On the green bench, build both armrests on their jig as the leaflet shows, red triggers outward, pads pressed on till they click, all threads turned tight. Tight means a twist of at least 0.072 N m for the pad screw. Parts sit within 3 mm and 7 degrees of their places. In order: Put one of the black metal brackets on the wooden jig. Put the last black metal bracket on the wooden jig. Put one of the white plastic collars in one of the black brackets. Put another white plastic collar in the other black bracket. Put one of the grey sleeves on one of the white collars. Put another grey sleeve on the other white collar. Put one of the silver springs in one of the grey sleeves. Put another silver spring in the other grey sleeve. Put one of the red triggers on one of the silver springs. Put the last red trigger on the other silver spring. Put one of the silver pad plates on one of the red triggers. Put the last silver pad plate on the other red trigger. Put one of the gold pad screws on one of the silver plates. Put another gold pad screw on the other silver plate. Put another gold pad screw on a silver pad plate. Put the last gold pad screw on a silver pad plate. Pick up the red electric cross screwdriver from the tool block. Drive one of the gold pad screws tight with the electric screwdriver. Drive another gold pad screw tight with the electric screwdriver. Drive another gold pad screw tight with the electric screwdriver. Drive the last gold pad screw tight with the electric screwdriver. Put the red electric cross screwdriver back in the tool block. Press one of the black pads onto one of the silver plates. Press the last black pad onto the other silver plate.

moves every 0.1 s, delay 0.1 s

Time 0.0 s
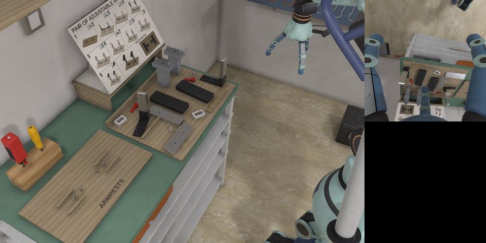C547 R597695515500600501424501435142t500418647i571541647m429541647e625607437

hold
B503502502
B510506507
B519513515
B528519522
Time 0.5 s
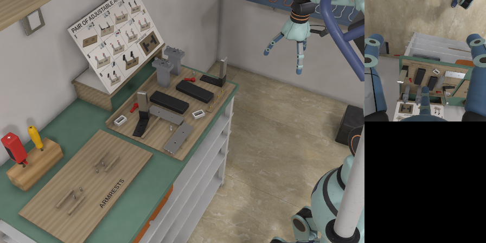C547 R588695516499600501426500432142t500418647i571541647m429541647e620607438

B537525528
B543530533
B548534537
B551536540
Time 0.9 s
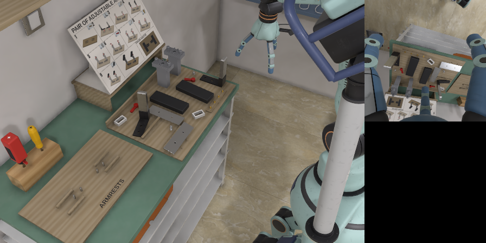C547 R560695516500600501433500426142t500418647i571541647m429541647e598607442

B553537542
B553537541
B551535539
B547533537
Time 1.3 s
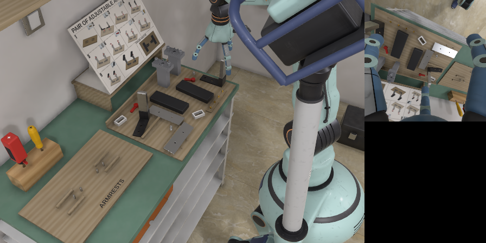C547 R521696512500600501442501418142t500418647i571541647m429541647e568607443

B542529533
B536525528
B528519522
B519513515
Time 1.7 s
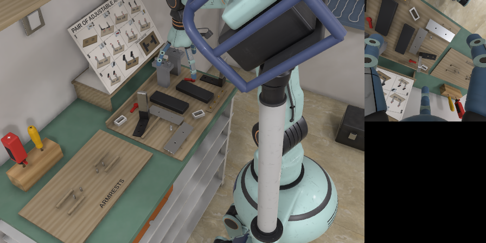C547 R494696507500600501450501414142t500418647i571541647m429541647e547607442

B509506507
hold
hold
hold
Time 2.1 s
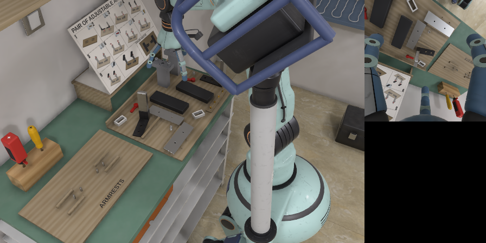C547 R492695506499600501451501413142t500418647i571541647m429541647e544607442

hold
R500500501500501500500t500501500i499500500m501500500
R507496509500504500500t500512500i490494500m510494500
R515494519500509500500
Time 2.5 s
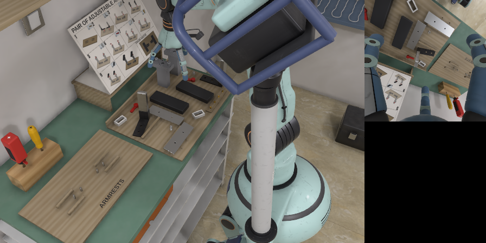C547 R493695507499600501448501414140t500422647i567539647m433539647e545607442

R524501532500517500500t500510499i491495499m509495499
R532510543500524500500t500507499i491495499m509495499
R537516548500530500500t500506500i490494500m510494500
R538519548500532499500t500505500i490494500m510494500
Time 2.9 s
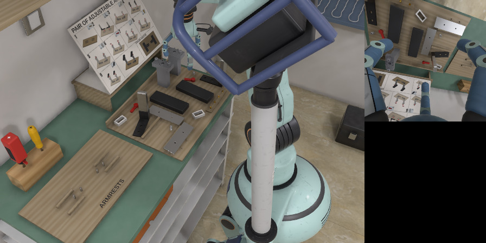C547 R507699527499600500419499441108t500436647i553530647m447530647e543609450

R537522548500534499500t500506500i489494500m511494500
R536523547501535499500t500507500i490494500m510494500
R536525546501535499500t500508500i490494500m510494500
R536527546501535499500t500509500i490494500m510494500
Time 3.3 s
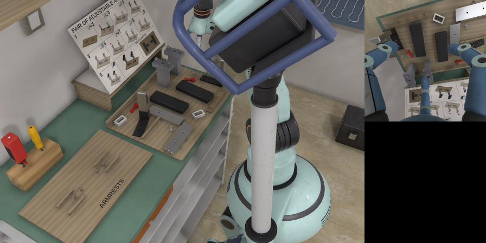C547 R521707545500600500401500483086t500443646i542524647m458524647e543615467

R535529546501534500500t500509500i490494500m510494500
R534532545501533500500t500509500i490494500m510494500
R532535541501530499500t500512500i496498500m504498500
R527535535501525499500t500512500i495498500m505498500
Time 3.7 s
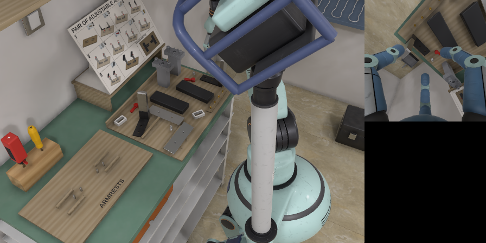C547 R536721564500600500405500531061t500456647i531518647m469518647e546626484

R518531524501518500500t500512500i497498500m503498500
R509524513501511500500t500503499i493496498m507496498
R503513505501506499500t500513496i480488492m520488492
Rt500506499i494496498m506496498
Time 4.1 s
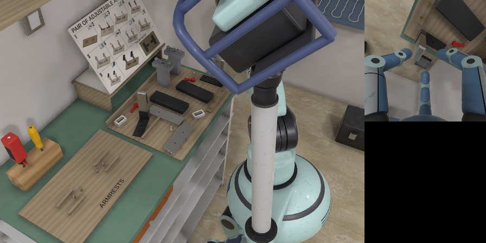C547 R541731571500600500413500549031t500471644i518510643m482510643e547633492

R500500500501500500500t500514497i487493495m513493495
Rt500496502i511507504m489507504
hold
hold
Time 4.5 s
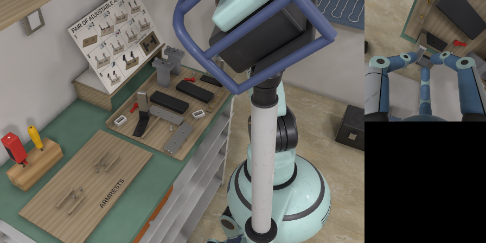C547 R541731571500600501413500549039t500471646i523513645m477513645e547633492

Rt500497501
Ri502501501
hold
hold
R501507500
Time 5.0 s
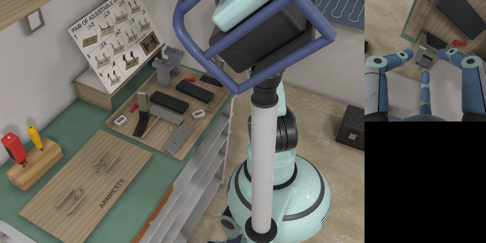C547 R541731571500600501413500549048t500468647i528516647m473516646e547633492

R502514500
R501517501
R500517501
R500515500
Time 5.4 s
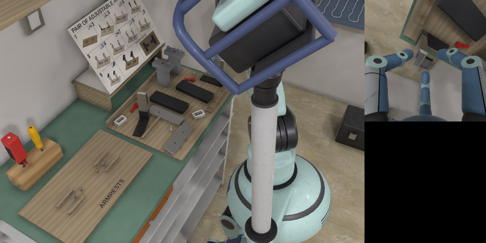C547 R542738571500600501413500549048t500468647i528516647m473516646e547635494

R500510500
R500505500
hold
hold
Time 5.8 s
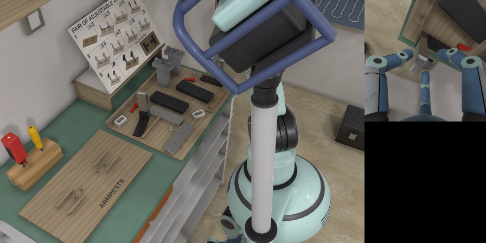C547 R542740571500600501413500549048t500468647i528516647m473516646e547636495

hold
hold
hold
R501500500
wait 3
Rt500505500i495497500m503498500
hold
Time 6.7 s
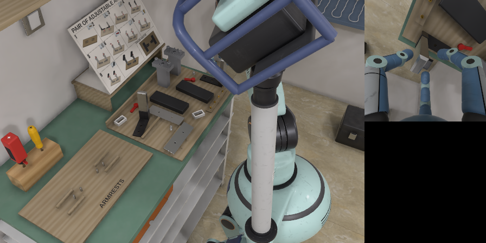C547 R542740571500600501413500549046t500469647i527516647m473516646e547636495

Rt500505500i495497500m503498501
Rt500505500i495497500m503498501
Rt500505500i495497500m504498500
Rt500499500i495497500m505497500
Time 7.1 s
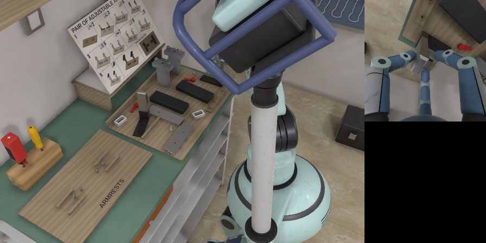C547 R542740571500600501413500549033t500475647i520512647m478513647e547636495

Ri495497500m505497500
Ri495497500m505497500
Ri495497500m505497500
Ri495497500m505497500
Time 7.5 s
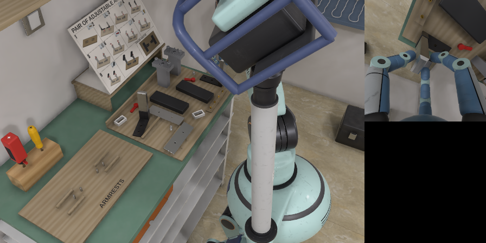C547 R542740571500600501413500549027t500473647i515509647m483510647e547636495

Ri495497500m505497500
Ri495497500m505497500
Ri495497500m505497500
Ri494496500m505497500
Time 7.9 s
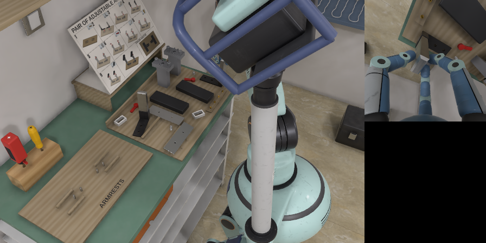C547 R542740571500600501413500549017t500473647i508505647m489506647e547636495

Ri495497499m506497499
Rm506497499
Rt500503499i496497497m503498498
Rt500512496i485491490m513492491
Rt500520492i476486481m522487482
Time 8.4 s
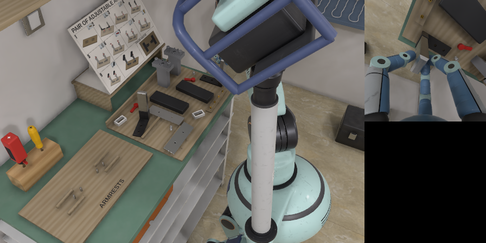C547 R542740571500600501413500549011t500474646i506503647m493504647e547636495

Rt500523489i471484475m527485477
hold
Rt500522489
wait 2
R500487500
R499474499500499500500
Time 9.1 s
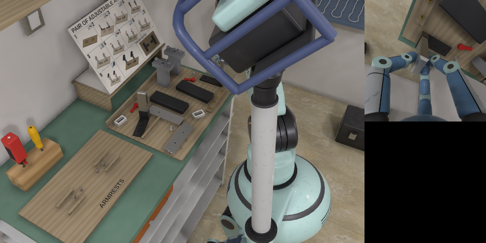C547 R542739571500600501413500549007t500476646i504502646m494503645e547636495

R494460495500496500500
R488450489500492500500
R477449479500489500500
R468455470500487500500
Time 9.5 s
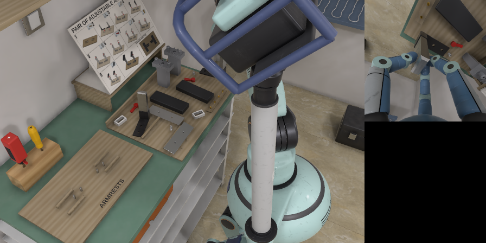C547 R538723568500600501409499541007t500476646i504502646m494503645e546627485

R462462464500486500500
R459469461499485500500
R456475458499484500500
R455480457499483500500
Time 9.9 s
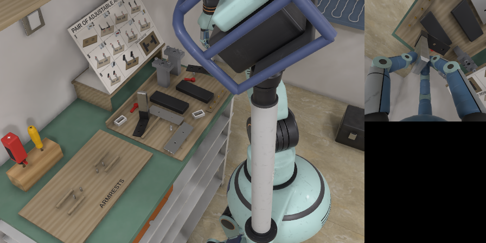C547 R522708552500600502402500521007t500476646i504502646m494503645e542617470

R454484456499483500500
R454487456499483500500
R453490455499482500500
R453493455499482501500
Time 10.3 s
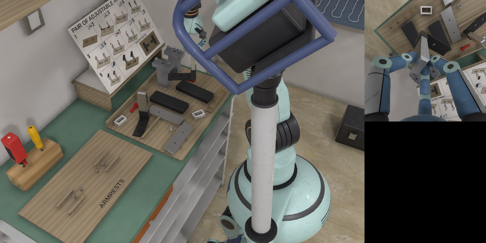C547 R499701530501600501400501492007t500476646i504502646m494503645e539612457

R452495455499481501500
R452497455499481500500
R452500455499481500500
R452503455499481501500
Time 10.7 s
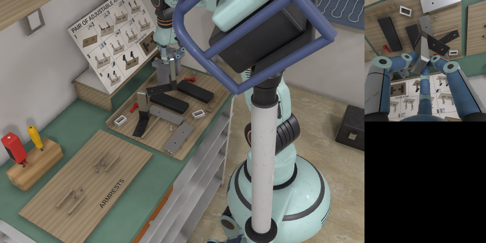C547 R479700510501600501407501464007t500476646i504502646m494503645e535611450

R453505456499482501500
R452507455500482501500
R453510456500483501500
R454513456499483500500
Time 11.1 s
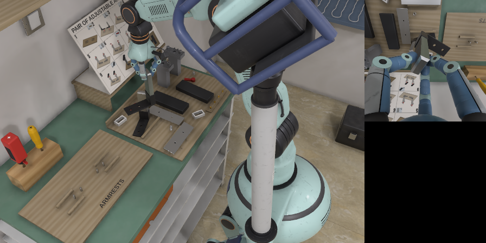C547 R459704491500600501420501441007t500476646i504503646m494503645e528613447

R455517457499484500500
R455522458499484501500
R457528460499485501500
R460534463500486501500
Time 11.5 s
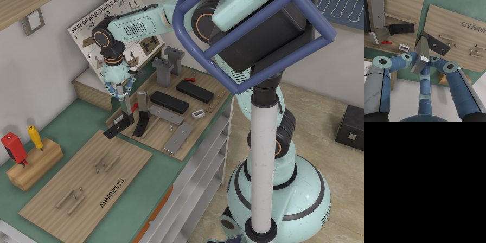C547 R440713473500600501436501423007t500476646i504503646m494503645e516619445

R469540470500488501500
R478541479499490501500
R488533489499493501500
R495523496500496501500
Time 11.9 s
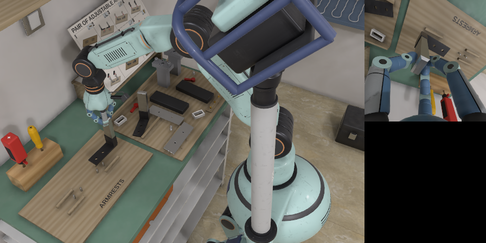C547 R430728463500600500447500415007t500476646i504503646m494503645e504627444

R499511499
R500503500
hold
hold
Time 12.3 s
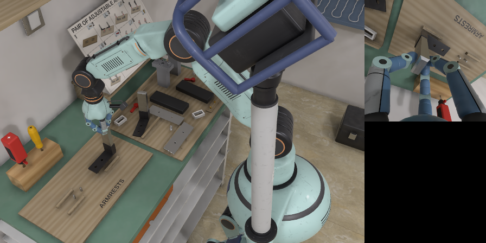C547 R429732463499600500449500414007t500476646i504503646m494503645e503628444

R500500501499499500500
R500502502497498500500
R500504502497498501500
R500504501
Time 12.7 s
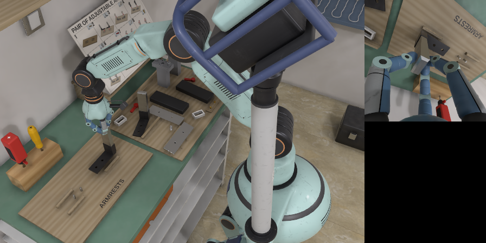C547 R429733463499600498451498413007t500476646i504503646m494503645e503629445

R501504500499500500500
R501504500
R500504500
R500504500
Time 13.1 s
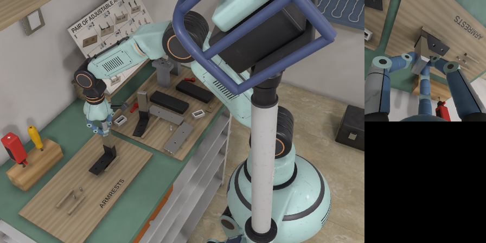C547 R429736463499600497451496413007t500476646i504503646m494503645e502630446

R500503500
R500503500
R500504500
R500504500
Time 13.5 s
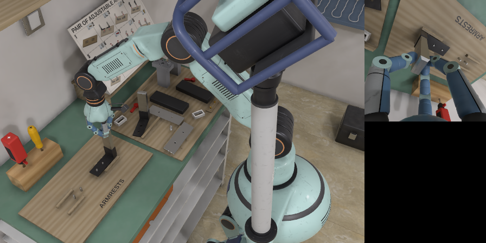C547 R429738463499600497451497413007t500476646i504503646m494503645e501631446

R500504500
R500504500
R500503500
hold
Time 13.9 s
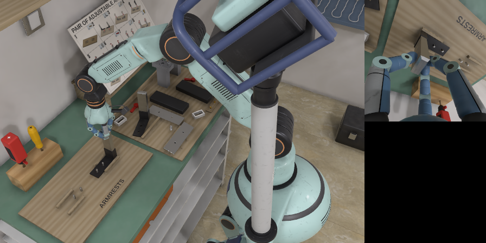C547 R429740463499600497451497413007t500477645i504502646m494503645e500631446

R500501499
hold
hold
R500499500
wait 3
R500499500
hold
hold
Ri473484476m525485478
R500500500t500518492i478486481m520488483
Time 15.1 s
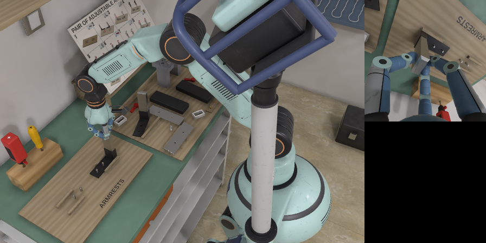C547 R429740463499600497451497413008t500476646i505503646m494503645e500631446

Rt500507497i493494494m507495494
Rt500499500i504500500m496500500
Rt500497500i506501500m494501500
Rt500496500i507502500m493502500
Rt500484500i525513500m477513501
Rt500484501i528516499m478514501
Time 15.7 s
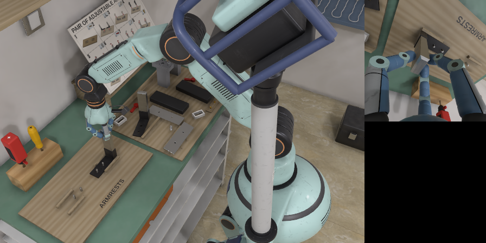C547 R429740463499600497451496413039t500464646i520510647m479510646e500631446

Rt500492501i518511500m485510501
Rt500503500i505504500m495503500
Rt500508500i498499501m500501500
Rm501500500
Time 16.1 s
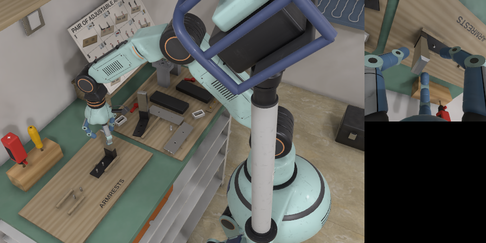C547 R429740463499600497451496413054t500465647i531517647m470517646e500631446

Ri498499500
hold
Ri499500500m501500500
Ri499500500
Rm501500500
R499500500
hold
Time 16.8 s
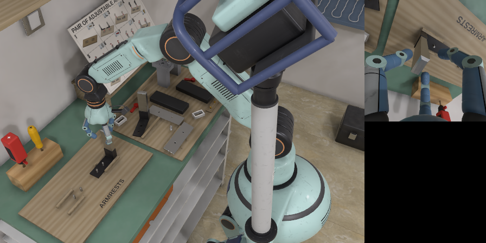C547 R429740463499600497451496413051t500467647i529516647m471517646e500631446

hold
hold
R500490500t500502499i497499499m502499499
R501479501500502500500t500506499i492495498m508496498
R505475508500513500500t500503499i496498499m503498499
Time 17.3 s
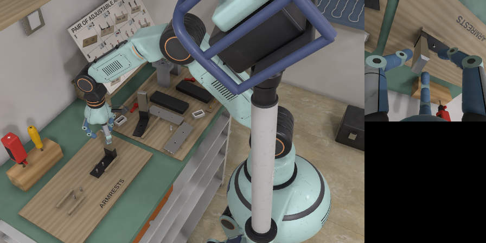C547 R429737463499600497451496413048t500468646i527516646m472516646e502630446

R510477516500524500500t500507499i492495498m508495498
R512484522501530500500t500497501i504502501m497502501
R513490524501532499500
R513494524500533499500m495503502
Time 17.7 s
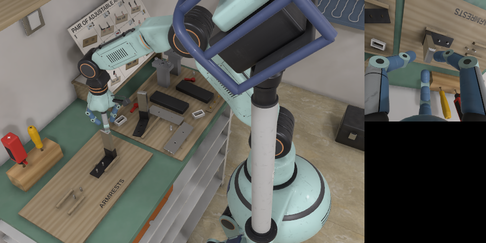C547 R433728471497600498423497436040t500471646i524513645m476514645e507625448

R513495523500533500500
R513496523500533500500
R512497522501533499500
R511498521501533499500
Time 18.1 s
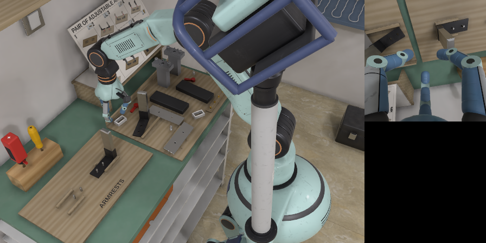C547 R439726481497600499402497481047t500468647i527515646m473516647e511624451

R511499520500532500500
R511499520500532500500
R511499520500533499500
R511500521500533499500
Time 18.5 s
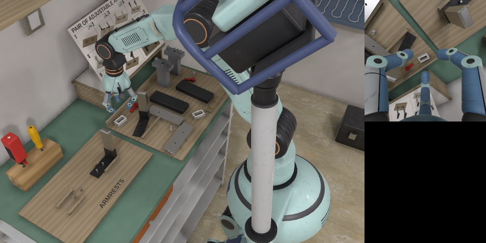C547 R443726490497600500404497529047t500468647i528515646m473516647e513623454

R511501520500532499500
R512501521501533499500
R512500521501533500500
R511501521500533500500
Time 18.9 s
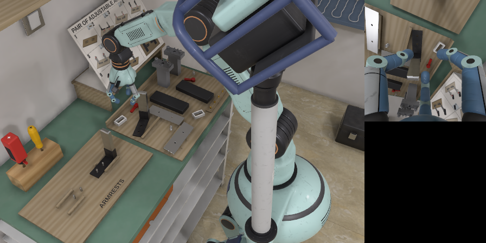C547 R448726499498600501430498572047t500468647i528515646m473516647e514624457

R511502521500533500500
R512503523500533499500
R513503524500532499500
R514505524500532500500
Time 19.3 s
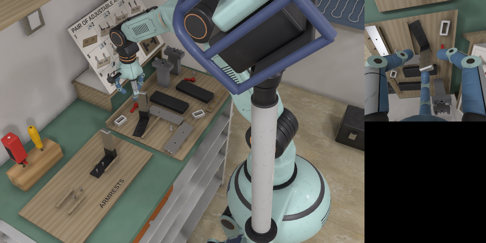C547 R454727510499600501479499598047t500468647i528515646m473516647e515625461

R514506525500532500500
R512509522500527500500
R509511516500521500500
R505508508500512500500
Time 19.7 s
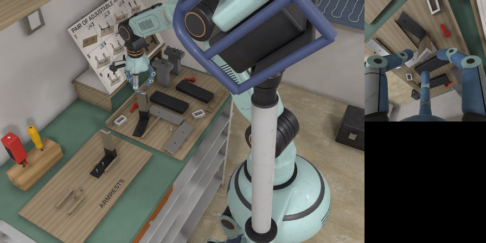C547 R459731519499600501519499598047t500468647i528515646m473516647e515628466

hold
R500500500
hold
R500502500
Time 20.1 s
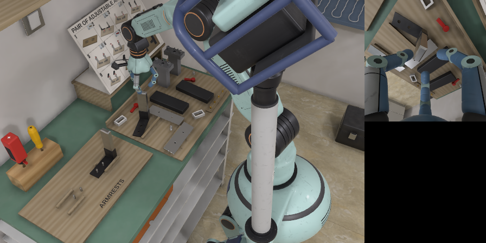C547 R460731520499600501523499597047t500468647i528515646m473516647e515628467

R500511500
R500520499
R500522499
R500517500
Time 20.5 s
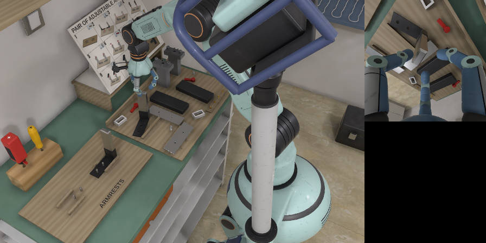C547 R460737520499600501523499597047t500468647i528515646m473516647e513630468

R500508500
hold
hold
Rt500505500i496498500m504497500
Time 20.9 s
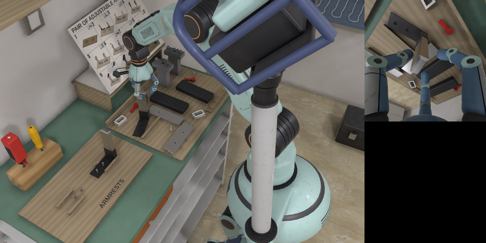C547 R460740520499600501523499597047t500468647i528515646m473516647e513631469

hold
Rt500505500i496498500m504497500
Rt500505500i496498500m505498500
Rt500505500i496498500m505498500
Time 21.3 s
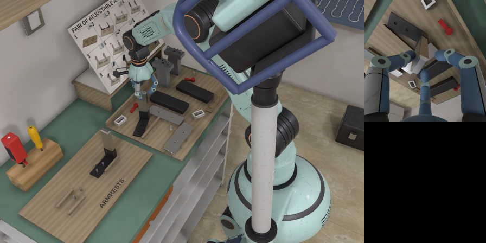C547 R460740520499600501523499597036t500474647i523513646m477513647e513631469

Rt500499500i496498500m505498500
Rt500498500i496498500m504497500
Ri496498500m504497500
Ri496498500m505497500
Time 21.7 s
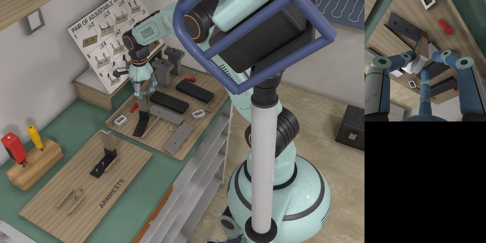C547 R460740520499600501523499597029t500473647i518511646m483510647e513631469

Ri496498500m505497500
Ri496498500m505497500
Ri496498500m505497500
Ri496498500m505497500
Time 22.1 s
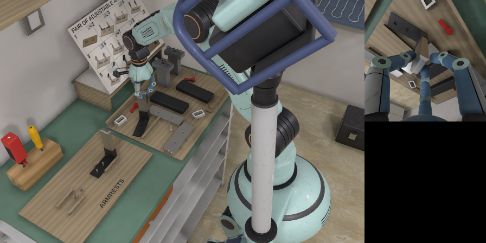C547 R460740520499600501523499597021t500473647i514508646m489506647e513631469

Ri496497500m505497500
Ri496497500m505497500
Ri496497500m505497500
Ri496498500m504498499
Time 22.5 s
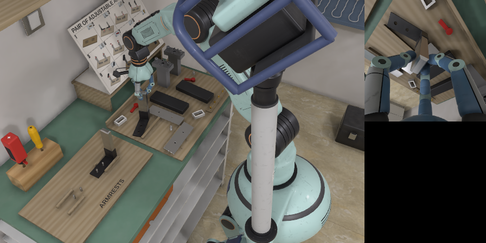C547 R460740520499600501523499597014t500473647i509505647m494504648e513631469

Ri495498500m501499499
Ri495497500
Rt500510496i490494493m513493492
Rt500518492i480489484m523487483
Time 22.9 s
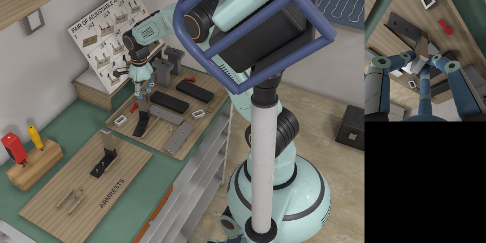C547 R460740520499600501523499597009t500475646i506503647m495503647e513631469

Rt500524488i473485475m530483474
R500500500i474486477
hold
hold
R500488500
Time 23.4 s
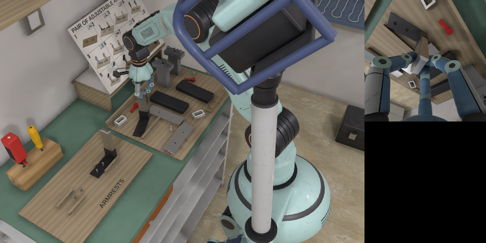C547 R460741520499600501523499597007t500476645i506502646m496502646e513631469

R500474499500498500500
R497460495500491500500
R493449489500483500500
R487447479499477500500
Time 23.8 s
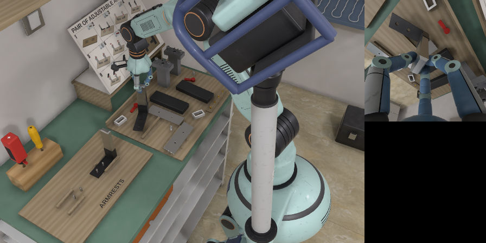C547 R458722516499600502505499600007t500476646i506502646m496502646e517625464

R481451468499473500500
R476457459500470500500
R473464453500469500500
R472472449499467499500
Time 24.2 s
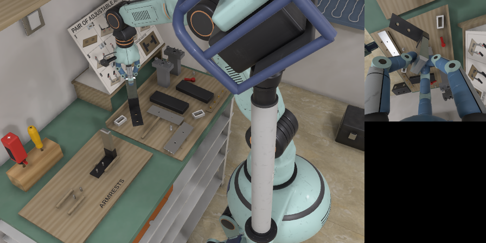C547 R449707501499600502467498594007t500476646i506502646m496502646e519620454

R471479449499466499500
R470483448499465500500
R471487449499466500500
R471491449499466500500
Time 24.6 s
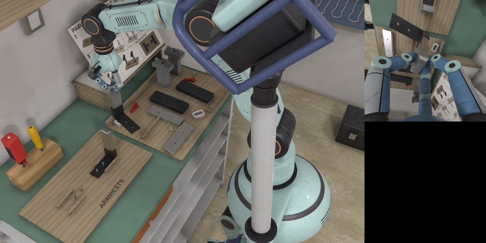C547 R436699478499600501424499565007t500476646i506502646m496502646e516619446

R472495450499466500500
R472498449499465500500
R471500450499466500500
R471503449499466500500
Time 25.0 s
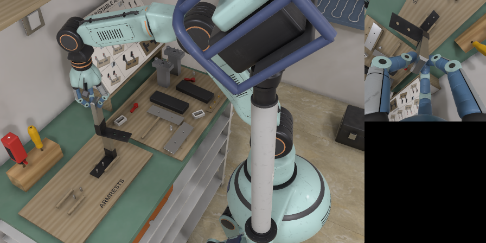C547 R424698456499600501402499519007t500476646i506502646m496502646e509623439

R471506449499466500500
R471509448499466500500
R471513448499466500500
R471519449500466501500
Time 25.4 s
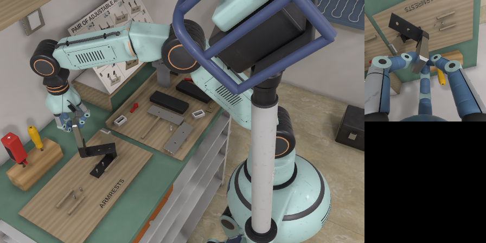C547 R411703433500600500405500468007t500476646i506502646m496502646e498631431

R472525449500467501500
R474532452499469500500
R477539458499471500500
R482543470500475501500
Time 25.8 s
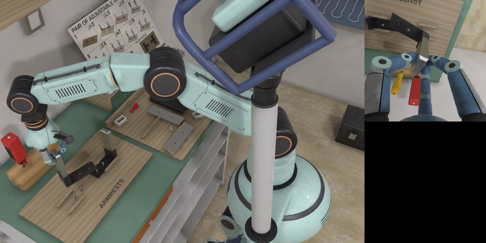C547 R399719411500600500434500425007t500476646i506502646m496502646e486645422

R488542480500480501500
R494533490500486500500
R498521497500492500500
R500509500
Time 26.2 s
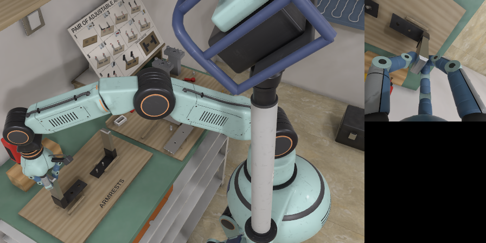C547 R396731407500600500449500414007t500476646i506502646m496502646e481653418

R501502501500499500500
hold
hold
R500499500
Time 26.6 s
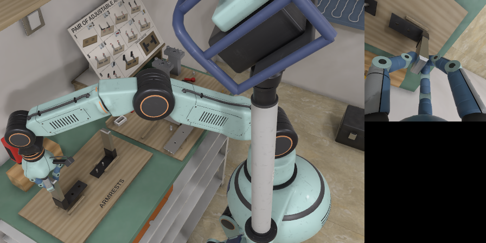C547 R397732407500600500450500413007t500476646i506502646m496502646e481653418

R501501500501501500500
R501503500503501500500
R500504500
R500504500
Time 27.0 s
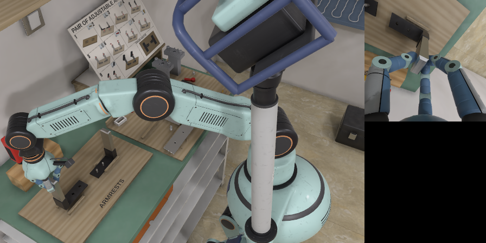C547 R397734407499600502449502414007t500476646i506502645m496502646e481654418

R500504500
R501504500
R501505500
R500504500
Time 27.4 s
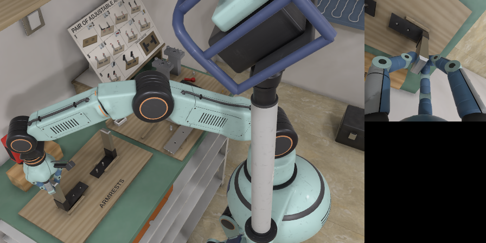C547 R397736407500600502449502414007t500476646i506502646m496502646e481654418

R500504500
R500504500
R501505500
R501504500
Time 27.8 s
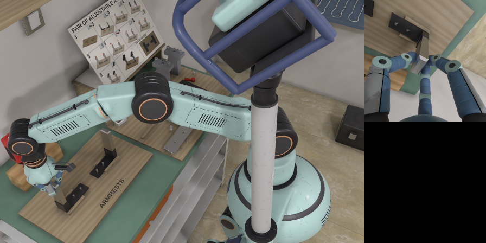C547 R397739407500600502449502414007t500476646i506502646m496502646e480655418

R500503500
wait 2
R500501500t500517493i480489485m522487483
Rt500506498i493496496m508495495
Rt500499500i501500500m499500500
Rt500497500i502501500m497501500
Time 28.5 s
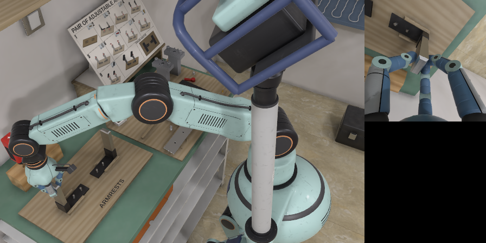C547 R397740407499600502449502414010t500475646i507503646m495503647e480656418

Rt500496500i504502500m496502500
Rt500483500i520512500m476514499
Rt500485500i521513500m472516498
Rt500493500i516510500m481511499
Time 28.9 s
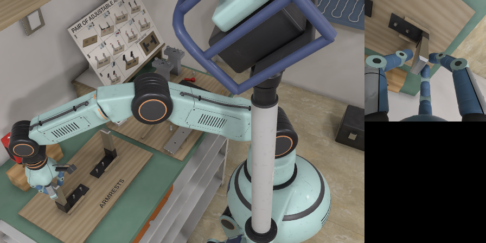C547 R397740407500600502449502414051t500459646i525514646m473516646e480656418

R500500500t500504500i507505500m494504500
Rt500508500m501500501
hold
hold
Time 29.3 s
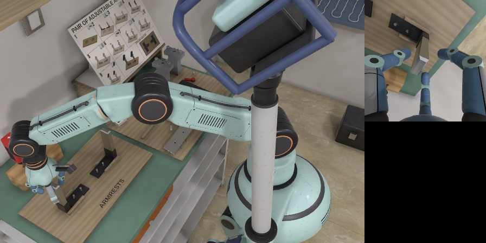C547 R397740407500600502449502414051t500467646i529517646m471517646e480656418

hold
hold
R500487500t500504500i496498500m504497500
R501475503500501500500
R506469516500506500500t500504500i496498500m504497500
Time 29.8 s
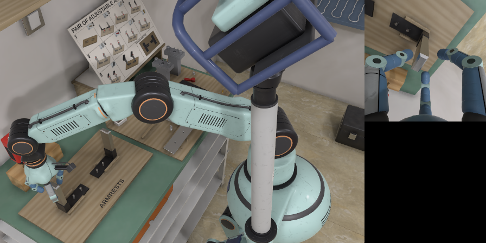C547 R397735407499600502449502414045t500470646i526515646m474515646e481654418

R512471531500512500500t500504500i496498500m504498500
R517480547500517500500t500504500i496498500m504498500
R520491556500520500500t500504500i496498500m504498500
R521499560500522500500t500504500i496498500m504498500
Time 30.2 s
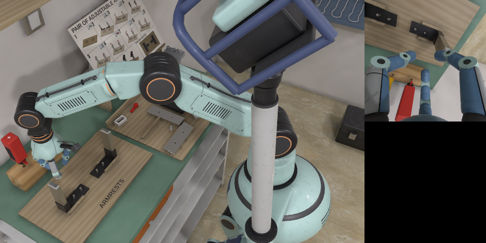C547 R403726426499600502430501429035t500474646i522513646m479513646e488642427

R522503560500523500500t500504500i496498500m504498500
R522507559499524500500t500504500i496498500m504498500
R522510560500526500500t500504500i496497500m504497500
R521512560500526500500t500504500i496497500m504497500
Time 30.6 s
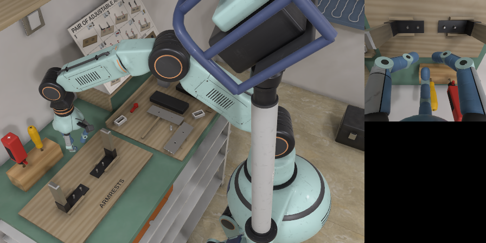C547 R413729452499600501409500459024t500480646i517510646m483510647e493637439

R521514559500526500500t500504500i496497500m504497500
R521516559500527500500t500504500i496498500m504498500
R521518557500526500500t500504500i496498500m504498500
R520520556500525500500t500504500i496498500m504498500
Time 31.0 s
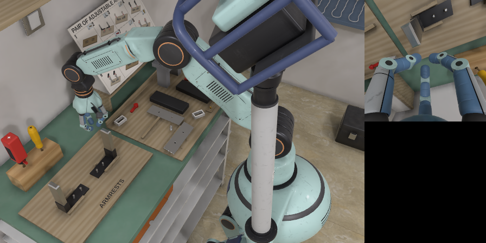C547 R422736477499600500400499497014t500485646i513507647m488507647e496637451

R520523556501525500500t500504501i496497500m504497500
R520527554501523500500t500504501i496497500m505497500
R519530551500522500500t500505500i496497500m505497500
R516535546501520500500t500506500i495498500m505497500
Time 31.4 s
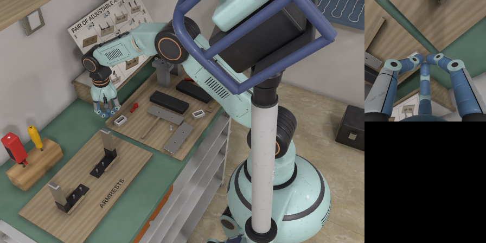C547 R430747501500600500405500532002t500490647i508504647m493504647e496644463

R514537537501516500500t500506500i495498500
R508531522501511501500t500504498i495497497m506497497
R504523510501507501500t500505497i493496496m508496496
R502512503t500506497i493496496
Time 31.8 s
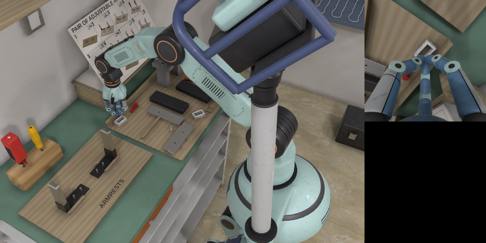C547 R434761512499600501413499549000t500492647i507504647m494504648e495652471

R500504500500501500500m507496496
hold
hold
R500507500
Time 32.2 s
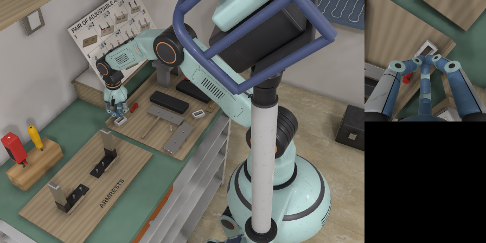C547 R434762512499600501414499550000t500493647i507504647m494504648e495652471

R500515499
R500515499t500505497
R499510500
R500506500
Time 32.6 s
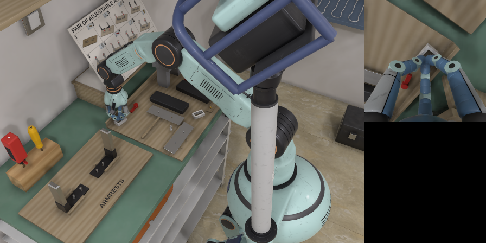C547 R434767512499600501413499550000t500493647i507504647m494504648e493655472

Rt500504498
R505502497t500506497i492495495m509495495
R510502494t500504498i494496496m506496496
R513502493t500503498
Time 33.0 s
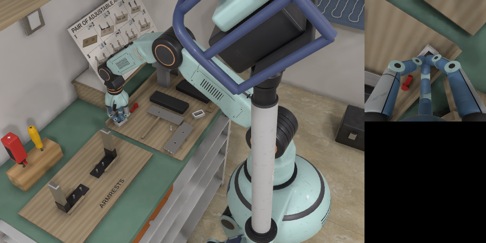C547 R436767511499600501413499550000t500494646i507504647m494504648e494654471

R513502493i494496497m506496497
R512502493
R511502494m506497497
R507501496t500507497i489493494m511494493
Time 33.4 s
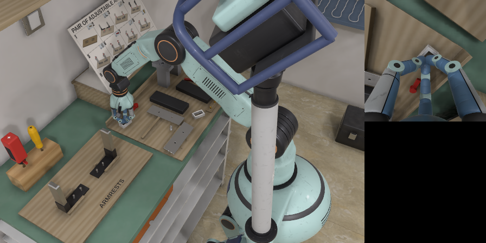C547 R441767508499600501413499550000t500494646i507504647m494504648e496650470

Rt500515491i479487485m521487484
R500495499t500523485i470482474m530482474
R500489500
R500486500
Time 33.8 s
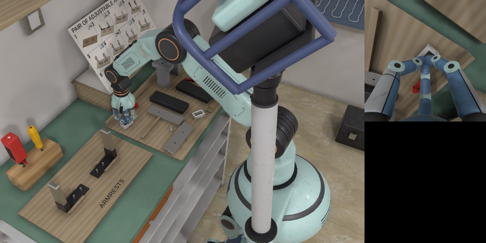C547 R441765508499600501413499550000t500494646i505503647m495503647e497648469

R500487500t500523485
R500493500
hold
R500500500t500520487i474485478m526485478
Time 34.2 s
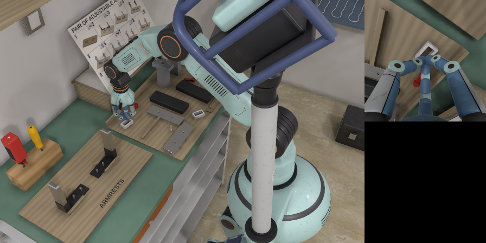C547 R441762508499600501413499550000t500494646i505503647m495503647e498646469

Rt500514492i481490486m519489486
R500500500500502500500t500510494i485492490m515492490
R499500500500512500500t500501497i494497494m506497494
R499501499500523500500t500485500i511506499m489506499
R499502499500531500500t500477500i522513500m478513500
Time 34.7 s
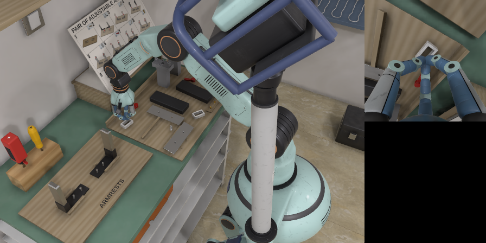C547 R441762508499600501424499565002t500490645i507504645m493504645e498646469

R499502499500534500500t500477501i521513501m478513501
R498502499500535500500m486509501
R499502500500535500500i506503500m494503500
R499502500500535500500t500499500i502501500
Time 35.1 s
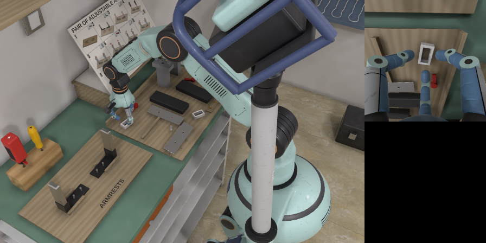C547 R440763507499600501460499591047t500468646i527516646m473516647e497647469

R499502500500536500500
R499502499500535500500i499500500m501500500
R499502499500535500500t500501500
R500502499500535500500i499499500m501499500
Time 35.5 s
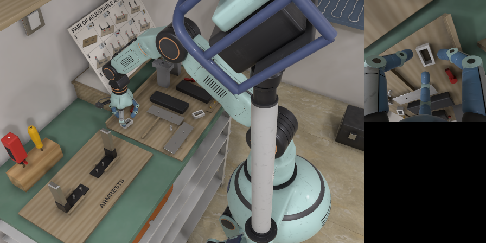C547 R440763507499600501512499599049t500468646i528516646m472517647e497648469

R500502500500535500500
R499502500500531500500t500501501
R499502500500525500500
R500501500501515500500
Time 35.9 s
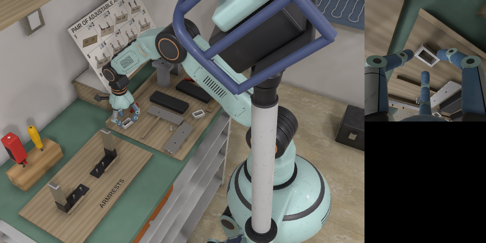C547 R440764507500600500560500580046t500469647i527516646m473516646e496648469

R500501500
hold
R500500500
R500501500
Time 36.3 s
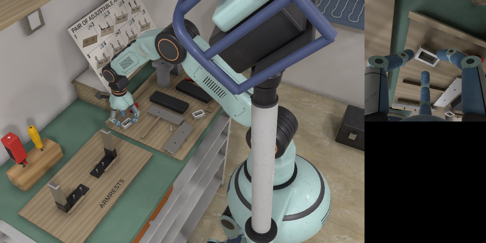C547 R440765507500600501564499577046t500469647i527516646m473516646e496648469

R500506500499500500500
R500512499
R501513500
R501511500
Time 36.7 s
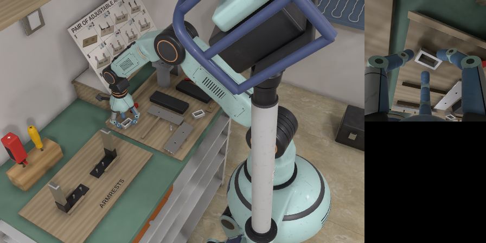C547 R440769507500600500564500577046t500469647i527516646m473516646e495651470

R500506500
hold
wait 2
Rt500506500i496498500m504498500
hold
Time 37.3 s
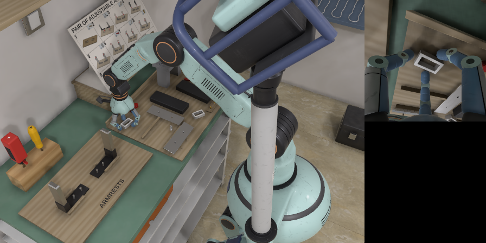C547 R440770507500600500564500577046t500469647i527516646m473516647e495652470

Rt500506500i496498500m504498500
Rt500506500i496498500m504497500
Rt500506500i496498500m504497500
Rt500506500i496498500m504497500
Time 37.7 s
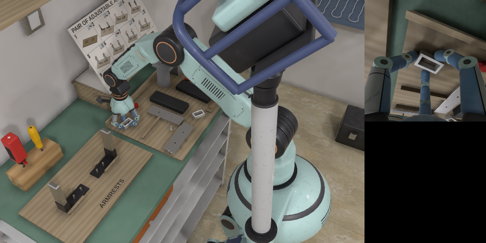C547 R440770507500600500564500577032t500478647i522513646m478513647e495652470

Rt500506500i496498500m505498500
Rt500504498i495497498m505498498
Rt500507496i490494495m510495495
Rt500510494i485492492m514492492
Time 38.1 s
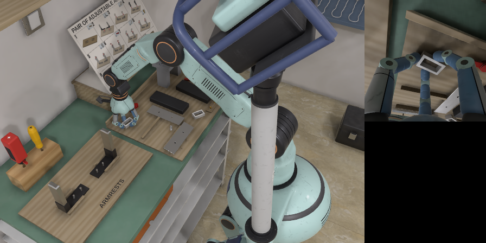C547 R440770507500600500564500577027t500482647i521512647m480511647e495651470

Rt500509495i486493493
Rm513493494
Rt500508496m513494494
hold
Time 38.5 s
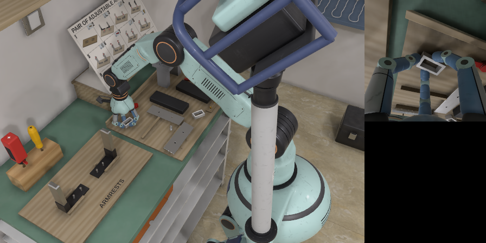C547 R440770507500600500564500577025t500483646i520511646m481510646e495652470

hold
R500490500
R500478499500498500500
R499467495500488500500
R498463490500477500500
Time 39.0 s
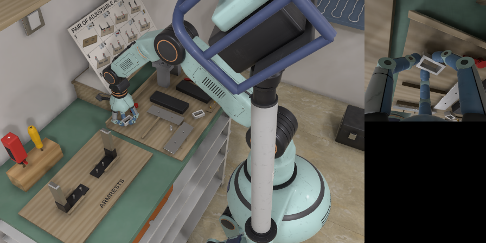C547 R440762506499600501558500582025t500483646i520511646m481510646e497646468

R497464484500471500500
R496468479500468500500
R496472476499468500500
R496474475499467500500
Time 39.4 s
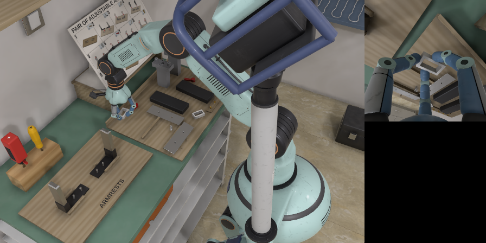C547 R439749499499600501521499598025t500483646i520511646m481510646e501637461

R496477475500468500500
R496479475500468499500
R496480474500467499500t500508497i486494494m514495494
R495481473500467500500
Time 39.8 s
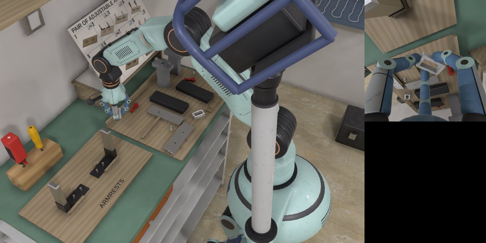C547 R437738486499600501467499594025t500483646i520511646m481511646e504630454

R495481471499468500500
R495481469499469500500
R495483465500468500500
R495486464500470500500
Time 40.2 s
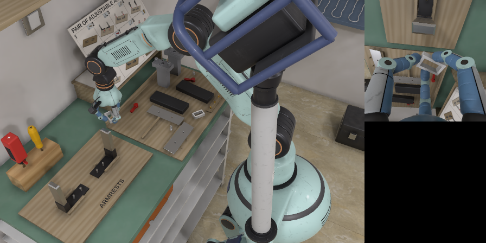C547 R435731475499600501431499572025t500483646i520511646m481511646e507626447

R495495472500478500500
R497505482499487500500
R498506492499494499500i485495494
hold
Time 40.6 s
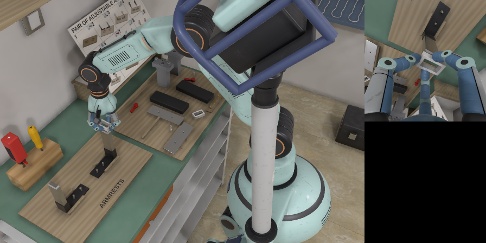C547 R433730464499600500413499549025t500483646i520511646m481511646e507625444

hold
hold
R501505500499500501500
R501511501
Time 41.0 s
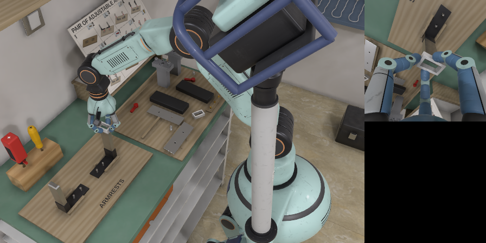C547 R433730464499600500413499549025t500483646i520512646m481511646e507625444

R500513501499500500500
R499513500
R500519500
R500525500
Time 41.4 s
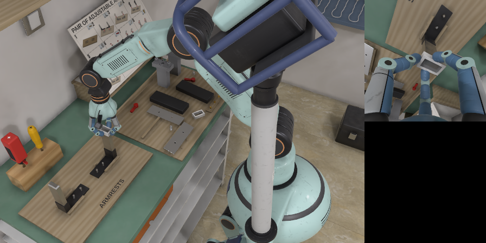C547 R433736464499600499413500549025t500483646i520512646m481511646e504628445

R500531500t500507497i485494493m515495493
R500533500
R500531500
R500528500
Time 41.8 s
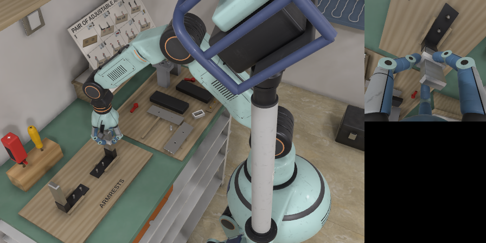C547 R433749464499600499413500549025t500483646i520512646m481511646e498633447

R500520500
R500512500
R500506500
hold
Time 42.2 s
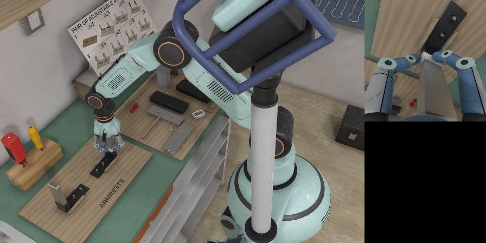C547 R433757464499600499413500549025t500483646i520512646m481511646e496637448

hold
Rt500505498i488496495m511497496
Rt500502500i496499499m504499499
Rt500499500i501500500m499500500
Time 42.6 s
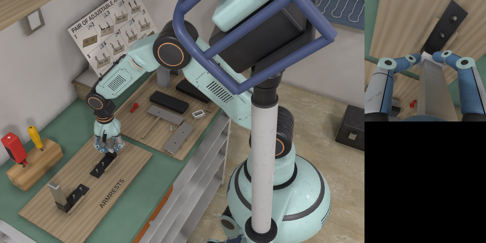C547 R433757464499600499413499549026t500483646i520512646m481511646e496636448

Rt500497500i503501500m498501500
Rt500495500i504502500m496502500
Rt500487500i509506500m491506500
Ri506504500m493505500
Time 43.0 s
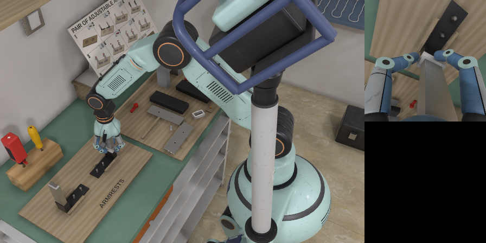C547 R433757464499600499413499549038t500476646i525514646m476514646e496636448

Ri503502500m497502500
hold
Ri499499500
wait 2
R500489500t500502500i498499500m502498500
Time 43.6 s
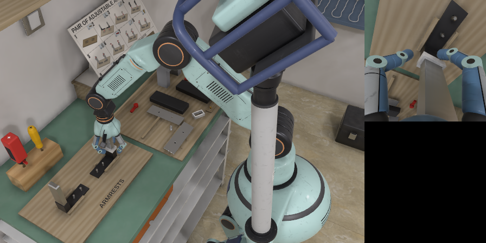C547 R433757464499600499413499549047t500468646i528516646m473516646e496637448

R500475500t500506499i493496498m507496498
R500460500t500502500i497498500m502499500
R500451500t500498501i502501501m498501501
R500451500t500497501
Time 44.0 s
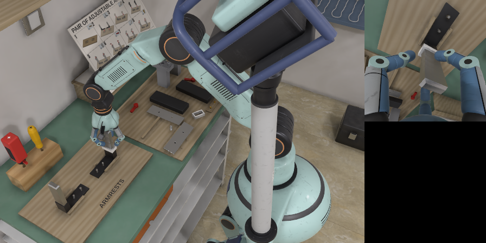C547 R433741464498600499413499549041t500471646i524514646m476514646e502629446

R503460501500502499500
R514474509500508499500
R527490519500515500500
R539503527500523500500
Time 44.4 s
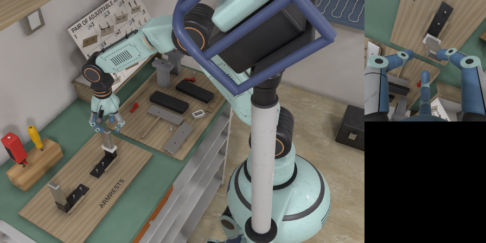C547 R441730470498600499422499562046t500469647i527516647m473515647e511622446

R546510531500529499500
R546513531500532499500
R544514529500533500500
R541515527500533499500
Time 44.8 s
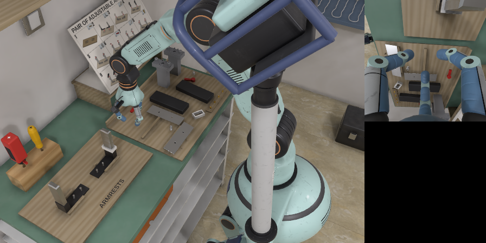C547 R458735481498600499454500589046t500469647i527516647m473515647e519618450

R540515527501533499500
R539516526501533499500
R538516526500532499500
R538516526500532499500
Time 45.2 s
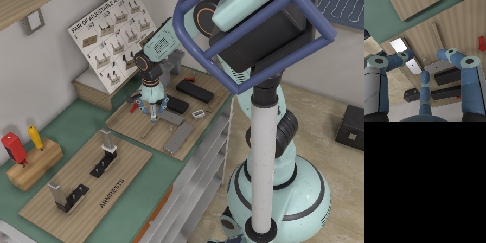C547 R478743495498600500508500600046t500469647i527516647m473515647e524618455

R538517525501532499500
R538518525501533499500
R539519526500533499500
R541522528500533499500
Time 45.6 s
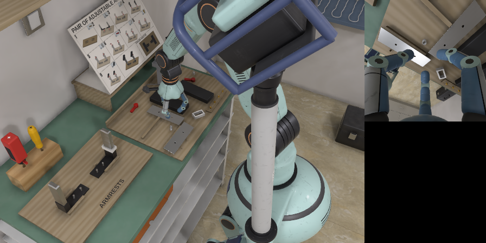C547 R492750505499600500550501587046t500469647i527516647m473515647e526619462

R542523529501532499500
R540525527501529499500
R537526524501526500500
R527523518501519500500
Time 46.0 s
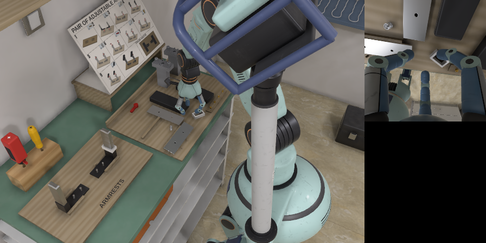C547 R509760517499600500582501557046t500469647i527516647m473515647e529625474

R517518511500512499500
R507510505500505499500
hold
R500500500501500500500
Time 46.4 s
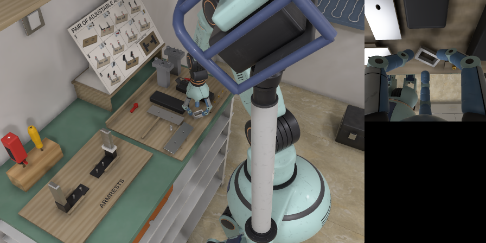C547 R514765520500600500588500547046t500469647i527516647m473515647e529628479

hold
hold
R500506499
R500512499
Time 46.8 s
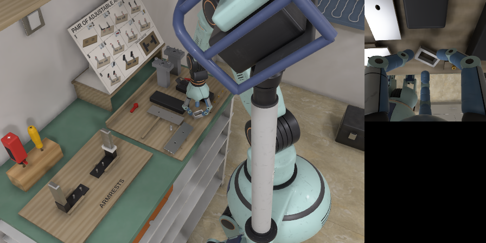C547 R514767519500600501588500547046t500469647i527516647m473515647e529628479

R500513500
R500509500
R500505500
hold
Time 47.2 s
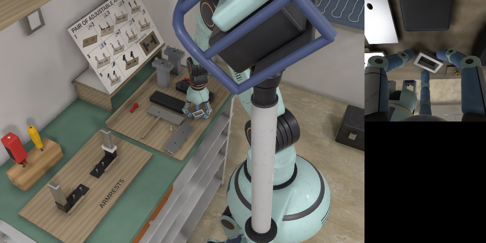C547 R514770520500600501588500547046t500469647i527516647m473515647e528631482

R500500500
hold
Rt500506500i495497500m505497500
hold
Rt500506500i495497500m505497500
Rt500506500i495497500m505497500
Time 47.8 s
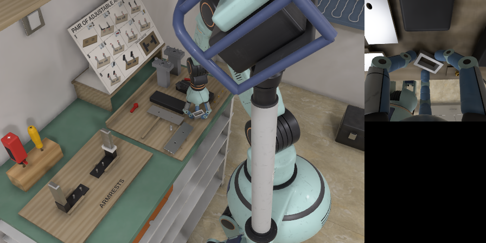C547 R514770520500600501588500547034t500476647i522513647m478512647e528631482

Rt500506500i495497500m505497500
Rt500503500i497499500m502499500
Rt500504498i494497497m506497497
Rt500507496i488494494m511494494
Rt500510495i485491492m515492492
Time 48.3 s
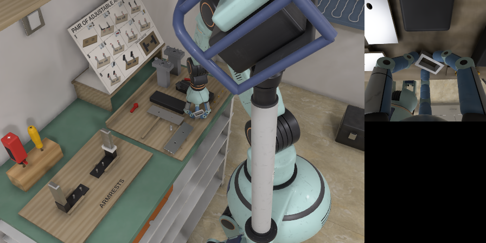C547 R514770520500600501588500547028t500479646i520511647m480511647e528631482

Ri486492493
hold
hold
R500489500m514494494
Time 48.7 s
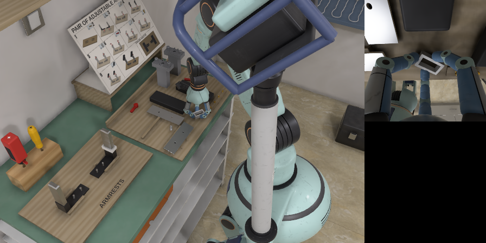C547 R514770520500600501588500547027t500480646i520511646m481510646e528631482

R498477499500499500500
R489469489500494500500
R478466479500488500500
R467469469500484500500
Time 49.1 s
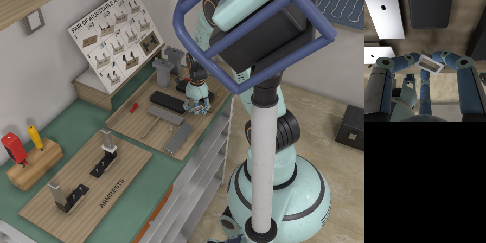C547 R509758515499600501583500555027t500480646i520511646m481511646e530623472

R461474463499481500500
R459478460499479500500i485494493
R457480459499477500500
R456482458499476500500
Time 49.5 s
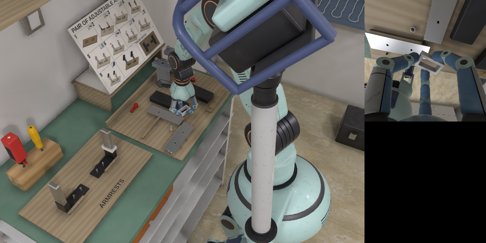C547 R494749500499600501566499575027t500480646i520511646m481511646e527617458

R455484457499475500500
R455486457499475500500
R455486457499474501500
R454487457499473501500
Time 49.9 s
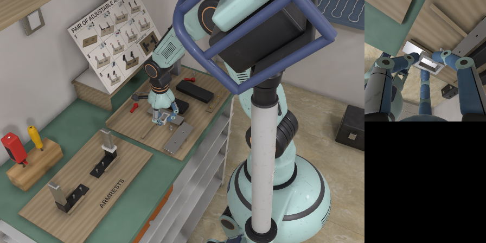C547 R475742482500600501534499594027t500480646i520511646m481511646e524615449

R454488457499472500500
R454489457499472500500
R454490457499473501500
R455491456499473501500
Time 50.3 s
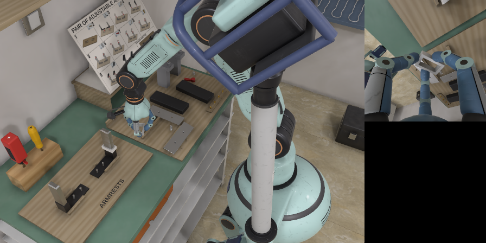C547 R456736463500600501494499600027t500480646i520511646m481511646e517617442

R455491456499473500500
R454491457499473500500
R454492457499474500500
R454493456499475501500
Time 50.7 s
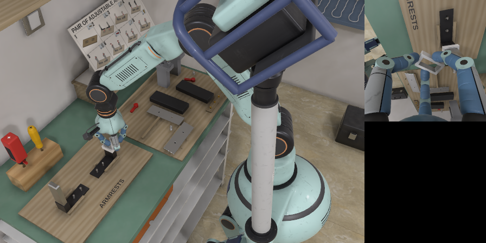C547 R436732443500600501455499589027t500480646i520511646m481511646e507623435

R455494456499476501500
R455494456499477500500
R454495456499478500500
R456497458499481501500
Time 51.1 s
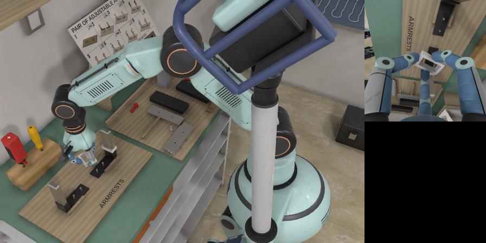C547 R414729422500600500424500565027t500480646i520511646m481511646e494634427

R460499462499484501500
R470503471500488501500
R480506481500492501500
R490504491
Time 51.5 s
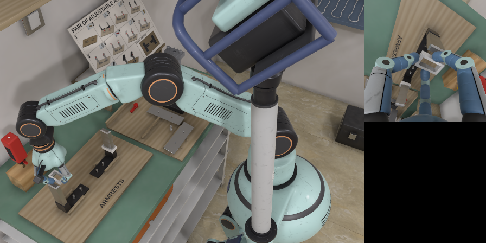C547 R401730409500600500413500549027t500480646i520511646m481511646e485647420

hold
R500500500
hold
R500501500
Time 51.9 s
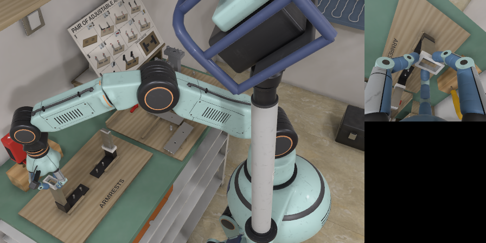C547 R400730408499600500413500548027t500480646i520511646m481511646e484648419

R500505500499500501500
R501509500
R501512501i484494493m515495494
R500514501
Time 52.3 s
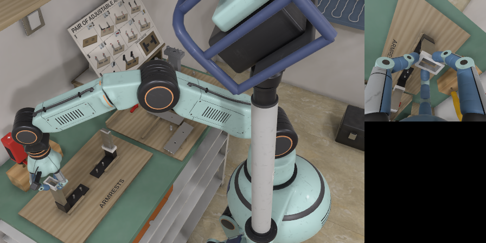C547 R400733408499600499413499548027t500480646i520511646m481511646e484648420

R500520500
R500525500
R500530500
R500532500
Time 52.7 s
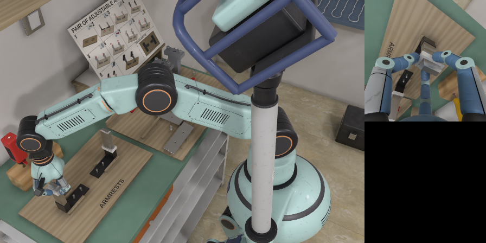C547 R400742408499600499413499548027t500480646i519512646m481511646e482652420

R500531500
R500528500
R500519500
R500512500
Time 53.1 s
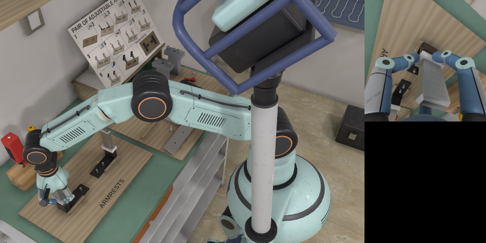C547 R400755408499600499413499548027t500480646i519512646m481511646e479657419

R500505500
R500502500
hold
hold
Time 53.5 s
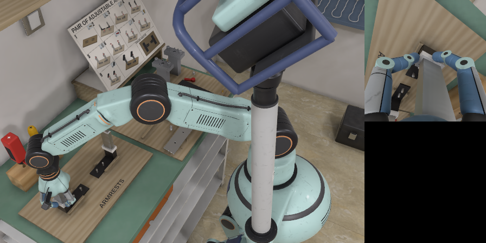C547 R400757408499600499413499548027t500480646i519512646m481511646e479658419

Rt500504499i492497497m508497497
Rt500501500i499500500m501500500
Rt500498500i502501500m498501500
Rt500496500i503502500m497502500
Rt500490500i507504500m492504500
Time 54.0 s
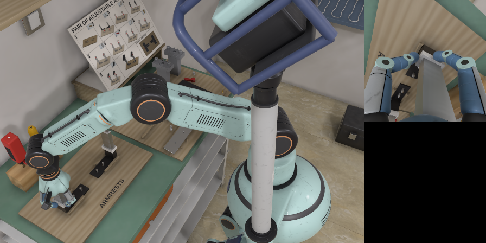C547 R400757408499600499413499548032t500478646i522513647m478512647e479658419

Rt500491500i507504500m493504500
Ri504502500m496503500
Rt500497500
hold
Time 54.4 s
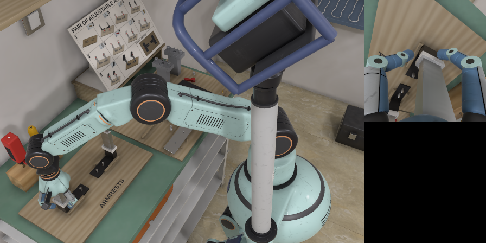C547 R400757408499600499413499548048t500468646i528516647m473516647e479658419

hold
R500488500t500494500i505503500m495503500
R500474500
R500459500
R500452500m498501500
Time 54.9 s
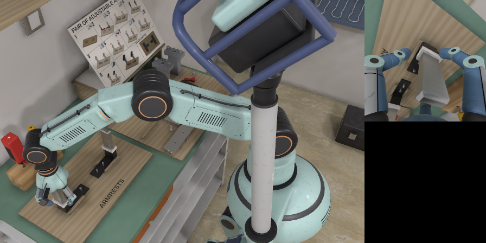C547 R400744408498600499413499548059t500463646i532519647m468519647e481653420

R501456502
R504466507
R511477521
R519485536
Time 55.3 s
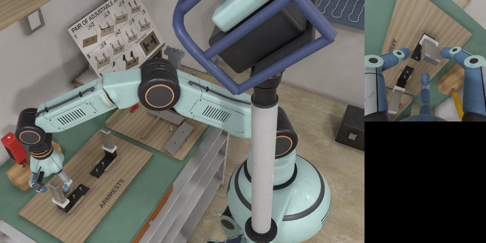C547 R404731414498600499413499548059t500462646i532519647m468519647e486644422

R524490548
R527493554500501499500
R529495556
R530497555
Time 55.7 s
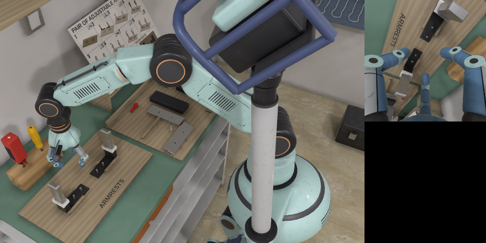C547 R415728437499600499413499549059t500462646i532519647m468519647e495634433

R530498556
R529498556
R529498556
R528499555
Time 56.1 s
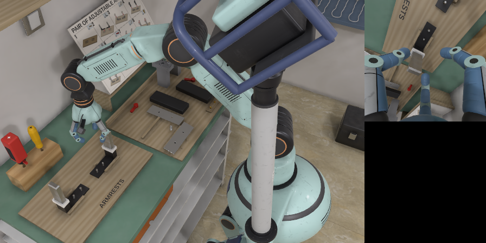C547 R426727459499600499413499549059t500462646i532519647m468519647e503627443

R529499556
R529500556
R529500556
R529500556
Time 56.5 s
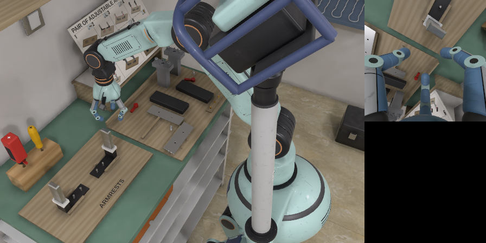C547 R439727484499600499413500549059t500462646i532519647m468519647e510625452

R529501555
R529501556501501499500
R528501555
R528502555
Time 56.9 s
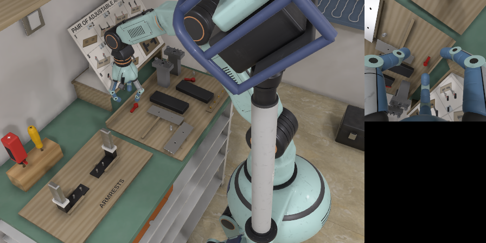C547 R453727511499600499413500550059t500462646i532519647m468519647e513626461

R529503556501500500500
R529503556
R529503556
R529504555
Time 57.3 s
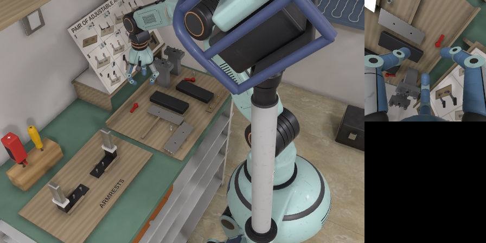C547 R464728532499600499413500550059t500462646i532519647m468519647e516631473

R529504555
R528505555
R527507553
R526508549
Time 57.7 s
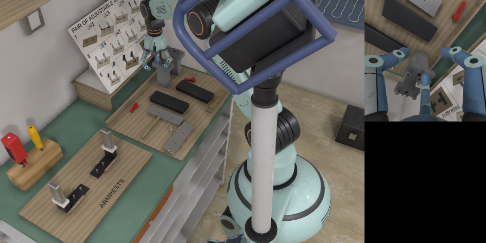C547 R476731556500600499413500550059t500462646i532519647m467519647e520641487

R519509537
R512509524
R506505511
R502502503
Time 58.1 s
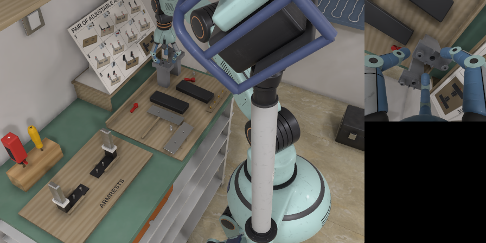C547 R482734568500600500413500550059t500462646i532519647m467519647e521649494

hold
R499500500501501500500
hold
hold
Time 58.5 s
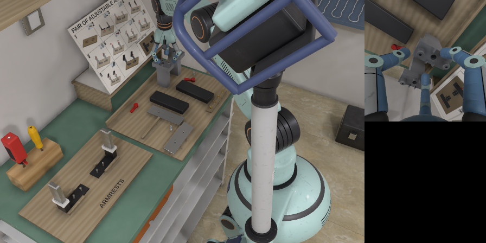C547 R482734568500600501414499550059t500462646i532519647m467519647e521648494

R500507500
R499515500
R499519500
R500518500
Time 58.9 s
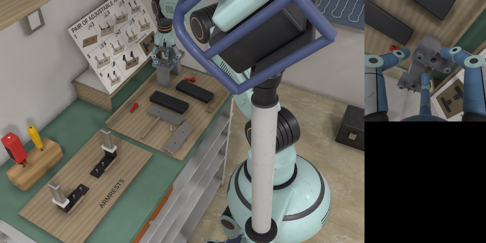C547 R482740568500600501414500550059t500462646i532519647m467519647e521650495

R500515499
R500511500
R500505500
hold
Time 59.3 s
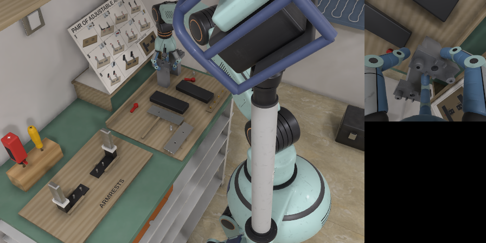C547 R482744568500600501414499550059t500462646i532519647m467519647e520652496

R500500500
hold
Rt500504501i495497500m504497500
hold
Rt500505500i495497500m505497500
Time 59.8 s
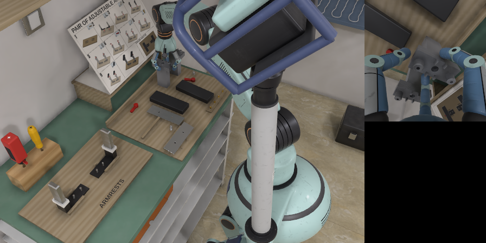C547 R482744568500600501414499550053t500465647i529517647m470517647e520652496

Rt500506500i495497500m505497500
Rt500506500i495497500m505497500
Rt500503500i499499500m502499500
Rt500506497i491495496m509495496
Rt500513495i482490492m517490493
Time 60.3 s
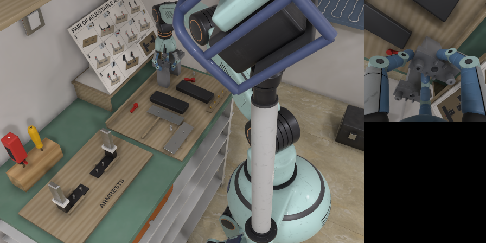C547 R482744568500600501414499550045t500470647i527515647m473515647e520652496

Rt500518493i476487488m523487489
Ri478488489
Rt500516494m522489490
hold
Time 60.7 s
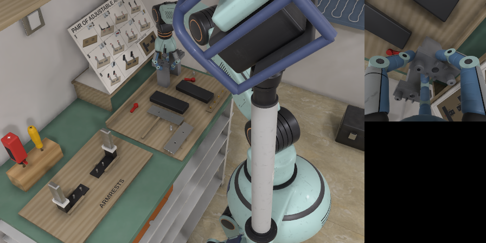C547 R482744568500600501414499550041t500472646i525514646m475514646e520652496

hold
R500488500
R499476499
R497468495
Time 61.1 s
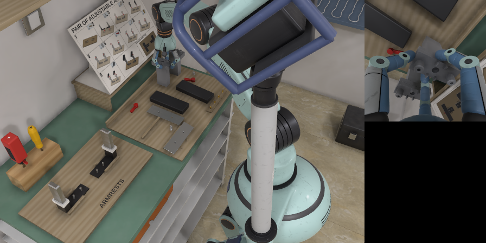C547 R482739568500600501414499550041t500472646i525514646m475514646e521650495

R493465487
R486465472
R480468458500499500500i478490490
R475472449
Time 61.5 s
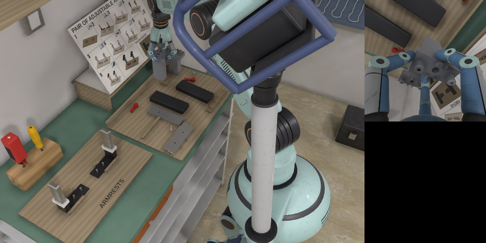C547 R475723554500600501413499550041t500472646i525514646m475514646e520639485

R473476447500500500500
R473480446
R473482445
R473484446
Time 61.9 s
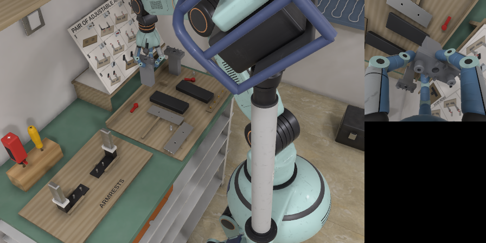C547 R465716533500600502413499550041t500472646i525514646m475514646e520627470

R473485445m523489489
R472487444
R472488445
R472488444
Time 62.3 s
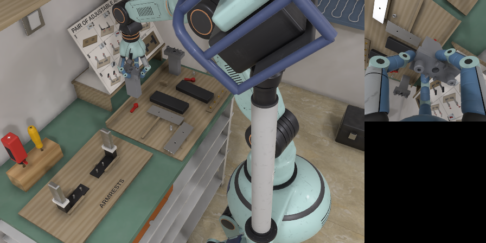C547 R453710509500600502413499550041t500473646i525514646m475514646e519621458

R472488444
R472489444i477491490
R472491444
R472491444
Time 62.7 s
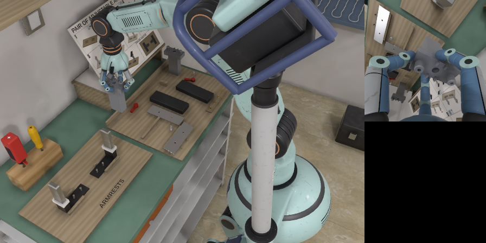C547 R441705484500600502413499550041t500473646i525514646m475514646e517619448

R472492444
R472492444
R472493444500499500500
R472494444
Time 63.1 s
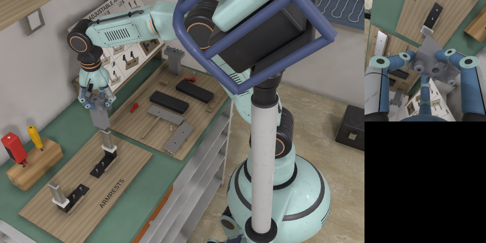C547 R429702460500600502413499550041t500473646i524515646m475514646e512620440

R472495443m524490489
R472496443
R472496444
R472498444
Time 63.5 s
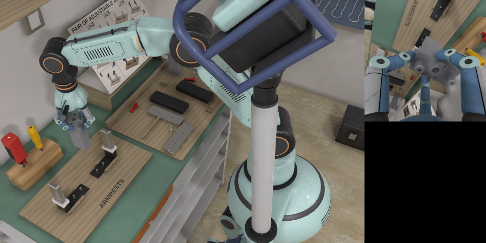C547 R417700435500600502413499550041t500473646i525515646m475515646e503626432

R472500444
R473503446
R476506451
R482509464500500501500
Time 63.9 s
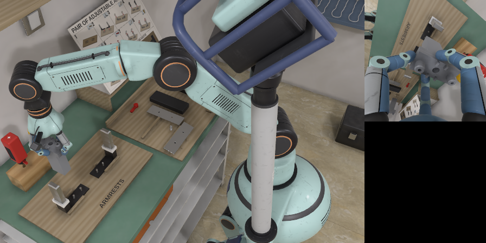C547 R406701412500600502413499549041t500473646i525515646m475515646e492637421

R490511479
R495507491
Rt500514494i476491490
hold
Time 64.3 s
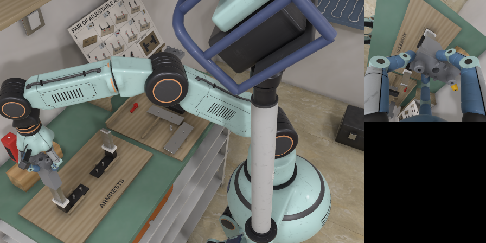C547 R403704406499600502413499550041t500473646i525515646m475515646e489641418

hold
R501504500500500501500
R502509500500499502500
R502511500
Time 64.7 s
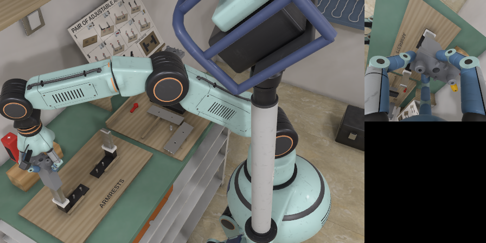C547 R403706406498600502413497549041t500474646i525515646m475515646e490639419

R501511500
R500516500
R499521500
R500526500
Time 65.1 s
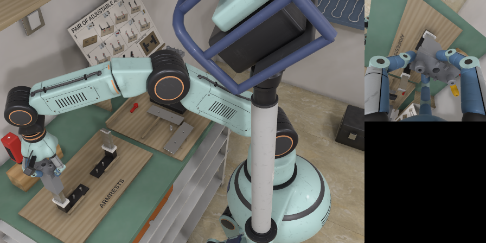C547 R403713406497600502413497549041t500474646i525515646m475515646e490640419

R500528500
R500527500
R500523500t500513495i475491489m524490489
R500516500
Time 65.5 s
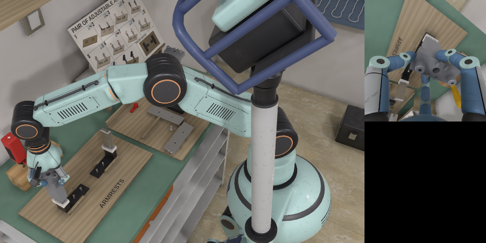C547 R403725406497600502413497549041t500474646i525515646m475515646e488642419

R501511500
hold
R500501500
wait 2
Rt500506498i487495496m513495496
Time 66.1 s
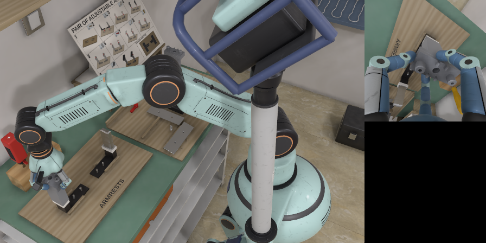C547 R403727406497600502413497549043t500473646i526516647m473516647e488643419

Rt500501500i499500500m501500500
Rt500498500i502501500m498501500
Rt500496500i503502500m497502500
R500501500t500490500i508504500m493504500
Rt500490501i508504500m493504500
Ri505502500m496502500
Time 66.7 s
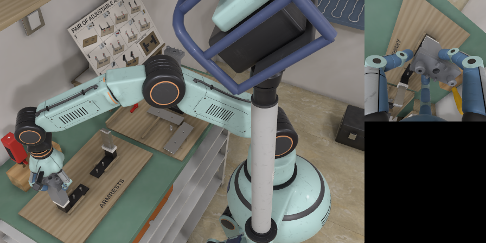C547 R403728406497600502413497549058t500464646i532520647m467519647e488643419

hold
hold
hold
R500488500t500501500i499499500m501499500
R501477501
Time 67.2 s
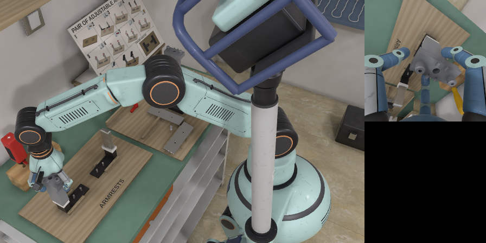C547 R403726406497600502413497549062t500462647i534520647m466520647e488642419

R505476509
R510481520
R517488536500500499500
R524493548
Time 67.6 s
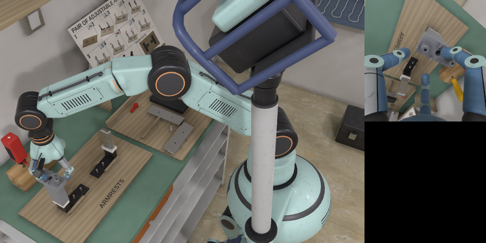C547 R407718414497600502413497549060t500462647i533519647m467519647e493636423

R529496556
R530498558
R530499558
R529500558
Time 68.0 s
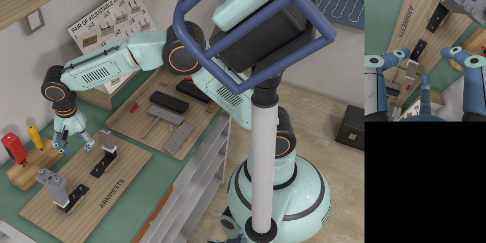C547 R420717439498600501413497549060t500462647i533519647m467519647e503626434

R529501558500501499500
R530502558
R529503558
R529503558
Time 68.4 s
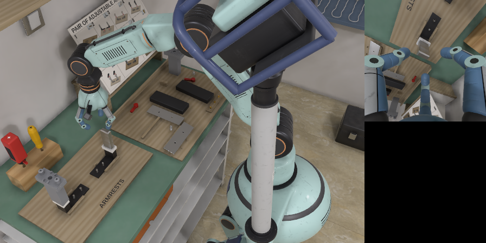C547 R434718468498600501413498549060t500462647i533519647m467519647e511622443

R529503557
R529503557
R529504558
R529504558
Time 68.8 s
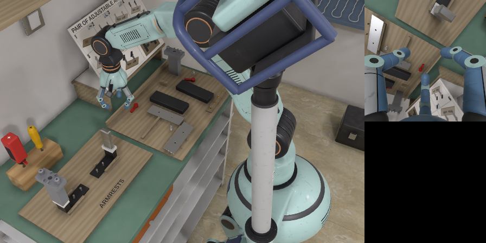C547 R445719490498600501413498549060t500462647i533519647m467519647e516621452

R529504557
R529505557
R529505557500501499500
R529505558
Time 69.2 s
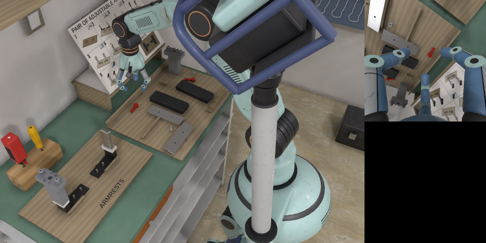C547 R458721515499600501413499550060t500462647i533519647m467519647e518624462

R528506558
R528506557
R529506557
R529507557
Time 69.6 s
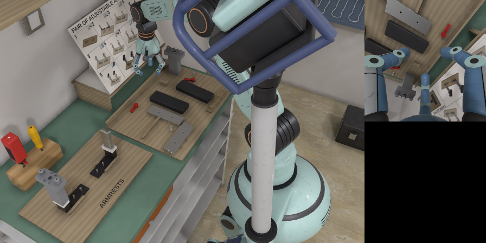C547 R470723540499600500413499550060t500462647i533519647m467519647e520631475

R529508558
R529508558
R529509558
R528510556
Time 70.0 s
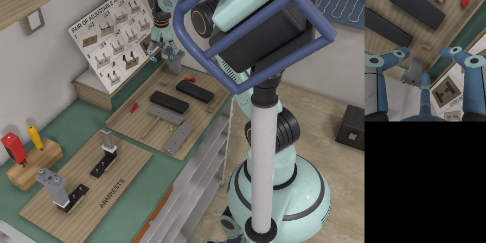C547 R484727569499600500413499550060t500462647i533519647m467519647e523644491

R527511554
R525512551
R519512539
R512512525
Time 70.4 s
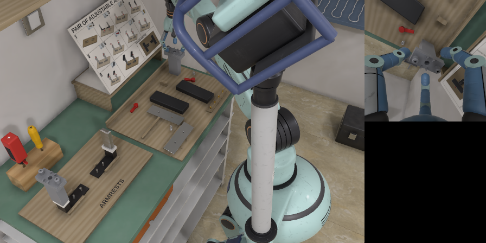C547 R494732588500600501413499550060t500462647i533519647m467519647e527666506

R505507512
hold
R500500500
hold
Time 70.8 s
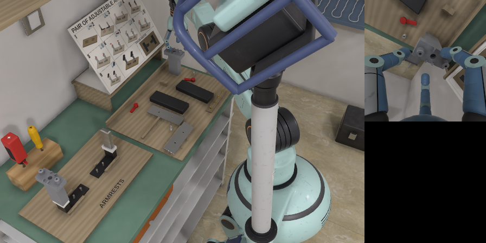C547 R495733590500600501413499550060t500462647i533519647m467519647e527672509

hold
R499507500500500499500
R499515500
R500520500
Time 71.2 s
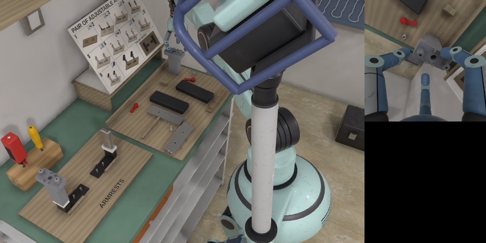C547 R495736590500600501413500550060t500462647i533519647m467519647e527673509

R501520500
R500516500
R500512500
R500506500
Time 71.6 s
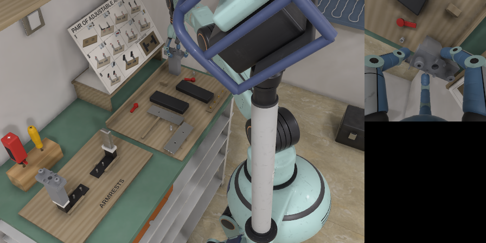C547 R495744590501600501413500550060t500462647i533519647m467519647e527674509

hold
hold
R500500500t500505500i495497500m505497500
hold
Rt500505500i495497500m505497500
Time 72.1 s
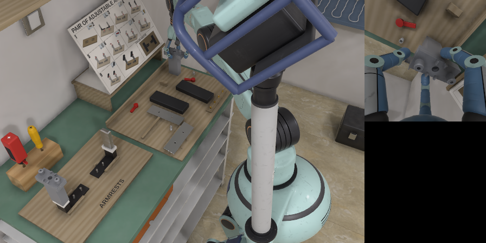C547 R495744590501600501413500550055t500465647i531518647m469518647e527674509

Rt500505500i495497500m505497500
Rt500505500i495497500m505497500
Rt500505500i499499500m505497500
Rt500504499i494497498m505497498
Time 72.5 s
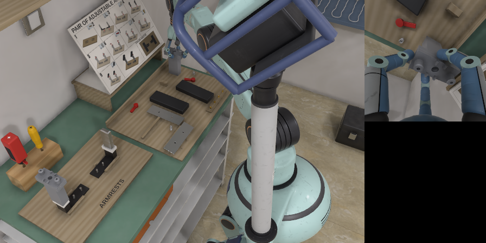C547 R495744590500600501413500550045t500470647i527516647m474515647e527674509

Rt500510496i485492494m513492494
Rt500516493i477487489m521488490
Rt500517493i477487489m522488489
hold
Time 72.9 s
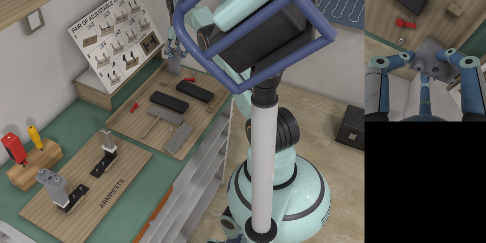C547 R495744590501600501413500550041t500473646i525514646m475514646e527674509

Rt500515494
hold
hold
R500488500
R499476499
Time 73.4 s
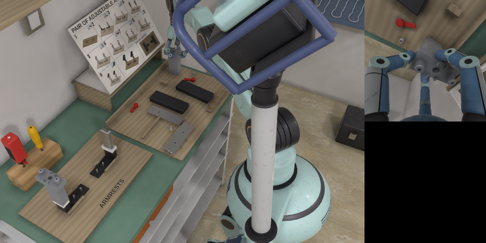C547 R495742590501600501413500550040t500473646i525514646m475514646e527673509

R497468495
R494465487
R486465471
R479469457i477490490m522490490
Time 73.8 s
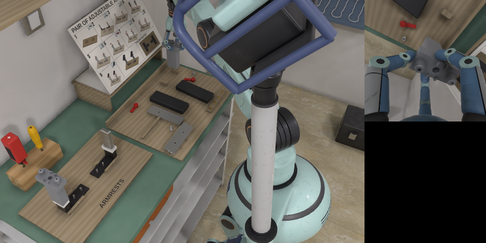C547 R492728584500600501413500550040t500473646i525514646m475514646e526660503

R475473448
R475477446
R475480446
R474482446
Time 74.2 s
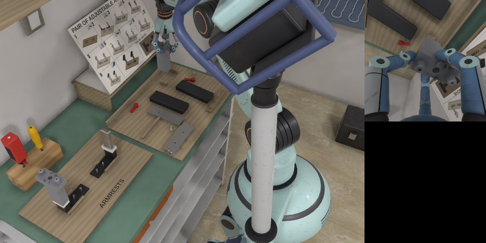C547 R481718560500600502413499550040t500473646i525514646m475514646e523638486

R474483445
R473484444
R473486444499500501500
R473487445
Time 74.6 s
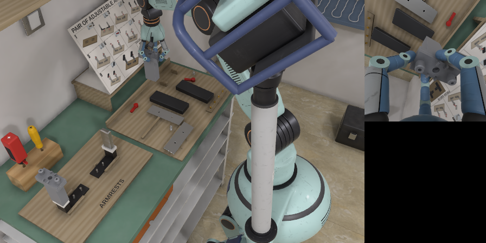C547 R470712536500600502413499550040t500473646i525514646m475514646e522626470

R473487445
R473488444
R473490444i477490489m523490489
R473490443
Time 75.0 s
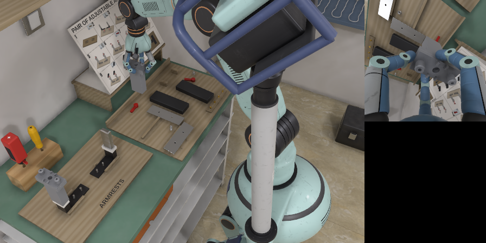C547 R458707512499600502413499550040t500473646i525514646m475514646e522619457

R473491444
R472491444500500500500
R472493443
R473494443
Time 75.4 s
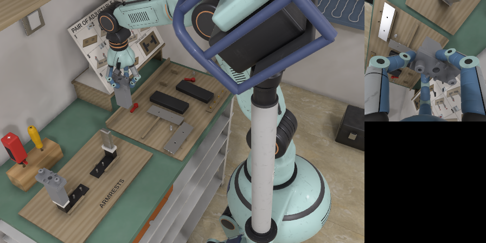C547 R447703487500600502414499550040t500473646i525514646m475514646e521617448

R474496445
R475498450499500501500
R481502462i476491489m523490489
R488505475
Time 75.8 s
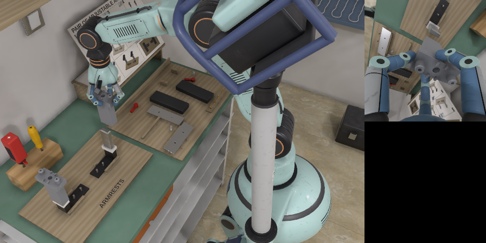C547 R437703466499600502414498550040t500473646i525514646m475514646e517617442

R494504489
hold
R500500500
hold
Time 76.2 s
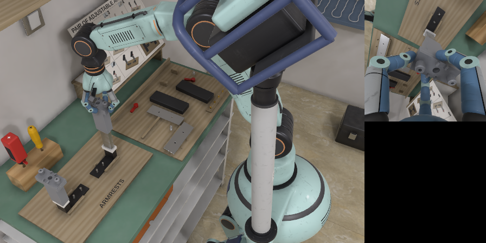C547 R435704463499600501414499550040t500474646i525515646m475514646e516618441

R500500500
R501504500500500501500m524491489
R502509500501499502500
R502511500
R501511500
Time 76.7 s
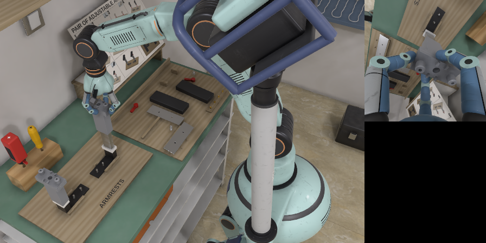C547 R436706463497600502413497550040t500474645i525515646m475515646e517617441

R500515500
R500519500
R500525500
R500529500
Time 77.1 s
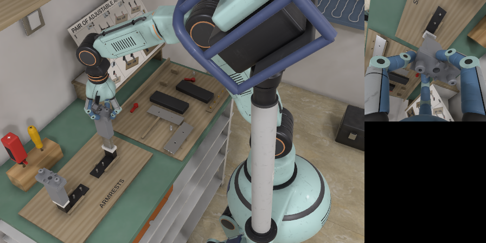C547 R436716463497600502413497549040t500474645i525515646m475515646e514619442

R500528500
R500524500t500513495i475491489
R500517500
R501511500
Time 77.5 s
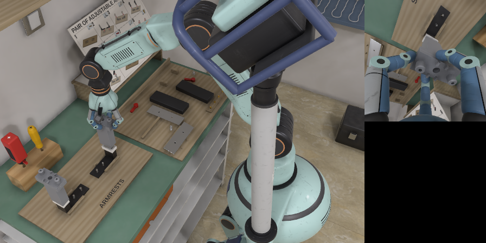C547 R435725463497600502413497549040t500474646i525515646m475515646e510622443

R500505500
R500501500
hold
hold
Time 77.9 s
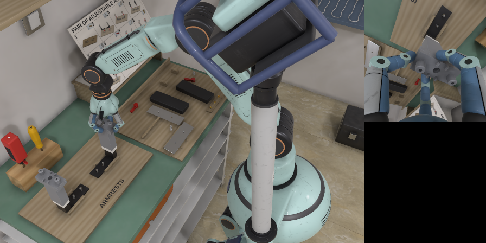C547 R436727463497600502413497549044t500472646i527516647m473516647e510622443

Rt500509497i482493493m518493493
Rt500503499i493498498m507498498
Rt500499500i501500500m499500500
Rt500497500i502501500m498501500
Rt500495500i504502500m496502500
Rt500489501i508505500m492505500
Ri507504500m493504500
Ri504502500m496502500
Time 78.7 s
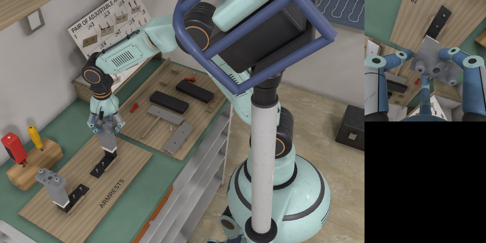C547 R436728463497600502413497549060t500463647i533520647m467519647e510622443

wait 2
R500499500
R500492500
R500484500
R500478500
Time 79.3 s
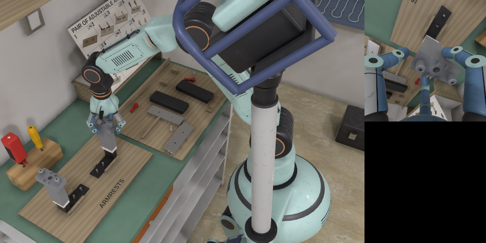C547 R436725463497600502413496549063t500461647i534520647m466520647e512621442

R500476500
R500478500
R499484500
R499492500
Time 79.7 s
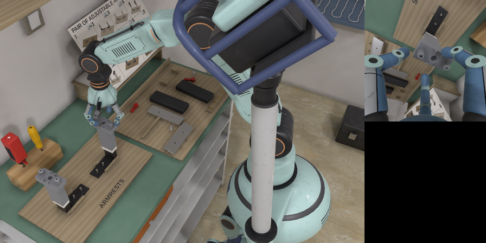C547 R436716463497600502413496549063t500461647i534520647m466520647e515619442

R500497500
hold
hold
R508498506500503500500t500506500i495497500m505497500
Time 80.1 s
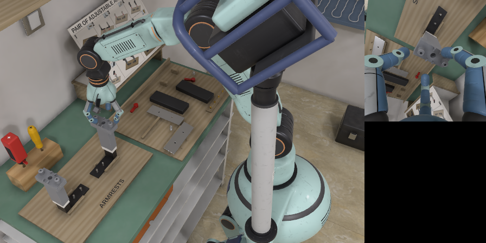C547 R436714463497600502413497549063t500461647i534520647m466520647e515619442

R517498513500506500500t500512500i489494500m510494500
R528507520500509500500t500512500i489494500m510494500
R536518526500513499500t500512500i489494500m511494500
R540526530499516499500t500505500i495497500m509495500
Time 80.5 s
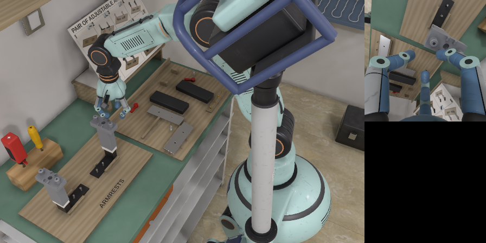C547 R447718471498600502421497561037t500475647i523514647m476514647e521616444

R540530530499518499500t500505500i495497500m505497500
R540532529500520499500t500502499i497498499m502499499
R540534528500520499500t500508497i490494496m508495496
R539536528500520500500t500504499i495497498m505497498
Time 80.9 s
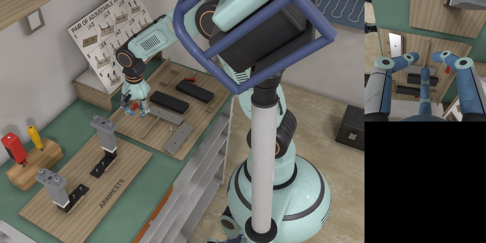C547 R464732484499600501441499581023t500481646i517510646m483510646e523616449

R538537528500520500500t500507497i491494495m510494495
R536539526500519499500t500497502i504502502m497502502
R534541524500519499500
R529541521501516500500
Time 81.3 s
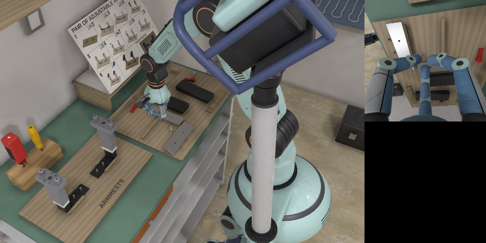C547 R480749496499600500468500595019t500482646i515509645m485508645e522620458

R523539516501513500500
R515532510500509500500t500499500
R508523505500506499500
R503512502
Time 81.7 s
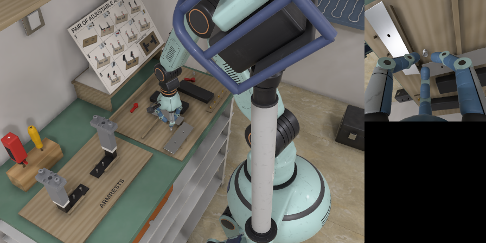C547 R487763501500600500482500598023t500480647i517510646m483510646e518627467

hold
hold
hold
R500506500
R499512500
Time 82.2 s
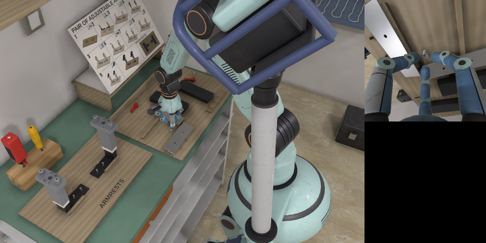C547 R487764501500600501483499598024t500480647i517510646m483510646e517628468

R499513500
R500510500
R501505500
hold
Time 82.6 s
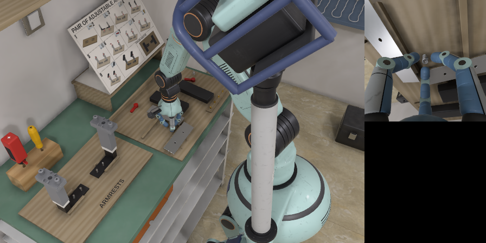C547 R487769501500600500482500598024t500480647i517510646m483510646e515630470

hold
hold
Rt500505500i496498500m504498500
hold
Rt500505500i496498500m504498500
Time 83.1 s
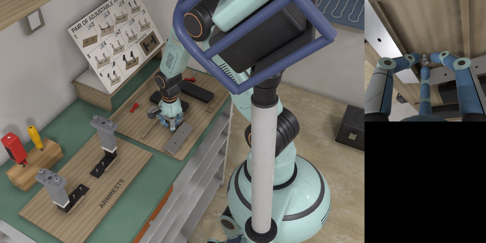C547 R487769501500600501482499598018t500484647i515509647m486509646e515630470

Rt500505500i496498500m504498500
Rt500505500i496498500m504498500
Rt500505500i496497500m504497500
Rt500501500i498499500m502499500
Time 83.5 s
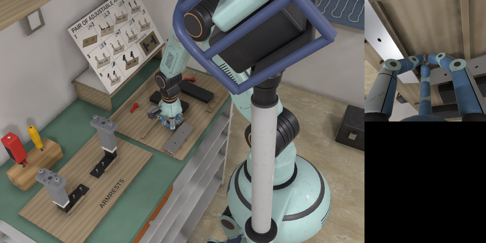C547 R487769501500600501482499598009t500489647i511507647m489507647e515630470

Rt500503498i496497497m504497497
Rt500506496i492495495m508495495
Rt500509495i489494493m510494493
Rm510495495
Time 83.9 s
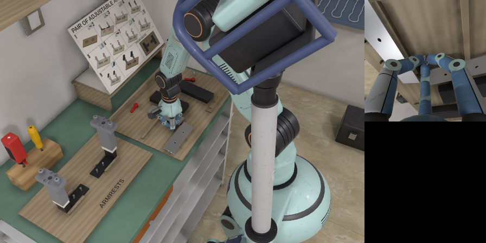C547 R487769501500600501482499598007t500489646i511506646m490506646e515630470

Rm509495495
hold
hold
R499488500
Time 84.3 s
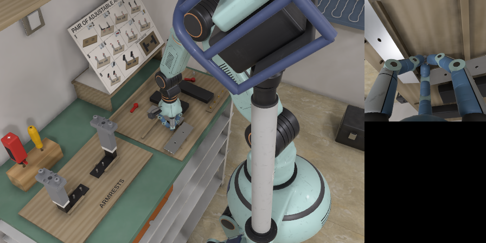C547 R487769501500600500483500598007t500489646i510506646m490506646e515630470

R498475499500498501500
R493462495500490501500
R485455491500483500500
R474451485500476499500
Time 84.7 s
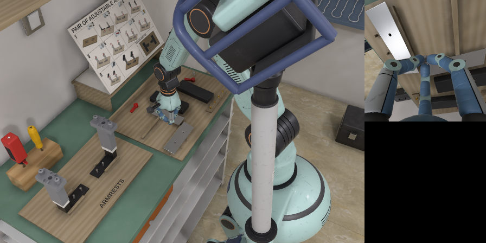C547 R484754499499600501469499595007t500489646i510506646m490506646e521622462

R465453479500471499500
R459456475500467500500
R456461473499466500500
R454464472499465500500
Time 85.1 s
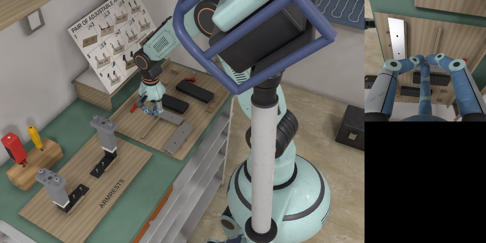C547 R467735488499600501429499571007t500489646i510506646m490506646e523617451

R453467471500466500500
R452470470500467500500
R450472470499468500500
R450476470499471500500
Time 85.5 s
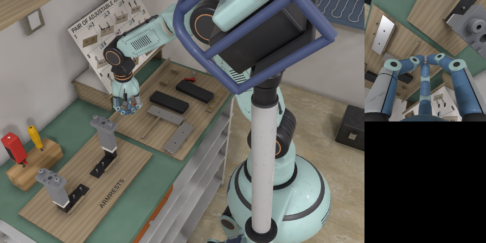C547 R444719474500600501403499523007t500489646i510506646m490506646e518618446

R454483472500475501500
R466495479500483501500i491493495
R480505487499490500500
R492506495
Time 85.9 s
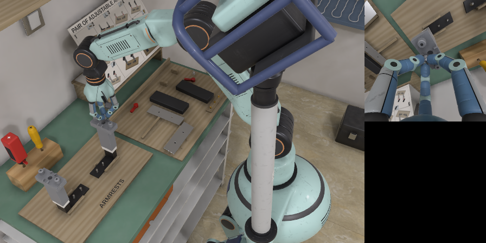C547 R432718466500600501400500501007t500489646i511506646m490506646e509623444

R497502499500499501500
hold
hold
Ri489494494
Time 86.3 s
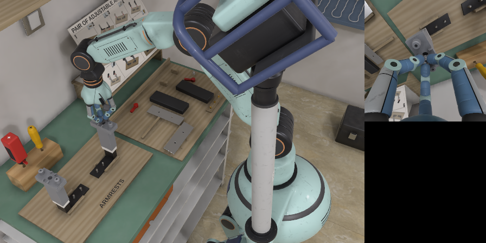C547 R431718465499600501400499500007t500489646i511506646m491506646e509623444

R500502500505500498500
R499504499509501495500
R498505498510501494500
R498505499509500495500
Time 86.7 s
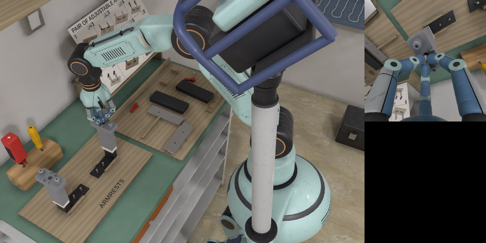C547 R430720465505599513400505501007t500489646i511506646m491506646e506625442

R500503500506500497500
hold
R500501500
R500503500
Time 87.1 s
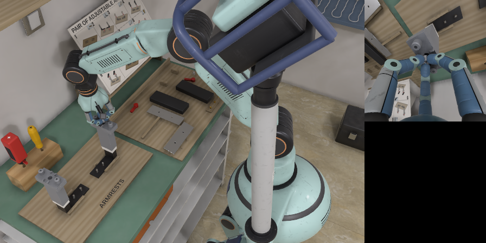C547 R430720465507598516400507501007t500489646i511506646m491506646e505626440

R499503499
R499502498
R499501498
R499501498498500501500
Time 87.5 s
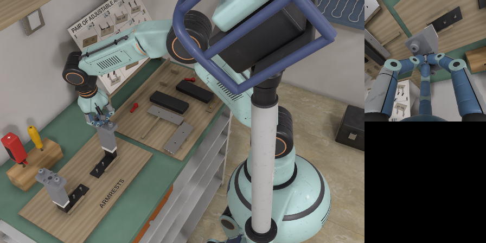C547 R430721465507598516400507501007t500489646i511506646m491506646e504626440

R500501500495500502500
R501501502494500504500
R502501503493500504500
R502500502493500504500
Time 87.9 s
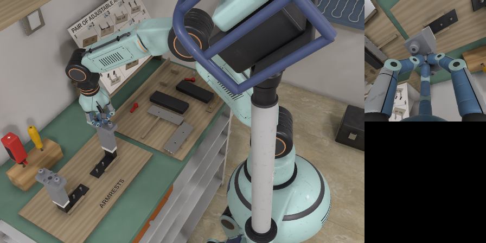C547 R430722465503600508400503501007t500489646i511506646m491506646e506625442

R501501503494500503500
R501501503495500503500
hold
hold
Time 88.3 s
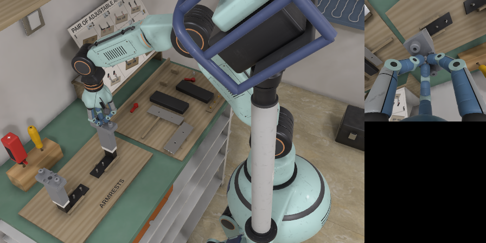C547 R431722466499600501400499501007t500489646i511506646m491506646e508624444

hold
Rt500504498i494497497m504498498
Rt500501500i499500500m501500500
Rt500498500i502501500m498501500
Rt500496500i504502500m497502500
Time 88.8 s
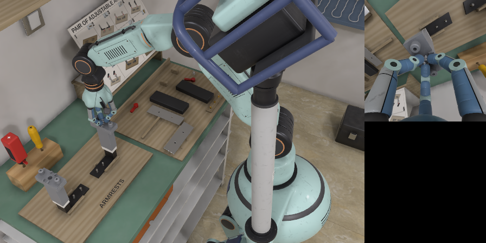C547 R431722466499600501400499501009t500488647i512507647m489507646e508624444

Rt500496499m496502499
Rt500497500m498501500
hold
Rt500498500m499500500
hold
Rt500499500
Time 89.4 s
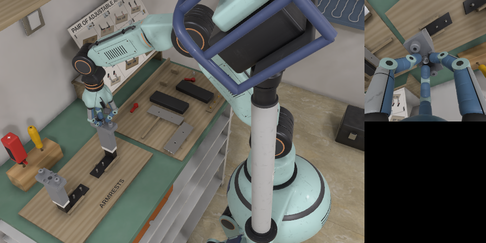C547 R431722466499600501400499501018t500483646i515508647m486508646e508624444

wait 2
R503493504t500498501i502501500m497501501
R508487511500501500500m497502501
R517491525500503500500t500498500i502501500
R526500539500505500500i501501500
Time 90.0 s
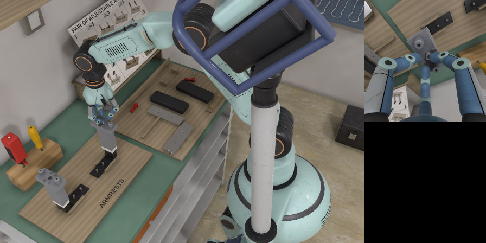C547 R433718469498600501400498502022t500481647i517509647m484509646e511622446

R532506549500506500500t500499500
R534509551500507500500
R535511552500508500500
R535512552500508499500
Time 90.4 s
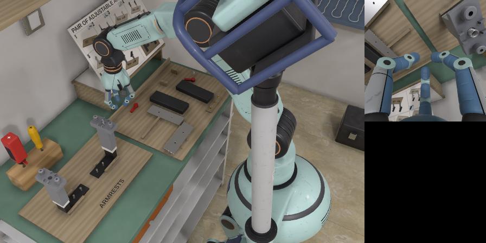C547 R449722493498600501401498513023t500480647i517510647m483510646e516621453

R535514552500508499500
R535515551501509499500
R535515551501509500500
R534516551501509500500
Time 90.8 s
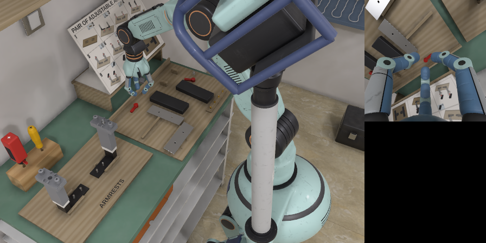C547 R462727513499600501403499524024t500480647i517510647m483510646e519624463

R534517551500510500500
R534517552500510499500
R534518551501509499500
R534518550501509500500
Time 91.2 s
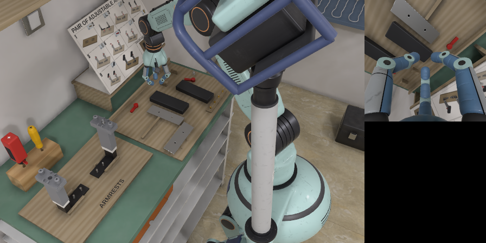C547 R477735535499600500407499537024t500480647i517510647m483510646e521630476

R534519550501509500500
R534520550501509500500
R533521550501509500500
R533522550501509500500
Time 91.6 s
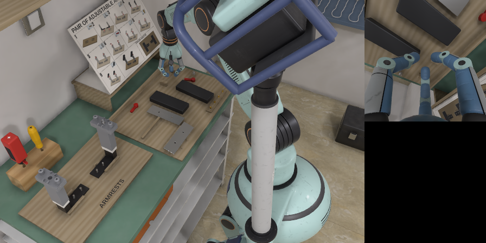C547 R491743557499600500413499550024t500480647i517510647m483510646e525641490

R533524549501508499500
R532526548501507500500
R529528545501507500500
R526528539501506500500
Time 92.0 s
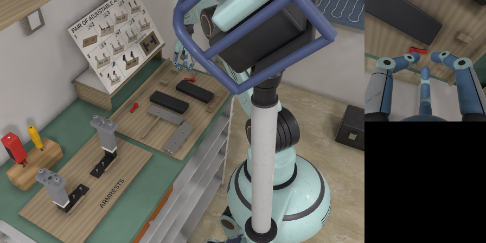C547 R505753579499600500420499560024t500480647i517510647m483510646e531659505

R518525527501504500500
R509520516501502500500
R503512507
hold
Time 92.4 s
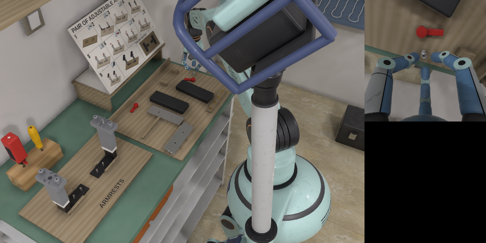C547 R512764589500600501423499564024t500480647i517510647m483510646e534671511

hold
hold
R500506499
R501511499500501500500
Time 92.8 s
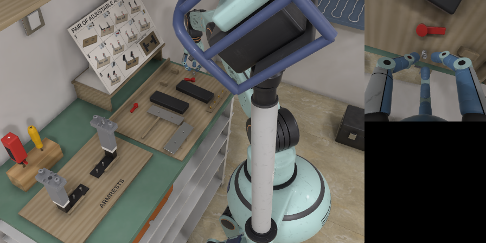C547 R512764589500600501423499564024t500480647i517510647m483510646e534670511

R501512500
R500510500
R500506500
hold
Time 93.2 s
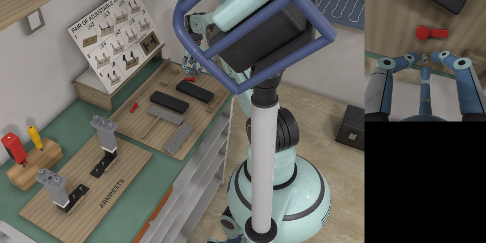C547 R513769589500600501423499564024t500480647i517510647m483510646e534673511

R500500500
hold
Rt500505500i496497500m504497500
hold
Rt500506500i495497500m504497500
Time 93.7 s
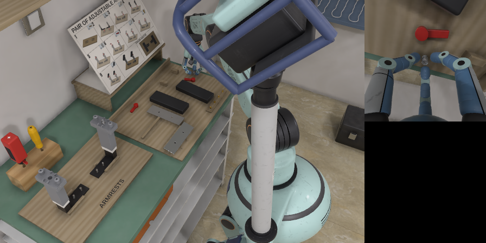C547 R513769589500600501423499564017t500484647i515508647m486508647e534673511

Rt500505500i495498500m504498500
Rt500505500i495498500m504498500
Rt500506500i495497500m505498500
Rt500502499i497498499m503499499
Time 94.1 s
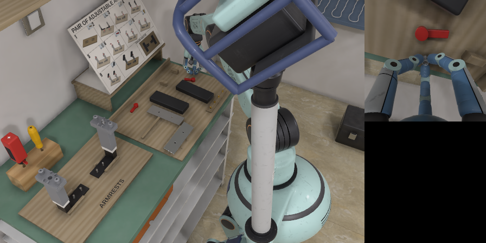C547 R513769589500600501423499564009t500489648i511506648m489507647e534673511

Rt500505497i493496496m507496496
Rt500508495i489494493m511493493
Rt500509495i489494493m511493493
hold
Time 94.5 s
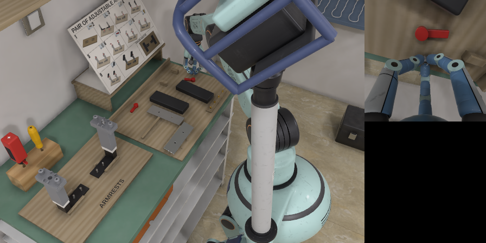C547 R513769589500600501423499564006t500490646i509505647m489506647e534673511

Rt500508496
hold
hold
R500489500
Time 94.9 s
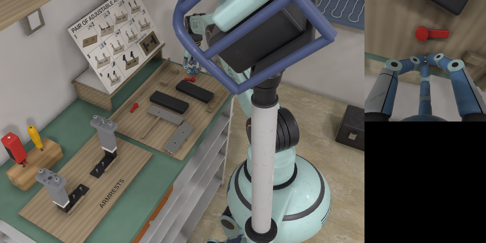C547 R513769589500600501423499564006t500490646i509505646m489506647e534673511

R499477498500499499500
R494466491500497499500
R487462481500494500500
R479462469500491500500
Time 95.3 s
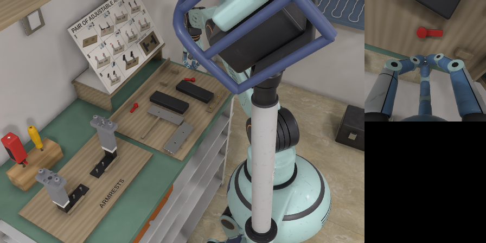C547 R510756585500600502421499561006t500490646i509505646m489506647e532661507

R474466460499489500500
R471470455499488500500
R470474453499488500500
R469477452499487500500
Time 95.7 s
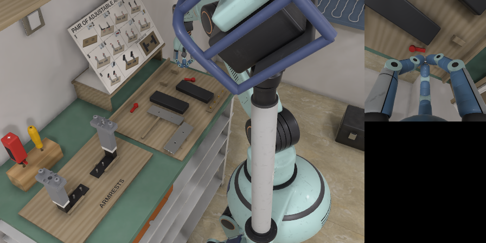C547 R498743566500600502411499546006t500490646i509505646m489506647e528642493

R468478451499487500500
R467480451499486500500
R468481451499486500500
R468482450499486500500
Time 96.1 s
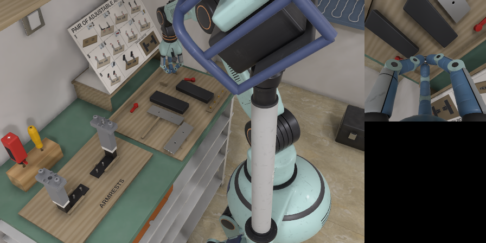C547 R484734545500600502404499527006t500490646i509505646m489506647e524630479

R467483450499485500500
R467485450499484500500
R468485450499484500500
R468485450499484500500
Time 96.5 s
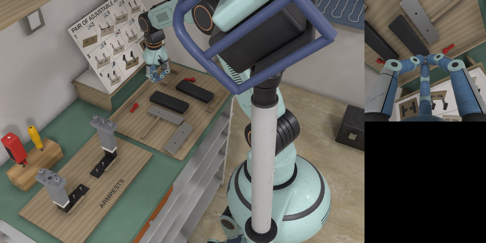C547 R471727523500600501400500504006t500490646i509505646m489506647e522623465

R467486450499485500500
R467487449499484500500
R467488449499484500500i490496495m512494493
R467489451499484500500
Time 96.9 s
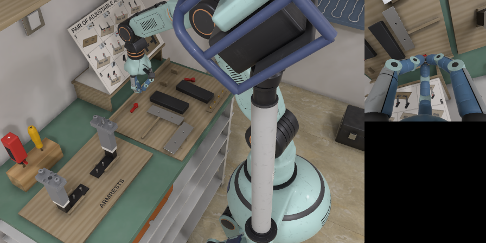C547 R457721501500600501402500481006t500490646i509505646m489506647e520620455

R467489450499484500500
R467490449499485500500
R467490448499484500500
R467491449499484500500
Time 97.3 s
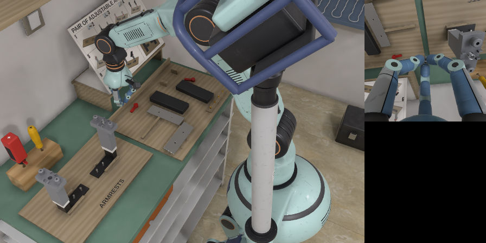C547 R441716475500600501411501455006t500490646i509506646m489506647e516620447

R467492450499485501500
R467493450499486501500
R467493449500486500500
R467495449500486500500
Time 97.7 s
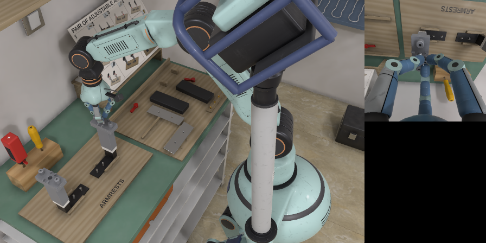C547 R428713456500600501421501439006t500490646i509506646m489506647e509623440

R467496448499486500500
R467497448499486501500
R467498448499487501500
R467500448499488500500
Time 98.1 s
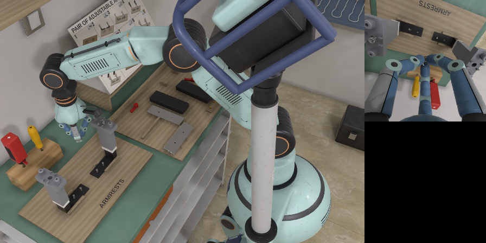C547 R414711433500600501435500424006t500490646i509506646m489506647e498630431

R467503450500489500500
R469509452500490501500
R473513458499491501500
R482515472499494501500
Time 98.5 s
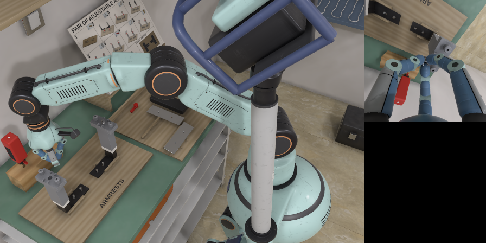C547 R401714413500600501447501415006t500490646i509506646m489506647e487644422

R490515486499496501500
R497510495
hold
R500500500
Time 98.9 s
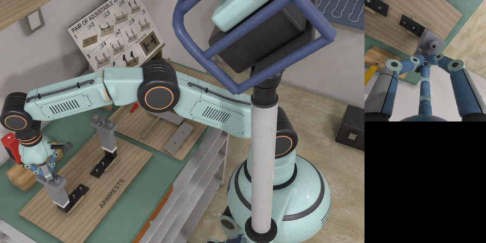C547 R399719409499600500450500413006t500490646i509506646m489506647e484647420

hold
hold
R501502502496500503500
R501503502491500505500
R501502503490500506500t499507496m512493492
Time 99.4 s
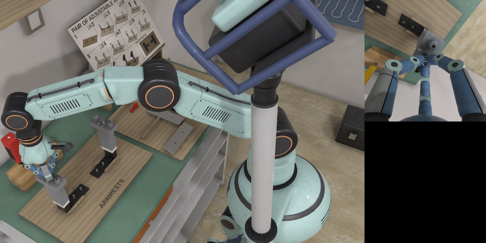C547 R399719409497600496451495413006t500490646i509506646m489506647e486644422

R501503502491500505500
R501502501495500503500
hold
R500502500
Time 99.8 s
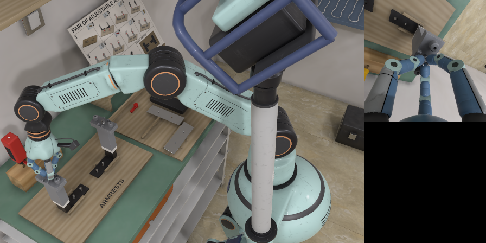C547 R399720409491599486451483414006t500490646i509506646m489506646e489640425

R500503500
R500503501
R501502502
hold
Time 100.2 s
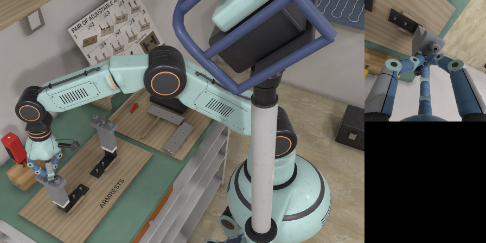C547 R399721410491599486451483414006t500490646i509506646m489506646e489641425

R501500502501500499500
R500501500504500498500
R499501498506500496500
R499501497507500496500
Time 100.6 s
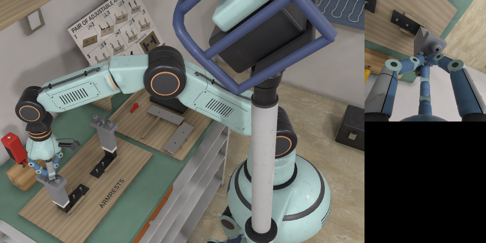C547 R399721410493599489451487414006t500490646i509506646m489506646e487643423

R498501498507500496500
R499501498506500496500
R499502497505500497500
hold
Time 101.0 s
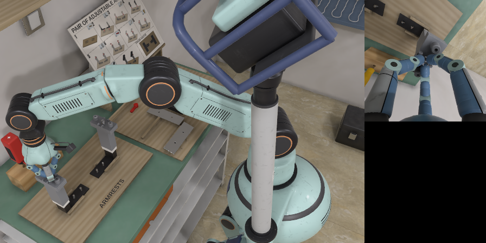C547 R399722409499600499451498413006t500490646i509506646m489506646e484648420

hold
hold
Rt499503498i495498497m506497497
Rt500499500i499500500m501500500
Rt500498500i502501500m498501500
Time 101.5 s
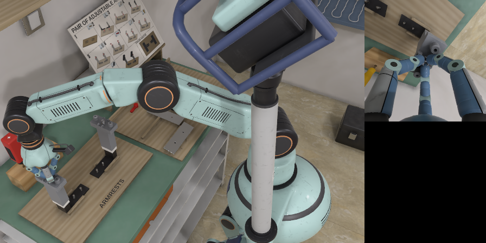C547 R399722409499600500450500413007t500489646i510506647m489506646e484648420

Rt500496500i504502500m497502500
Rt500496500i504502500m496502500
Rt500496500i504502500m498501500
hold
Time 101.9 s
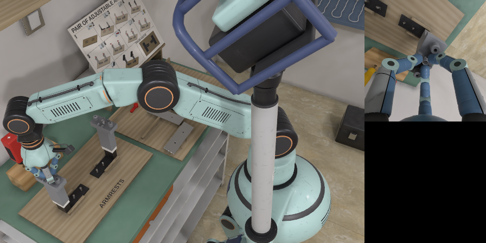C547 R399722409499600500450500413017t500484646i514508647m485508646e484648420

hold
Rt500499500m500501500
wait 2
R500488501500502500500t500492500i507504500m493504500
R502475504500504500500
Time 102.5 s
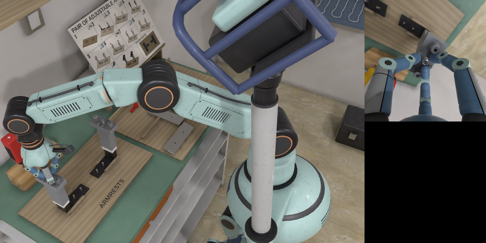C547 R399720409499600500450500414022t500480646i516509647m484509646e484647420

R507467517500508500500
R513467532500512500500
R518474546500515500500
R522485554500516499500
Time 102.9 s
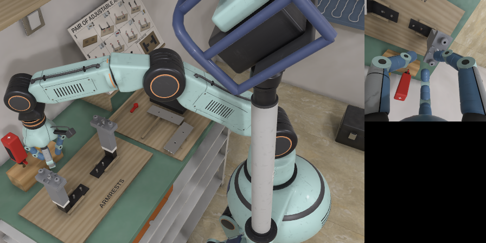C547 R404707422499600500436499423034t500475646i522512647m478512646e491638426

R523495556500517499500
R523501556501519500500
R523505555501520500500
R523508556500520499500
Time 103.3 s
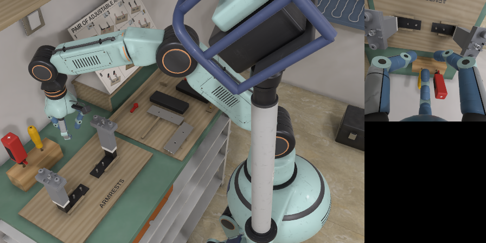C547 R414707446499600500417499444034t500475646i522513647m478512646e499630437

R522511556500521499500
R522513556501522500500
R523516555501522500500
R523518553501522500500
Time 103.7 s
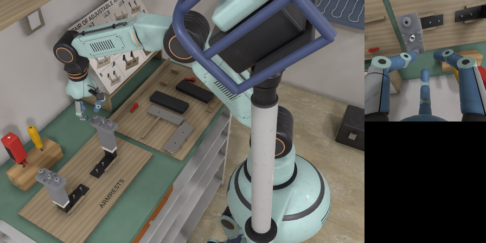C547 R423713471499600500404499473035t500475646i522513647m478512646e504628446

R522519553501522500500
R521521553501522500500
R521524552500522500500
R522526552500522500500
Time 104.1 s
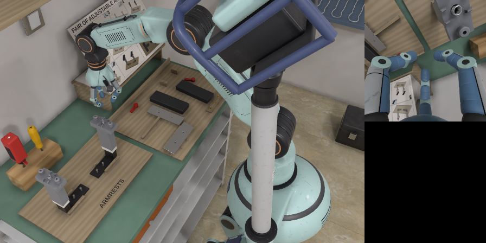C547 R433722494499600500400499507035t500475646i522513647m478512646e505630456

R521528550501521500500
R520531549501521500500
R519533547501520500500
R518535545501518500500
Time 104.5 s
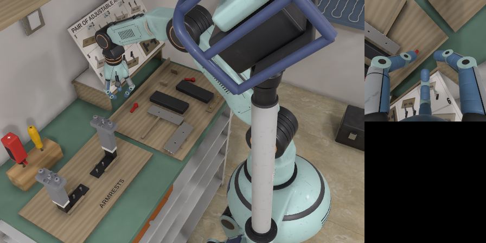C547 R441735515499600501407499537035t500475646i522513647m478512646e505638468

R517540541501517500500
R516545538501517500500
R512545529500515500500
R508542520501512500500
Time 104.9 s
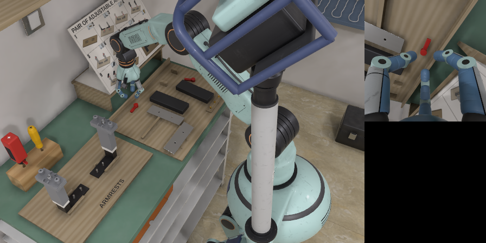C547 R448754532500600500419500559035t500475646i522513647m478512646e503650479

R505532510501508500500
R502521503501505500500
R500510501
hold
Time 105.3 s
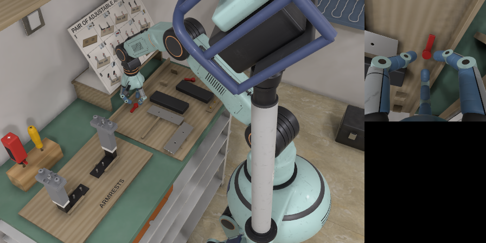C547 R449764535500600501425499566035t500475646i522513647m478512646e501656482

hold
hold
R500507500
R500513500499499501500
R500514500
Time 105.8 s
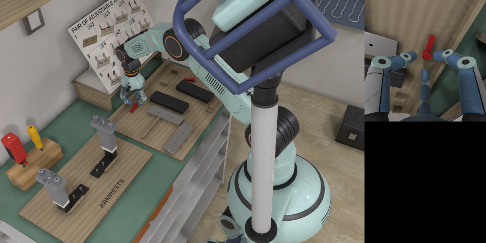C547 R449766535500600501424499566035t500475646i522513647m478512646e501657483

R500511500500500500500
R500506500
R500502500
hold
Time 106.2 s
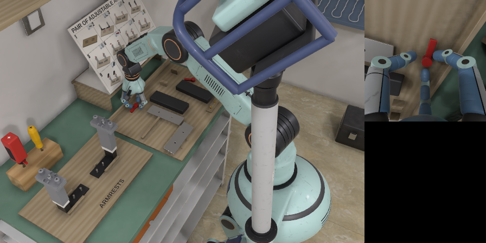C547 R449770535500600501424499565034t500475646i522511646m478512646e500659483

Ri500502500
Rt500504500i496499500m504498500
hold
Rt500504500i496498500
Rt500504500i496498500m504498500
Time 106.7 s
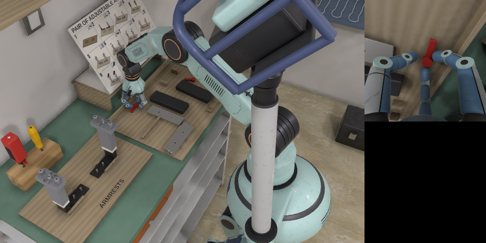C547 R449770535500600501424499565028t500478646i519511646m481511646e500659483

Rt500504500i496498500m504498500
Rt500504500i496498500m504498500
Rt500504500i496498500m504498500
Rt500504500i496497500m504498500
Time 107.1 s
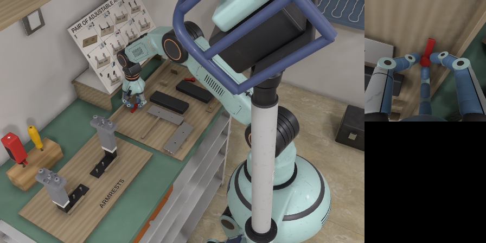C547 R449770535500600501424499565018t500483647i514509647m485509647e500659483

Rt500501500i498498499m502499499
Rt500504497i494496496m506496496
Rt500507496i490494494m510494494
Rt500508496i489494494
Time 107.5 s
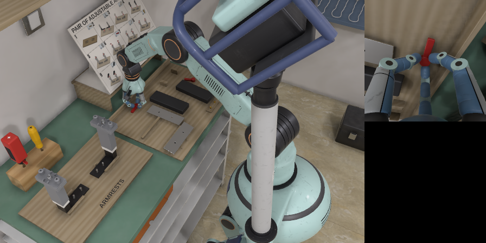C547 R449770535500600501424499565016t500483646i513508646m486508646e500659483

hold
Ri490495495
hold
Ri491494495
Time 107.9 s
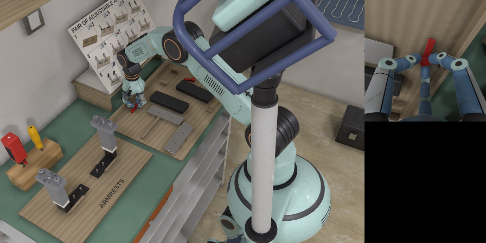C547 R449770535500600501424499565015t500484646i513508646m487508646e500659483

hold
R500498500
R500489500
R499477499
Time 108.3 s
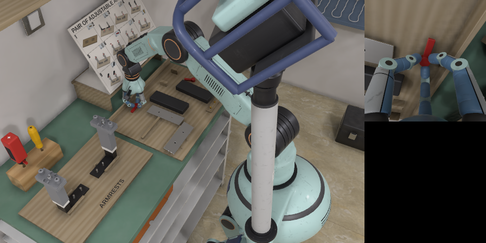C547 R449766535499600501424499565015t500484646i513507646m487508646e501658483

R498463496
R496453490
R491449480
R487450470
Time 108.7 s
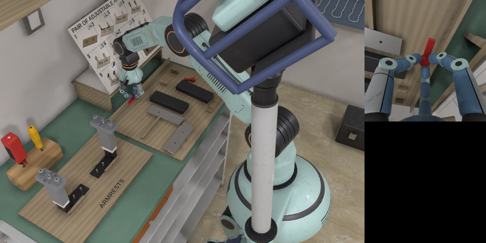C547 R447749530499600501424499565015t500484646i513507646m487508646e504647477

R484453463499501500500
R482458458
R481463454
R480466451
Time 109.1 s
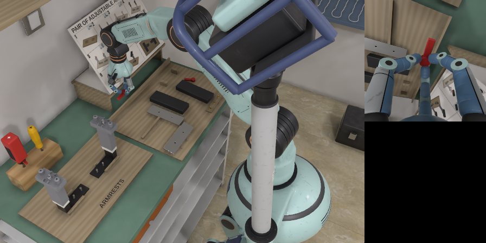C547 R440731512499600501425499566015t500484646i513507646m487508646e505635465

R479469449500501499500
R478472449
R477475447499501500500
R478478447
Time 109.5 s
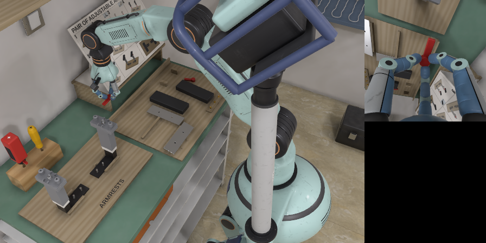C547 R429717486499600501426499567015t500484646i513507646m487508646e505629454

R478480446
R477483445
R476485444500501500500
R476487443
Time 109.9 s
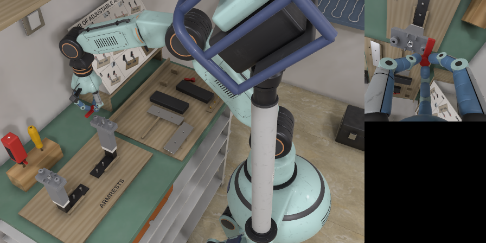C547 R421710465499600501426499568015t500484646i513507646m487508646e503628444

R477489443
R476491442
R476494443499501500500
R476498443
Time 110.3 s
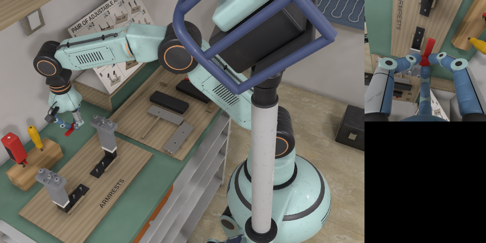C547 R409706437500600501427499569015t500484646i513507646m487508646e497632434

R476503442
R477508444
R479517450
R483523460499501501500i491494495m508494496
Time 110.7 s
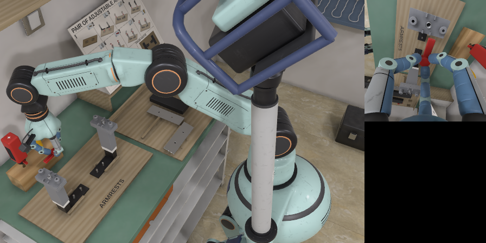C547 R401710416500600501427499569015t500484646i513507646m487508646e487643423

R490524475
R495520489
R498511497
hold
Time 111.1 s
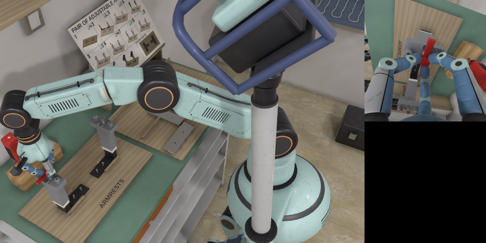C547 R398718409499600500428499569015t500484646i513507646m486507646e484648419

hold
hold
R500500501
R501501501500499500500
R501503501
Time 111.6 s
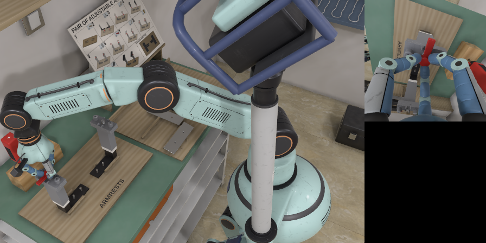C547 R398718409499600500428499569015t500484646i513507646m486507646e484648420

R500502501500499500500
R500501500
R500502500
R500504500
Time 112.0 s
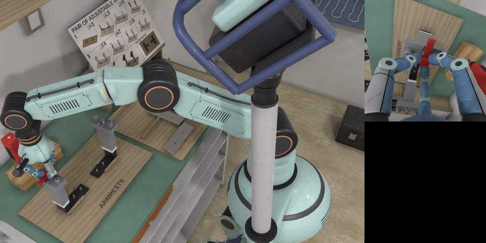C547 R398719409499600500427499568015t500484646i513507646m486507646e484648420

R500506500
R500506500
hold
hold
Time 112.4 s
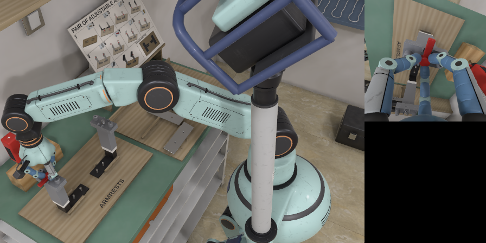C547 R398721409499600500427500568015t500484646i513507646m486507646e484648420

hold
Rt500504498i496496498m505498498
Rt500499500i499500500m501500500
Rt500498500i502501500m498501500
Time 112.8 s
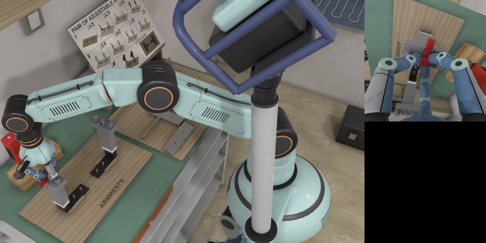C547 R398721409499600500427499568017t500482646i514508646m486508646e484648420

Rt500498500i502502500m497501500
hold
hold
Rt500498500
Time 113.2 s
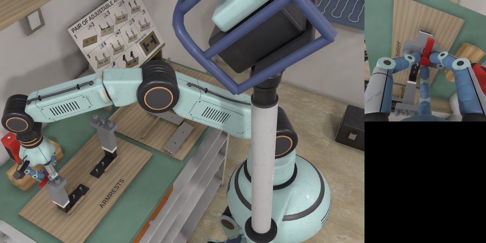C547 R398721409499600500427499568021t500481646i515509646m483508646e484648420

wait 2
Ri501500500
hold
R502494502t500502501i496498500m504499500
R504483506500502500500i496498500
R512478518500504500500t500503500i496498500
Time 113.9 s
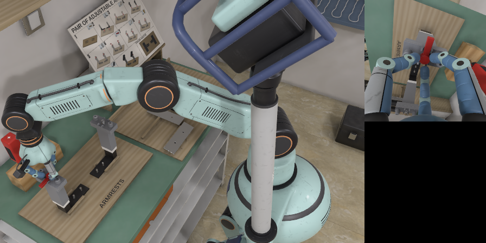C547 R399716411499600500428499570016t500482646i513507646m486507646e485646420

R523479534500506500500t500505500i496498500m504498500
R531486546500508499500i496498500
R535493551500509499500t500504500i496498500m504498500
R536498552500510499500t500504500i496497500m504498500
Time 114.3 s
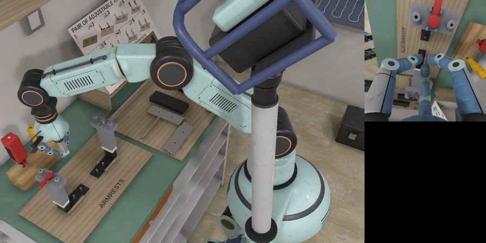C547 R411712428499600500436500577008t500487646i509506647m490506646e496632430

R536501552500511500500t500504500i496497500m504498500
R536504553500511500500t500504500i496497500m504498500
R536506553501511499500t500504500m504498500
R536507552501512499500t500505500m504498500
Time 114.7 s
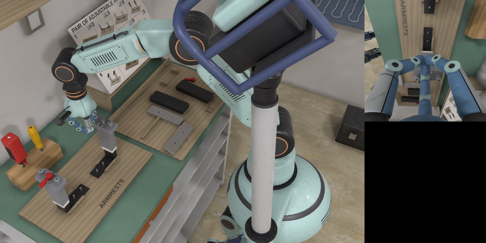C547 R427713452499600500449500586000t500491647i506503648m493504647e508623439

R535508551500512499500t500502499i496498498m503498498
R536509552500513499500t500505497i492496496m506496496
R536510552501513500500m507496496
R535510552501513500500t500505498
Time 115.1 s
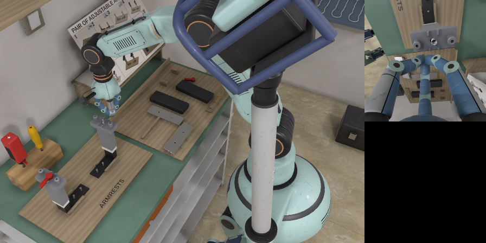C547 R444718477499600500469500595000t500492647i506503648m493503647e516619446

R536511552501513499500
R535513552501513499500
R535513551501513500500
R535514551501514500500
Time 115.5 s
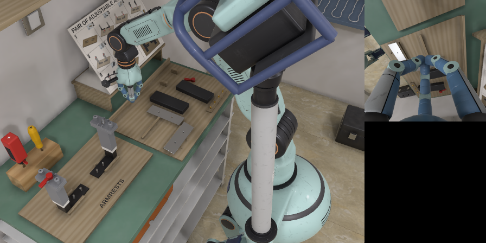C547 R457723497499600500486500599000t500492647i506503648m493503647e520619454

R535514550500513499500
R535516551500513499500
R535516552501513500500i494496496m506497497
R535517551501513500500t500504498
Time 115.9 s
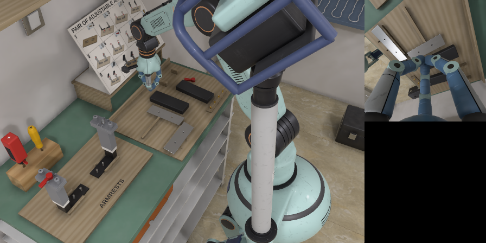C547 R474730522499600500508500600000t500492647i506503648m493504647e523622464

R535517551501513500500
R534519550501512499500
R533519550501512499500
R533521550501512500500
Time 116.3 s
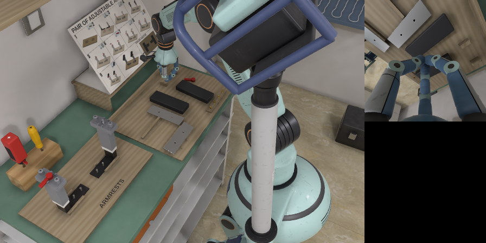C547 R487737542500600500525500597000t500492647i506503647m493504647e525630478

R534522550501511500500m505497497
R534524549501510500500
R532526547501510500500
R530528544501509499500
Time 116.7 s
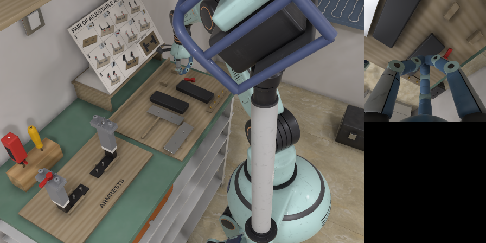C547 R502747563499600500540500592000t500492647i506503647m493503647e529642493

R528531541501508499500i494497497
R521530531502507500500
R512525518501505500500
R504516508501502500500
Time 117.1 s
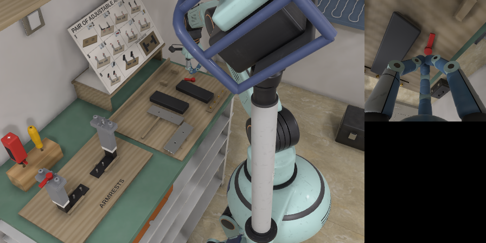C547 R511759577500600500549500587000t500492647i506503648m493503647e532655504

R501507502
Rt500503498
hold
R499500500
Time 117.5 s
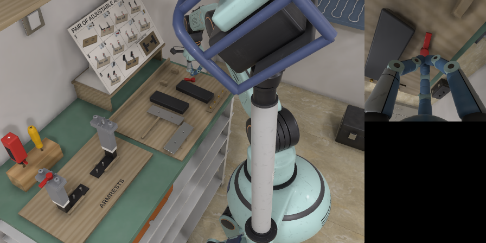C547 R512761577500600501550499587000t500492647i506503648m493503647e532656504

R499505500
R500513499
R500516499t500504498
R500514500
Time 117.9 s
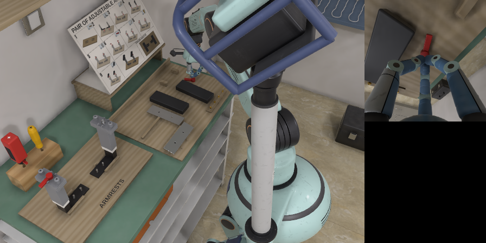C547 R512765577500600501550499587000t500492647i506503648m493503647e532658505

R500508500
R500503500
R501502502i495497497m504497497
R504502505
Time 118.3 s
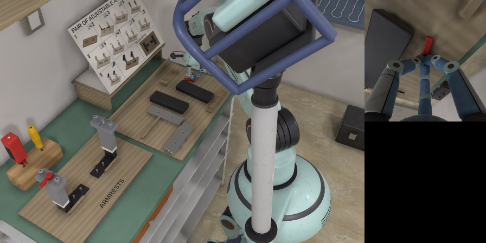C547 R512767578500600501550499587000t500492647i506503647m493503647e532660506

R506502508
R506502509t500507497i491495495m509495495
R504502507t500510495i488493492m512493492
Rm513493493
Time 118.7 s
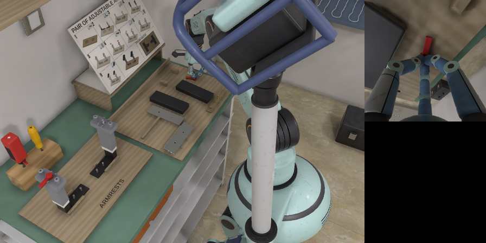C547 R514767581500600501550499587000t500492647i505502647m493502646e533662507

R500498501i487493492
R500492500
R500487500t500510495
R500486500m513494492
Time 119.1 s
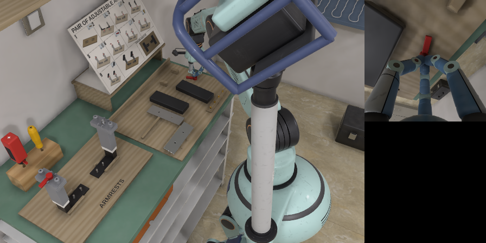C547 R514763581500600501550499587000t500492647i505502647m494502647e533660507

R500490500
hold
hold
hold
R500502500500507500500t500508496i489494493m510495493
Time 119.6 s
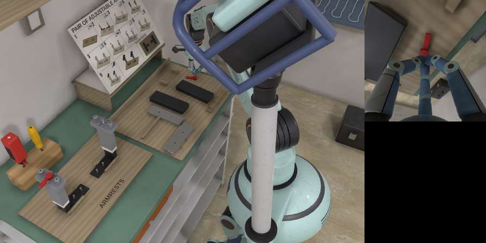C547 R514762581500600501550499587000t500492647i506503647m494503647e533659506

R500505499500513500500t500498498i500500497m500500497
R500506499500515500500t500487500i512507500m489507500
R500505499500513500500t500484500i515509500m485509500
R500503499500508500500
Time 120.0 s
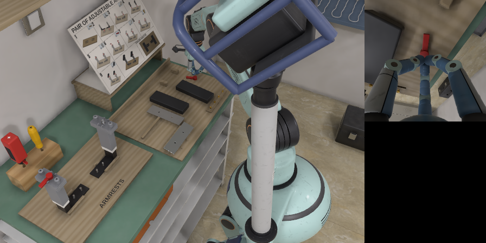C547 R514764581500600501564499577011t500485646i511506646m489506646e533660506

Rm493504501
hold
Rt500500501i500501500
R500501500t500501500
R501507500m501500500
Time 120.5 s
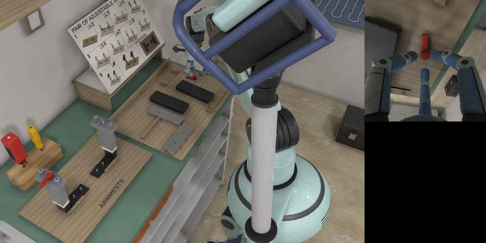C547 R514764581500600501568499574032t500476647i520512647m479512647e533660506

R501513500
R500514500
R500511500
hold
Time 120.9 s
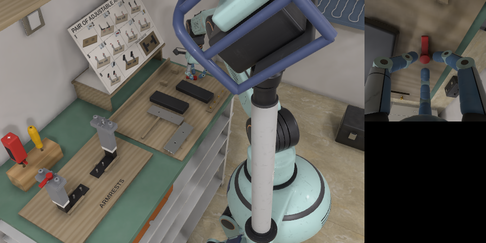C547 R514769581500600501568499574031t500477646i520512647m480512647e533663508

R500502500
hold
hold
Rt500504500i496497500m505497500
hold
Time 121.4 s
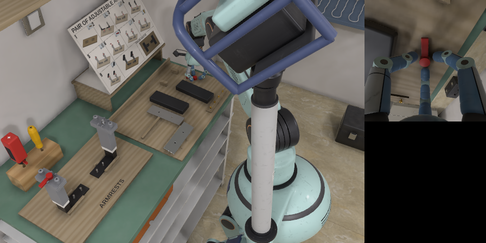C547 R514770581500600501568499574026t500479646i518511647m482510647e533663508

Rt500504500i496497500m505497500
Rt500504500i496497500m505497500
Rt500504500i496497500m505497500
Rt500504500i495498500m505497500
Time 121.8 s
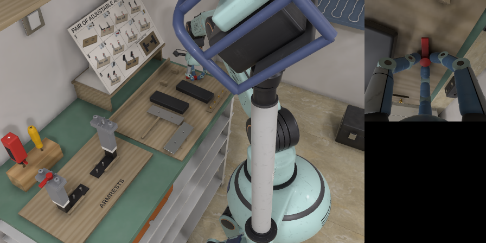C547 R514770581500600501568499574018t500483647i515508647m486508647e533663508

Rt500502499i497498498m504498498
Rt500505497i493496495m508496495
Rt500508495i489494493m511493492
hold
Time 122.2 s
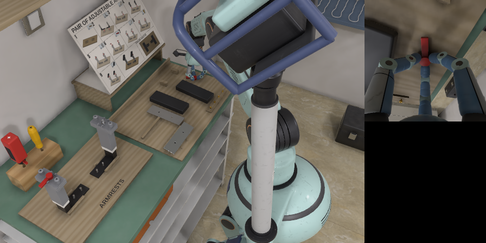C547 R514770581500600501568499574015t500483646i514508646m488507646e533663508

Rm510494495
Rt500508497i490494495
hold
hold
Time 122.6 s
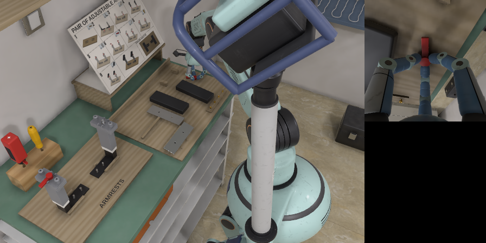C547 R514770581500600501568499574015t500483646i514508646m488507646e533663508

R500488500
R499476498500498500500
R493467491500488500500
R486464482500476500500
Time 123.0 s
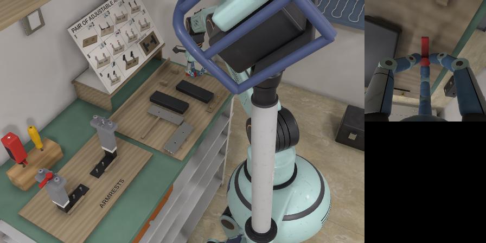C547 R513761579500600501562499578015t500483646i514508646m488507646e533657505

R480466474500469500500
R477471469499467500500
R477476468499466500500
R477480469499466500500
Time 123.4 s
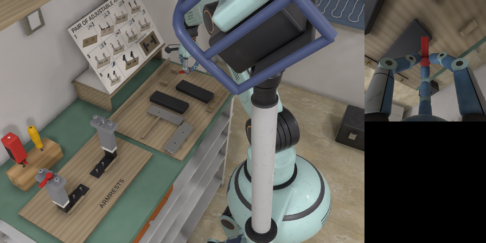C547 R504748566499600501518499598015t500483646i514508646m488507646e530643495

R477482470499466500500
R478484471500466500500
R478485471500466500500
R479486471499467499500
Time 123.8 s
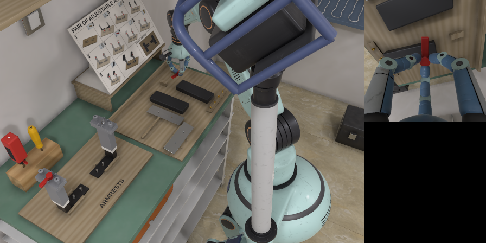C547 R494741553499600502467498594015t500483646i514508646m488507646e526635485

R479487471499466499500
R479488472499466500500i491493495
R479489473499466500500
R480489473500467500500
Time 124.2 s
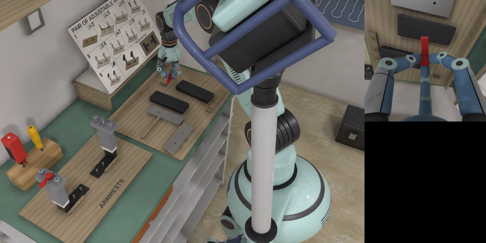C547 R485736541500600501425499566015t500483646i514507646m488507646e524629477

R480489473500467500500
R480489473499466500500
R480490473499466500500
R480491473499467500500
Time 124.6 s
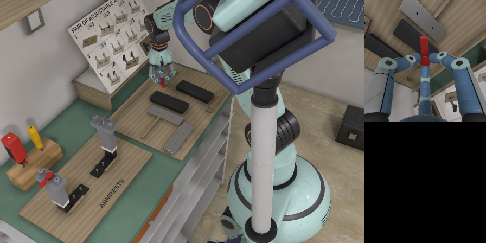C547 R475731528500600501401500515015t500483646i514507646m488507646e522625469

R479491473500466500500
R480491473500466500500
R480491473499466500500
R480491473499466500500
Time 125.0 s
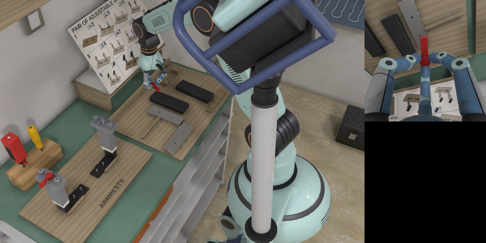C547 R468727517500600501404500471015t500483646i514507646m488507646e521622463

R479492472499466500500
R479492472499467501500
R479492472500467501500t500509496m508494495
R478492471500466500500
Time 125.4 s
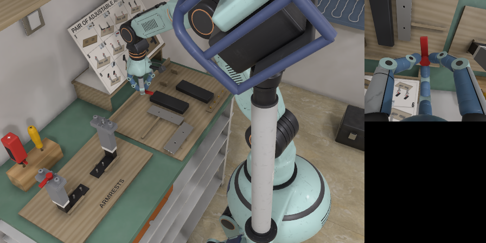C547 R459724505499600501431500428015t500483646i514507646m488507646e519621457

R478492470500466500500
R477492469499466500500
R476492468499466500500
R476493468500467500500
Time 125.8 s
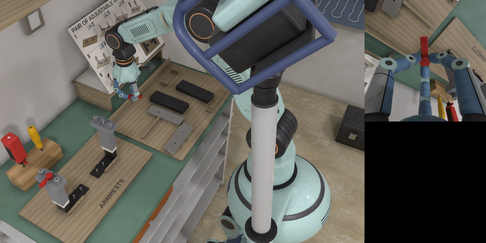C547 R449720491500600501476500403015t500483646i514507646m488506646e517620452

R475493466500466500500
R474493464499467500500
R472494463499467500500
R472496463500469501500
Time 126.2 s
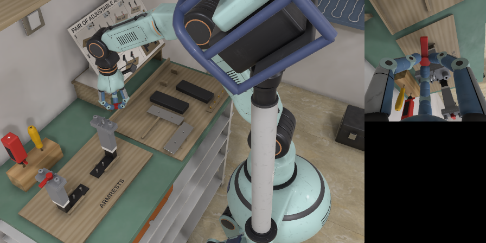C547 R437717475500600501526501404015t500483646i514507646m488506646e512622447

R478501469500476501500
R484503478499483500500
R492503489499492500500
hold
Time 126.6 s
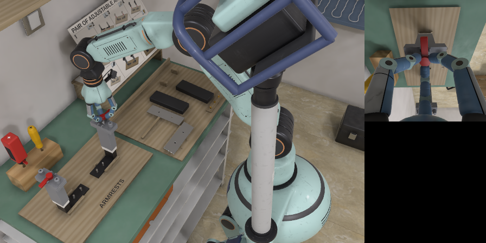C547 R430718465500600500551501414015t500483646i514507646m488506646e508624444

hold
hold
hold
R500502499501501500500
R501504498501502500500
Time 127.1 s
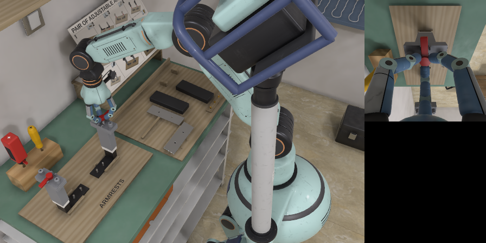C547 R430718465499600500550501414015t500483646i514507646m488506646e508624444

hold
hold
R500502500i491495496
R500505500
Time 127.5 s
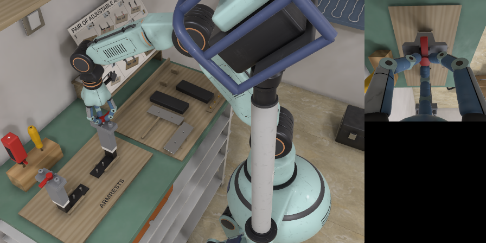C547 R430719465499600501549501413015t500483646i514507646m488506646e508624444

R500506500
R501505500
R500500500
Rt501508496i490493495
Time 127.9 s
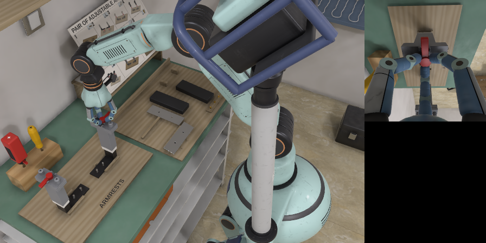C547 R431720465499600501549501413015t500484646i515508646m488506646e508624444

hold
hold
hold
R500500500
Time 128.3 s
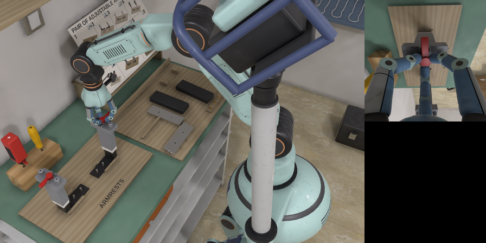C547 R430720465499600501549501413015t500484645i515508646m488506646e508624444

hold
R500499501500499500500
R500498501500498500500t501508496m508496496
hold
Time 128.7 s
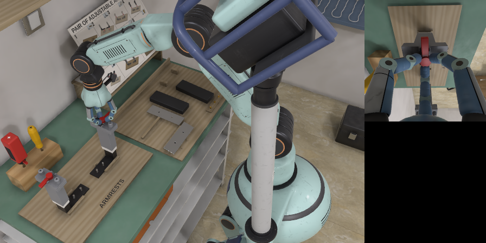C547 R430720465500600501550501414015t500484645i515508647m488506646e508624444

R500500500
R500502500
R500504500t501508496i489492494
R501505500
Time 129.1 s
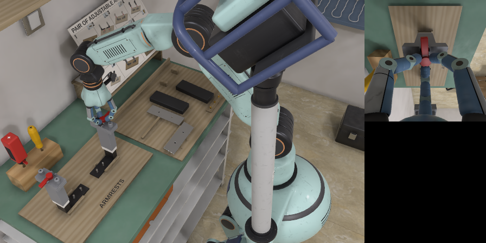C547 R430720465499600501551501414015t500484645i515508647m488507646e508624444

R501505500
R499499500
hold
hold
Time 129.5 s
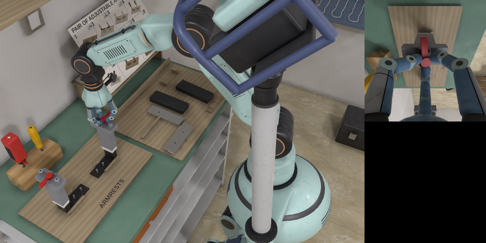C547 R430720465499600501551501414015t500485645i515508647m488507646e508624444

hold
hold
Rt501507497i489493494
hold
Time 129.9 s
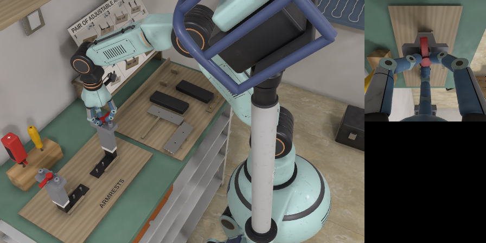C547 R430720465499600501551501414015t500485645i515508647m488507646e508624444

R501499501500502500500
R501498501500504500500t501507497i488493493
hold
R500500500
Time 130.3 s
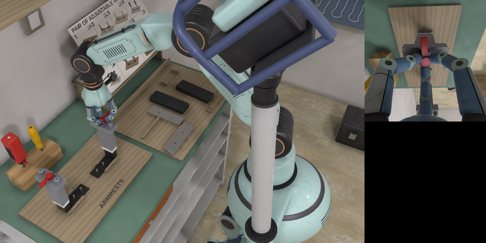C547 R431720465499600501548501412015t500484645i514508646m488507646e508624444

R500502500
R500504500
R501504500
R501503500
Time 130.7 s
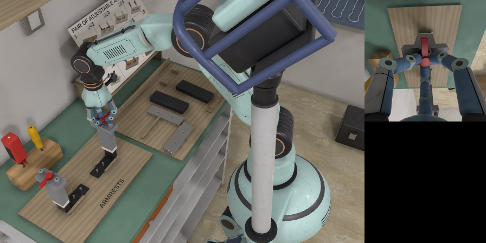C547 R431721465500600501548501412015t500484645i514508646m488506646e508624444

hold
Rt501508497i489493494m508497497
hold
hold
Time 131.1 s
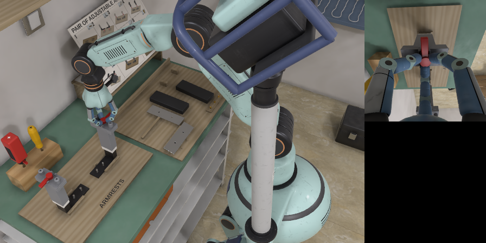C547 R431722465500600501548501412015t500484646i514508646m488507647e508624444

Rt500504498i494496497m505498498
Rt500500499i499499500m501499500
Rt500498500i502501500m498501500
Rt500497500i502501500
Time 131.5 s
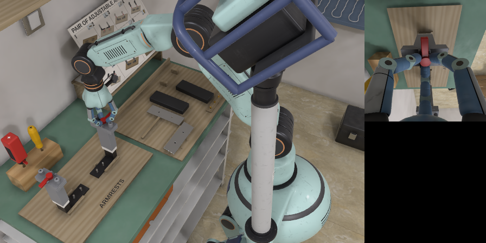C547 R431722465500600501548501412018t500483646i516509647m487507647e508624444

Rm498501499
hold
Rt500501500
hold
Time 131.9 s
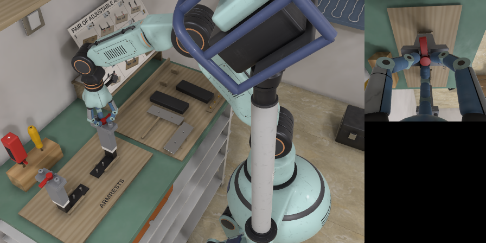C547 R431722465500600501548501412021t500481646i517509647m485508646e508624444

hold
R503491504500502500500t500501500
R508483512500504500500
R520487527500508500500t500499500m498501500
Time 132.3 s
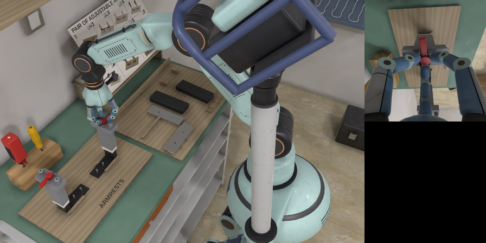C547 R432718468499600501545501411020t500482646i517509647m485508646e510623444

R531500541500512500500t500499501
R535509548500516500500t500498501m498501500
R536516549500518500500
R537519549500519500500
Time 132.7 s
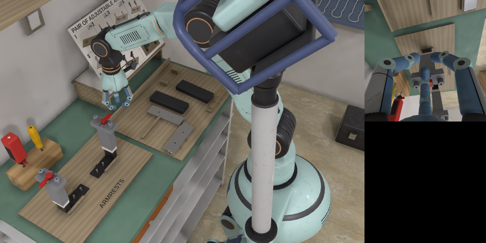C547 R447721487499600501524501403023t500481646i517509647m483509646e516620451

R536522549501520500500
R535524547501520500500
R535526547500520500500
R534527546500520500500
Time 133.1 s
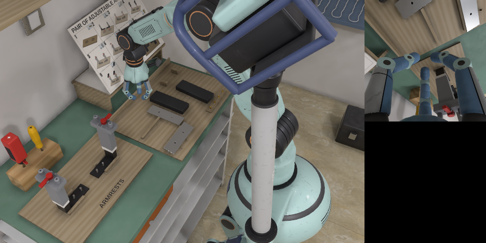C547 R462731508499600500494500400023t500480647i517509647m483510646e518623460

R534529546501521499500
R533532545501520499500
R532534543501518500500
R529536539501516500500
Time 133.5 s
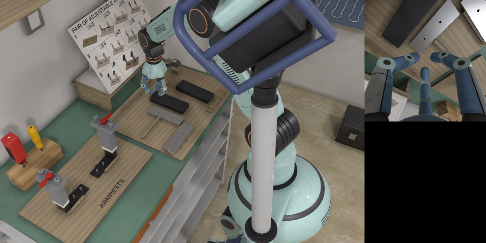C547 R476745528499600501465500406023t500480647i517509647m483510646e519630473

R525536533501514500500
R516531522501510500500
R508523512501506500500
R503512504
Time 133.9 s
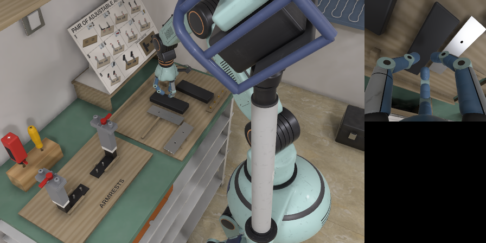C547 R484758538499600501451500413023t500480647i517509647m483510646e519638483

R501504501
hold
hold
R499508499
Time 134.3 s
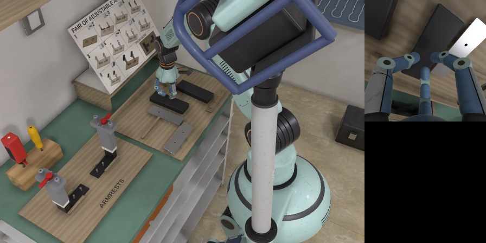C547 R484759539499600502451501413023t500480647i517509647m483510646e518638483

R499516498
R500517499
R500512500
R500506500
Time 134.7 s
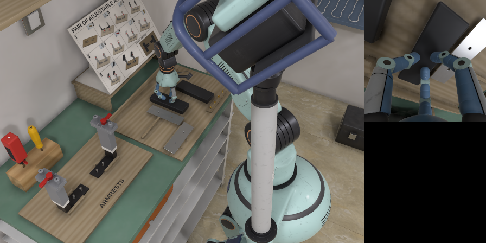C547 R484765538499600501451501413023t500480646i517509646m483510646e517642485

R501503501i501501500
R503503506
R506503511m500500501
R508503513t500498501i501500501m500500501
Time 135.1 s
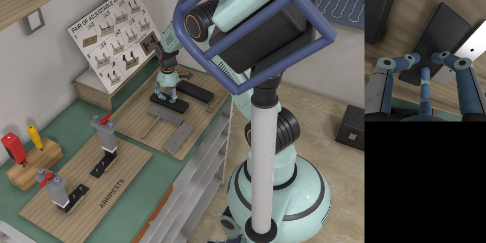C547 R485765541499600501451501413023t500481646i517511646m483510646e517642486

R508503512
R505503508i501499501
R502502504t500498501
R501497501m499499501
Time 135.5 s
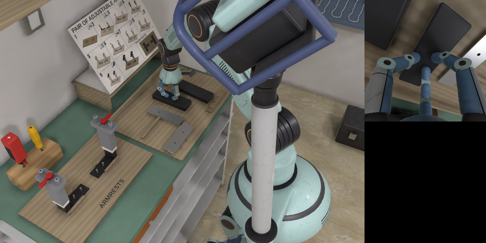C547 R487765544499600501451501413023t500481647i517511646m484511647e519643488

R501491501
R500486500m500499500
R500487500t500500499
R500493500t500501499m500500499
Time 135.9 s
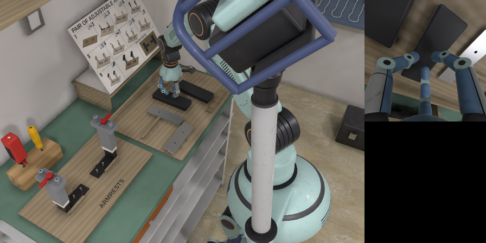C547 R487760544499600502451501413025t500479647i518510647m483510647e520641486

hold
hold
hold
R499495492500511500500t500494500i505503499m495503500
R499492485500522500500t500482500i515509499m484509500
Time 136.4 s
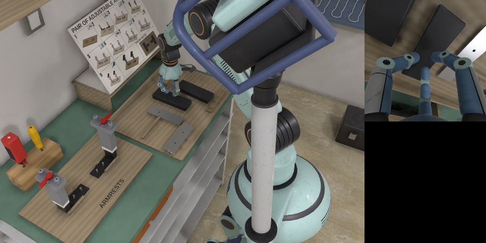C547 R487759544499600501449501414025t500480646i518510647m482510646e520639485

R500494481500528499500t500481500i516509500m484510500
R500498479500531499500m488507500
R499501480500532499500
R499502481500532499500t500499500
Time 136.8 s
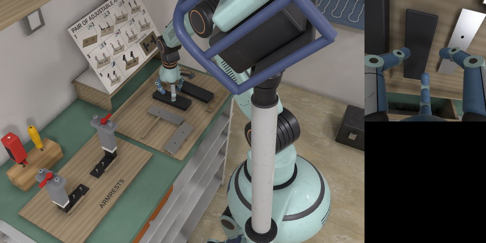C547 R487757535500600502418501443062t500460646i533519647m467519647e520635480

R500503481500532499500i501501500
R500504481500532499500
R500504482500532499500
R500505482500532499500
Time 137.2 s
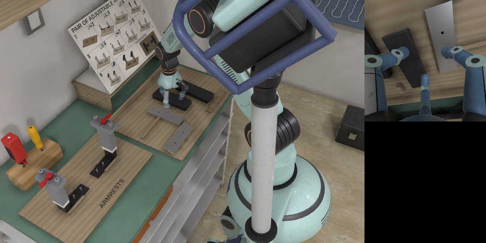C547 R487759526502600501400502495064t500460646i535520647m465520647e519633477

R499507481499532500500
R499509480499532500500
R500510483500528499500
R500511487500522499500
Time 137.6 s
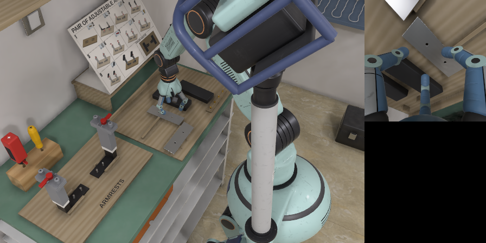C547 R487763518503600500408503540064t500460646i535520647m465520647e517632475

R500508493499513500500
R500503498
hold
R500500500500500500500
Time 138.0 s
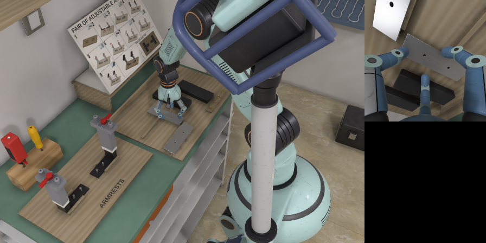C547 R487765516503600498413503550064t500460646i535520647m465520647e516633475

hold
hold
R501507500
R501515500
R501515501
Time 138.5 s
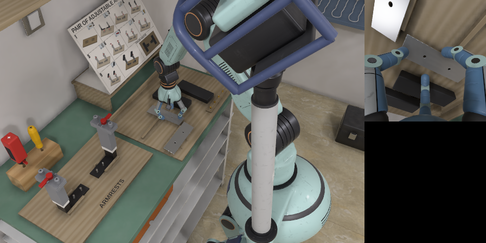C547 R487768516503600498413503550064t500460646i535520647m465520647e515635477

R500512501
hold
R500503499
hold
hold
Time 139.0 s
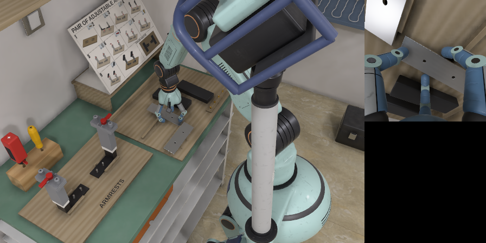C547 R487770516504600498413504550064t500460646i534520647m465520647e514637478

Rt500505501i495497500m505497500
Rt500501501i498499500m502499500
Rt500505499i493496498m507496498
Rt500509498i488493497m511494497
Rt500512497i486492495m513492496
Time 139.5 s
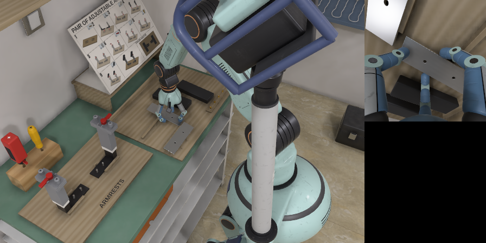C547 R487770516504600498413504550056t500462646i531517646m470517646e514637478

Ri487493496
hold
Rm511495497
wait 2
R500501501
R500498501
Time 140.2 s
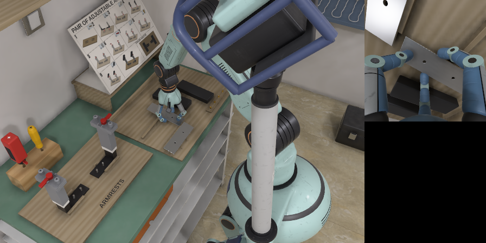C547 R487770516504600498413504550049t500469644i530515646m471515646e514637478

R500491500
R499482499
R497468496
R493456492500500499500
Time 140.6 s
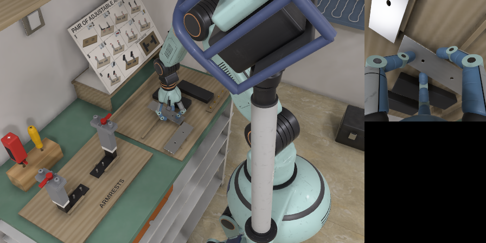C547 R487765516503600498413503550045t500473644i530513646m470513645e517632474

R486450483
R479450474499500498500
R475454467
R471459464498500498500
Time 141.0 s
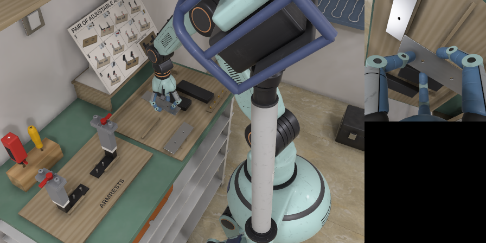C547 R479741505505600498414505550045t500473644i530513645m470513645e522621461

R469463460498500498500
R466467458498500498500
R465470456
R464473455498500498500
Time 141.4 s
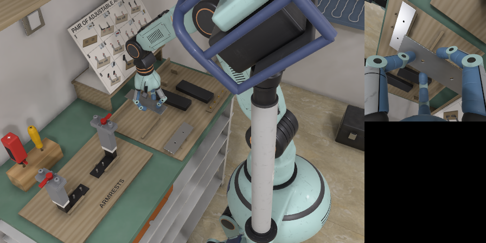C547 R467728489508600497414508550045t500473644i529513645m470512645e522617451

R464475454
R463477453498500498500
R463479452498500498500
R463481452498499498500
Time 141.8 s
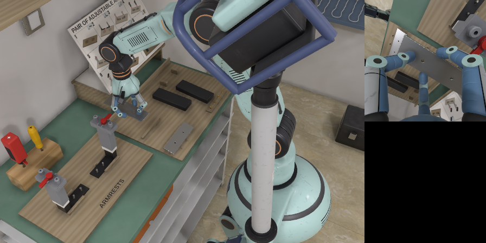C547 R452717469511599495414512550045t500473644i529513645m470512645e517618444

R463483452
R462485451498500499500
R462487451498500498500
R461489451
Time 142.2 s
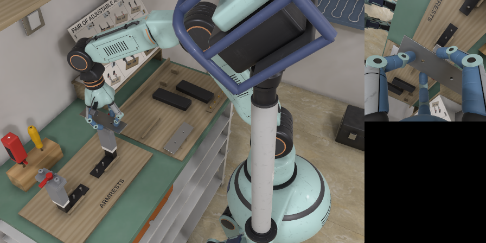C547 R434709445514599493414516549045t500473644i529513645m470513645e507623438

R461492451499500499500
R462494450498500499500
R462497450498500499500
R462501451499500499500
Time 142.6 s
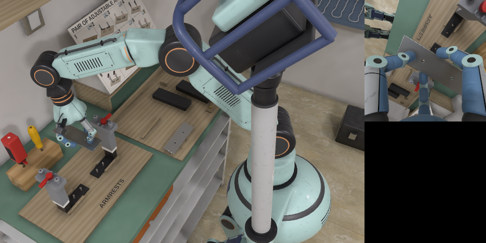C547 R417706423516598491415518549045t500473644i529513645m470513645e493636429

R465509455499500499500
R469516460
R480519474499500500500
R491518488
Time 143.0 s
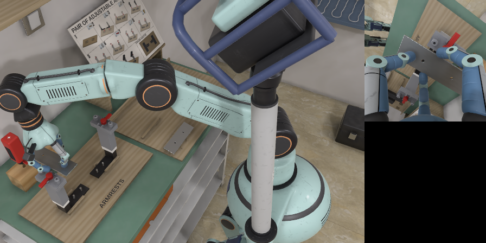C547 R405711407518598491415520548045t500473644i530513645m470513645e480656420

R497510497
R499503500
hold
hold
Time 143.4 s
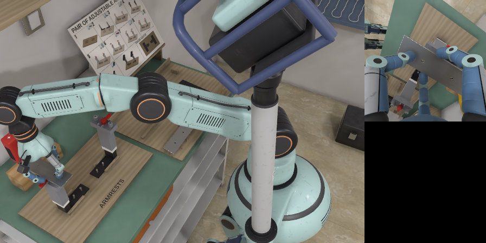C547 R404715406518598490415520548045t500473644i529513645m470513645e479657420

R501503503491500504500
R502506506483500508500
R503506507483501509500
R502505505487501507500
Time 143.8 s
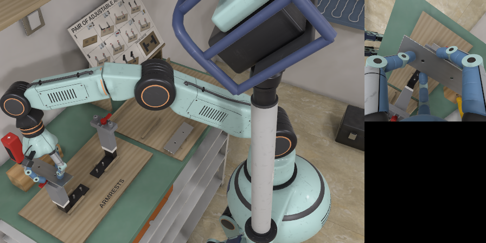C547 R404717407510596473413521545045t500473644i529513645m470512645e484647427

R501505502493500504500
R500504501
R499502499
R499501498
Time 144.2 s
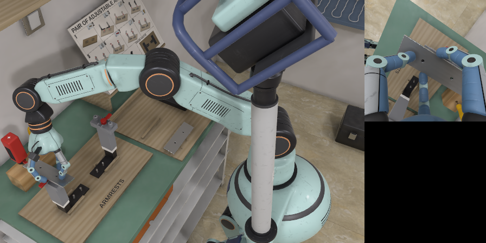C547 R404719407506594467412521543045t500473644i529513645m470512645e486645429

R499501498501500499500
R499501498504500498500
R498500497508500495500
R499500497512500493500
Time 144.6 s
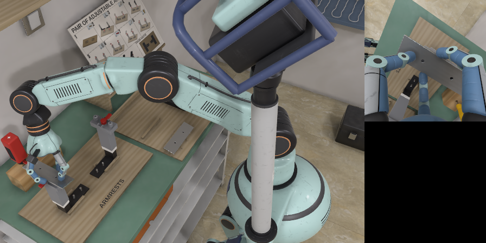C547 R404719406511596474414522545045t500473644i529513645m470512645e483649426

R499501497514500493500
R499501498513500493500
R499501499
R500501500502500498500
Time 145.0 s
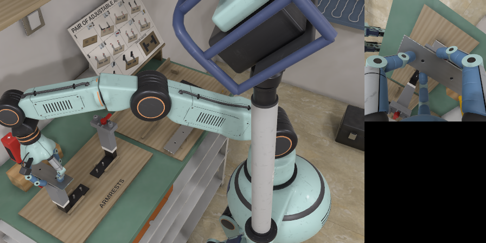C547 R404720406519598488415522548045t500473643i529513645m470512645e478658421

hold
hold
Rt500499501i489497497
Rt500496501i493500498m507500498
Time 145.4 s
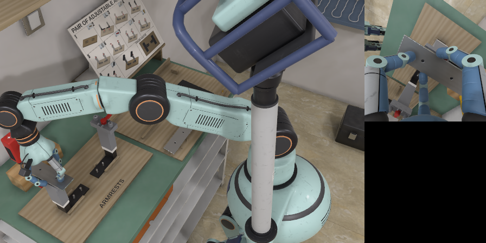C547 R404720406519597488416523548045t500473644i529513645m470512645e478659421

Rt500491502i500504500m500504500
Rt500488502i506507501m495507501
Rt500490502i506507501m494507501
Ri505506501m495506501
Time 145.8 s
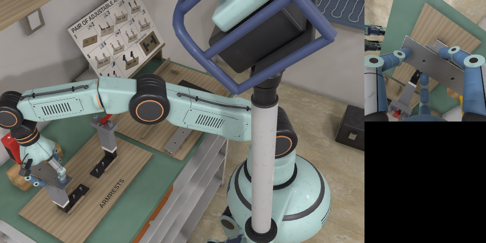C547 R404720406519597488415523548061t500461646i534519646m466518646e478659420

Ri502502500m498503500
Rm500501500
hold
hold
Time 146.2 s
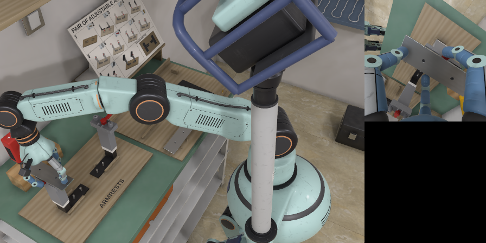C547 R404720406519597488415523548066t500459647i536521646m464521647e478659420

hold
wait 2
R500495500
R500490500
R500492500
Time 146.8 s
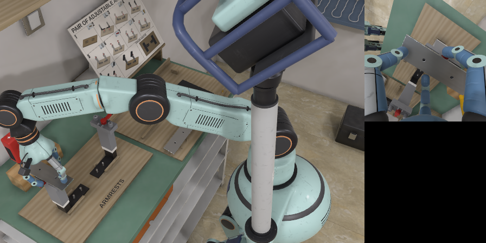C547 R404718406519597488415523548066t500459647i536521646m465521647e478659420

R500497500
hold
hold
R505491504500492500500t500503500i497498500m503498500
R511484510499483501500t500507499i492496499m508495499
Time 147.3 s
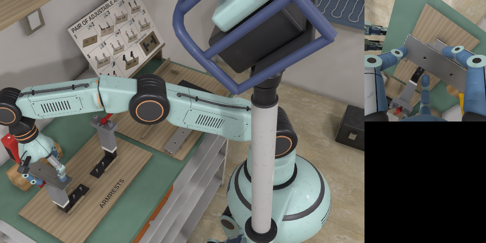C547 R404717406519597488415523547066t500459647i536521646m465521647e479658421

R520486519499475501500t500501500i499500500m500499500
R528494526498469500500t500498500
R531501528498466499500
R529505527498465500500
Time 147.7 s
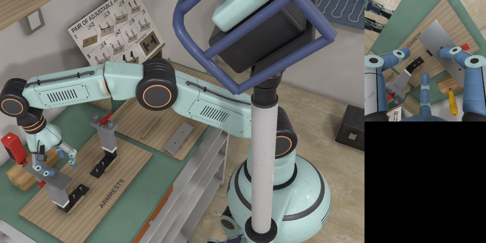C547 R415712417522597496403522503062t500461646i534520646m466519646e487643425

R527508524498465500500
R526509523498465499500
R525509522498465499500
R523510521499466499500
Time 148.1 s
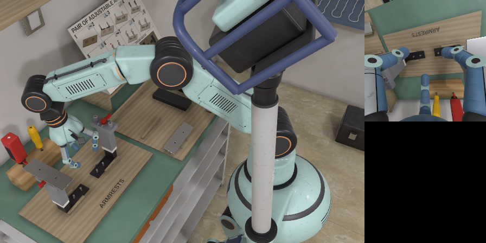C547 R425716426523597504412522459063t500460646i534520646m465520647e496633428

R523511520499466499500
R523511520498465498500
R522511520498465498500
R521512519499466499500
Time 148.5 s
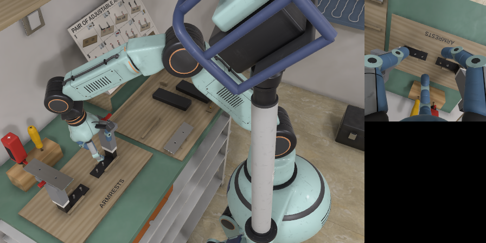C547 R435721435520597512444522420063t500460646i534520646m465520647e503626430

R522512519499466499500
R522512519499465498500
R521513519499466498500
R521514518499466498500
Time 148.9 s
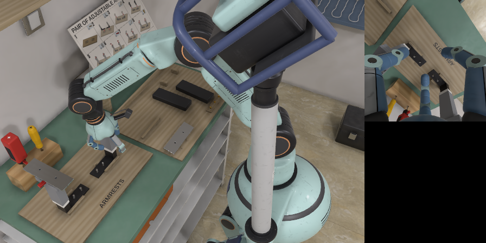C547 R444726444513597520492521403063t500460646i534520646m465520647e510620432

R521514518500465498500
R521514519500465498500
R522514519500466497500
R522515519500466497500
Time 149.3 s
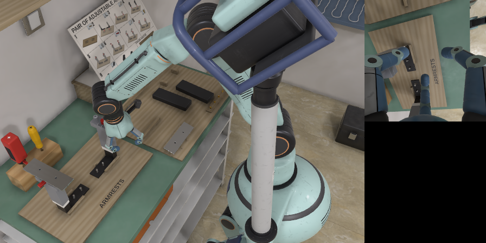C547 R453733452505597524543520412063t500460646i534520646m465520647e517616435

R521516519500466498500
R522518519500466498500
R522519519500465498500
R522520520500466498500
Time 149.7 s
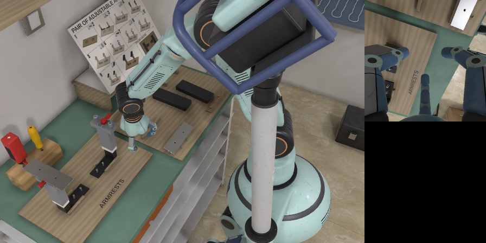C547 R462740461496597525581518444063t500460646i534520646m465520647e521614438

R523522521501466498500
R523525521501466498500
R522529520502466498500
R520531519502467498500
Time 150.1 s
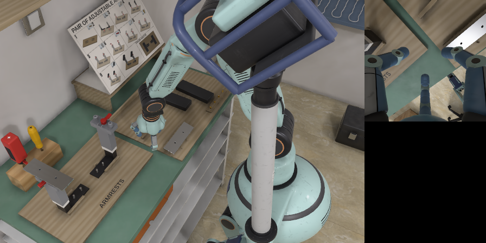C547 R471751470487597521599515493063t500460646i534520646m465520647e520616444

R513527512501475498500
R507521507501483499500
R503512502500491500500
hold
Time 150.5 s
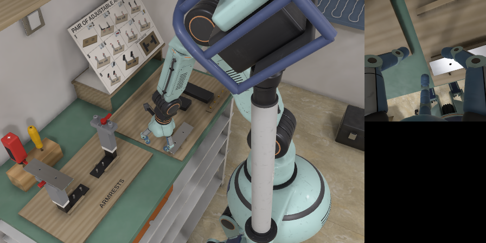C547 R476762474483597517596513526063t500460646i534520646m465520647e516620450

hold
R500500501501500500500
hold
hold
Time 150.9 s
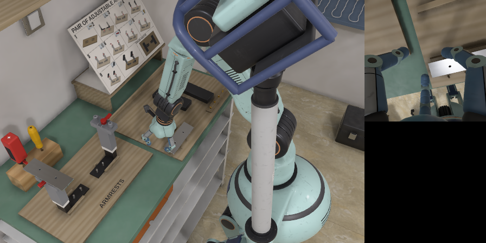C547 R477762474482597517595513527063t500460646i534520646m465520647e515621450

R500504500
R501508500
R501510500
R500509500
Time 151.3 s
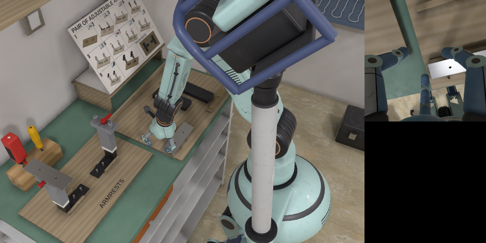C547 R477764474483597517595512527063t500460646i534520646m465520647e513622451

R500508500
R500508500
R500505500
hold
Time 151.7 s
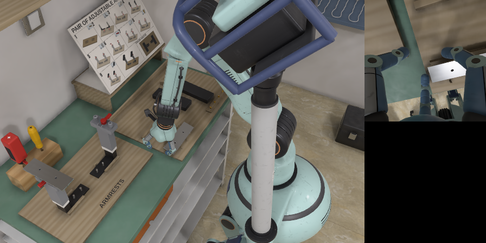C547 R477768474483597518595512527063t500460646i534520646m465520647e511625452

R502500502
R504500506
R505500509
R506500511
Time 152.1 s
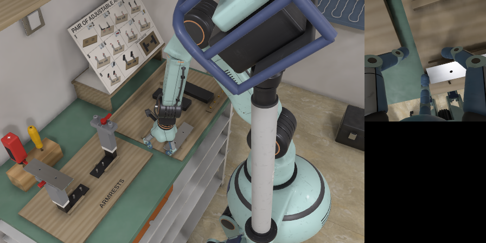C547 R478768476482597518595512527063t500460646i534520646m465519647e511625454

R507500512
R507500512
R507500511
R507500511
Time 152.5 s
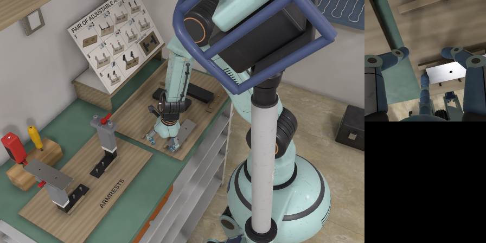C547 R481768482483597518595512527064t500460646i534520646m465519647e513625457

R507500512
R507500512
R507501512
R507501512
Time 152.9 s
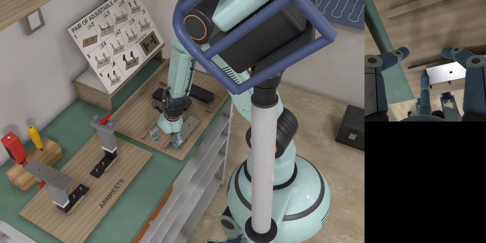C547 R484768486483597518595512527064t500460646i534520646m465519647e515625460

R506500511
R506500510m501501500
R504500506
R502500502
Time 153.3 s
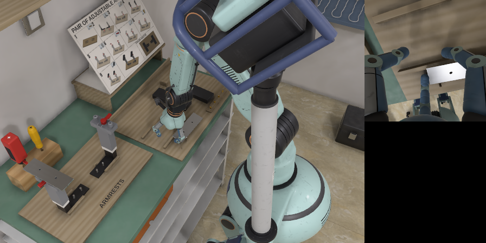C547 R486768491483597518596512527064t500460646i534520646m465520647e516625462

R501495500
R500489499
R500486498
R500486499500499501500
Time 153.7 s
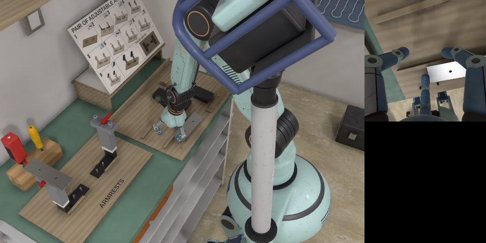C547 R486765491482597518595513527063t500460646i534520646m466520647e519622459

R500491500
hold
hold
hold
hold
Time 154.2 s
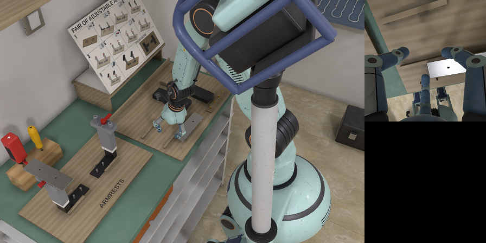C547 R486762491481597518595513528063t500460646i534520646m466520647e521620458

R500498501500495499500
R502496502500490498500
R502496502499488499500
R503496502499486500500
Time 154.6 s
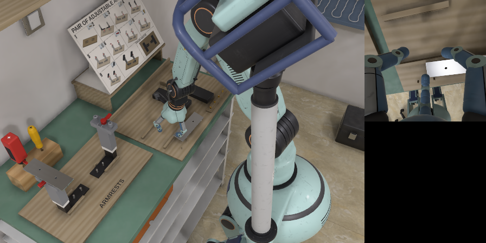C547 R487760491482597515591511541063t500460646i534520646m466520647e522620458

R505497504498479501500
R507497506498471500500
R507497508499467499500
R508498508499466498500
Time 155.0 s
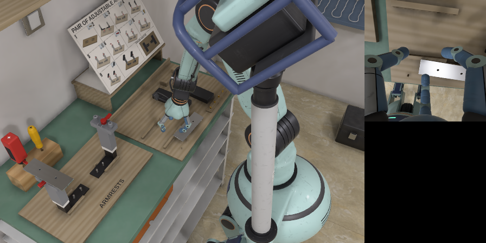C547 R489759494479598505566511575063t500460646i534520646m466520647e525619461

R508499507499466498500
R507500506499467498500
R506500506500467498500
R506500506500467498500
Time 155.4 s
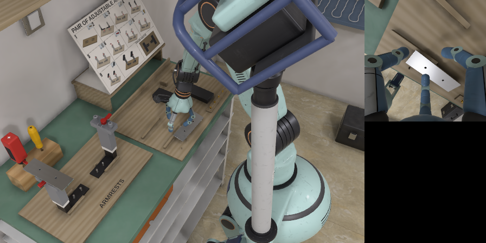C547 R492759496482598495528510596063t500460646i534520646m466520647e526621465

R506500506500468498500
R505500506500468497500
R503499504501474496500
R501499502501487497500
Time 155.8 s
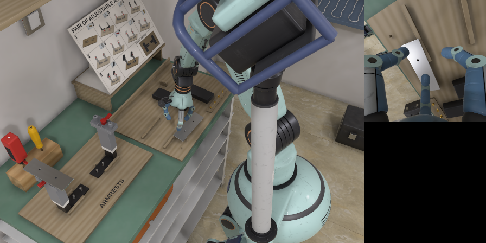C547 R495758498490599489483509598063t500460646i534520646m466520647e525622467

R500500500
hold
hold
R500500501501495498500
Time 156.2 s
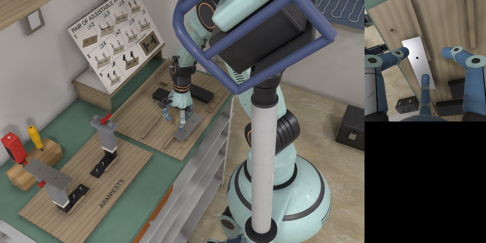C547 R495758498491599489480509598063t500460646i534520646m466520647e525622467

R500500501501494498500
hold
hold
Rt500511500i491494500m509494500
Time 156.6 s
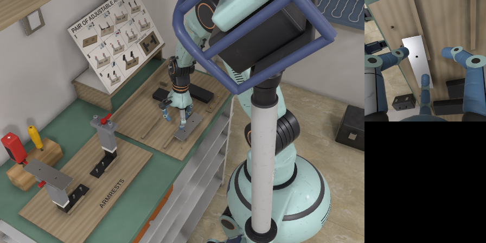C547 R495758498494599490475509596063t500460646i534520646m466520647e525623467

Rt500503499i497497499m504497499
Rt500503500i497498500m503498500
Rt500504500i496498500m504498500
Rt500504501i497498501
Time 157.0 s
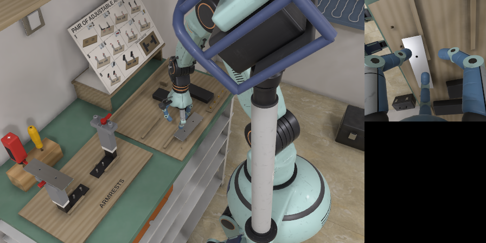C547 R495758498494599490475508597051t500467646i529517646m471517646e525623467

Rt500504500i496498500
Rt500504499i495497499m505497499
Rt500501500i499500500m500499500
Rt500504499i495497499m505497499
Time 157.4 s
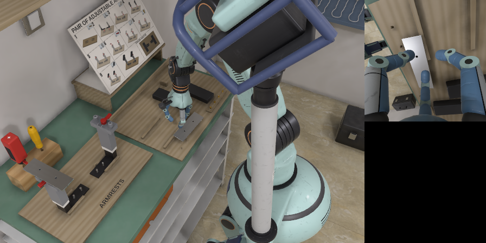C547 R495758498494599490475508597037t500473646i523513646m477513646e525623467

Rt500499501i501501501m499501501
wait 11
Rt500489500i510505500m490505500
hold
hold
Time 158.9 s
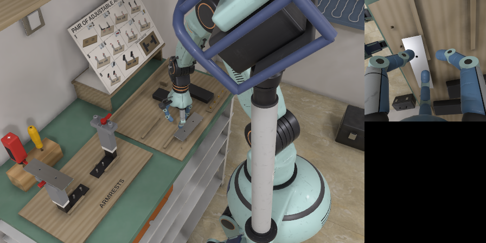C547 R495758498494599490475508597057t500462647i532518647m469518647e525623467

hold
hold
hold
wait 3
R498500500500503501500
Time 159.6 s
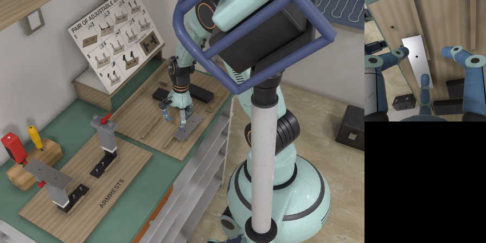C547 R495758498494599490475508597064t500460647i535520647m465520647e525623467

R496501500500507502500
R494501501500512502500
R493501503500517503500
R491500505500522505500
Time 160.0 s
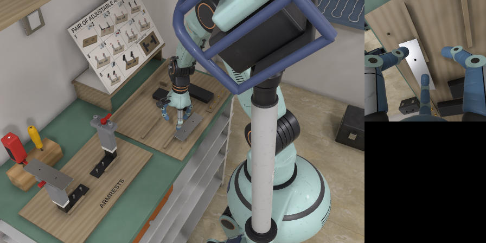C547 R492759499488599491492508599064t500460647i535520647m465520647e525623467

R491500507500527506500
R491501509501532506500
R493501511501537506500
R496500515500540506500
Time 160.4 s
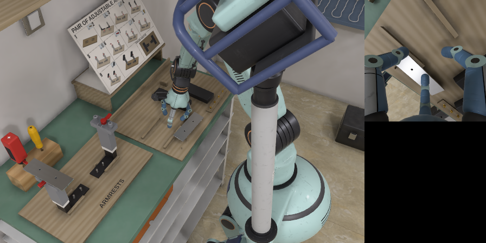C547 R488759504476597502544509589064t500460647i535520647m465520647e525622468

R501500518500544506500
R506500519500548506500
R511500520499550506500
R514500521499550505500
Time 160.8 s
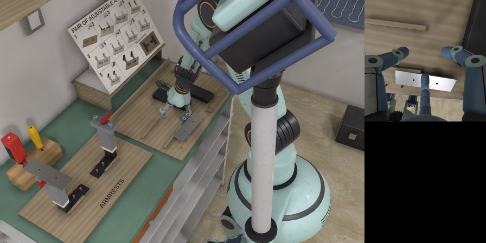C547 R490759512474595516587516546064t500460647i535520647m465520647e526622468

R515499521499550505500
R515498519499548506500
R516497517499547506500
R517498514499546506500
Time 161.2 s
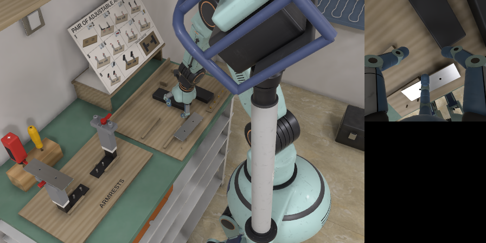C547 R498758521484594531591526467064t500460647i535520647m465520647e527622468

R517499510498545505500
R518500505496544505500
R517500500495543505500
R516501496494543505500
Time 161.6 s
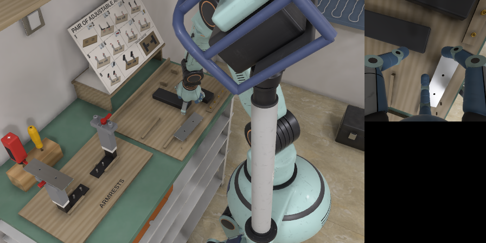C547 R505758523496595532556529422064t500460647i535520647m465520647e527622469

R513503492494541505500
R510503489493538505500
R508503486493536505500
R504503486493532505500
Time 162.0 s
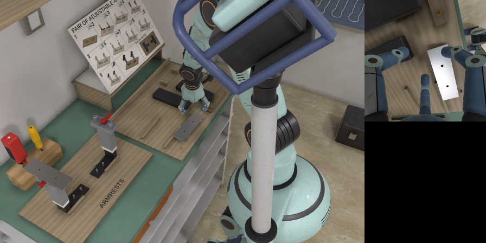C547 R510760518504597522500522402064t500460647i535520647m465520647e527622469

R501502486493529504500
R499501487493526504500
R498501488494522504500
R497501490495518503500
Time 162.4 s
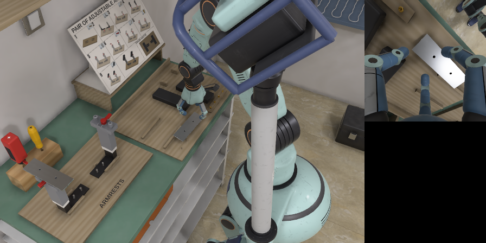C547 R510760512504599511461511409064t500460647i535520647m465520647e528622469

R496501492495515503500
R497500494496511502500
R498500496498507501500
R499500498499503501500
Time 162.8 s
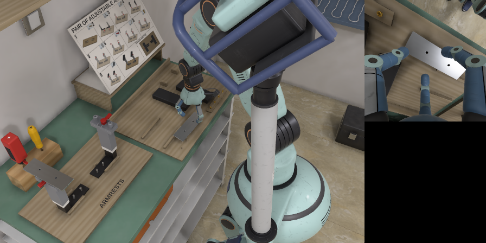C547 R509761509502600505445505417064t500460647i535520647m465520647e528622469

hold
hold
R500508500
R500515500
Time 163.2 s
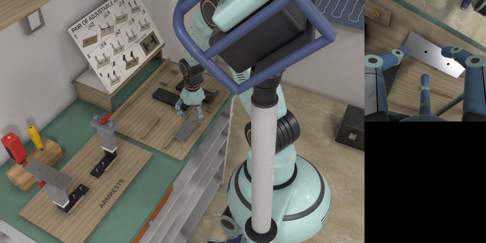C547 R509762509502600504445505417064t500460647i535520647m465520647e527623470

R499518500
R500518500
R500516500500500500500
R500512500
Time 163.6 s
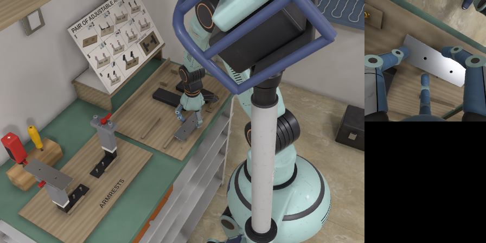C547 R509770509502600504445504417064t500460647i535520647m465520647e524628475

R500507500
hold
hold
Rt500506500i494497500m506497500
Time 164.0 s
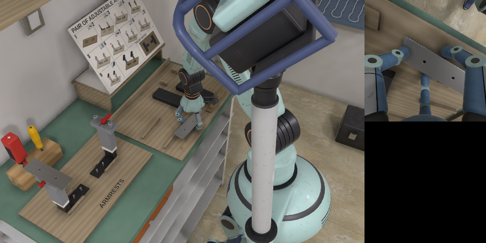C547 R509770509502600505445506417064t500460646i535520647m465520647e523629476

Rt500501500i497499499m503499499
Rt500506499i493496498m507496498
Rt500511498i489494497m511493497
Rt500513497i486492495m514492495
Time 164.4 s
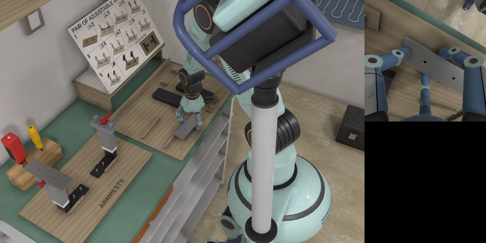C547 R509771510502600505445506417056t500461646i530517646m470517646e523629476

Ri487493496m513493496
hold
hold
R500501499
R500498499
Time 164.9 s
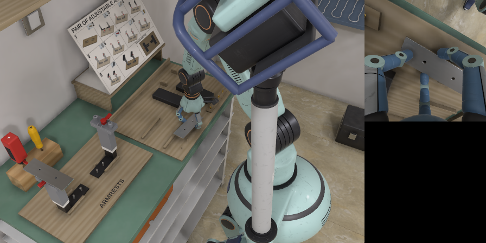C547 R509770509502600505445506417048t500470644i529514646m470515646e523629475

R500491500
R499482500499499500500t500502500
R493469497500494500500
R484459492501487500500
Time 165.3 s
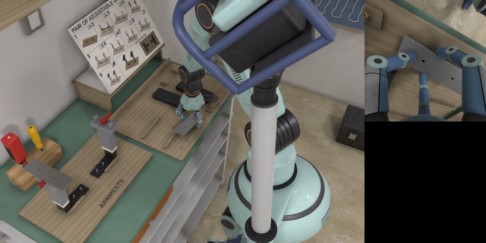C547 R509765509502600505446505416044t500473644i529512645m470513646e526624470

R473455487501481499500
R463456483502477499500
R455460480502474499500
R453464478503473499500
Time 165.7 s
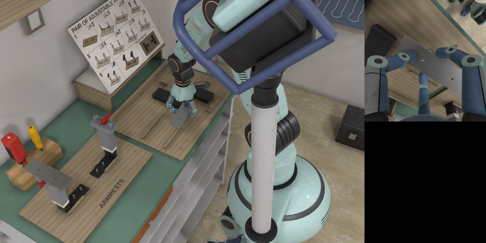C547 R493744502501600509479509403044t500474644i529512645m470512646e529615455

R451468477503471500500
R450469477503470501500
R449472477502470501500
R448473476502469501500
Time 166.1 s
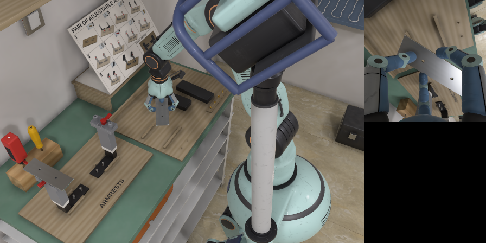C547 R474732493497599514517514402044t500474644i529512645m470512646e529613447

R447476475503469501500
R447477475503471502500
R447479475502472502500
R447480476501473503500
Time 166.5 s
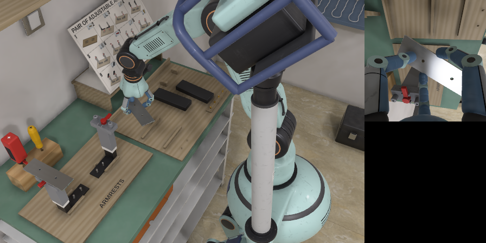C547 R448720480489598515562519424044t500474644i529512645m470512646e524614443

R448484477501476503500
R451487478501480502500
R463495483501486502500
R475501489500491502500
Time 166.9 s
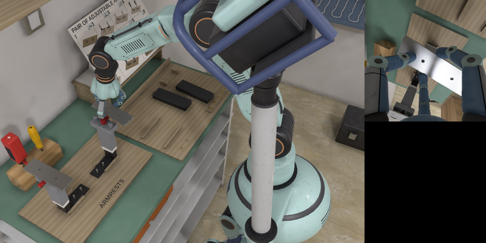C547 R429714471483598513580522444044t500474644i529512645m470512646e516618442

R488503494500495501500
hold
hold
hold
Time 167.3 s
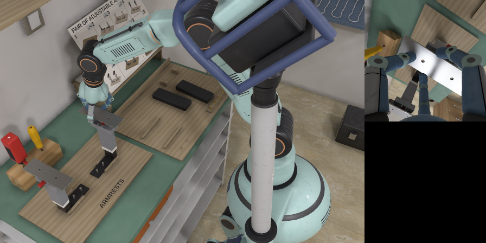C547 R425715469481597512583523450044t500474644i529512645m470512646e513620442

R500503498507500496500
R499506496515500491500
R498506495516499491500
R498505496512499494500
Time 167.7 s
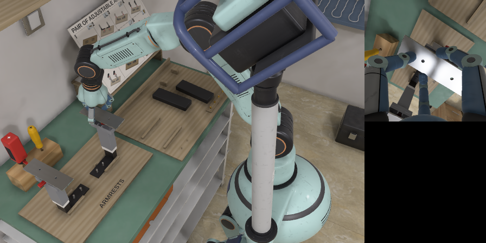C547 R425717468488596525585523453044t500474644i529512645m470512646e509622439

R500504498506500497500
R501503500
R501502502
R501501502
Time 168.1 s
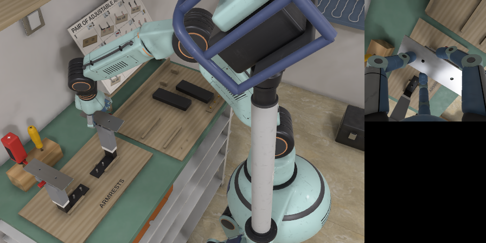C547 R425719468492594533586523455044t500474644i529512645m470512646e507623438

R501501502498500501500
R502500502495500503500
R502501503491500505500
R502501503488500506500
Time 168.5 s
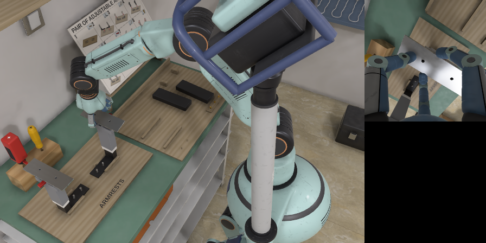C547 R425719469488596526585523453044t500474644i529512645m470512646e510622439

R501500502488500507500
R501501502489500507500
R501500501493500505500
hold
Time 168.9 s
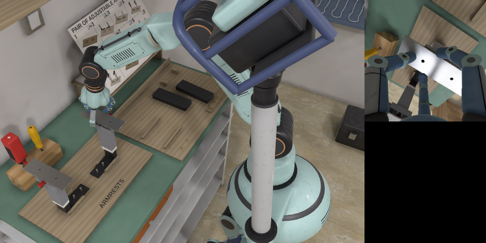C547 R425720469480597512583524450044t500474644i529512645m470512646e513620442

hold
hold
R500500500t500499500i490498497m511498497
Rt500493502i497502499m504501499
Rt500488503i504506501m497506501
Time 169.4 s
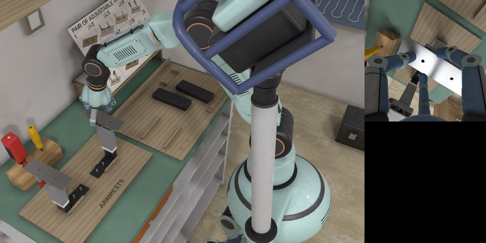C547 R425720469479597511583524450046t500472644i530512646m470512646e513620442

R500500500t500487502i506507501m494507501
Rt500491501i506507501m494508501
Rt500496500i504504500m496504500
Ri501502500m499502500
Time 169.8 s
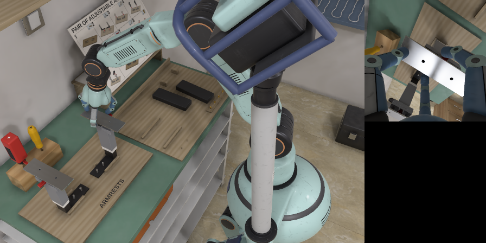C547 R425720469479597511583524450066t500459646i536520647m464521647e513620442

hold
hold
hold
hold
hold
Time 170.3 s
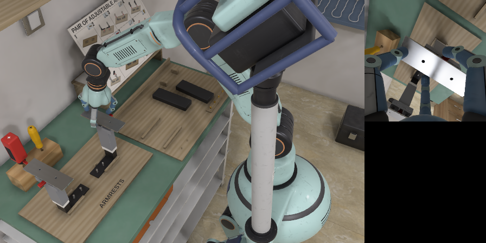C547 R425720469479597511583524450067t500459646i536521646m464521647e513620442

R500496500
R500489500
R500485500
R500486500m500499500
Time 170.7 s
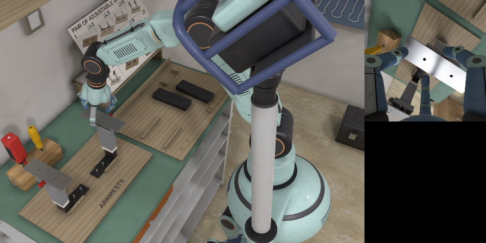C547 R425716469479597511583524450067t500459646i536521646m464521647e515619442

R500489500
hold
hold
hold
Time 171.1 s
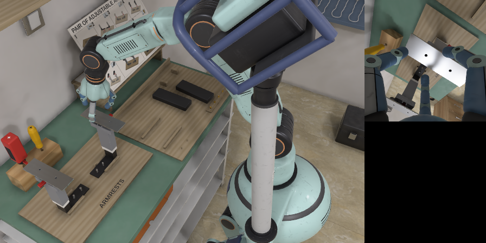C547 R425713469479597511583524450067t500459646i536521646m464520647e516618442

Rt500498501i502501501m499501501
Rt500488504i510506503m490506503
Rt500474504i522513503m478513503
Rt500469500i529517499m471517499
Rt500473497i525514497m476514497
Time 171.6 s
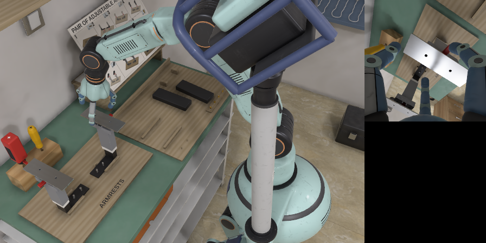C547 R425713469479597511583524450116t500433650i557533650m443532650e515618442

Rt500484497
Rt500493498i506503498m494504498
hold
Rt500500499
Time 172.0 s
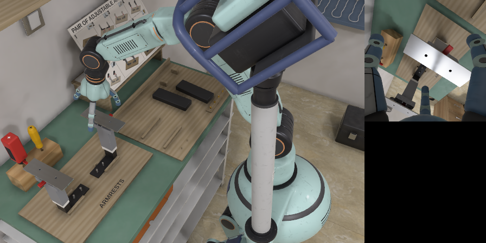C547 R425713469479597511583524450142t500418647i571541647m430541647e515618442

R503497503500501500500t500512500i490494500m510494500
R509491509500504499500t500512500
R518491518499507499500t500511499i490494499m509495499
R529498529499511499500t500506499i491495499m509495499
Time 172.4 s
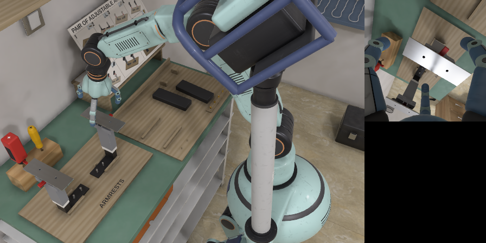C547 R429710473480597512580523445123t500430647i560535647m440535647e518617442

R538505537499515498500t500506500i490494500m510495500
R541511540498517497500t500505500i489494500m510494500
R541514541498519497500t500506500i489494500m511494500
R541516541498520498500t500507500i489494500m510494500
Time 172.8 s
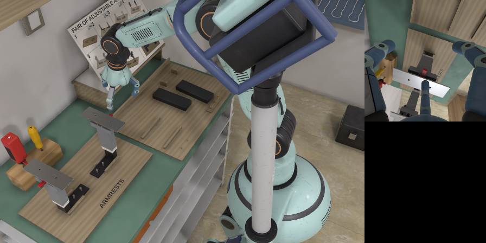C547 R447714490486598513565519426099t500438647i547527646m452528647e524615447

R541517540498521498500t500508500i489494498m510494499
R541519540498522497500t500509500i489494494m510494495
R540520540498522498500t500509500i490494490m510494491
R540521539497522498500t500509500i489493489m512493488
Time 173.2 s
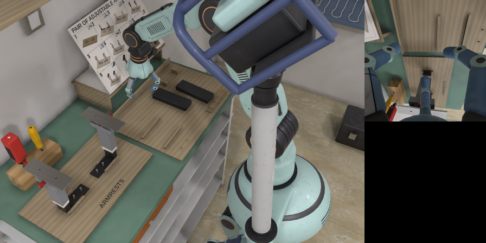C547 R466724510493599512535514407067t500450647i531518638m467519640e526616453

R540522539497523498500t500511495i490494492m510494491
R540523539497523498500t500512491i491495496m510494495
R539523539498522499500t500512489i492495499m509495499
R538524538498522499500t500513491i495497500m505497500
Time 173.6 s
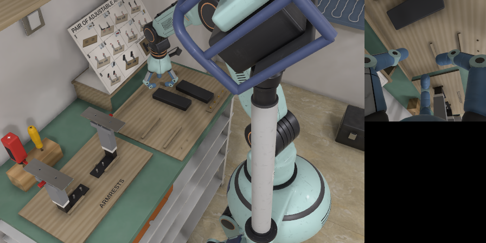C547 R481732525498600509506509401041t500464638i522512633m478513633e526620464

R539526538497522499500i496498500m505497500
R538527537497521500500t500507497
R538529537498520500500t500505499
R537531537499519500500t500505500
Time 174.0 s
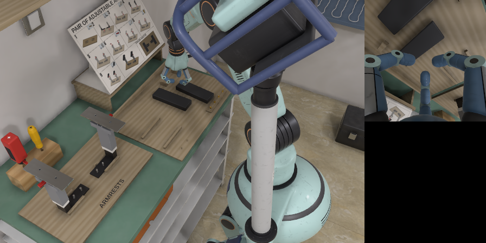C547 R498744542500600504474504404028t500475632i518510633m483510633e528628478

R534532533499517500500t500503500m500500499
R531534529498515500500t500503499i497498498m503498498
R523531522499511500500t500503500i500499500m499500500
R513525513500507500500t500502499i497498498m503499498
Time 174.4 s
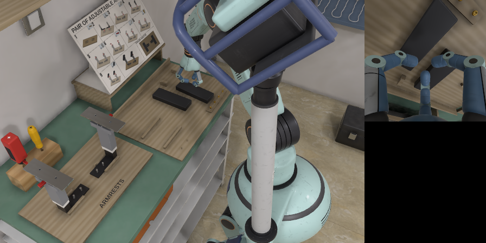C547 R511758554500600501453501412023t500479632i516509632m484509632e531639492

R505515505500504500500t500501501i501501501m499501501
R502506501
Rm498501501
hold
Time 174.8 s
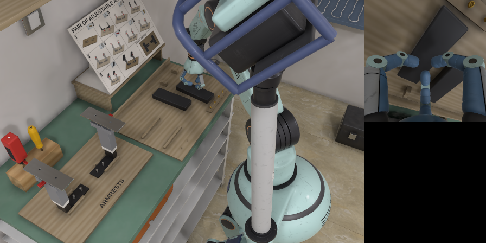C547 R513762556500600501450501413024t500480633i517510633m483510633e531642494

hold
R499509499
R499517499
R499517500
R500511501501500501500
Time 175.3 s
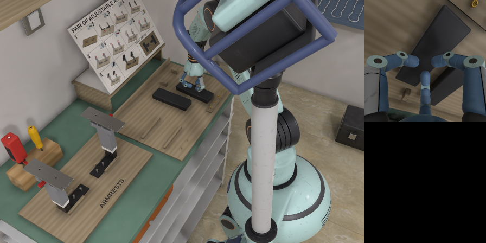C547 R513767556500600500450501413024t500480633i517510633m483510633e530645496

R500506500
R499502500
R494502504
R489502509
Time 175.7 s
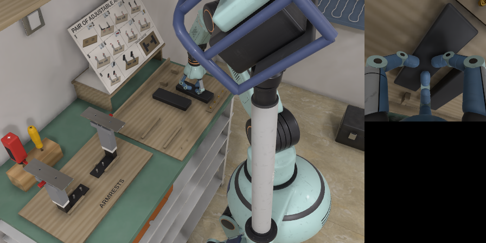C547 R512768556500600501450501413024t500480633i517510632m483510632e530646496

R487502511t500499500
R487502511t500499500
R492502507
R497500502
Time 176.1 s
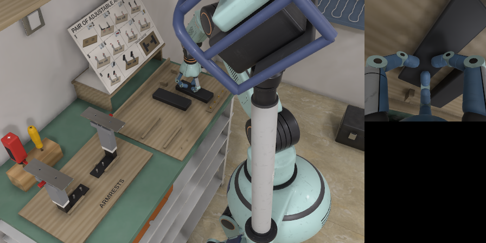C547 R507769560500600501450501413024t500480632i517510632m483510632e528649498

R499495500
R500489500
R500486500
R501488500
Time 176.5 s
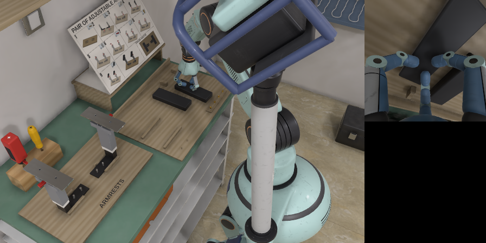C547 R507765560499600502450501413024t500480632i518510633m483510632e528647497

R500493500
hold
hold
hold
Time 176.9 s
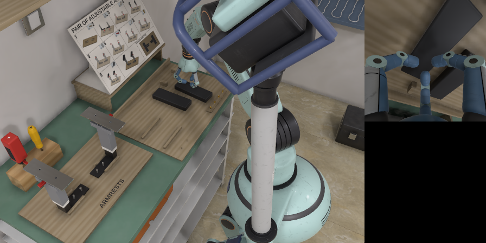C547 R507763560500600501450501413024t500480632i518510633m483510632e529646496

R505493494500506500500t500504500i497498499m503498500
R511487485500512500500t500502499i497498498m502498499
R519488474500520500500t500503500i497498500m502499500
R525494465499527501500t500502499i497498498m503499498
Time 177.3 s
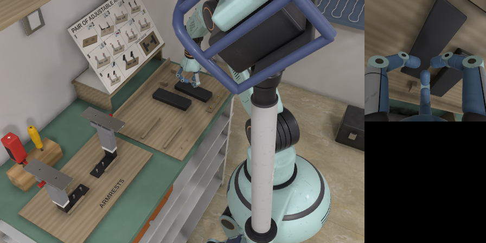C547 R511759554499600502436501423019t500483632i515509632m485508632e531639492

R526499462499531501500t500499501i501500501m500500501
R526502462500532501500t500501499i497498498m503498498
R527506463500531501500t500499501i501501501m499500501
R526510464499528500500t500503499i497498499m503498499
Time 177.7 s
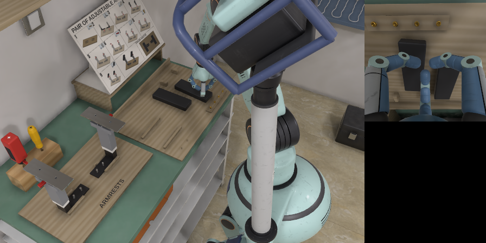C547 R523760538497600503408499461015t500483632i513507631m487508631e536629484

R519512473499521500500t500500501i501501502m499501502
R511512483500513500500i501501501m499501501
R505508492500507500500
R502503498
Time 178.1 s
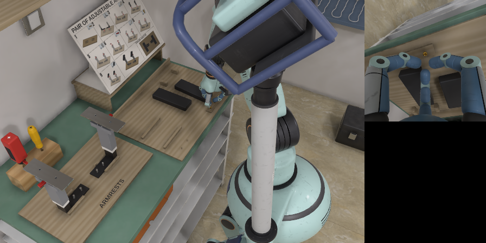C547 R529765530498600503401498483017t500484633i514508632m486508633e537628484

hold
R500500500
R500501500
R500508500
R500516501500499500500
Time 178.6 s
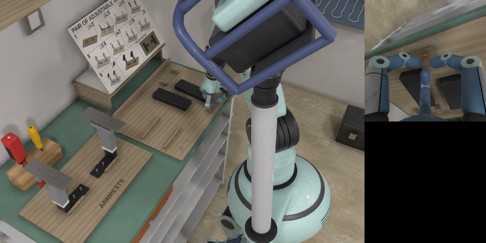C547 R529766530498600503402498483017t500483633i514508633m486508633e537629485

R500517501
R500514500
R500511499
R500509500
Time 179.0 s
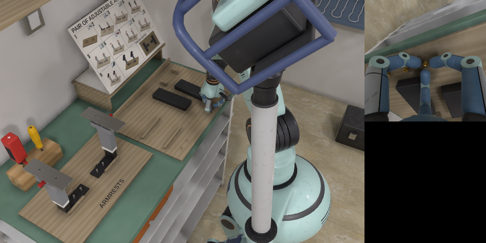C547 R529773530498600503402498482017t500483633i514508633m486508633e536633489

hold
R500502500
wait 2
R500501500499500500500
Ri501500501
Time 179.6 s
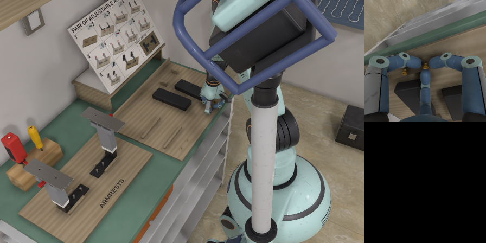C547 R529773530498600502402498482017t500484632i514508632m486508632e536634489

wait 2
Rt500504501i497498501m504497500
hold
Rt500504500i496497500m504497500
Rt500504500i496497500m504498500
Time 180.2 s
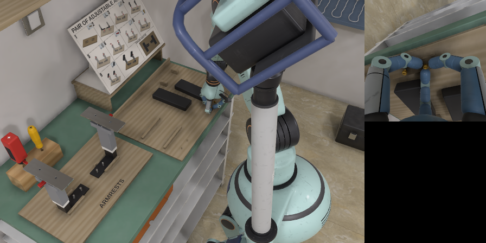C547 R529773530498600502402498482010t500488632i512507632m489506632e536634489

Rt500504500i496497500m504498500
Rt500499500i499500499m501500499
Rt500501498i497499497m503498497
Rt500502498i496498496m505497496
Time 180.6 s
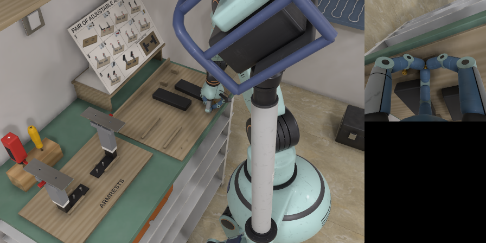C547 R529773530498600502402498482006t500489632i510506632m491505632e536634489

Rm504498497
Ri496498498
hold
hold
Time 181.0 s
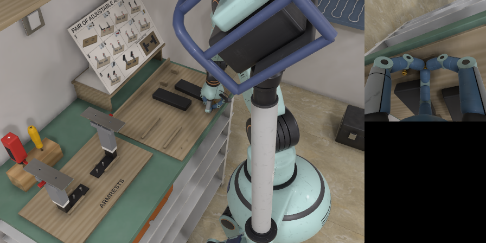C547 R529774530498600502402498482005t500489631i509505631m491505631e536634489

R500496500
R499491500
R499486500500499500500
R497482498500497500500
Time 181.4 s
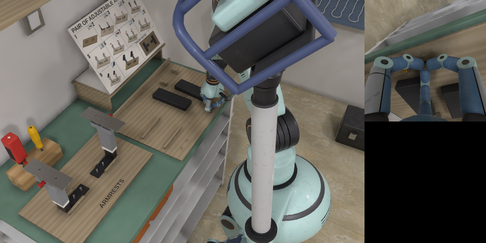C547 R529770530498600502402498481005t500489632i509505631m491505631e536632487

R491472491500494500500
R482464482500491500500
R474461474500488500500
R467462467499486500500
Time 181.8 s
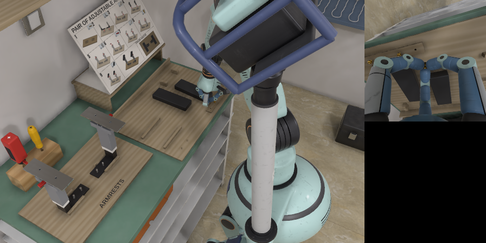C547 R522756522497600502405498469005t500489632i509505631m491505631e536622474

R463466464499484500500
R461470463499483500500
R460473461499482500500
R459474460499481500500
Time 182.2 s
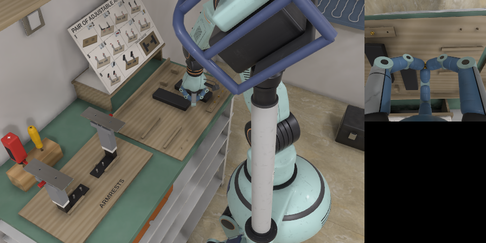C547 R505742506498600502415499447005t500489632i509505631m491505631e535613457

R458476459499480500500
R457478459499480500500
R457479459499480500500
R457480458499480501500
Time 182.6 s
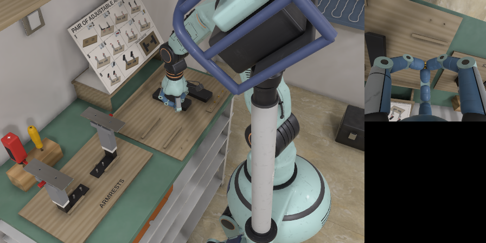C547 R485731486498600501438500422005t500489632i509505631m491505631e536610446

R457482458499479501500
R456482458499479500500
R456483458499479500500t500502498i497497498m503498498
R455484457499479501500
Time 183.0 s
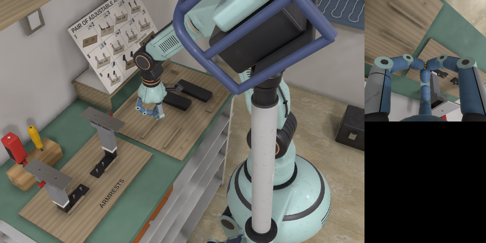C547 R469724470498600501461500408005t500489632i509505632m491505631e533610441

R455486457499479501500
R455487457498479500500
R455487457498479500500
R455488457499480501500
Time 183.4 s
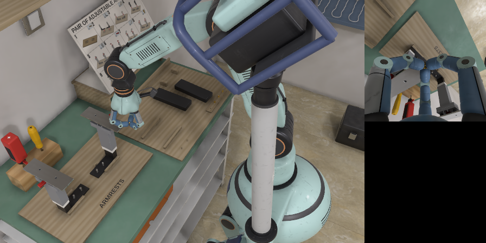C547 R450718451499600499491499400005t500489631i509505632m491505631e525612437

R455490456499481501500
R455491456499481500500
R455492456499481500500
R455493457499483501500
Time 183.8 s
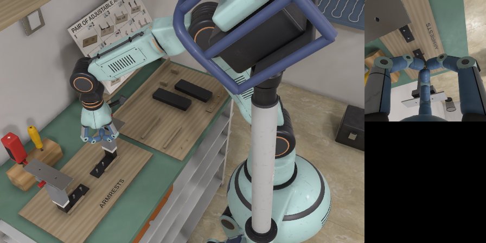C547 R431713432499600499520499402005t500489631i509505632m491505631e512619432

R455495456499484501500
R456498456500484501500
R458503458500486501500
R462508463499488501500
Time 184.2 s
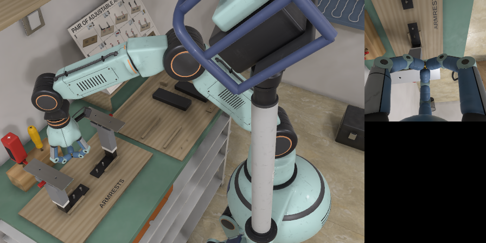C547 R410712411499600499544499410005t500489631i509505632m491505631e497631424

R474512475499491501500i496499498m502498499
R486514487500495501500
R494509495500498501500
hold
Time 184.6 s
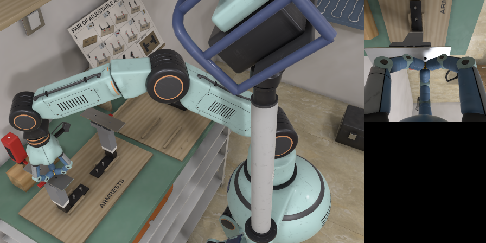C547 R405717405499600499550499414005t500489631i509505631m491504632e490640419

hold
hold
R501505500499500501500
R502509500499499501500
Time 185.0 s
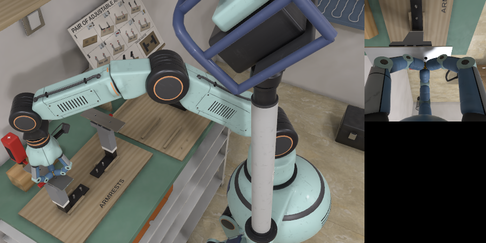C547 R405718405498600498550499414005t500489631i509505631m491504632e490640419

R501508501
R500505501
R500504500
R500503500
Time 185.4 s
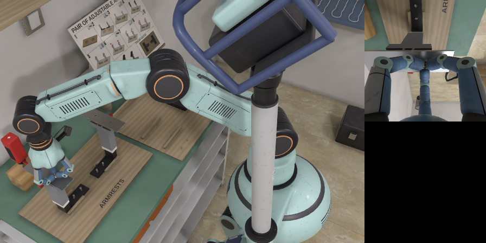C547 R405720405498600498551499414005t500489631i509505631m490504632e490640420

R500502500i498497498m504498498
hold
hold
R500494500
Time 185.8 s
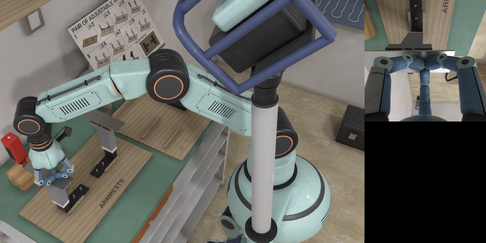C547 R405721405498600498551499414005t500489631i509504631m491504632e490640420

R500489500
R500491500
R500496500
hold
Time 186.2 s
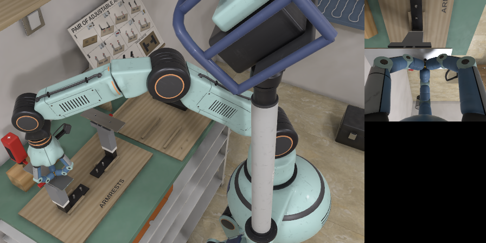C547 R405717405498600498551499414005t500489631i510504631m491504632e490639420

hold
R500505499
R500509499501500500500
R500508500
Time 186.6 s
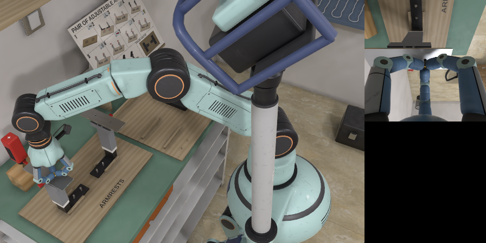C547 R405720405498600499551500414005t500489631i510504631m491504632e490639420

R500505500
hold
R500501500t500502499i497499498m503498497
hold
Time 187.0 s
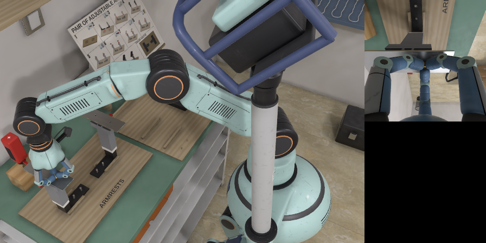C547 R405721405498600499551500414005t500489631i510505631m491504632e490640419

hold
R500501500
hold
R500501500
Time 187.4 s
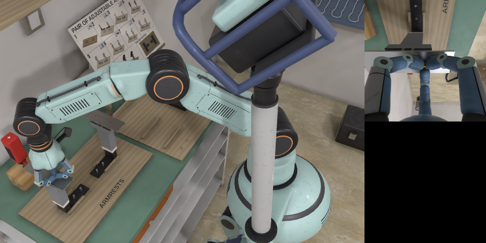C547 R405721405498600499551500414005t500489631i509505631m491504631e490640419

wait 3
Rt500501499i498499499m502499499
Rt500500501i499500500m501500500
Rt500498500i502501500m498501500
Rt500497500i503502500m497501500
hold
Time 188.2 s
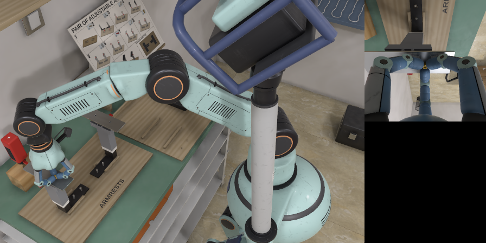C547 R405721405498600499551500414008t500487632i511506632m490505632e490640419

Rt500499500m498501500
Rt500499500m498502500
Rt500499501i501501501
Rm499502501
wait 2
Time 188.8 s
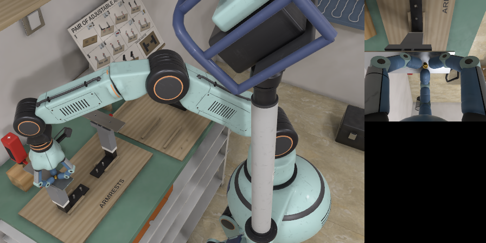C547 R405721405498600499551500414014t500485633i513507633m487508632e490640419

R504489504499503499500t500499500i501501500m499501500
R510479510500506499500
R522477523500511500500
R535483535500515500500
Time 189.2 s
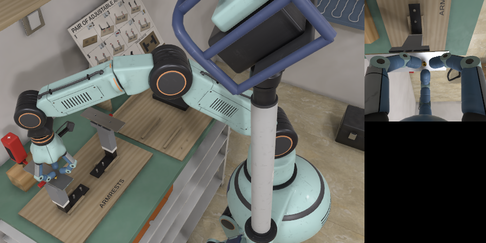C547 R412714412498600498540499408016t500484633i514508633m486508632e495634422

R542490542500517500500
R544497545501519499500
R544502545501521499500
R545504545501522499500
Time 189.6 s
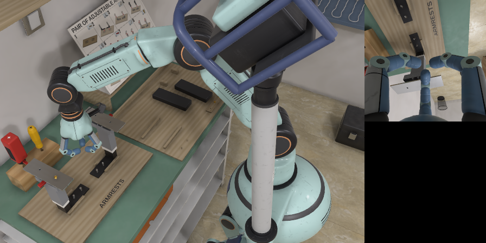C547 R428713429498600499516500401017t500484633i514508633m486508632e511620431

R545506545500522499500
R545508545500523499500
R544510544501524498500
R544511545501525498500
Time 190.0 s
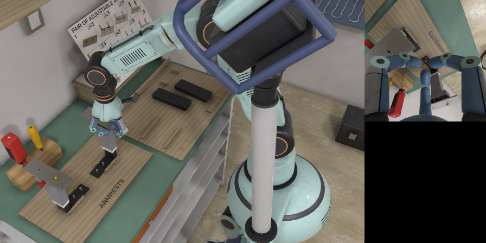C547 R448716449498600499481499402017t500484633i514508633m486508632e524613437

R543512545501525499500
R544513544501525499500
R543514543501526498500
R543515544501526498500
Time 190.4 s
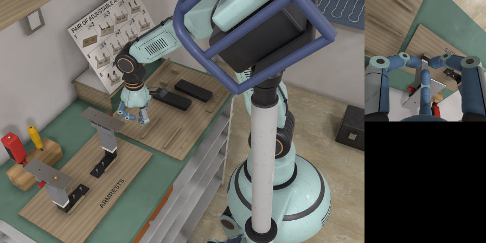C547 R469723471499600500441500419017t500484633i514508633m486508632e533610441

R543516544501526499500
R543516544501526499500
R543517544501526499500
R542518543501525498500
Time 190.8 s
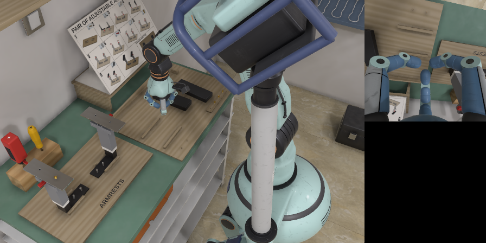C547 R485729487500600500418500443017t500484633i514508633m486508632e536610446

R542519543501525498500
R541520543501525499500
R542521543501524499500
R541523543501523499500
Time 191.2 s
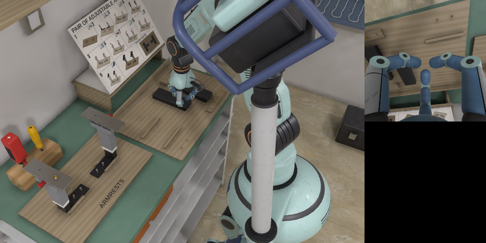C547 R504737506501600500403501478017t500484633i514508633m486508632e536613456

R541524543501522498500
R541526543501522498500
R540528543501521499500
R538531540501519499500
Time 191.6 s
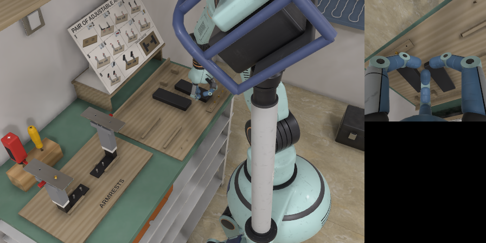C547 R524750527502600499401502514017t500484633i514508633m486508632e537620472

R534533536501517499500
R529534530501514499500
R519530520501510499500
R509523510501507500500
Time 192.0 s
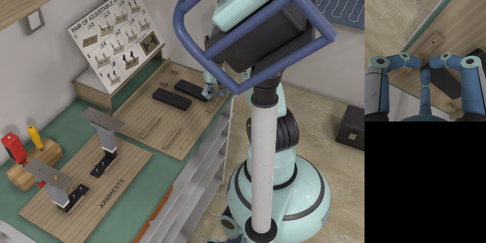C547 R534762537502600499405503532017t500484633i514508633m486508632e539630487

R502512504501503500500
R500504501
hold
hold
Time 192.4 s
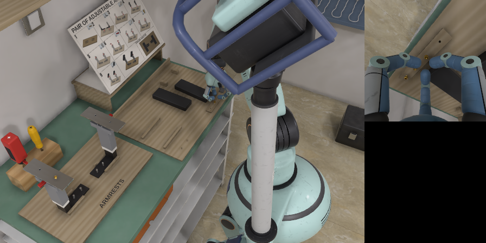C547 R534765538502600499406502534017t500484633i514508633m486508632e539632489

R499508501
R499515501
R499517501
R500514500
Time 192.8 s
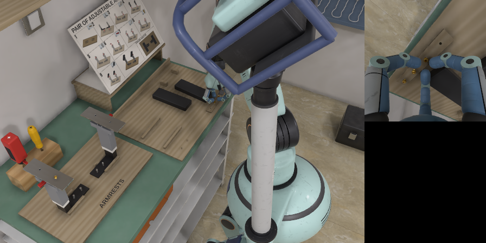C547 R534770538502600499406503534017t500484633i514508633m486508632e538635491

R500511500
R500508500
R500505500
R500502500
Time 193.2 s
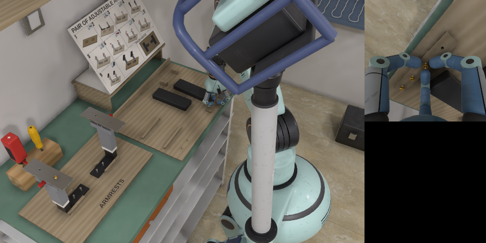C547 R534773538502600500406502534016t500484633i514508632m486508632e538637493

hold
Rm499500501
Rt500505500i496498501m503498501
Rm504498501
Rt500505500i496498500
Rt500505500i496497500m504498500
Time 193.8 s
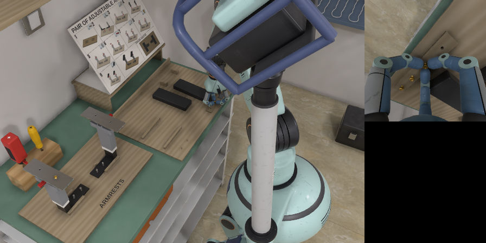C547 R534773538502600500406502534007t500489633i510506632m489506632e538637493

Rt500505500i496497500m504498500
Rt500500499i499499499m501499499
Rt500502497i496498496m504498496
Rm505497496
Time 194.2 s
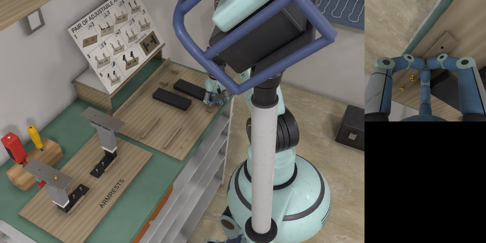C547 R534773538502600500406502534005t500490632i509505632m491505632e538637493

Rm504498497
hold
hold
R500496500
R500491500
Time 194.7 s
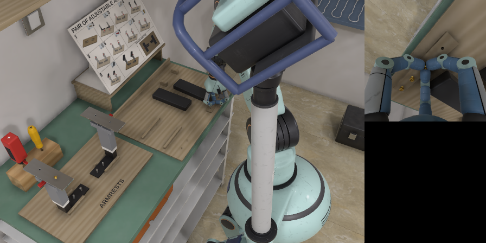C547 R534773538502600500406502534005t500490632i509505631m491505631e538637493

R499486499500499500500
R496480497500497500500
R486471492500493500500
R474464485500490500500
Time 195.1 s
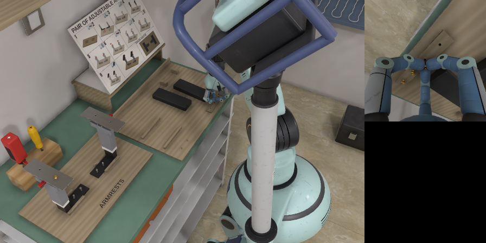C547 R531764537502600500404502529005t500490632i509505631m491505631e538631487

R464462479500487500500
R457464474499484500500
R453467471499483500500
R452470471499482500500
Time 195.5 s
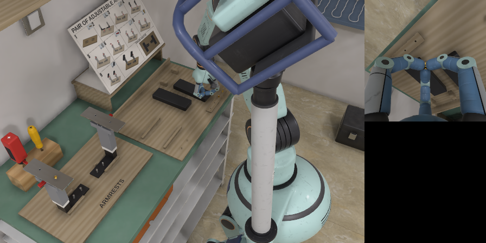C547 R514748526503600501400503507005t500490632i509505631m491505631e534621472

R451473470499481500500
R450475469499480500500
R449476469499480500500
R448477469499480501500
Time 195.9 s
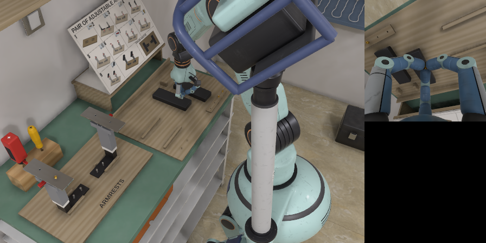C547 R492737512503600501403504478005t500490632i509505631m491505631e530617460

R448478469499479501500
R448479469499479500500
R447481468499480500500
R447482468499480501500
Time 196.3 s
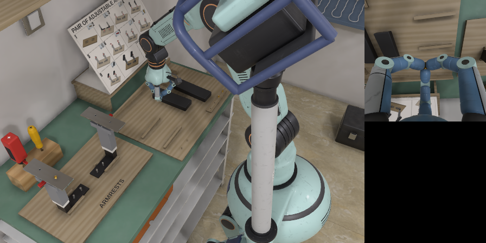C547 R473729500503600502412504453005t500490632i509505631m491505631e525616453

R447483468499480501500
R447484468499481501500
R446485467499482501500
R447486468500484501500
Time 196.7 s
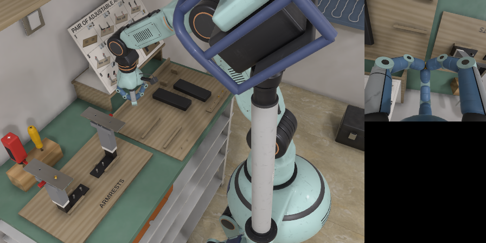C547 R447720484502600502432503427005t500490632i509505631m491505631e516620449

R448488469500485501500
R452492471499487501500
R464498477499491501500
R476502485500494501500
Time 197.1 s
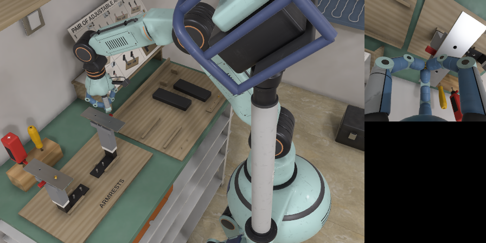C547 R429716472502600502446503416005t500490632i509505631m491505631e505627446

R488502493
R497501498
hold
hold
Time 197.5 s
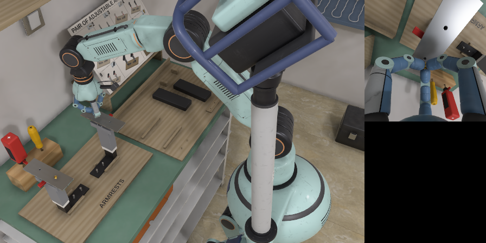C547 R424717469501600503449503414005t500490632i509505631m491505631e503628445

R500504500
R501507500m503497498
R501507501
R500505501
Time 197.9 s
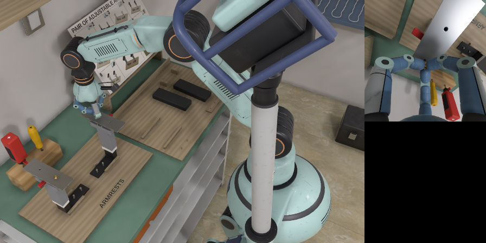C547 R424719469501600503449503414005t500490632i509505631m490505631e503629445

R500504500
R500503500
hold
hold
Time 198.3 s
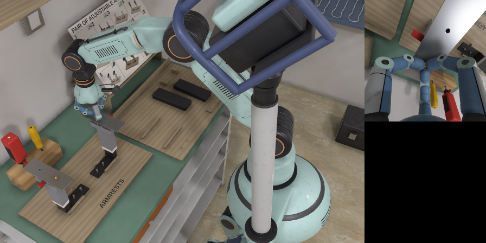C547 R424720470501600503449503414005t500490632i509505631m490505632e502629446

R500502500
hold
R500502500
hold
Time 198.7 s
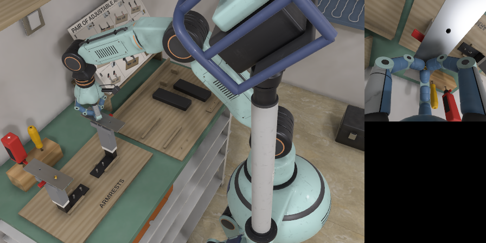C547 R424721470501600503449503414005t500490632i509505631m490505632e502629446

Ri497498499m504499498
hold
hold
R500497499
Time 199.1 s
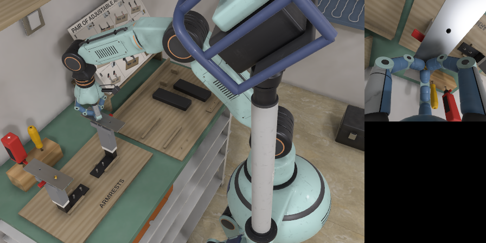C547 R424721470501600503449503414005t500490631i509505631m490505632e502629446

R500494500
R500492500
R500491500
hold
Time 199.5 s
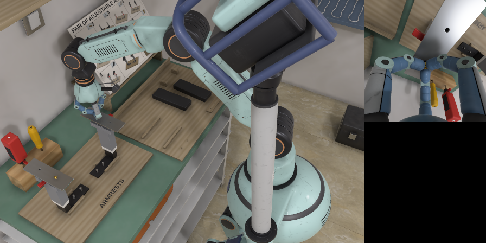C547 R424718469501600503449503414005t500490632i509505632m491505632e503628445

hold
R500500500
hold
R500501500
R500504500
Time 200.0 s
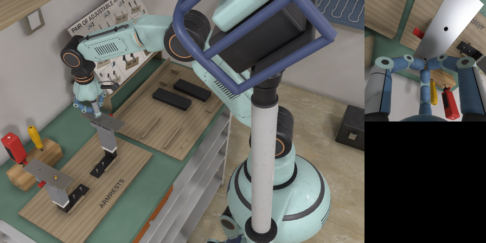C547 R424717469501600503449503414005t500490632i509505632m491505632e503628445

R500508500
R500508500
R500506500
hold
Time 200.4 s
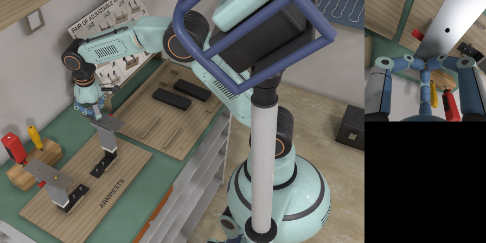C547 R424720469501600503449503414005t500490632i509505632m491505632e502629446

Ri496498497
hold
hold
R500501500
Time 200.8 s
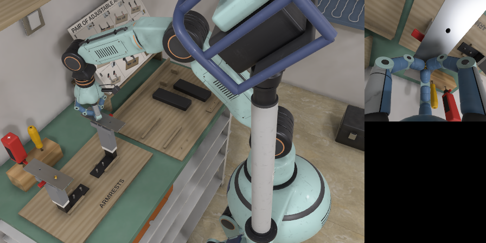C547 R424720469501600503449503414005t500490632i509505632m490505632e502629446

R500502500
hold
hold
hold
Rt500501500i498499499m502499499
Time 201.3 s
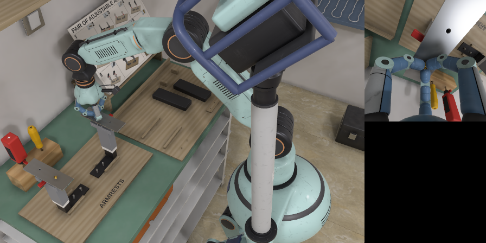C547 R424721469501600503449503414005t500490632i509505632m490505632e502629446

Rt500500499i499500500m501500500
Rt500498500i502501500m498501500
Rt500496500i503502500m497502500
Rt500497500
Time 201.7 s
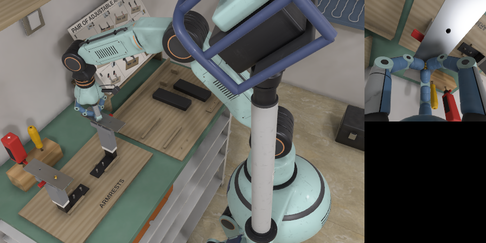C547 R424721469501600503449503414008t500489632i510506632m489506632e502629446

Rt500498500
Rt500499500i501501500
hold
Rt500499500
Rt500499501
Ri501500501
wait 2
R508495505500501500500t500499500i501501500m498501501
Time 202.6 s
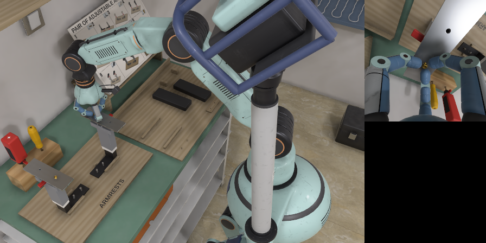C547 R424721469501600503449503414014t500485633i513507633m487508632e502629446

R518491512500503500500
R533495522500506500500
R545503530500509500500
R552508534500511500500
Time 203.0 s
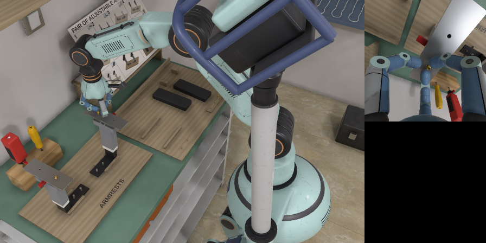C547 R434719476501600503444502418017t500484633i514508633m485509633e511623448

R553511535500512500500
R553513534500513500500
R553515535500514500500
R553516535500514499500
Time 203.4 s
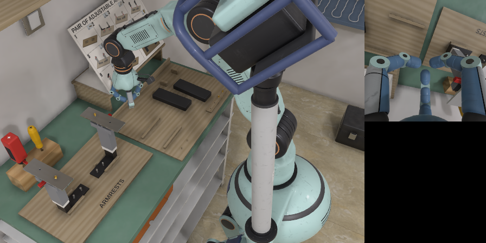C547 R457724492500600502429501429017t500484633i514508633m485509633e522617452

R552516534500514499500
R551517534500515500500
R552518534501515500500
R551519534501515499500
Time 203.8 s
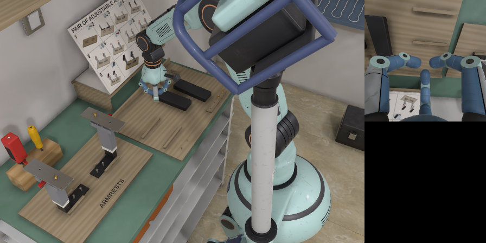C547 R483733509500600501414500449017t500484633i514508633m485509633e528616458

R552520534500515499500
R551520534500515500500
R550521533501515500500
R550522533501514499500
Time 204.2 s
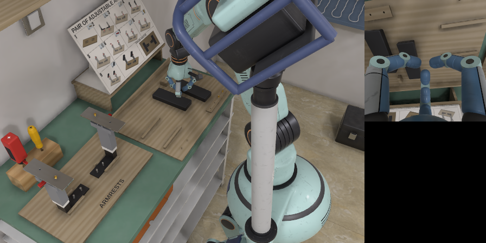C547 R502740522500600501406500467017t500484633i514508633m485509633e533619467

R550524533500513499500
R549525533500513500500
R548527533501512500500
R546529531501511500500
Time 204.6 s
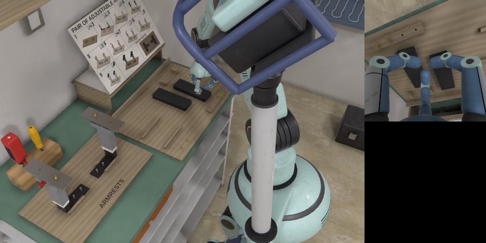C547 R524751536500600500401500487017t500484633i514508633m485509633e539626481

R540530526501509499500
R527527518501507499500
R514521510501504500500
R505511505501502500500
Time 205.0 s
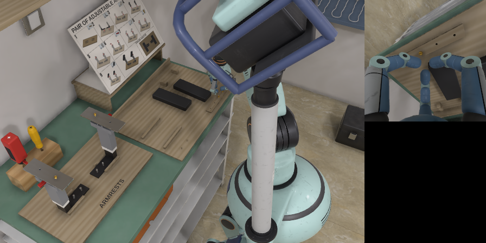C547 R539763546500600501400500499017t500484633i514508633m485509633e543634492

R501504501
hold
hold
R499507500
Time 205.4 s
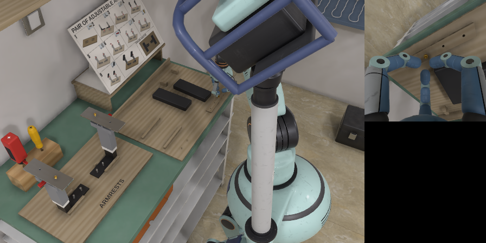C547 R539765547500600501400500500017t500484633i514508633m485509633e543634492

R499515500500500499500
R499517500
R499515500
R500511500
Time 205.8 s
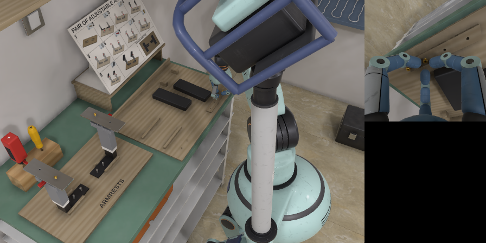C547 R539771547501600501400501500017t500484633i514508633m485509633e542638496

R500508500
R500505500
hold
hold
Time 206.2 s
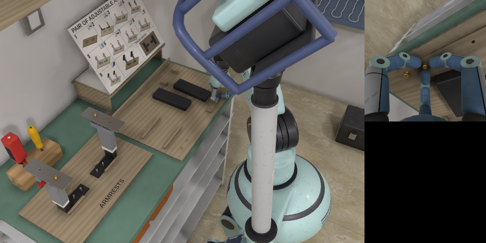C547 R539773547501600501400501500017t500484633i514508632m486508633e542640497

Rt500505500i496498500m504498500
hold
Rt500505500i496498500m504498500
Rt500504500i496498500m504498500
Rt500504500i496498500m504498500
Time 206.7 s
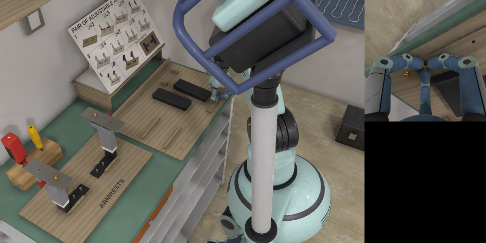C547 R539773547501600502400501500007t500489632i510506632m489506632e542640497

Rt500500499i499499499m501499499
Rt500501498i497498497m503498497
Rt500502497i496497496m504497496
Rt500503498
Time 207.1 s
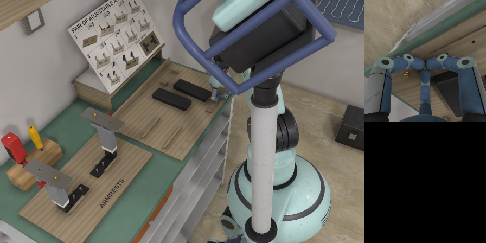C547 R539773547501600501400501500005t500490632i509505632m490506632e542640497

Ri497498498m503498498
hold
hold
R500496500
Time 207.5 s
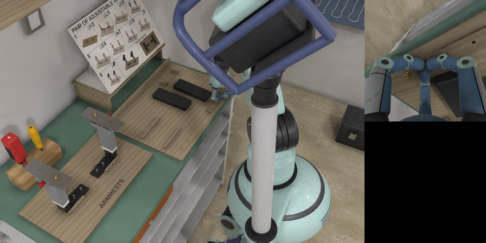C547 R539774547501600501400501500005t500490631i509505631m490505631e542640497

R500491500500499500500
R499485499500498500500
R496480496500497500500
R487471489500493500500
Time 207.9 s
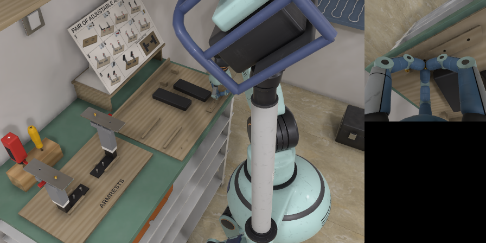C547 R538768546501600502400501497005t500490631i509505631m490505631e542636493

R476463481499488500500
R466461473499485500500
R461464468500483500500
R457467465500481500500
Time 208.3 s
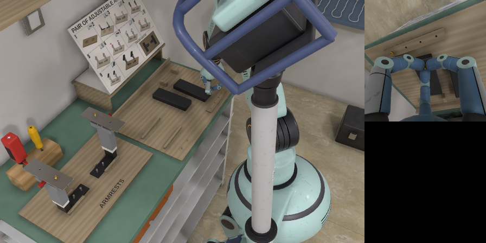C547 R525752535500600502403501476005t500490632i509505631m490505631e538624478

R456470463499479500500
R455473462499478500500
R454474461499478500500
R453475461499478501500
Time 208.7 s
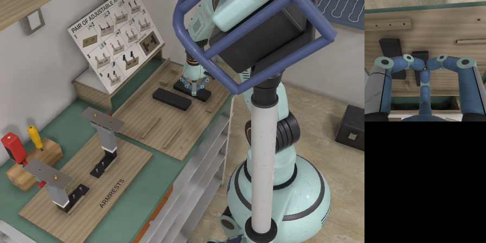C547 R506739519501600502415502447005t500490632i509505631m490505631e534616463

R452477461499477501500
R453479461499477500500
R452480461499476500500
R451480461499476501500
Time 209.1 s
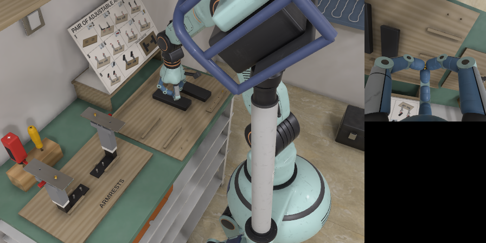C547 R483729499500600502442502419005t500490632i509505631m490505631e532613452

R451481461499477501500
R451483460499478500500
R450484459499479500500
R450485460499480501500
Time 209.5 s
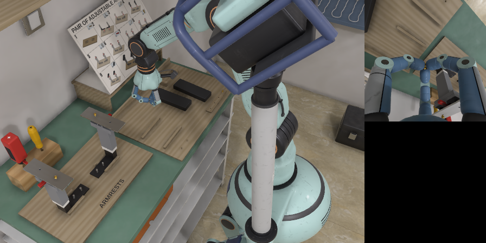C547 R462721482500600502471502404005t500490632i509505631m490505631e528613446

R451486460499481501500
R452488460499483501500
R455492463499485501500
R465497472499489501500
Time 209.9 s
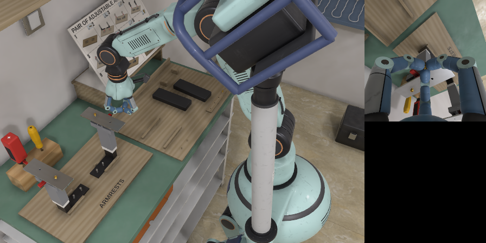C547 R445716467499600502493502400005t500490632i509505631m490505631e519616442

R477502481500493501500
R489503491
R497501497499499500500
hold
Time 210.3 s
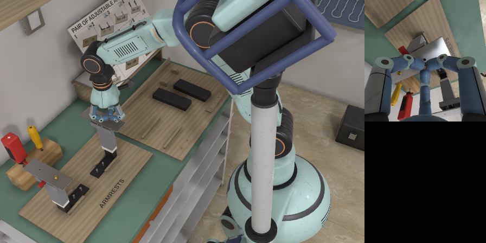C547 R438717461499600501499501400005t500490632i509505631m490505631e515618441

hold
R498505500500500501500
R497508500
R498508500
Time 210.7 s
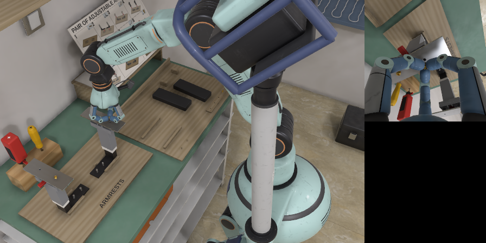C547 R438719461498600501499501400005t500490632i509505631m490505631e515619441

R500505500
R500504500
R500503500
R500502500
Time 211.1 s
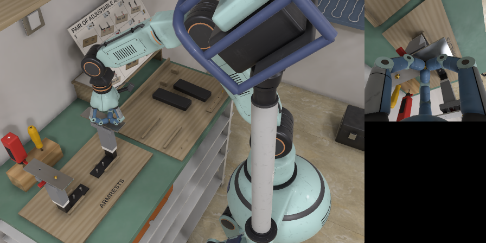C547 R438721461498600501499501400005t500490632i509505631m490505631e514619442

hold
hold
R500501500
R500502500500500499500
hold
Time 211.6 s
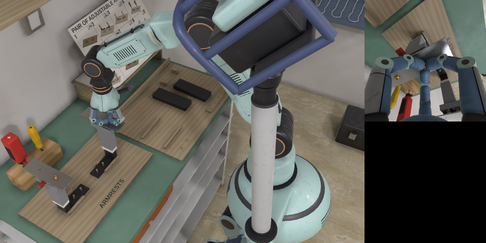C547 R438721461499600501499501400005t500490632i509505631m490505631e513620442

hold
hold
Rt500502499i498499499m503499499
Rt500501500i499500500m501500500
Rt500499500i501500500m499500500
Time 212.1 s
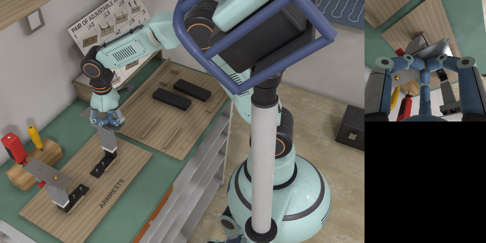C547 R438721461499600501499501400006t500490632i509505632m490506632e513620442

Rt500497500i503501500m497501500
hold
Ri502501500
Rt500498500i501501500m499501500
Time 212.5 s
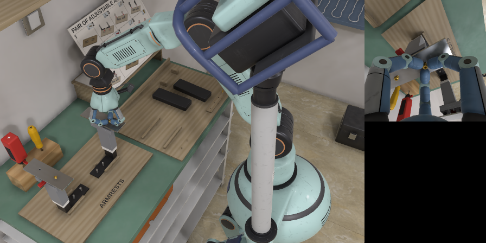C547 R438721461499600501499501400011t500487632i512506632m488507632e513620442

hold
Ri501501501
Rt500499501m499501501
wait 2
R506494505500501500500t500499500i501501500m499501500
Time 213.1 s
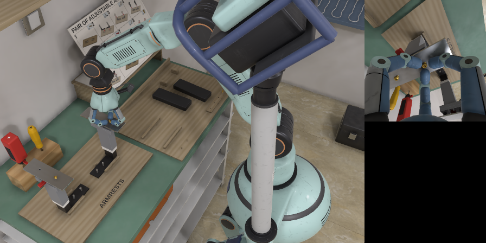C547 R438721461499600501499501400014t500485633i513507633m487508633e513620442

R513490512500504500500
R526494523500508500500t500499500i501501500
R537501532500511500500
R543507537500514500500
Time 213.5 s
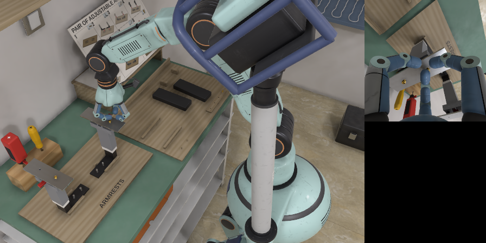C547 R448719471499600501488501401017t500484633i514508633m486508633e521616444

R544510538500516500500
R545512539500517499500
R545513540500518499500
R545514539500519499500
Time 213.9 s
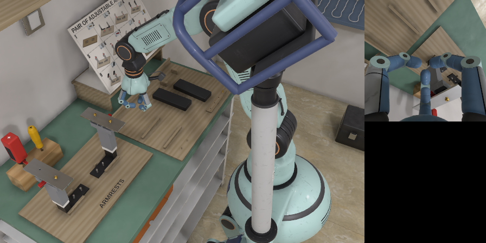C547 R467724488499600501464500407017t500484633i514508633m486508633e528613448

R545515539501520499500
R544515539501521499500
R544516539500521499500
R544517539500521499500
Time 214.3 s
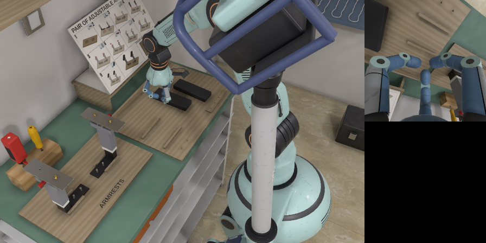C547 R484730503499600501440500420017t500484633i514508633m486508633e532614454

R545518539501521499500
R544518539501521500500
R543519538501521500500
R543520538501521499500
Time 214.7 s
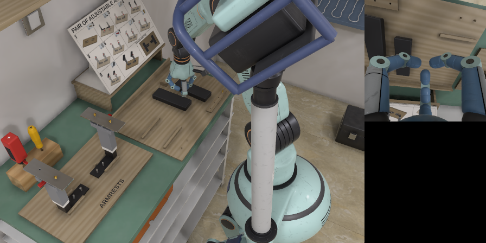C547 R503738520499600500418499442017t500484633i514508633m486508633e534617465

R543521539501520499500
R542521538500519499500
R543523538500519499500
R543525537501518500500
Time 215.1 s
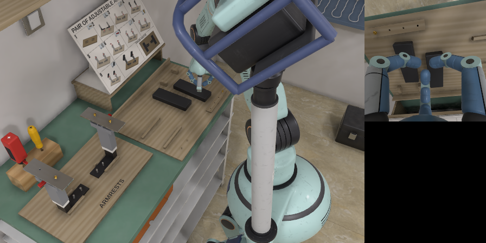C547 R522747536500600500405500469017t500484633i514508633m486508633e538624479

R541526536501517500500
R537527534501514499500
R533528530501512499500
R522525520501509500500
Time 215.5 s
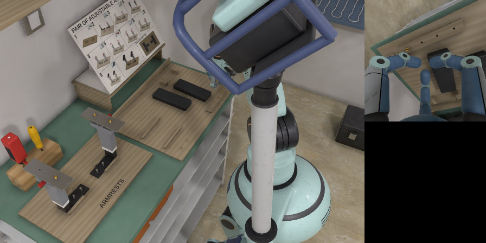C547 R539758552500600500400500492017t500484633i514508633m486508633e545635493

R512520510501506500500
R504511504
hold
hold
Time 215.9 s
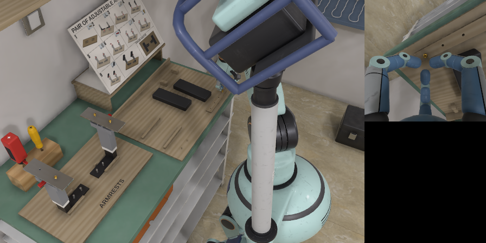C547 R544765556500600501400500500017t500484633i514508633m486508633e546639497

hold
R500507500
R499514500500500499500
R499517500
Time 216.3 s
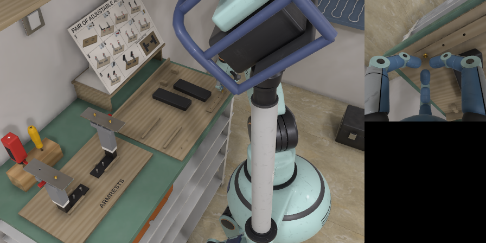C547 R544767556500600501400500499017t500484633i514508633m486508633e545640498

R500514500
R500511499
R500508500
hold
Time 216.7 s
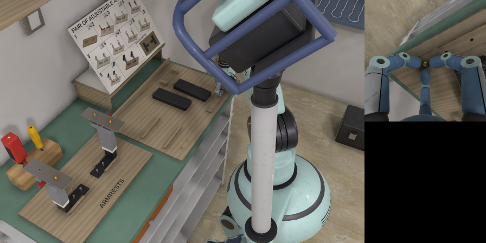C547 R544773556501600501400501499017t500484633i514508633m486508633e545643501

hold
hold
R500501500
R500502500
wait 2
Rt500505500i496498500m504497500
hold
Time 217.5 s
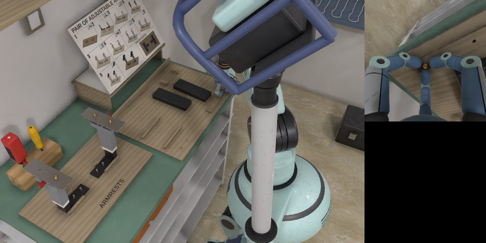C547 R544773556501600501400501499015t500485632i513508632m487508632e545644501

Ri496498500m499500500
Rt500504500i496498500
Rt500504501i496498501
Rt500499500i500499500m502499500
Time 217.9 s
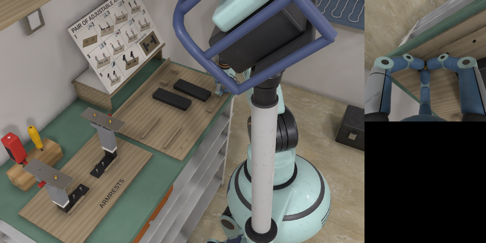C547 R544773556501600501400501499008t500490633i509506632m486508632e545644501

R499502500t500501498i498498497m506497498
Ri497497496m506497497
Rt500503498
Ri497498499m503498499
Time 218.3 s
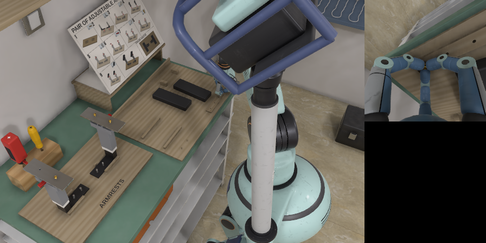C547 R544773556501600501400501499005t500490631i509505631m490506631e545644501

hold
hold
R500497500
R500492500
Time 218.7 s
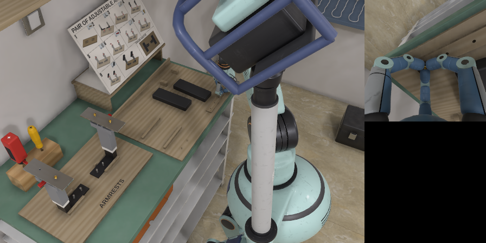C547 R544772556501600501400501499005t500490631i509505632m490505632e545643500

R499487500
R497482498500498500500
R489472493500495500500t500503499i497498498m503498498
R479464487500493500500
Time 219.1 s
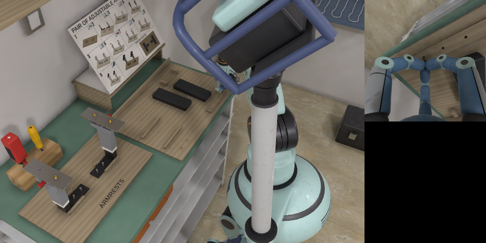C547 R542765555500600501400500496004t500491631i508505632m490505632e544638496

R468462481500491500500
R461463476499490500500
R457466473499489500500
R454468472500488500500i497497498
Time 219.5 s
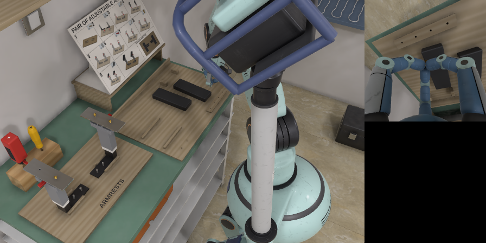C547 R526749545500600502402501481004t500491632i508505632m490505632e539627482

R453471471500487500500
R453473471499487501500
R452475471499486501500
R451476471499486500500
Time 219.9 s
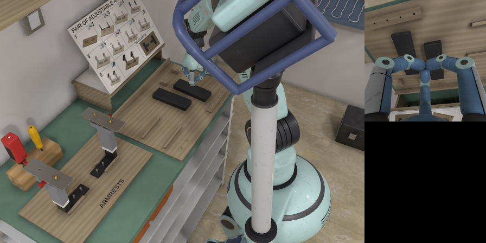C547 R503735530500600502408501460004t500491632i508504632m490505632e534620469

R451477471499486500500
R451478470499485501500
R450478469500485501500
R450480470500486501500
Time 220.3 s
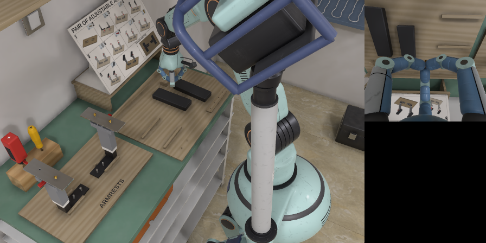C547 R481726516500600502419501441004t500491632i508504632m490505632e529617460

R450481470499486500500
R450481470499486500500
R449482469499487501500
R449484469500487501500
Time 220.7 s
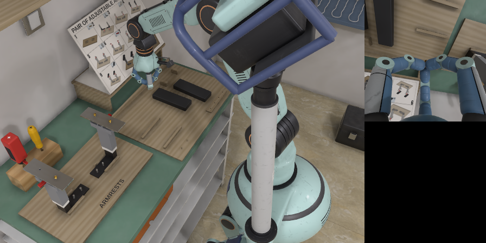C547 R462718505500600502431501427004t500491632i508504632m490505632e523618455

R449485469500488501500
R449486469499489501500
R451488470499490501500
R454491472500491501500
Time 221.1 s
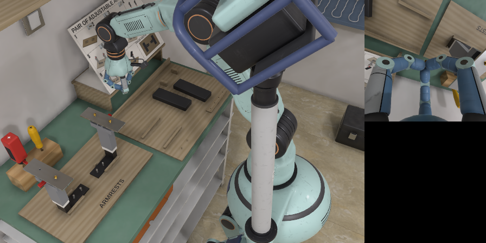C547 R441712491499600502444501417004t500491632i508504632m490505632e514622452

R465497478500493501500
R477502486500496501500
R489502494
R497501498499499500500
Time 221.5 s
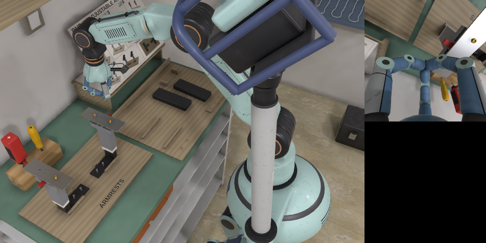C547 R429712484499600502451501413004t500491632i508504632m490505632e507626450

hold
hold
hold
B500502500
B500505500
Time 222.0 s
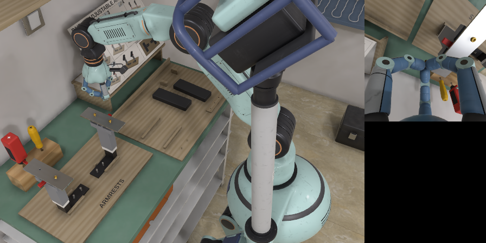C547 R429712484499600501451500413004t500491632i508504632m490505632e507627450

B500510500
B499514500
B499517500
Rt500502499i497497497m502497498 B499521500
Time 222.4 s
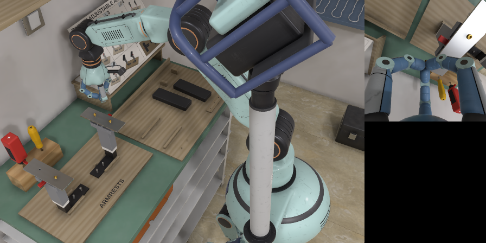C547 R427712480499600501451500413004t500491632i508504632m490505632e505627446

B500524500
B499527500
B499530500
Rt500501499i498498498m502499498 B499532500
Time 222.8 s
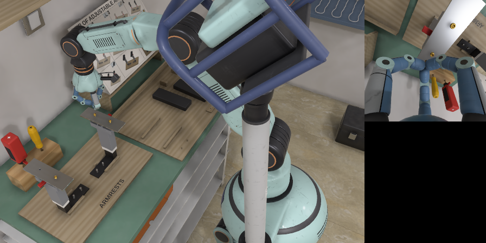C547 R422712470499600501451500413004t500491632i508504632m490504632e499627435

B499534500
B499536500
B499537500
B499538500
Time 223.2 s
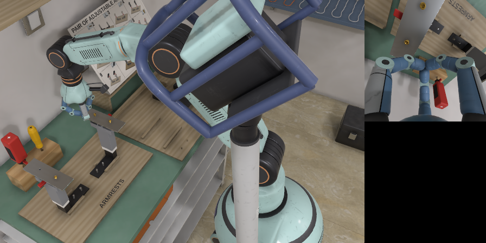C547 R415712457499600501451500413004t500491632i508504631m489504632e492627422

B499539500
B499538500
B498538500
B498537500
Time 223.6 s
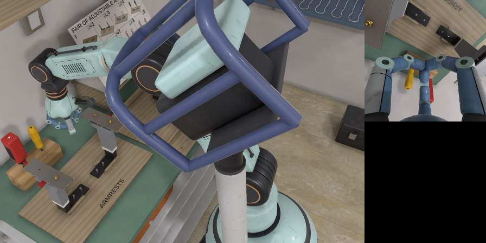C547 R407712442499600501451500413004t500491632i508504631m489504632e484627407

B499536500
B499535500
B499533500
B499530500
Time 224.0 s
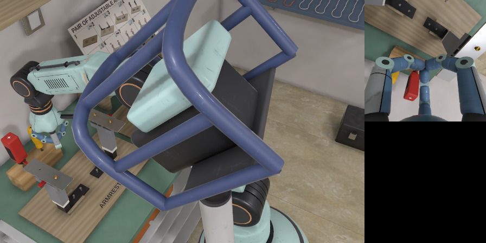C547 R400712428499600501451501413004t500491632i508504631m489504632e477627393

B499528500
B499525500
B500522500
B500518500
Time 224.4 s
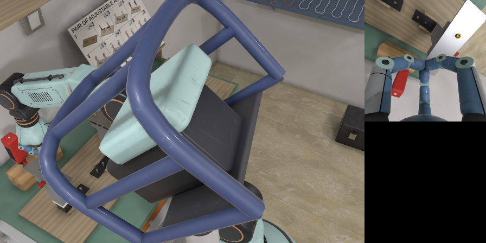C547 R395712418499600501451501413004t500491632i508504631m489504632e472627384

B499514500
B499511500
B500507500
hold
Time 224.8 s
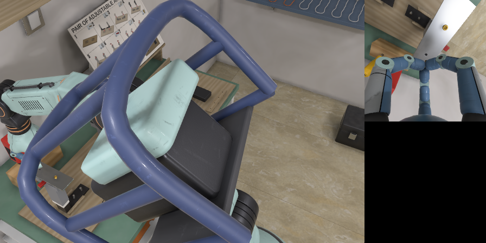C547 R392712412499600501451501413004t500491632i508504631m489504632e469627379

hold
hold
hold
Rt500501500m502500499
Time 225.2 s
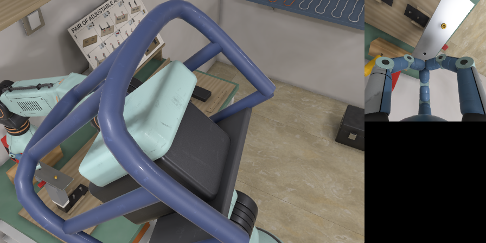C547 R392712413499600501451500413004t500491632i508504631m489504632e469627379

hold
hold
R501509501
R501516501t500502499m503499498
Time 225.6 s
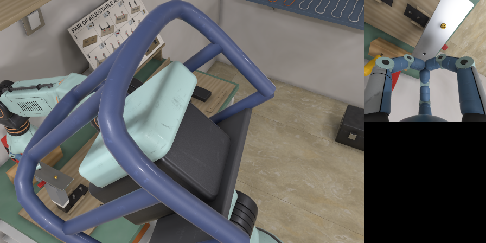C547 R392712412499600501451500413004t500491632i508503631m490505632e469627379

R501512501i498499499
hold
R500500500
hold
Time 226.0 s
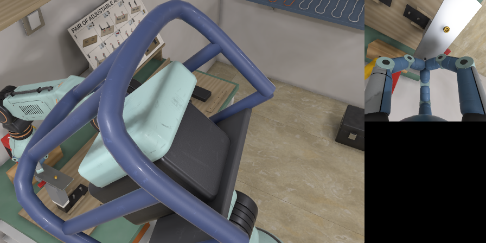C547 R392716413499600501451500413003t500491632i508503631m490505632e469627380

R500501500
R500505500501501500500
R500508500
R500508500
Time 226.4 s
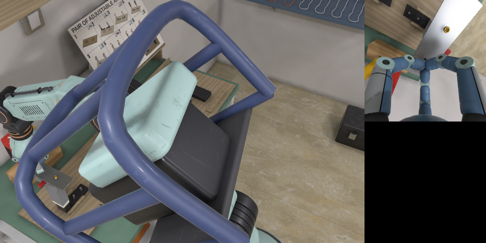C547 R392718413499600502450501413003t500491632i508503631m490505632e468628380

R500506500500500501500
R500504500
R501504500
Rt500502499m504497498
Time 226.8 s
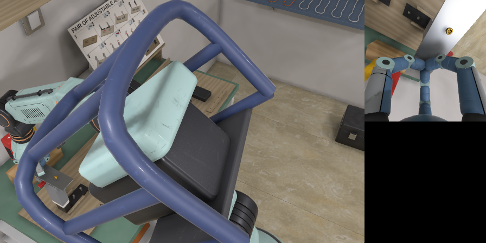C547 R392720413498600502450501413003t500491632i508503630m490505632e468628380

Ri498500500m505497497
Rm504497497
Ri499501501m504498497
R499499500
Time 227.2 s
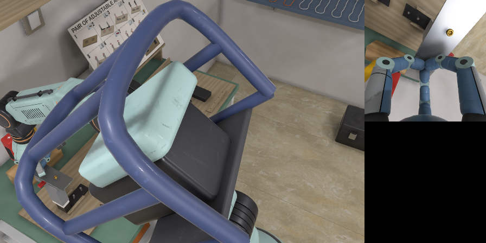C547 R392720413498600502450501413003t500491632i508503631m489505632e468628380

R499493500
R500488500i497499499m503499499
R501491500
R500497500
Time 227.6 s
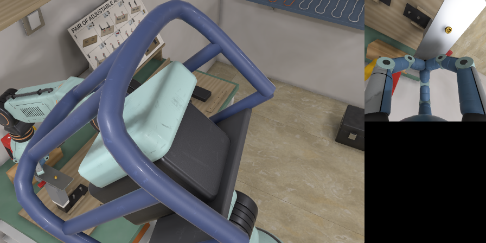C547 R392717413498600502450501413002t500491632i508503631m491504632e469627380

Rm503499498
hold
R500499500i498500499m502499498
R500495500t500501500i499500500m501500500
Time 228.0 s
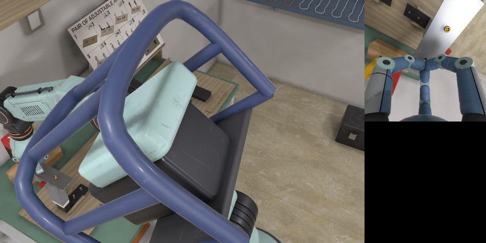C547 R392717413498600502450501413002t500491632i507503632m491504632e469627380

R500490500t500499500i501501500m499501500
R500487500t500496500i503502500m497502500
R500488500t500488500i511506500m490506500
R500493500t500479501i518511501m483510501
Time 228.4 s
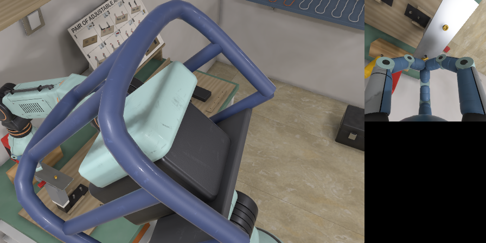C547 R392712413498600502450501413011t500486632i511506631m487507632e470626379

hold
Ri510506501m491506500
hold
R500500500500501500500t500502500i496498500m506497500
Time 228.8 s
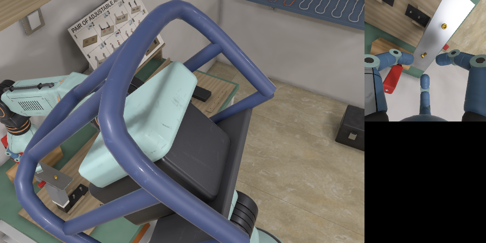C547 R392711413498600502450501413044t500469633i526515633m474515633e470626379

R500500500501506499500t500510500i490495500m510494500
R500501499502512498500i491495500
R500501499502520498500t500505500i495497500
R500501500503527497500t500503500
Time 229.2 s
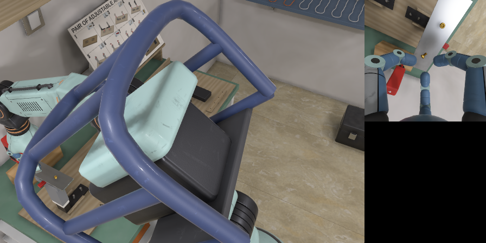C547 R392712413500600504439503421026t500478633i518511633m482510633e469627379

R499502500504531496500i499499500
R499503500503532495500t500499499i498498499m502499499
R499502500502533495500t500502497i495497497m505498497
R499502501502533495500t500502500i500501500m500501500
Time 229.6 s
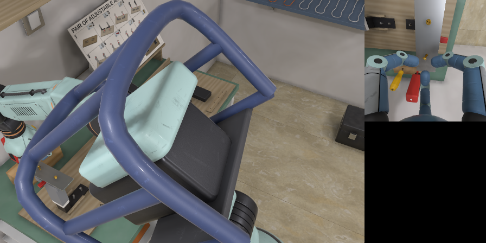C547 R392712413508599506410510457022t500479633i516509632m484509632e465631379

R499502501502532494500i501501501m499501501
R499502500501532494500t500500501
R499503500499532494500m499500501
R500502501499532495500i501500500
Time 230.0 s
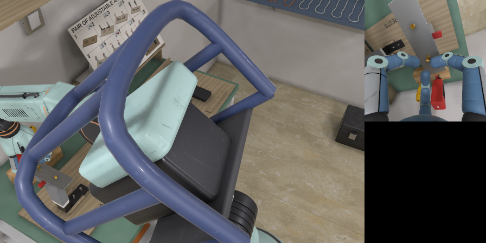C547 R392713413519598501402519504021t500481633i516509633m484509632e459637382

R500502501498533495500
R500502501498533495500
R500503502497532495500
R500502501496531496500
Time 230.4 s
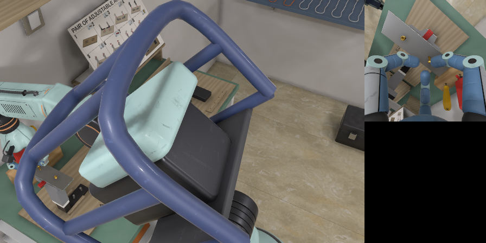C547 R392714413523596488417526549022t500481633i516509633m484509633e456644386

R500502501497526497500
R500501501498520498500
R500501501498514499500
R500501500498510499500
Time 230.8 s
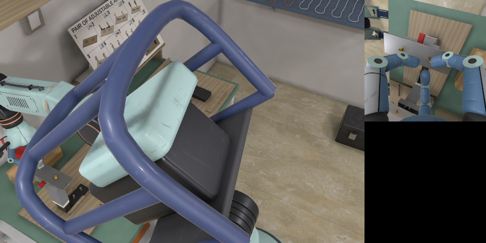C547 R392714413520595475442532575022t500481633i516509633m484509633e456646390

hold
R500500500
R501499500500500500500
hold
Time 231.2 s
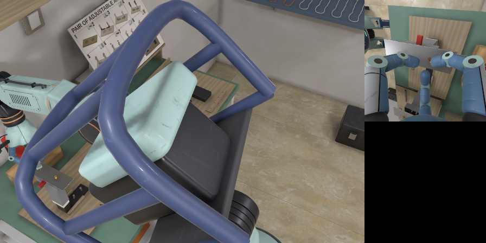C547 R392715413520594473446533577022t500481633i516509633m484509633e456646390

R500501500500501500500
R499504500500508500500
R500507501500516500500
R500508501500520501500
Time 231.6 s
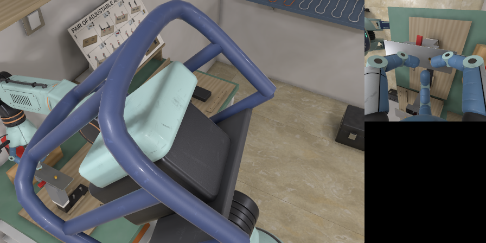C547 R392716413516594471455533583022t500481633i516509633m484509633e457645391

R500509501500520501500
R500507500500513500500
R500505500500505500500
hold
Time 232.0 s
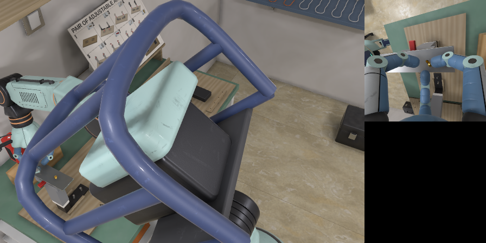C547 R392719413510594468472533590022t500481633i517509633m484509633e459642391

hold
hold
R500501500500493500500t500502499i498499499m502499499
R500502499500486500500t500504498i495497497m505497497
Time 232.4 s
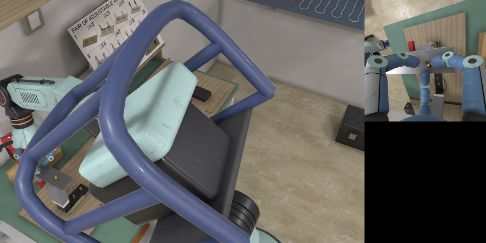C547 R392719413510594468471533590022t500481633i516509633m484509633e459643391

R500502499500485500500t500501499i498499499m502499499
R500501500500489500500t500502499i497498498m503498498
R500502500500494500500t500499501i500500501m500500501
R500503500t500502500i498499499m502499499
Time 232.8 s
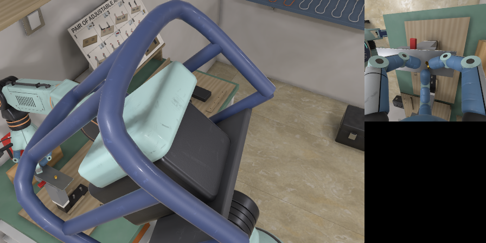C547 R392720413516594471455533583014t500484631i513507630m487507631e457645391

Rt500499501i502501502m498501502
Rt500500501
hold
hold
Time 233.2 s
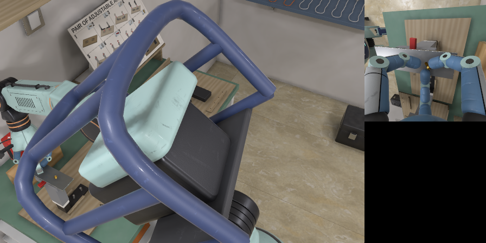C547 R392721413516594471455533583016t500483633i514508632m487508632e457645391

R500501500
Ri501501501m499501501
hold
Rm498501501
hold
Ri501501502m498502501
Rt500505500i497498501m503499501
R500502499i496498501m504498501
Rt500505500i496498500m504498500
Rt500505500i496498500m504498500
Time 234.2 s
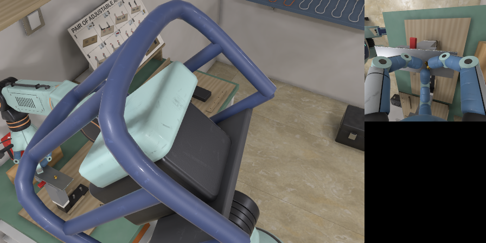C547 R392721413516594471454533583008t500488633i511506633m489506633e457645391

Rt500504500i500501500m500501500
R500501500t500505500
Rt500501500i499500500m501500500
Rt500501498i496498498m504498498
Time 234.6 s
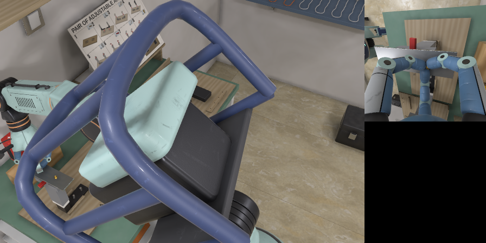C547 R392721413516594471455533583005t500493632i511505632m489505632e457645391

Rt500501498i494497497m506497497
hold
hold
R500501500t500499500i497500499m503500499
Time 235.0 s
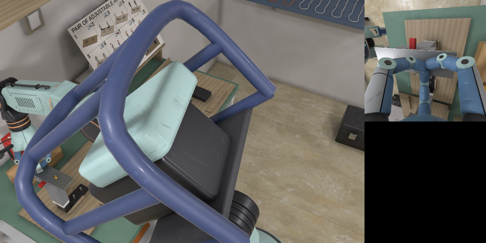C547 R392721413516594471455533583002t500494631i509504632m490503632e457645391

hold
Rm502501499
Rt500501500
R500500500
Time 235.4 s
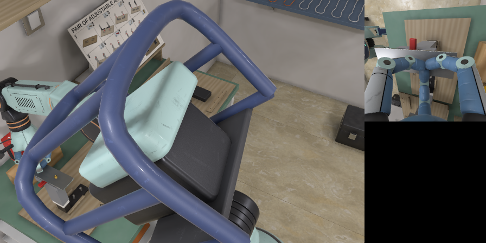C547 R392721413516594471455533583002t500493631i509504632m491504632e457645391

R500498500
R500497500
hold
hold
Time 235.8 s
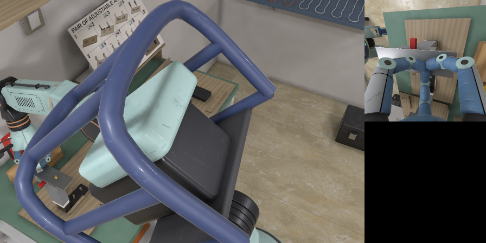C547 R392720413516594471455533583001t500493631i508504632m491505631e457645391

Ri498499499m502499499
Rt500503501i497498501m503499501
Rt500494501i504503501m496503501
R500499500t500487501i508505501m491505501
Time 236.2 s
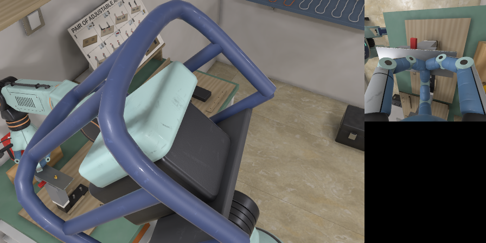C547 R392720413516594471455533583005t500490633i510505633m490506632e457645391

R499499500i508505500m492505500
R499498500
hold
hold
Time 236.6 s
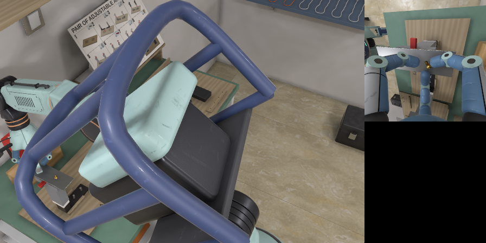C547 R392719413516594471455533583022t500481633i516509633m483510633e457645391

hold
R501501500499506500500t500503500i497499500m503498500
R501502500499511500500t500503498i497498498m503498498
R501502500500509500500t500503500i498499500m503499500
R501503499500505500500t500502499i498498498m502499499
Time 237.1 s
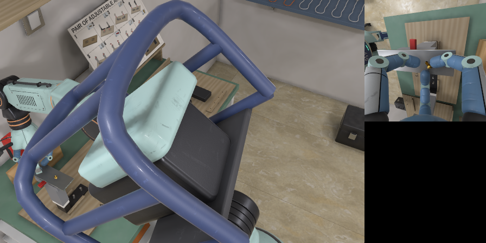C547 R392720413513594469463534586017t500483632i514508632m485508632e458644391

R500502499t500499501i500500501m499501501
R500502500t500500501m500500501
hold
Rt500501500
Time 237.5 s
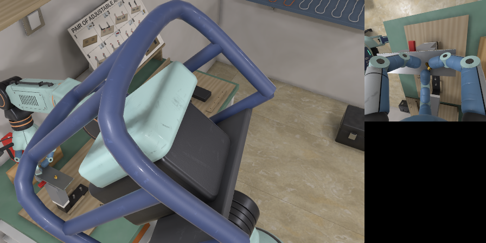C547 R392721413512594468465534587016t500484633i514507632m486508632e459643391

R500502500
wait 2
Ri500502501
Rm499501501
hold
R500503500
hold
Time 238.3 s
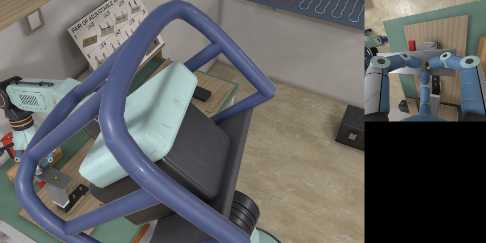C547 R392721413512594468465534587015t500484633i514507632m486507632e459643391

Rm499501502
Rt500505500i496499501m503499501
Rm504498501
Rt500505500i496498501
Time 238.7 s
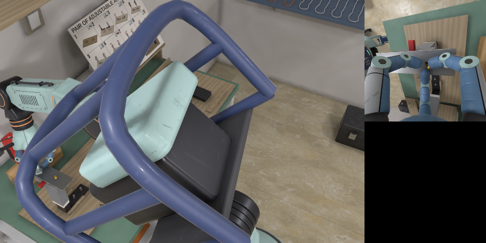C547 R392721413512594468465534588009t500488633i511506632m489506632e459643391

Rt500505499i500501500m500501500
Rt500505500
R500502499t500505500
Rt500500499i498500500m502500500
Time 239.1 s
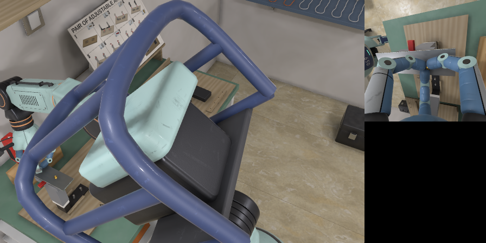C547 R392721413512594468465534587004t500494633i511506632m489506632e459644391

Rt500500498i496498498m504498498
Rt500500498i495498498m505498498
Rt500502499i495498498
hold
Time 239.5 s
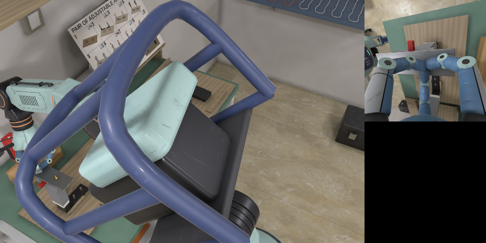C547 R392721413512594468465534587003t500494631i510504631m490504631e458644391

Rt500500501i498500499m502500499
Rt500500499i497499499m503500499
Rt500501499i496499498m504499498
R500499500
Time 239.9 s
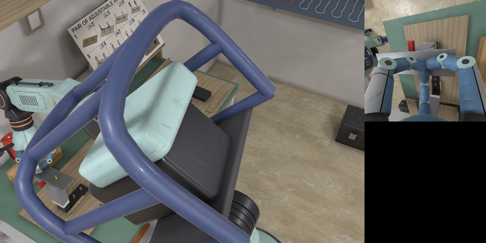C547 R392721413512594468465534587002t500494631i510504631m490504631e458644391

R500497500
hold
Rm504499499
hold
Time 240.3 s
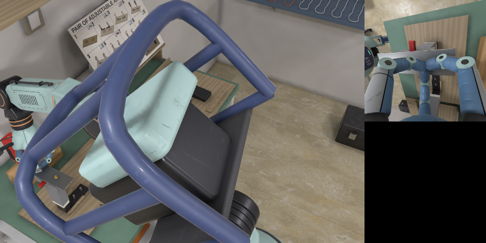C547 R392720413512594468465534587001t500494631i509504631m491504631e459643391

R500500500t500502502i497499502m503499502
R500499500
R500499500i496499501m504499501
Rt500502499i498500499m502500499
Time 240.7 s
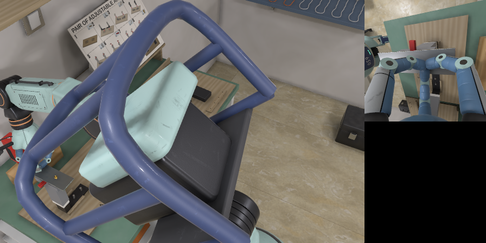C547 R392720413512594468465534587000t500494634i508504634m492504634e459643391

Rt500504497i495498497m505498497
hold
Rm505498497
R500500500i496498497
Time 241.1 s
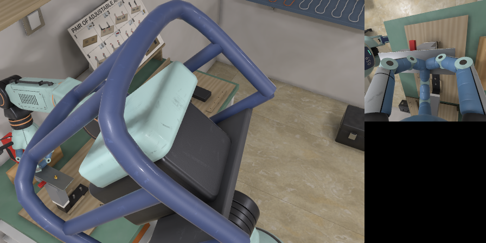C547 R392720413512594468465534587000t500494634i508504633m492504634e459643391

R500499500t500498498i500501498m501501498
R500498500t500491499i505504499m495504499
Rt500487500i508505500m492505500
Rt500490500m492504500
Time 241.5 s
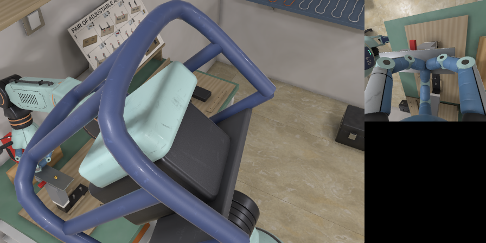C547 R392719413512594468465534587011t500486633i512507632m488507632e459643391

hold
Ri502501500m498501500
R500498500t500493500i506504500m494504500
R500493500t500490501i508505500m492505500
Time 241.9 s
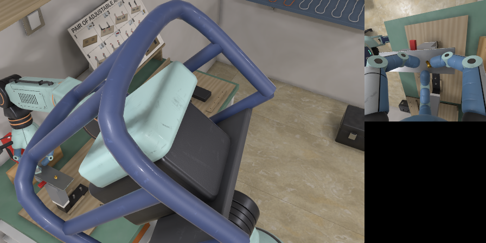C547 R392719413512594468465534587024t500480632i517510633m483510633e459643391

R500490500t500492500i507504500
hold
R499498500
hold
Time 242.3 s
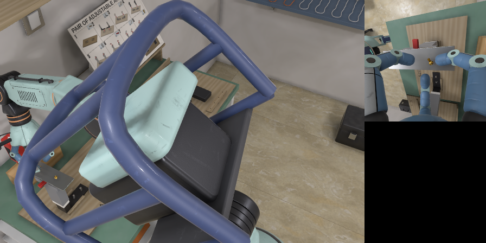C547 R392716413512594468465534587040t500472632i524514633m476514633e459643391

R500500500
R501502500t500506500i493496500m507496500
R501506501i495497500m505497500
R500509502t500503499i497498498m503498498
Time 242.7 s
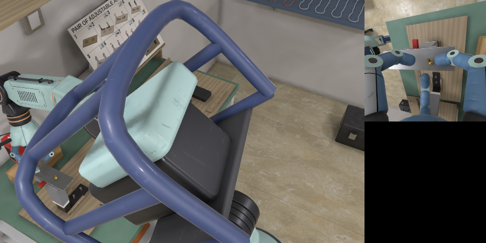C547 R392718413512594468465534587029t500477632i519511633m480511633e459643391

R500509502t500503500i495497500m504498500
R500507501
Rt500503501
Rt500504500m503498500
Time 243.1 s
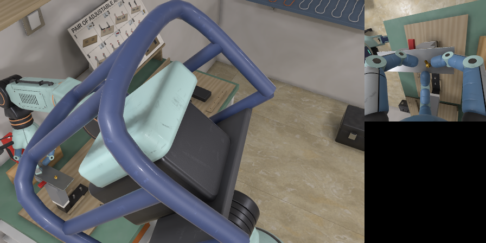C547 R392720413512594468465534587023t500479633i515509633m483510633e458644392

Rt500501500m501500500
Rt500501499i497498498m503498498
Ri499499500m501499500
R500501500t500502499i497498498m503498498
R500502499t500503499i496498498m504498498
Rt500501501i502501501m499501501
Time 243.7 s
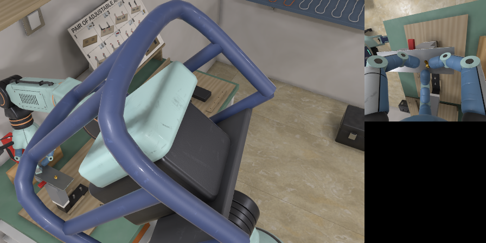C547 R392721413512594468465534587014t500483631i512507631m488507631e458644392

R500501500
hold
hold
hold
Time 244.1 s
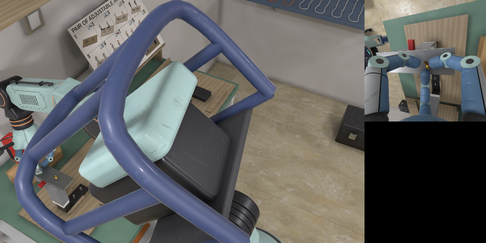C547 R392721413512594468465534587017t500483633i514508632m486508632e458644392

hold
R500501500
Ri501501501
Rm498501501
Ri501502501
hold
Rt500505500i497498501m503498501
Ri496498500
Rt500505500i496498500m504498500
Rt500504500i495498500m505498500
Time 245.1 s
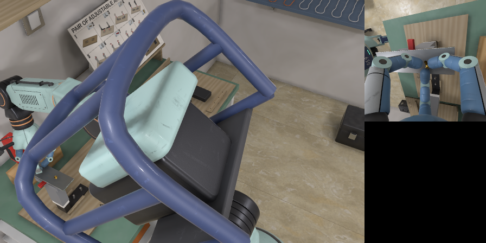C547 R392721413512594468465534587009t500488633i511506632m488506633e458644392

Rt500504500i496498500m505498500
Rt500505500i500501500m500501500
Rt500505500
Rt500500499i498500499m502500499
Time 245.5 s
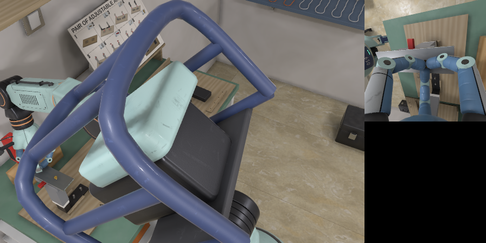C547 R392721413512594468465534587005t500493633i510506633m489506633e458644392

Rt500500498i495497497m505497497
hold
Ri495498498m505498498
Rt500501500
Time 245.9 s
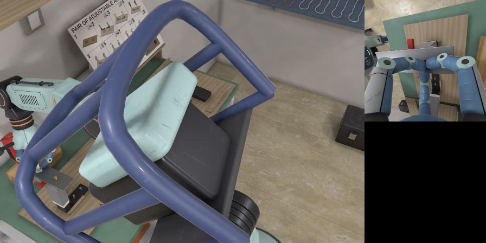C547 R392721413512594468465534587003t500493631i510504633m490504632e458644392

hold
R500501499501500500500
R500501499503500501500i495499497
R500500499506500503500
R500500499508500503500
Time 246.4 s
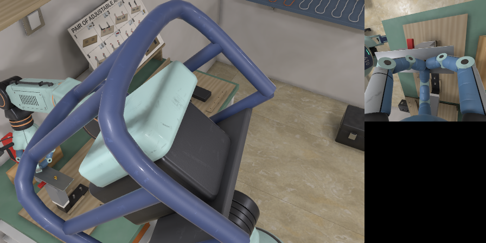C547 R392721413510596472465529589003t500493632i510504633m490505633e460641390

R500500498508500503500
R500500499508500503500
R500499499508500503500
R500499498508500503500
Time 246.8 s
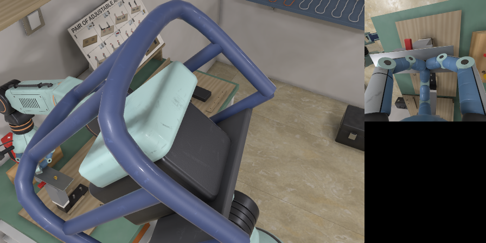C547 R392721413506598483464518591003t500493631i509505633m490505633e463635386

R500500498508500503500
R500500499508500503500
R500500499507500503500
R500500499505500502500
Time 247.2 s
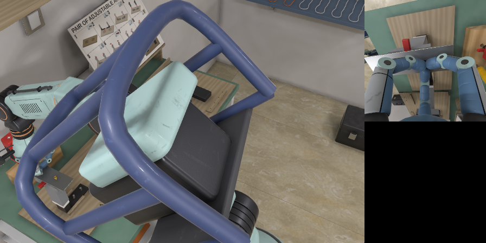C547 R392721413501600494463506593003t500493632i509505633m490505633e466631382

hold
hold
R500500500502500501500
R501500499505500502500
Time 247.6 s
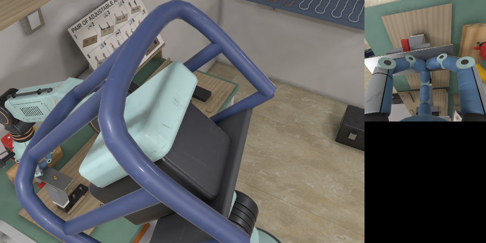C547 R392721413500600497463502593003t500493632i509505633m490505633e467629381

R501500498506500502500
R500500498507500503500
R500500499507500503500
R501500499507500502500
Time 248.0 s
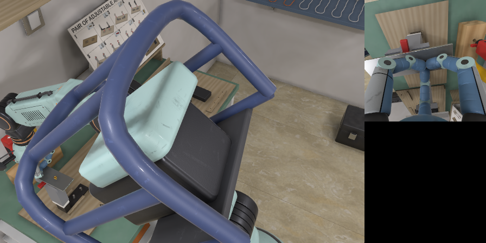C547 R392721413496600507463492593003t500493632i509505633m490505633e469626378

R500500499506500502500
R500500498506500503500
R500500499507500503500i496498498m505498497
R501499499506500502500m505498496
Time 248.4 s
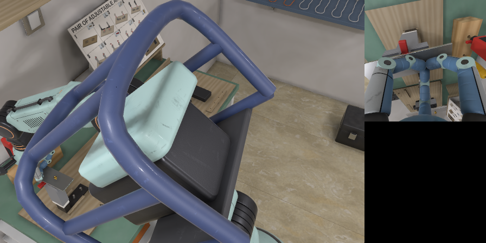C547 R392721412492598516464482592003t500493632i509505633m490505633e472624375

R500499499504500501500
hold
Rm504498497
hold
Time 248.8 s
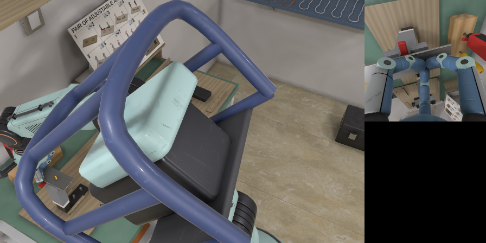C547 R392720412491597521464477591003t500492632i510504633m491504632e472623374

Rt500501499i497499498m503499498
Rt500500499i499500499m501500499
Rt500499500i501501500m499501500
Rt500497500i503502500m497502500
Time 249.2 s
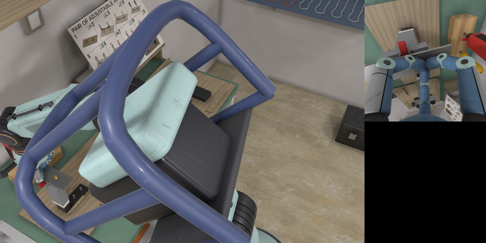C547 R392720412491597521464477591004t500492632i510504633m490505632e472623374

Rt500495500i505503500m495503500
Rt500492500i505503500
hold
Ri501502500m499501501
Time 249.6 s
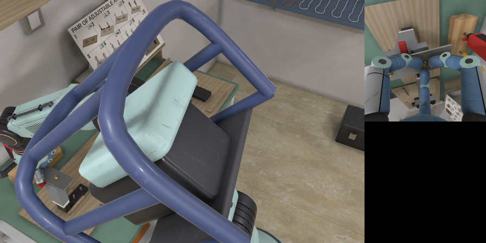C547 R392720412491597521464477591016t500484632i515507633m486507632e472623374

hold
Rm500501500
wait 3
R500499500
R500497500499500500500
R500494501494500498500
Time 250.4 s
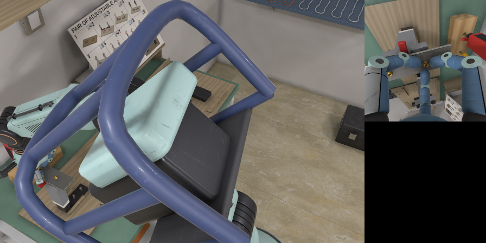C547 R392720412491597520464478591018t500483632i515509633m486508632e472623374

R500491501489500496500
R499490502486500495500
R499489502487500495500
R500493500491500496500
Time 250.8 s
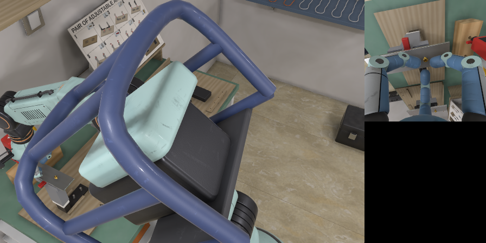C547 R392716412498600503463496593018t500483632i515509633m486508632e470626379

R500498500
hold
hold
Rt500500501m499500501
Rt500492507i506504506m493504507
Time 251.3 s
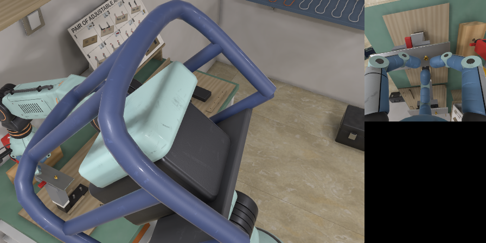C547 R392715412499600500463500593018t500483632i515509633m485508632e469627380

Rt500477514i524514515m476514516
Rt500453515i540523515m460523515
Rt500447507i546526507m454527506
Rt500462499i533519499m467519498
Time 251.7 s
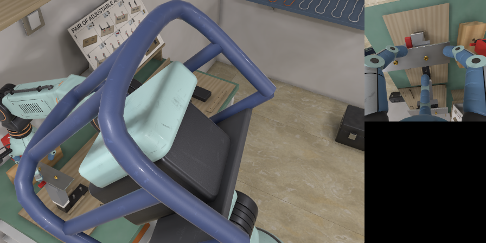C547 R392715412499600500463500593108t500437650i553531650m447531650e469627380

Rt500481496i518510496m482510496
Rm493504498
hold
hold
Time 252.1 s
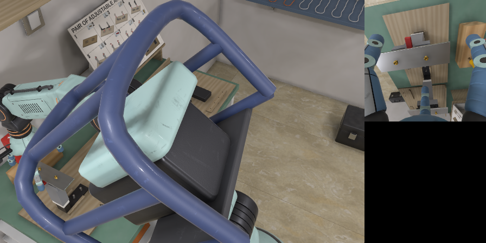C547 R392715412499600500463500593142t500418646i571541647m429541647e469627380

R507499496t500509501i493496500m508496500
R516498491501499500500t500515500i489494500m511494500
R528496484502497501500t500512500i490494500m510495500
R538494478502495501500t500507500i490495500m509495500
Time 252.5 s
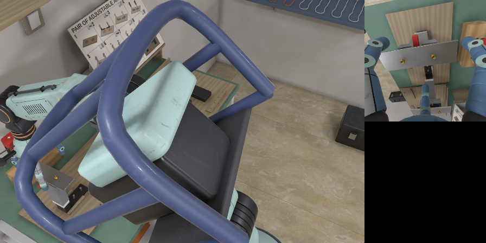C547 R399714409499600501462498592123t500431647i560535647m439535647e475622377

R547492473502494501500t500505500i490494500m509494500
R553492471502493501500i490494500m509494500
R555492472502492501500t500505500i490494500m509494500
R554492473503492501500t500507500i490494500m510495500
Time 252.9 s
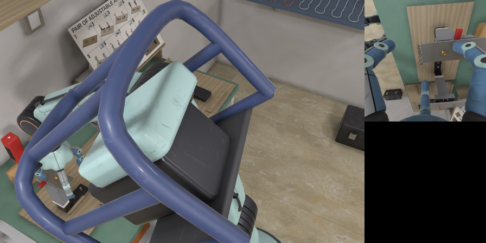C547 R424711395495600505451493587099t500438647i547527647m451528647e496609368

R549492478502493501500t500508500i490494500m510495500
R540492485502494500500t500509500i490494500m510495500
R519493500502495500500t500509500i496498500m504497500
R497495515501495500500t500508500i496498500m504497500
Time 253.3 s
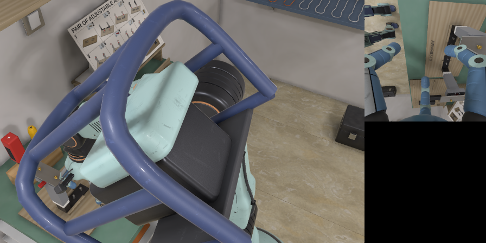C547 R437708391492599509444489582078t500448647i538522647m461523647e513604361

R475498528501494501500t500509500m504498500
R461501534502492501500t500501499i496497499m504498499
R453503536503491502500t500503500i493496499m507496499
R450503536504491503500t500502500i498499500m502499500
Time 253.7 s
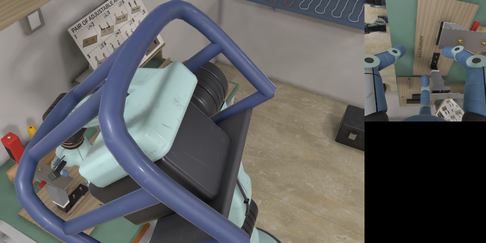C547 R420708406489599510434485574065t500455647i532519646m466519646e500608367

R449503536504491504500t500506499i496498499m504497499
R449503536504491504500t500503500i503502500m498501500
R449504535503491504500t500502500
R448504534503491504500i504502501
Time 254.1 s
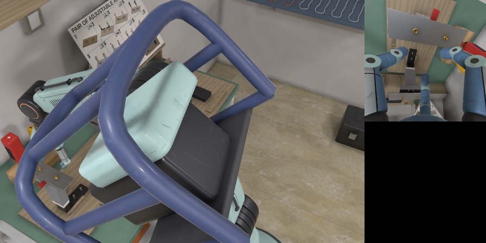C547 R400709420484598512427480565063t500459646i534519646m466519646e483617376

R447504533503491504500
R447505533503492504500
R447505533503493504500
R449505531502494504500
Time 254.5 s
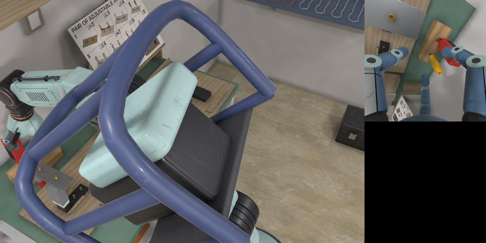C547 R377711434479597513420475555065t500459646i536520647m465520646e466633386

R456504526502495503500
R464503521502496503500
R476502514501497502500
R487502508
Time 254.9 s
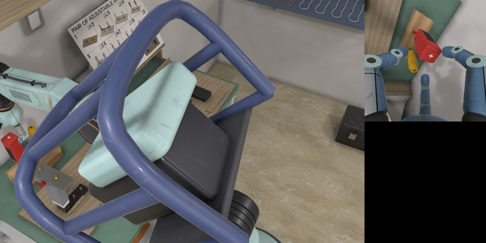C547 R362712443476596513418472550065t500459646i536520647m465520646e454652393

R494500503
R498500501501500501500
hold
hold
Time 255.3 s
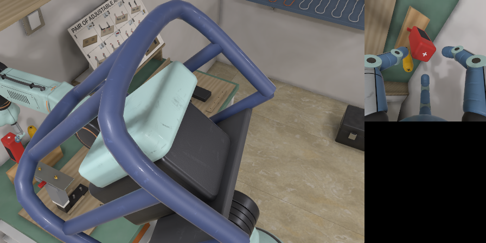C547 R361712444475596514418471549065t500459646i536520647m465520646e453654394

R499511500499500499500
R498524500498500497500
R497532501498500496500
R497534501498500495500
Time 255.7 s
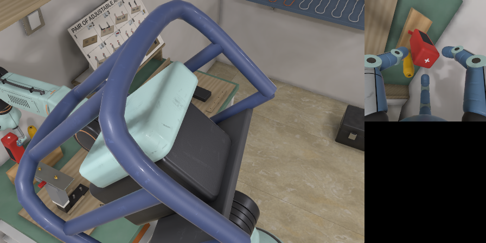C547 R360720444478597512417475550065t500459646i536520647m465520646e450660395

R499535500498500495500
R499535500498500496500
R500531500498500497500
R500527501498500497500
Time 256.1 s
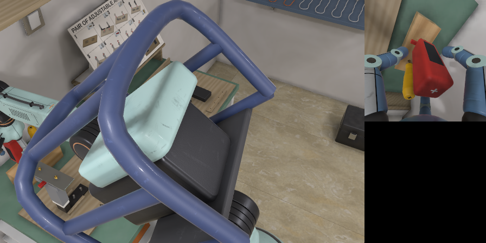C547 R360735444485598509416482550065t500459646i536520647m465520646e446673397

R500519501
R499513500499500499500
R500505500
R500503500
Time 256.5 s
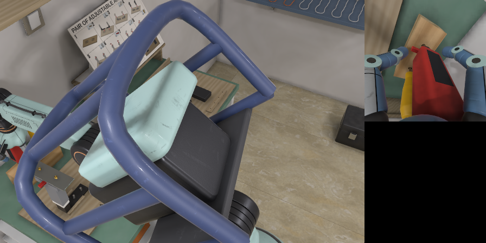C547 R360741444487599507415485551065t500459646i536520647m465520646e444682398

hold
hold
Rt500505500i495498500m504498500
hold
Rt500505500i495497500m504498500
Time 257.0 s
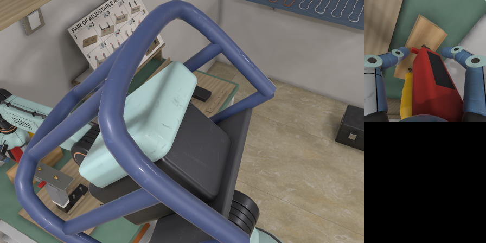C547 R360741444487599507415485551058t500463646i532519647m468518646e444682398

Rt500505500i495497500m504498500
Rt500505500i495497500m504498500
Rt500505500i495497500m504498500
Rt500504500i500500499m504498500
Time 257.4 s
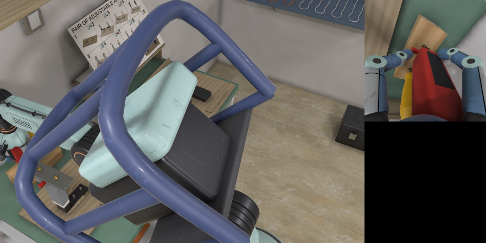C547 R360741444487599507415485551048t500469646i528516647m472516646e444682398

Rt500504500i500500499m504498500
Rt500504500m499500500
Rt500504500
Rt500504500i499500500
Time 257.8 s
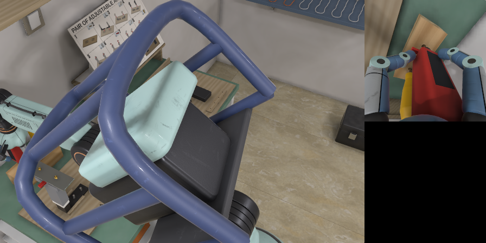C547 R360741444487599507415485551045t500474646i529517646m472516647e444682398

Rt500504500i500500501
Rt500501500i499499500m501499500
Rt500509496i487492495m513493495
Rt500519491i474485488m526485488
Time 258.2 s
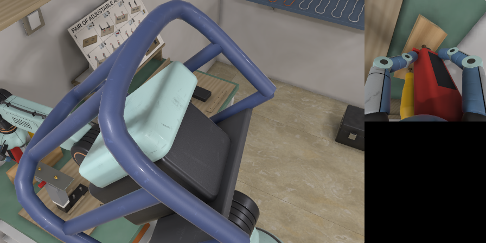C547 R360741444487599507415485551041t500477646i528516646m473515646e444682398

Rt500524487i468482482m532482482
Rm530484483
Ri469484483
Rt500516492i476488488m523488489
Rt500514493i478489490m521490490
hold
hold
Rt500516493i476488489m523489490
R500498500t500519491i473487487m526487487
Rt500517492i474488488m525488488
Rt500516493i476488489m523489489
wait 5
R499493499501500500500
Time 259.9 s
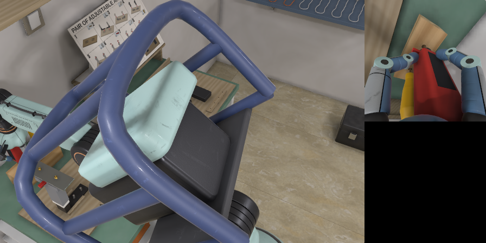C547 R360741444487599507415485551037t500479645i527514646m475513646e444682398

R499486498503500500500
R500482498
R501481499502500501500t500517492i474488488m525488488
R501480500t500520490i471486485m528486485
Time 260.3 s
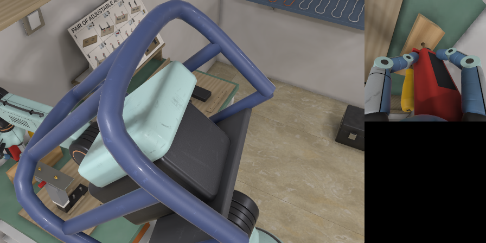C547 R360736443487599510415484550037t500479645i527514646m475513646e445676396

R501477499t500522488i469485483m531485483
R501476499501500501500
R503475498i469484483
R509472495t500521489
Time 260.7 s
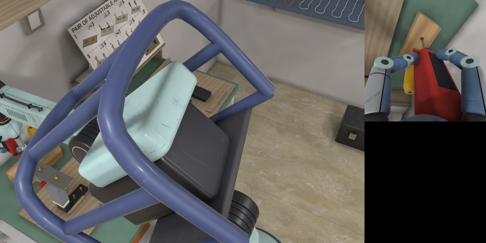C547 R360727443485598511415482550037t500480645i526514646m475513645e446670395

R515472492
R520470489499500499500
R523468487
R526461484499500498500
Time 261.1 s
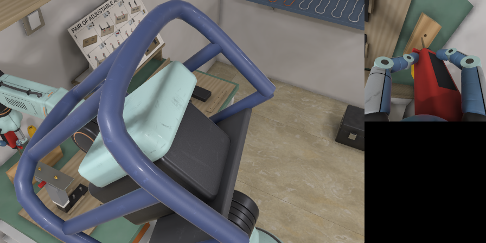C547 R368713439486598511415482550037t500480645i526514646m475514645e454650392

R530454480499500498500
R531451477499500498500
R532451475499500498500
R531452474498500498500
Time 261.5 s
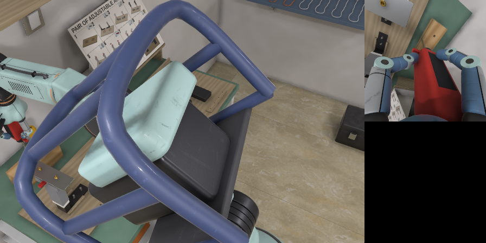C547 R380696431488599510415484550037t500480645i526514646m475514645e466631384

R530453474498500497500
R530454472
R528457471499500498500
R524464472499500498500
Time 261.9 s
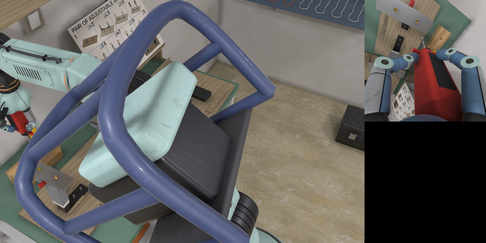C547 R393676419490599508415487550037t500480645i526514646m475514645e479619376

R517474475499500497500
R502497485
R487517496
R480529505499500499500
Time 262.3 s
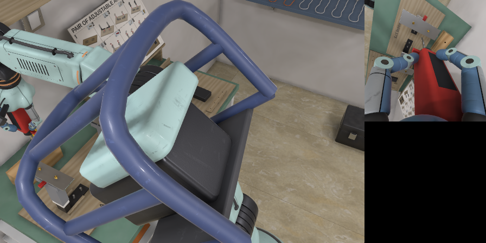C547 R398670410492599508414490551037t500480645i526514646m475514645e481617374

R480530508499500499500
R488525506
R495517503i468485483
R499508501
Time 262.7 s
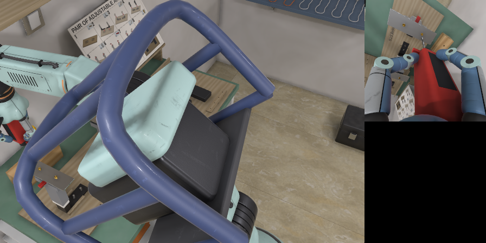C547 R391683413494600507414491551037t500480645i526515646m475514645e475622376

R500502500
hold
hold
R501500499
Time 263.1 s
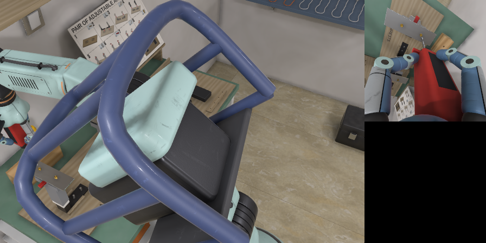C547 R391684413494600507414491551037t500480645i526515646m475514645e475622376

R502503497
R502505497500501500500
R502505498
R501505499
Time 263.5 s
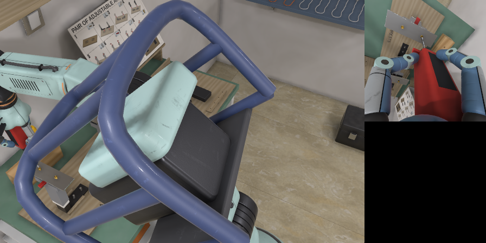C547 R391686412494600507415491551037t500480645i526515646m475514645e475621376

R500505500500501500500
R500505500m532486482
R501506500
R501506499
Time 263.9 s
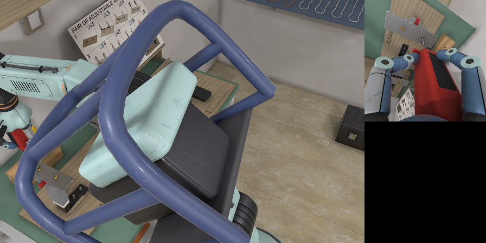C547 R391687412493600507415491552036t500481645i526515646m475514645e476621376

Rt500519490i468484482m531485482
R499505501499501499500
hold
R500505500500501499500
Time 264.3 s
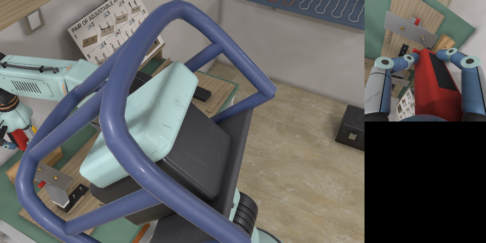C547 R391687412494600507416491553036t500481645i527515646m475514645e475621376

hold
R500505499
R500505499500501499500
hold
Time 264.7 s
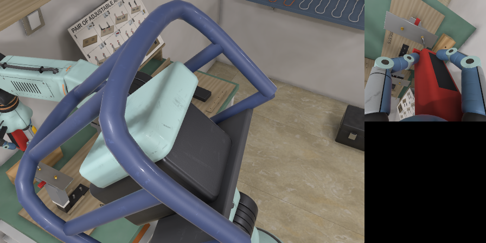C547 R391687412494600507416491554036t500481645i527515646m475514645e476621376

R500505501499501499500
hold
hold
R500505499500501499500
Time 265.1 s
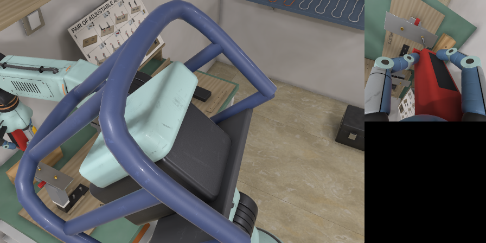C547 R391688412494600507417491554036t500481645i527515646m475514645e475621376

Ri467485482
hold
R501505500500501500500
hold
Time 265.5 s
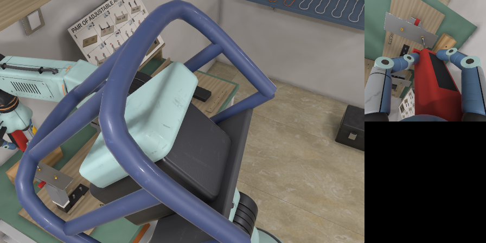C547 R391688412493599508417490556036t500481645i526515646m475514645e476621375

R500505500499501499500
hold
hold
R500505499500501499500
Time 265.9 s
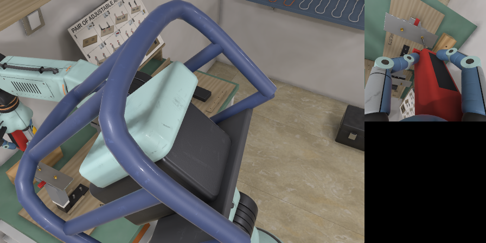C547 R391688412494600507418491556036t500481645i526515646m475514645e476621376

hold
R500505500
R500505500500501499500
hold
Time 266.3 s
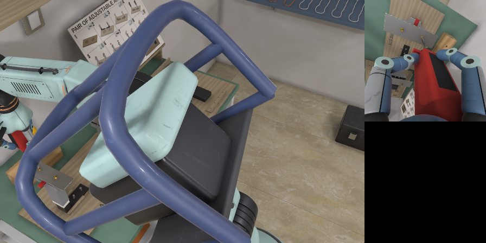C547 R391688412494599508419490558036t500481645i526515646m475514645e476621375

R500506499
R500505500499501499500
R500505501
R500505501
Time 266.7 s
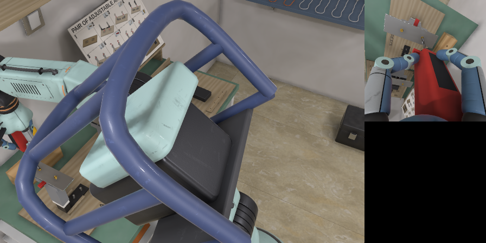C547 R391688412494600508419491558036t500481645i526515646m475514645e475621376

hold
R500505499500501499500
hold
hold
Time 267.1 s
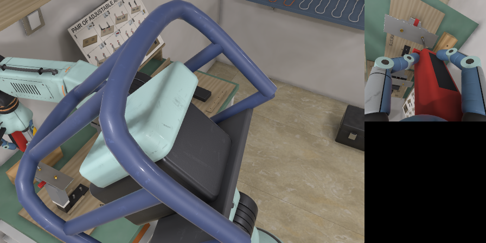C547 R391688412494600508420491559036t500481645i526515646m475514645e475621375

R500505501499501499500
hold
R500506500500501499500t500518491i467486482m532485482
R500505499
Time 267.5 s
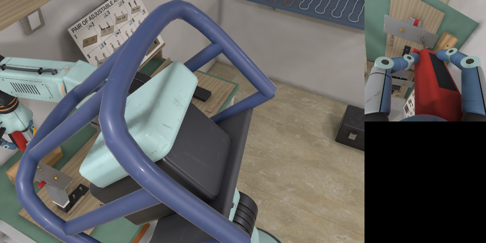C547 R391688412494600508421491560036t500481645i526515646m475514645e475621376

R500505499
hold
R500505501499501499500
hold
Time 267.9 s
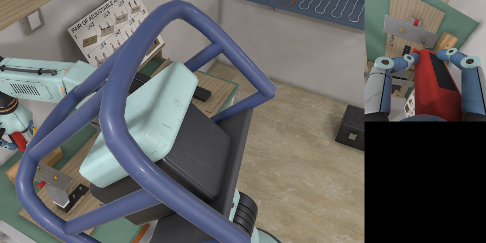C547 R391688412495600508421491560036t500481645i527515646m475515645e475621376

R500506500500501499500
hold
R500505499500502499500i464489482m529482482
Ri462492482m527479482
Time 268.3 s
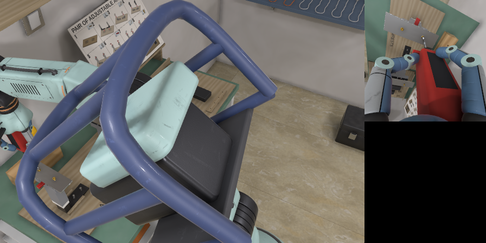C547 R391688412494600508421491561036t500483644i532506645m482523645e475621376

R499499500500500500500t501515493i459500483m523471482
Rt501515493i458501483m522470482
Rt501515492i458502482m522469481
hold
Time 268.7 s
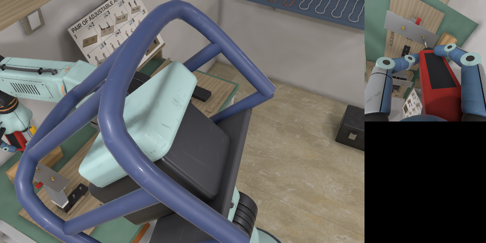C547 R391688412494600508420491559036t500482645i531507645m481521645e475621376

R500500500t501515492i457503481m523469480
Rt501515492i456504481m522468480
R500500500500497500500t501515492i456505481m522467479
R501500502499489500500t502515492m522466479
R502500502499483501500t502516492
R503500503499481502500t502516492m523469479
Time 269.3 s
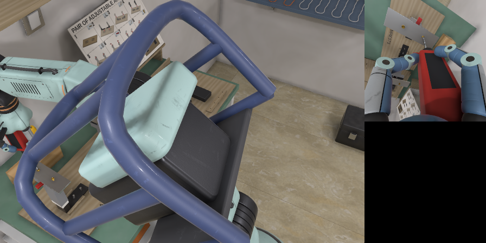C547 R391688412492600506410491543036t500481645i528511645m476516645e476621376

R504500502500480502500t502517491m525472480
R504500502500480503500t502517492i461500482m528474480
R503500503499480502500t502517491i464498482m529477480
R503499504499479502500t502516492i466495483m531480481
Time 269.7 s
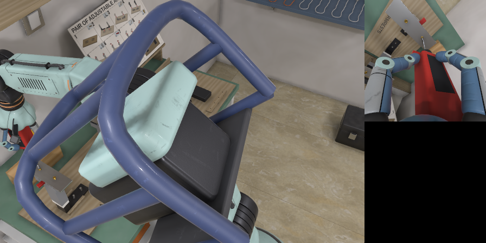C547 R393688413488599502402488516035t500482645i522518645m470510645e479619377

R501496503500479501500t501515492i468491482m533483481
R500492502501481500500t501514493i470488483m534486482
R500492502501487500500t501513493i471485482m535488482
Rt501512494i473483483m537491482
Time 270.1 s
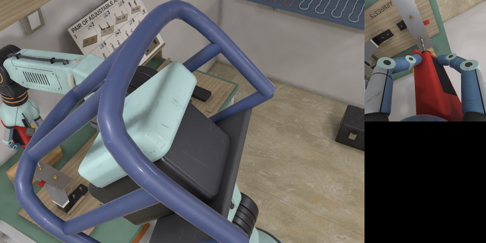C547 R393686414487599498402487486035t500484644i518522645m469505645e479620378

Rt501512494i473482483m537492482
Rt501512494i473482483m538492482
Ri473481482m538493482
hold
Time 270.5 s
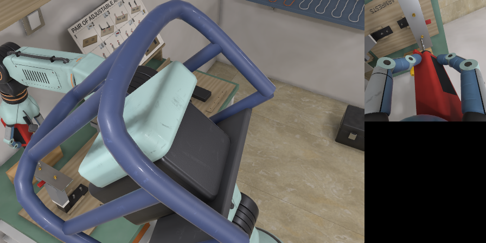C547 R393686414487599498402487484035t500484644i520520646m470507645e479620378

Ri472481481m539494481
hold
Ri472481481m539494481
hold
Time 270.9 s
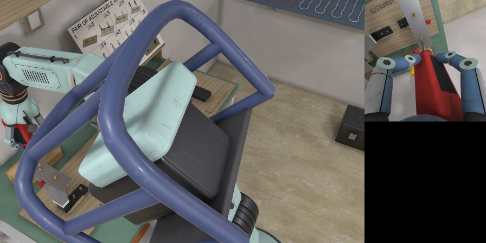C547 R393686414487599498402487484034t500483644i522518646m471509645e479620378

hold
R508494494500508502500m539492480
R514489488500517503500
R522488484500524505500t500512494i468483480m538492480
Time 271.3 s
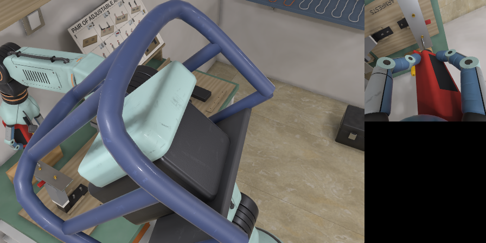C547 R395685413486599499401485493034t500483644i525515646m473512645e483616375

R523493483500529505500
R525497481501531505500
R524500481502530505500
R521503482502525504500i465487480m536489479
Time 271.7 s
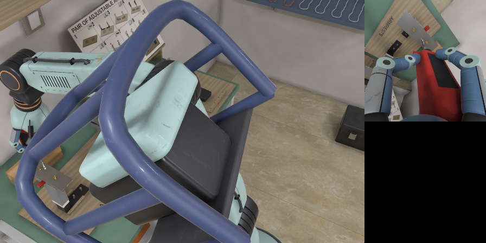C547 R405683405479597508409478534034t500483645i527513646m475514645e499608367

R516505487501518502500
R509504494500510501500
Rt500512494i464489480m535489480
R501500499500500500500
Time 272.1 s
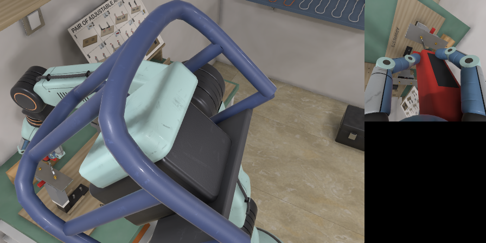C547 R410685401478596514420474553034t500483645i527512646m475514645e504607364

hold
hold
R500498502497500500500
R500497503495500500500t500511495i464490481m535490481
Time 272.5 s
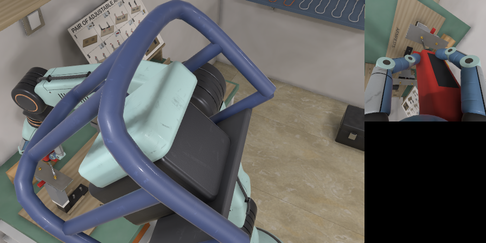C547 R410685401478597513419474553034t500483645i527513646m475514645e504607365

hold
hold
hold
R500500500t500510495
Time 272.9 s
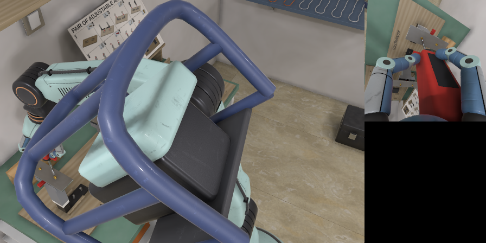C547 R410685401478597510419476554035t500483645i527513646m475514645e503607365

R499502502i464490481
R499504503
R500505502500501501500i464491481
R501505500
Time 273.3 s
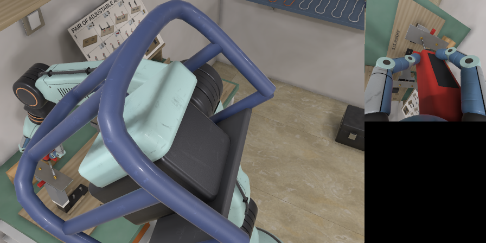C547 R410687402477597510420476555035t500483645i527514646m475514645e503607365

R501505499
R500505500t500509496
R500506500500501500500
R499507500i464491480
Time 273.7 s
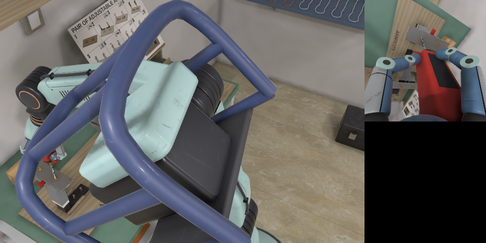C547 R410688402477597510420475555035t500483644i527514646m475514645e503607365

R499506501499501499500
R498505501
hold
R499505500500501499500
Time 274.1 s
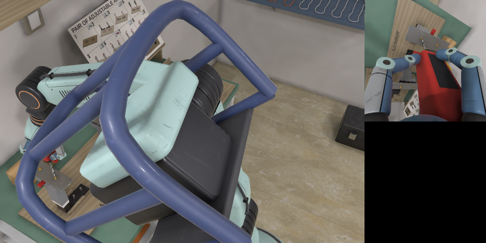C547 R410688402477597510421476556035t500483644i527514646m475514645e502607366

R499505500t500508497
Ri463491481
R499505500500501500500
hold
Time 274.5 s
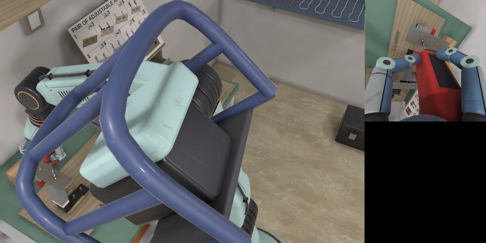C547 R410688402477597510422476557035t500483645i527514646m475514645e502607366

R500505500
Rt500507497i463492481
R500505501499501500500
hold
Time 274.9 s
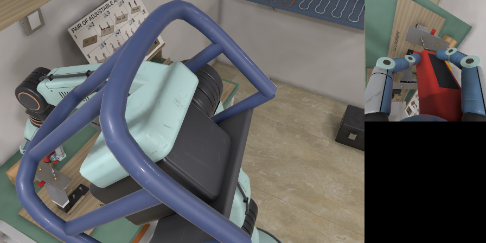C547 R410688402477597510422475558035t500483645i526515646m475514645e502607365

R498505500500501499500
Ri463492480
R499505500
R500505501499501500500
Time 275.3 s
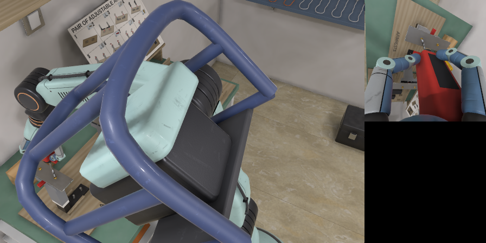C547 R410688402478597511423476558035t500483645i526515646m475513645e502607366

Rm536491480
Rt500506497
R498505500500501499500
hold
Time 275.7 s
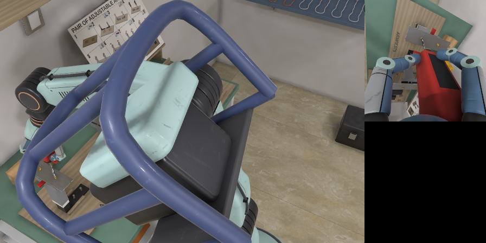C547 R410688402478597511423476560035t500483644i526515646m475513645e502607366

R499505500m536492481
Rt500506498
R500506500500501500500
hold
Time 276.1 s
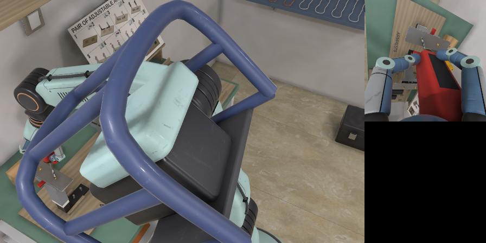C547 R410689402478597511424476560035t500483645i526515646m475513645e502607366

R500505500i463491480
hold
R500505501499501500500
hold
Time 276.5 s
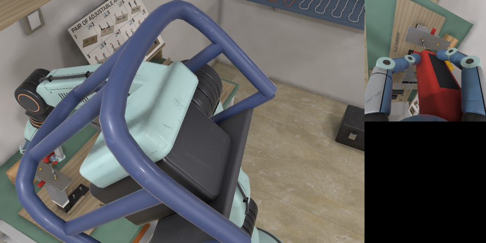C547 R410689402477597511425475561035t500483645i526515646m475513645e502607365

R498505500500501499500
R498505500500501499500
hold
hold
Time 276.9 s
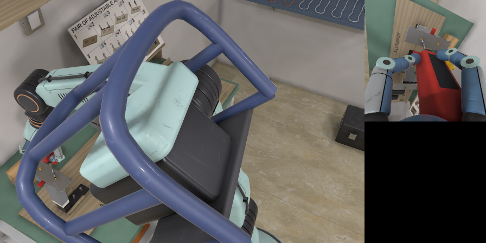C547 R410689402478597511425476562035t500483645i526515646m475513645e502607366

R500506501499501500500
hold
R499505500500501499500
Ri461494480
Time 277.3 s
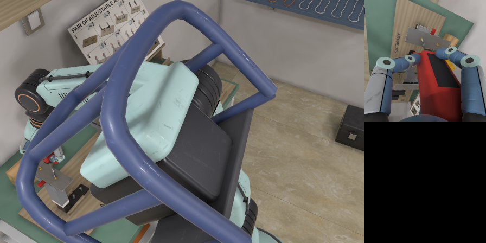C547 R410689402478597512426476562035t500483644i529511646m477518645e502607366

R499505501499502500500m533486481
Ri459498480m531482481
R500499500500500500500t500506497i458503481m529471479
Rt501507497m528470478
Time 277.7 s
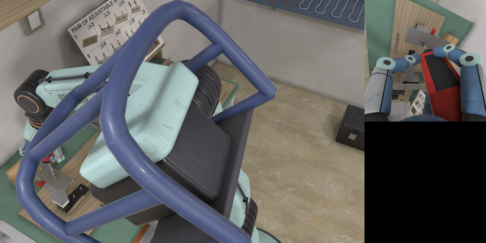C547 R409689402478597512424475560037t500483644i529506644m481527645e502607365

Rt501508497i458504481m528470479
Rt501508496m527470479
Rt501509496i458505481m527469479
R500500500500501500500t501509496m526468479
R500500501500493499500t501510496m526467479
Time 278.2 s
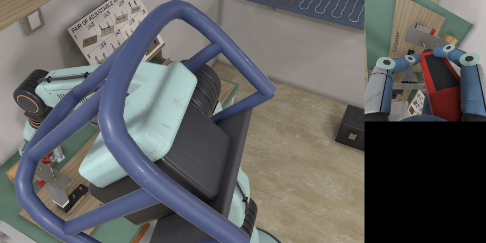C547 R409689402478597512423475559037t500483645i529506644m480525646e502607365

R501500502500485499500t501510495m525467478
R499499505499480498500t501511495m525468479
R498499506498478497500t501512494i459504481
R497500507498477497500t501512494
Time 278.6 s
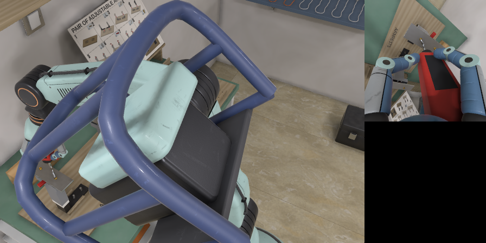C547 R409689403478598504408478534036t500482645i525511645m473517646e500608367

R498500507498476497500t501512494i463500482
R498499507498476497500t501512494i465498482m534479479
R497498506499476497500t501512495i467495483
R498495504500477498500t501511495i468492483m536485480
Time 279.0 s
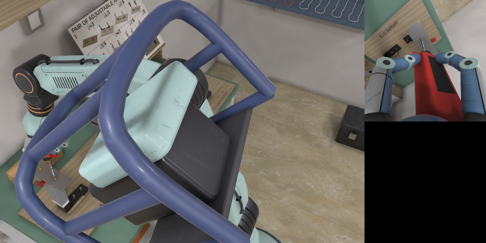C547 R408688406483598495402483498035t500483644i520518645m469509645e495610371

R499492503500479499500t501510495i469490482m537487480
R501493502500488500500i470488482m538488480
R501496501500496500500i471487482m539490480
Rt500509496i471486482m539491480
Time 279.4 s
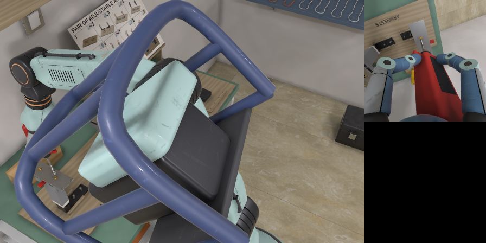C547 R408686406485598491404483477035t500484644i519519645m469508645e493611372

Ri471485482m540492480
R501498501500502500500m540492480
R504492506500505500500i471485482m540493480
R510485513500510501500t500509496i471485482
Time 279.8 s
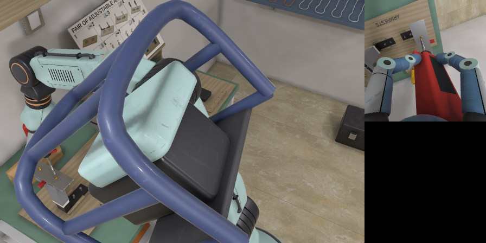C547 R409684408485598492403483483034t500483645i521517645m470509645e493611372

R518484525500518501500i471484481m541493479
R525486536500525501500m541493479
R528490539501530502500m541493479
R528494539501532502500t499509496
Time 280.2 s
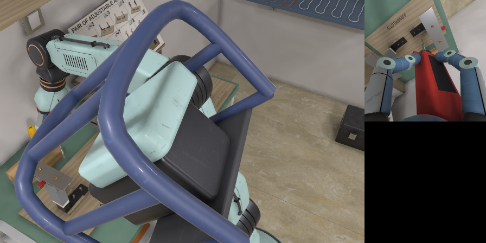C547 R418680421481598498403481515034t500483645i523515645m471512645e499609372

R529497539501532502500t499509496m540492479
R527499538502532502500t499509496
R527501538502532501500t499509496
R528503539502531501500t499509496i467488481m539491479
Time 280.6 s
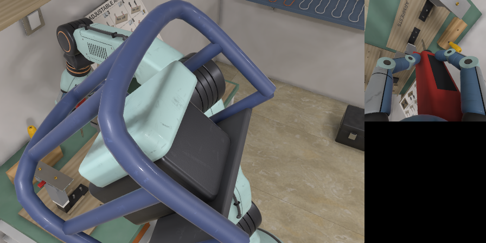C547 R430679439479597509422478558034t500483645i524513645m473513645e503608372

R528506540502529501500t499509496
R526508537502527501500t499509496
R519511527502520500500t499508496i467489481m539491479
R512511516502512500500t499508496
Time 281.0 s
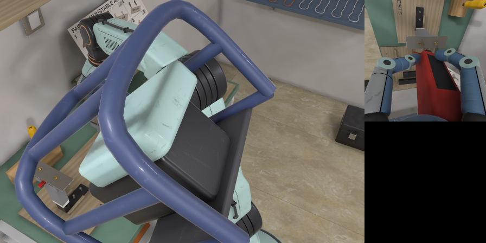C547 R440683454482597518450475583034t500482645i524513645m473513645e503609376

R506507507t499508496
Rt499508496
Rt499508496
R500499500t499508496
R500500500500501500500t499508497
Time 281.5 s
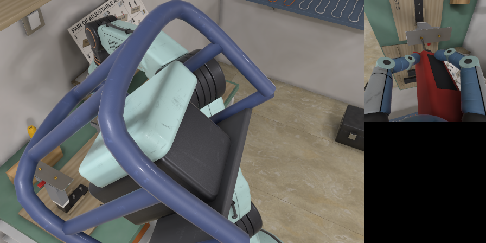C547 R442685456483597520454475585035t500482645i525513645m473513645e503609376

R502501500t499508497
R503503499t499508497
R502504499t499508496i466490481
R500504500500501500500t499508496
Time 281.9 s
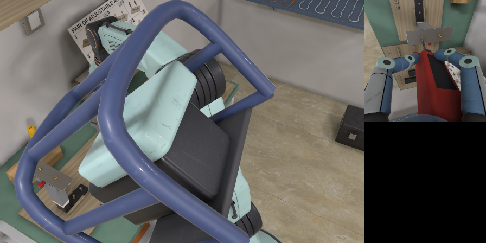C547 R442686456483597520454475585035t500482645i525513645m473513645e503609376

R499505500t499508497i466491482
R499505500t499508497m539492479
R500506500t499507497i467491482
R499506500500501500500t499507497
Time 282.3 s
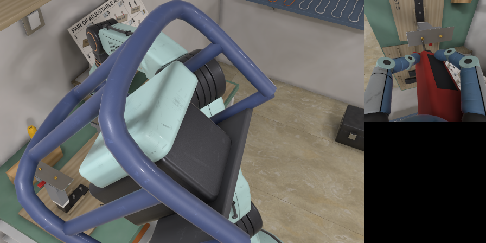C547 R442687456484597520455474586035t500482645i525513645m473514645e503609376

Rt499507497i466492482
Rt499507497
R500505501499501500500t499506497
Rt499506497
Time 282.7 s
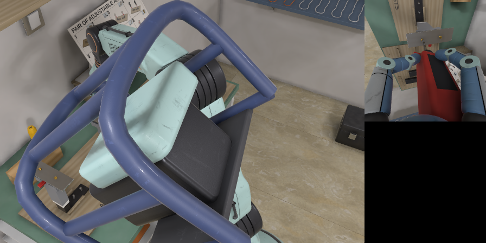C547 R442687456483596521456474586035t500483645i526514645m474515645e503609376

R500505500499501499500t499506497i465492482
Rt499506498m538490479
Rt499506498
R499506501499501500500t499506498i465493482
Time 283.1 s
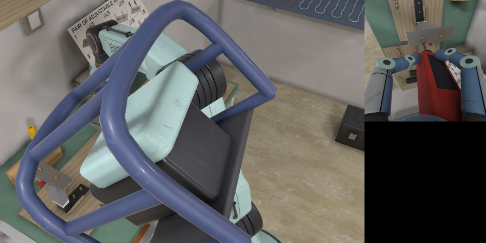C547 R442687456484596521457474586035t500483645i526513645m474515645e503609376

R499506501t499506497
Rt499505497
Rt499505498
R499505500499501499500t499505498
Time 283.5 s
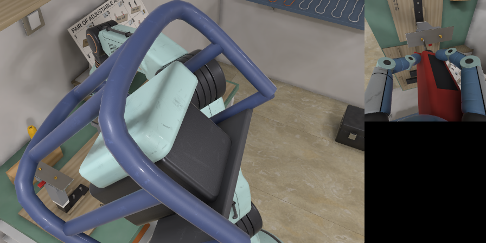C547 R442688456483596521458474587035t500483644i526514645m474515645e503609376

Rt499505498
R499505500499501500500t499506498
R499506501t499506498
R499505501499501500500t499505498
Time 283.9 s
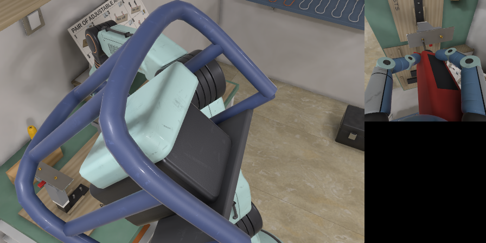C547 R442688456484596521459474587035t500483645i526514645m474515645e503609376

R500505500t499505497
R500505500t499505497
R499505500499501499500t499505498
R498506500t499505498
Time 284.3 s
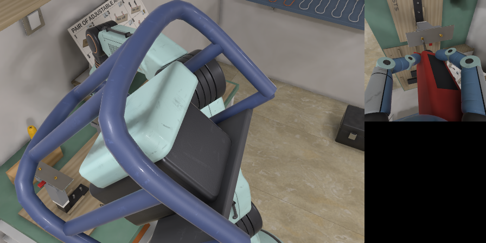C547 R442688456484596521460474588035t500483644i526513645m474515645e503609376

Rt499506498
R499506501499501500500t499506498
R500505501t499505498
Rt499505497
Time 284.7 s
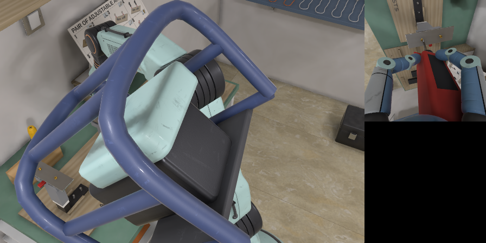C547 R442688456484596521461474588035t500483645i526514645m474515645e503609376

R500505500t499505497
R499506500499501500500t499505498
Rt499506498
Rt499506498
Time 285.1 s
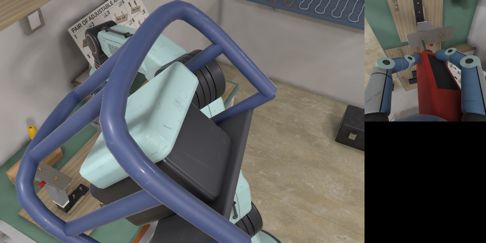C547 R442688456484596521462474589035t500483644i526514645m474515645e503609376

R499505500499501499500t499505498
Rt499505498
R499505500t499505498
R500506500499501500500t499505497
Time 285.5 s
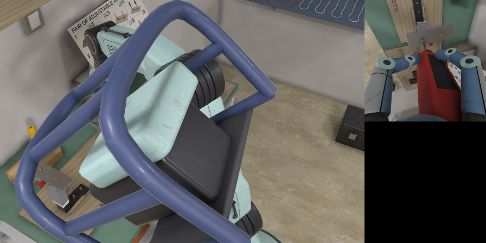C547 R442688456485597521463474589035t500483645i526513645m474515645e503609376

R499506501t499506497
Rt499505498
Rt499505498
R499505500499501500500t499505498
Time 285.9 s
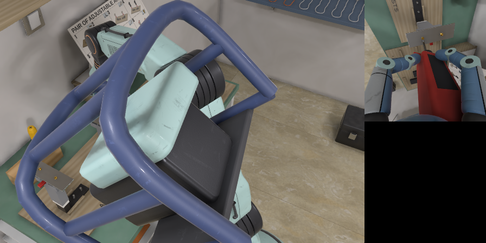C547 R442689456485597521464475590035t500483645i526513645m474515645e503609377

R499503500t499506498
R499503499t499506498
R499504499t499506497
R499504500499501500500t499506497
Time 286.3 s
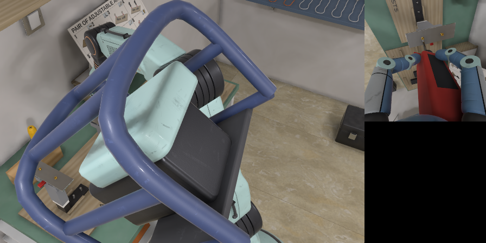C547 R442689456485596522465474590035t500483645i526514645m474515645e503609376

R499505500t499505497
Rt499505498
Rt499505498
R498505500498501500500t499505498
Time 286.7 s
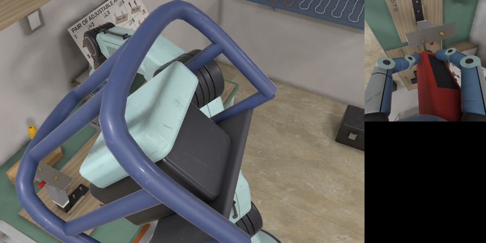C547 R442689457486596522465474590035t500483644i526514645m474515645e502609376

Rt499505498
Rt499505497
R499505498499500501500t499505497
Rt499505498
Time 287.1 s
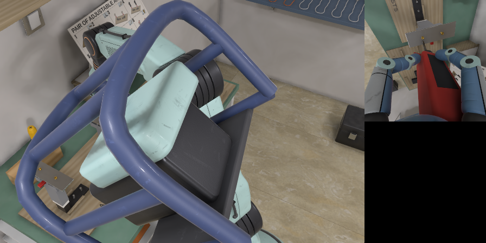C547 R442689457486597522467474591035t500483644i526514645m474515645e502609376

R499505499498501501500t499505498
Rt499505498
Rt499505498
R499505500t499505498
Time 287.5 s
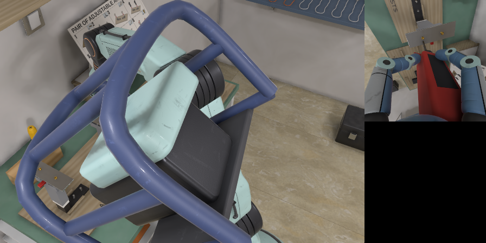C547 R442689456486596523468474591035t500483644i526514645m474515645e503609376

R498505500498501500500t499505498
Rt499505498
Rt499505498
R499506499498500501500t499505498
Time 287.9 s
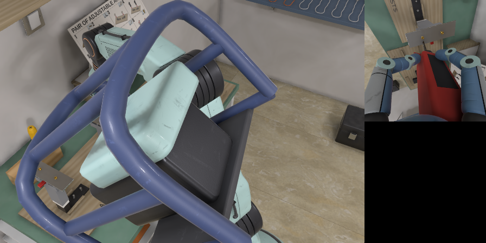C547 R442689457487596523469474591035t500483644i526514645m474515645e502609376

R499506499498501501500t499505498
Rt499505498
R498505500t499505498
Rt499505498
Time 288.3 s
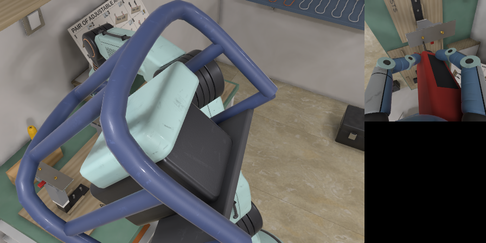C547 R442689456487596523470474592035t500483645i526514645m474515645e502609376

Rt499505498
Rt499505497
Rt499505497
Rt499505498
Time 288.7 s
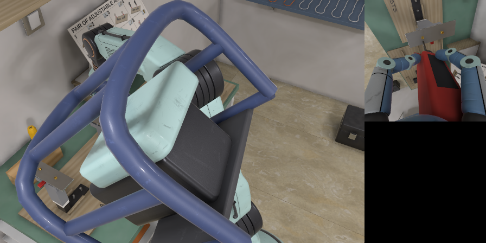C547 R442689457487596523470474592035t500483644i526514645m474515645e502609376

Rt499505498
Rt499505498
R499505500497501501500t499505498
Rt499505498
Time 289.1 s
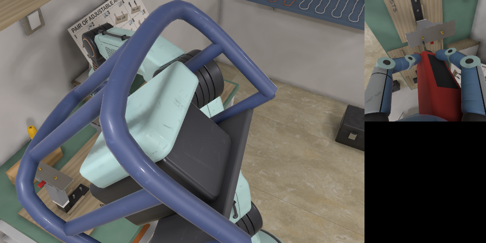C547 R442689457487596523470474592035t500483644i526514645m474515645e502609377

Rt499505498
Rt499505498
R499505499498501501500t499505498
Rt499505498
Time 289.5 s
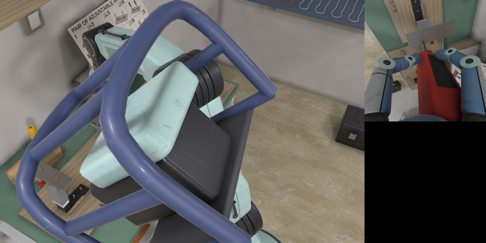C547 R442689457487596523471474592035t500483645i526514645m474515645e502609377

Rt499505497
Rt499505497
R498506499498501500500t499505498
R498505499t499505498
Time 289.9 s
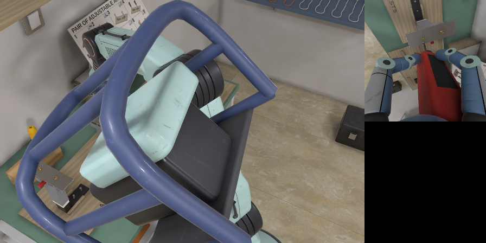C547 R442689457487596523472474593035t500483644i526514645m474515645e502609376

R498505499t499505498
Rt499505498
R499505500497500501500t499505498
R498505500497501501500t499505498
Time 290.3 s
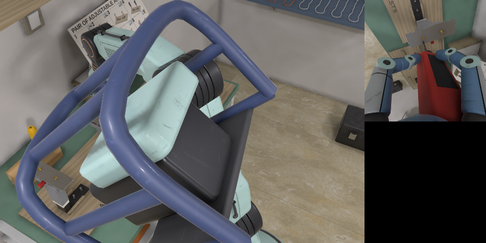C547 R442689457487596523473474593035t500483644i526514645m474516645e502609377

Rt499505498
Rt499505498
R499506499498500501500t499505498
Rt499505497
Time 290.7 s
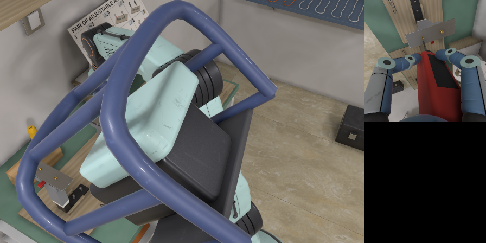C547 R442689457488596523474474593035t500483645i526514645m474516645e502609377

Rt499505498m537489480
Rt499505498
Rt499505498
Rt499505498
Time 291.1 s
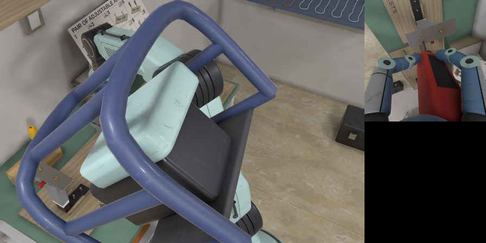C547 R442689457487596523474474593035t500483645i526514645m474516645e502609377

Rt499505498
R499505500t498505498
R499505499498501501500t498505497
Rt498505497
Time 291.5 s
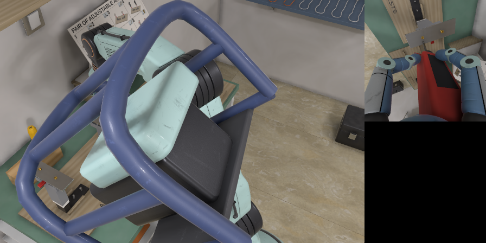C547 R442689457488596523475474593035t500483644i526514645m474516645e502609376

R498505499t498505498
Rt499505498
R499505500497501501500t498505498
Rt498505498
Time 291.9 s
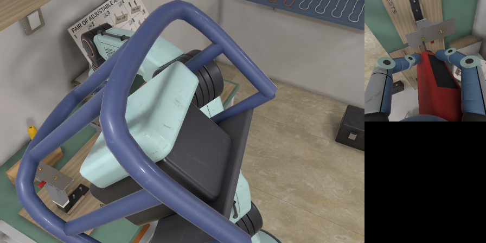C547 R442689457488596523476474594035t500483644i526514645m474516645e502609377

Rt498505498
R497506499498500500500t498505498
R497505499t498505497
R498505499498501501500t498505498
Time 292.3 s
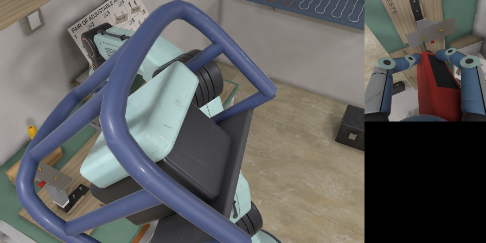C547 R442689457488596523477474594035t500483644i526514645m474516645e502609377

Rt498505498
Rt498505498
Rt498505497
Rt498505497
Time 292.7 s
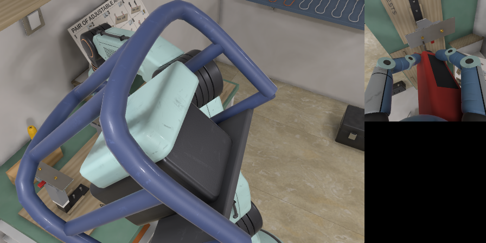C547 R442689457488596524478474594035t500483644i526514645m474516645e502609377

Rt498505498
Rt498505498
Rt498505498
Rt498505498
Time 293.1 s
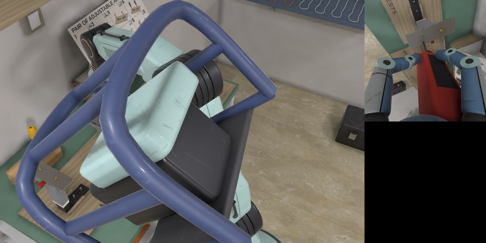C547 R442689457488596524478474594035t500483644i526514645m474516645e502609377

Rt498505498
Rt498505498
Rt498505498
Rt498505498
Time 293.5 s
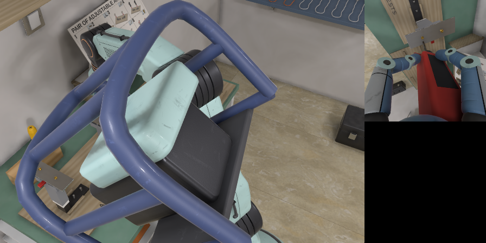C547 R442689457488596524478474594035t500483644i526514645m474516645e502609377

R499504501497496500500t498505497
R499502504495488499500t498505497
R498501507493483498500t498505498
R499501510491481498500t498506498
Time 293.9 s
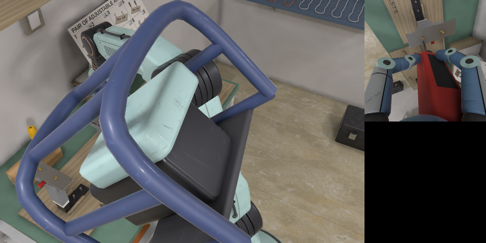C547 R441689458487597519467478592035t500483644i526514645m474515645e500611380

R500500509492480498500t498506498
R500500509493479498500t498506497
R500498506495480498500t498506497
R501495503498481499500t498506497
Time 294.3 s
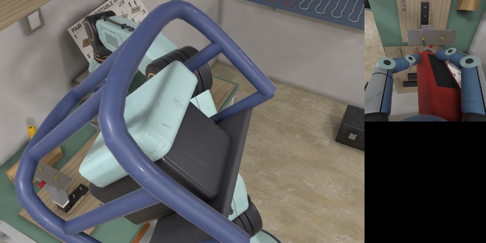C547 R441688461488599505438489577035t500483645i526514645m474515645e497614387

R501494501499486500500t498506497
Rt498506497
Rt498506497
Rt498506497
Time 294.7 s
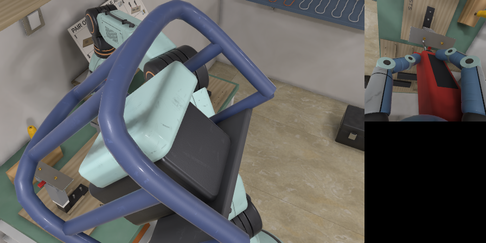C547 R442687461488599502429490569035t500483645i526514645m474515645e497615389

Rt498506497
R501496500t498506497
R501494500t498506498
R500494500t498506498
Rt498506497
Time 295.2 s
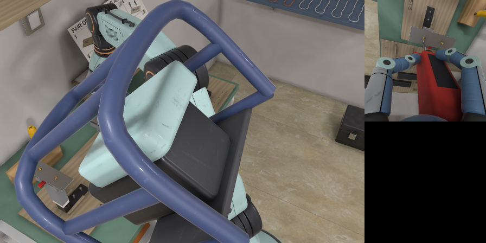C547 R442686461488599502429490569035t500483645i526514645m474515645e497615388

R500498500500499500500t498506497
Rt498506497
Rt498506497
R501499496502506502500t498506497
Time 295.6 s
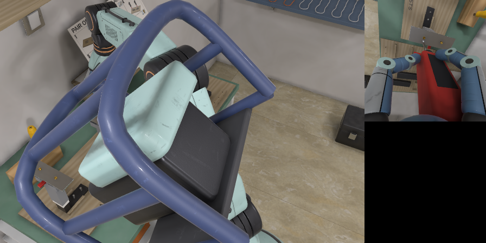C547 R442685462488599502428490569035t500483645i526514645m474515645e497615388

R502497492504514504500t498506497
R503496489505518506500t498506497
R502498487506519505500t498506497
R502499492504514504500t498506497i465492482
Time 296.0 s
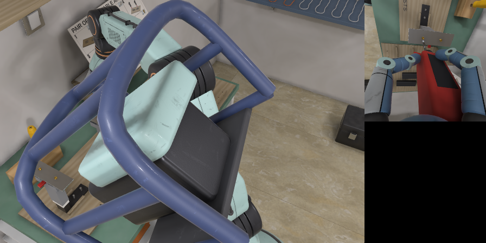C547 R442685458483598511445481581035t500483645i526514645m474515645e502610380

R501499497t498506498
Rt498506498
Rt498506498
Rt498506497
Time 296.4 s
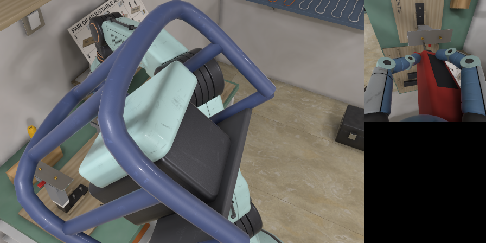C547 R442685457481597514452478585035t500483645i526514645m474515645e503609378

R500500499t498506497
R500503500t498506497
R500504500500501500500t498506497
R500505500t498506497
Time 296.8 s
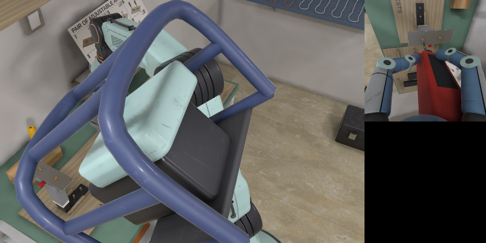C547 R442686457481597514453478586035t500483645i526514645m474515645e503609378

R500505499t498506497
R499505500t498506497
R499505500500501500500t498506497
R500505500t498506497
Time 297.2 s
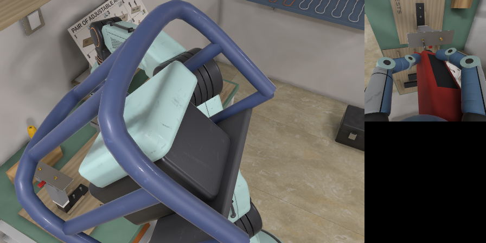C547 R442689457481597515454478586035t500483645i526514645m474515645e502610379

R500505500t498506497
R500506500500501500500t498506497m537490480
Rt498506497
Rt498506498
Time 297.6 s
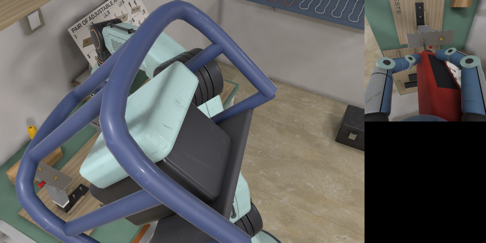C547 R442689457481597515455477586035t500483644i526513645m474515645e502610378

R498505501499501499500t498506498
Rt498506497
R498505500499501500500t498506497i464494482
Rt498506497
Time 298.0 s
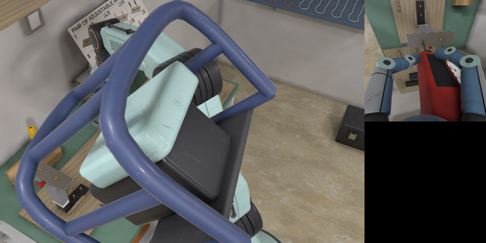C547 R442689457483597516455478586035t500483644i527511645m476518645e502610379

Rt498506497m535487480
R499506500t498506497m535486480
Rt498506498i463496482
R499505499499502502500t499506498
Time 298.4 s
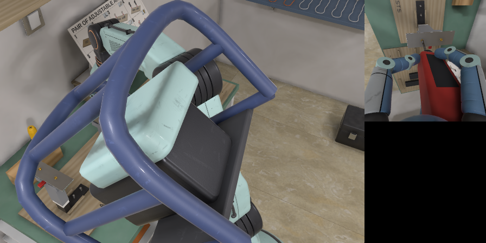C547 R442689457483597516454478586035t500483644i527511645m476518645e502610379

Rt499507497m534485480
R499505500498502501500t499507497i463501483m532477480
R500499500500500500500t499507497i463503484m529471480
Rt499508497m529470480
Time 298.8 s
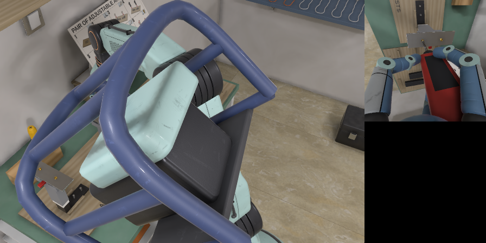C547 R442689457483597517453477585037t500483644i527507645m479527645e502610378

Rt499508496i463504485m529470479
R500500500t499509496i464504485m529470480
hold
R500500501499498500500t499510495i464505485m528469479
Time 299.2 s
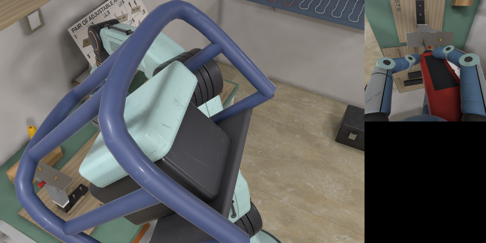C547 R442689457483597517453477585037t500483645i527507645m478526645e502610378

R501500502499490500500t499510495i464506486m527468479
R502500502500483500500
R504500502500479500500t499511495i465505486m528469479
R503500504499477499500t499512495i467504486
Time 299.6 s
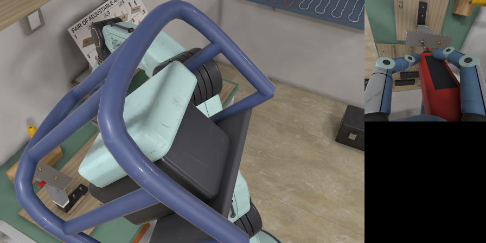C547 R443689458480597513433477571036t500482645i524511645m472518646e502610379

R502500505499477499500t499512494i469502486
R501500505499477499500t499512494i470500486
R502499503500477499500t499511495i471497487m535480479
R501497503500478499500t499511495m536484479
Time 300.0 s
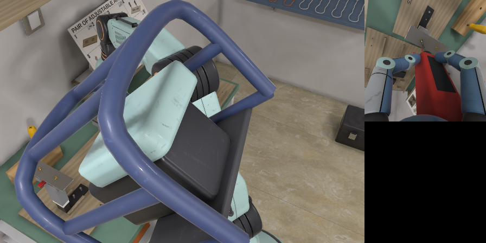C547 R443689459479598506412479542035t500483645i520517645m469509645e501612383

R501493503500478499500t499510496i474492487m538486479
R501492504499483500500t498510495i475490486m540489478
R501494502499492500500t498509495i475487485m539491479
Rt498509495i475486485m539492480
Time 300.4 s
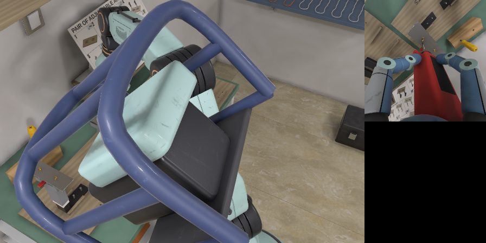C547 R444686461480598500404480520034t500483644i520518645m469506644e500613387

Rt498510495m540493480
Rt498510495i475486485m540494480
R497496501501504500500t498510496m540494480
R489490505501513498500t498510496i474486485m540494480
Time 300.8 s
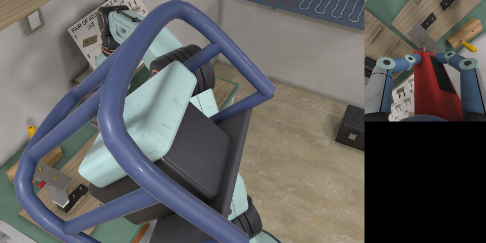C547 R443686461480598502405480525034t500483645i522516646m471509645e500613387

R480488508501522496500t498510495m540494479
R473491512500529494500t498510495i472487484
R469495514499532493500t498510495m539493479
R470499514499533494500t498510495
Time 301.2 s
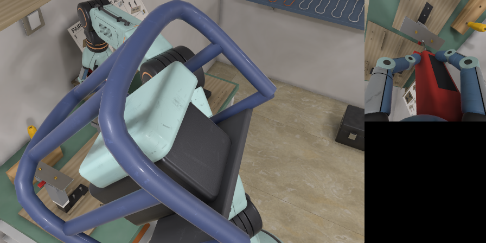C547 R433682465489599507419488558034t500483645i524514646m472511645e492619392

R471502513499531494500t498510495m539492479
R476505510499525496500t498509495
R483507507499518498500t498509495m538492479
R492504504499508499500t498509496i468489483
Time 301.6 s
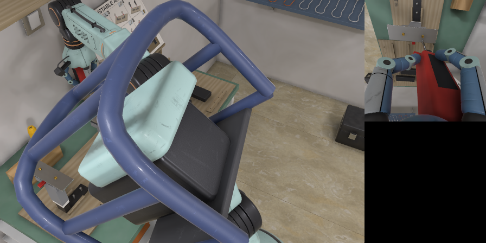C547 R423684470499600507446494584034t500483644i525513646m474513645e481629401

Rt498509496
Rt498509496
Rt498509496i467490483
R501499499t498508496i467491483
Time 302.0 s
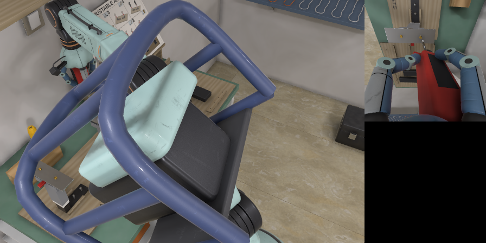C547 R422685470499600506447494585034t500483644i526513646m474514645e480631402

R502501496t498508496
R502502494501501500500t498508496
R501503495t498508496
R501504498t498508496
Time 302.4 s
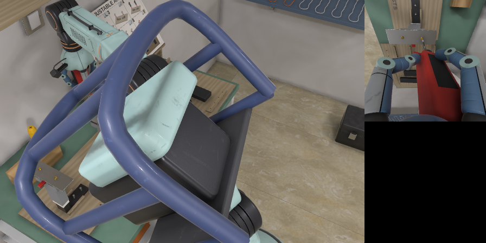C547 R423686468499600507448494585034t500483644i526513646m474514645e481629400

R501506500t498508496
R500505500500501500500t498508497m538491479
R500505499t498507497i466491482
R501505501499501500500t498507497
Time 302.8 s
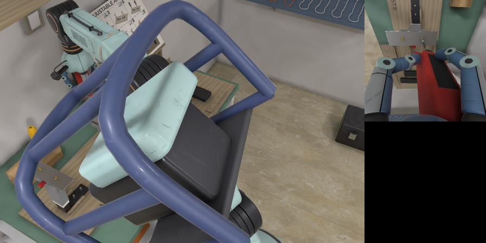C547 R423687468499600507449493586034t500483644i526513646m474514645e481628400

Rt498507497i466492482m537491480
R501505501t498507497
R500505500500501499500t498507497i465492482
Rt498506497
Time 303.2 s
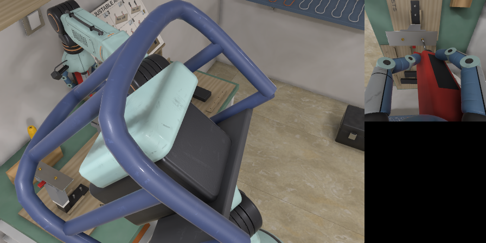C547 R423687469499600507450493586034t500483644i526513645m474514645e481628400

Rt498506497
R500505500500501499500t498506497
Rt498506497i465493482
R500505500t498506497
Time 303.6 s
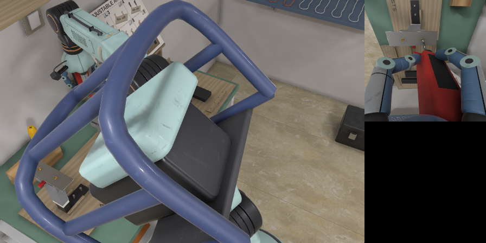C547 R423687468499600507451493587034t500483644i526513645m474514645e481628400

Rt498506498
R501505500500501500500t498506498
Rt498506498
R500505501499501499500t498506497i465492482
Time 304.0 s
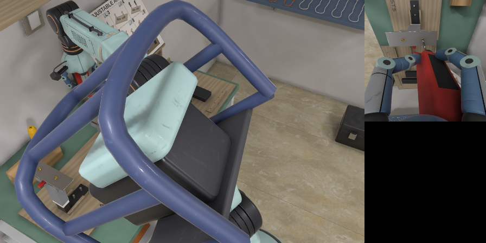C547 R423687468499600508452493587034t500483644i526514645m474514645e481628399

R500505502499501499500t498506497
R500505501t498506497
R500505500500501499500t498506498
Rt498506498
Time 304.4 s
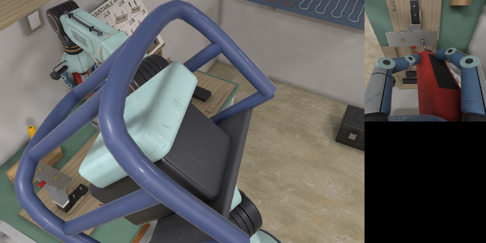C547 R423688469499600507453493588034t500483644i526514645m474514645e481628400

Rt498506498
R501505500500501500500t498506497
Rt498506497
R501505500t498506497
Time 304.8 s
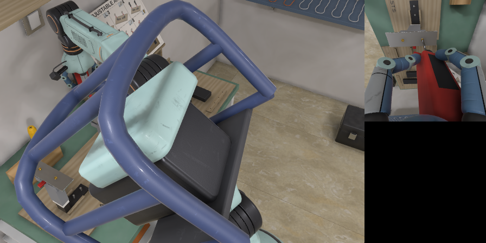C547 R423688468499600507454493588034t500483644i526514645m474514645e481628399

R500505500500501499500t498506498
Rt498506498
Rt498506498
R499505502499501499500t498506497
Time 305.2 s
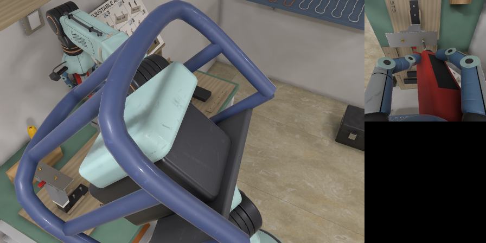C547 R423688468499600508454493589034t500483645i526514645m474514645e481628399

Rt498506497
R500505501t498506497
R501505500500501500500t498506498
Rt498506498
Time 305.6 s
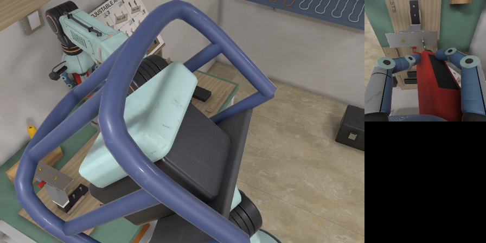C547 R423688469499600507456493589034t500483644i526514645m474514645e481628400

R500505500500501499500t498506498
Rt498506497
Rt498506497
Rt498506497
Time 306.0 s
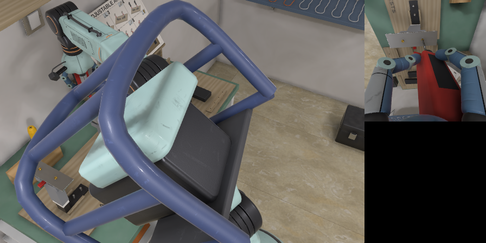C547 R423688468500600508456493590034t500483644i526514645m474514645e481628400

R501505501499501500500t498506498
Rt498506498
R500505500500501499500t498506498
R500505500500501499500t498506497
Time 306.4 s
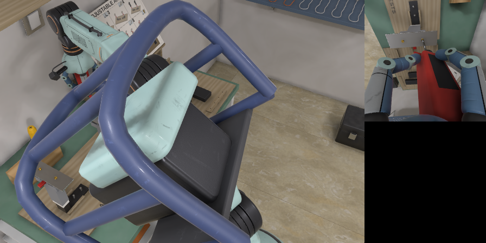C547 R423688469500600507457493590034t500483645i526514645m474514645e481628400

Rt498506497
Rt498506497m537492480
R500506500500501499500t498505498
Rt498505498
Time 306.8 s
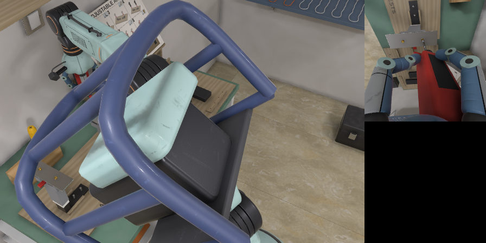C547 R423688469500600508458493590034t500483644i526514645m474514645e481628400

R500505500t498505498
R501505501499501500500t498506498m537491480
Rt498506498
R499505500500501499500t498505498i463495482
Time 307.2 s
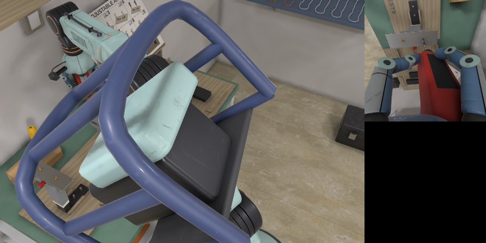C547 R423688469499600507459493591034t500484644i528511645m477518645e481628400

Rt498505498m534486480
R499505500500502499500t498505497
R500506500t498505498i462496482
Rt498505498
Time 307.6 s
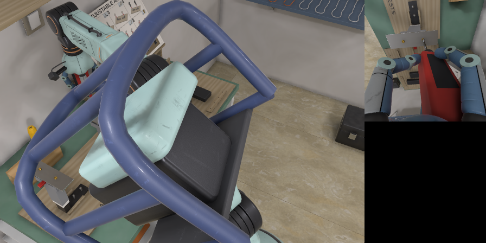C547 R423688469500600508460493591034t500484644i528511645m477518645e481628400

R500505500t498506498m534485481
Rt498506497i462497482m533484480
Rt499506497
Rt499506497
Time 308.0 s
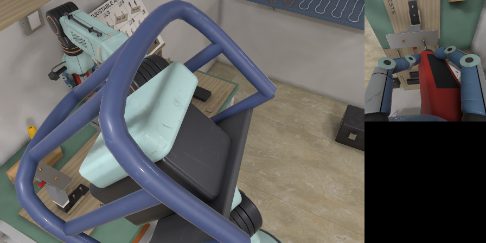C547 R423688469499600507460493591034t500484644i528511645m477518645e481628400

R499506500500502499500t499506497m534483479
Rt499506497
R500505499t499506497m533483480
R500505499t499506497i462501483m531478480
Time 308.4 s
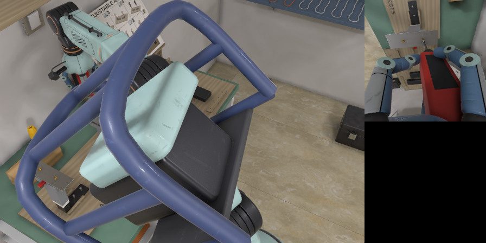C547 R423689469499600508460493591036t500484644i529507644m479525645e481628400

Rt499507497i462504484m528473480
R499499500500500500500t499507497m528472479
Rt499507497
Rt499508497i462505485m528471480
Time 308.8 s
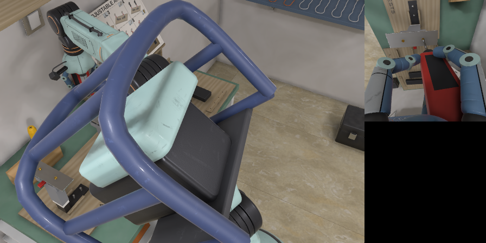C547 R423688469499600508458492590036t500484644i528507644m478524645e481628399

hold
Rt499509496m528470479
R500500499500500500500t499509496i463506485m528469477
R502500499500492501500
R504500499500485502500m527469478
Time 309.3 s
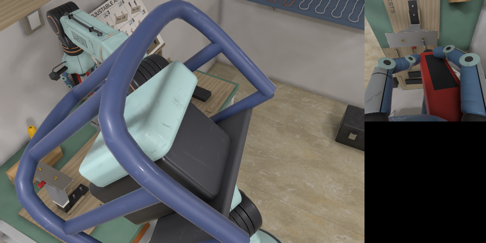C547 R423688469498600508455492589035t500484644i528508645m477522645e482627399

R506500499501481503500
R506500500501479504500t499510495i465504486m529472478
R507500500501479504500
R507501499502479504500t499511495i468500486m533477478
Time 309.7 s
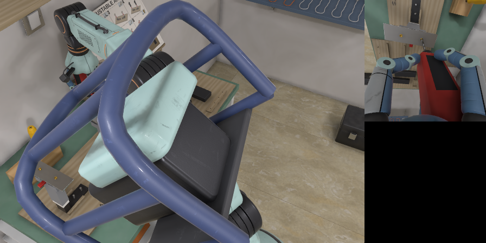C547 R425688468492599507430489570034t500483645i523513645m471513646e486624397

R507500500501478504500t499511495i470498486m534480479
R505498501500478503500t499510495i471495486m536483479
R503495502500479502500t499510495i472492486m537486479
R502493501501482501500t499509496i474489486m538488479
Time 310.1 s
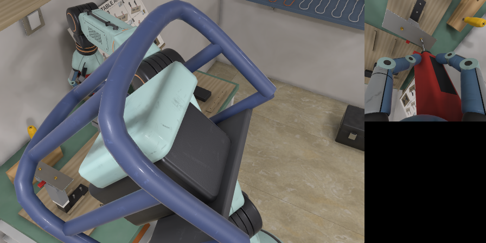C547 R427688469485599505411484543034t500484644i520519645m469506645e489622397

R502494500501490501500t499509496i474487485m538491479
R500497500500497500500t498509496i474486485m539492479
Rt498509496i474486485m539493479
Rt498509496i474486485m539493479
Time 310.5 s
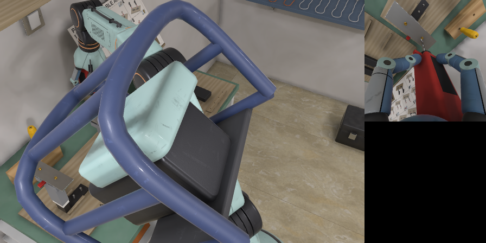C547 R427686469484599503406484531034t500484644i521518645m470507645e489622397

Rt498509496i474486485m540493479
R501499499t498509496i473485485m540494479
R506497496500501500500t498509496i473485484m540494479
R514495490500502500500t498509496m540494479
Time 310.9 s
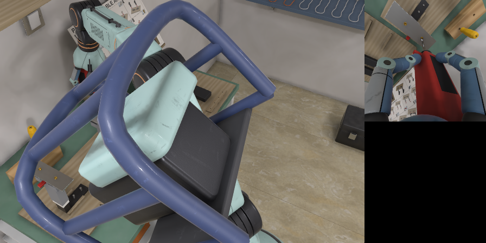C547 R428686468484599503406484532033t500483645i523516646m471509645e489622396

R521493476501504500500t498509496
R525494462501506500500t498509496m539493479
R511500454500508500500t498509495
R489510451500509500500t498509495
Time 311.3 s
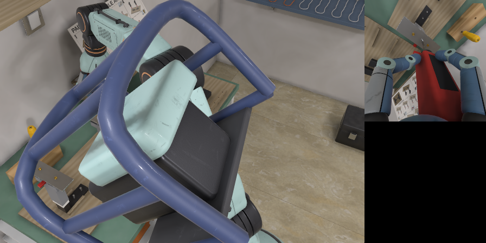C547 R436685457484599505409483538034t500483645i525514646m473512645e498612383

R468518456500510499500t498509496i469489483m539492478
R456520464500510499500t498509496
R449523472500511499500t498508496i468490483m538492479
R447524478501511500500t498508496
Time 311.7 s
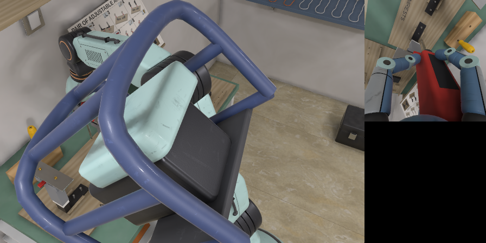C547 R419694438486599508417484553034t500483644i526512646m474513645e493613379

R445524484501511501500t498508497i467491483
R444523490500511501500t498508497
R442523496500511500500t498508496i466491482
R441524500501510500500t498508496
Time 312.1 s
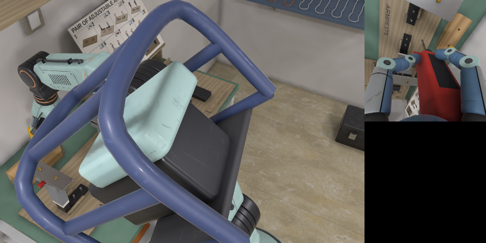C547 R398703433488599511425484564034t500483645i526512646m474513645e475624383

R442524506501509501500t498507496
R444522512501509501500t498507496
R451519516501507501500t498507497i466492482
R460516516501505501500t498507497
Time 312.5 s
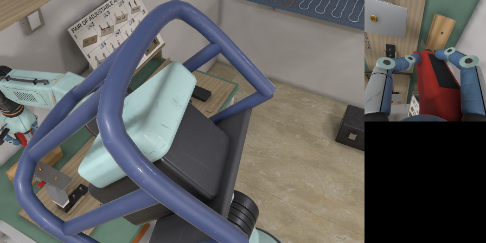C547 R374713436491599513435484574034t500483644i526512646m474513645e455648389

R472514514501503502500t498507497i465492482
R482516511501501503500t498507497
R487515510501500503500t498507497
R489515507502500503500t498507497
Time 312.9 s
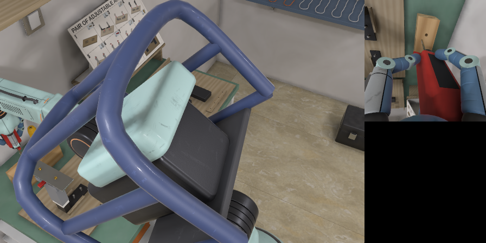C547 R362720441489598514438482577034t500483644i526513646m474513645e446667394

R492510504t498506498i465493482
R496503501t498506498
R499499501t498506497
Rt498506497
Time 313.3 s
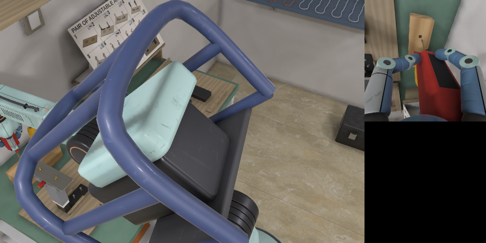C547 R359724442487598516439480576034t500483645i526513646m474513645e445671394

Rt498506497
Rt498506498
R501499501499498501500t498506498
R502500500498492501500t498506497
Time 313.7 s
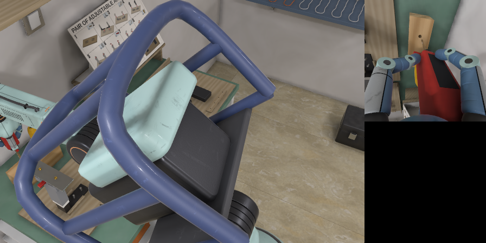C547 R360724443486598514437480575034t500483645i526513646m474513645e445671394

R503501500497488501500t498506497
R503502500497490501500t498506497
R501503501498494500500t498506497
R501503501t498506497
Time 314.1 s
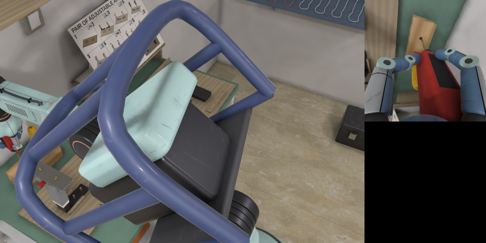C547 R360725443484598509428482567034t500483645i526513646m474513645e447669396

R500504501499500499500t498506497
R500503500t498506497
R500504500t498506497
R500501500t498506497
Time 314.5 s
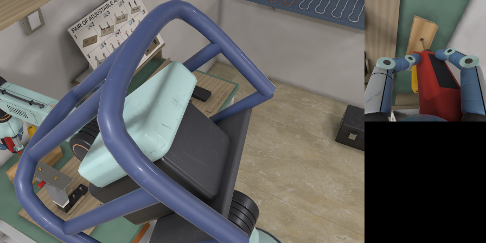C547 R360727443485599508428483567034t500483645i526513646m474513645e446672396

Rt498506497
Rt498506497
Rt498506497
R500501500t498506497
R499506500500499499500t498506497
R499510500t498506497
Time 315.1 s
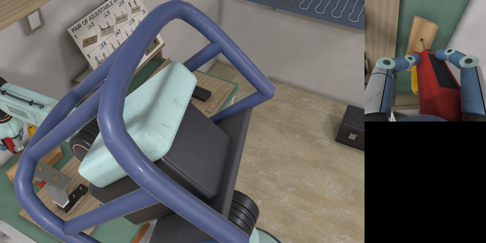C547 R360728443485599508428483567034t500483644i526513646m474513645e445675397

R499513499t498506497m537492479
R500512499t498506497i465493481
R500513500t498506498
R500513500t498506498
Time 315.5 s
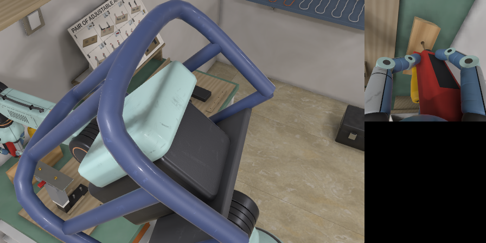C547 R360734443486599508427484567034t500483644i526513646m474513645e445675397

R500512500t498506497
R500510500t498506497
R500509500t498506497
R500508501t498506497
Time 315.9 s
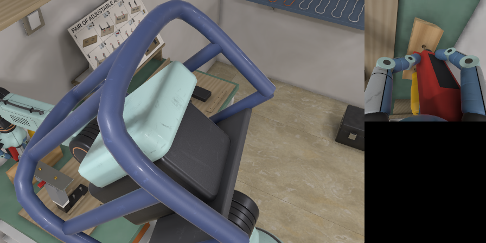C547 R360740443486599508427484567034t500483644i526513646m474513645e445675397

Rt498506498
R500500500t498506498
Rt498506497
Rt498506497i464492481
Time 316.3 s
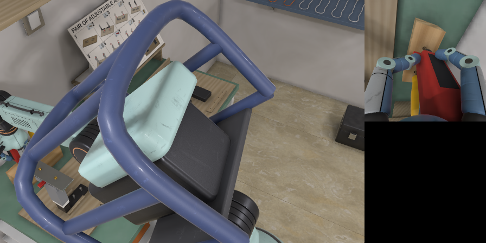C547 R360741443486599508427484567034t500483645i526513646m474513645e445676397

R500500500t499504498i475492489m526492488
Rt500501500i494499498m507499498
Rt500499500i501501500m499501500
Rt500497500i503502500m497502500
Rt500491500i505504500m495504500
Rt500477501i514510500m485511500
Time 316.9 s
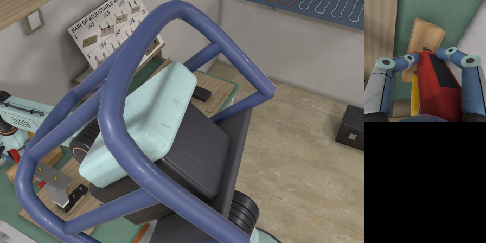C547 R360741443486599508427484567040t500480645i529514646m471514645e445675397

Ri511508500m488509501
Rt500487501i504504500m495504501
Rm502499500
Rt500498500m503499500
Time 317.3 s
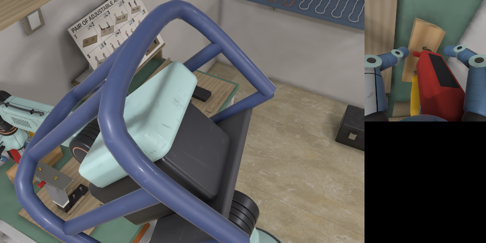C547 R360741443486599508427484567071t500458646i538522646m461522646e445675397

R500497500t500499500m502499500
R500489500501500501500
R500480500501500503500
R501474499501500503500
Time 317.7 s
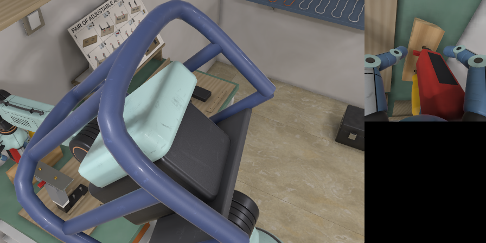C547 R360738443485598509427483566070t500457646i538522646m463521646e446670396

R501472500502500503500
R500472500502500503500
R500471500502500504500
R501468499502500504500
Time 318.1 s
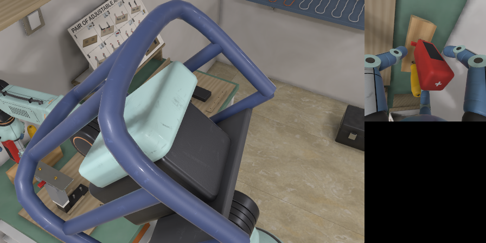C547 R360726443480597511428477566070t500457646i538522646m463521646e450660394

R501466500502500504500
R500472500502500504500
R500480500502500503500
R500490500
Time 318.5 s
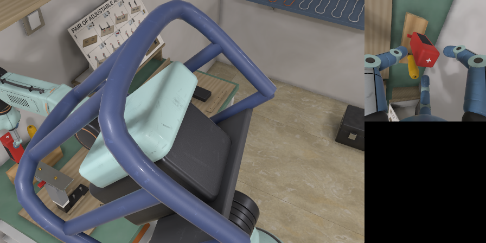C547 R360712443473595515430470565070t500457646i538522646m463521646e453652392

hold
hold
hold
hold
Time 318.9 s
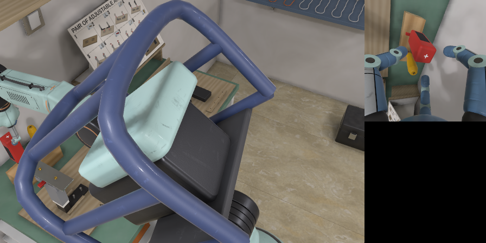C547 R360712443473595515430470565070t500457646i538522646m463521646e453652392

B500498500
B500493500
B500486500
B500479500
B500474500
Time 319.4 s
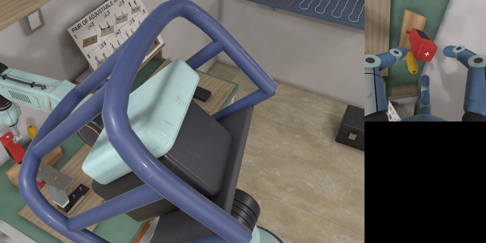C547 R362712446473595515430470565070t500457646i538522646m463521646e456652397

R501500501 B501470500
B501467500
B500466500
B500466500
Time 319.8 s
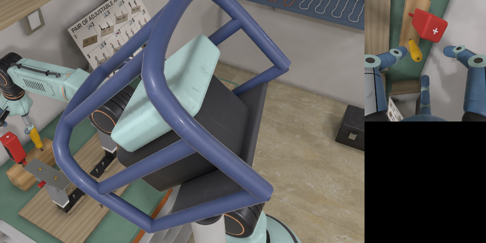C547 R368712458473595515430470565070t500457646i538522646m463521646e463652409

B500467500
B500470500
B500474500
B501479500
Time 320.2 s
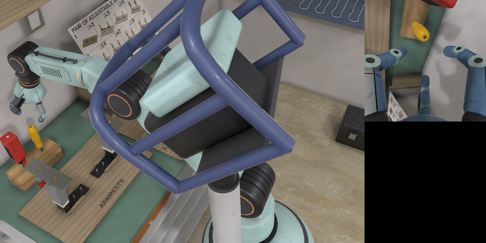C547 R376712470473595515430470565070t500457646i538522646m463521646e469652421

B501484500
B500491500
hold
hold
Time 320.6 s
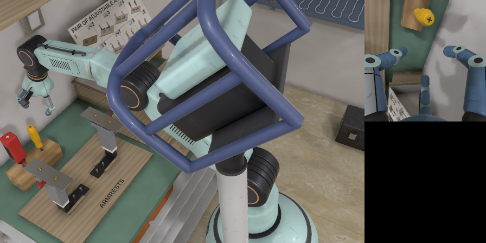C547 R378712476473595515430470565070t500457646i538522646m463521646e471652425

hold
hold
hold
hold
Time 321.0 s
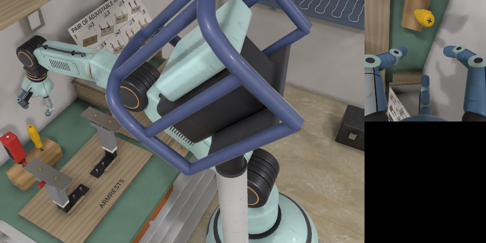C547 R378712475473595515430470565070t500457646i538522646m463521646e471652425

hold
R506492504500502500500t500491500i507504500m492504500
R515485510499505499500t500486500i512507500m488507500
R531487519499509498500t500488500
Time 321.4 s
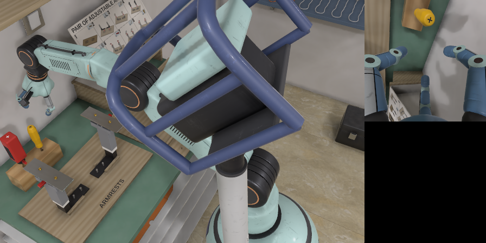C547 R380710476474595515431470566079t500452646i541524646m459523646e473649425

R544496527498512498500m494504500
R552503533498514497500
R554510534498515497500
R553514534497517497500
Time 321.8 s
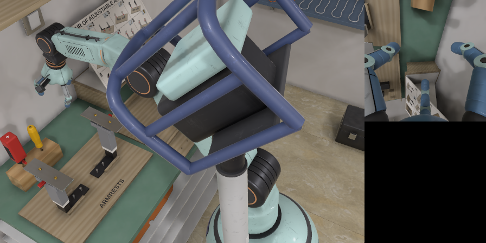C547 R399709489480596517444474579097t500444646i549528646m451528647e484639429

R553516533497518497500
R552518533497519496500
R551519533497519497500
R551521533496520497500
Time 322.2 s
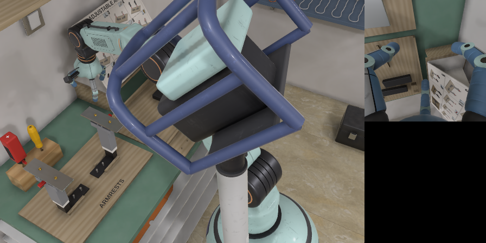C547 R422716503488598517467480592097t500444646i549528646m451528647e491636435

R551522532496520497500
R551524532496520498500
R550525532496520498500
R550526532496520498500
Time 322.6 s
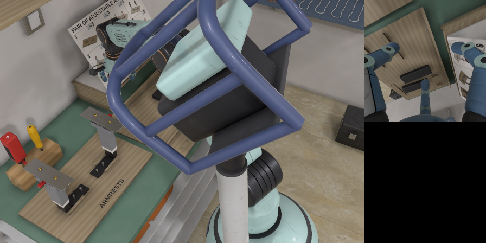C547 R447728519496599512499488599097t500444646i549528646m451528647e497640444

R550527532496519499500
R549528531497518500500
R548530530497518500500
R548533530497517499500
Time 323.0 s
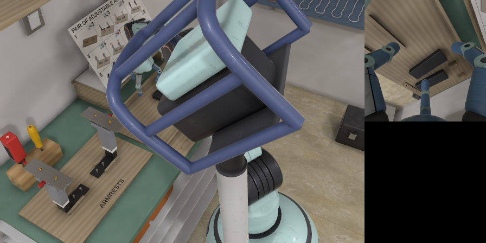C547 R469740533499600507527494596097t500444646i549528646m451528647e504647455

R545535529497516500500
R540537526497514500500
R535537522498512500500
R522532514499509500500
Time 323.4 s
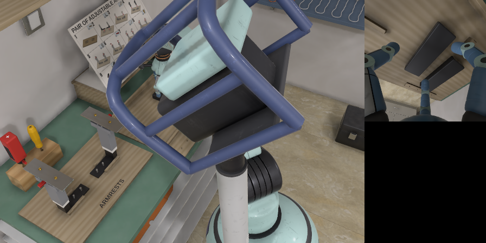C547 R485754543500600502545498589097t500444646i549528646m451528647e511661467

R511523507500505500500
R504512502500502500500
R501504500
hold
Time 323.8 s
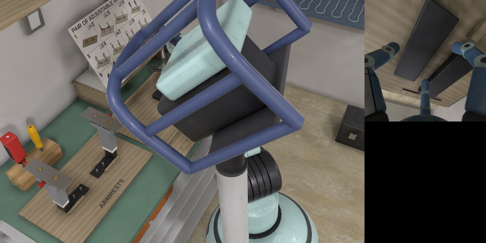C547 R489762546500600501551499586097t500444646i549528646m451528647e512666469

hold
R500508500
R500517499
R500518499
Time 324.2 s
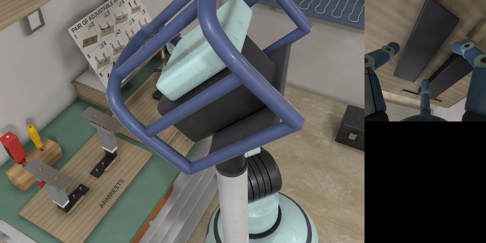C547 R489765546500600501551499586097t500443646i549528646m451528647e512668470

R500513500
R500507500
hold
R500500500
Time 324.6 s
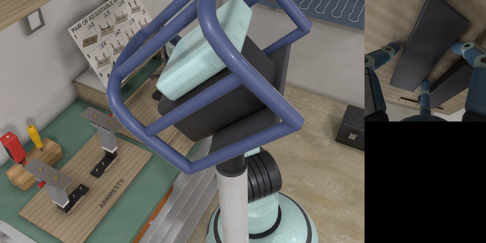C547 R489770546500600501551499586097t500444646i549528646m451528647e511670470

hold
Rt500507500i494497500m505497500
Rt500513500i489494500m510494500
Rt500512500i489494500m510494500
Rt500501500i497498500m503498500
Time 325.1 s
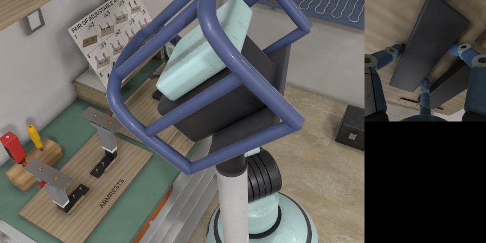C547 R489770546500600501551499586079t500453647i540524646m459524647e511670470

Rt500504499i492495499m508495499
Rt500512498i484490497m517489497
Rt500517497i481488495m520487495
Rt500518497i486489496m514489496
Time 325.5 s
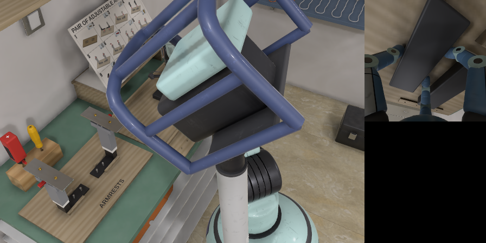C547 R489770546500600501551499586066t500453646i531522645m469522646e511670470

Rt500523495i488486496m512486496
Rt500519497i491490497m510490497
Rt500515498i495492499m505492499
R500498500500499500500t500511499i500495500m500495500
R500488500t500509499i502496500m498496500
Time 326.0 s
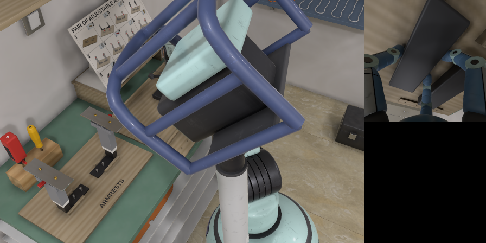C547 R489770546500600501551499586064t500453646i529522645m471522645e511670470

R499476499500498500500t500508499i503497500m497497500
R496462494500491500500t500507499i504497500m496497500
R491452488500483500500i502496500m498496500
R485449478500477500500t500510499i499494499m501494499
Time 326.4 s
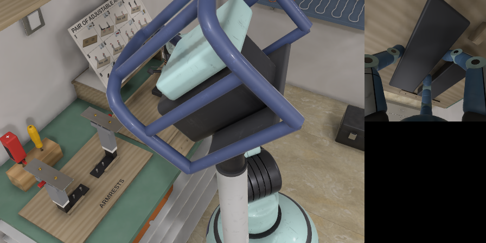C547 R488755543500600502538499592066t500453647i530523645m470523646e511659466

R479451468499473500500t500512499i496493499m504493499
R474456461499470500500
R471460458499468500500m503494499
R469464456499467500500t500510499i499495500m500495500
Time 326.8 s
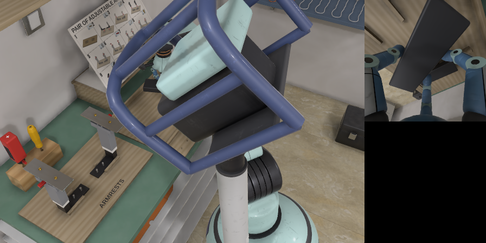C547 R477735528500600502495498600065t500453647i529522645m471522645e508640452

R469468454499466500500t500508499i501496500m499496500
R469472454499465499500t500507499i502497500m497497500
R469474454499465499500i503497500m497497500
R469477454499465500500t500506499
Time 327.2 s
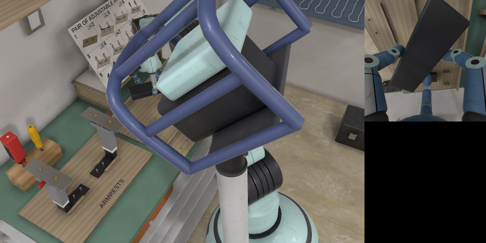C547 R466724510500600502452498588066t500453647i530523646m470523646e506628438

R470479455499465500500t500508499i500495500m500495500
R470480456499466500500t500509499i498494499m502494499
R469481455499465500500t500510499i497494499m503494499
R469483454499465500500i498495499m502495499
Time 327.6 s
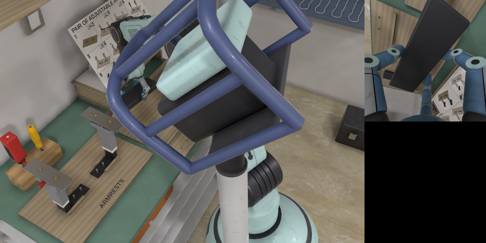C547 R451714488500600502411499546065t500453647i530522645m470522646e504622426

R469484454500466500500t500509499i499496500m500496500
R469485453500466500500t500508499i500496500m499496500
R469486453499466500500i501497500m499497500
R467487451499465500500t500507499m498497500
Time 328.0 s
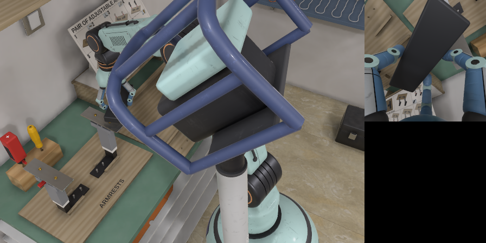C547 R439708470499600502400499502066t500453647i530523646m470523646e503618416

R466489450499465500500i502497500
R465491449500466500500i500496500m500496500
R465493448500467500500m501496500
R465496447499469500500t500508499i499495499
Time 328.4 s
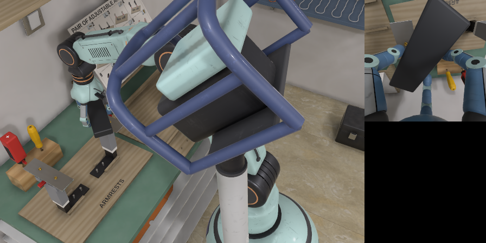C547 R425704448499600502412500452066t500453647i530523646m470523646e499618408

R465500448499471501500i499496499
R468508451499474501500i501497500m499497500
R472514458499478500500t500507499
R481518472500484500500m498497500
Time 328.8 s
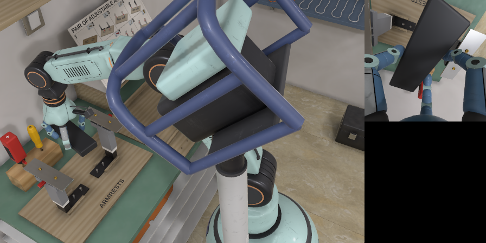C547 R411705426499600501440500420066t500453647i530523646m470523646e491622403

R490518486500490501500t500506500i501497500
R497511496499495501500m499497500
hold
Rt500507499i499496499m501496499
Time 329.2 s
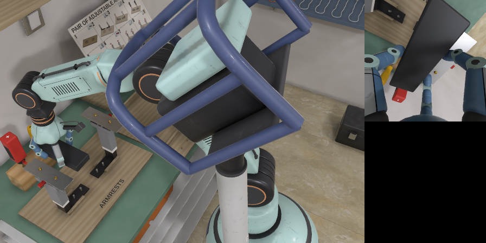C547 R406711420498600501451500413066t500453647i530523646m469523646e488623402

hold
R499500498i500496500
R495501491m500497500
R489503483501501500500t500508499i499496500m501496500
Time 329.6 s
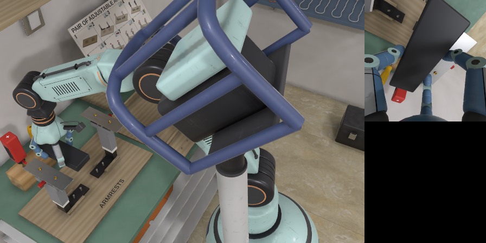C547 R406711419498600501451500413066t500453647i530523645m470523646e488624401

R485504477
R484504476500501501500m500496500
R486505478500501501500t500506499i501497500m499497500
R489505482i502497500m498498500
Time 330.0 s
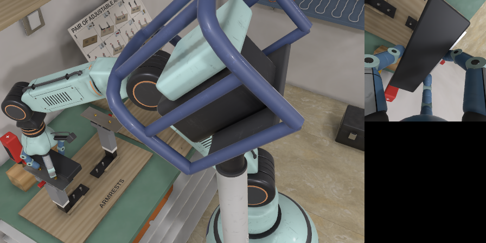C547 R400713410498600501450500413066t500453647i530523646m470523646e483627398

R494508490
R498508497i501496500m499497500
R500507500t500507499i499496499m501496499
R500505501i498495499
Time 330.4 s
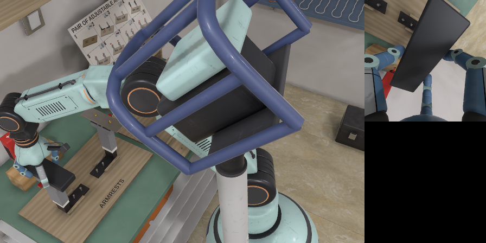C547 R398716406497600502450500414066t500453647i530523646m470523646e481628397

R500503500
Rt500508499i499496500m501496500
R501500500500499500500i498496500
Rt500509499
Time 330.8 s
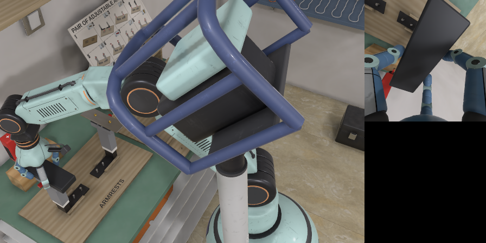C547 R397717406497600502450500413066t500453647i530523645m470523645e481628397

Rt500508499
R500501500t500506500i500497500m500497500
Rt500502500i500499500m500499500
Rt500499500i501500500m499500500
Rt500497500i503501500m497502500
Rt500495500i505502500m495502500
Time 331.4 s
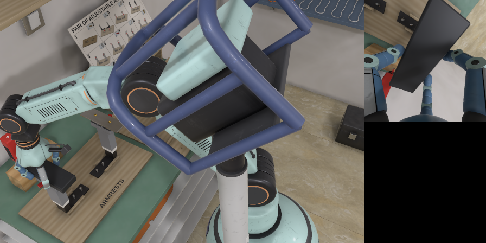C547 R398717406497600502450500413069t500451647i530524646m469524646e481628397

Rt500489499i517506500m485506500
Rt500493500i515504501m486504501
Rt500499500i511502501m490502501
hold
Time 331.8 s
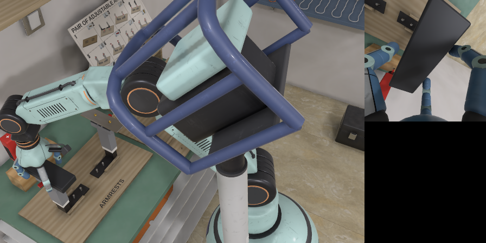C547 R398718406497600502450500413093t500444647i546528647m454528647e481628397

Ri501499500m498499500
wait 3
Ri501500500
R500498500
R500489500
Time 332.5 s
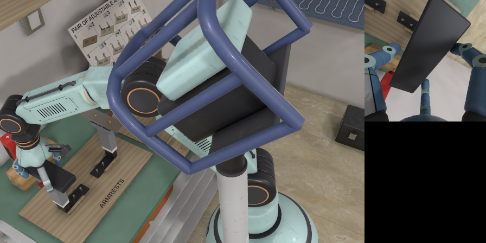C547 R398717406497600502450500413093t500445647i547527647m453527647e481628397

R501480502
R506481512500501499500
R511488521499501499500
R511498521499500499500
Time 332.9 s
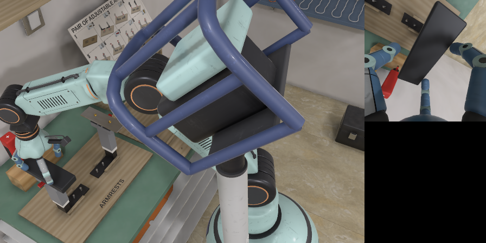C547 R400710411498600501450500414093t500445647i547527647m453527647e484626399

R508505515499500499500
R503508507
R501509502
R500509500
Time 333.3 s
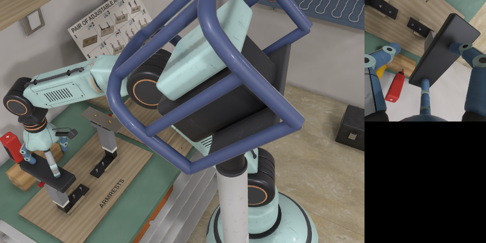C547 R402712415498600500450499414094t500445647i547527647m452528646e485626401

R501511500
R500511500
R500510500
R500503500501500497500i499499501m501499502
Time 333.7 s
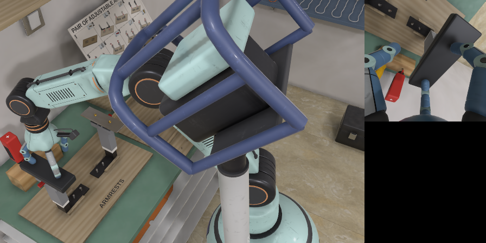C547 R402713415497600500450498414094t500445647i548528646m452528645e485625401

R500496499
R499490499m502499502
R500487500
R500491500m500500499
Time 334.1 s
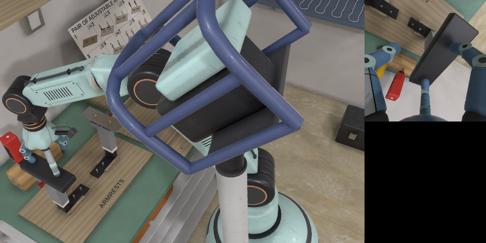C547 R402709415499600500450500414093t500445647i547527647m453527648e485625400

Rm500500499
hold
hold
R501505500
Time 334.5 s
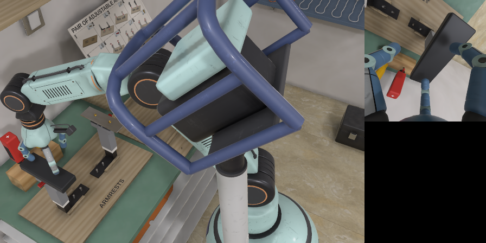C547 R402708415499600501450500414093t500445647i547527647m453527647e485625400

R501510500
R500512500
R499510500
R500508500
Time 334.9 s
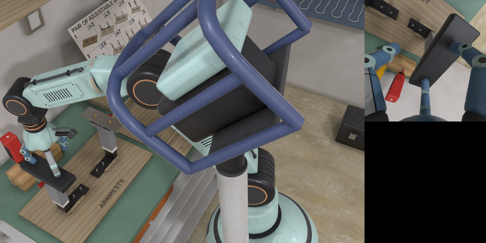C547 R402712415499600501450500414093t500445647i547527647m452527646e485626400

R501510500
R500513500
R499515500
Ri499500500
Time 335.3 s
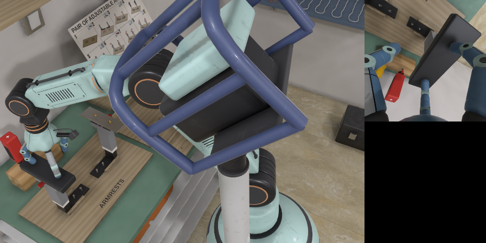C547 R402713415497600500450498413094t500445647i548527646m453527645e485626401

R500513500m500501502
R500506500i498501501
R500497500m501501503
R500490500
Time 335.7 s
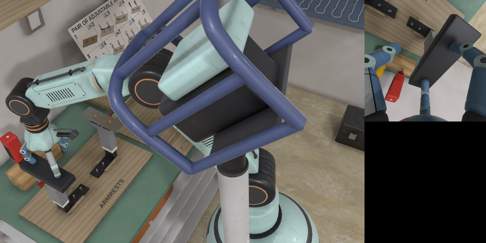C547 R402712415498600500450499414094t500445647i547528646m452527647e485625401

R500486500
R500489500m500499500
Ri501499500m500499499
hold
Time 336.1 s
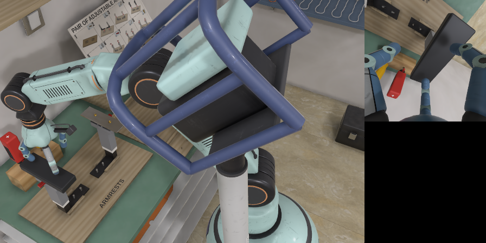C547 R402708415499600501450500414093t500445647i547528647m453527647e486625400

hold
R501505500
R501510500
R500512500
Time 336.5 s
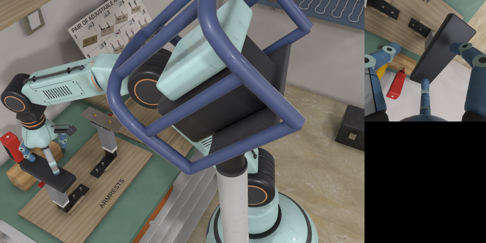C547 R402711415499600501450500414093t500445647i547527647m453527647e485625400

R499511500
R500509500
R501509500
R500512500
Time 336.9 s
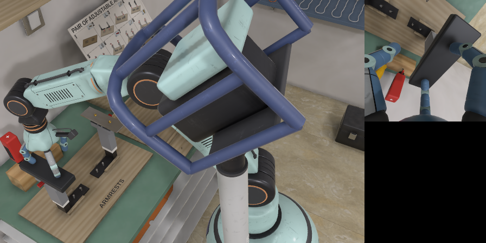C547 R402712415498600500450499414094t500445647i548527647m452527646e485626400

R500515500m501500501
R500517500i499501500
R500519500
R500520500i498501501m501500502
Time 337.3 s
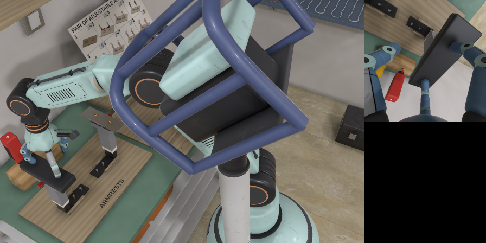C547 R402713415496600499450497413094t500445647i549527645m452527645e485625401

R500518500i498501502m501500503
R500509500i497501503
R499500500
R499492499i498500502m502500503
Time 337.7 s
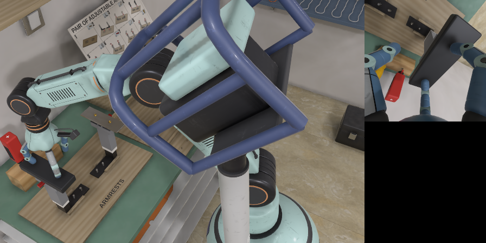C547 R402712415497600499450498413094t500445647i547528647m452527647e485625401

R500486499
R501488500i500499500m501500500
R501495500i501500499m500500499
Ri501500499m499500498
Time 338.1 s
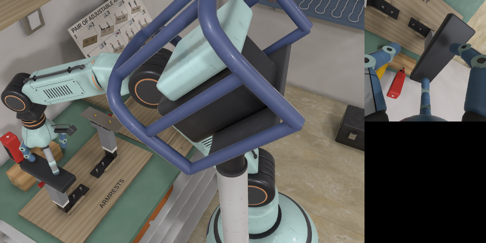C547 R402708415499600500450500414092t500445647i546527647m454527648e486625400

hold
R500501500
R500505500
R500509500
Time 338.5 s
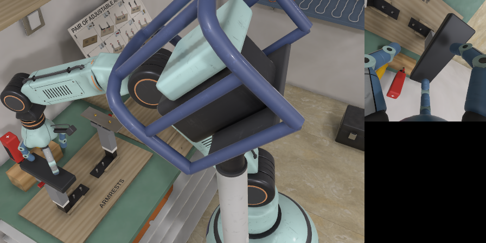C547 R402710415499600501450500414093t500445647i547528647m453527646e485625400

R500511500
R500510500
R500508500
R500508500
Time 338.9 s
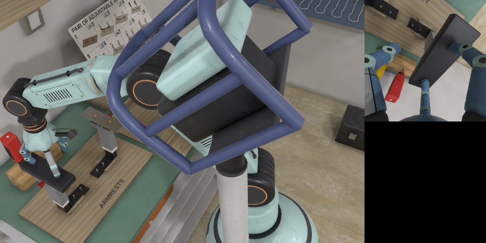C547 R402712415499600501450500414094t500445647i547528647m451528646e485626400

hold
Rm502499501
R500507500m502499502
hold
Ri499499500
R501510500
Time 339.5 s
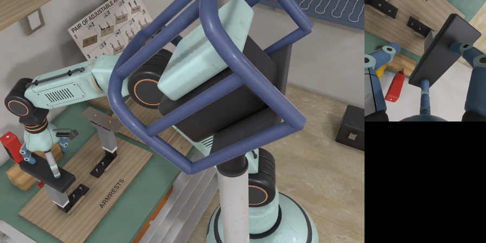C547 R402713415497600500450499413094t500445647i548528646m452527646e485625400

R500513500
R500515500m503500502
R500516500i499500501
R500517500
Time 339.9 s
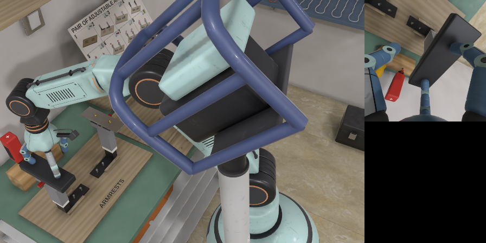C547 R402713415496600500450498414094t500445647i548527645m452527646e485625401

R500518500i498500502
hold
R500519500
hold
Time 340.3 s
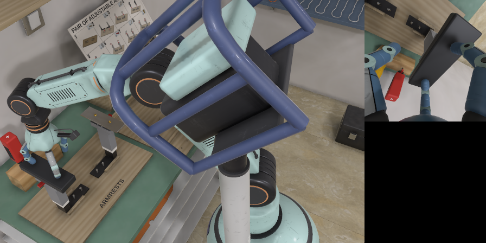C547 R402713415495600499450497414094t500445647i548527646m452527646e485625401

Ri497499503m503499503
hold
R500519500
hold
Ri496500502
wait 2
R500514500
R500508500
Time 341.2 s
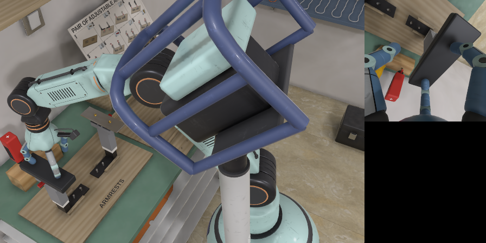C547 R402712415496600499450497414094t500445647i547528648m452528647e486625401

R500502500i496499501
R500497500
R500497499
Ri502500499m501500500
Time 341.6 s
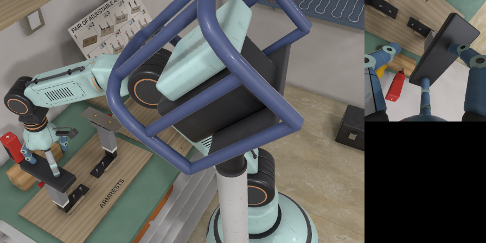C547 R402711415499600500450499414090t500445647i544527648m455527649e485626400

Rm499500498
Ri503501499m498501498
R500500499t500498500i504502499m496502499
R496498493m496502499
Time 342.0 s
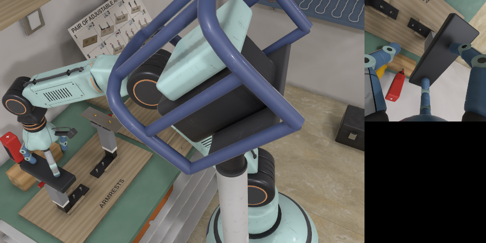C547 R402711414499600501450500414095t500444647i548528647m452528647e485626400

R492497487
R490500482
R489504481
R492509487
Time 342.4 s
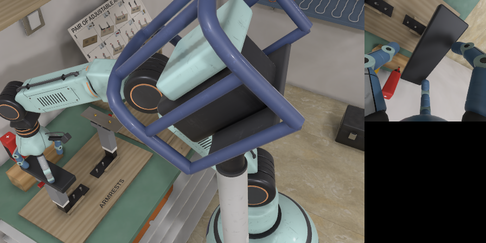C547 R398711408500600501450500414098t500443647i549529647m451529646e482628398

R496512493500501500500
R499514498
R500513500500500500500
R501509500
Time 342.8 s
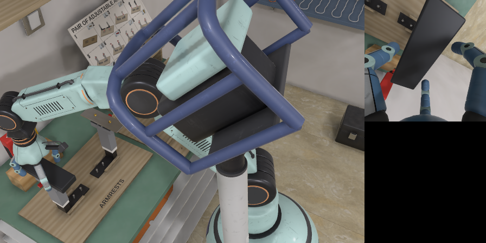C547 R397716406500600501449501414098t500443647i549529647m451529646e480630397

R500503500
hold
hold
Rt500507500i495497500m506497500
Rt500513500i490494500m511494500
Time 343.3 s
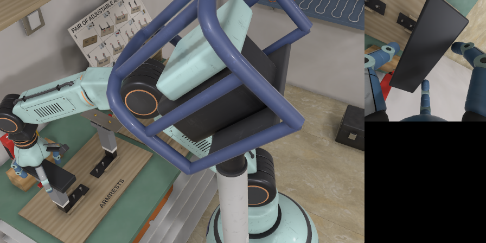C547 R397717406500600501449501414098t500444647i549529647m451529646e480630397

Ri490494500m511494500
Rt500499500i499499500m501499500
Rt500502499i495497499m504496499
Rt500511498i487492498m513491498
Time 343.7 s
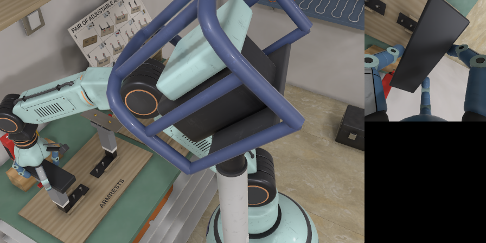C547 R397717406500600501449501414080t500451647i541524647m459524646e480630397

Rt500518497i479487495m522487495
Rt500517497i483489496m518488496
Rt500525495i484486495m517486495
Rt500521497i494488498m506488498
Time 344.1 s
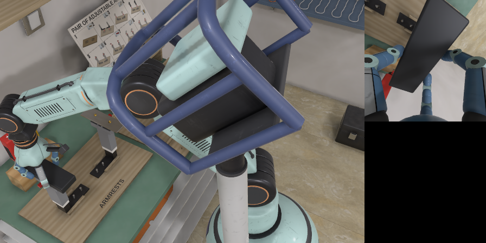C547 R397717406500600501449501414061t500453647i528521645m473521645e480630397

Rt500516498i502490500m498490500
Rt500513498i506492500m494491500
Rt500511499i507494501m493493501
Rt500508499i507497501m493496501
R500499500i507498501m493497501
R500498500t500507499i506498500
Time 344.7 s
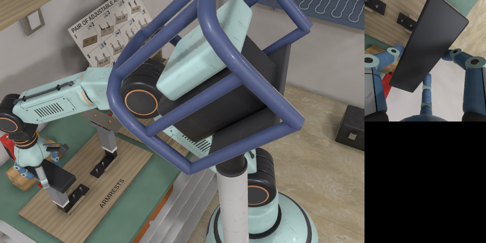C547 R397717406500600501449501414067t500452647i532522646m470522646e480630397

R500497500t500509499i504495500m496495500
R500497500t500515498i498491499m502491499
Rt500519497i492487497m508487497
Rt500521496i489485496m510485496
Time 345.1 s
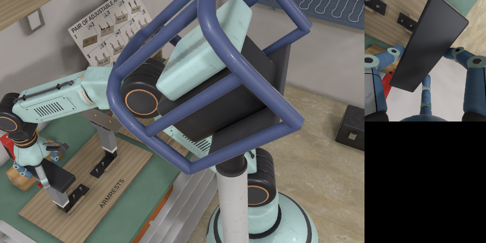C547 R397716406500600501449501414069t500453647i534522646m467522646e480629397

Rt500518497i492486497m507486497
Rt500516497i495488498m504488497
Rt500514498i498490499m502490499
Ri500490499m500491499
Ri499490499m501490499
Rt500516497i498489498m502489498
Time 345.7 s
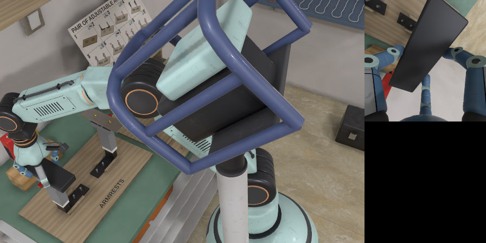C547 R397716406500600501449501414068t500452647i534521646m467520646e480629397

Ri497489498m503489498
Rt500517497i497488498m503488498
Rt500518497i496488498
R500498500m504487498
R500495500
R500491500t500519497i496487498
R500487500
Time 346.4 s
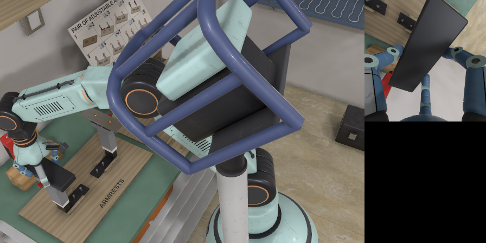C547 R397715406500600501449500414068t500452647i533520646m467520646e481629397

R500484500
R500484500
R501486500
R500492500
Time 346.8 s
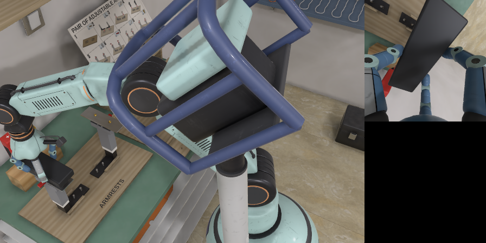C547 R397708406499600501449500414068t500452647i534520646m467520646e482628397

hold
R500500500
Rt500518497i496489498m503488498
R500503500
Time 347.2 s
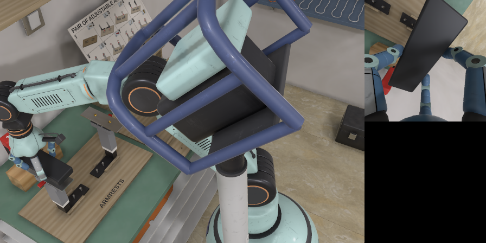C547 R397707406500600501449501414068t500452647i533520646m467520646e482628397

R499510500499500499500
R498516500499499499500
R498518500499499499500
R499514500
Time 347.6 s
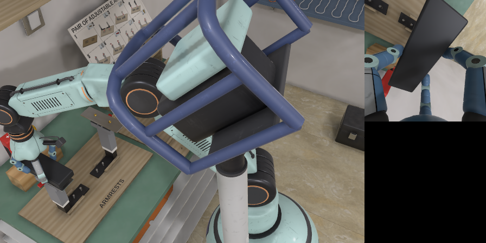C547 R397713406501600499450500413068t500452647i533520646m467520646e480630397

R499510500
R500508500
R500506500
R500504500
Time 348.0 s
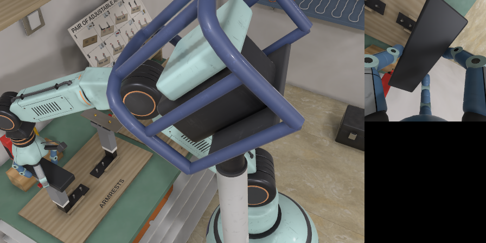C547 R396717406501600499450500413068t500452647i533520646m467520646e479631397

R500502500
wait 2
R500501500t500511499i497494499m503494499
Rt500502500i500499500m500499500
Rt500498500i502501500m498501500
Rt500496500i504502500m496501500
Rt500493500i511505500m489505500
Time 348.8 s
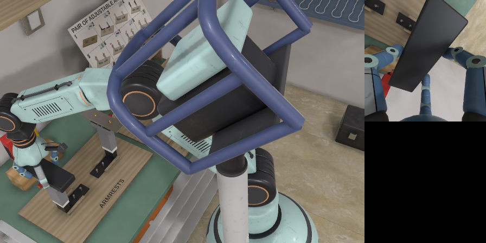C547 R396717406501600499450500413071t500449647i534522646m466521646e478631397

Rt500491499i513506500m485507500
Rt500496499m490505500
Rt500502500i505502500
hold
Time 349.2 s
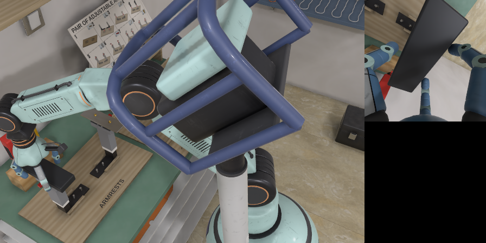C547 R396717406501600499450500413095t500442646i546527646m453527647e478631397

hold
hold
hold
R500496500
R500487500
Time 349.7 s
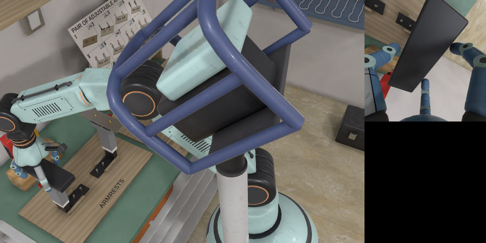C547 R396717406501600499450500413093t500445647i547527646m453527646e479631397

R502482504
R507485512500500501500
R511490519501501501500
R512496520501501501500
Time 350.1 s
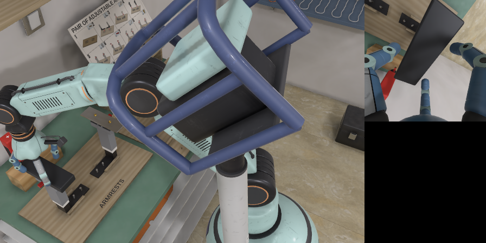C547 R398711409500600500450500413093t500445647i547527646m453527646e482627399

R510502516
R505507509
R501509503
R500508500
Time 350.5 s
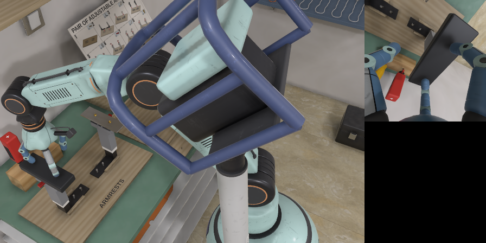C547 R402712415499600500449500414093t500445647i547527646m453527646e484626401

R500508500
R500511500
R500512500
R500512500501500499500i499500501
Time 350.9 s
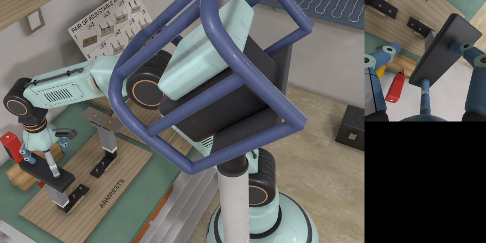C547 R402713415498600500449499414093t500445647i548527645m453527646e484626401

R500508499i499500502
R500501499m499500502
R499494500
R499488500
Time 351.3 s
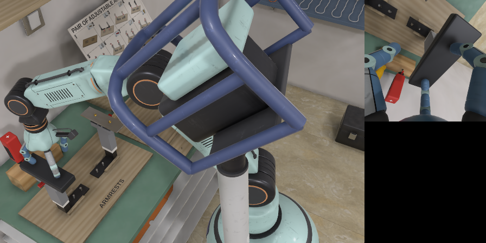C547 R402713415499600500449499414093t500445647i547527647m452527647e484626401

R500486499m501500500
hold
R500497500i500500499m501500499
hold
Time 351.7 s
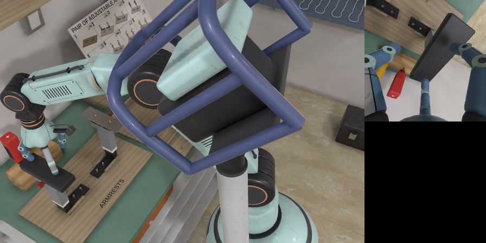C547 R402708415499600501449500414093t500445647i547527647m453527647e485625400

hold
R505493507t500498500i503501500m497502500
R512486515
R523487529500501500500i502501500m498501500
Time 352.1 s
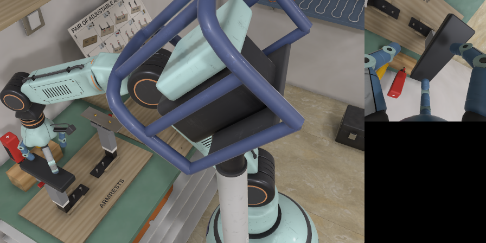C547 R404705418499600501449500414096t500444647i549528647m451528647e487624401

R532494542
R538500549
R540505551
R540508551500501499500
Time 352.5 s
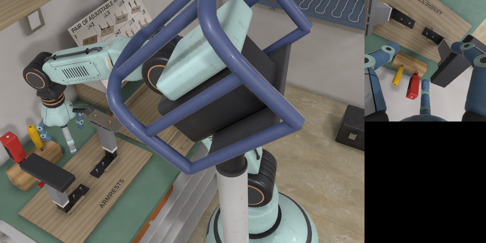C547 R419705438499600500449500414098t500443647i549528647m451528647e497618407

R539510551
R539512550
R539514550501501500500
R539515550
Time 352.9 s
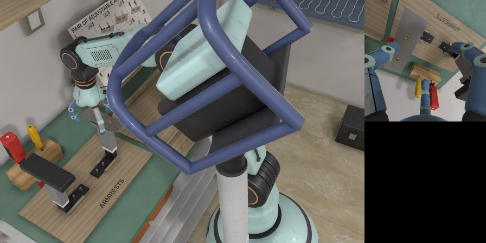C547 R434709457499600500448500415098t500443647i549528647m451528647e503617414

R538515549
R538516549501501499500
R538517550
R538518550501501500500
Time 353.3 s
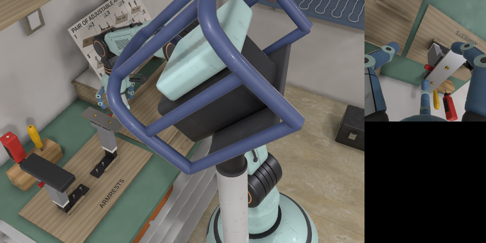C547 R451716479499600500447500415098t500443647i549528647m451528647e506619423

R538519549
R538520548
R538521549500501499500
R538522549
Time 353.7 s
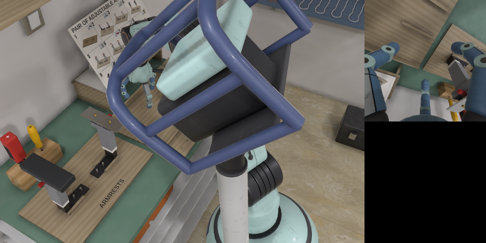C547 R467724501499600500446500416098t500443647i549528646m451528647e508625435

R537523549501501500500
R536523547
R536524547501501500500
R536527547
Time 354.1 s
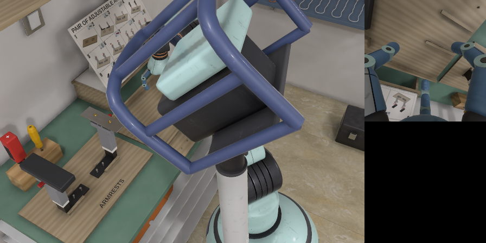C547 R485735524499600500445500417098t500443647i549528646m451528647e512636451

R536528547501501499500
R535530546
R533533544
R530536539501501500500
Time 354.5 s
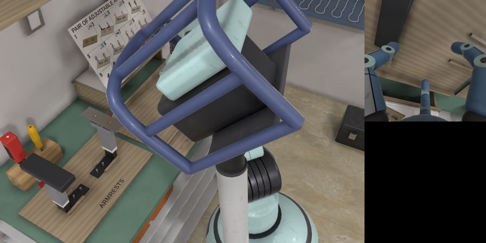C547 R501748544500600500444500417098t500443647i549528646m451528647e518654466

R525536533
R516531522
R507524511
R501512503
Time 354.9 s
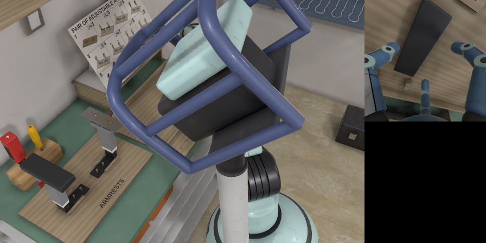C547 R508760554500600500443500417098t500443647i549528646m451528647e522670474

R500504501
hold
hold
R498509500501499500500
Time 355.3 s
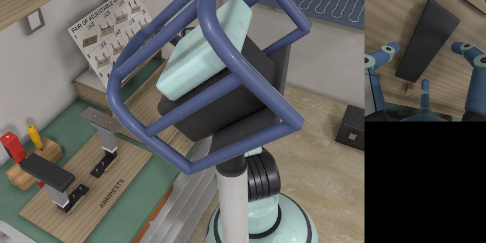C547 R509762555500600501443501418098t500443647i549528646m451528647e522670474

R498517500
R499518500
R500513500
R500507500
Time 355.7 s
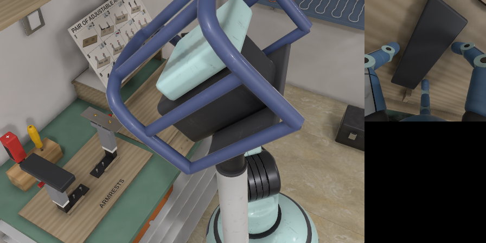C547 R508769555500600501444501417098t500443647i549528646m451528647e522674475

R500502500
hold
hold
Rt500507500i495497500m505497500
Rt500513500i489494500m510494500
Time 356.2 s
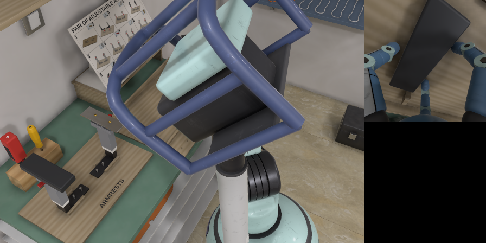C547 R508770555500600502444501417091t500447647i547527646m453527647e522674475

Rt500511500i489494500m510494500
Rt500499500i499499500m501499500
Rt500503499i495497499m505497499
Rt500511498i487492498m514491498
Rt500520496i476486494m524486494
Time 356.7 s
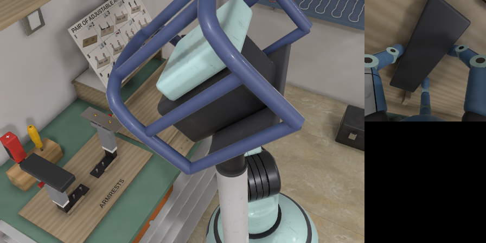C547 R508770555500600502444501417075t500453646i538523646m462523646e522674475

Rt500520496i481487495m520487495
Rt500525495i484486495m516486495
Rt500519497i497488499m503488499
Rt500515498i504490500m495490500
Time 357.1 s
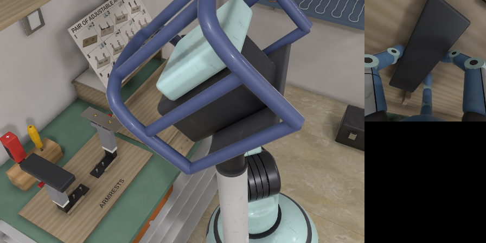C547 R508770555500600502444501417060t500453646i526521645m474521645e522674475

Rt500512499i507492501m493492501
Rt500510499i508494501m492494501
R500498500t500509499i508497501m492497501
R500489500t500508500m492498501
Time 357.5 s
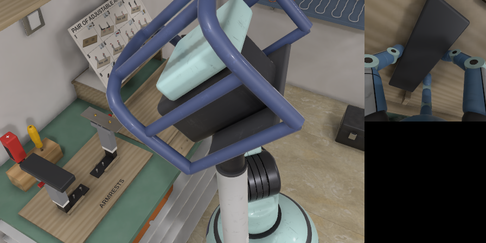C547 R508769555500600501444501417068t500452647i532522646m468522646e522674475

R499478499t500507499i506497500
R494466493t500510499i497495499m503495499
R487458486t500514497i491492497m509492497
R478455477500499500500t500518497i486489496m514489496
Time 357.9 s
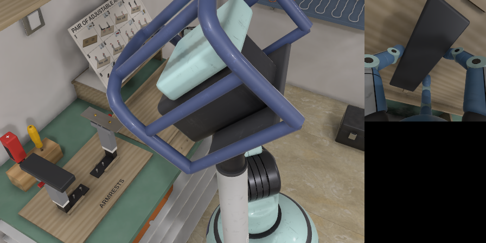C547 R506756552500600502444502417068t500453647i532522646m467522646e520663471

R472458469t500517497i489490497m512490497
R467461464500499500500t500515498i492491498m508491498
R465466462t500512498i497492499m501493499
R464468461t500510499i500494500m498494500
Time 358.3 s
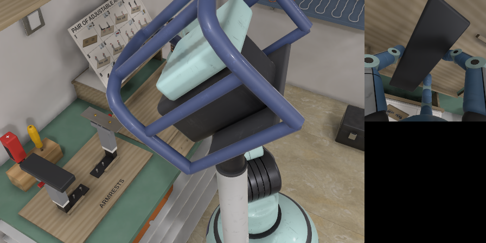C547 R492739537500600503445502416065t500453647i530522646m470522646e514644458

R463470460499499500500t500508499i502495500m497495500
R463472459t500507499i504495500m496496500
R462474457i504496500m496497500
R461475457t500508499i503495500m497496500
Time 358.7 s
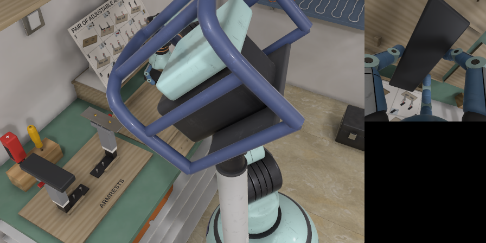C547 R476727519500600503446502416067t500453647i532523646m468522646e510632444

R460476457500499501500t500511498i499493499m501493499
R461478458t500513498i496491498m504491498
R461479457499499500500i496491498
R460480457499499500500m503492499
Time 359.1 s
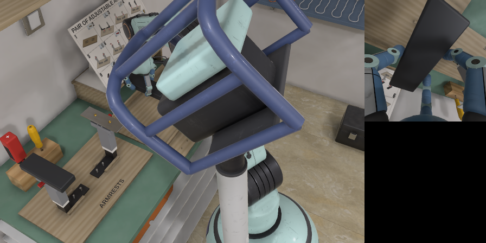C547 R457716498499600503447502415066t500453647i531522646m469522645e506624432

R460482457t500512498i498492499m502493499
R462485458m501493499
R465489461i499492500m501493500
R472495470
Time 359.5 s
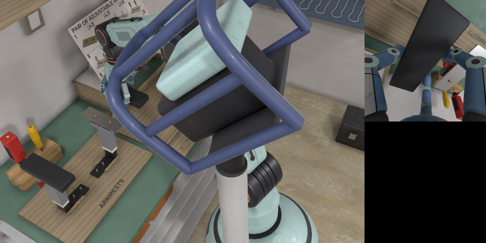C547 R441710480499600503447502415066t500453647i531522646m469522646e502621422

R482501481499499500500i497494499m503494499
R492502491t500511499i497495499m502495499
Rt500510499i498495499m501495499
R500500500t500509499i500495499m500496499
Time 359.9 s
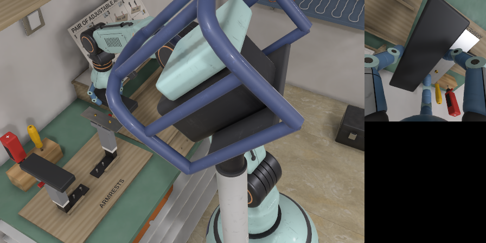C547 R438711476499600502448501415067t500453647i531523646m469522646e501621421

Ri501495500m500496500
R499500499i500495500
R495502492t500511499i497494499m503494499
R491503485
R487504480501501501500
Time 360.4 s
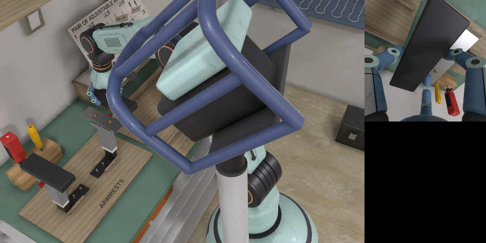C547 R436712473499600502448501415066t500453647i531523646m469523646e500621420

R485504478t500510499i499495500m501495500
R486504478t500509499m500495500
R488505481i500495500m500496500
R492507488t500508499m500496500
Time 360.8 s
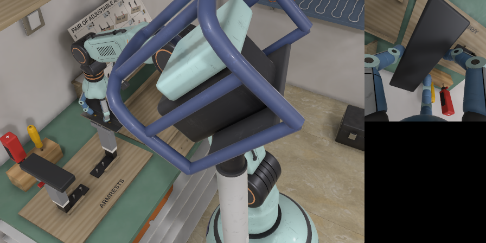C547 R431714465498600503447502415067t500453647i531523646m469523646e498621416

R497508496i501496500m499496500
R499507499
R500506500t500507499
R501504500500497500500
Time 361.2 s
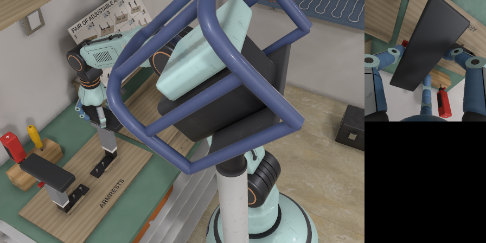C547 R429717463498600503447501415067t500453647i532523646m468523646e497622417

R501504500500495500500t500508499i500496499
R500503500500496500500t500509499i499495499m501496499
R500503500i499494499m503496499
Rt500510499i498493500m504495499
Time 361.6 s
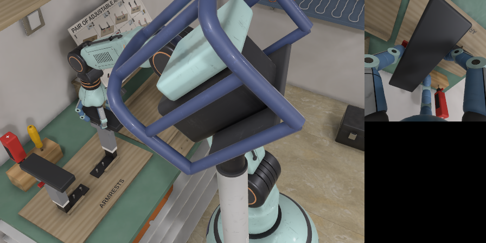C547 R429717463498600503451501413067t500453647i531523646m468522646e497622417

Rt500511498i497492499m505495499
R500500500t500512498
hold
Rm504494499
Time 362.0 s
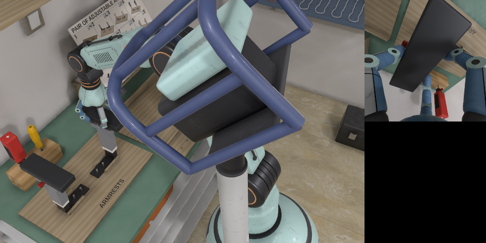C547 R430717463498600503451501413066t500454647i531523646m469523646e497622417

hold
R500500500
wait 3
Rt500511499i496494499
Rt500505500i498497500m502497500
Rt500499500i501500500m499500500
Rt500498500i502501500m498501500
Rt500496500i504502500m496502500
Rt500490499i514506500m486506500
Rt500490500i514504501m486505501
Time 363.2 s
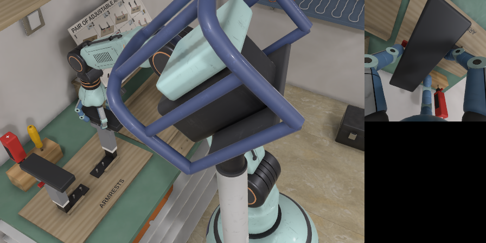C547 R429717463498600503452501413085t500445646i540527646m460527646e497622417

Rt500497500m490502501
Rt500502500i505500500
Rm498499500
Rt500502500i501499500
hold
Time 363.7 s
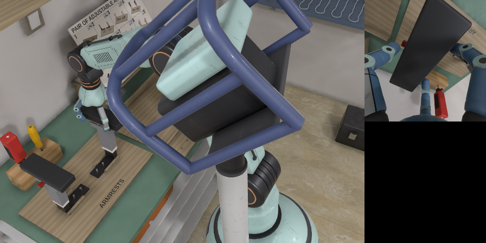C547 R429717463498600503452501413093t500445647i547527647m453527647e497622417

hold
R500495500
R501488500
R504485506
R508487514499501499500
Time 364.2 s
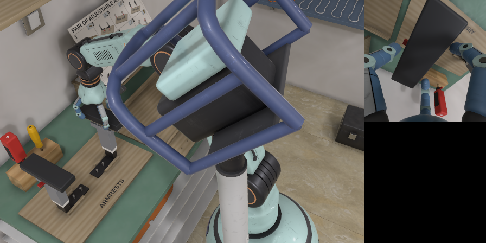C547 R431712465498600503451501413093t500446647i547527647m453527647e499621416

R510492519498502499500
R511499519
R508504514
R504508506500501499500
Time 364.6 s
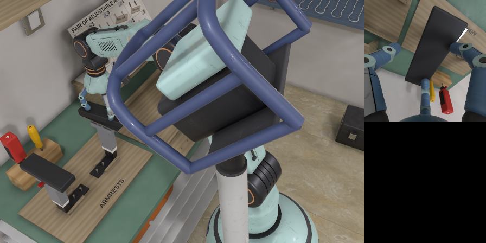C547 R434712471499600501450500414093t500446647i547528646m453527647e499621419

R501510501
R500512500
R500514500
R500517500
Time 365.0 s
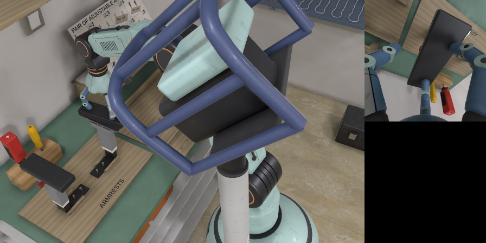C547 R435712471498600500449499414094t500446647i547528645m452528646e499622420

R500518501
Ri500499502
R500512501i500499503m501499502
R500505500
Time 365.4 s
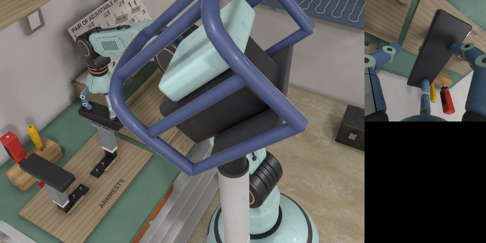C547 R435712471498600499449498414094t500446647i547527645m452528645e499622420

R500498500i500499503
R500492500
R500490500m501499501
Rm500500499
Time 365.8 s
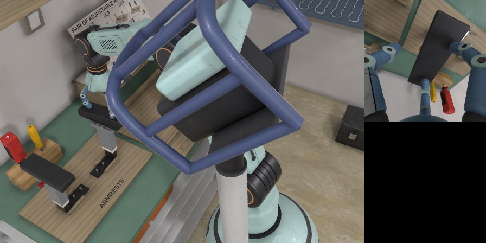C547 R435709471499600500449500414093t500446647i547527648m453527647e500621419

Ri500500499m500500499
hold
Ri500501499
R500504500
R500509500
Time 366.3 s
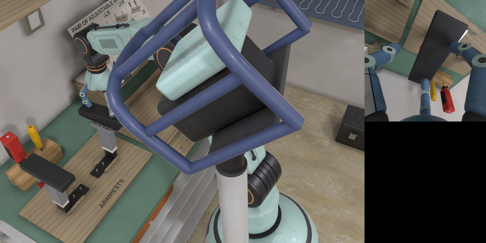C547 R435709471499600501449501414093t500446647i547527647m453527646e499621419

R499512500
R499510500
R500511500i499499500
R500514501
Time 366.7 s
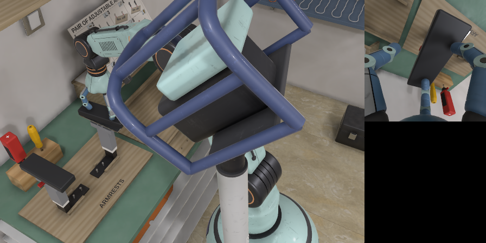C547 R434712471499600501449500414093t500446647i548528646m453527646e499622420

R500517501m499500501
R500520501
R500521501i498499502m499500502
Ri498499503
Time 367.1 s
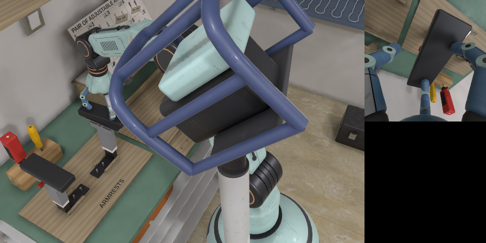C547 R434712471498600499449498414094t500446647i548528644m453527645e499622421

R500514501i498498504m500501503
R500505501i497498504
R499497500i498498504
R499490500m500500502
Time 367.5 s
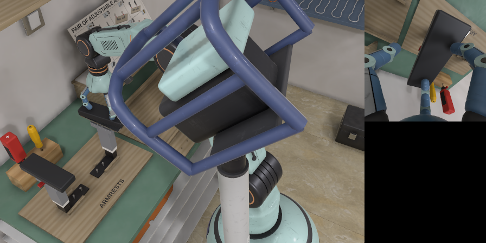C547 R435712471499600499449498414093t500446647i547528647m453527647e499622420

R500488500
Ri500500499m500500499
Ri501501498
hold
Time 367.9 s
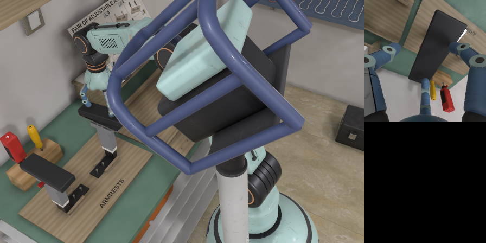C547 R435708471499600501449500414092t500446647i546526648m453527648e500621419

Rt500498500i503502499m498501499
R497501496499497501500t500497500
R493502489497493502500t500498500
R491505486496492502500
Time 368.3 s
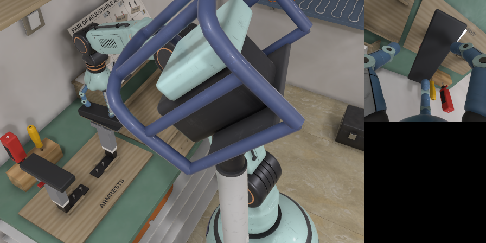C547 R433709469498600499453498412097t500443647i549528647m451528646e499621419

R492509488496493502500
R495512493497495502500
R498514498
R499513500
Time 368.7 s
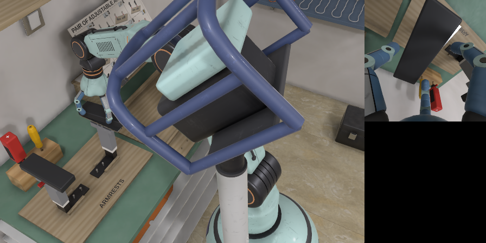C547 R431713466496600495460494408097t500443647i549528647m451528646e498622419

R500512499
R500508499
hold
R500501500
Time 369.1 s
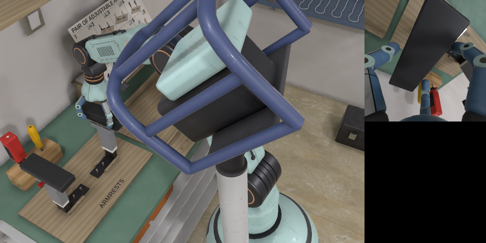C547 R431717465496600495460494408097t500443647i549528647m451528646e497623420

hold
Rt500502500i499500500m501499500
Rt500513500i490494500m511494500
Rt500512500
Rt500510500i490494500m509494500
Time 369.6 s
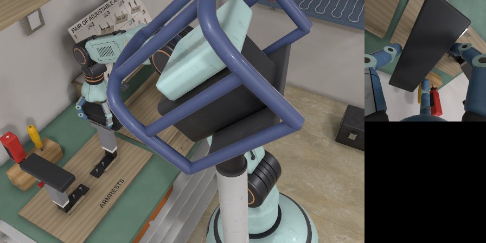C547 R431717465496600495460494408080t500452647i542524647m458524646e497623420

Rt500499500i499499500m501499500
Rt500507499i491494499m509494499
Rt500515497i483489496m517489496
Rt500518496i482488495m519488495
Rt500524495i482486494m519485494
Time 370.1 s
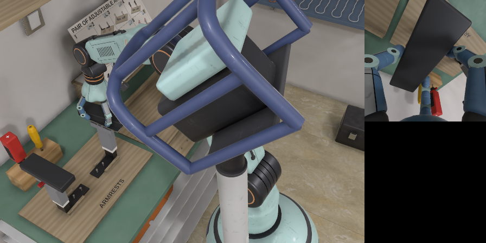C547 R430717465496600495460494408068t500453647i533522646m467522646e497623420

Rt500522495i489486496m511486496
Rt500518497i495488498m504487498
Rt500514498i500490500m499489500
Rt500512498i503492500m496492500
Rt500510499i504494500m496494500
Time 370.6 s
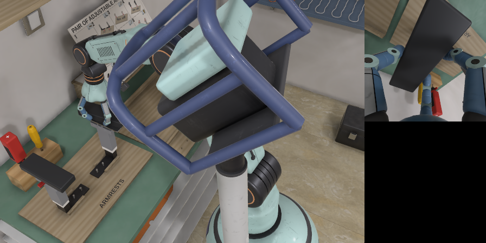C547 R431717465496600495460494408066t500453647i531521646m469521646e497623420

R500498500i504495500
R500495500t500511499i503493500m497493500
R500492499501502500500t500514498i495494498m505494498
R499491497502504499500t500515498i493493498m507493498
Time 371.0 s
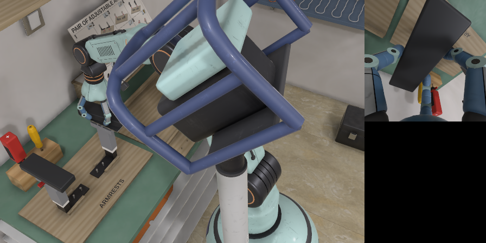C547 R431716465496600495460494409067t500452647i532521646m469521646e498622419

R498490495504506499500
R496489493506508498500t500514498i496493499m504492499
R497492493505507499500t500512498i498493499m502493499
Rt500510499i500494500m500494500
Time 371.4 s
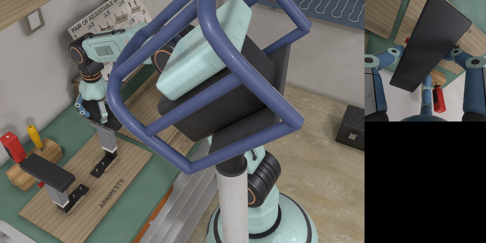C547 R429711463497600502450501413066t500453647i531522646m470522646e499620416

R500499500t500509499i501495500m499494500
Ri501495500
Ri501496500m499496500
R500504500500499499500t500509499
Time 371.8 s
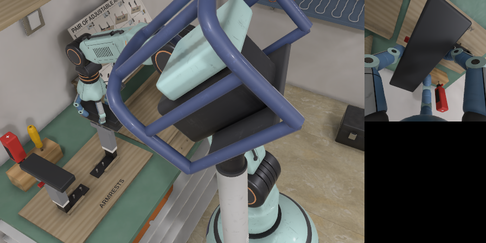C547 R429711463497600503450501414067t500453647i531523646m469522646e499620416

R500510500500498499500
R499512501
R500509501
R500506500
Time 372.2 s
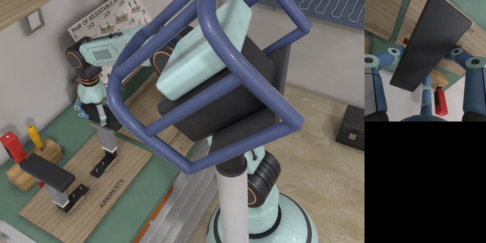C547 R429715463498600502451501413067t500453647i532523646m469523646e497622417

hold
hold
hold
R500501499501500500500
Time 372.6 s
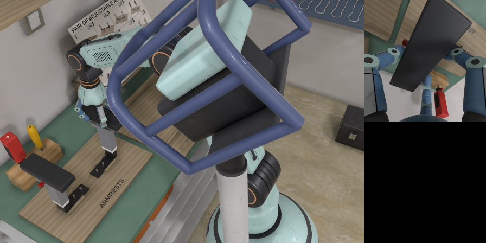C547 R429716463498600503451501413067t500453647i532523646m469523646e497622417

R500502499
R500503499
R500504500
hold
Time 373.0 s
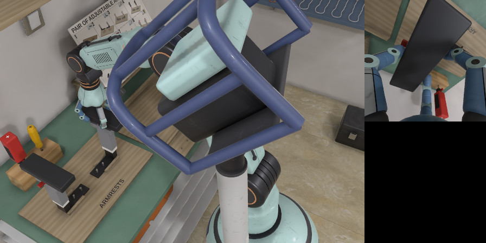C547 R429718463498600503451502413067t500453647i532523646m469523646e497622417

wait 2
R500501500
R500502500500499501500
hold
R500501500500500500500
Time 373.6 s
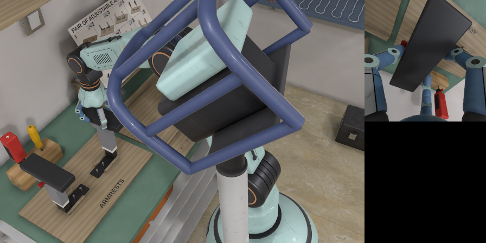C547 R429718463497600503452502412067t500453647i532523646m469523646e497622416

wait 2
Rt500504500i500498500m500498500
Rt500499500i499500500m500500501
Rt500498500i502501500m498501500
Rt500496500i504502500m496502500
R500501500t500490500i514506500m486506500
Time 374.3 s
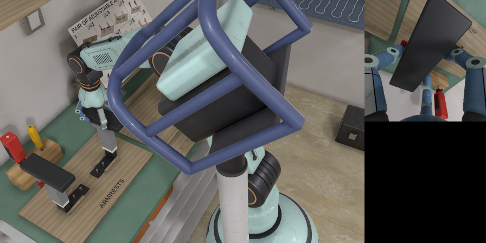C547 R429718463498600503452502412070t500451647i532524646m468524646e497622417

Ri514505500m486505500
Rt500498499i510502500m489502500
Rt500502500i505500500
Rt500503500
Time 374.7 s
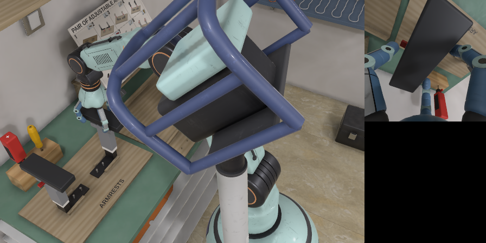C547 R429718463498600503452502412093t500444647i546528646m454528646e497622417

hold
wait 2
R500495500
R500486500
R503481504
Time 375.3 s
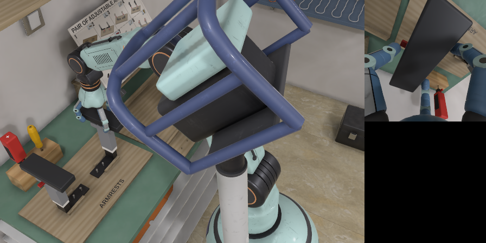C547 R429715463498600503452502412093t500445647i547528646m453527646e498621416

R507484512499500499500
R510490518498501499500
R511497520498501499500
R509503516
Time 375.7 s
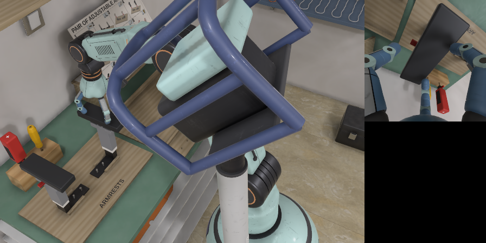C547 R432711468498600502451501413093t500446647i547528646m453527646e499621418

R505508508
R501509501
R500508500
R500510500
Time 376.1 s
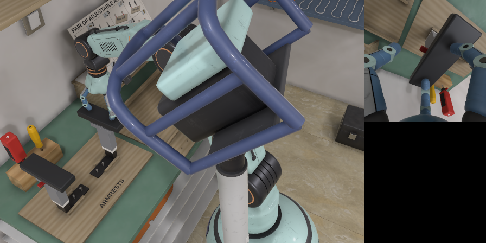C547 R434713471499600501451500413093t500446647i547528646m453527646e499622420

R500513500i500499501
R500514500
Rm499500501
R499509500
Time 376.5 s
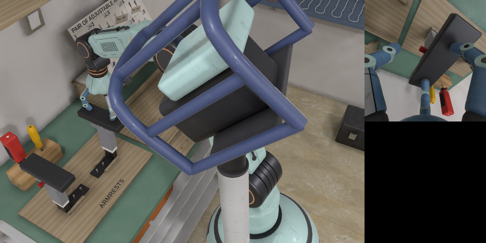C547 R434713471498600500451499413093t500446647i547527645m453527646e499622420

R499501500i500500503m499500502
R500494500
R500488500
R500487500i500500499m501500500
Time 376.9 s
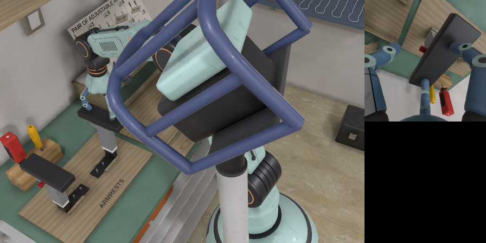C547 R434711471499600500451500413094t500446647i548527648m452527647e499621419

hold
Rm501500499
R500500500
hold
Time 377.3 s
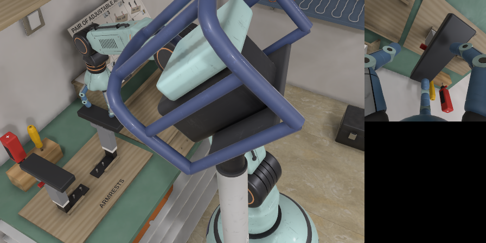C547 R434709471499600501451501413093t500446647i547527647m453527647e500621419

R501493499
R502482499
R509473494
R522471487
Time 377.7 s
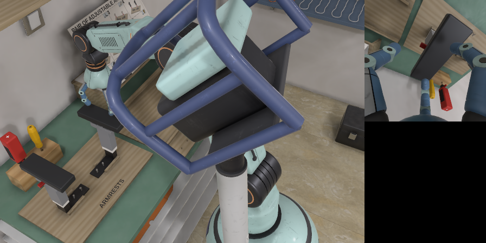C547 R436702470499600501451501413093t500446647i547527647m453527646e502619417

R532470482
R536469480
R531473481
R523480485499500499500
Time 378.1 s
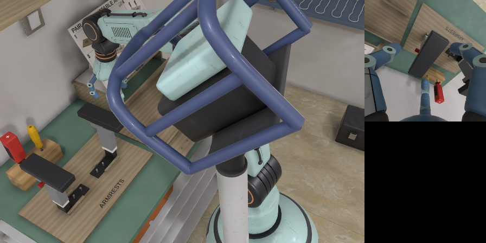C547 R450689462498600502451501413093t500446647i547527647m453527646e516610407

R514488491
R506495497
hold
hold
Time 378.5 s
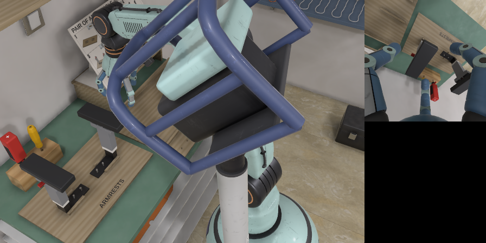C547 R454686460499600501451501413093t500446647i547527647m453527646e519608404

hold
hold
hold
hold
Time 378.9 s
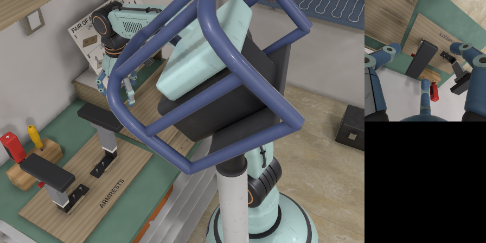C547 R454686460499600501451501413093t500446647i547527647m453527646e519608404

hold
hold
hold
hold
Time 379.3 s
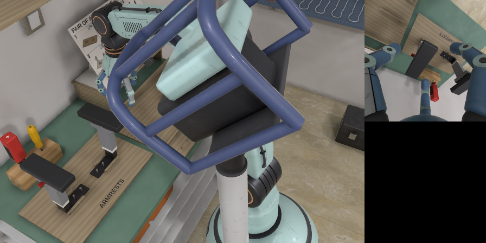C547 R454686460499600501451500413093t500446647i547527647m453527646e519608404

hold
hold
hold
hold
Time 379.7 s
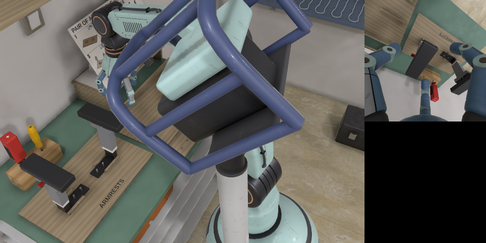C547 R454686460499600501451500413093t500446647i547527647m453527646e519608404

done
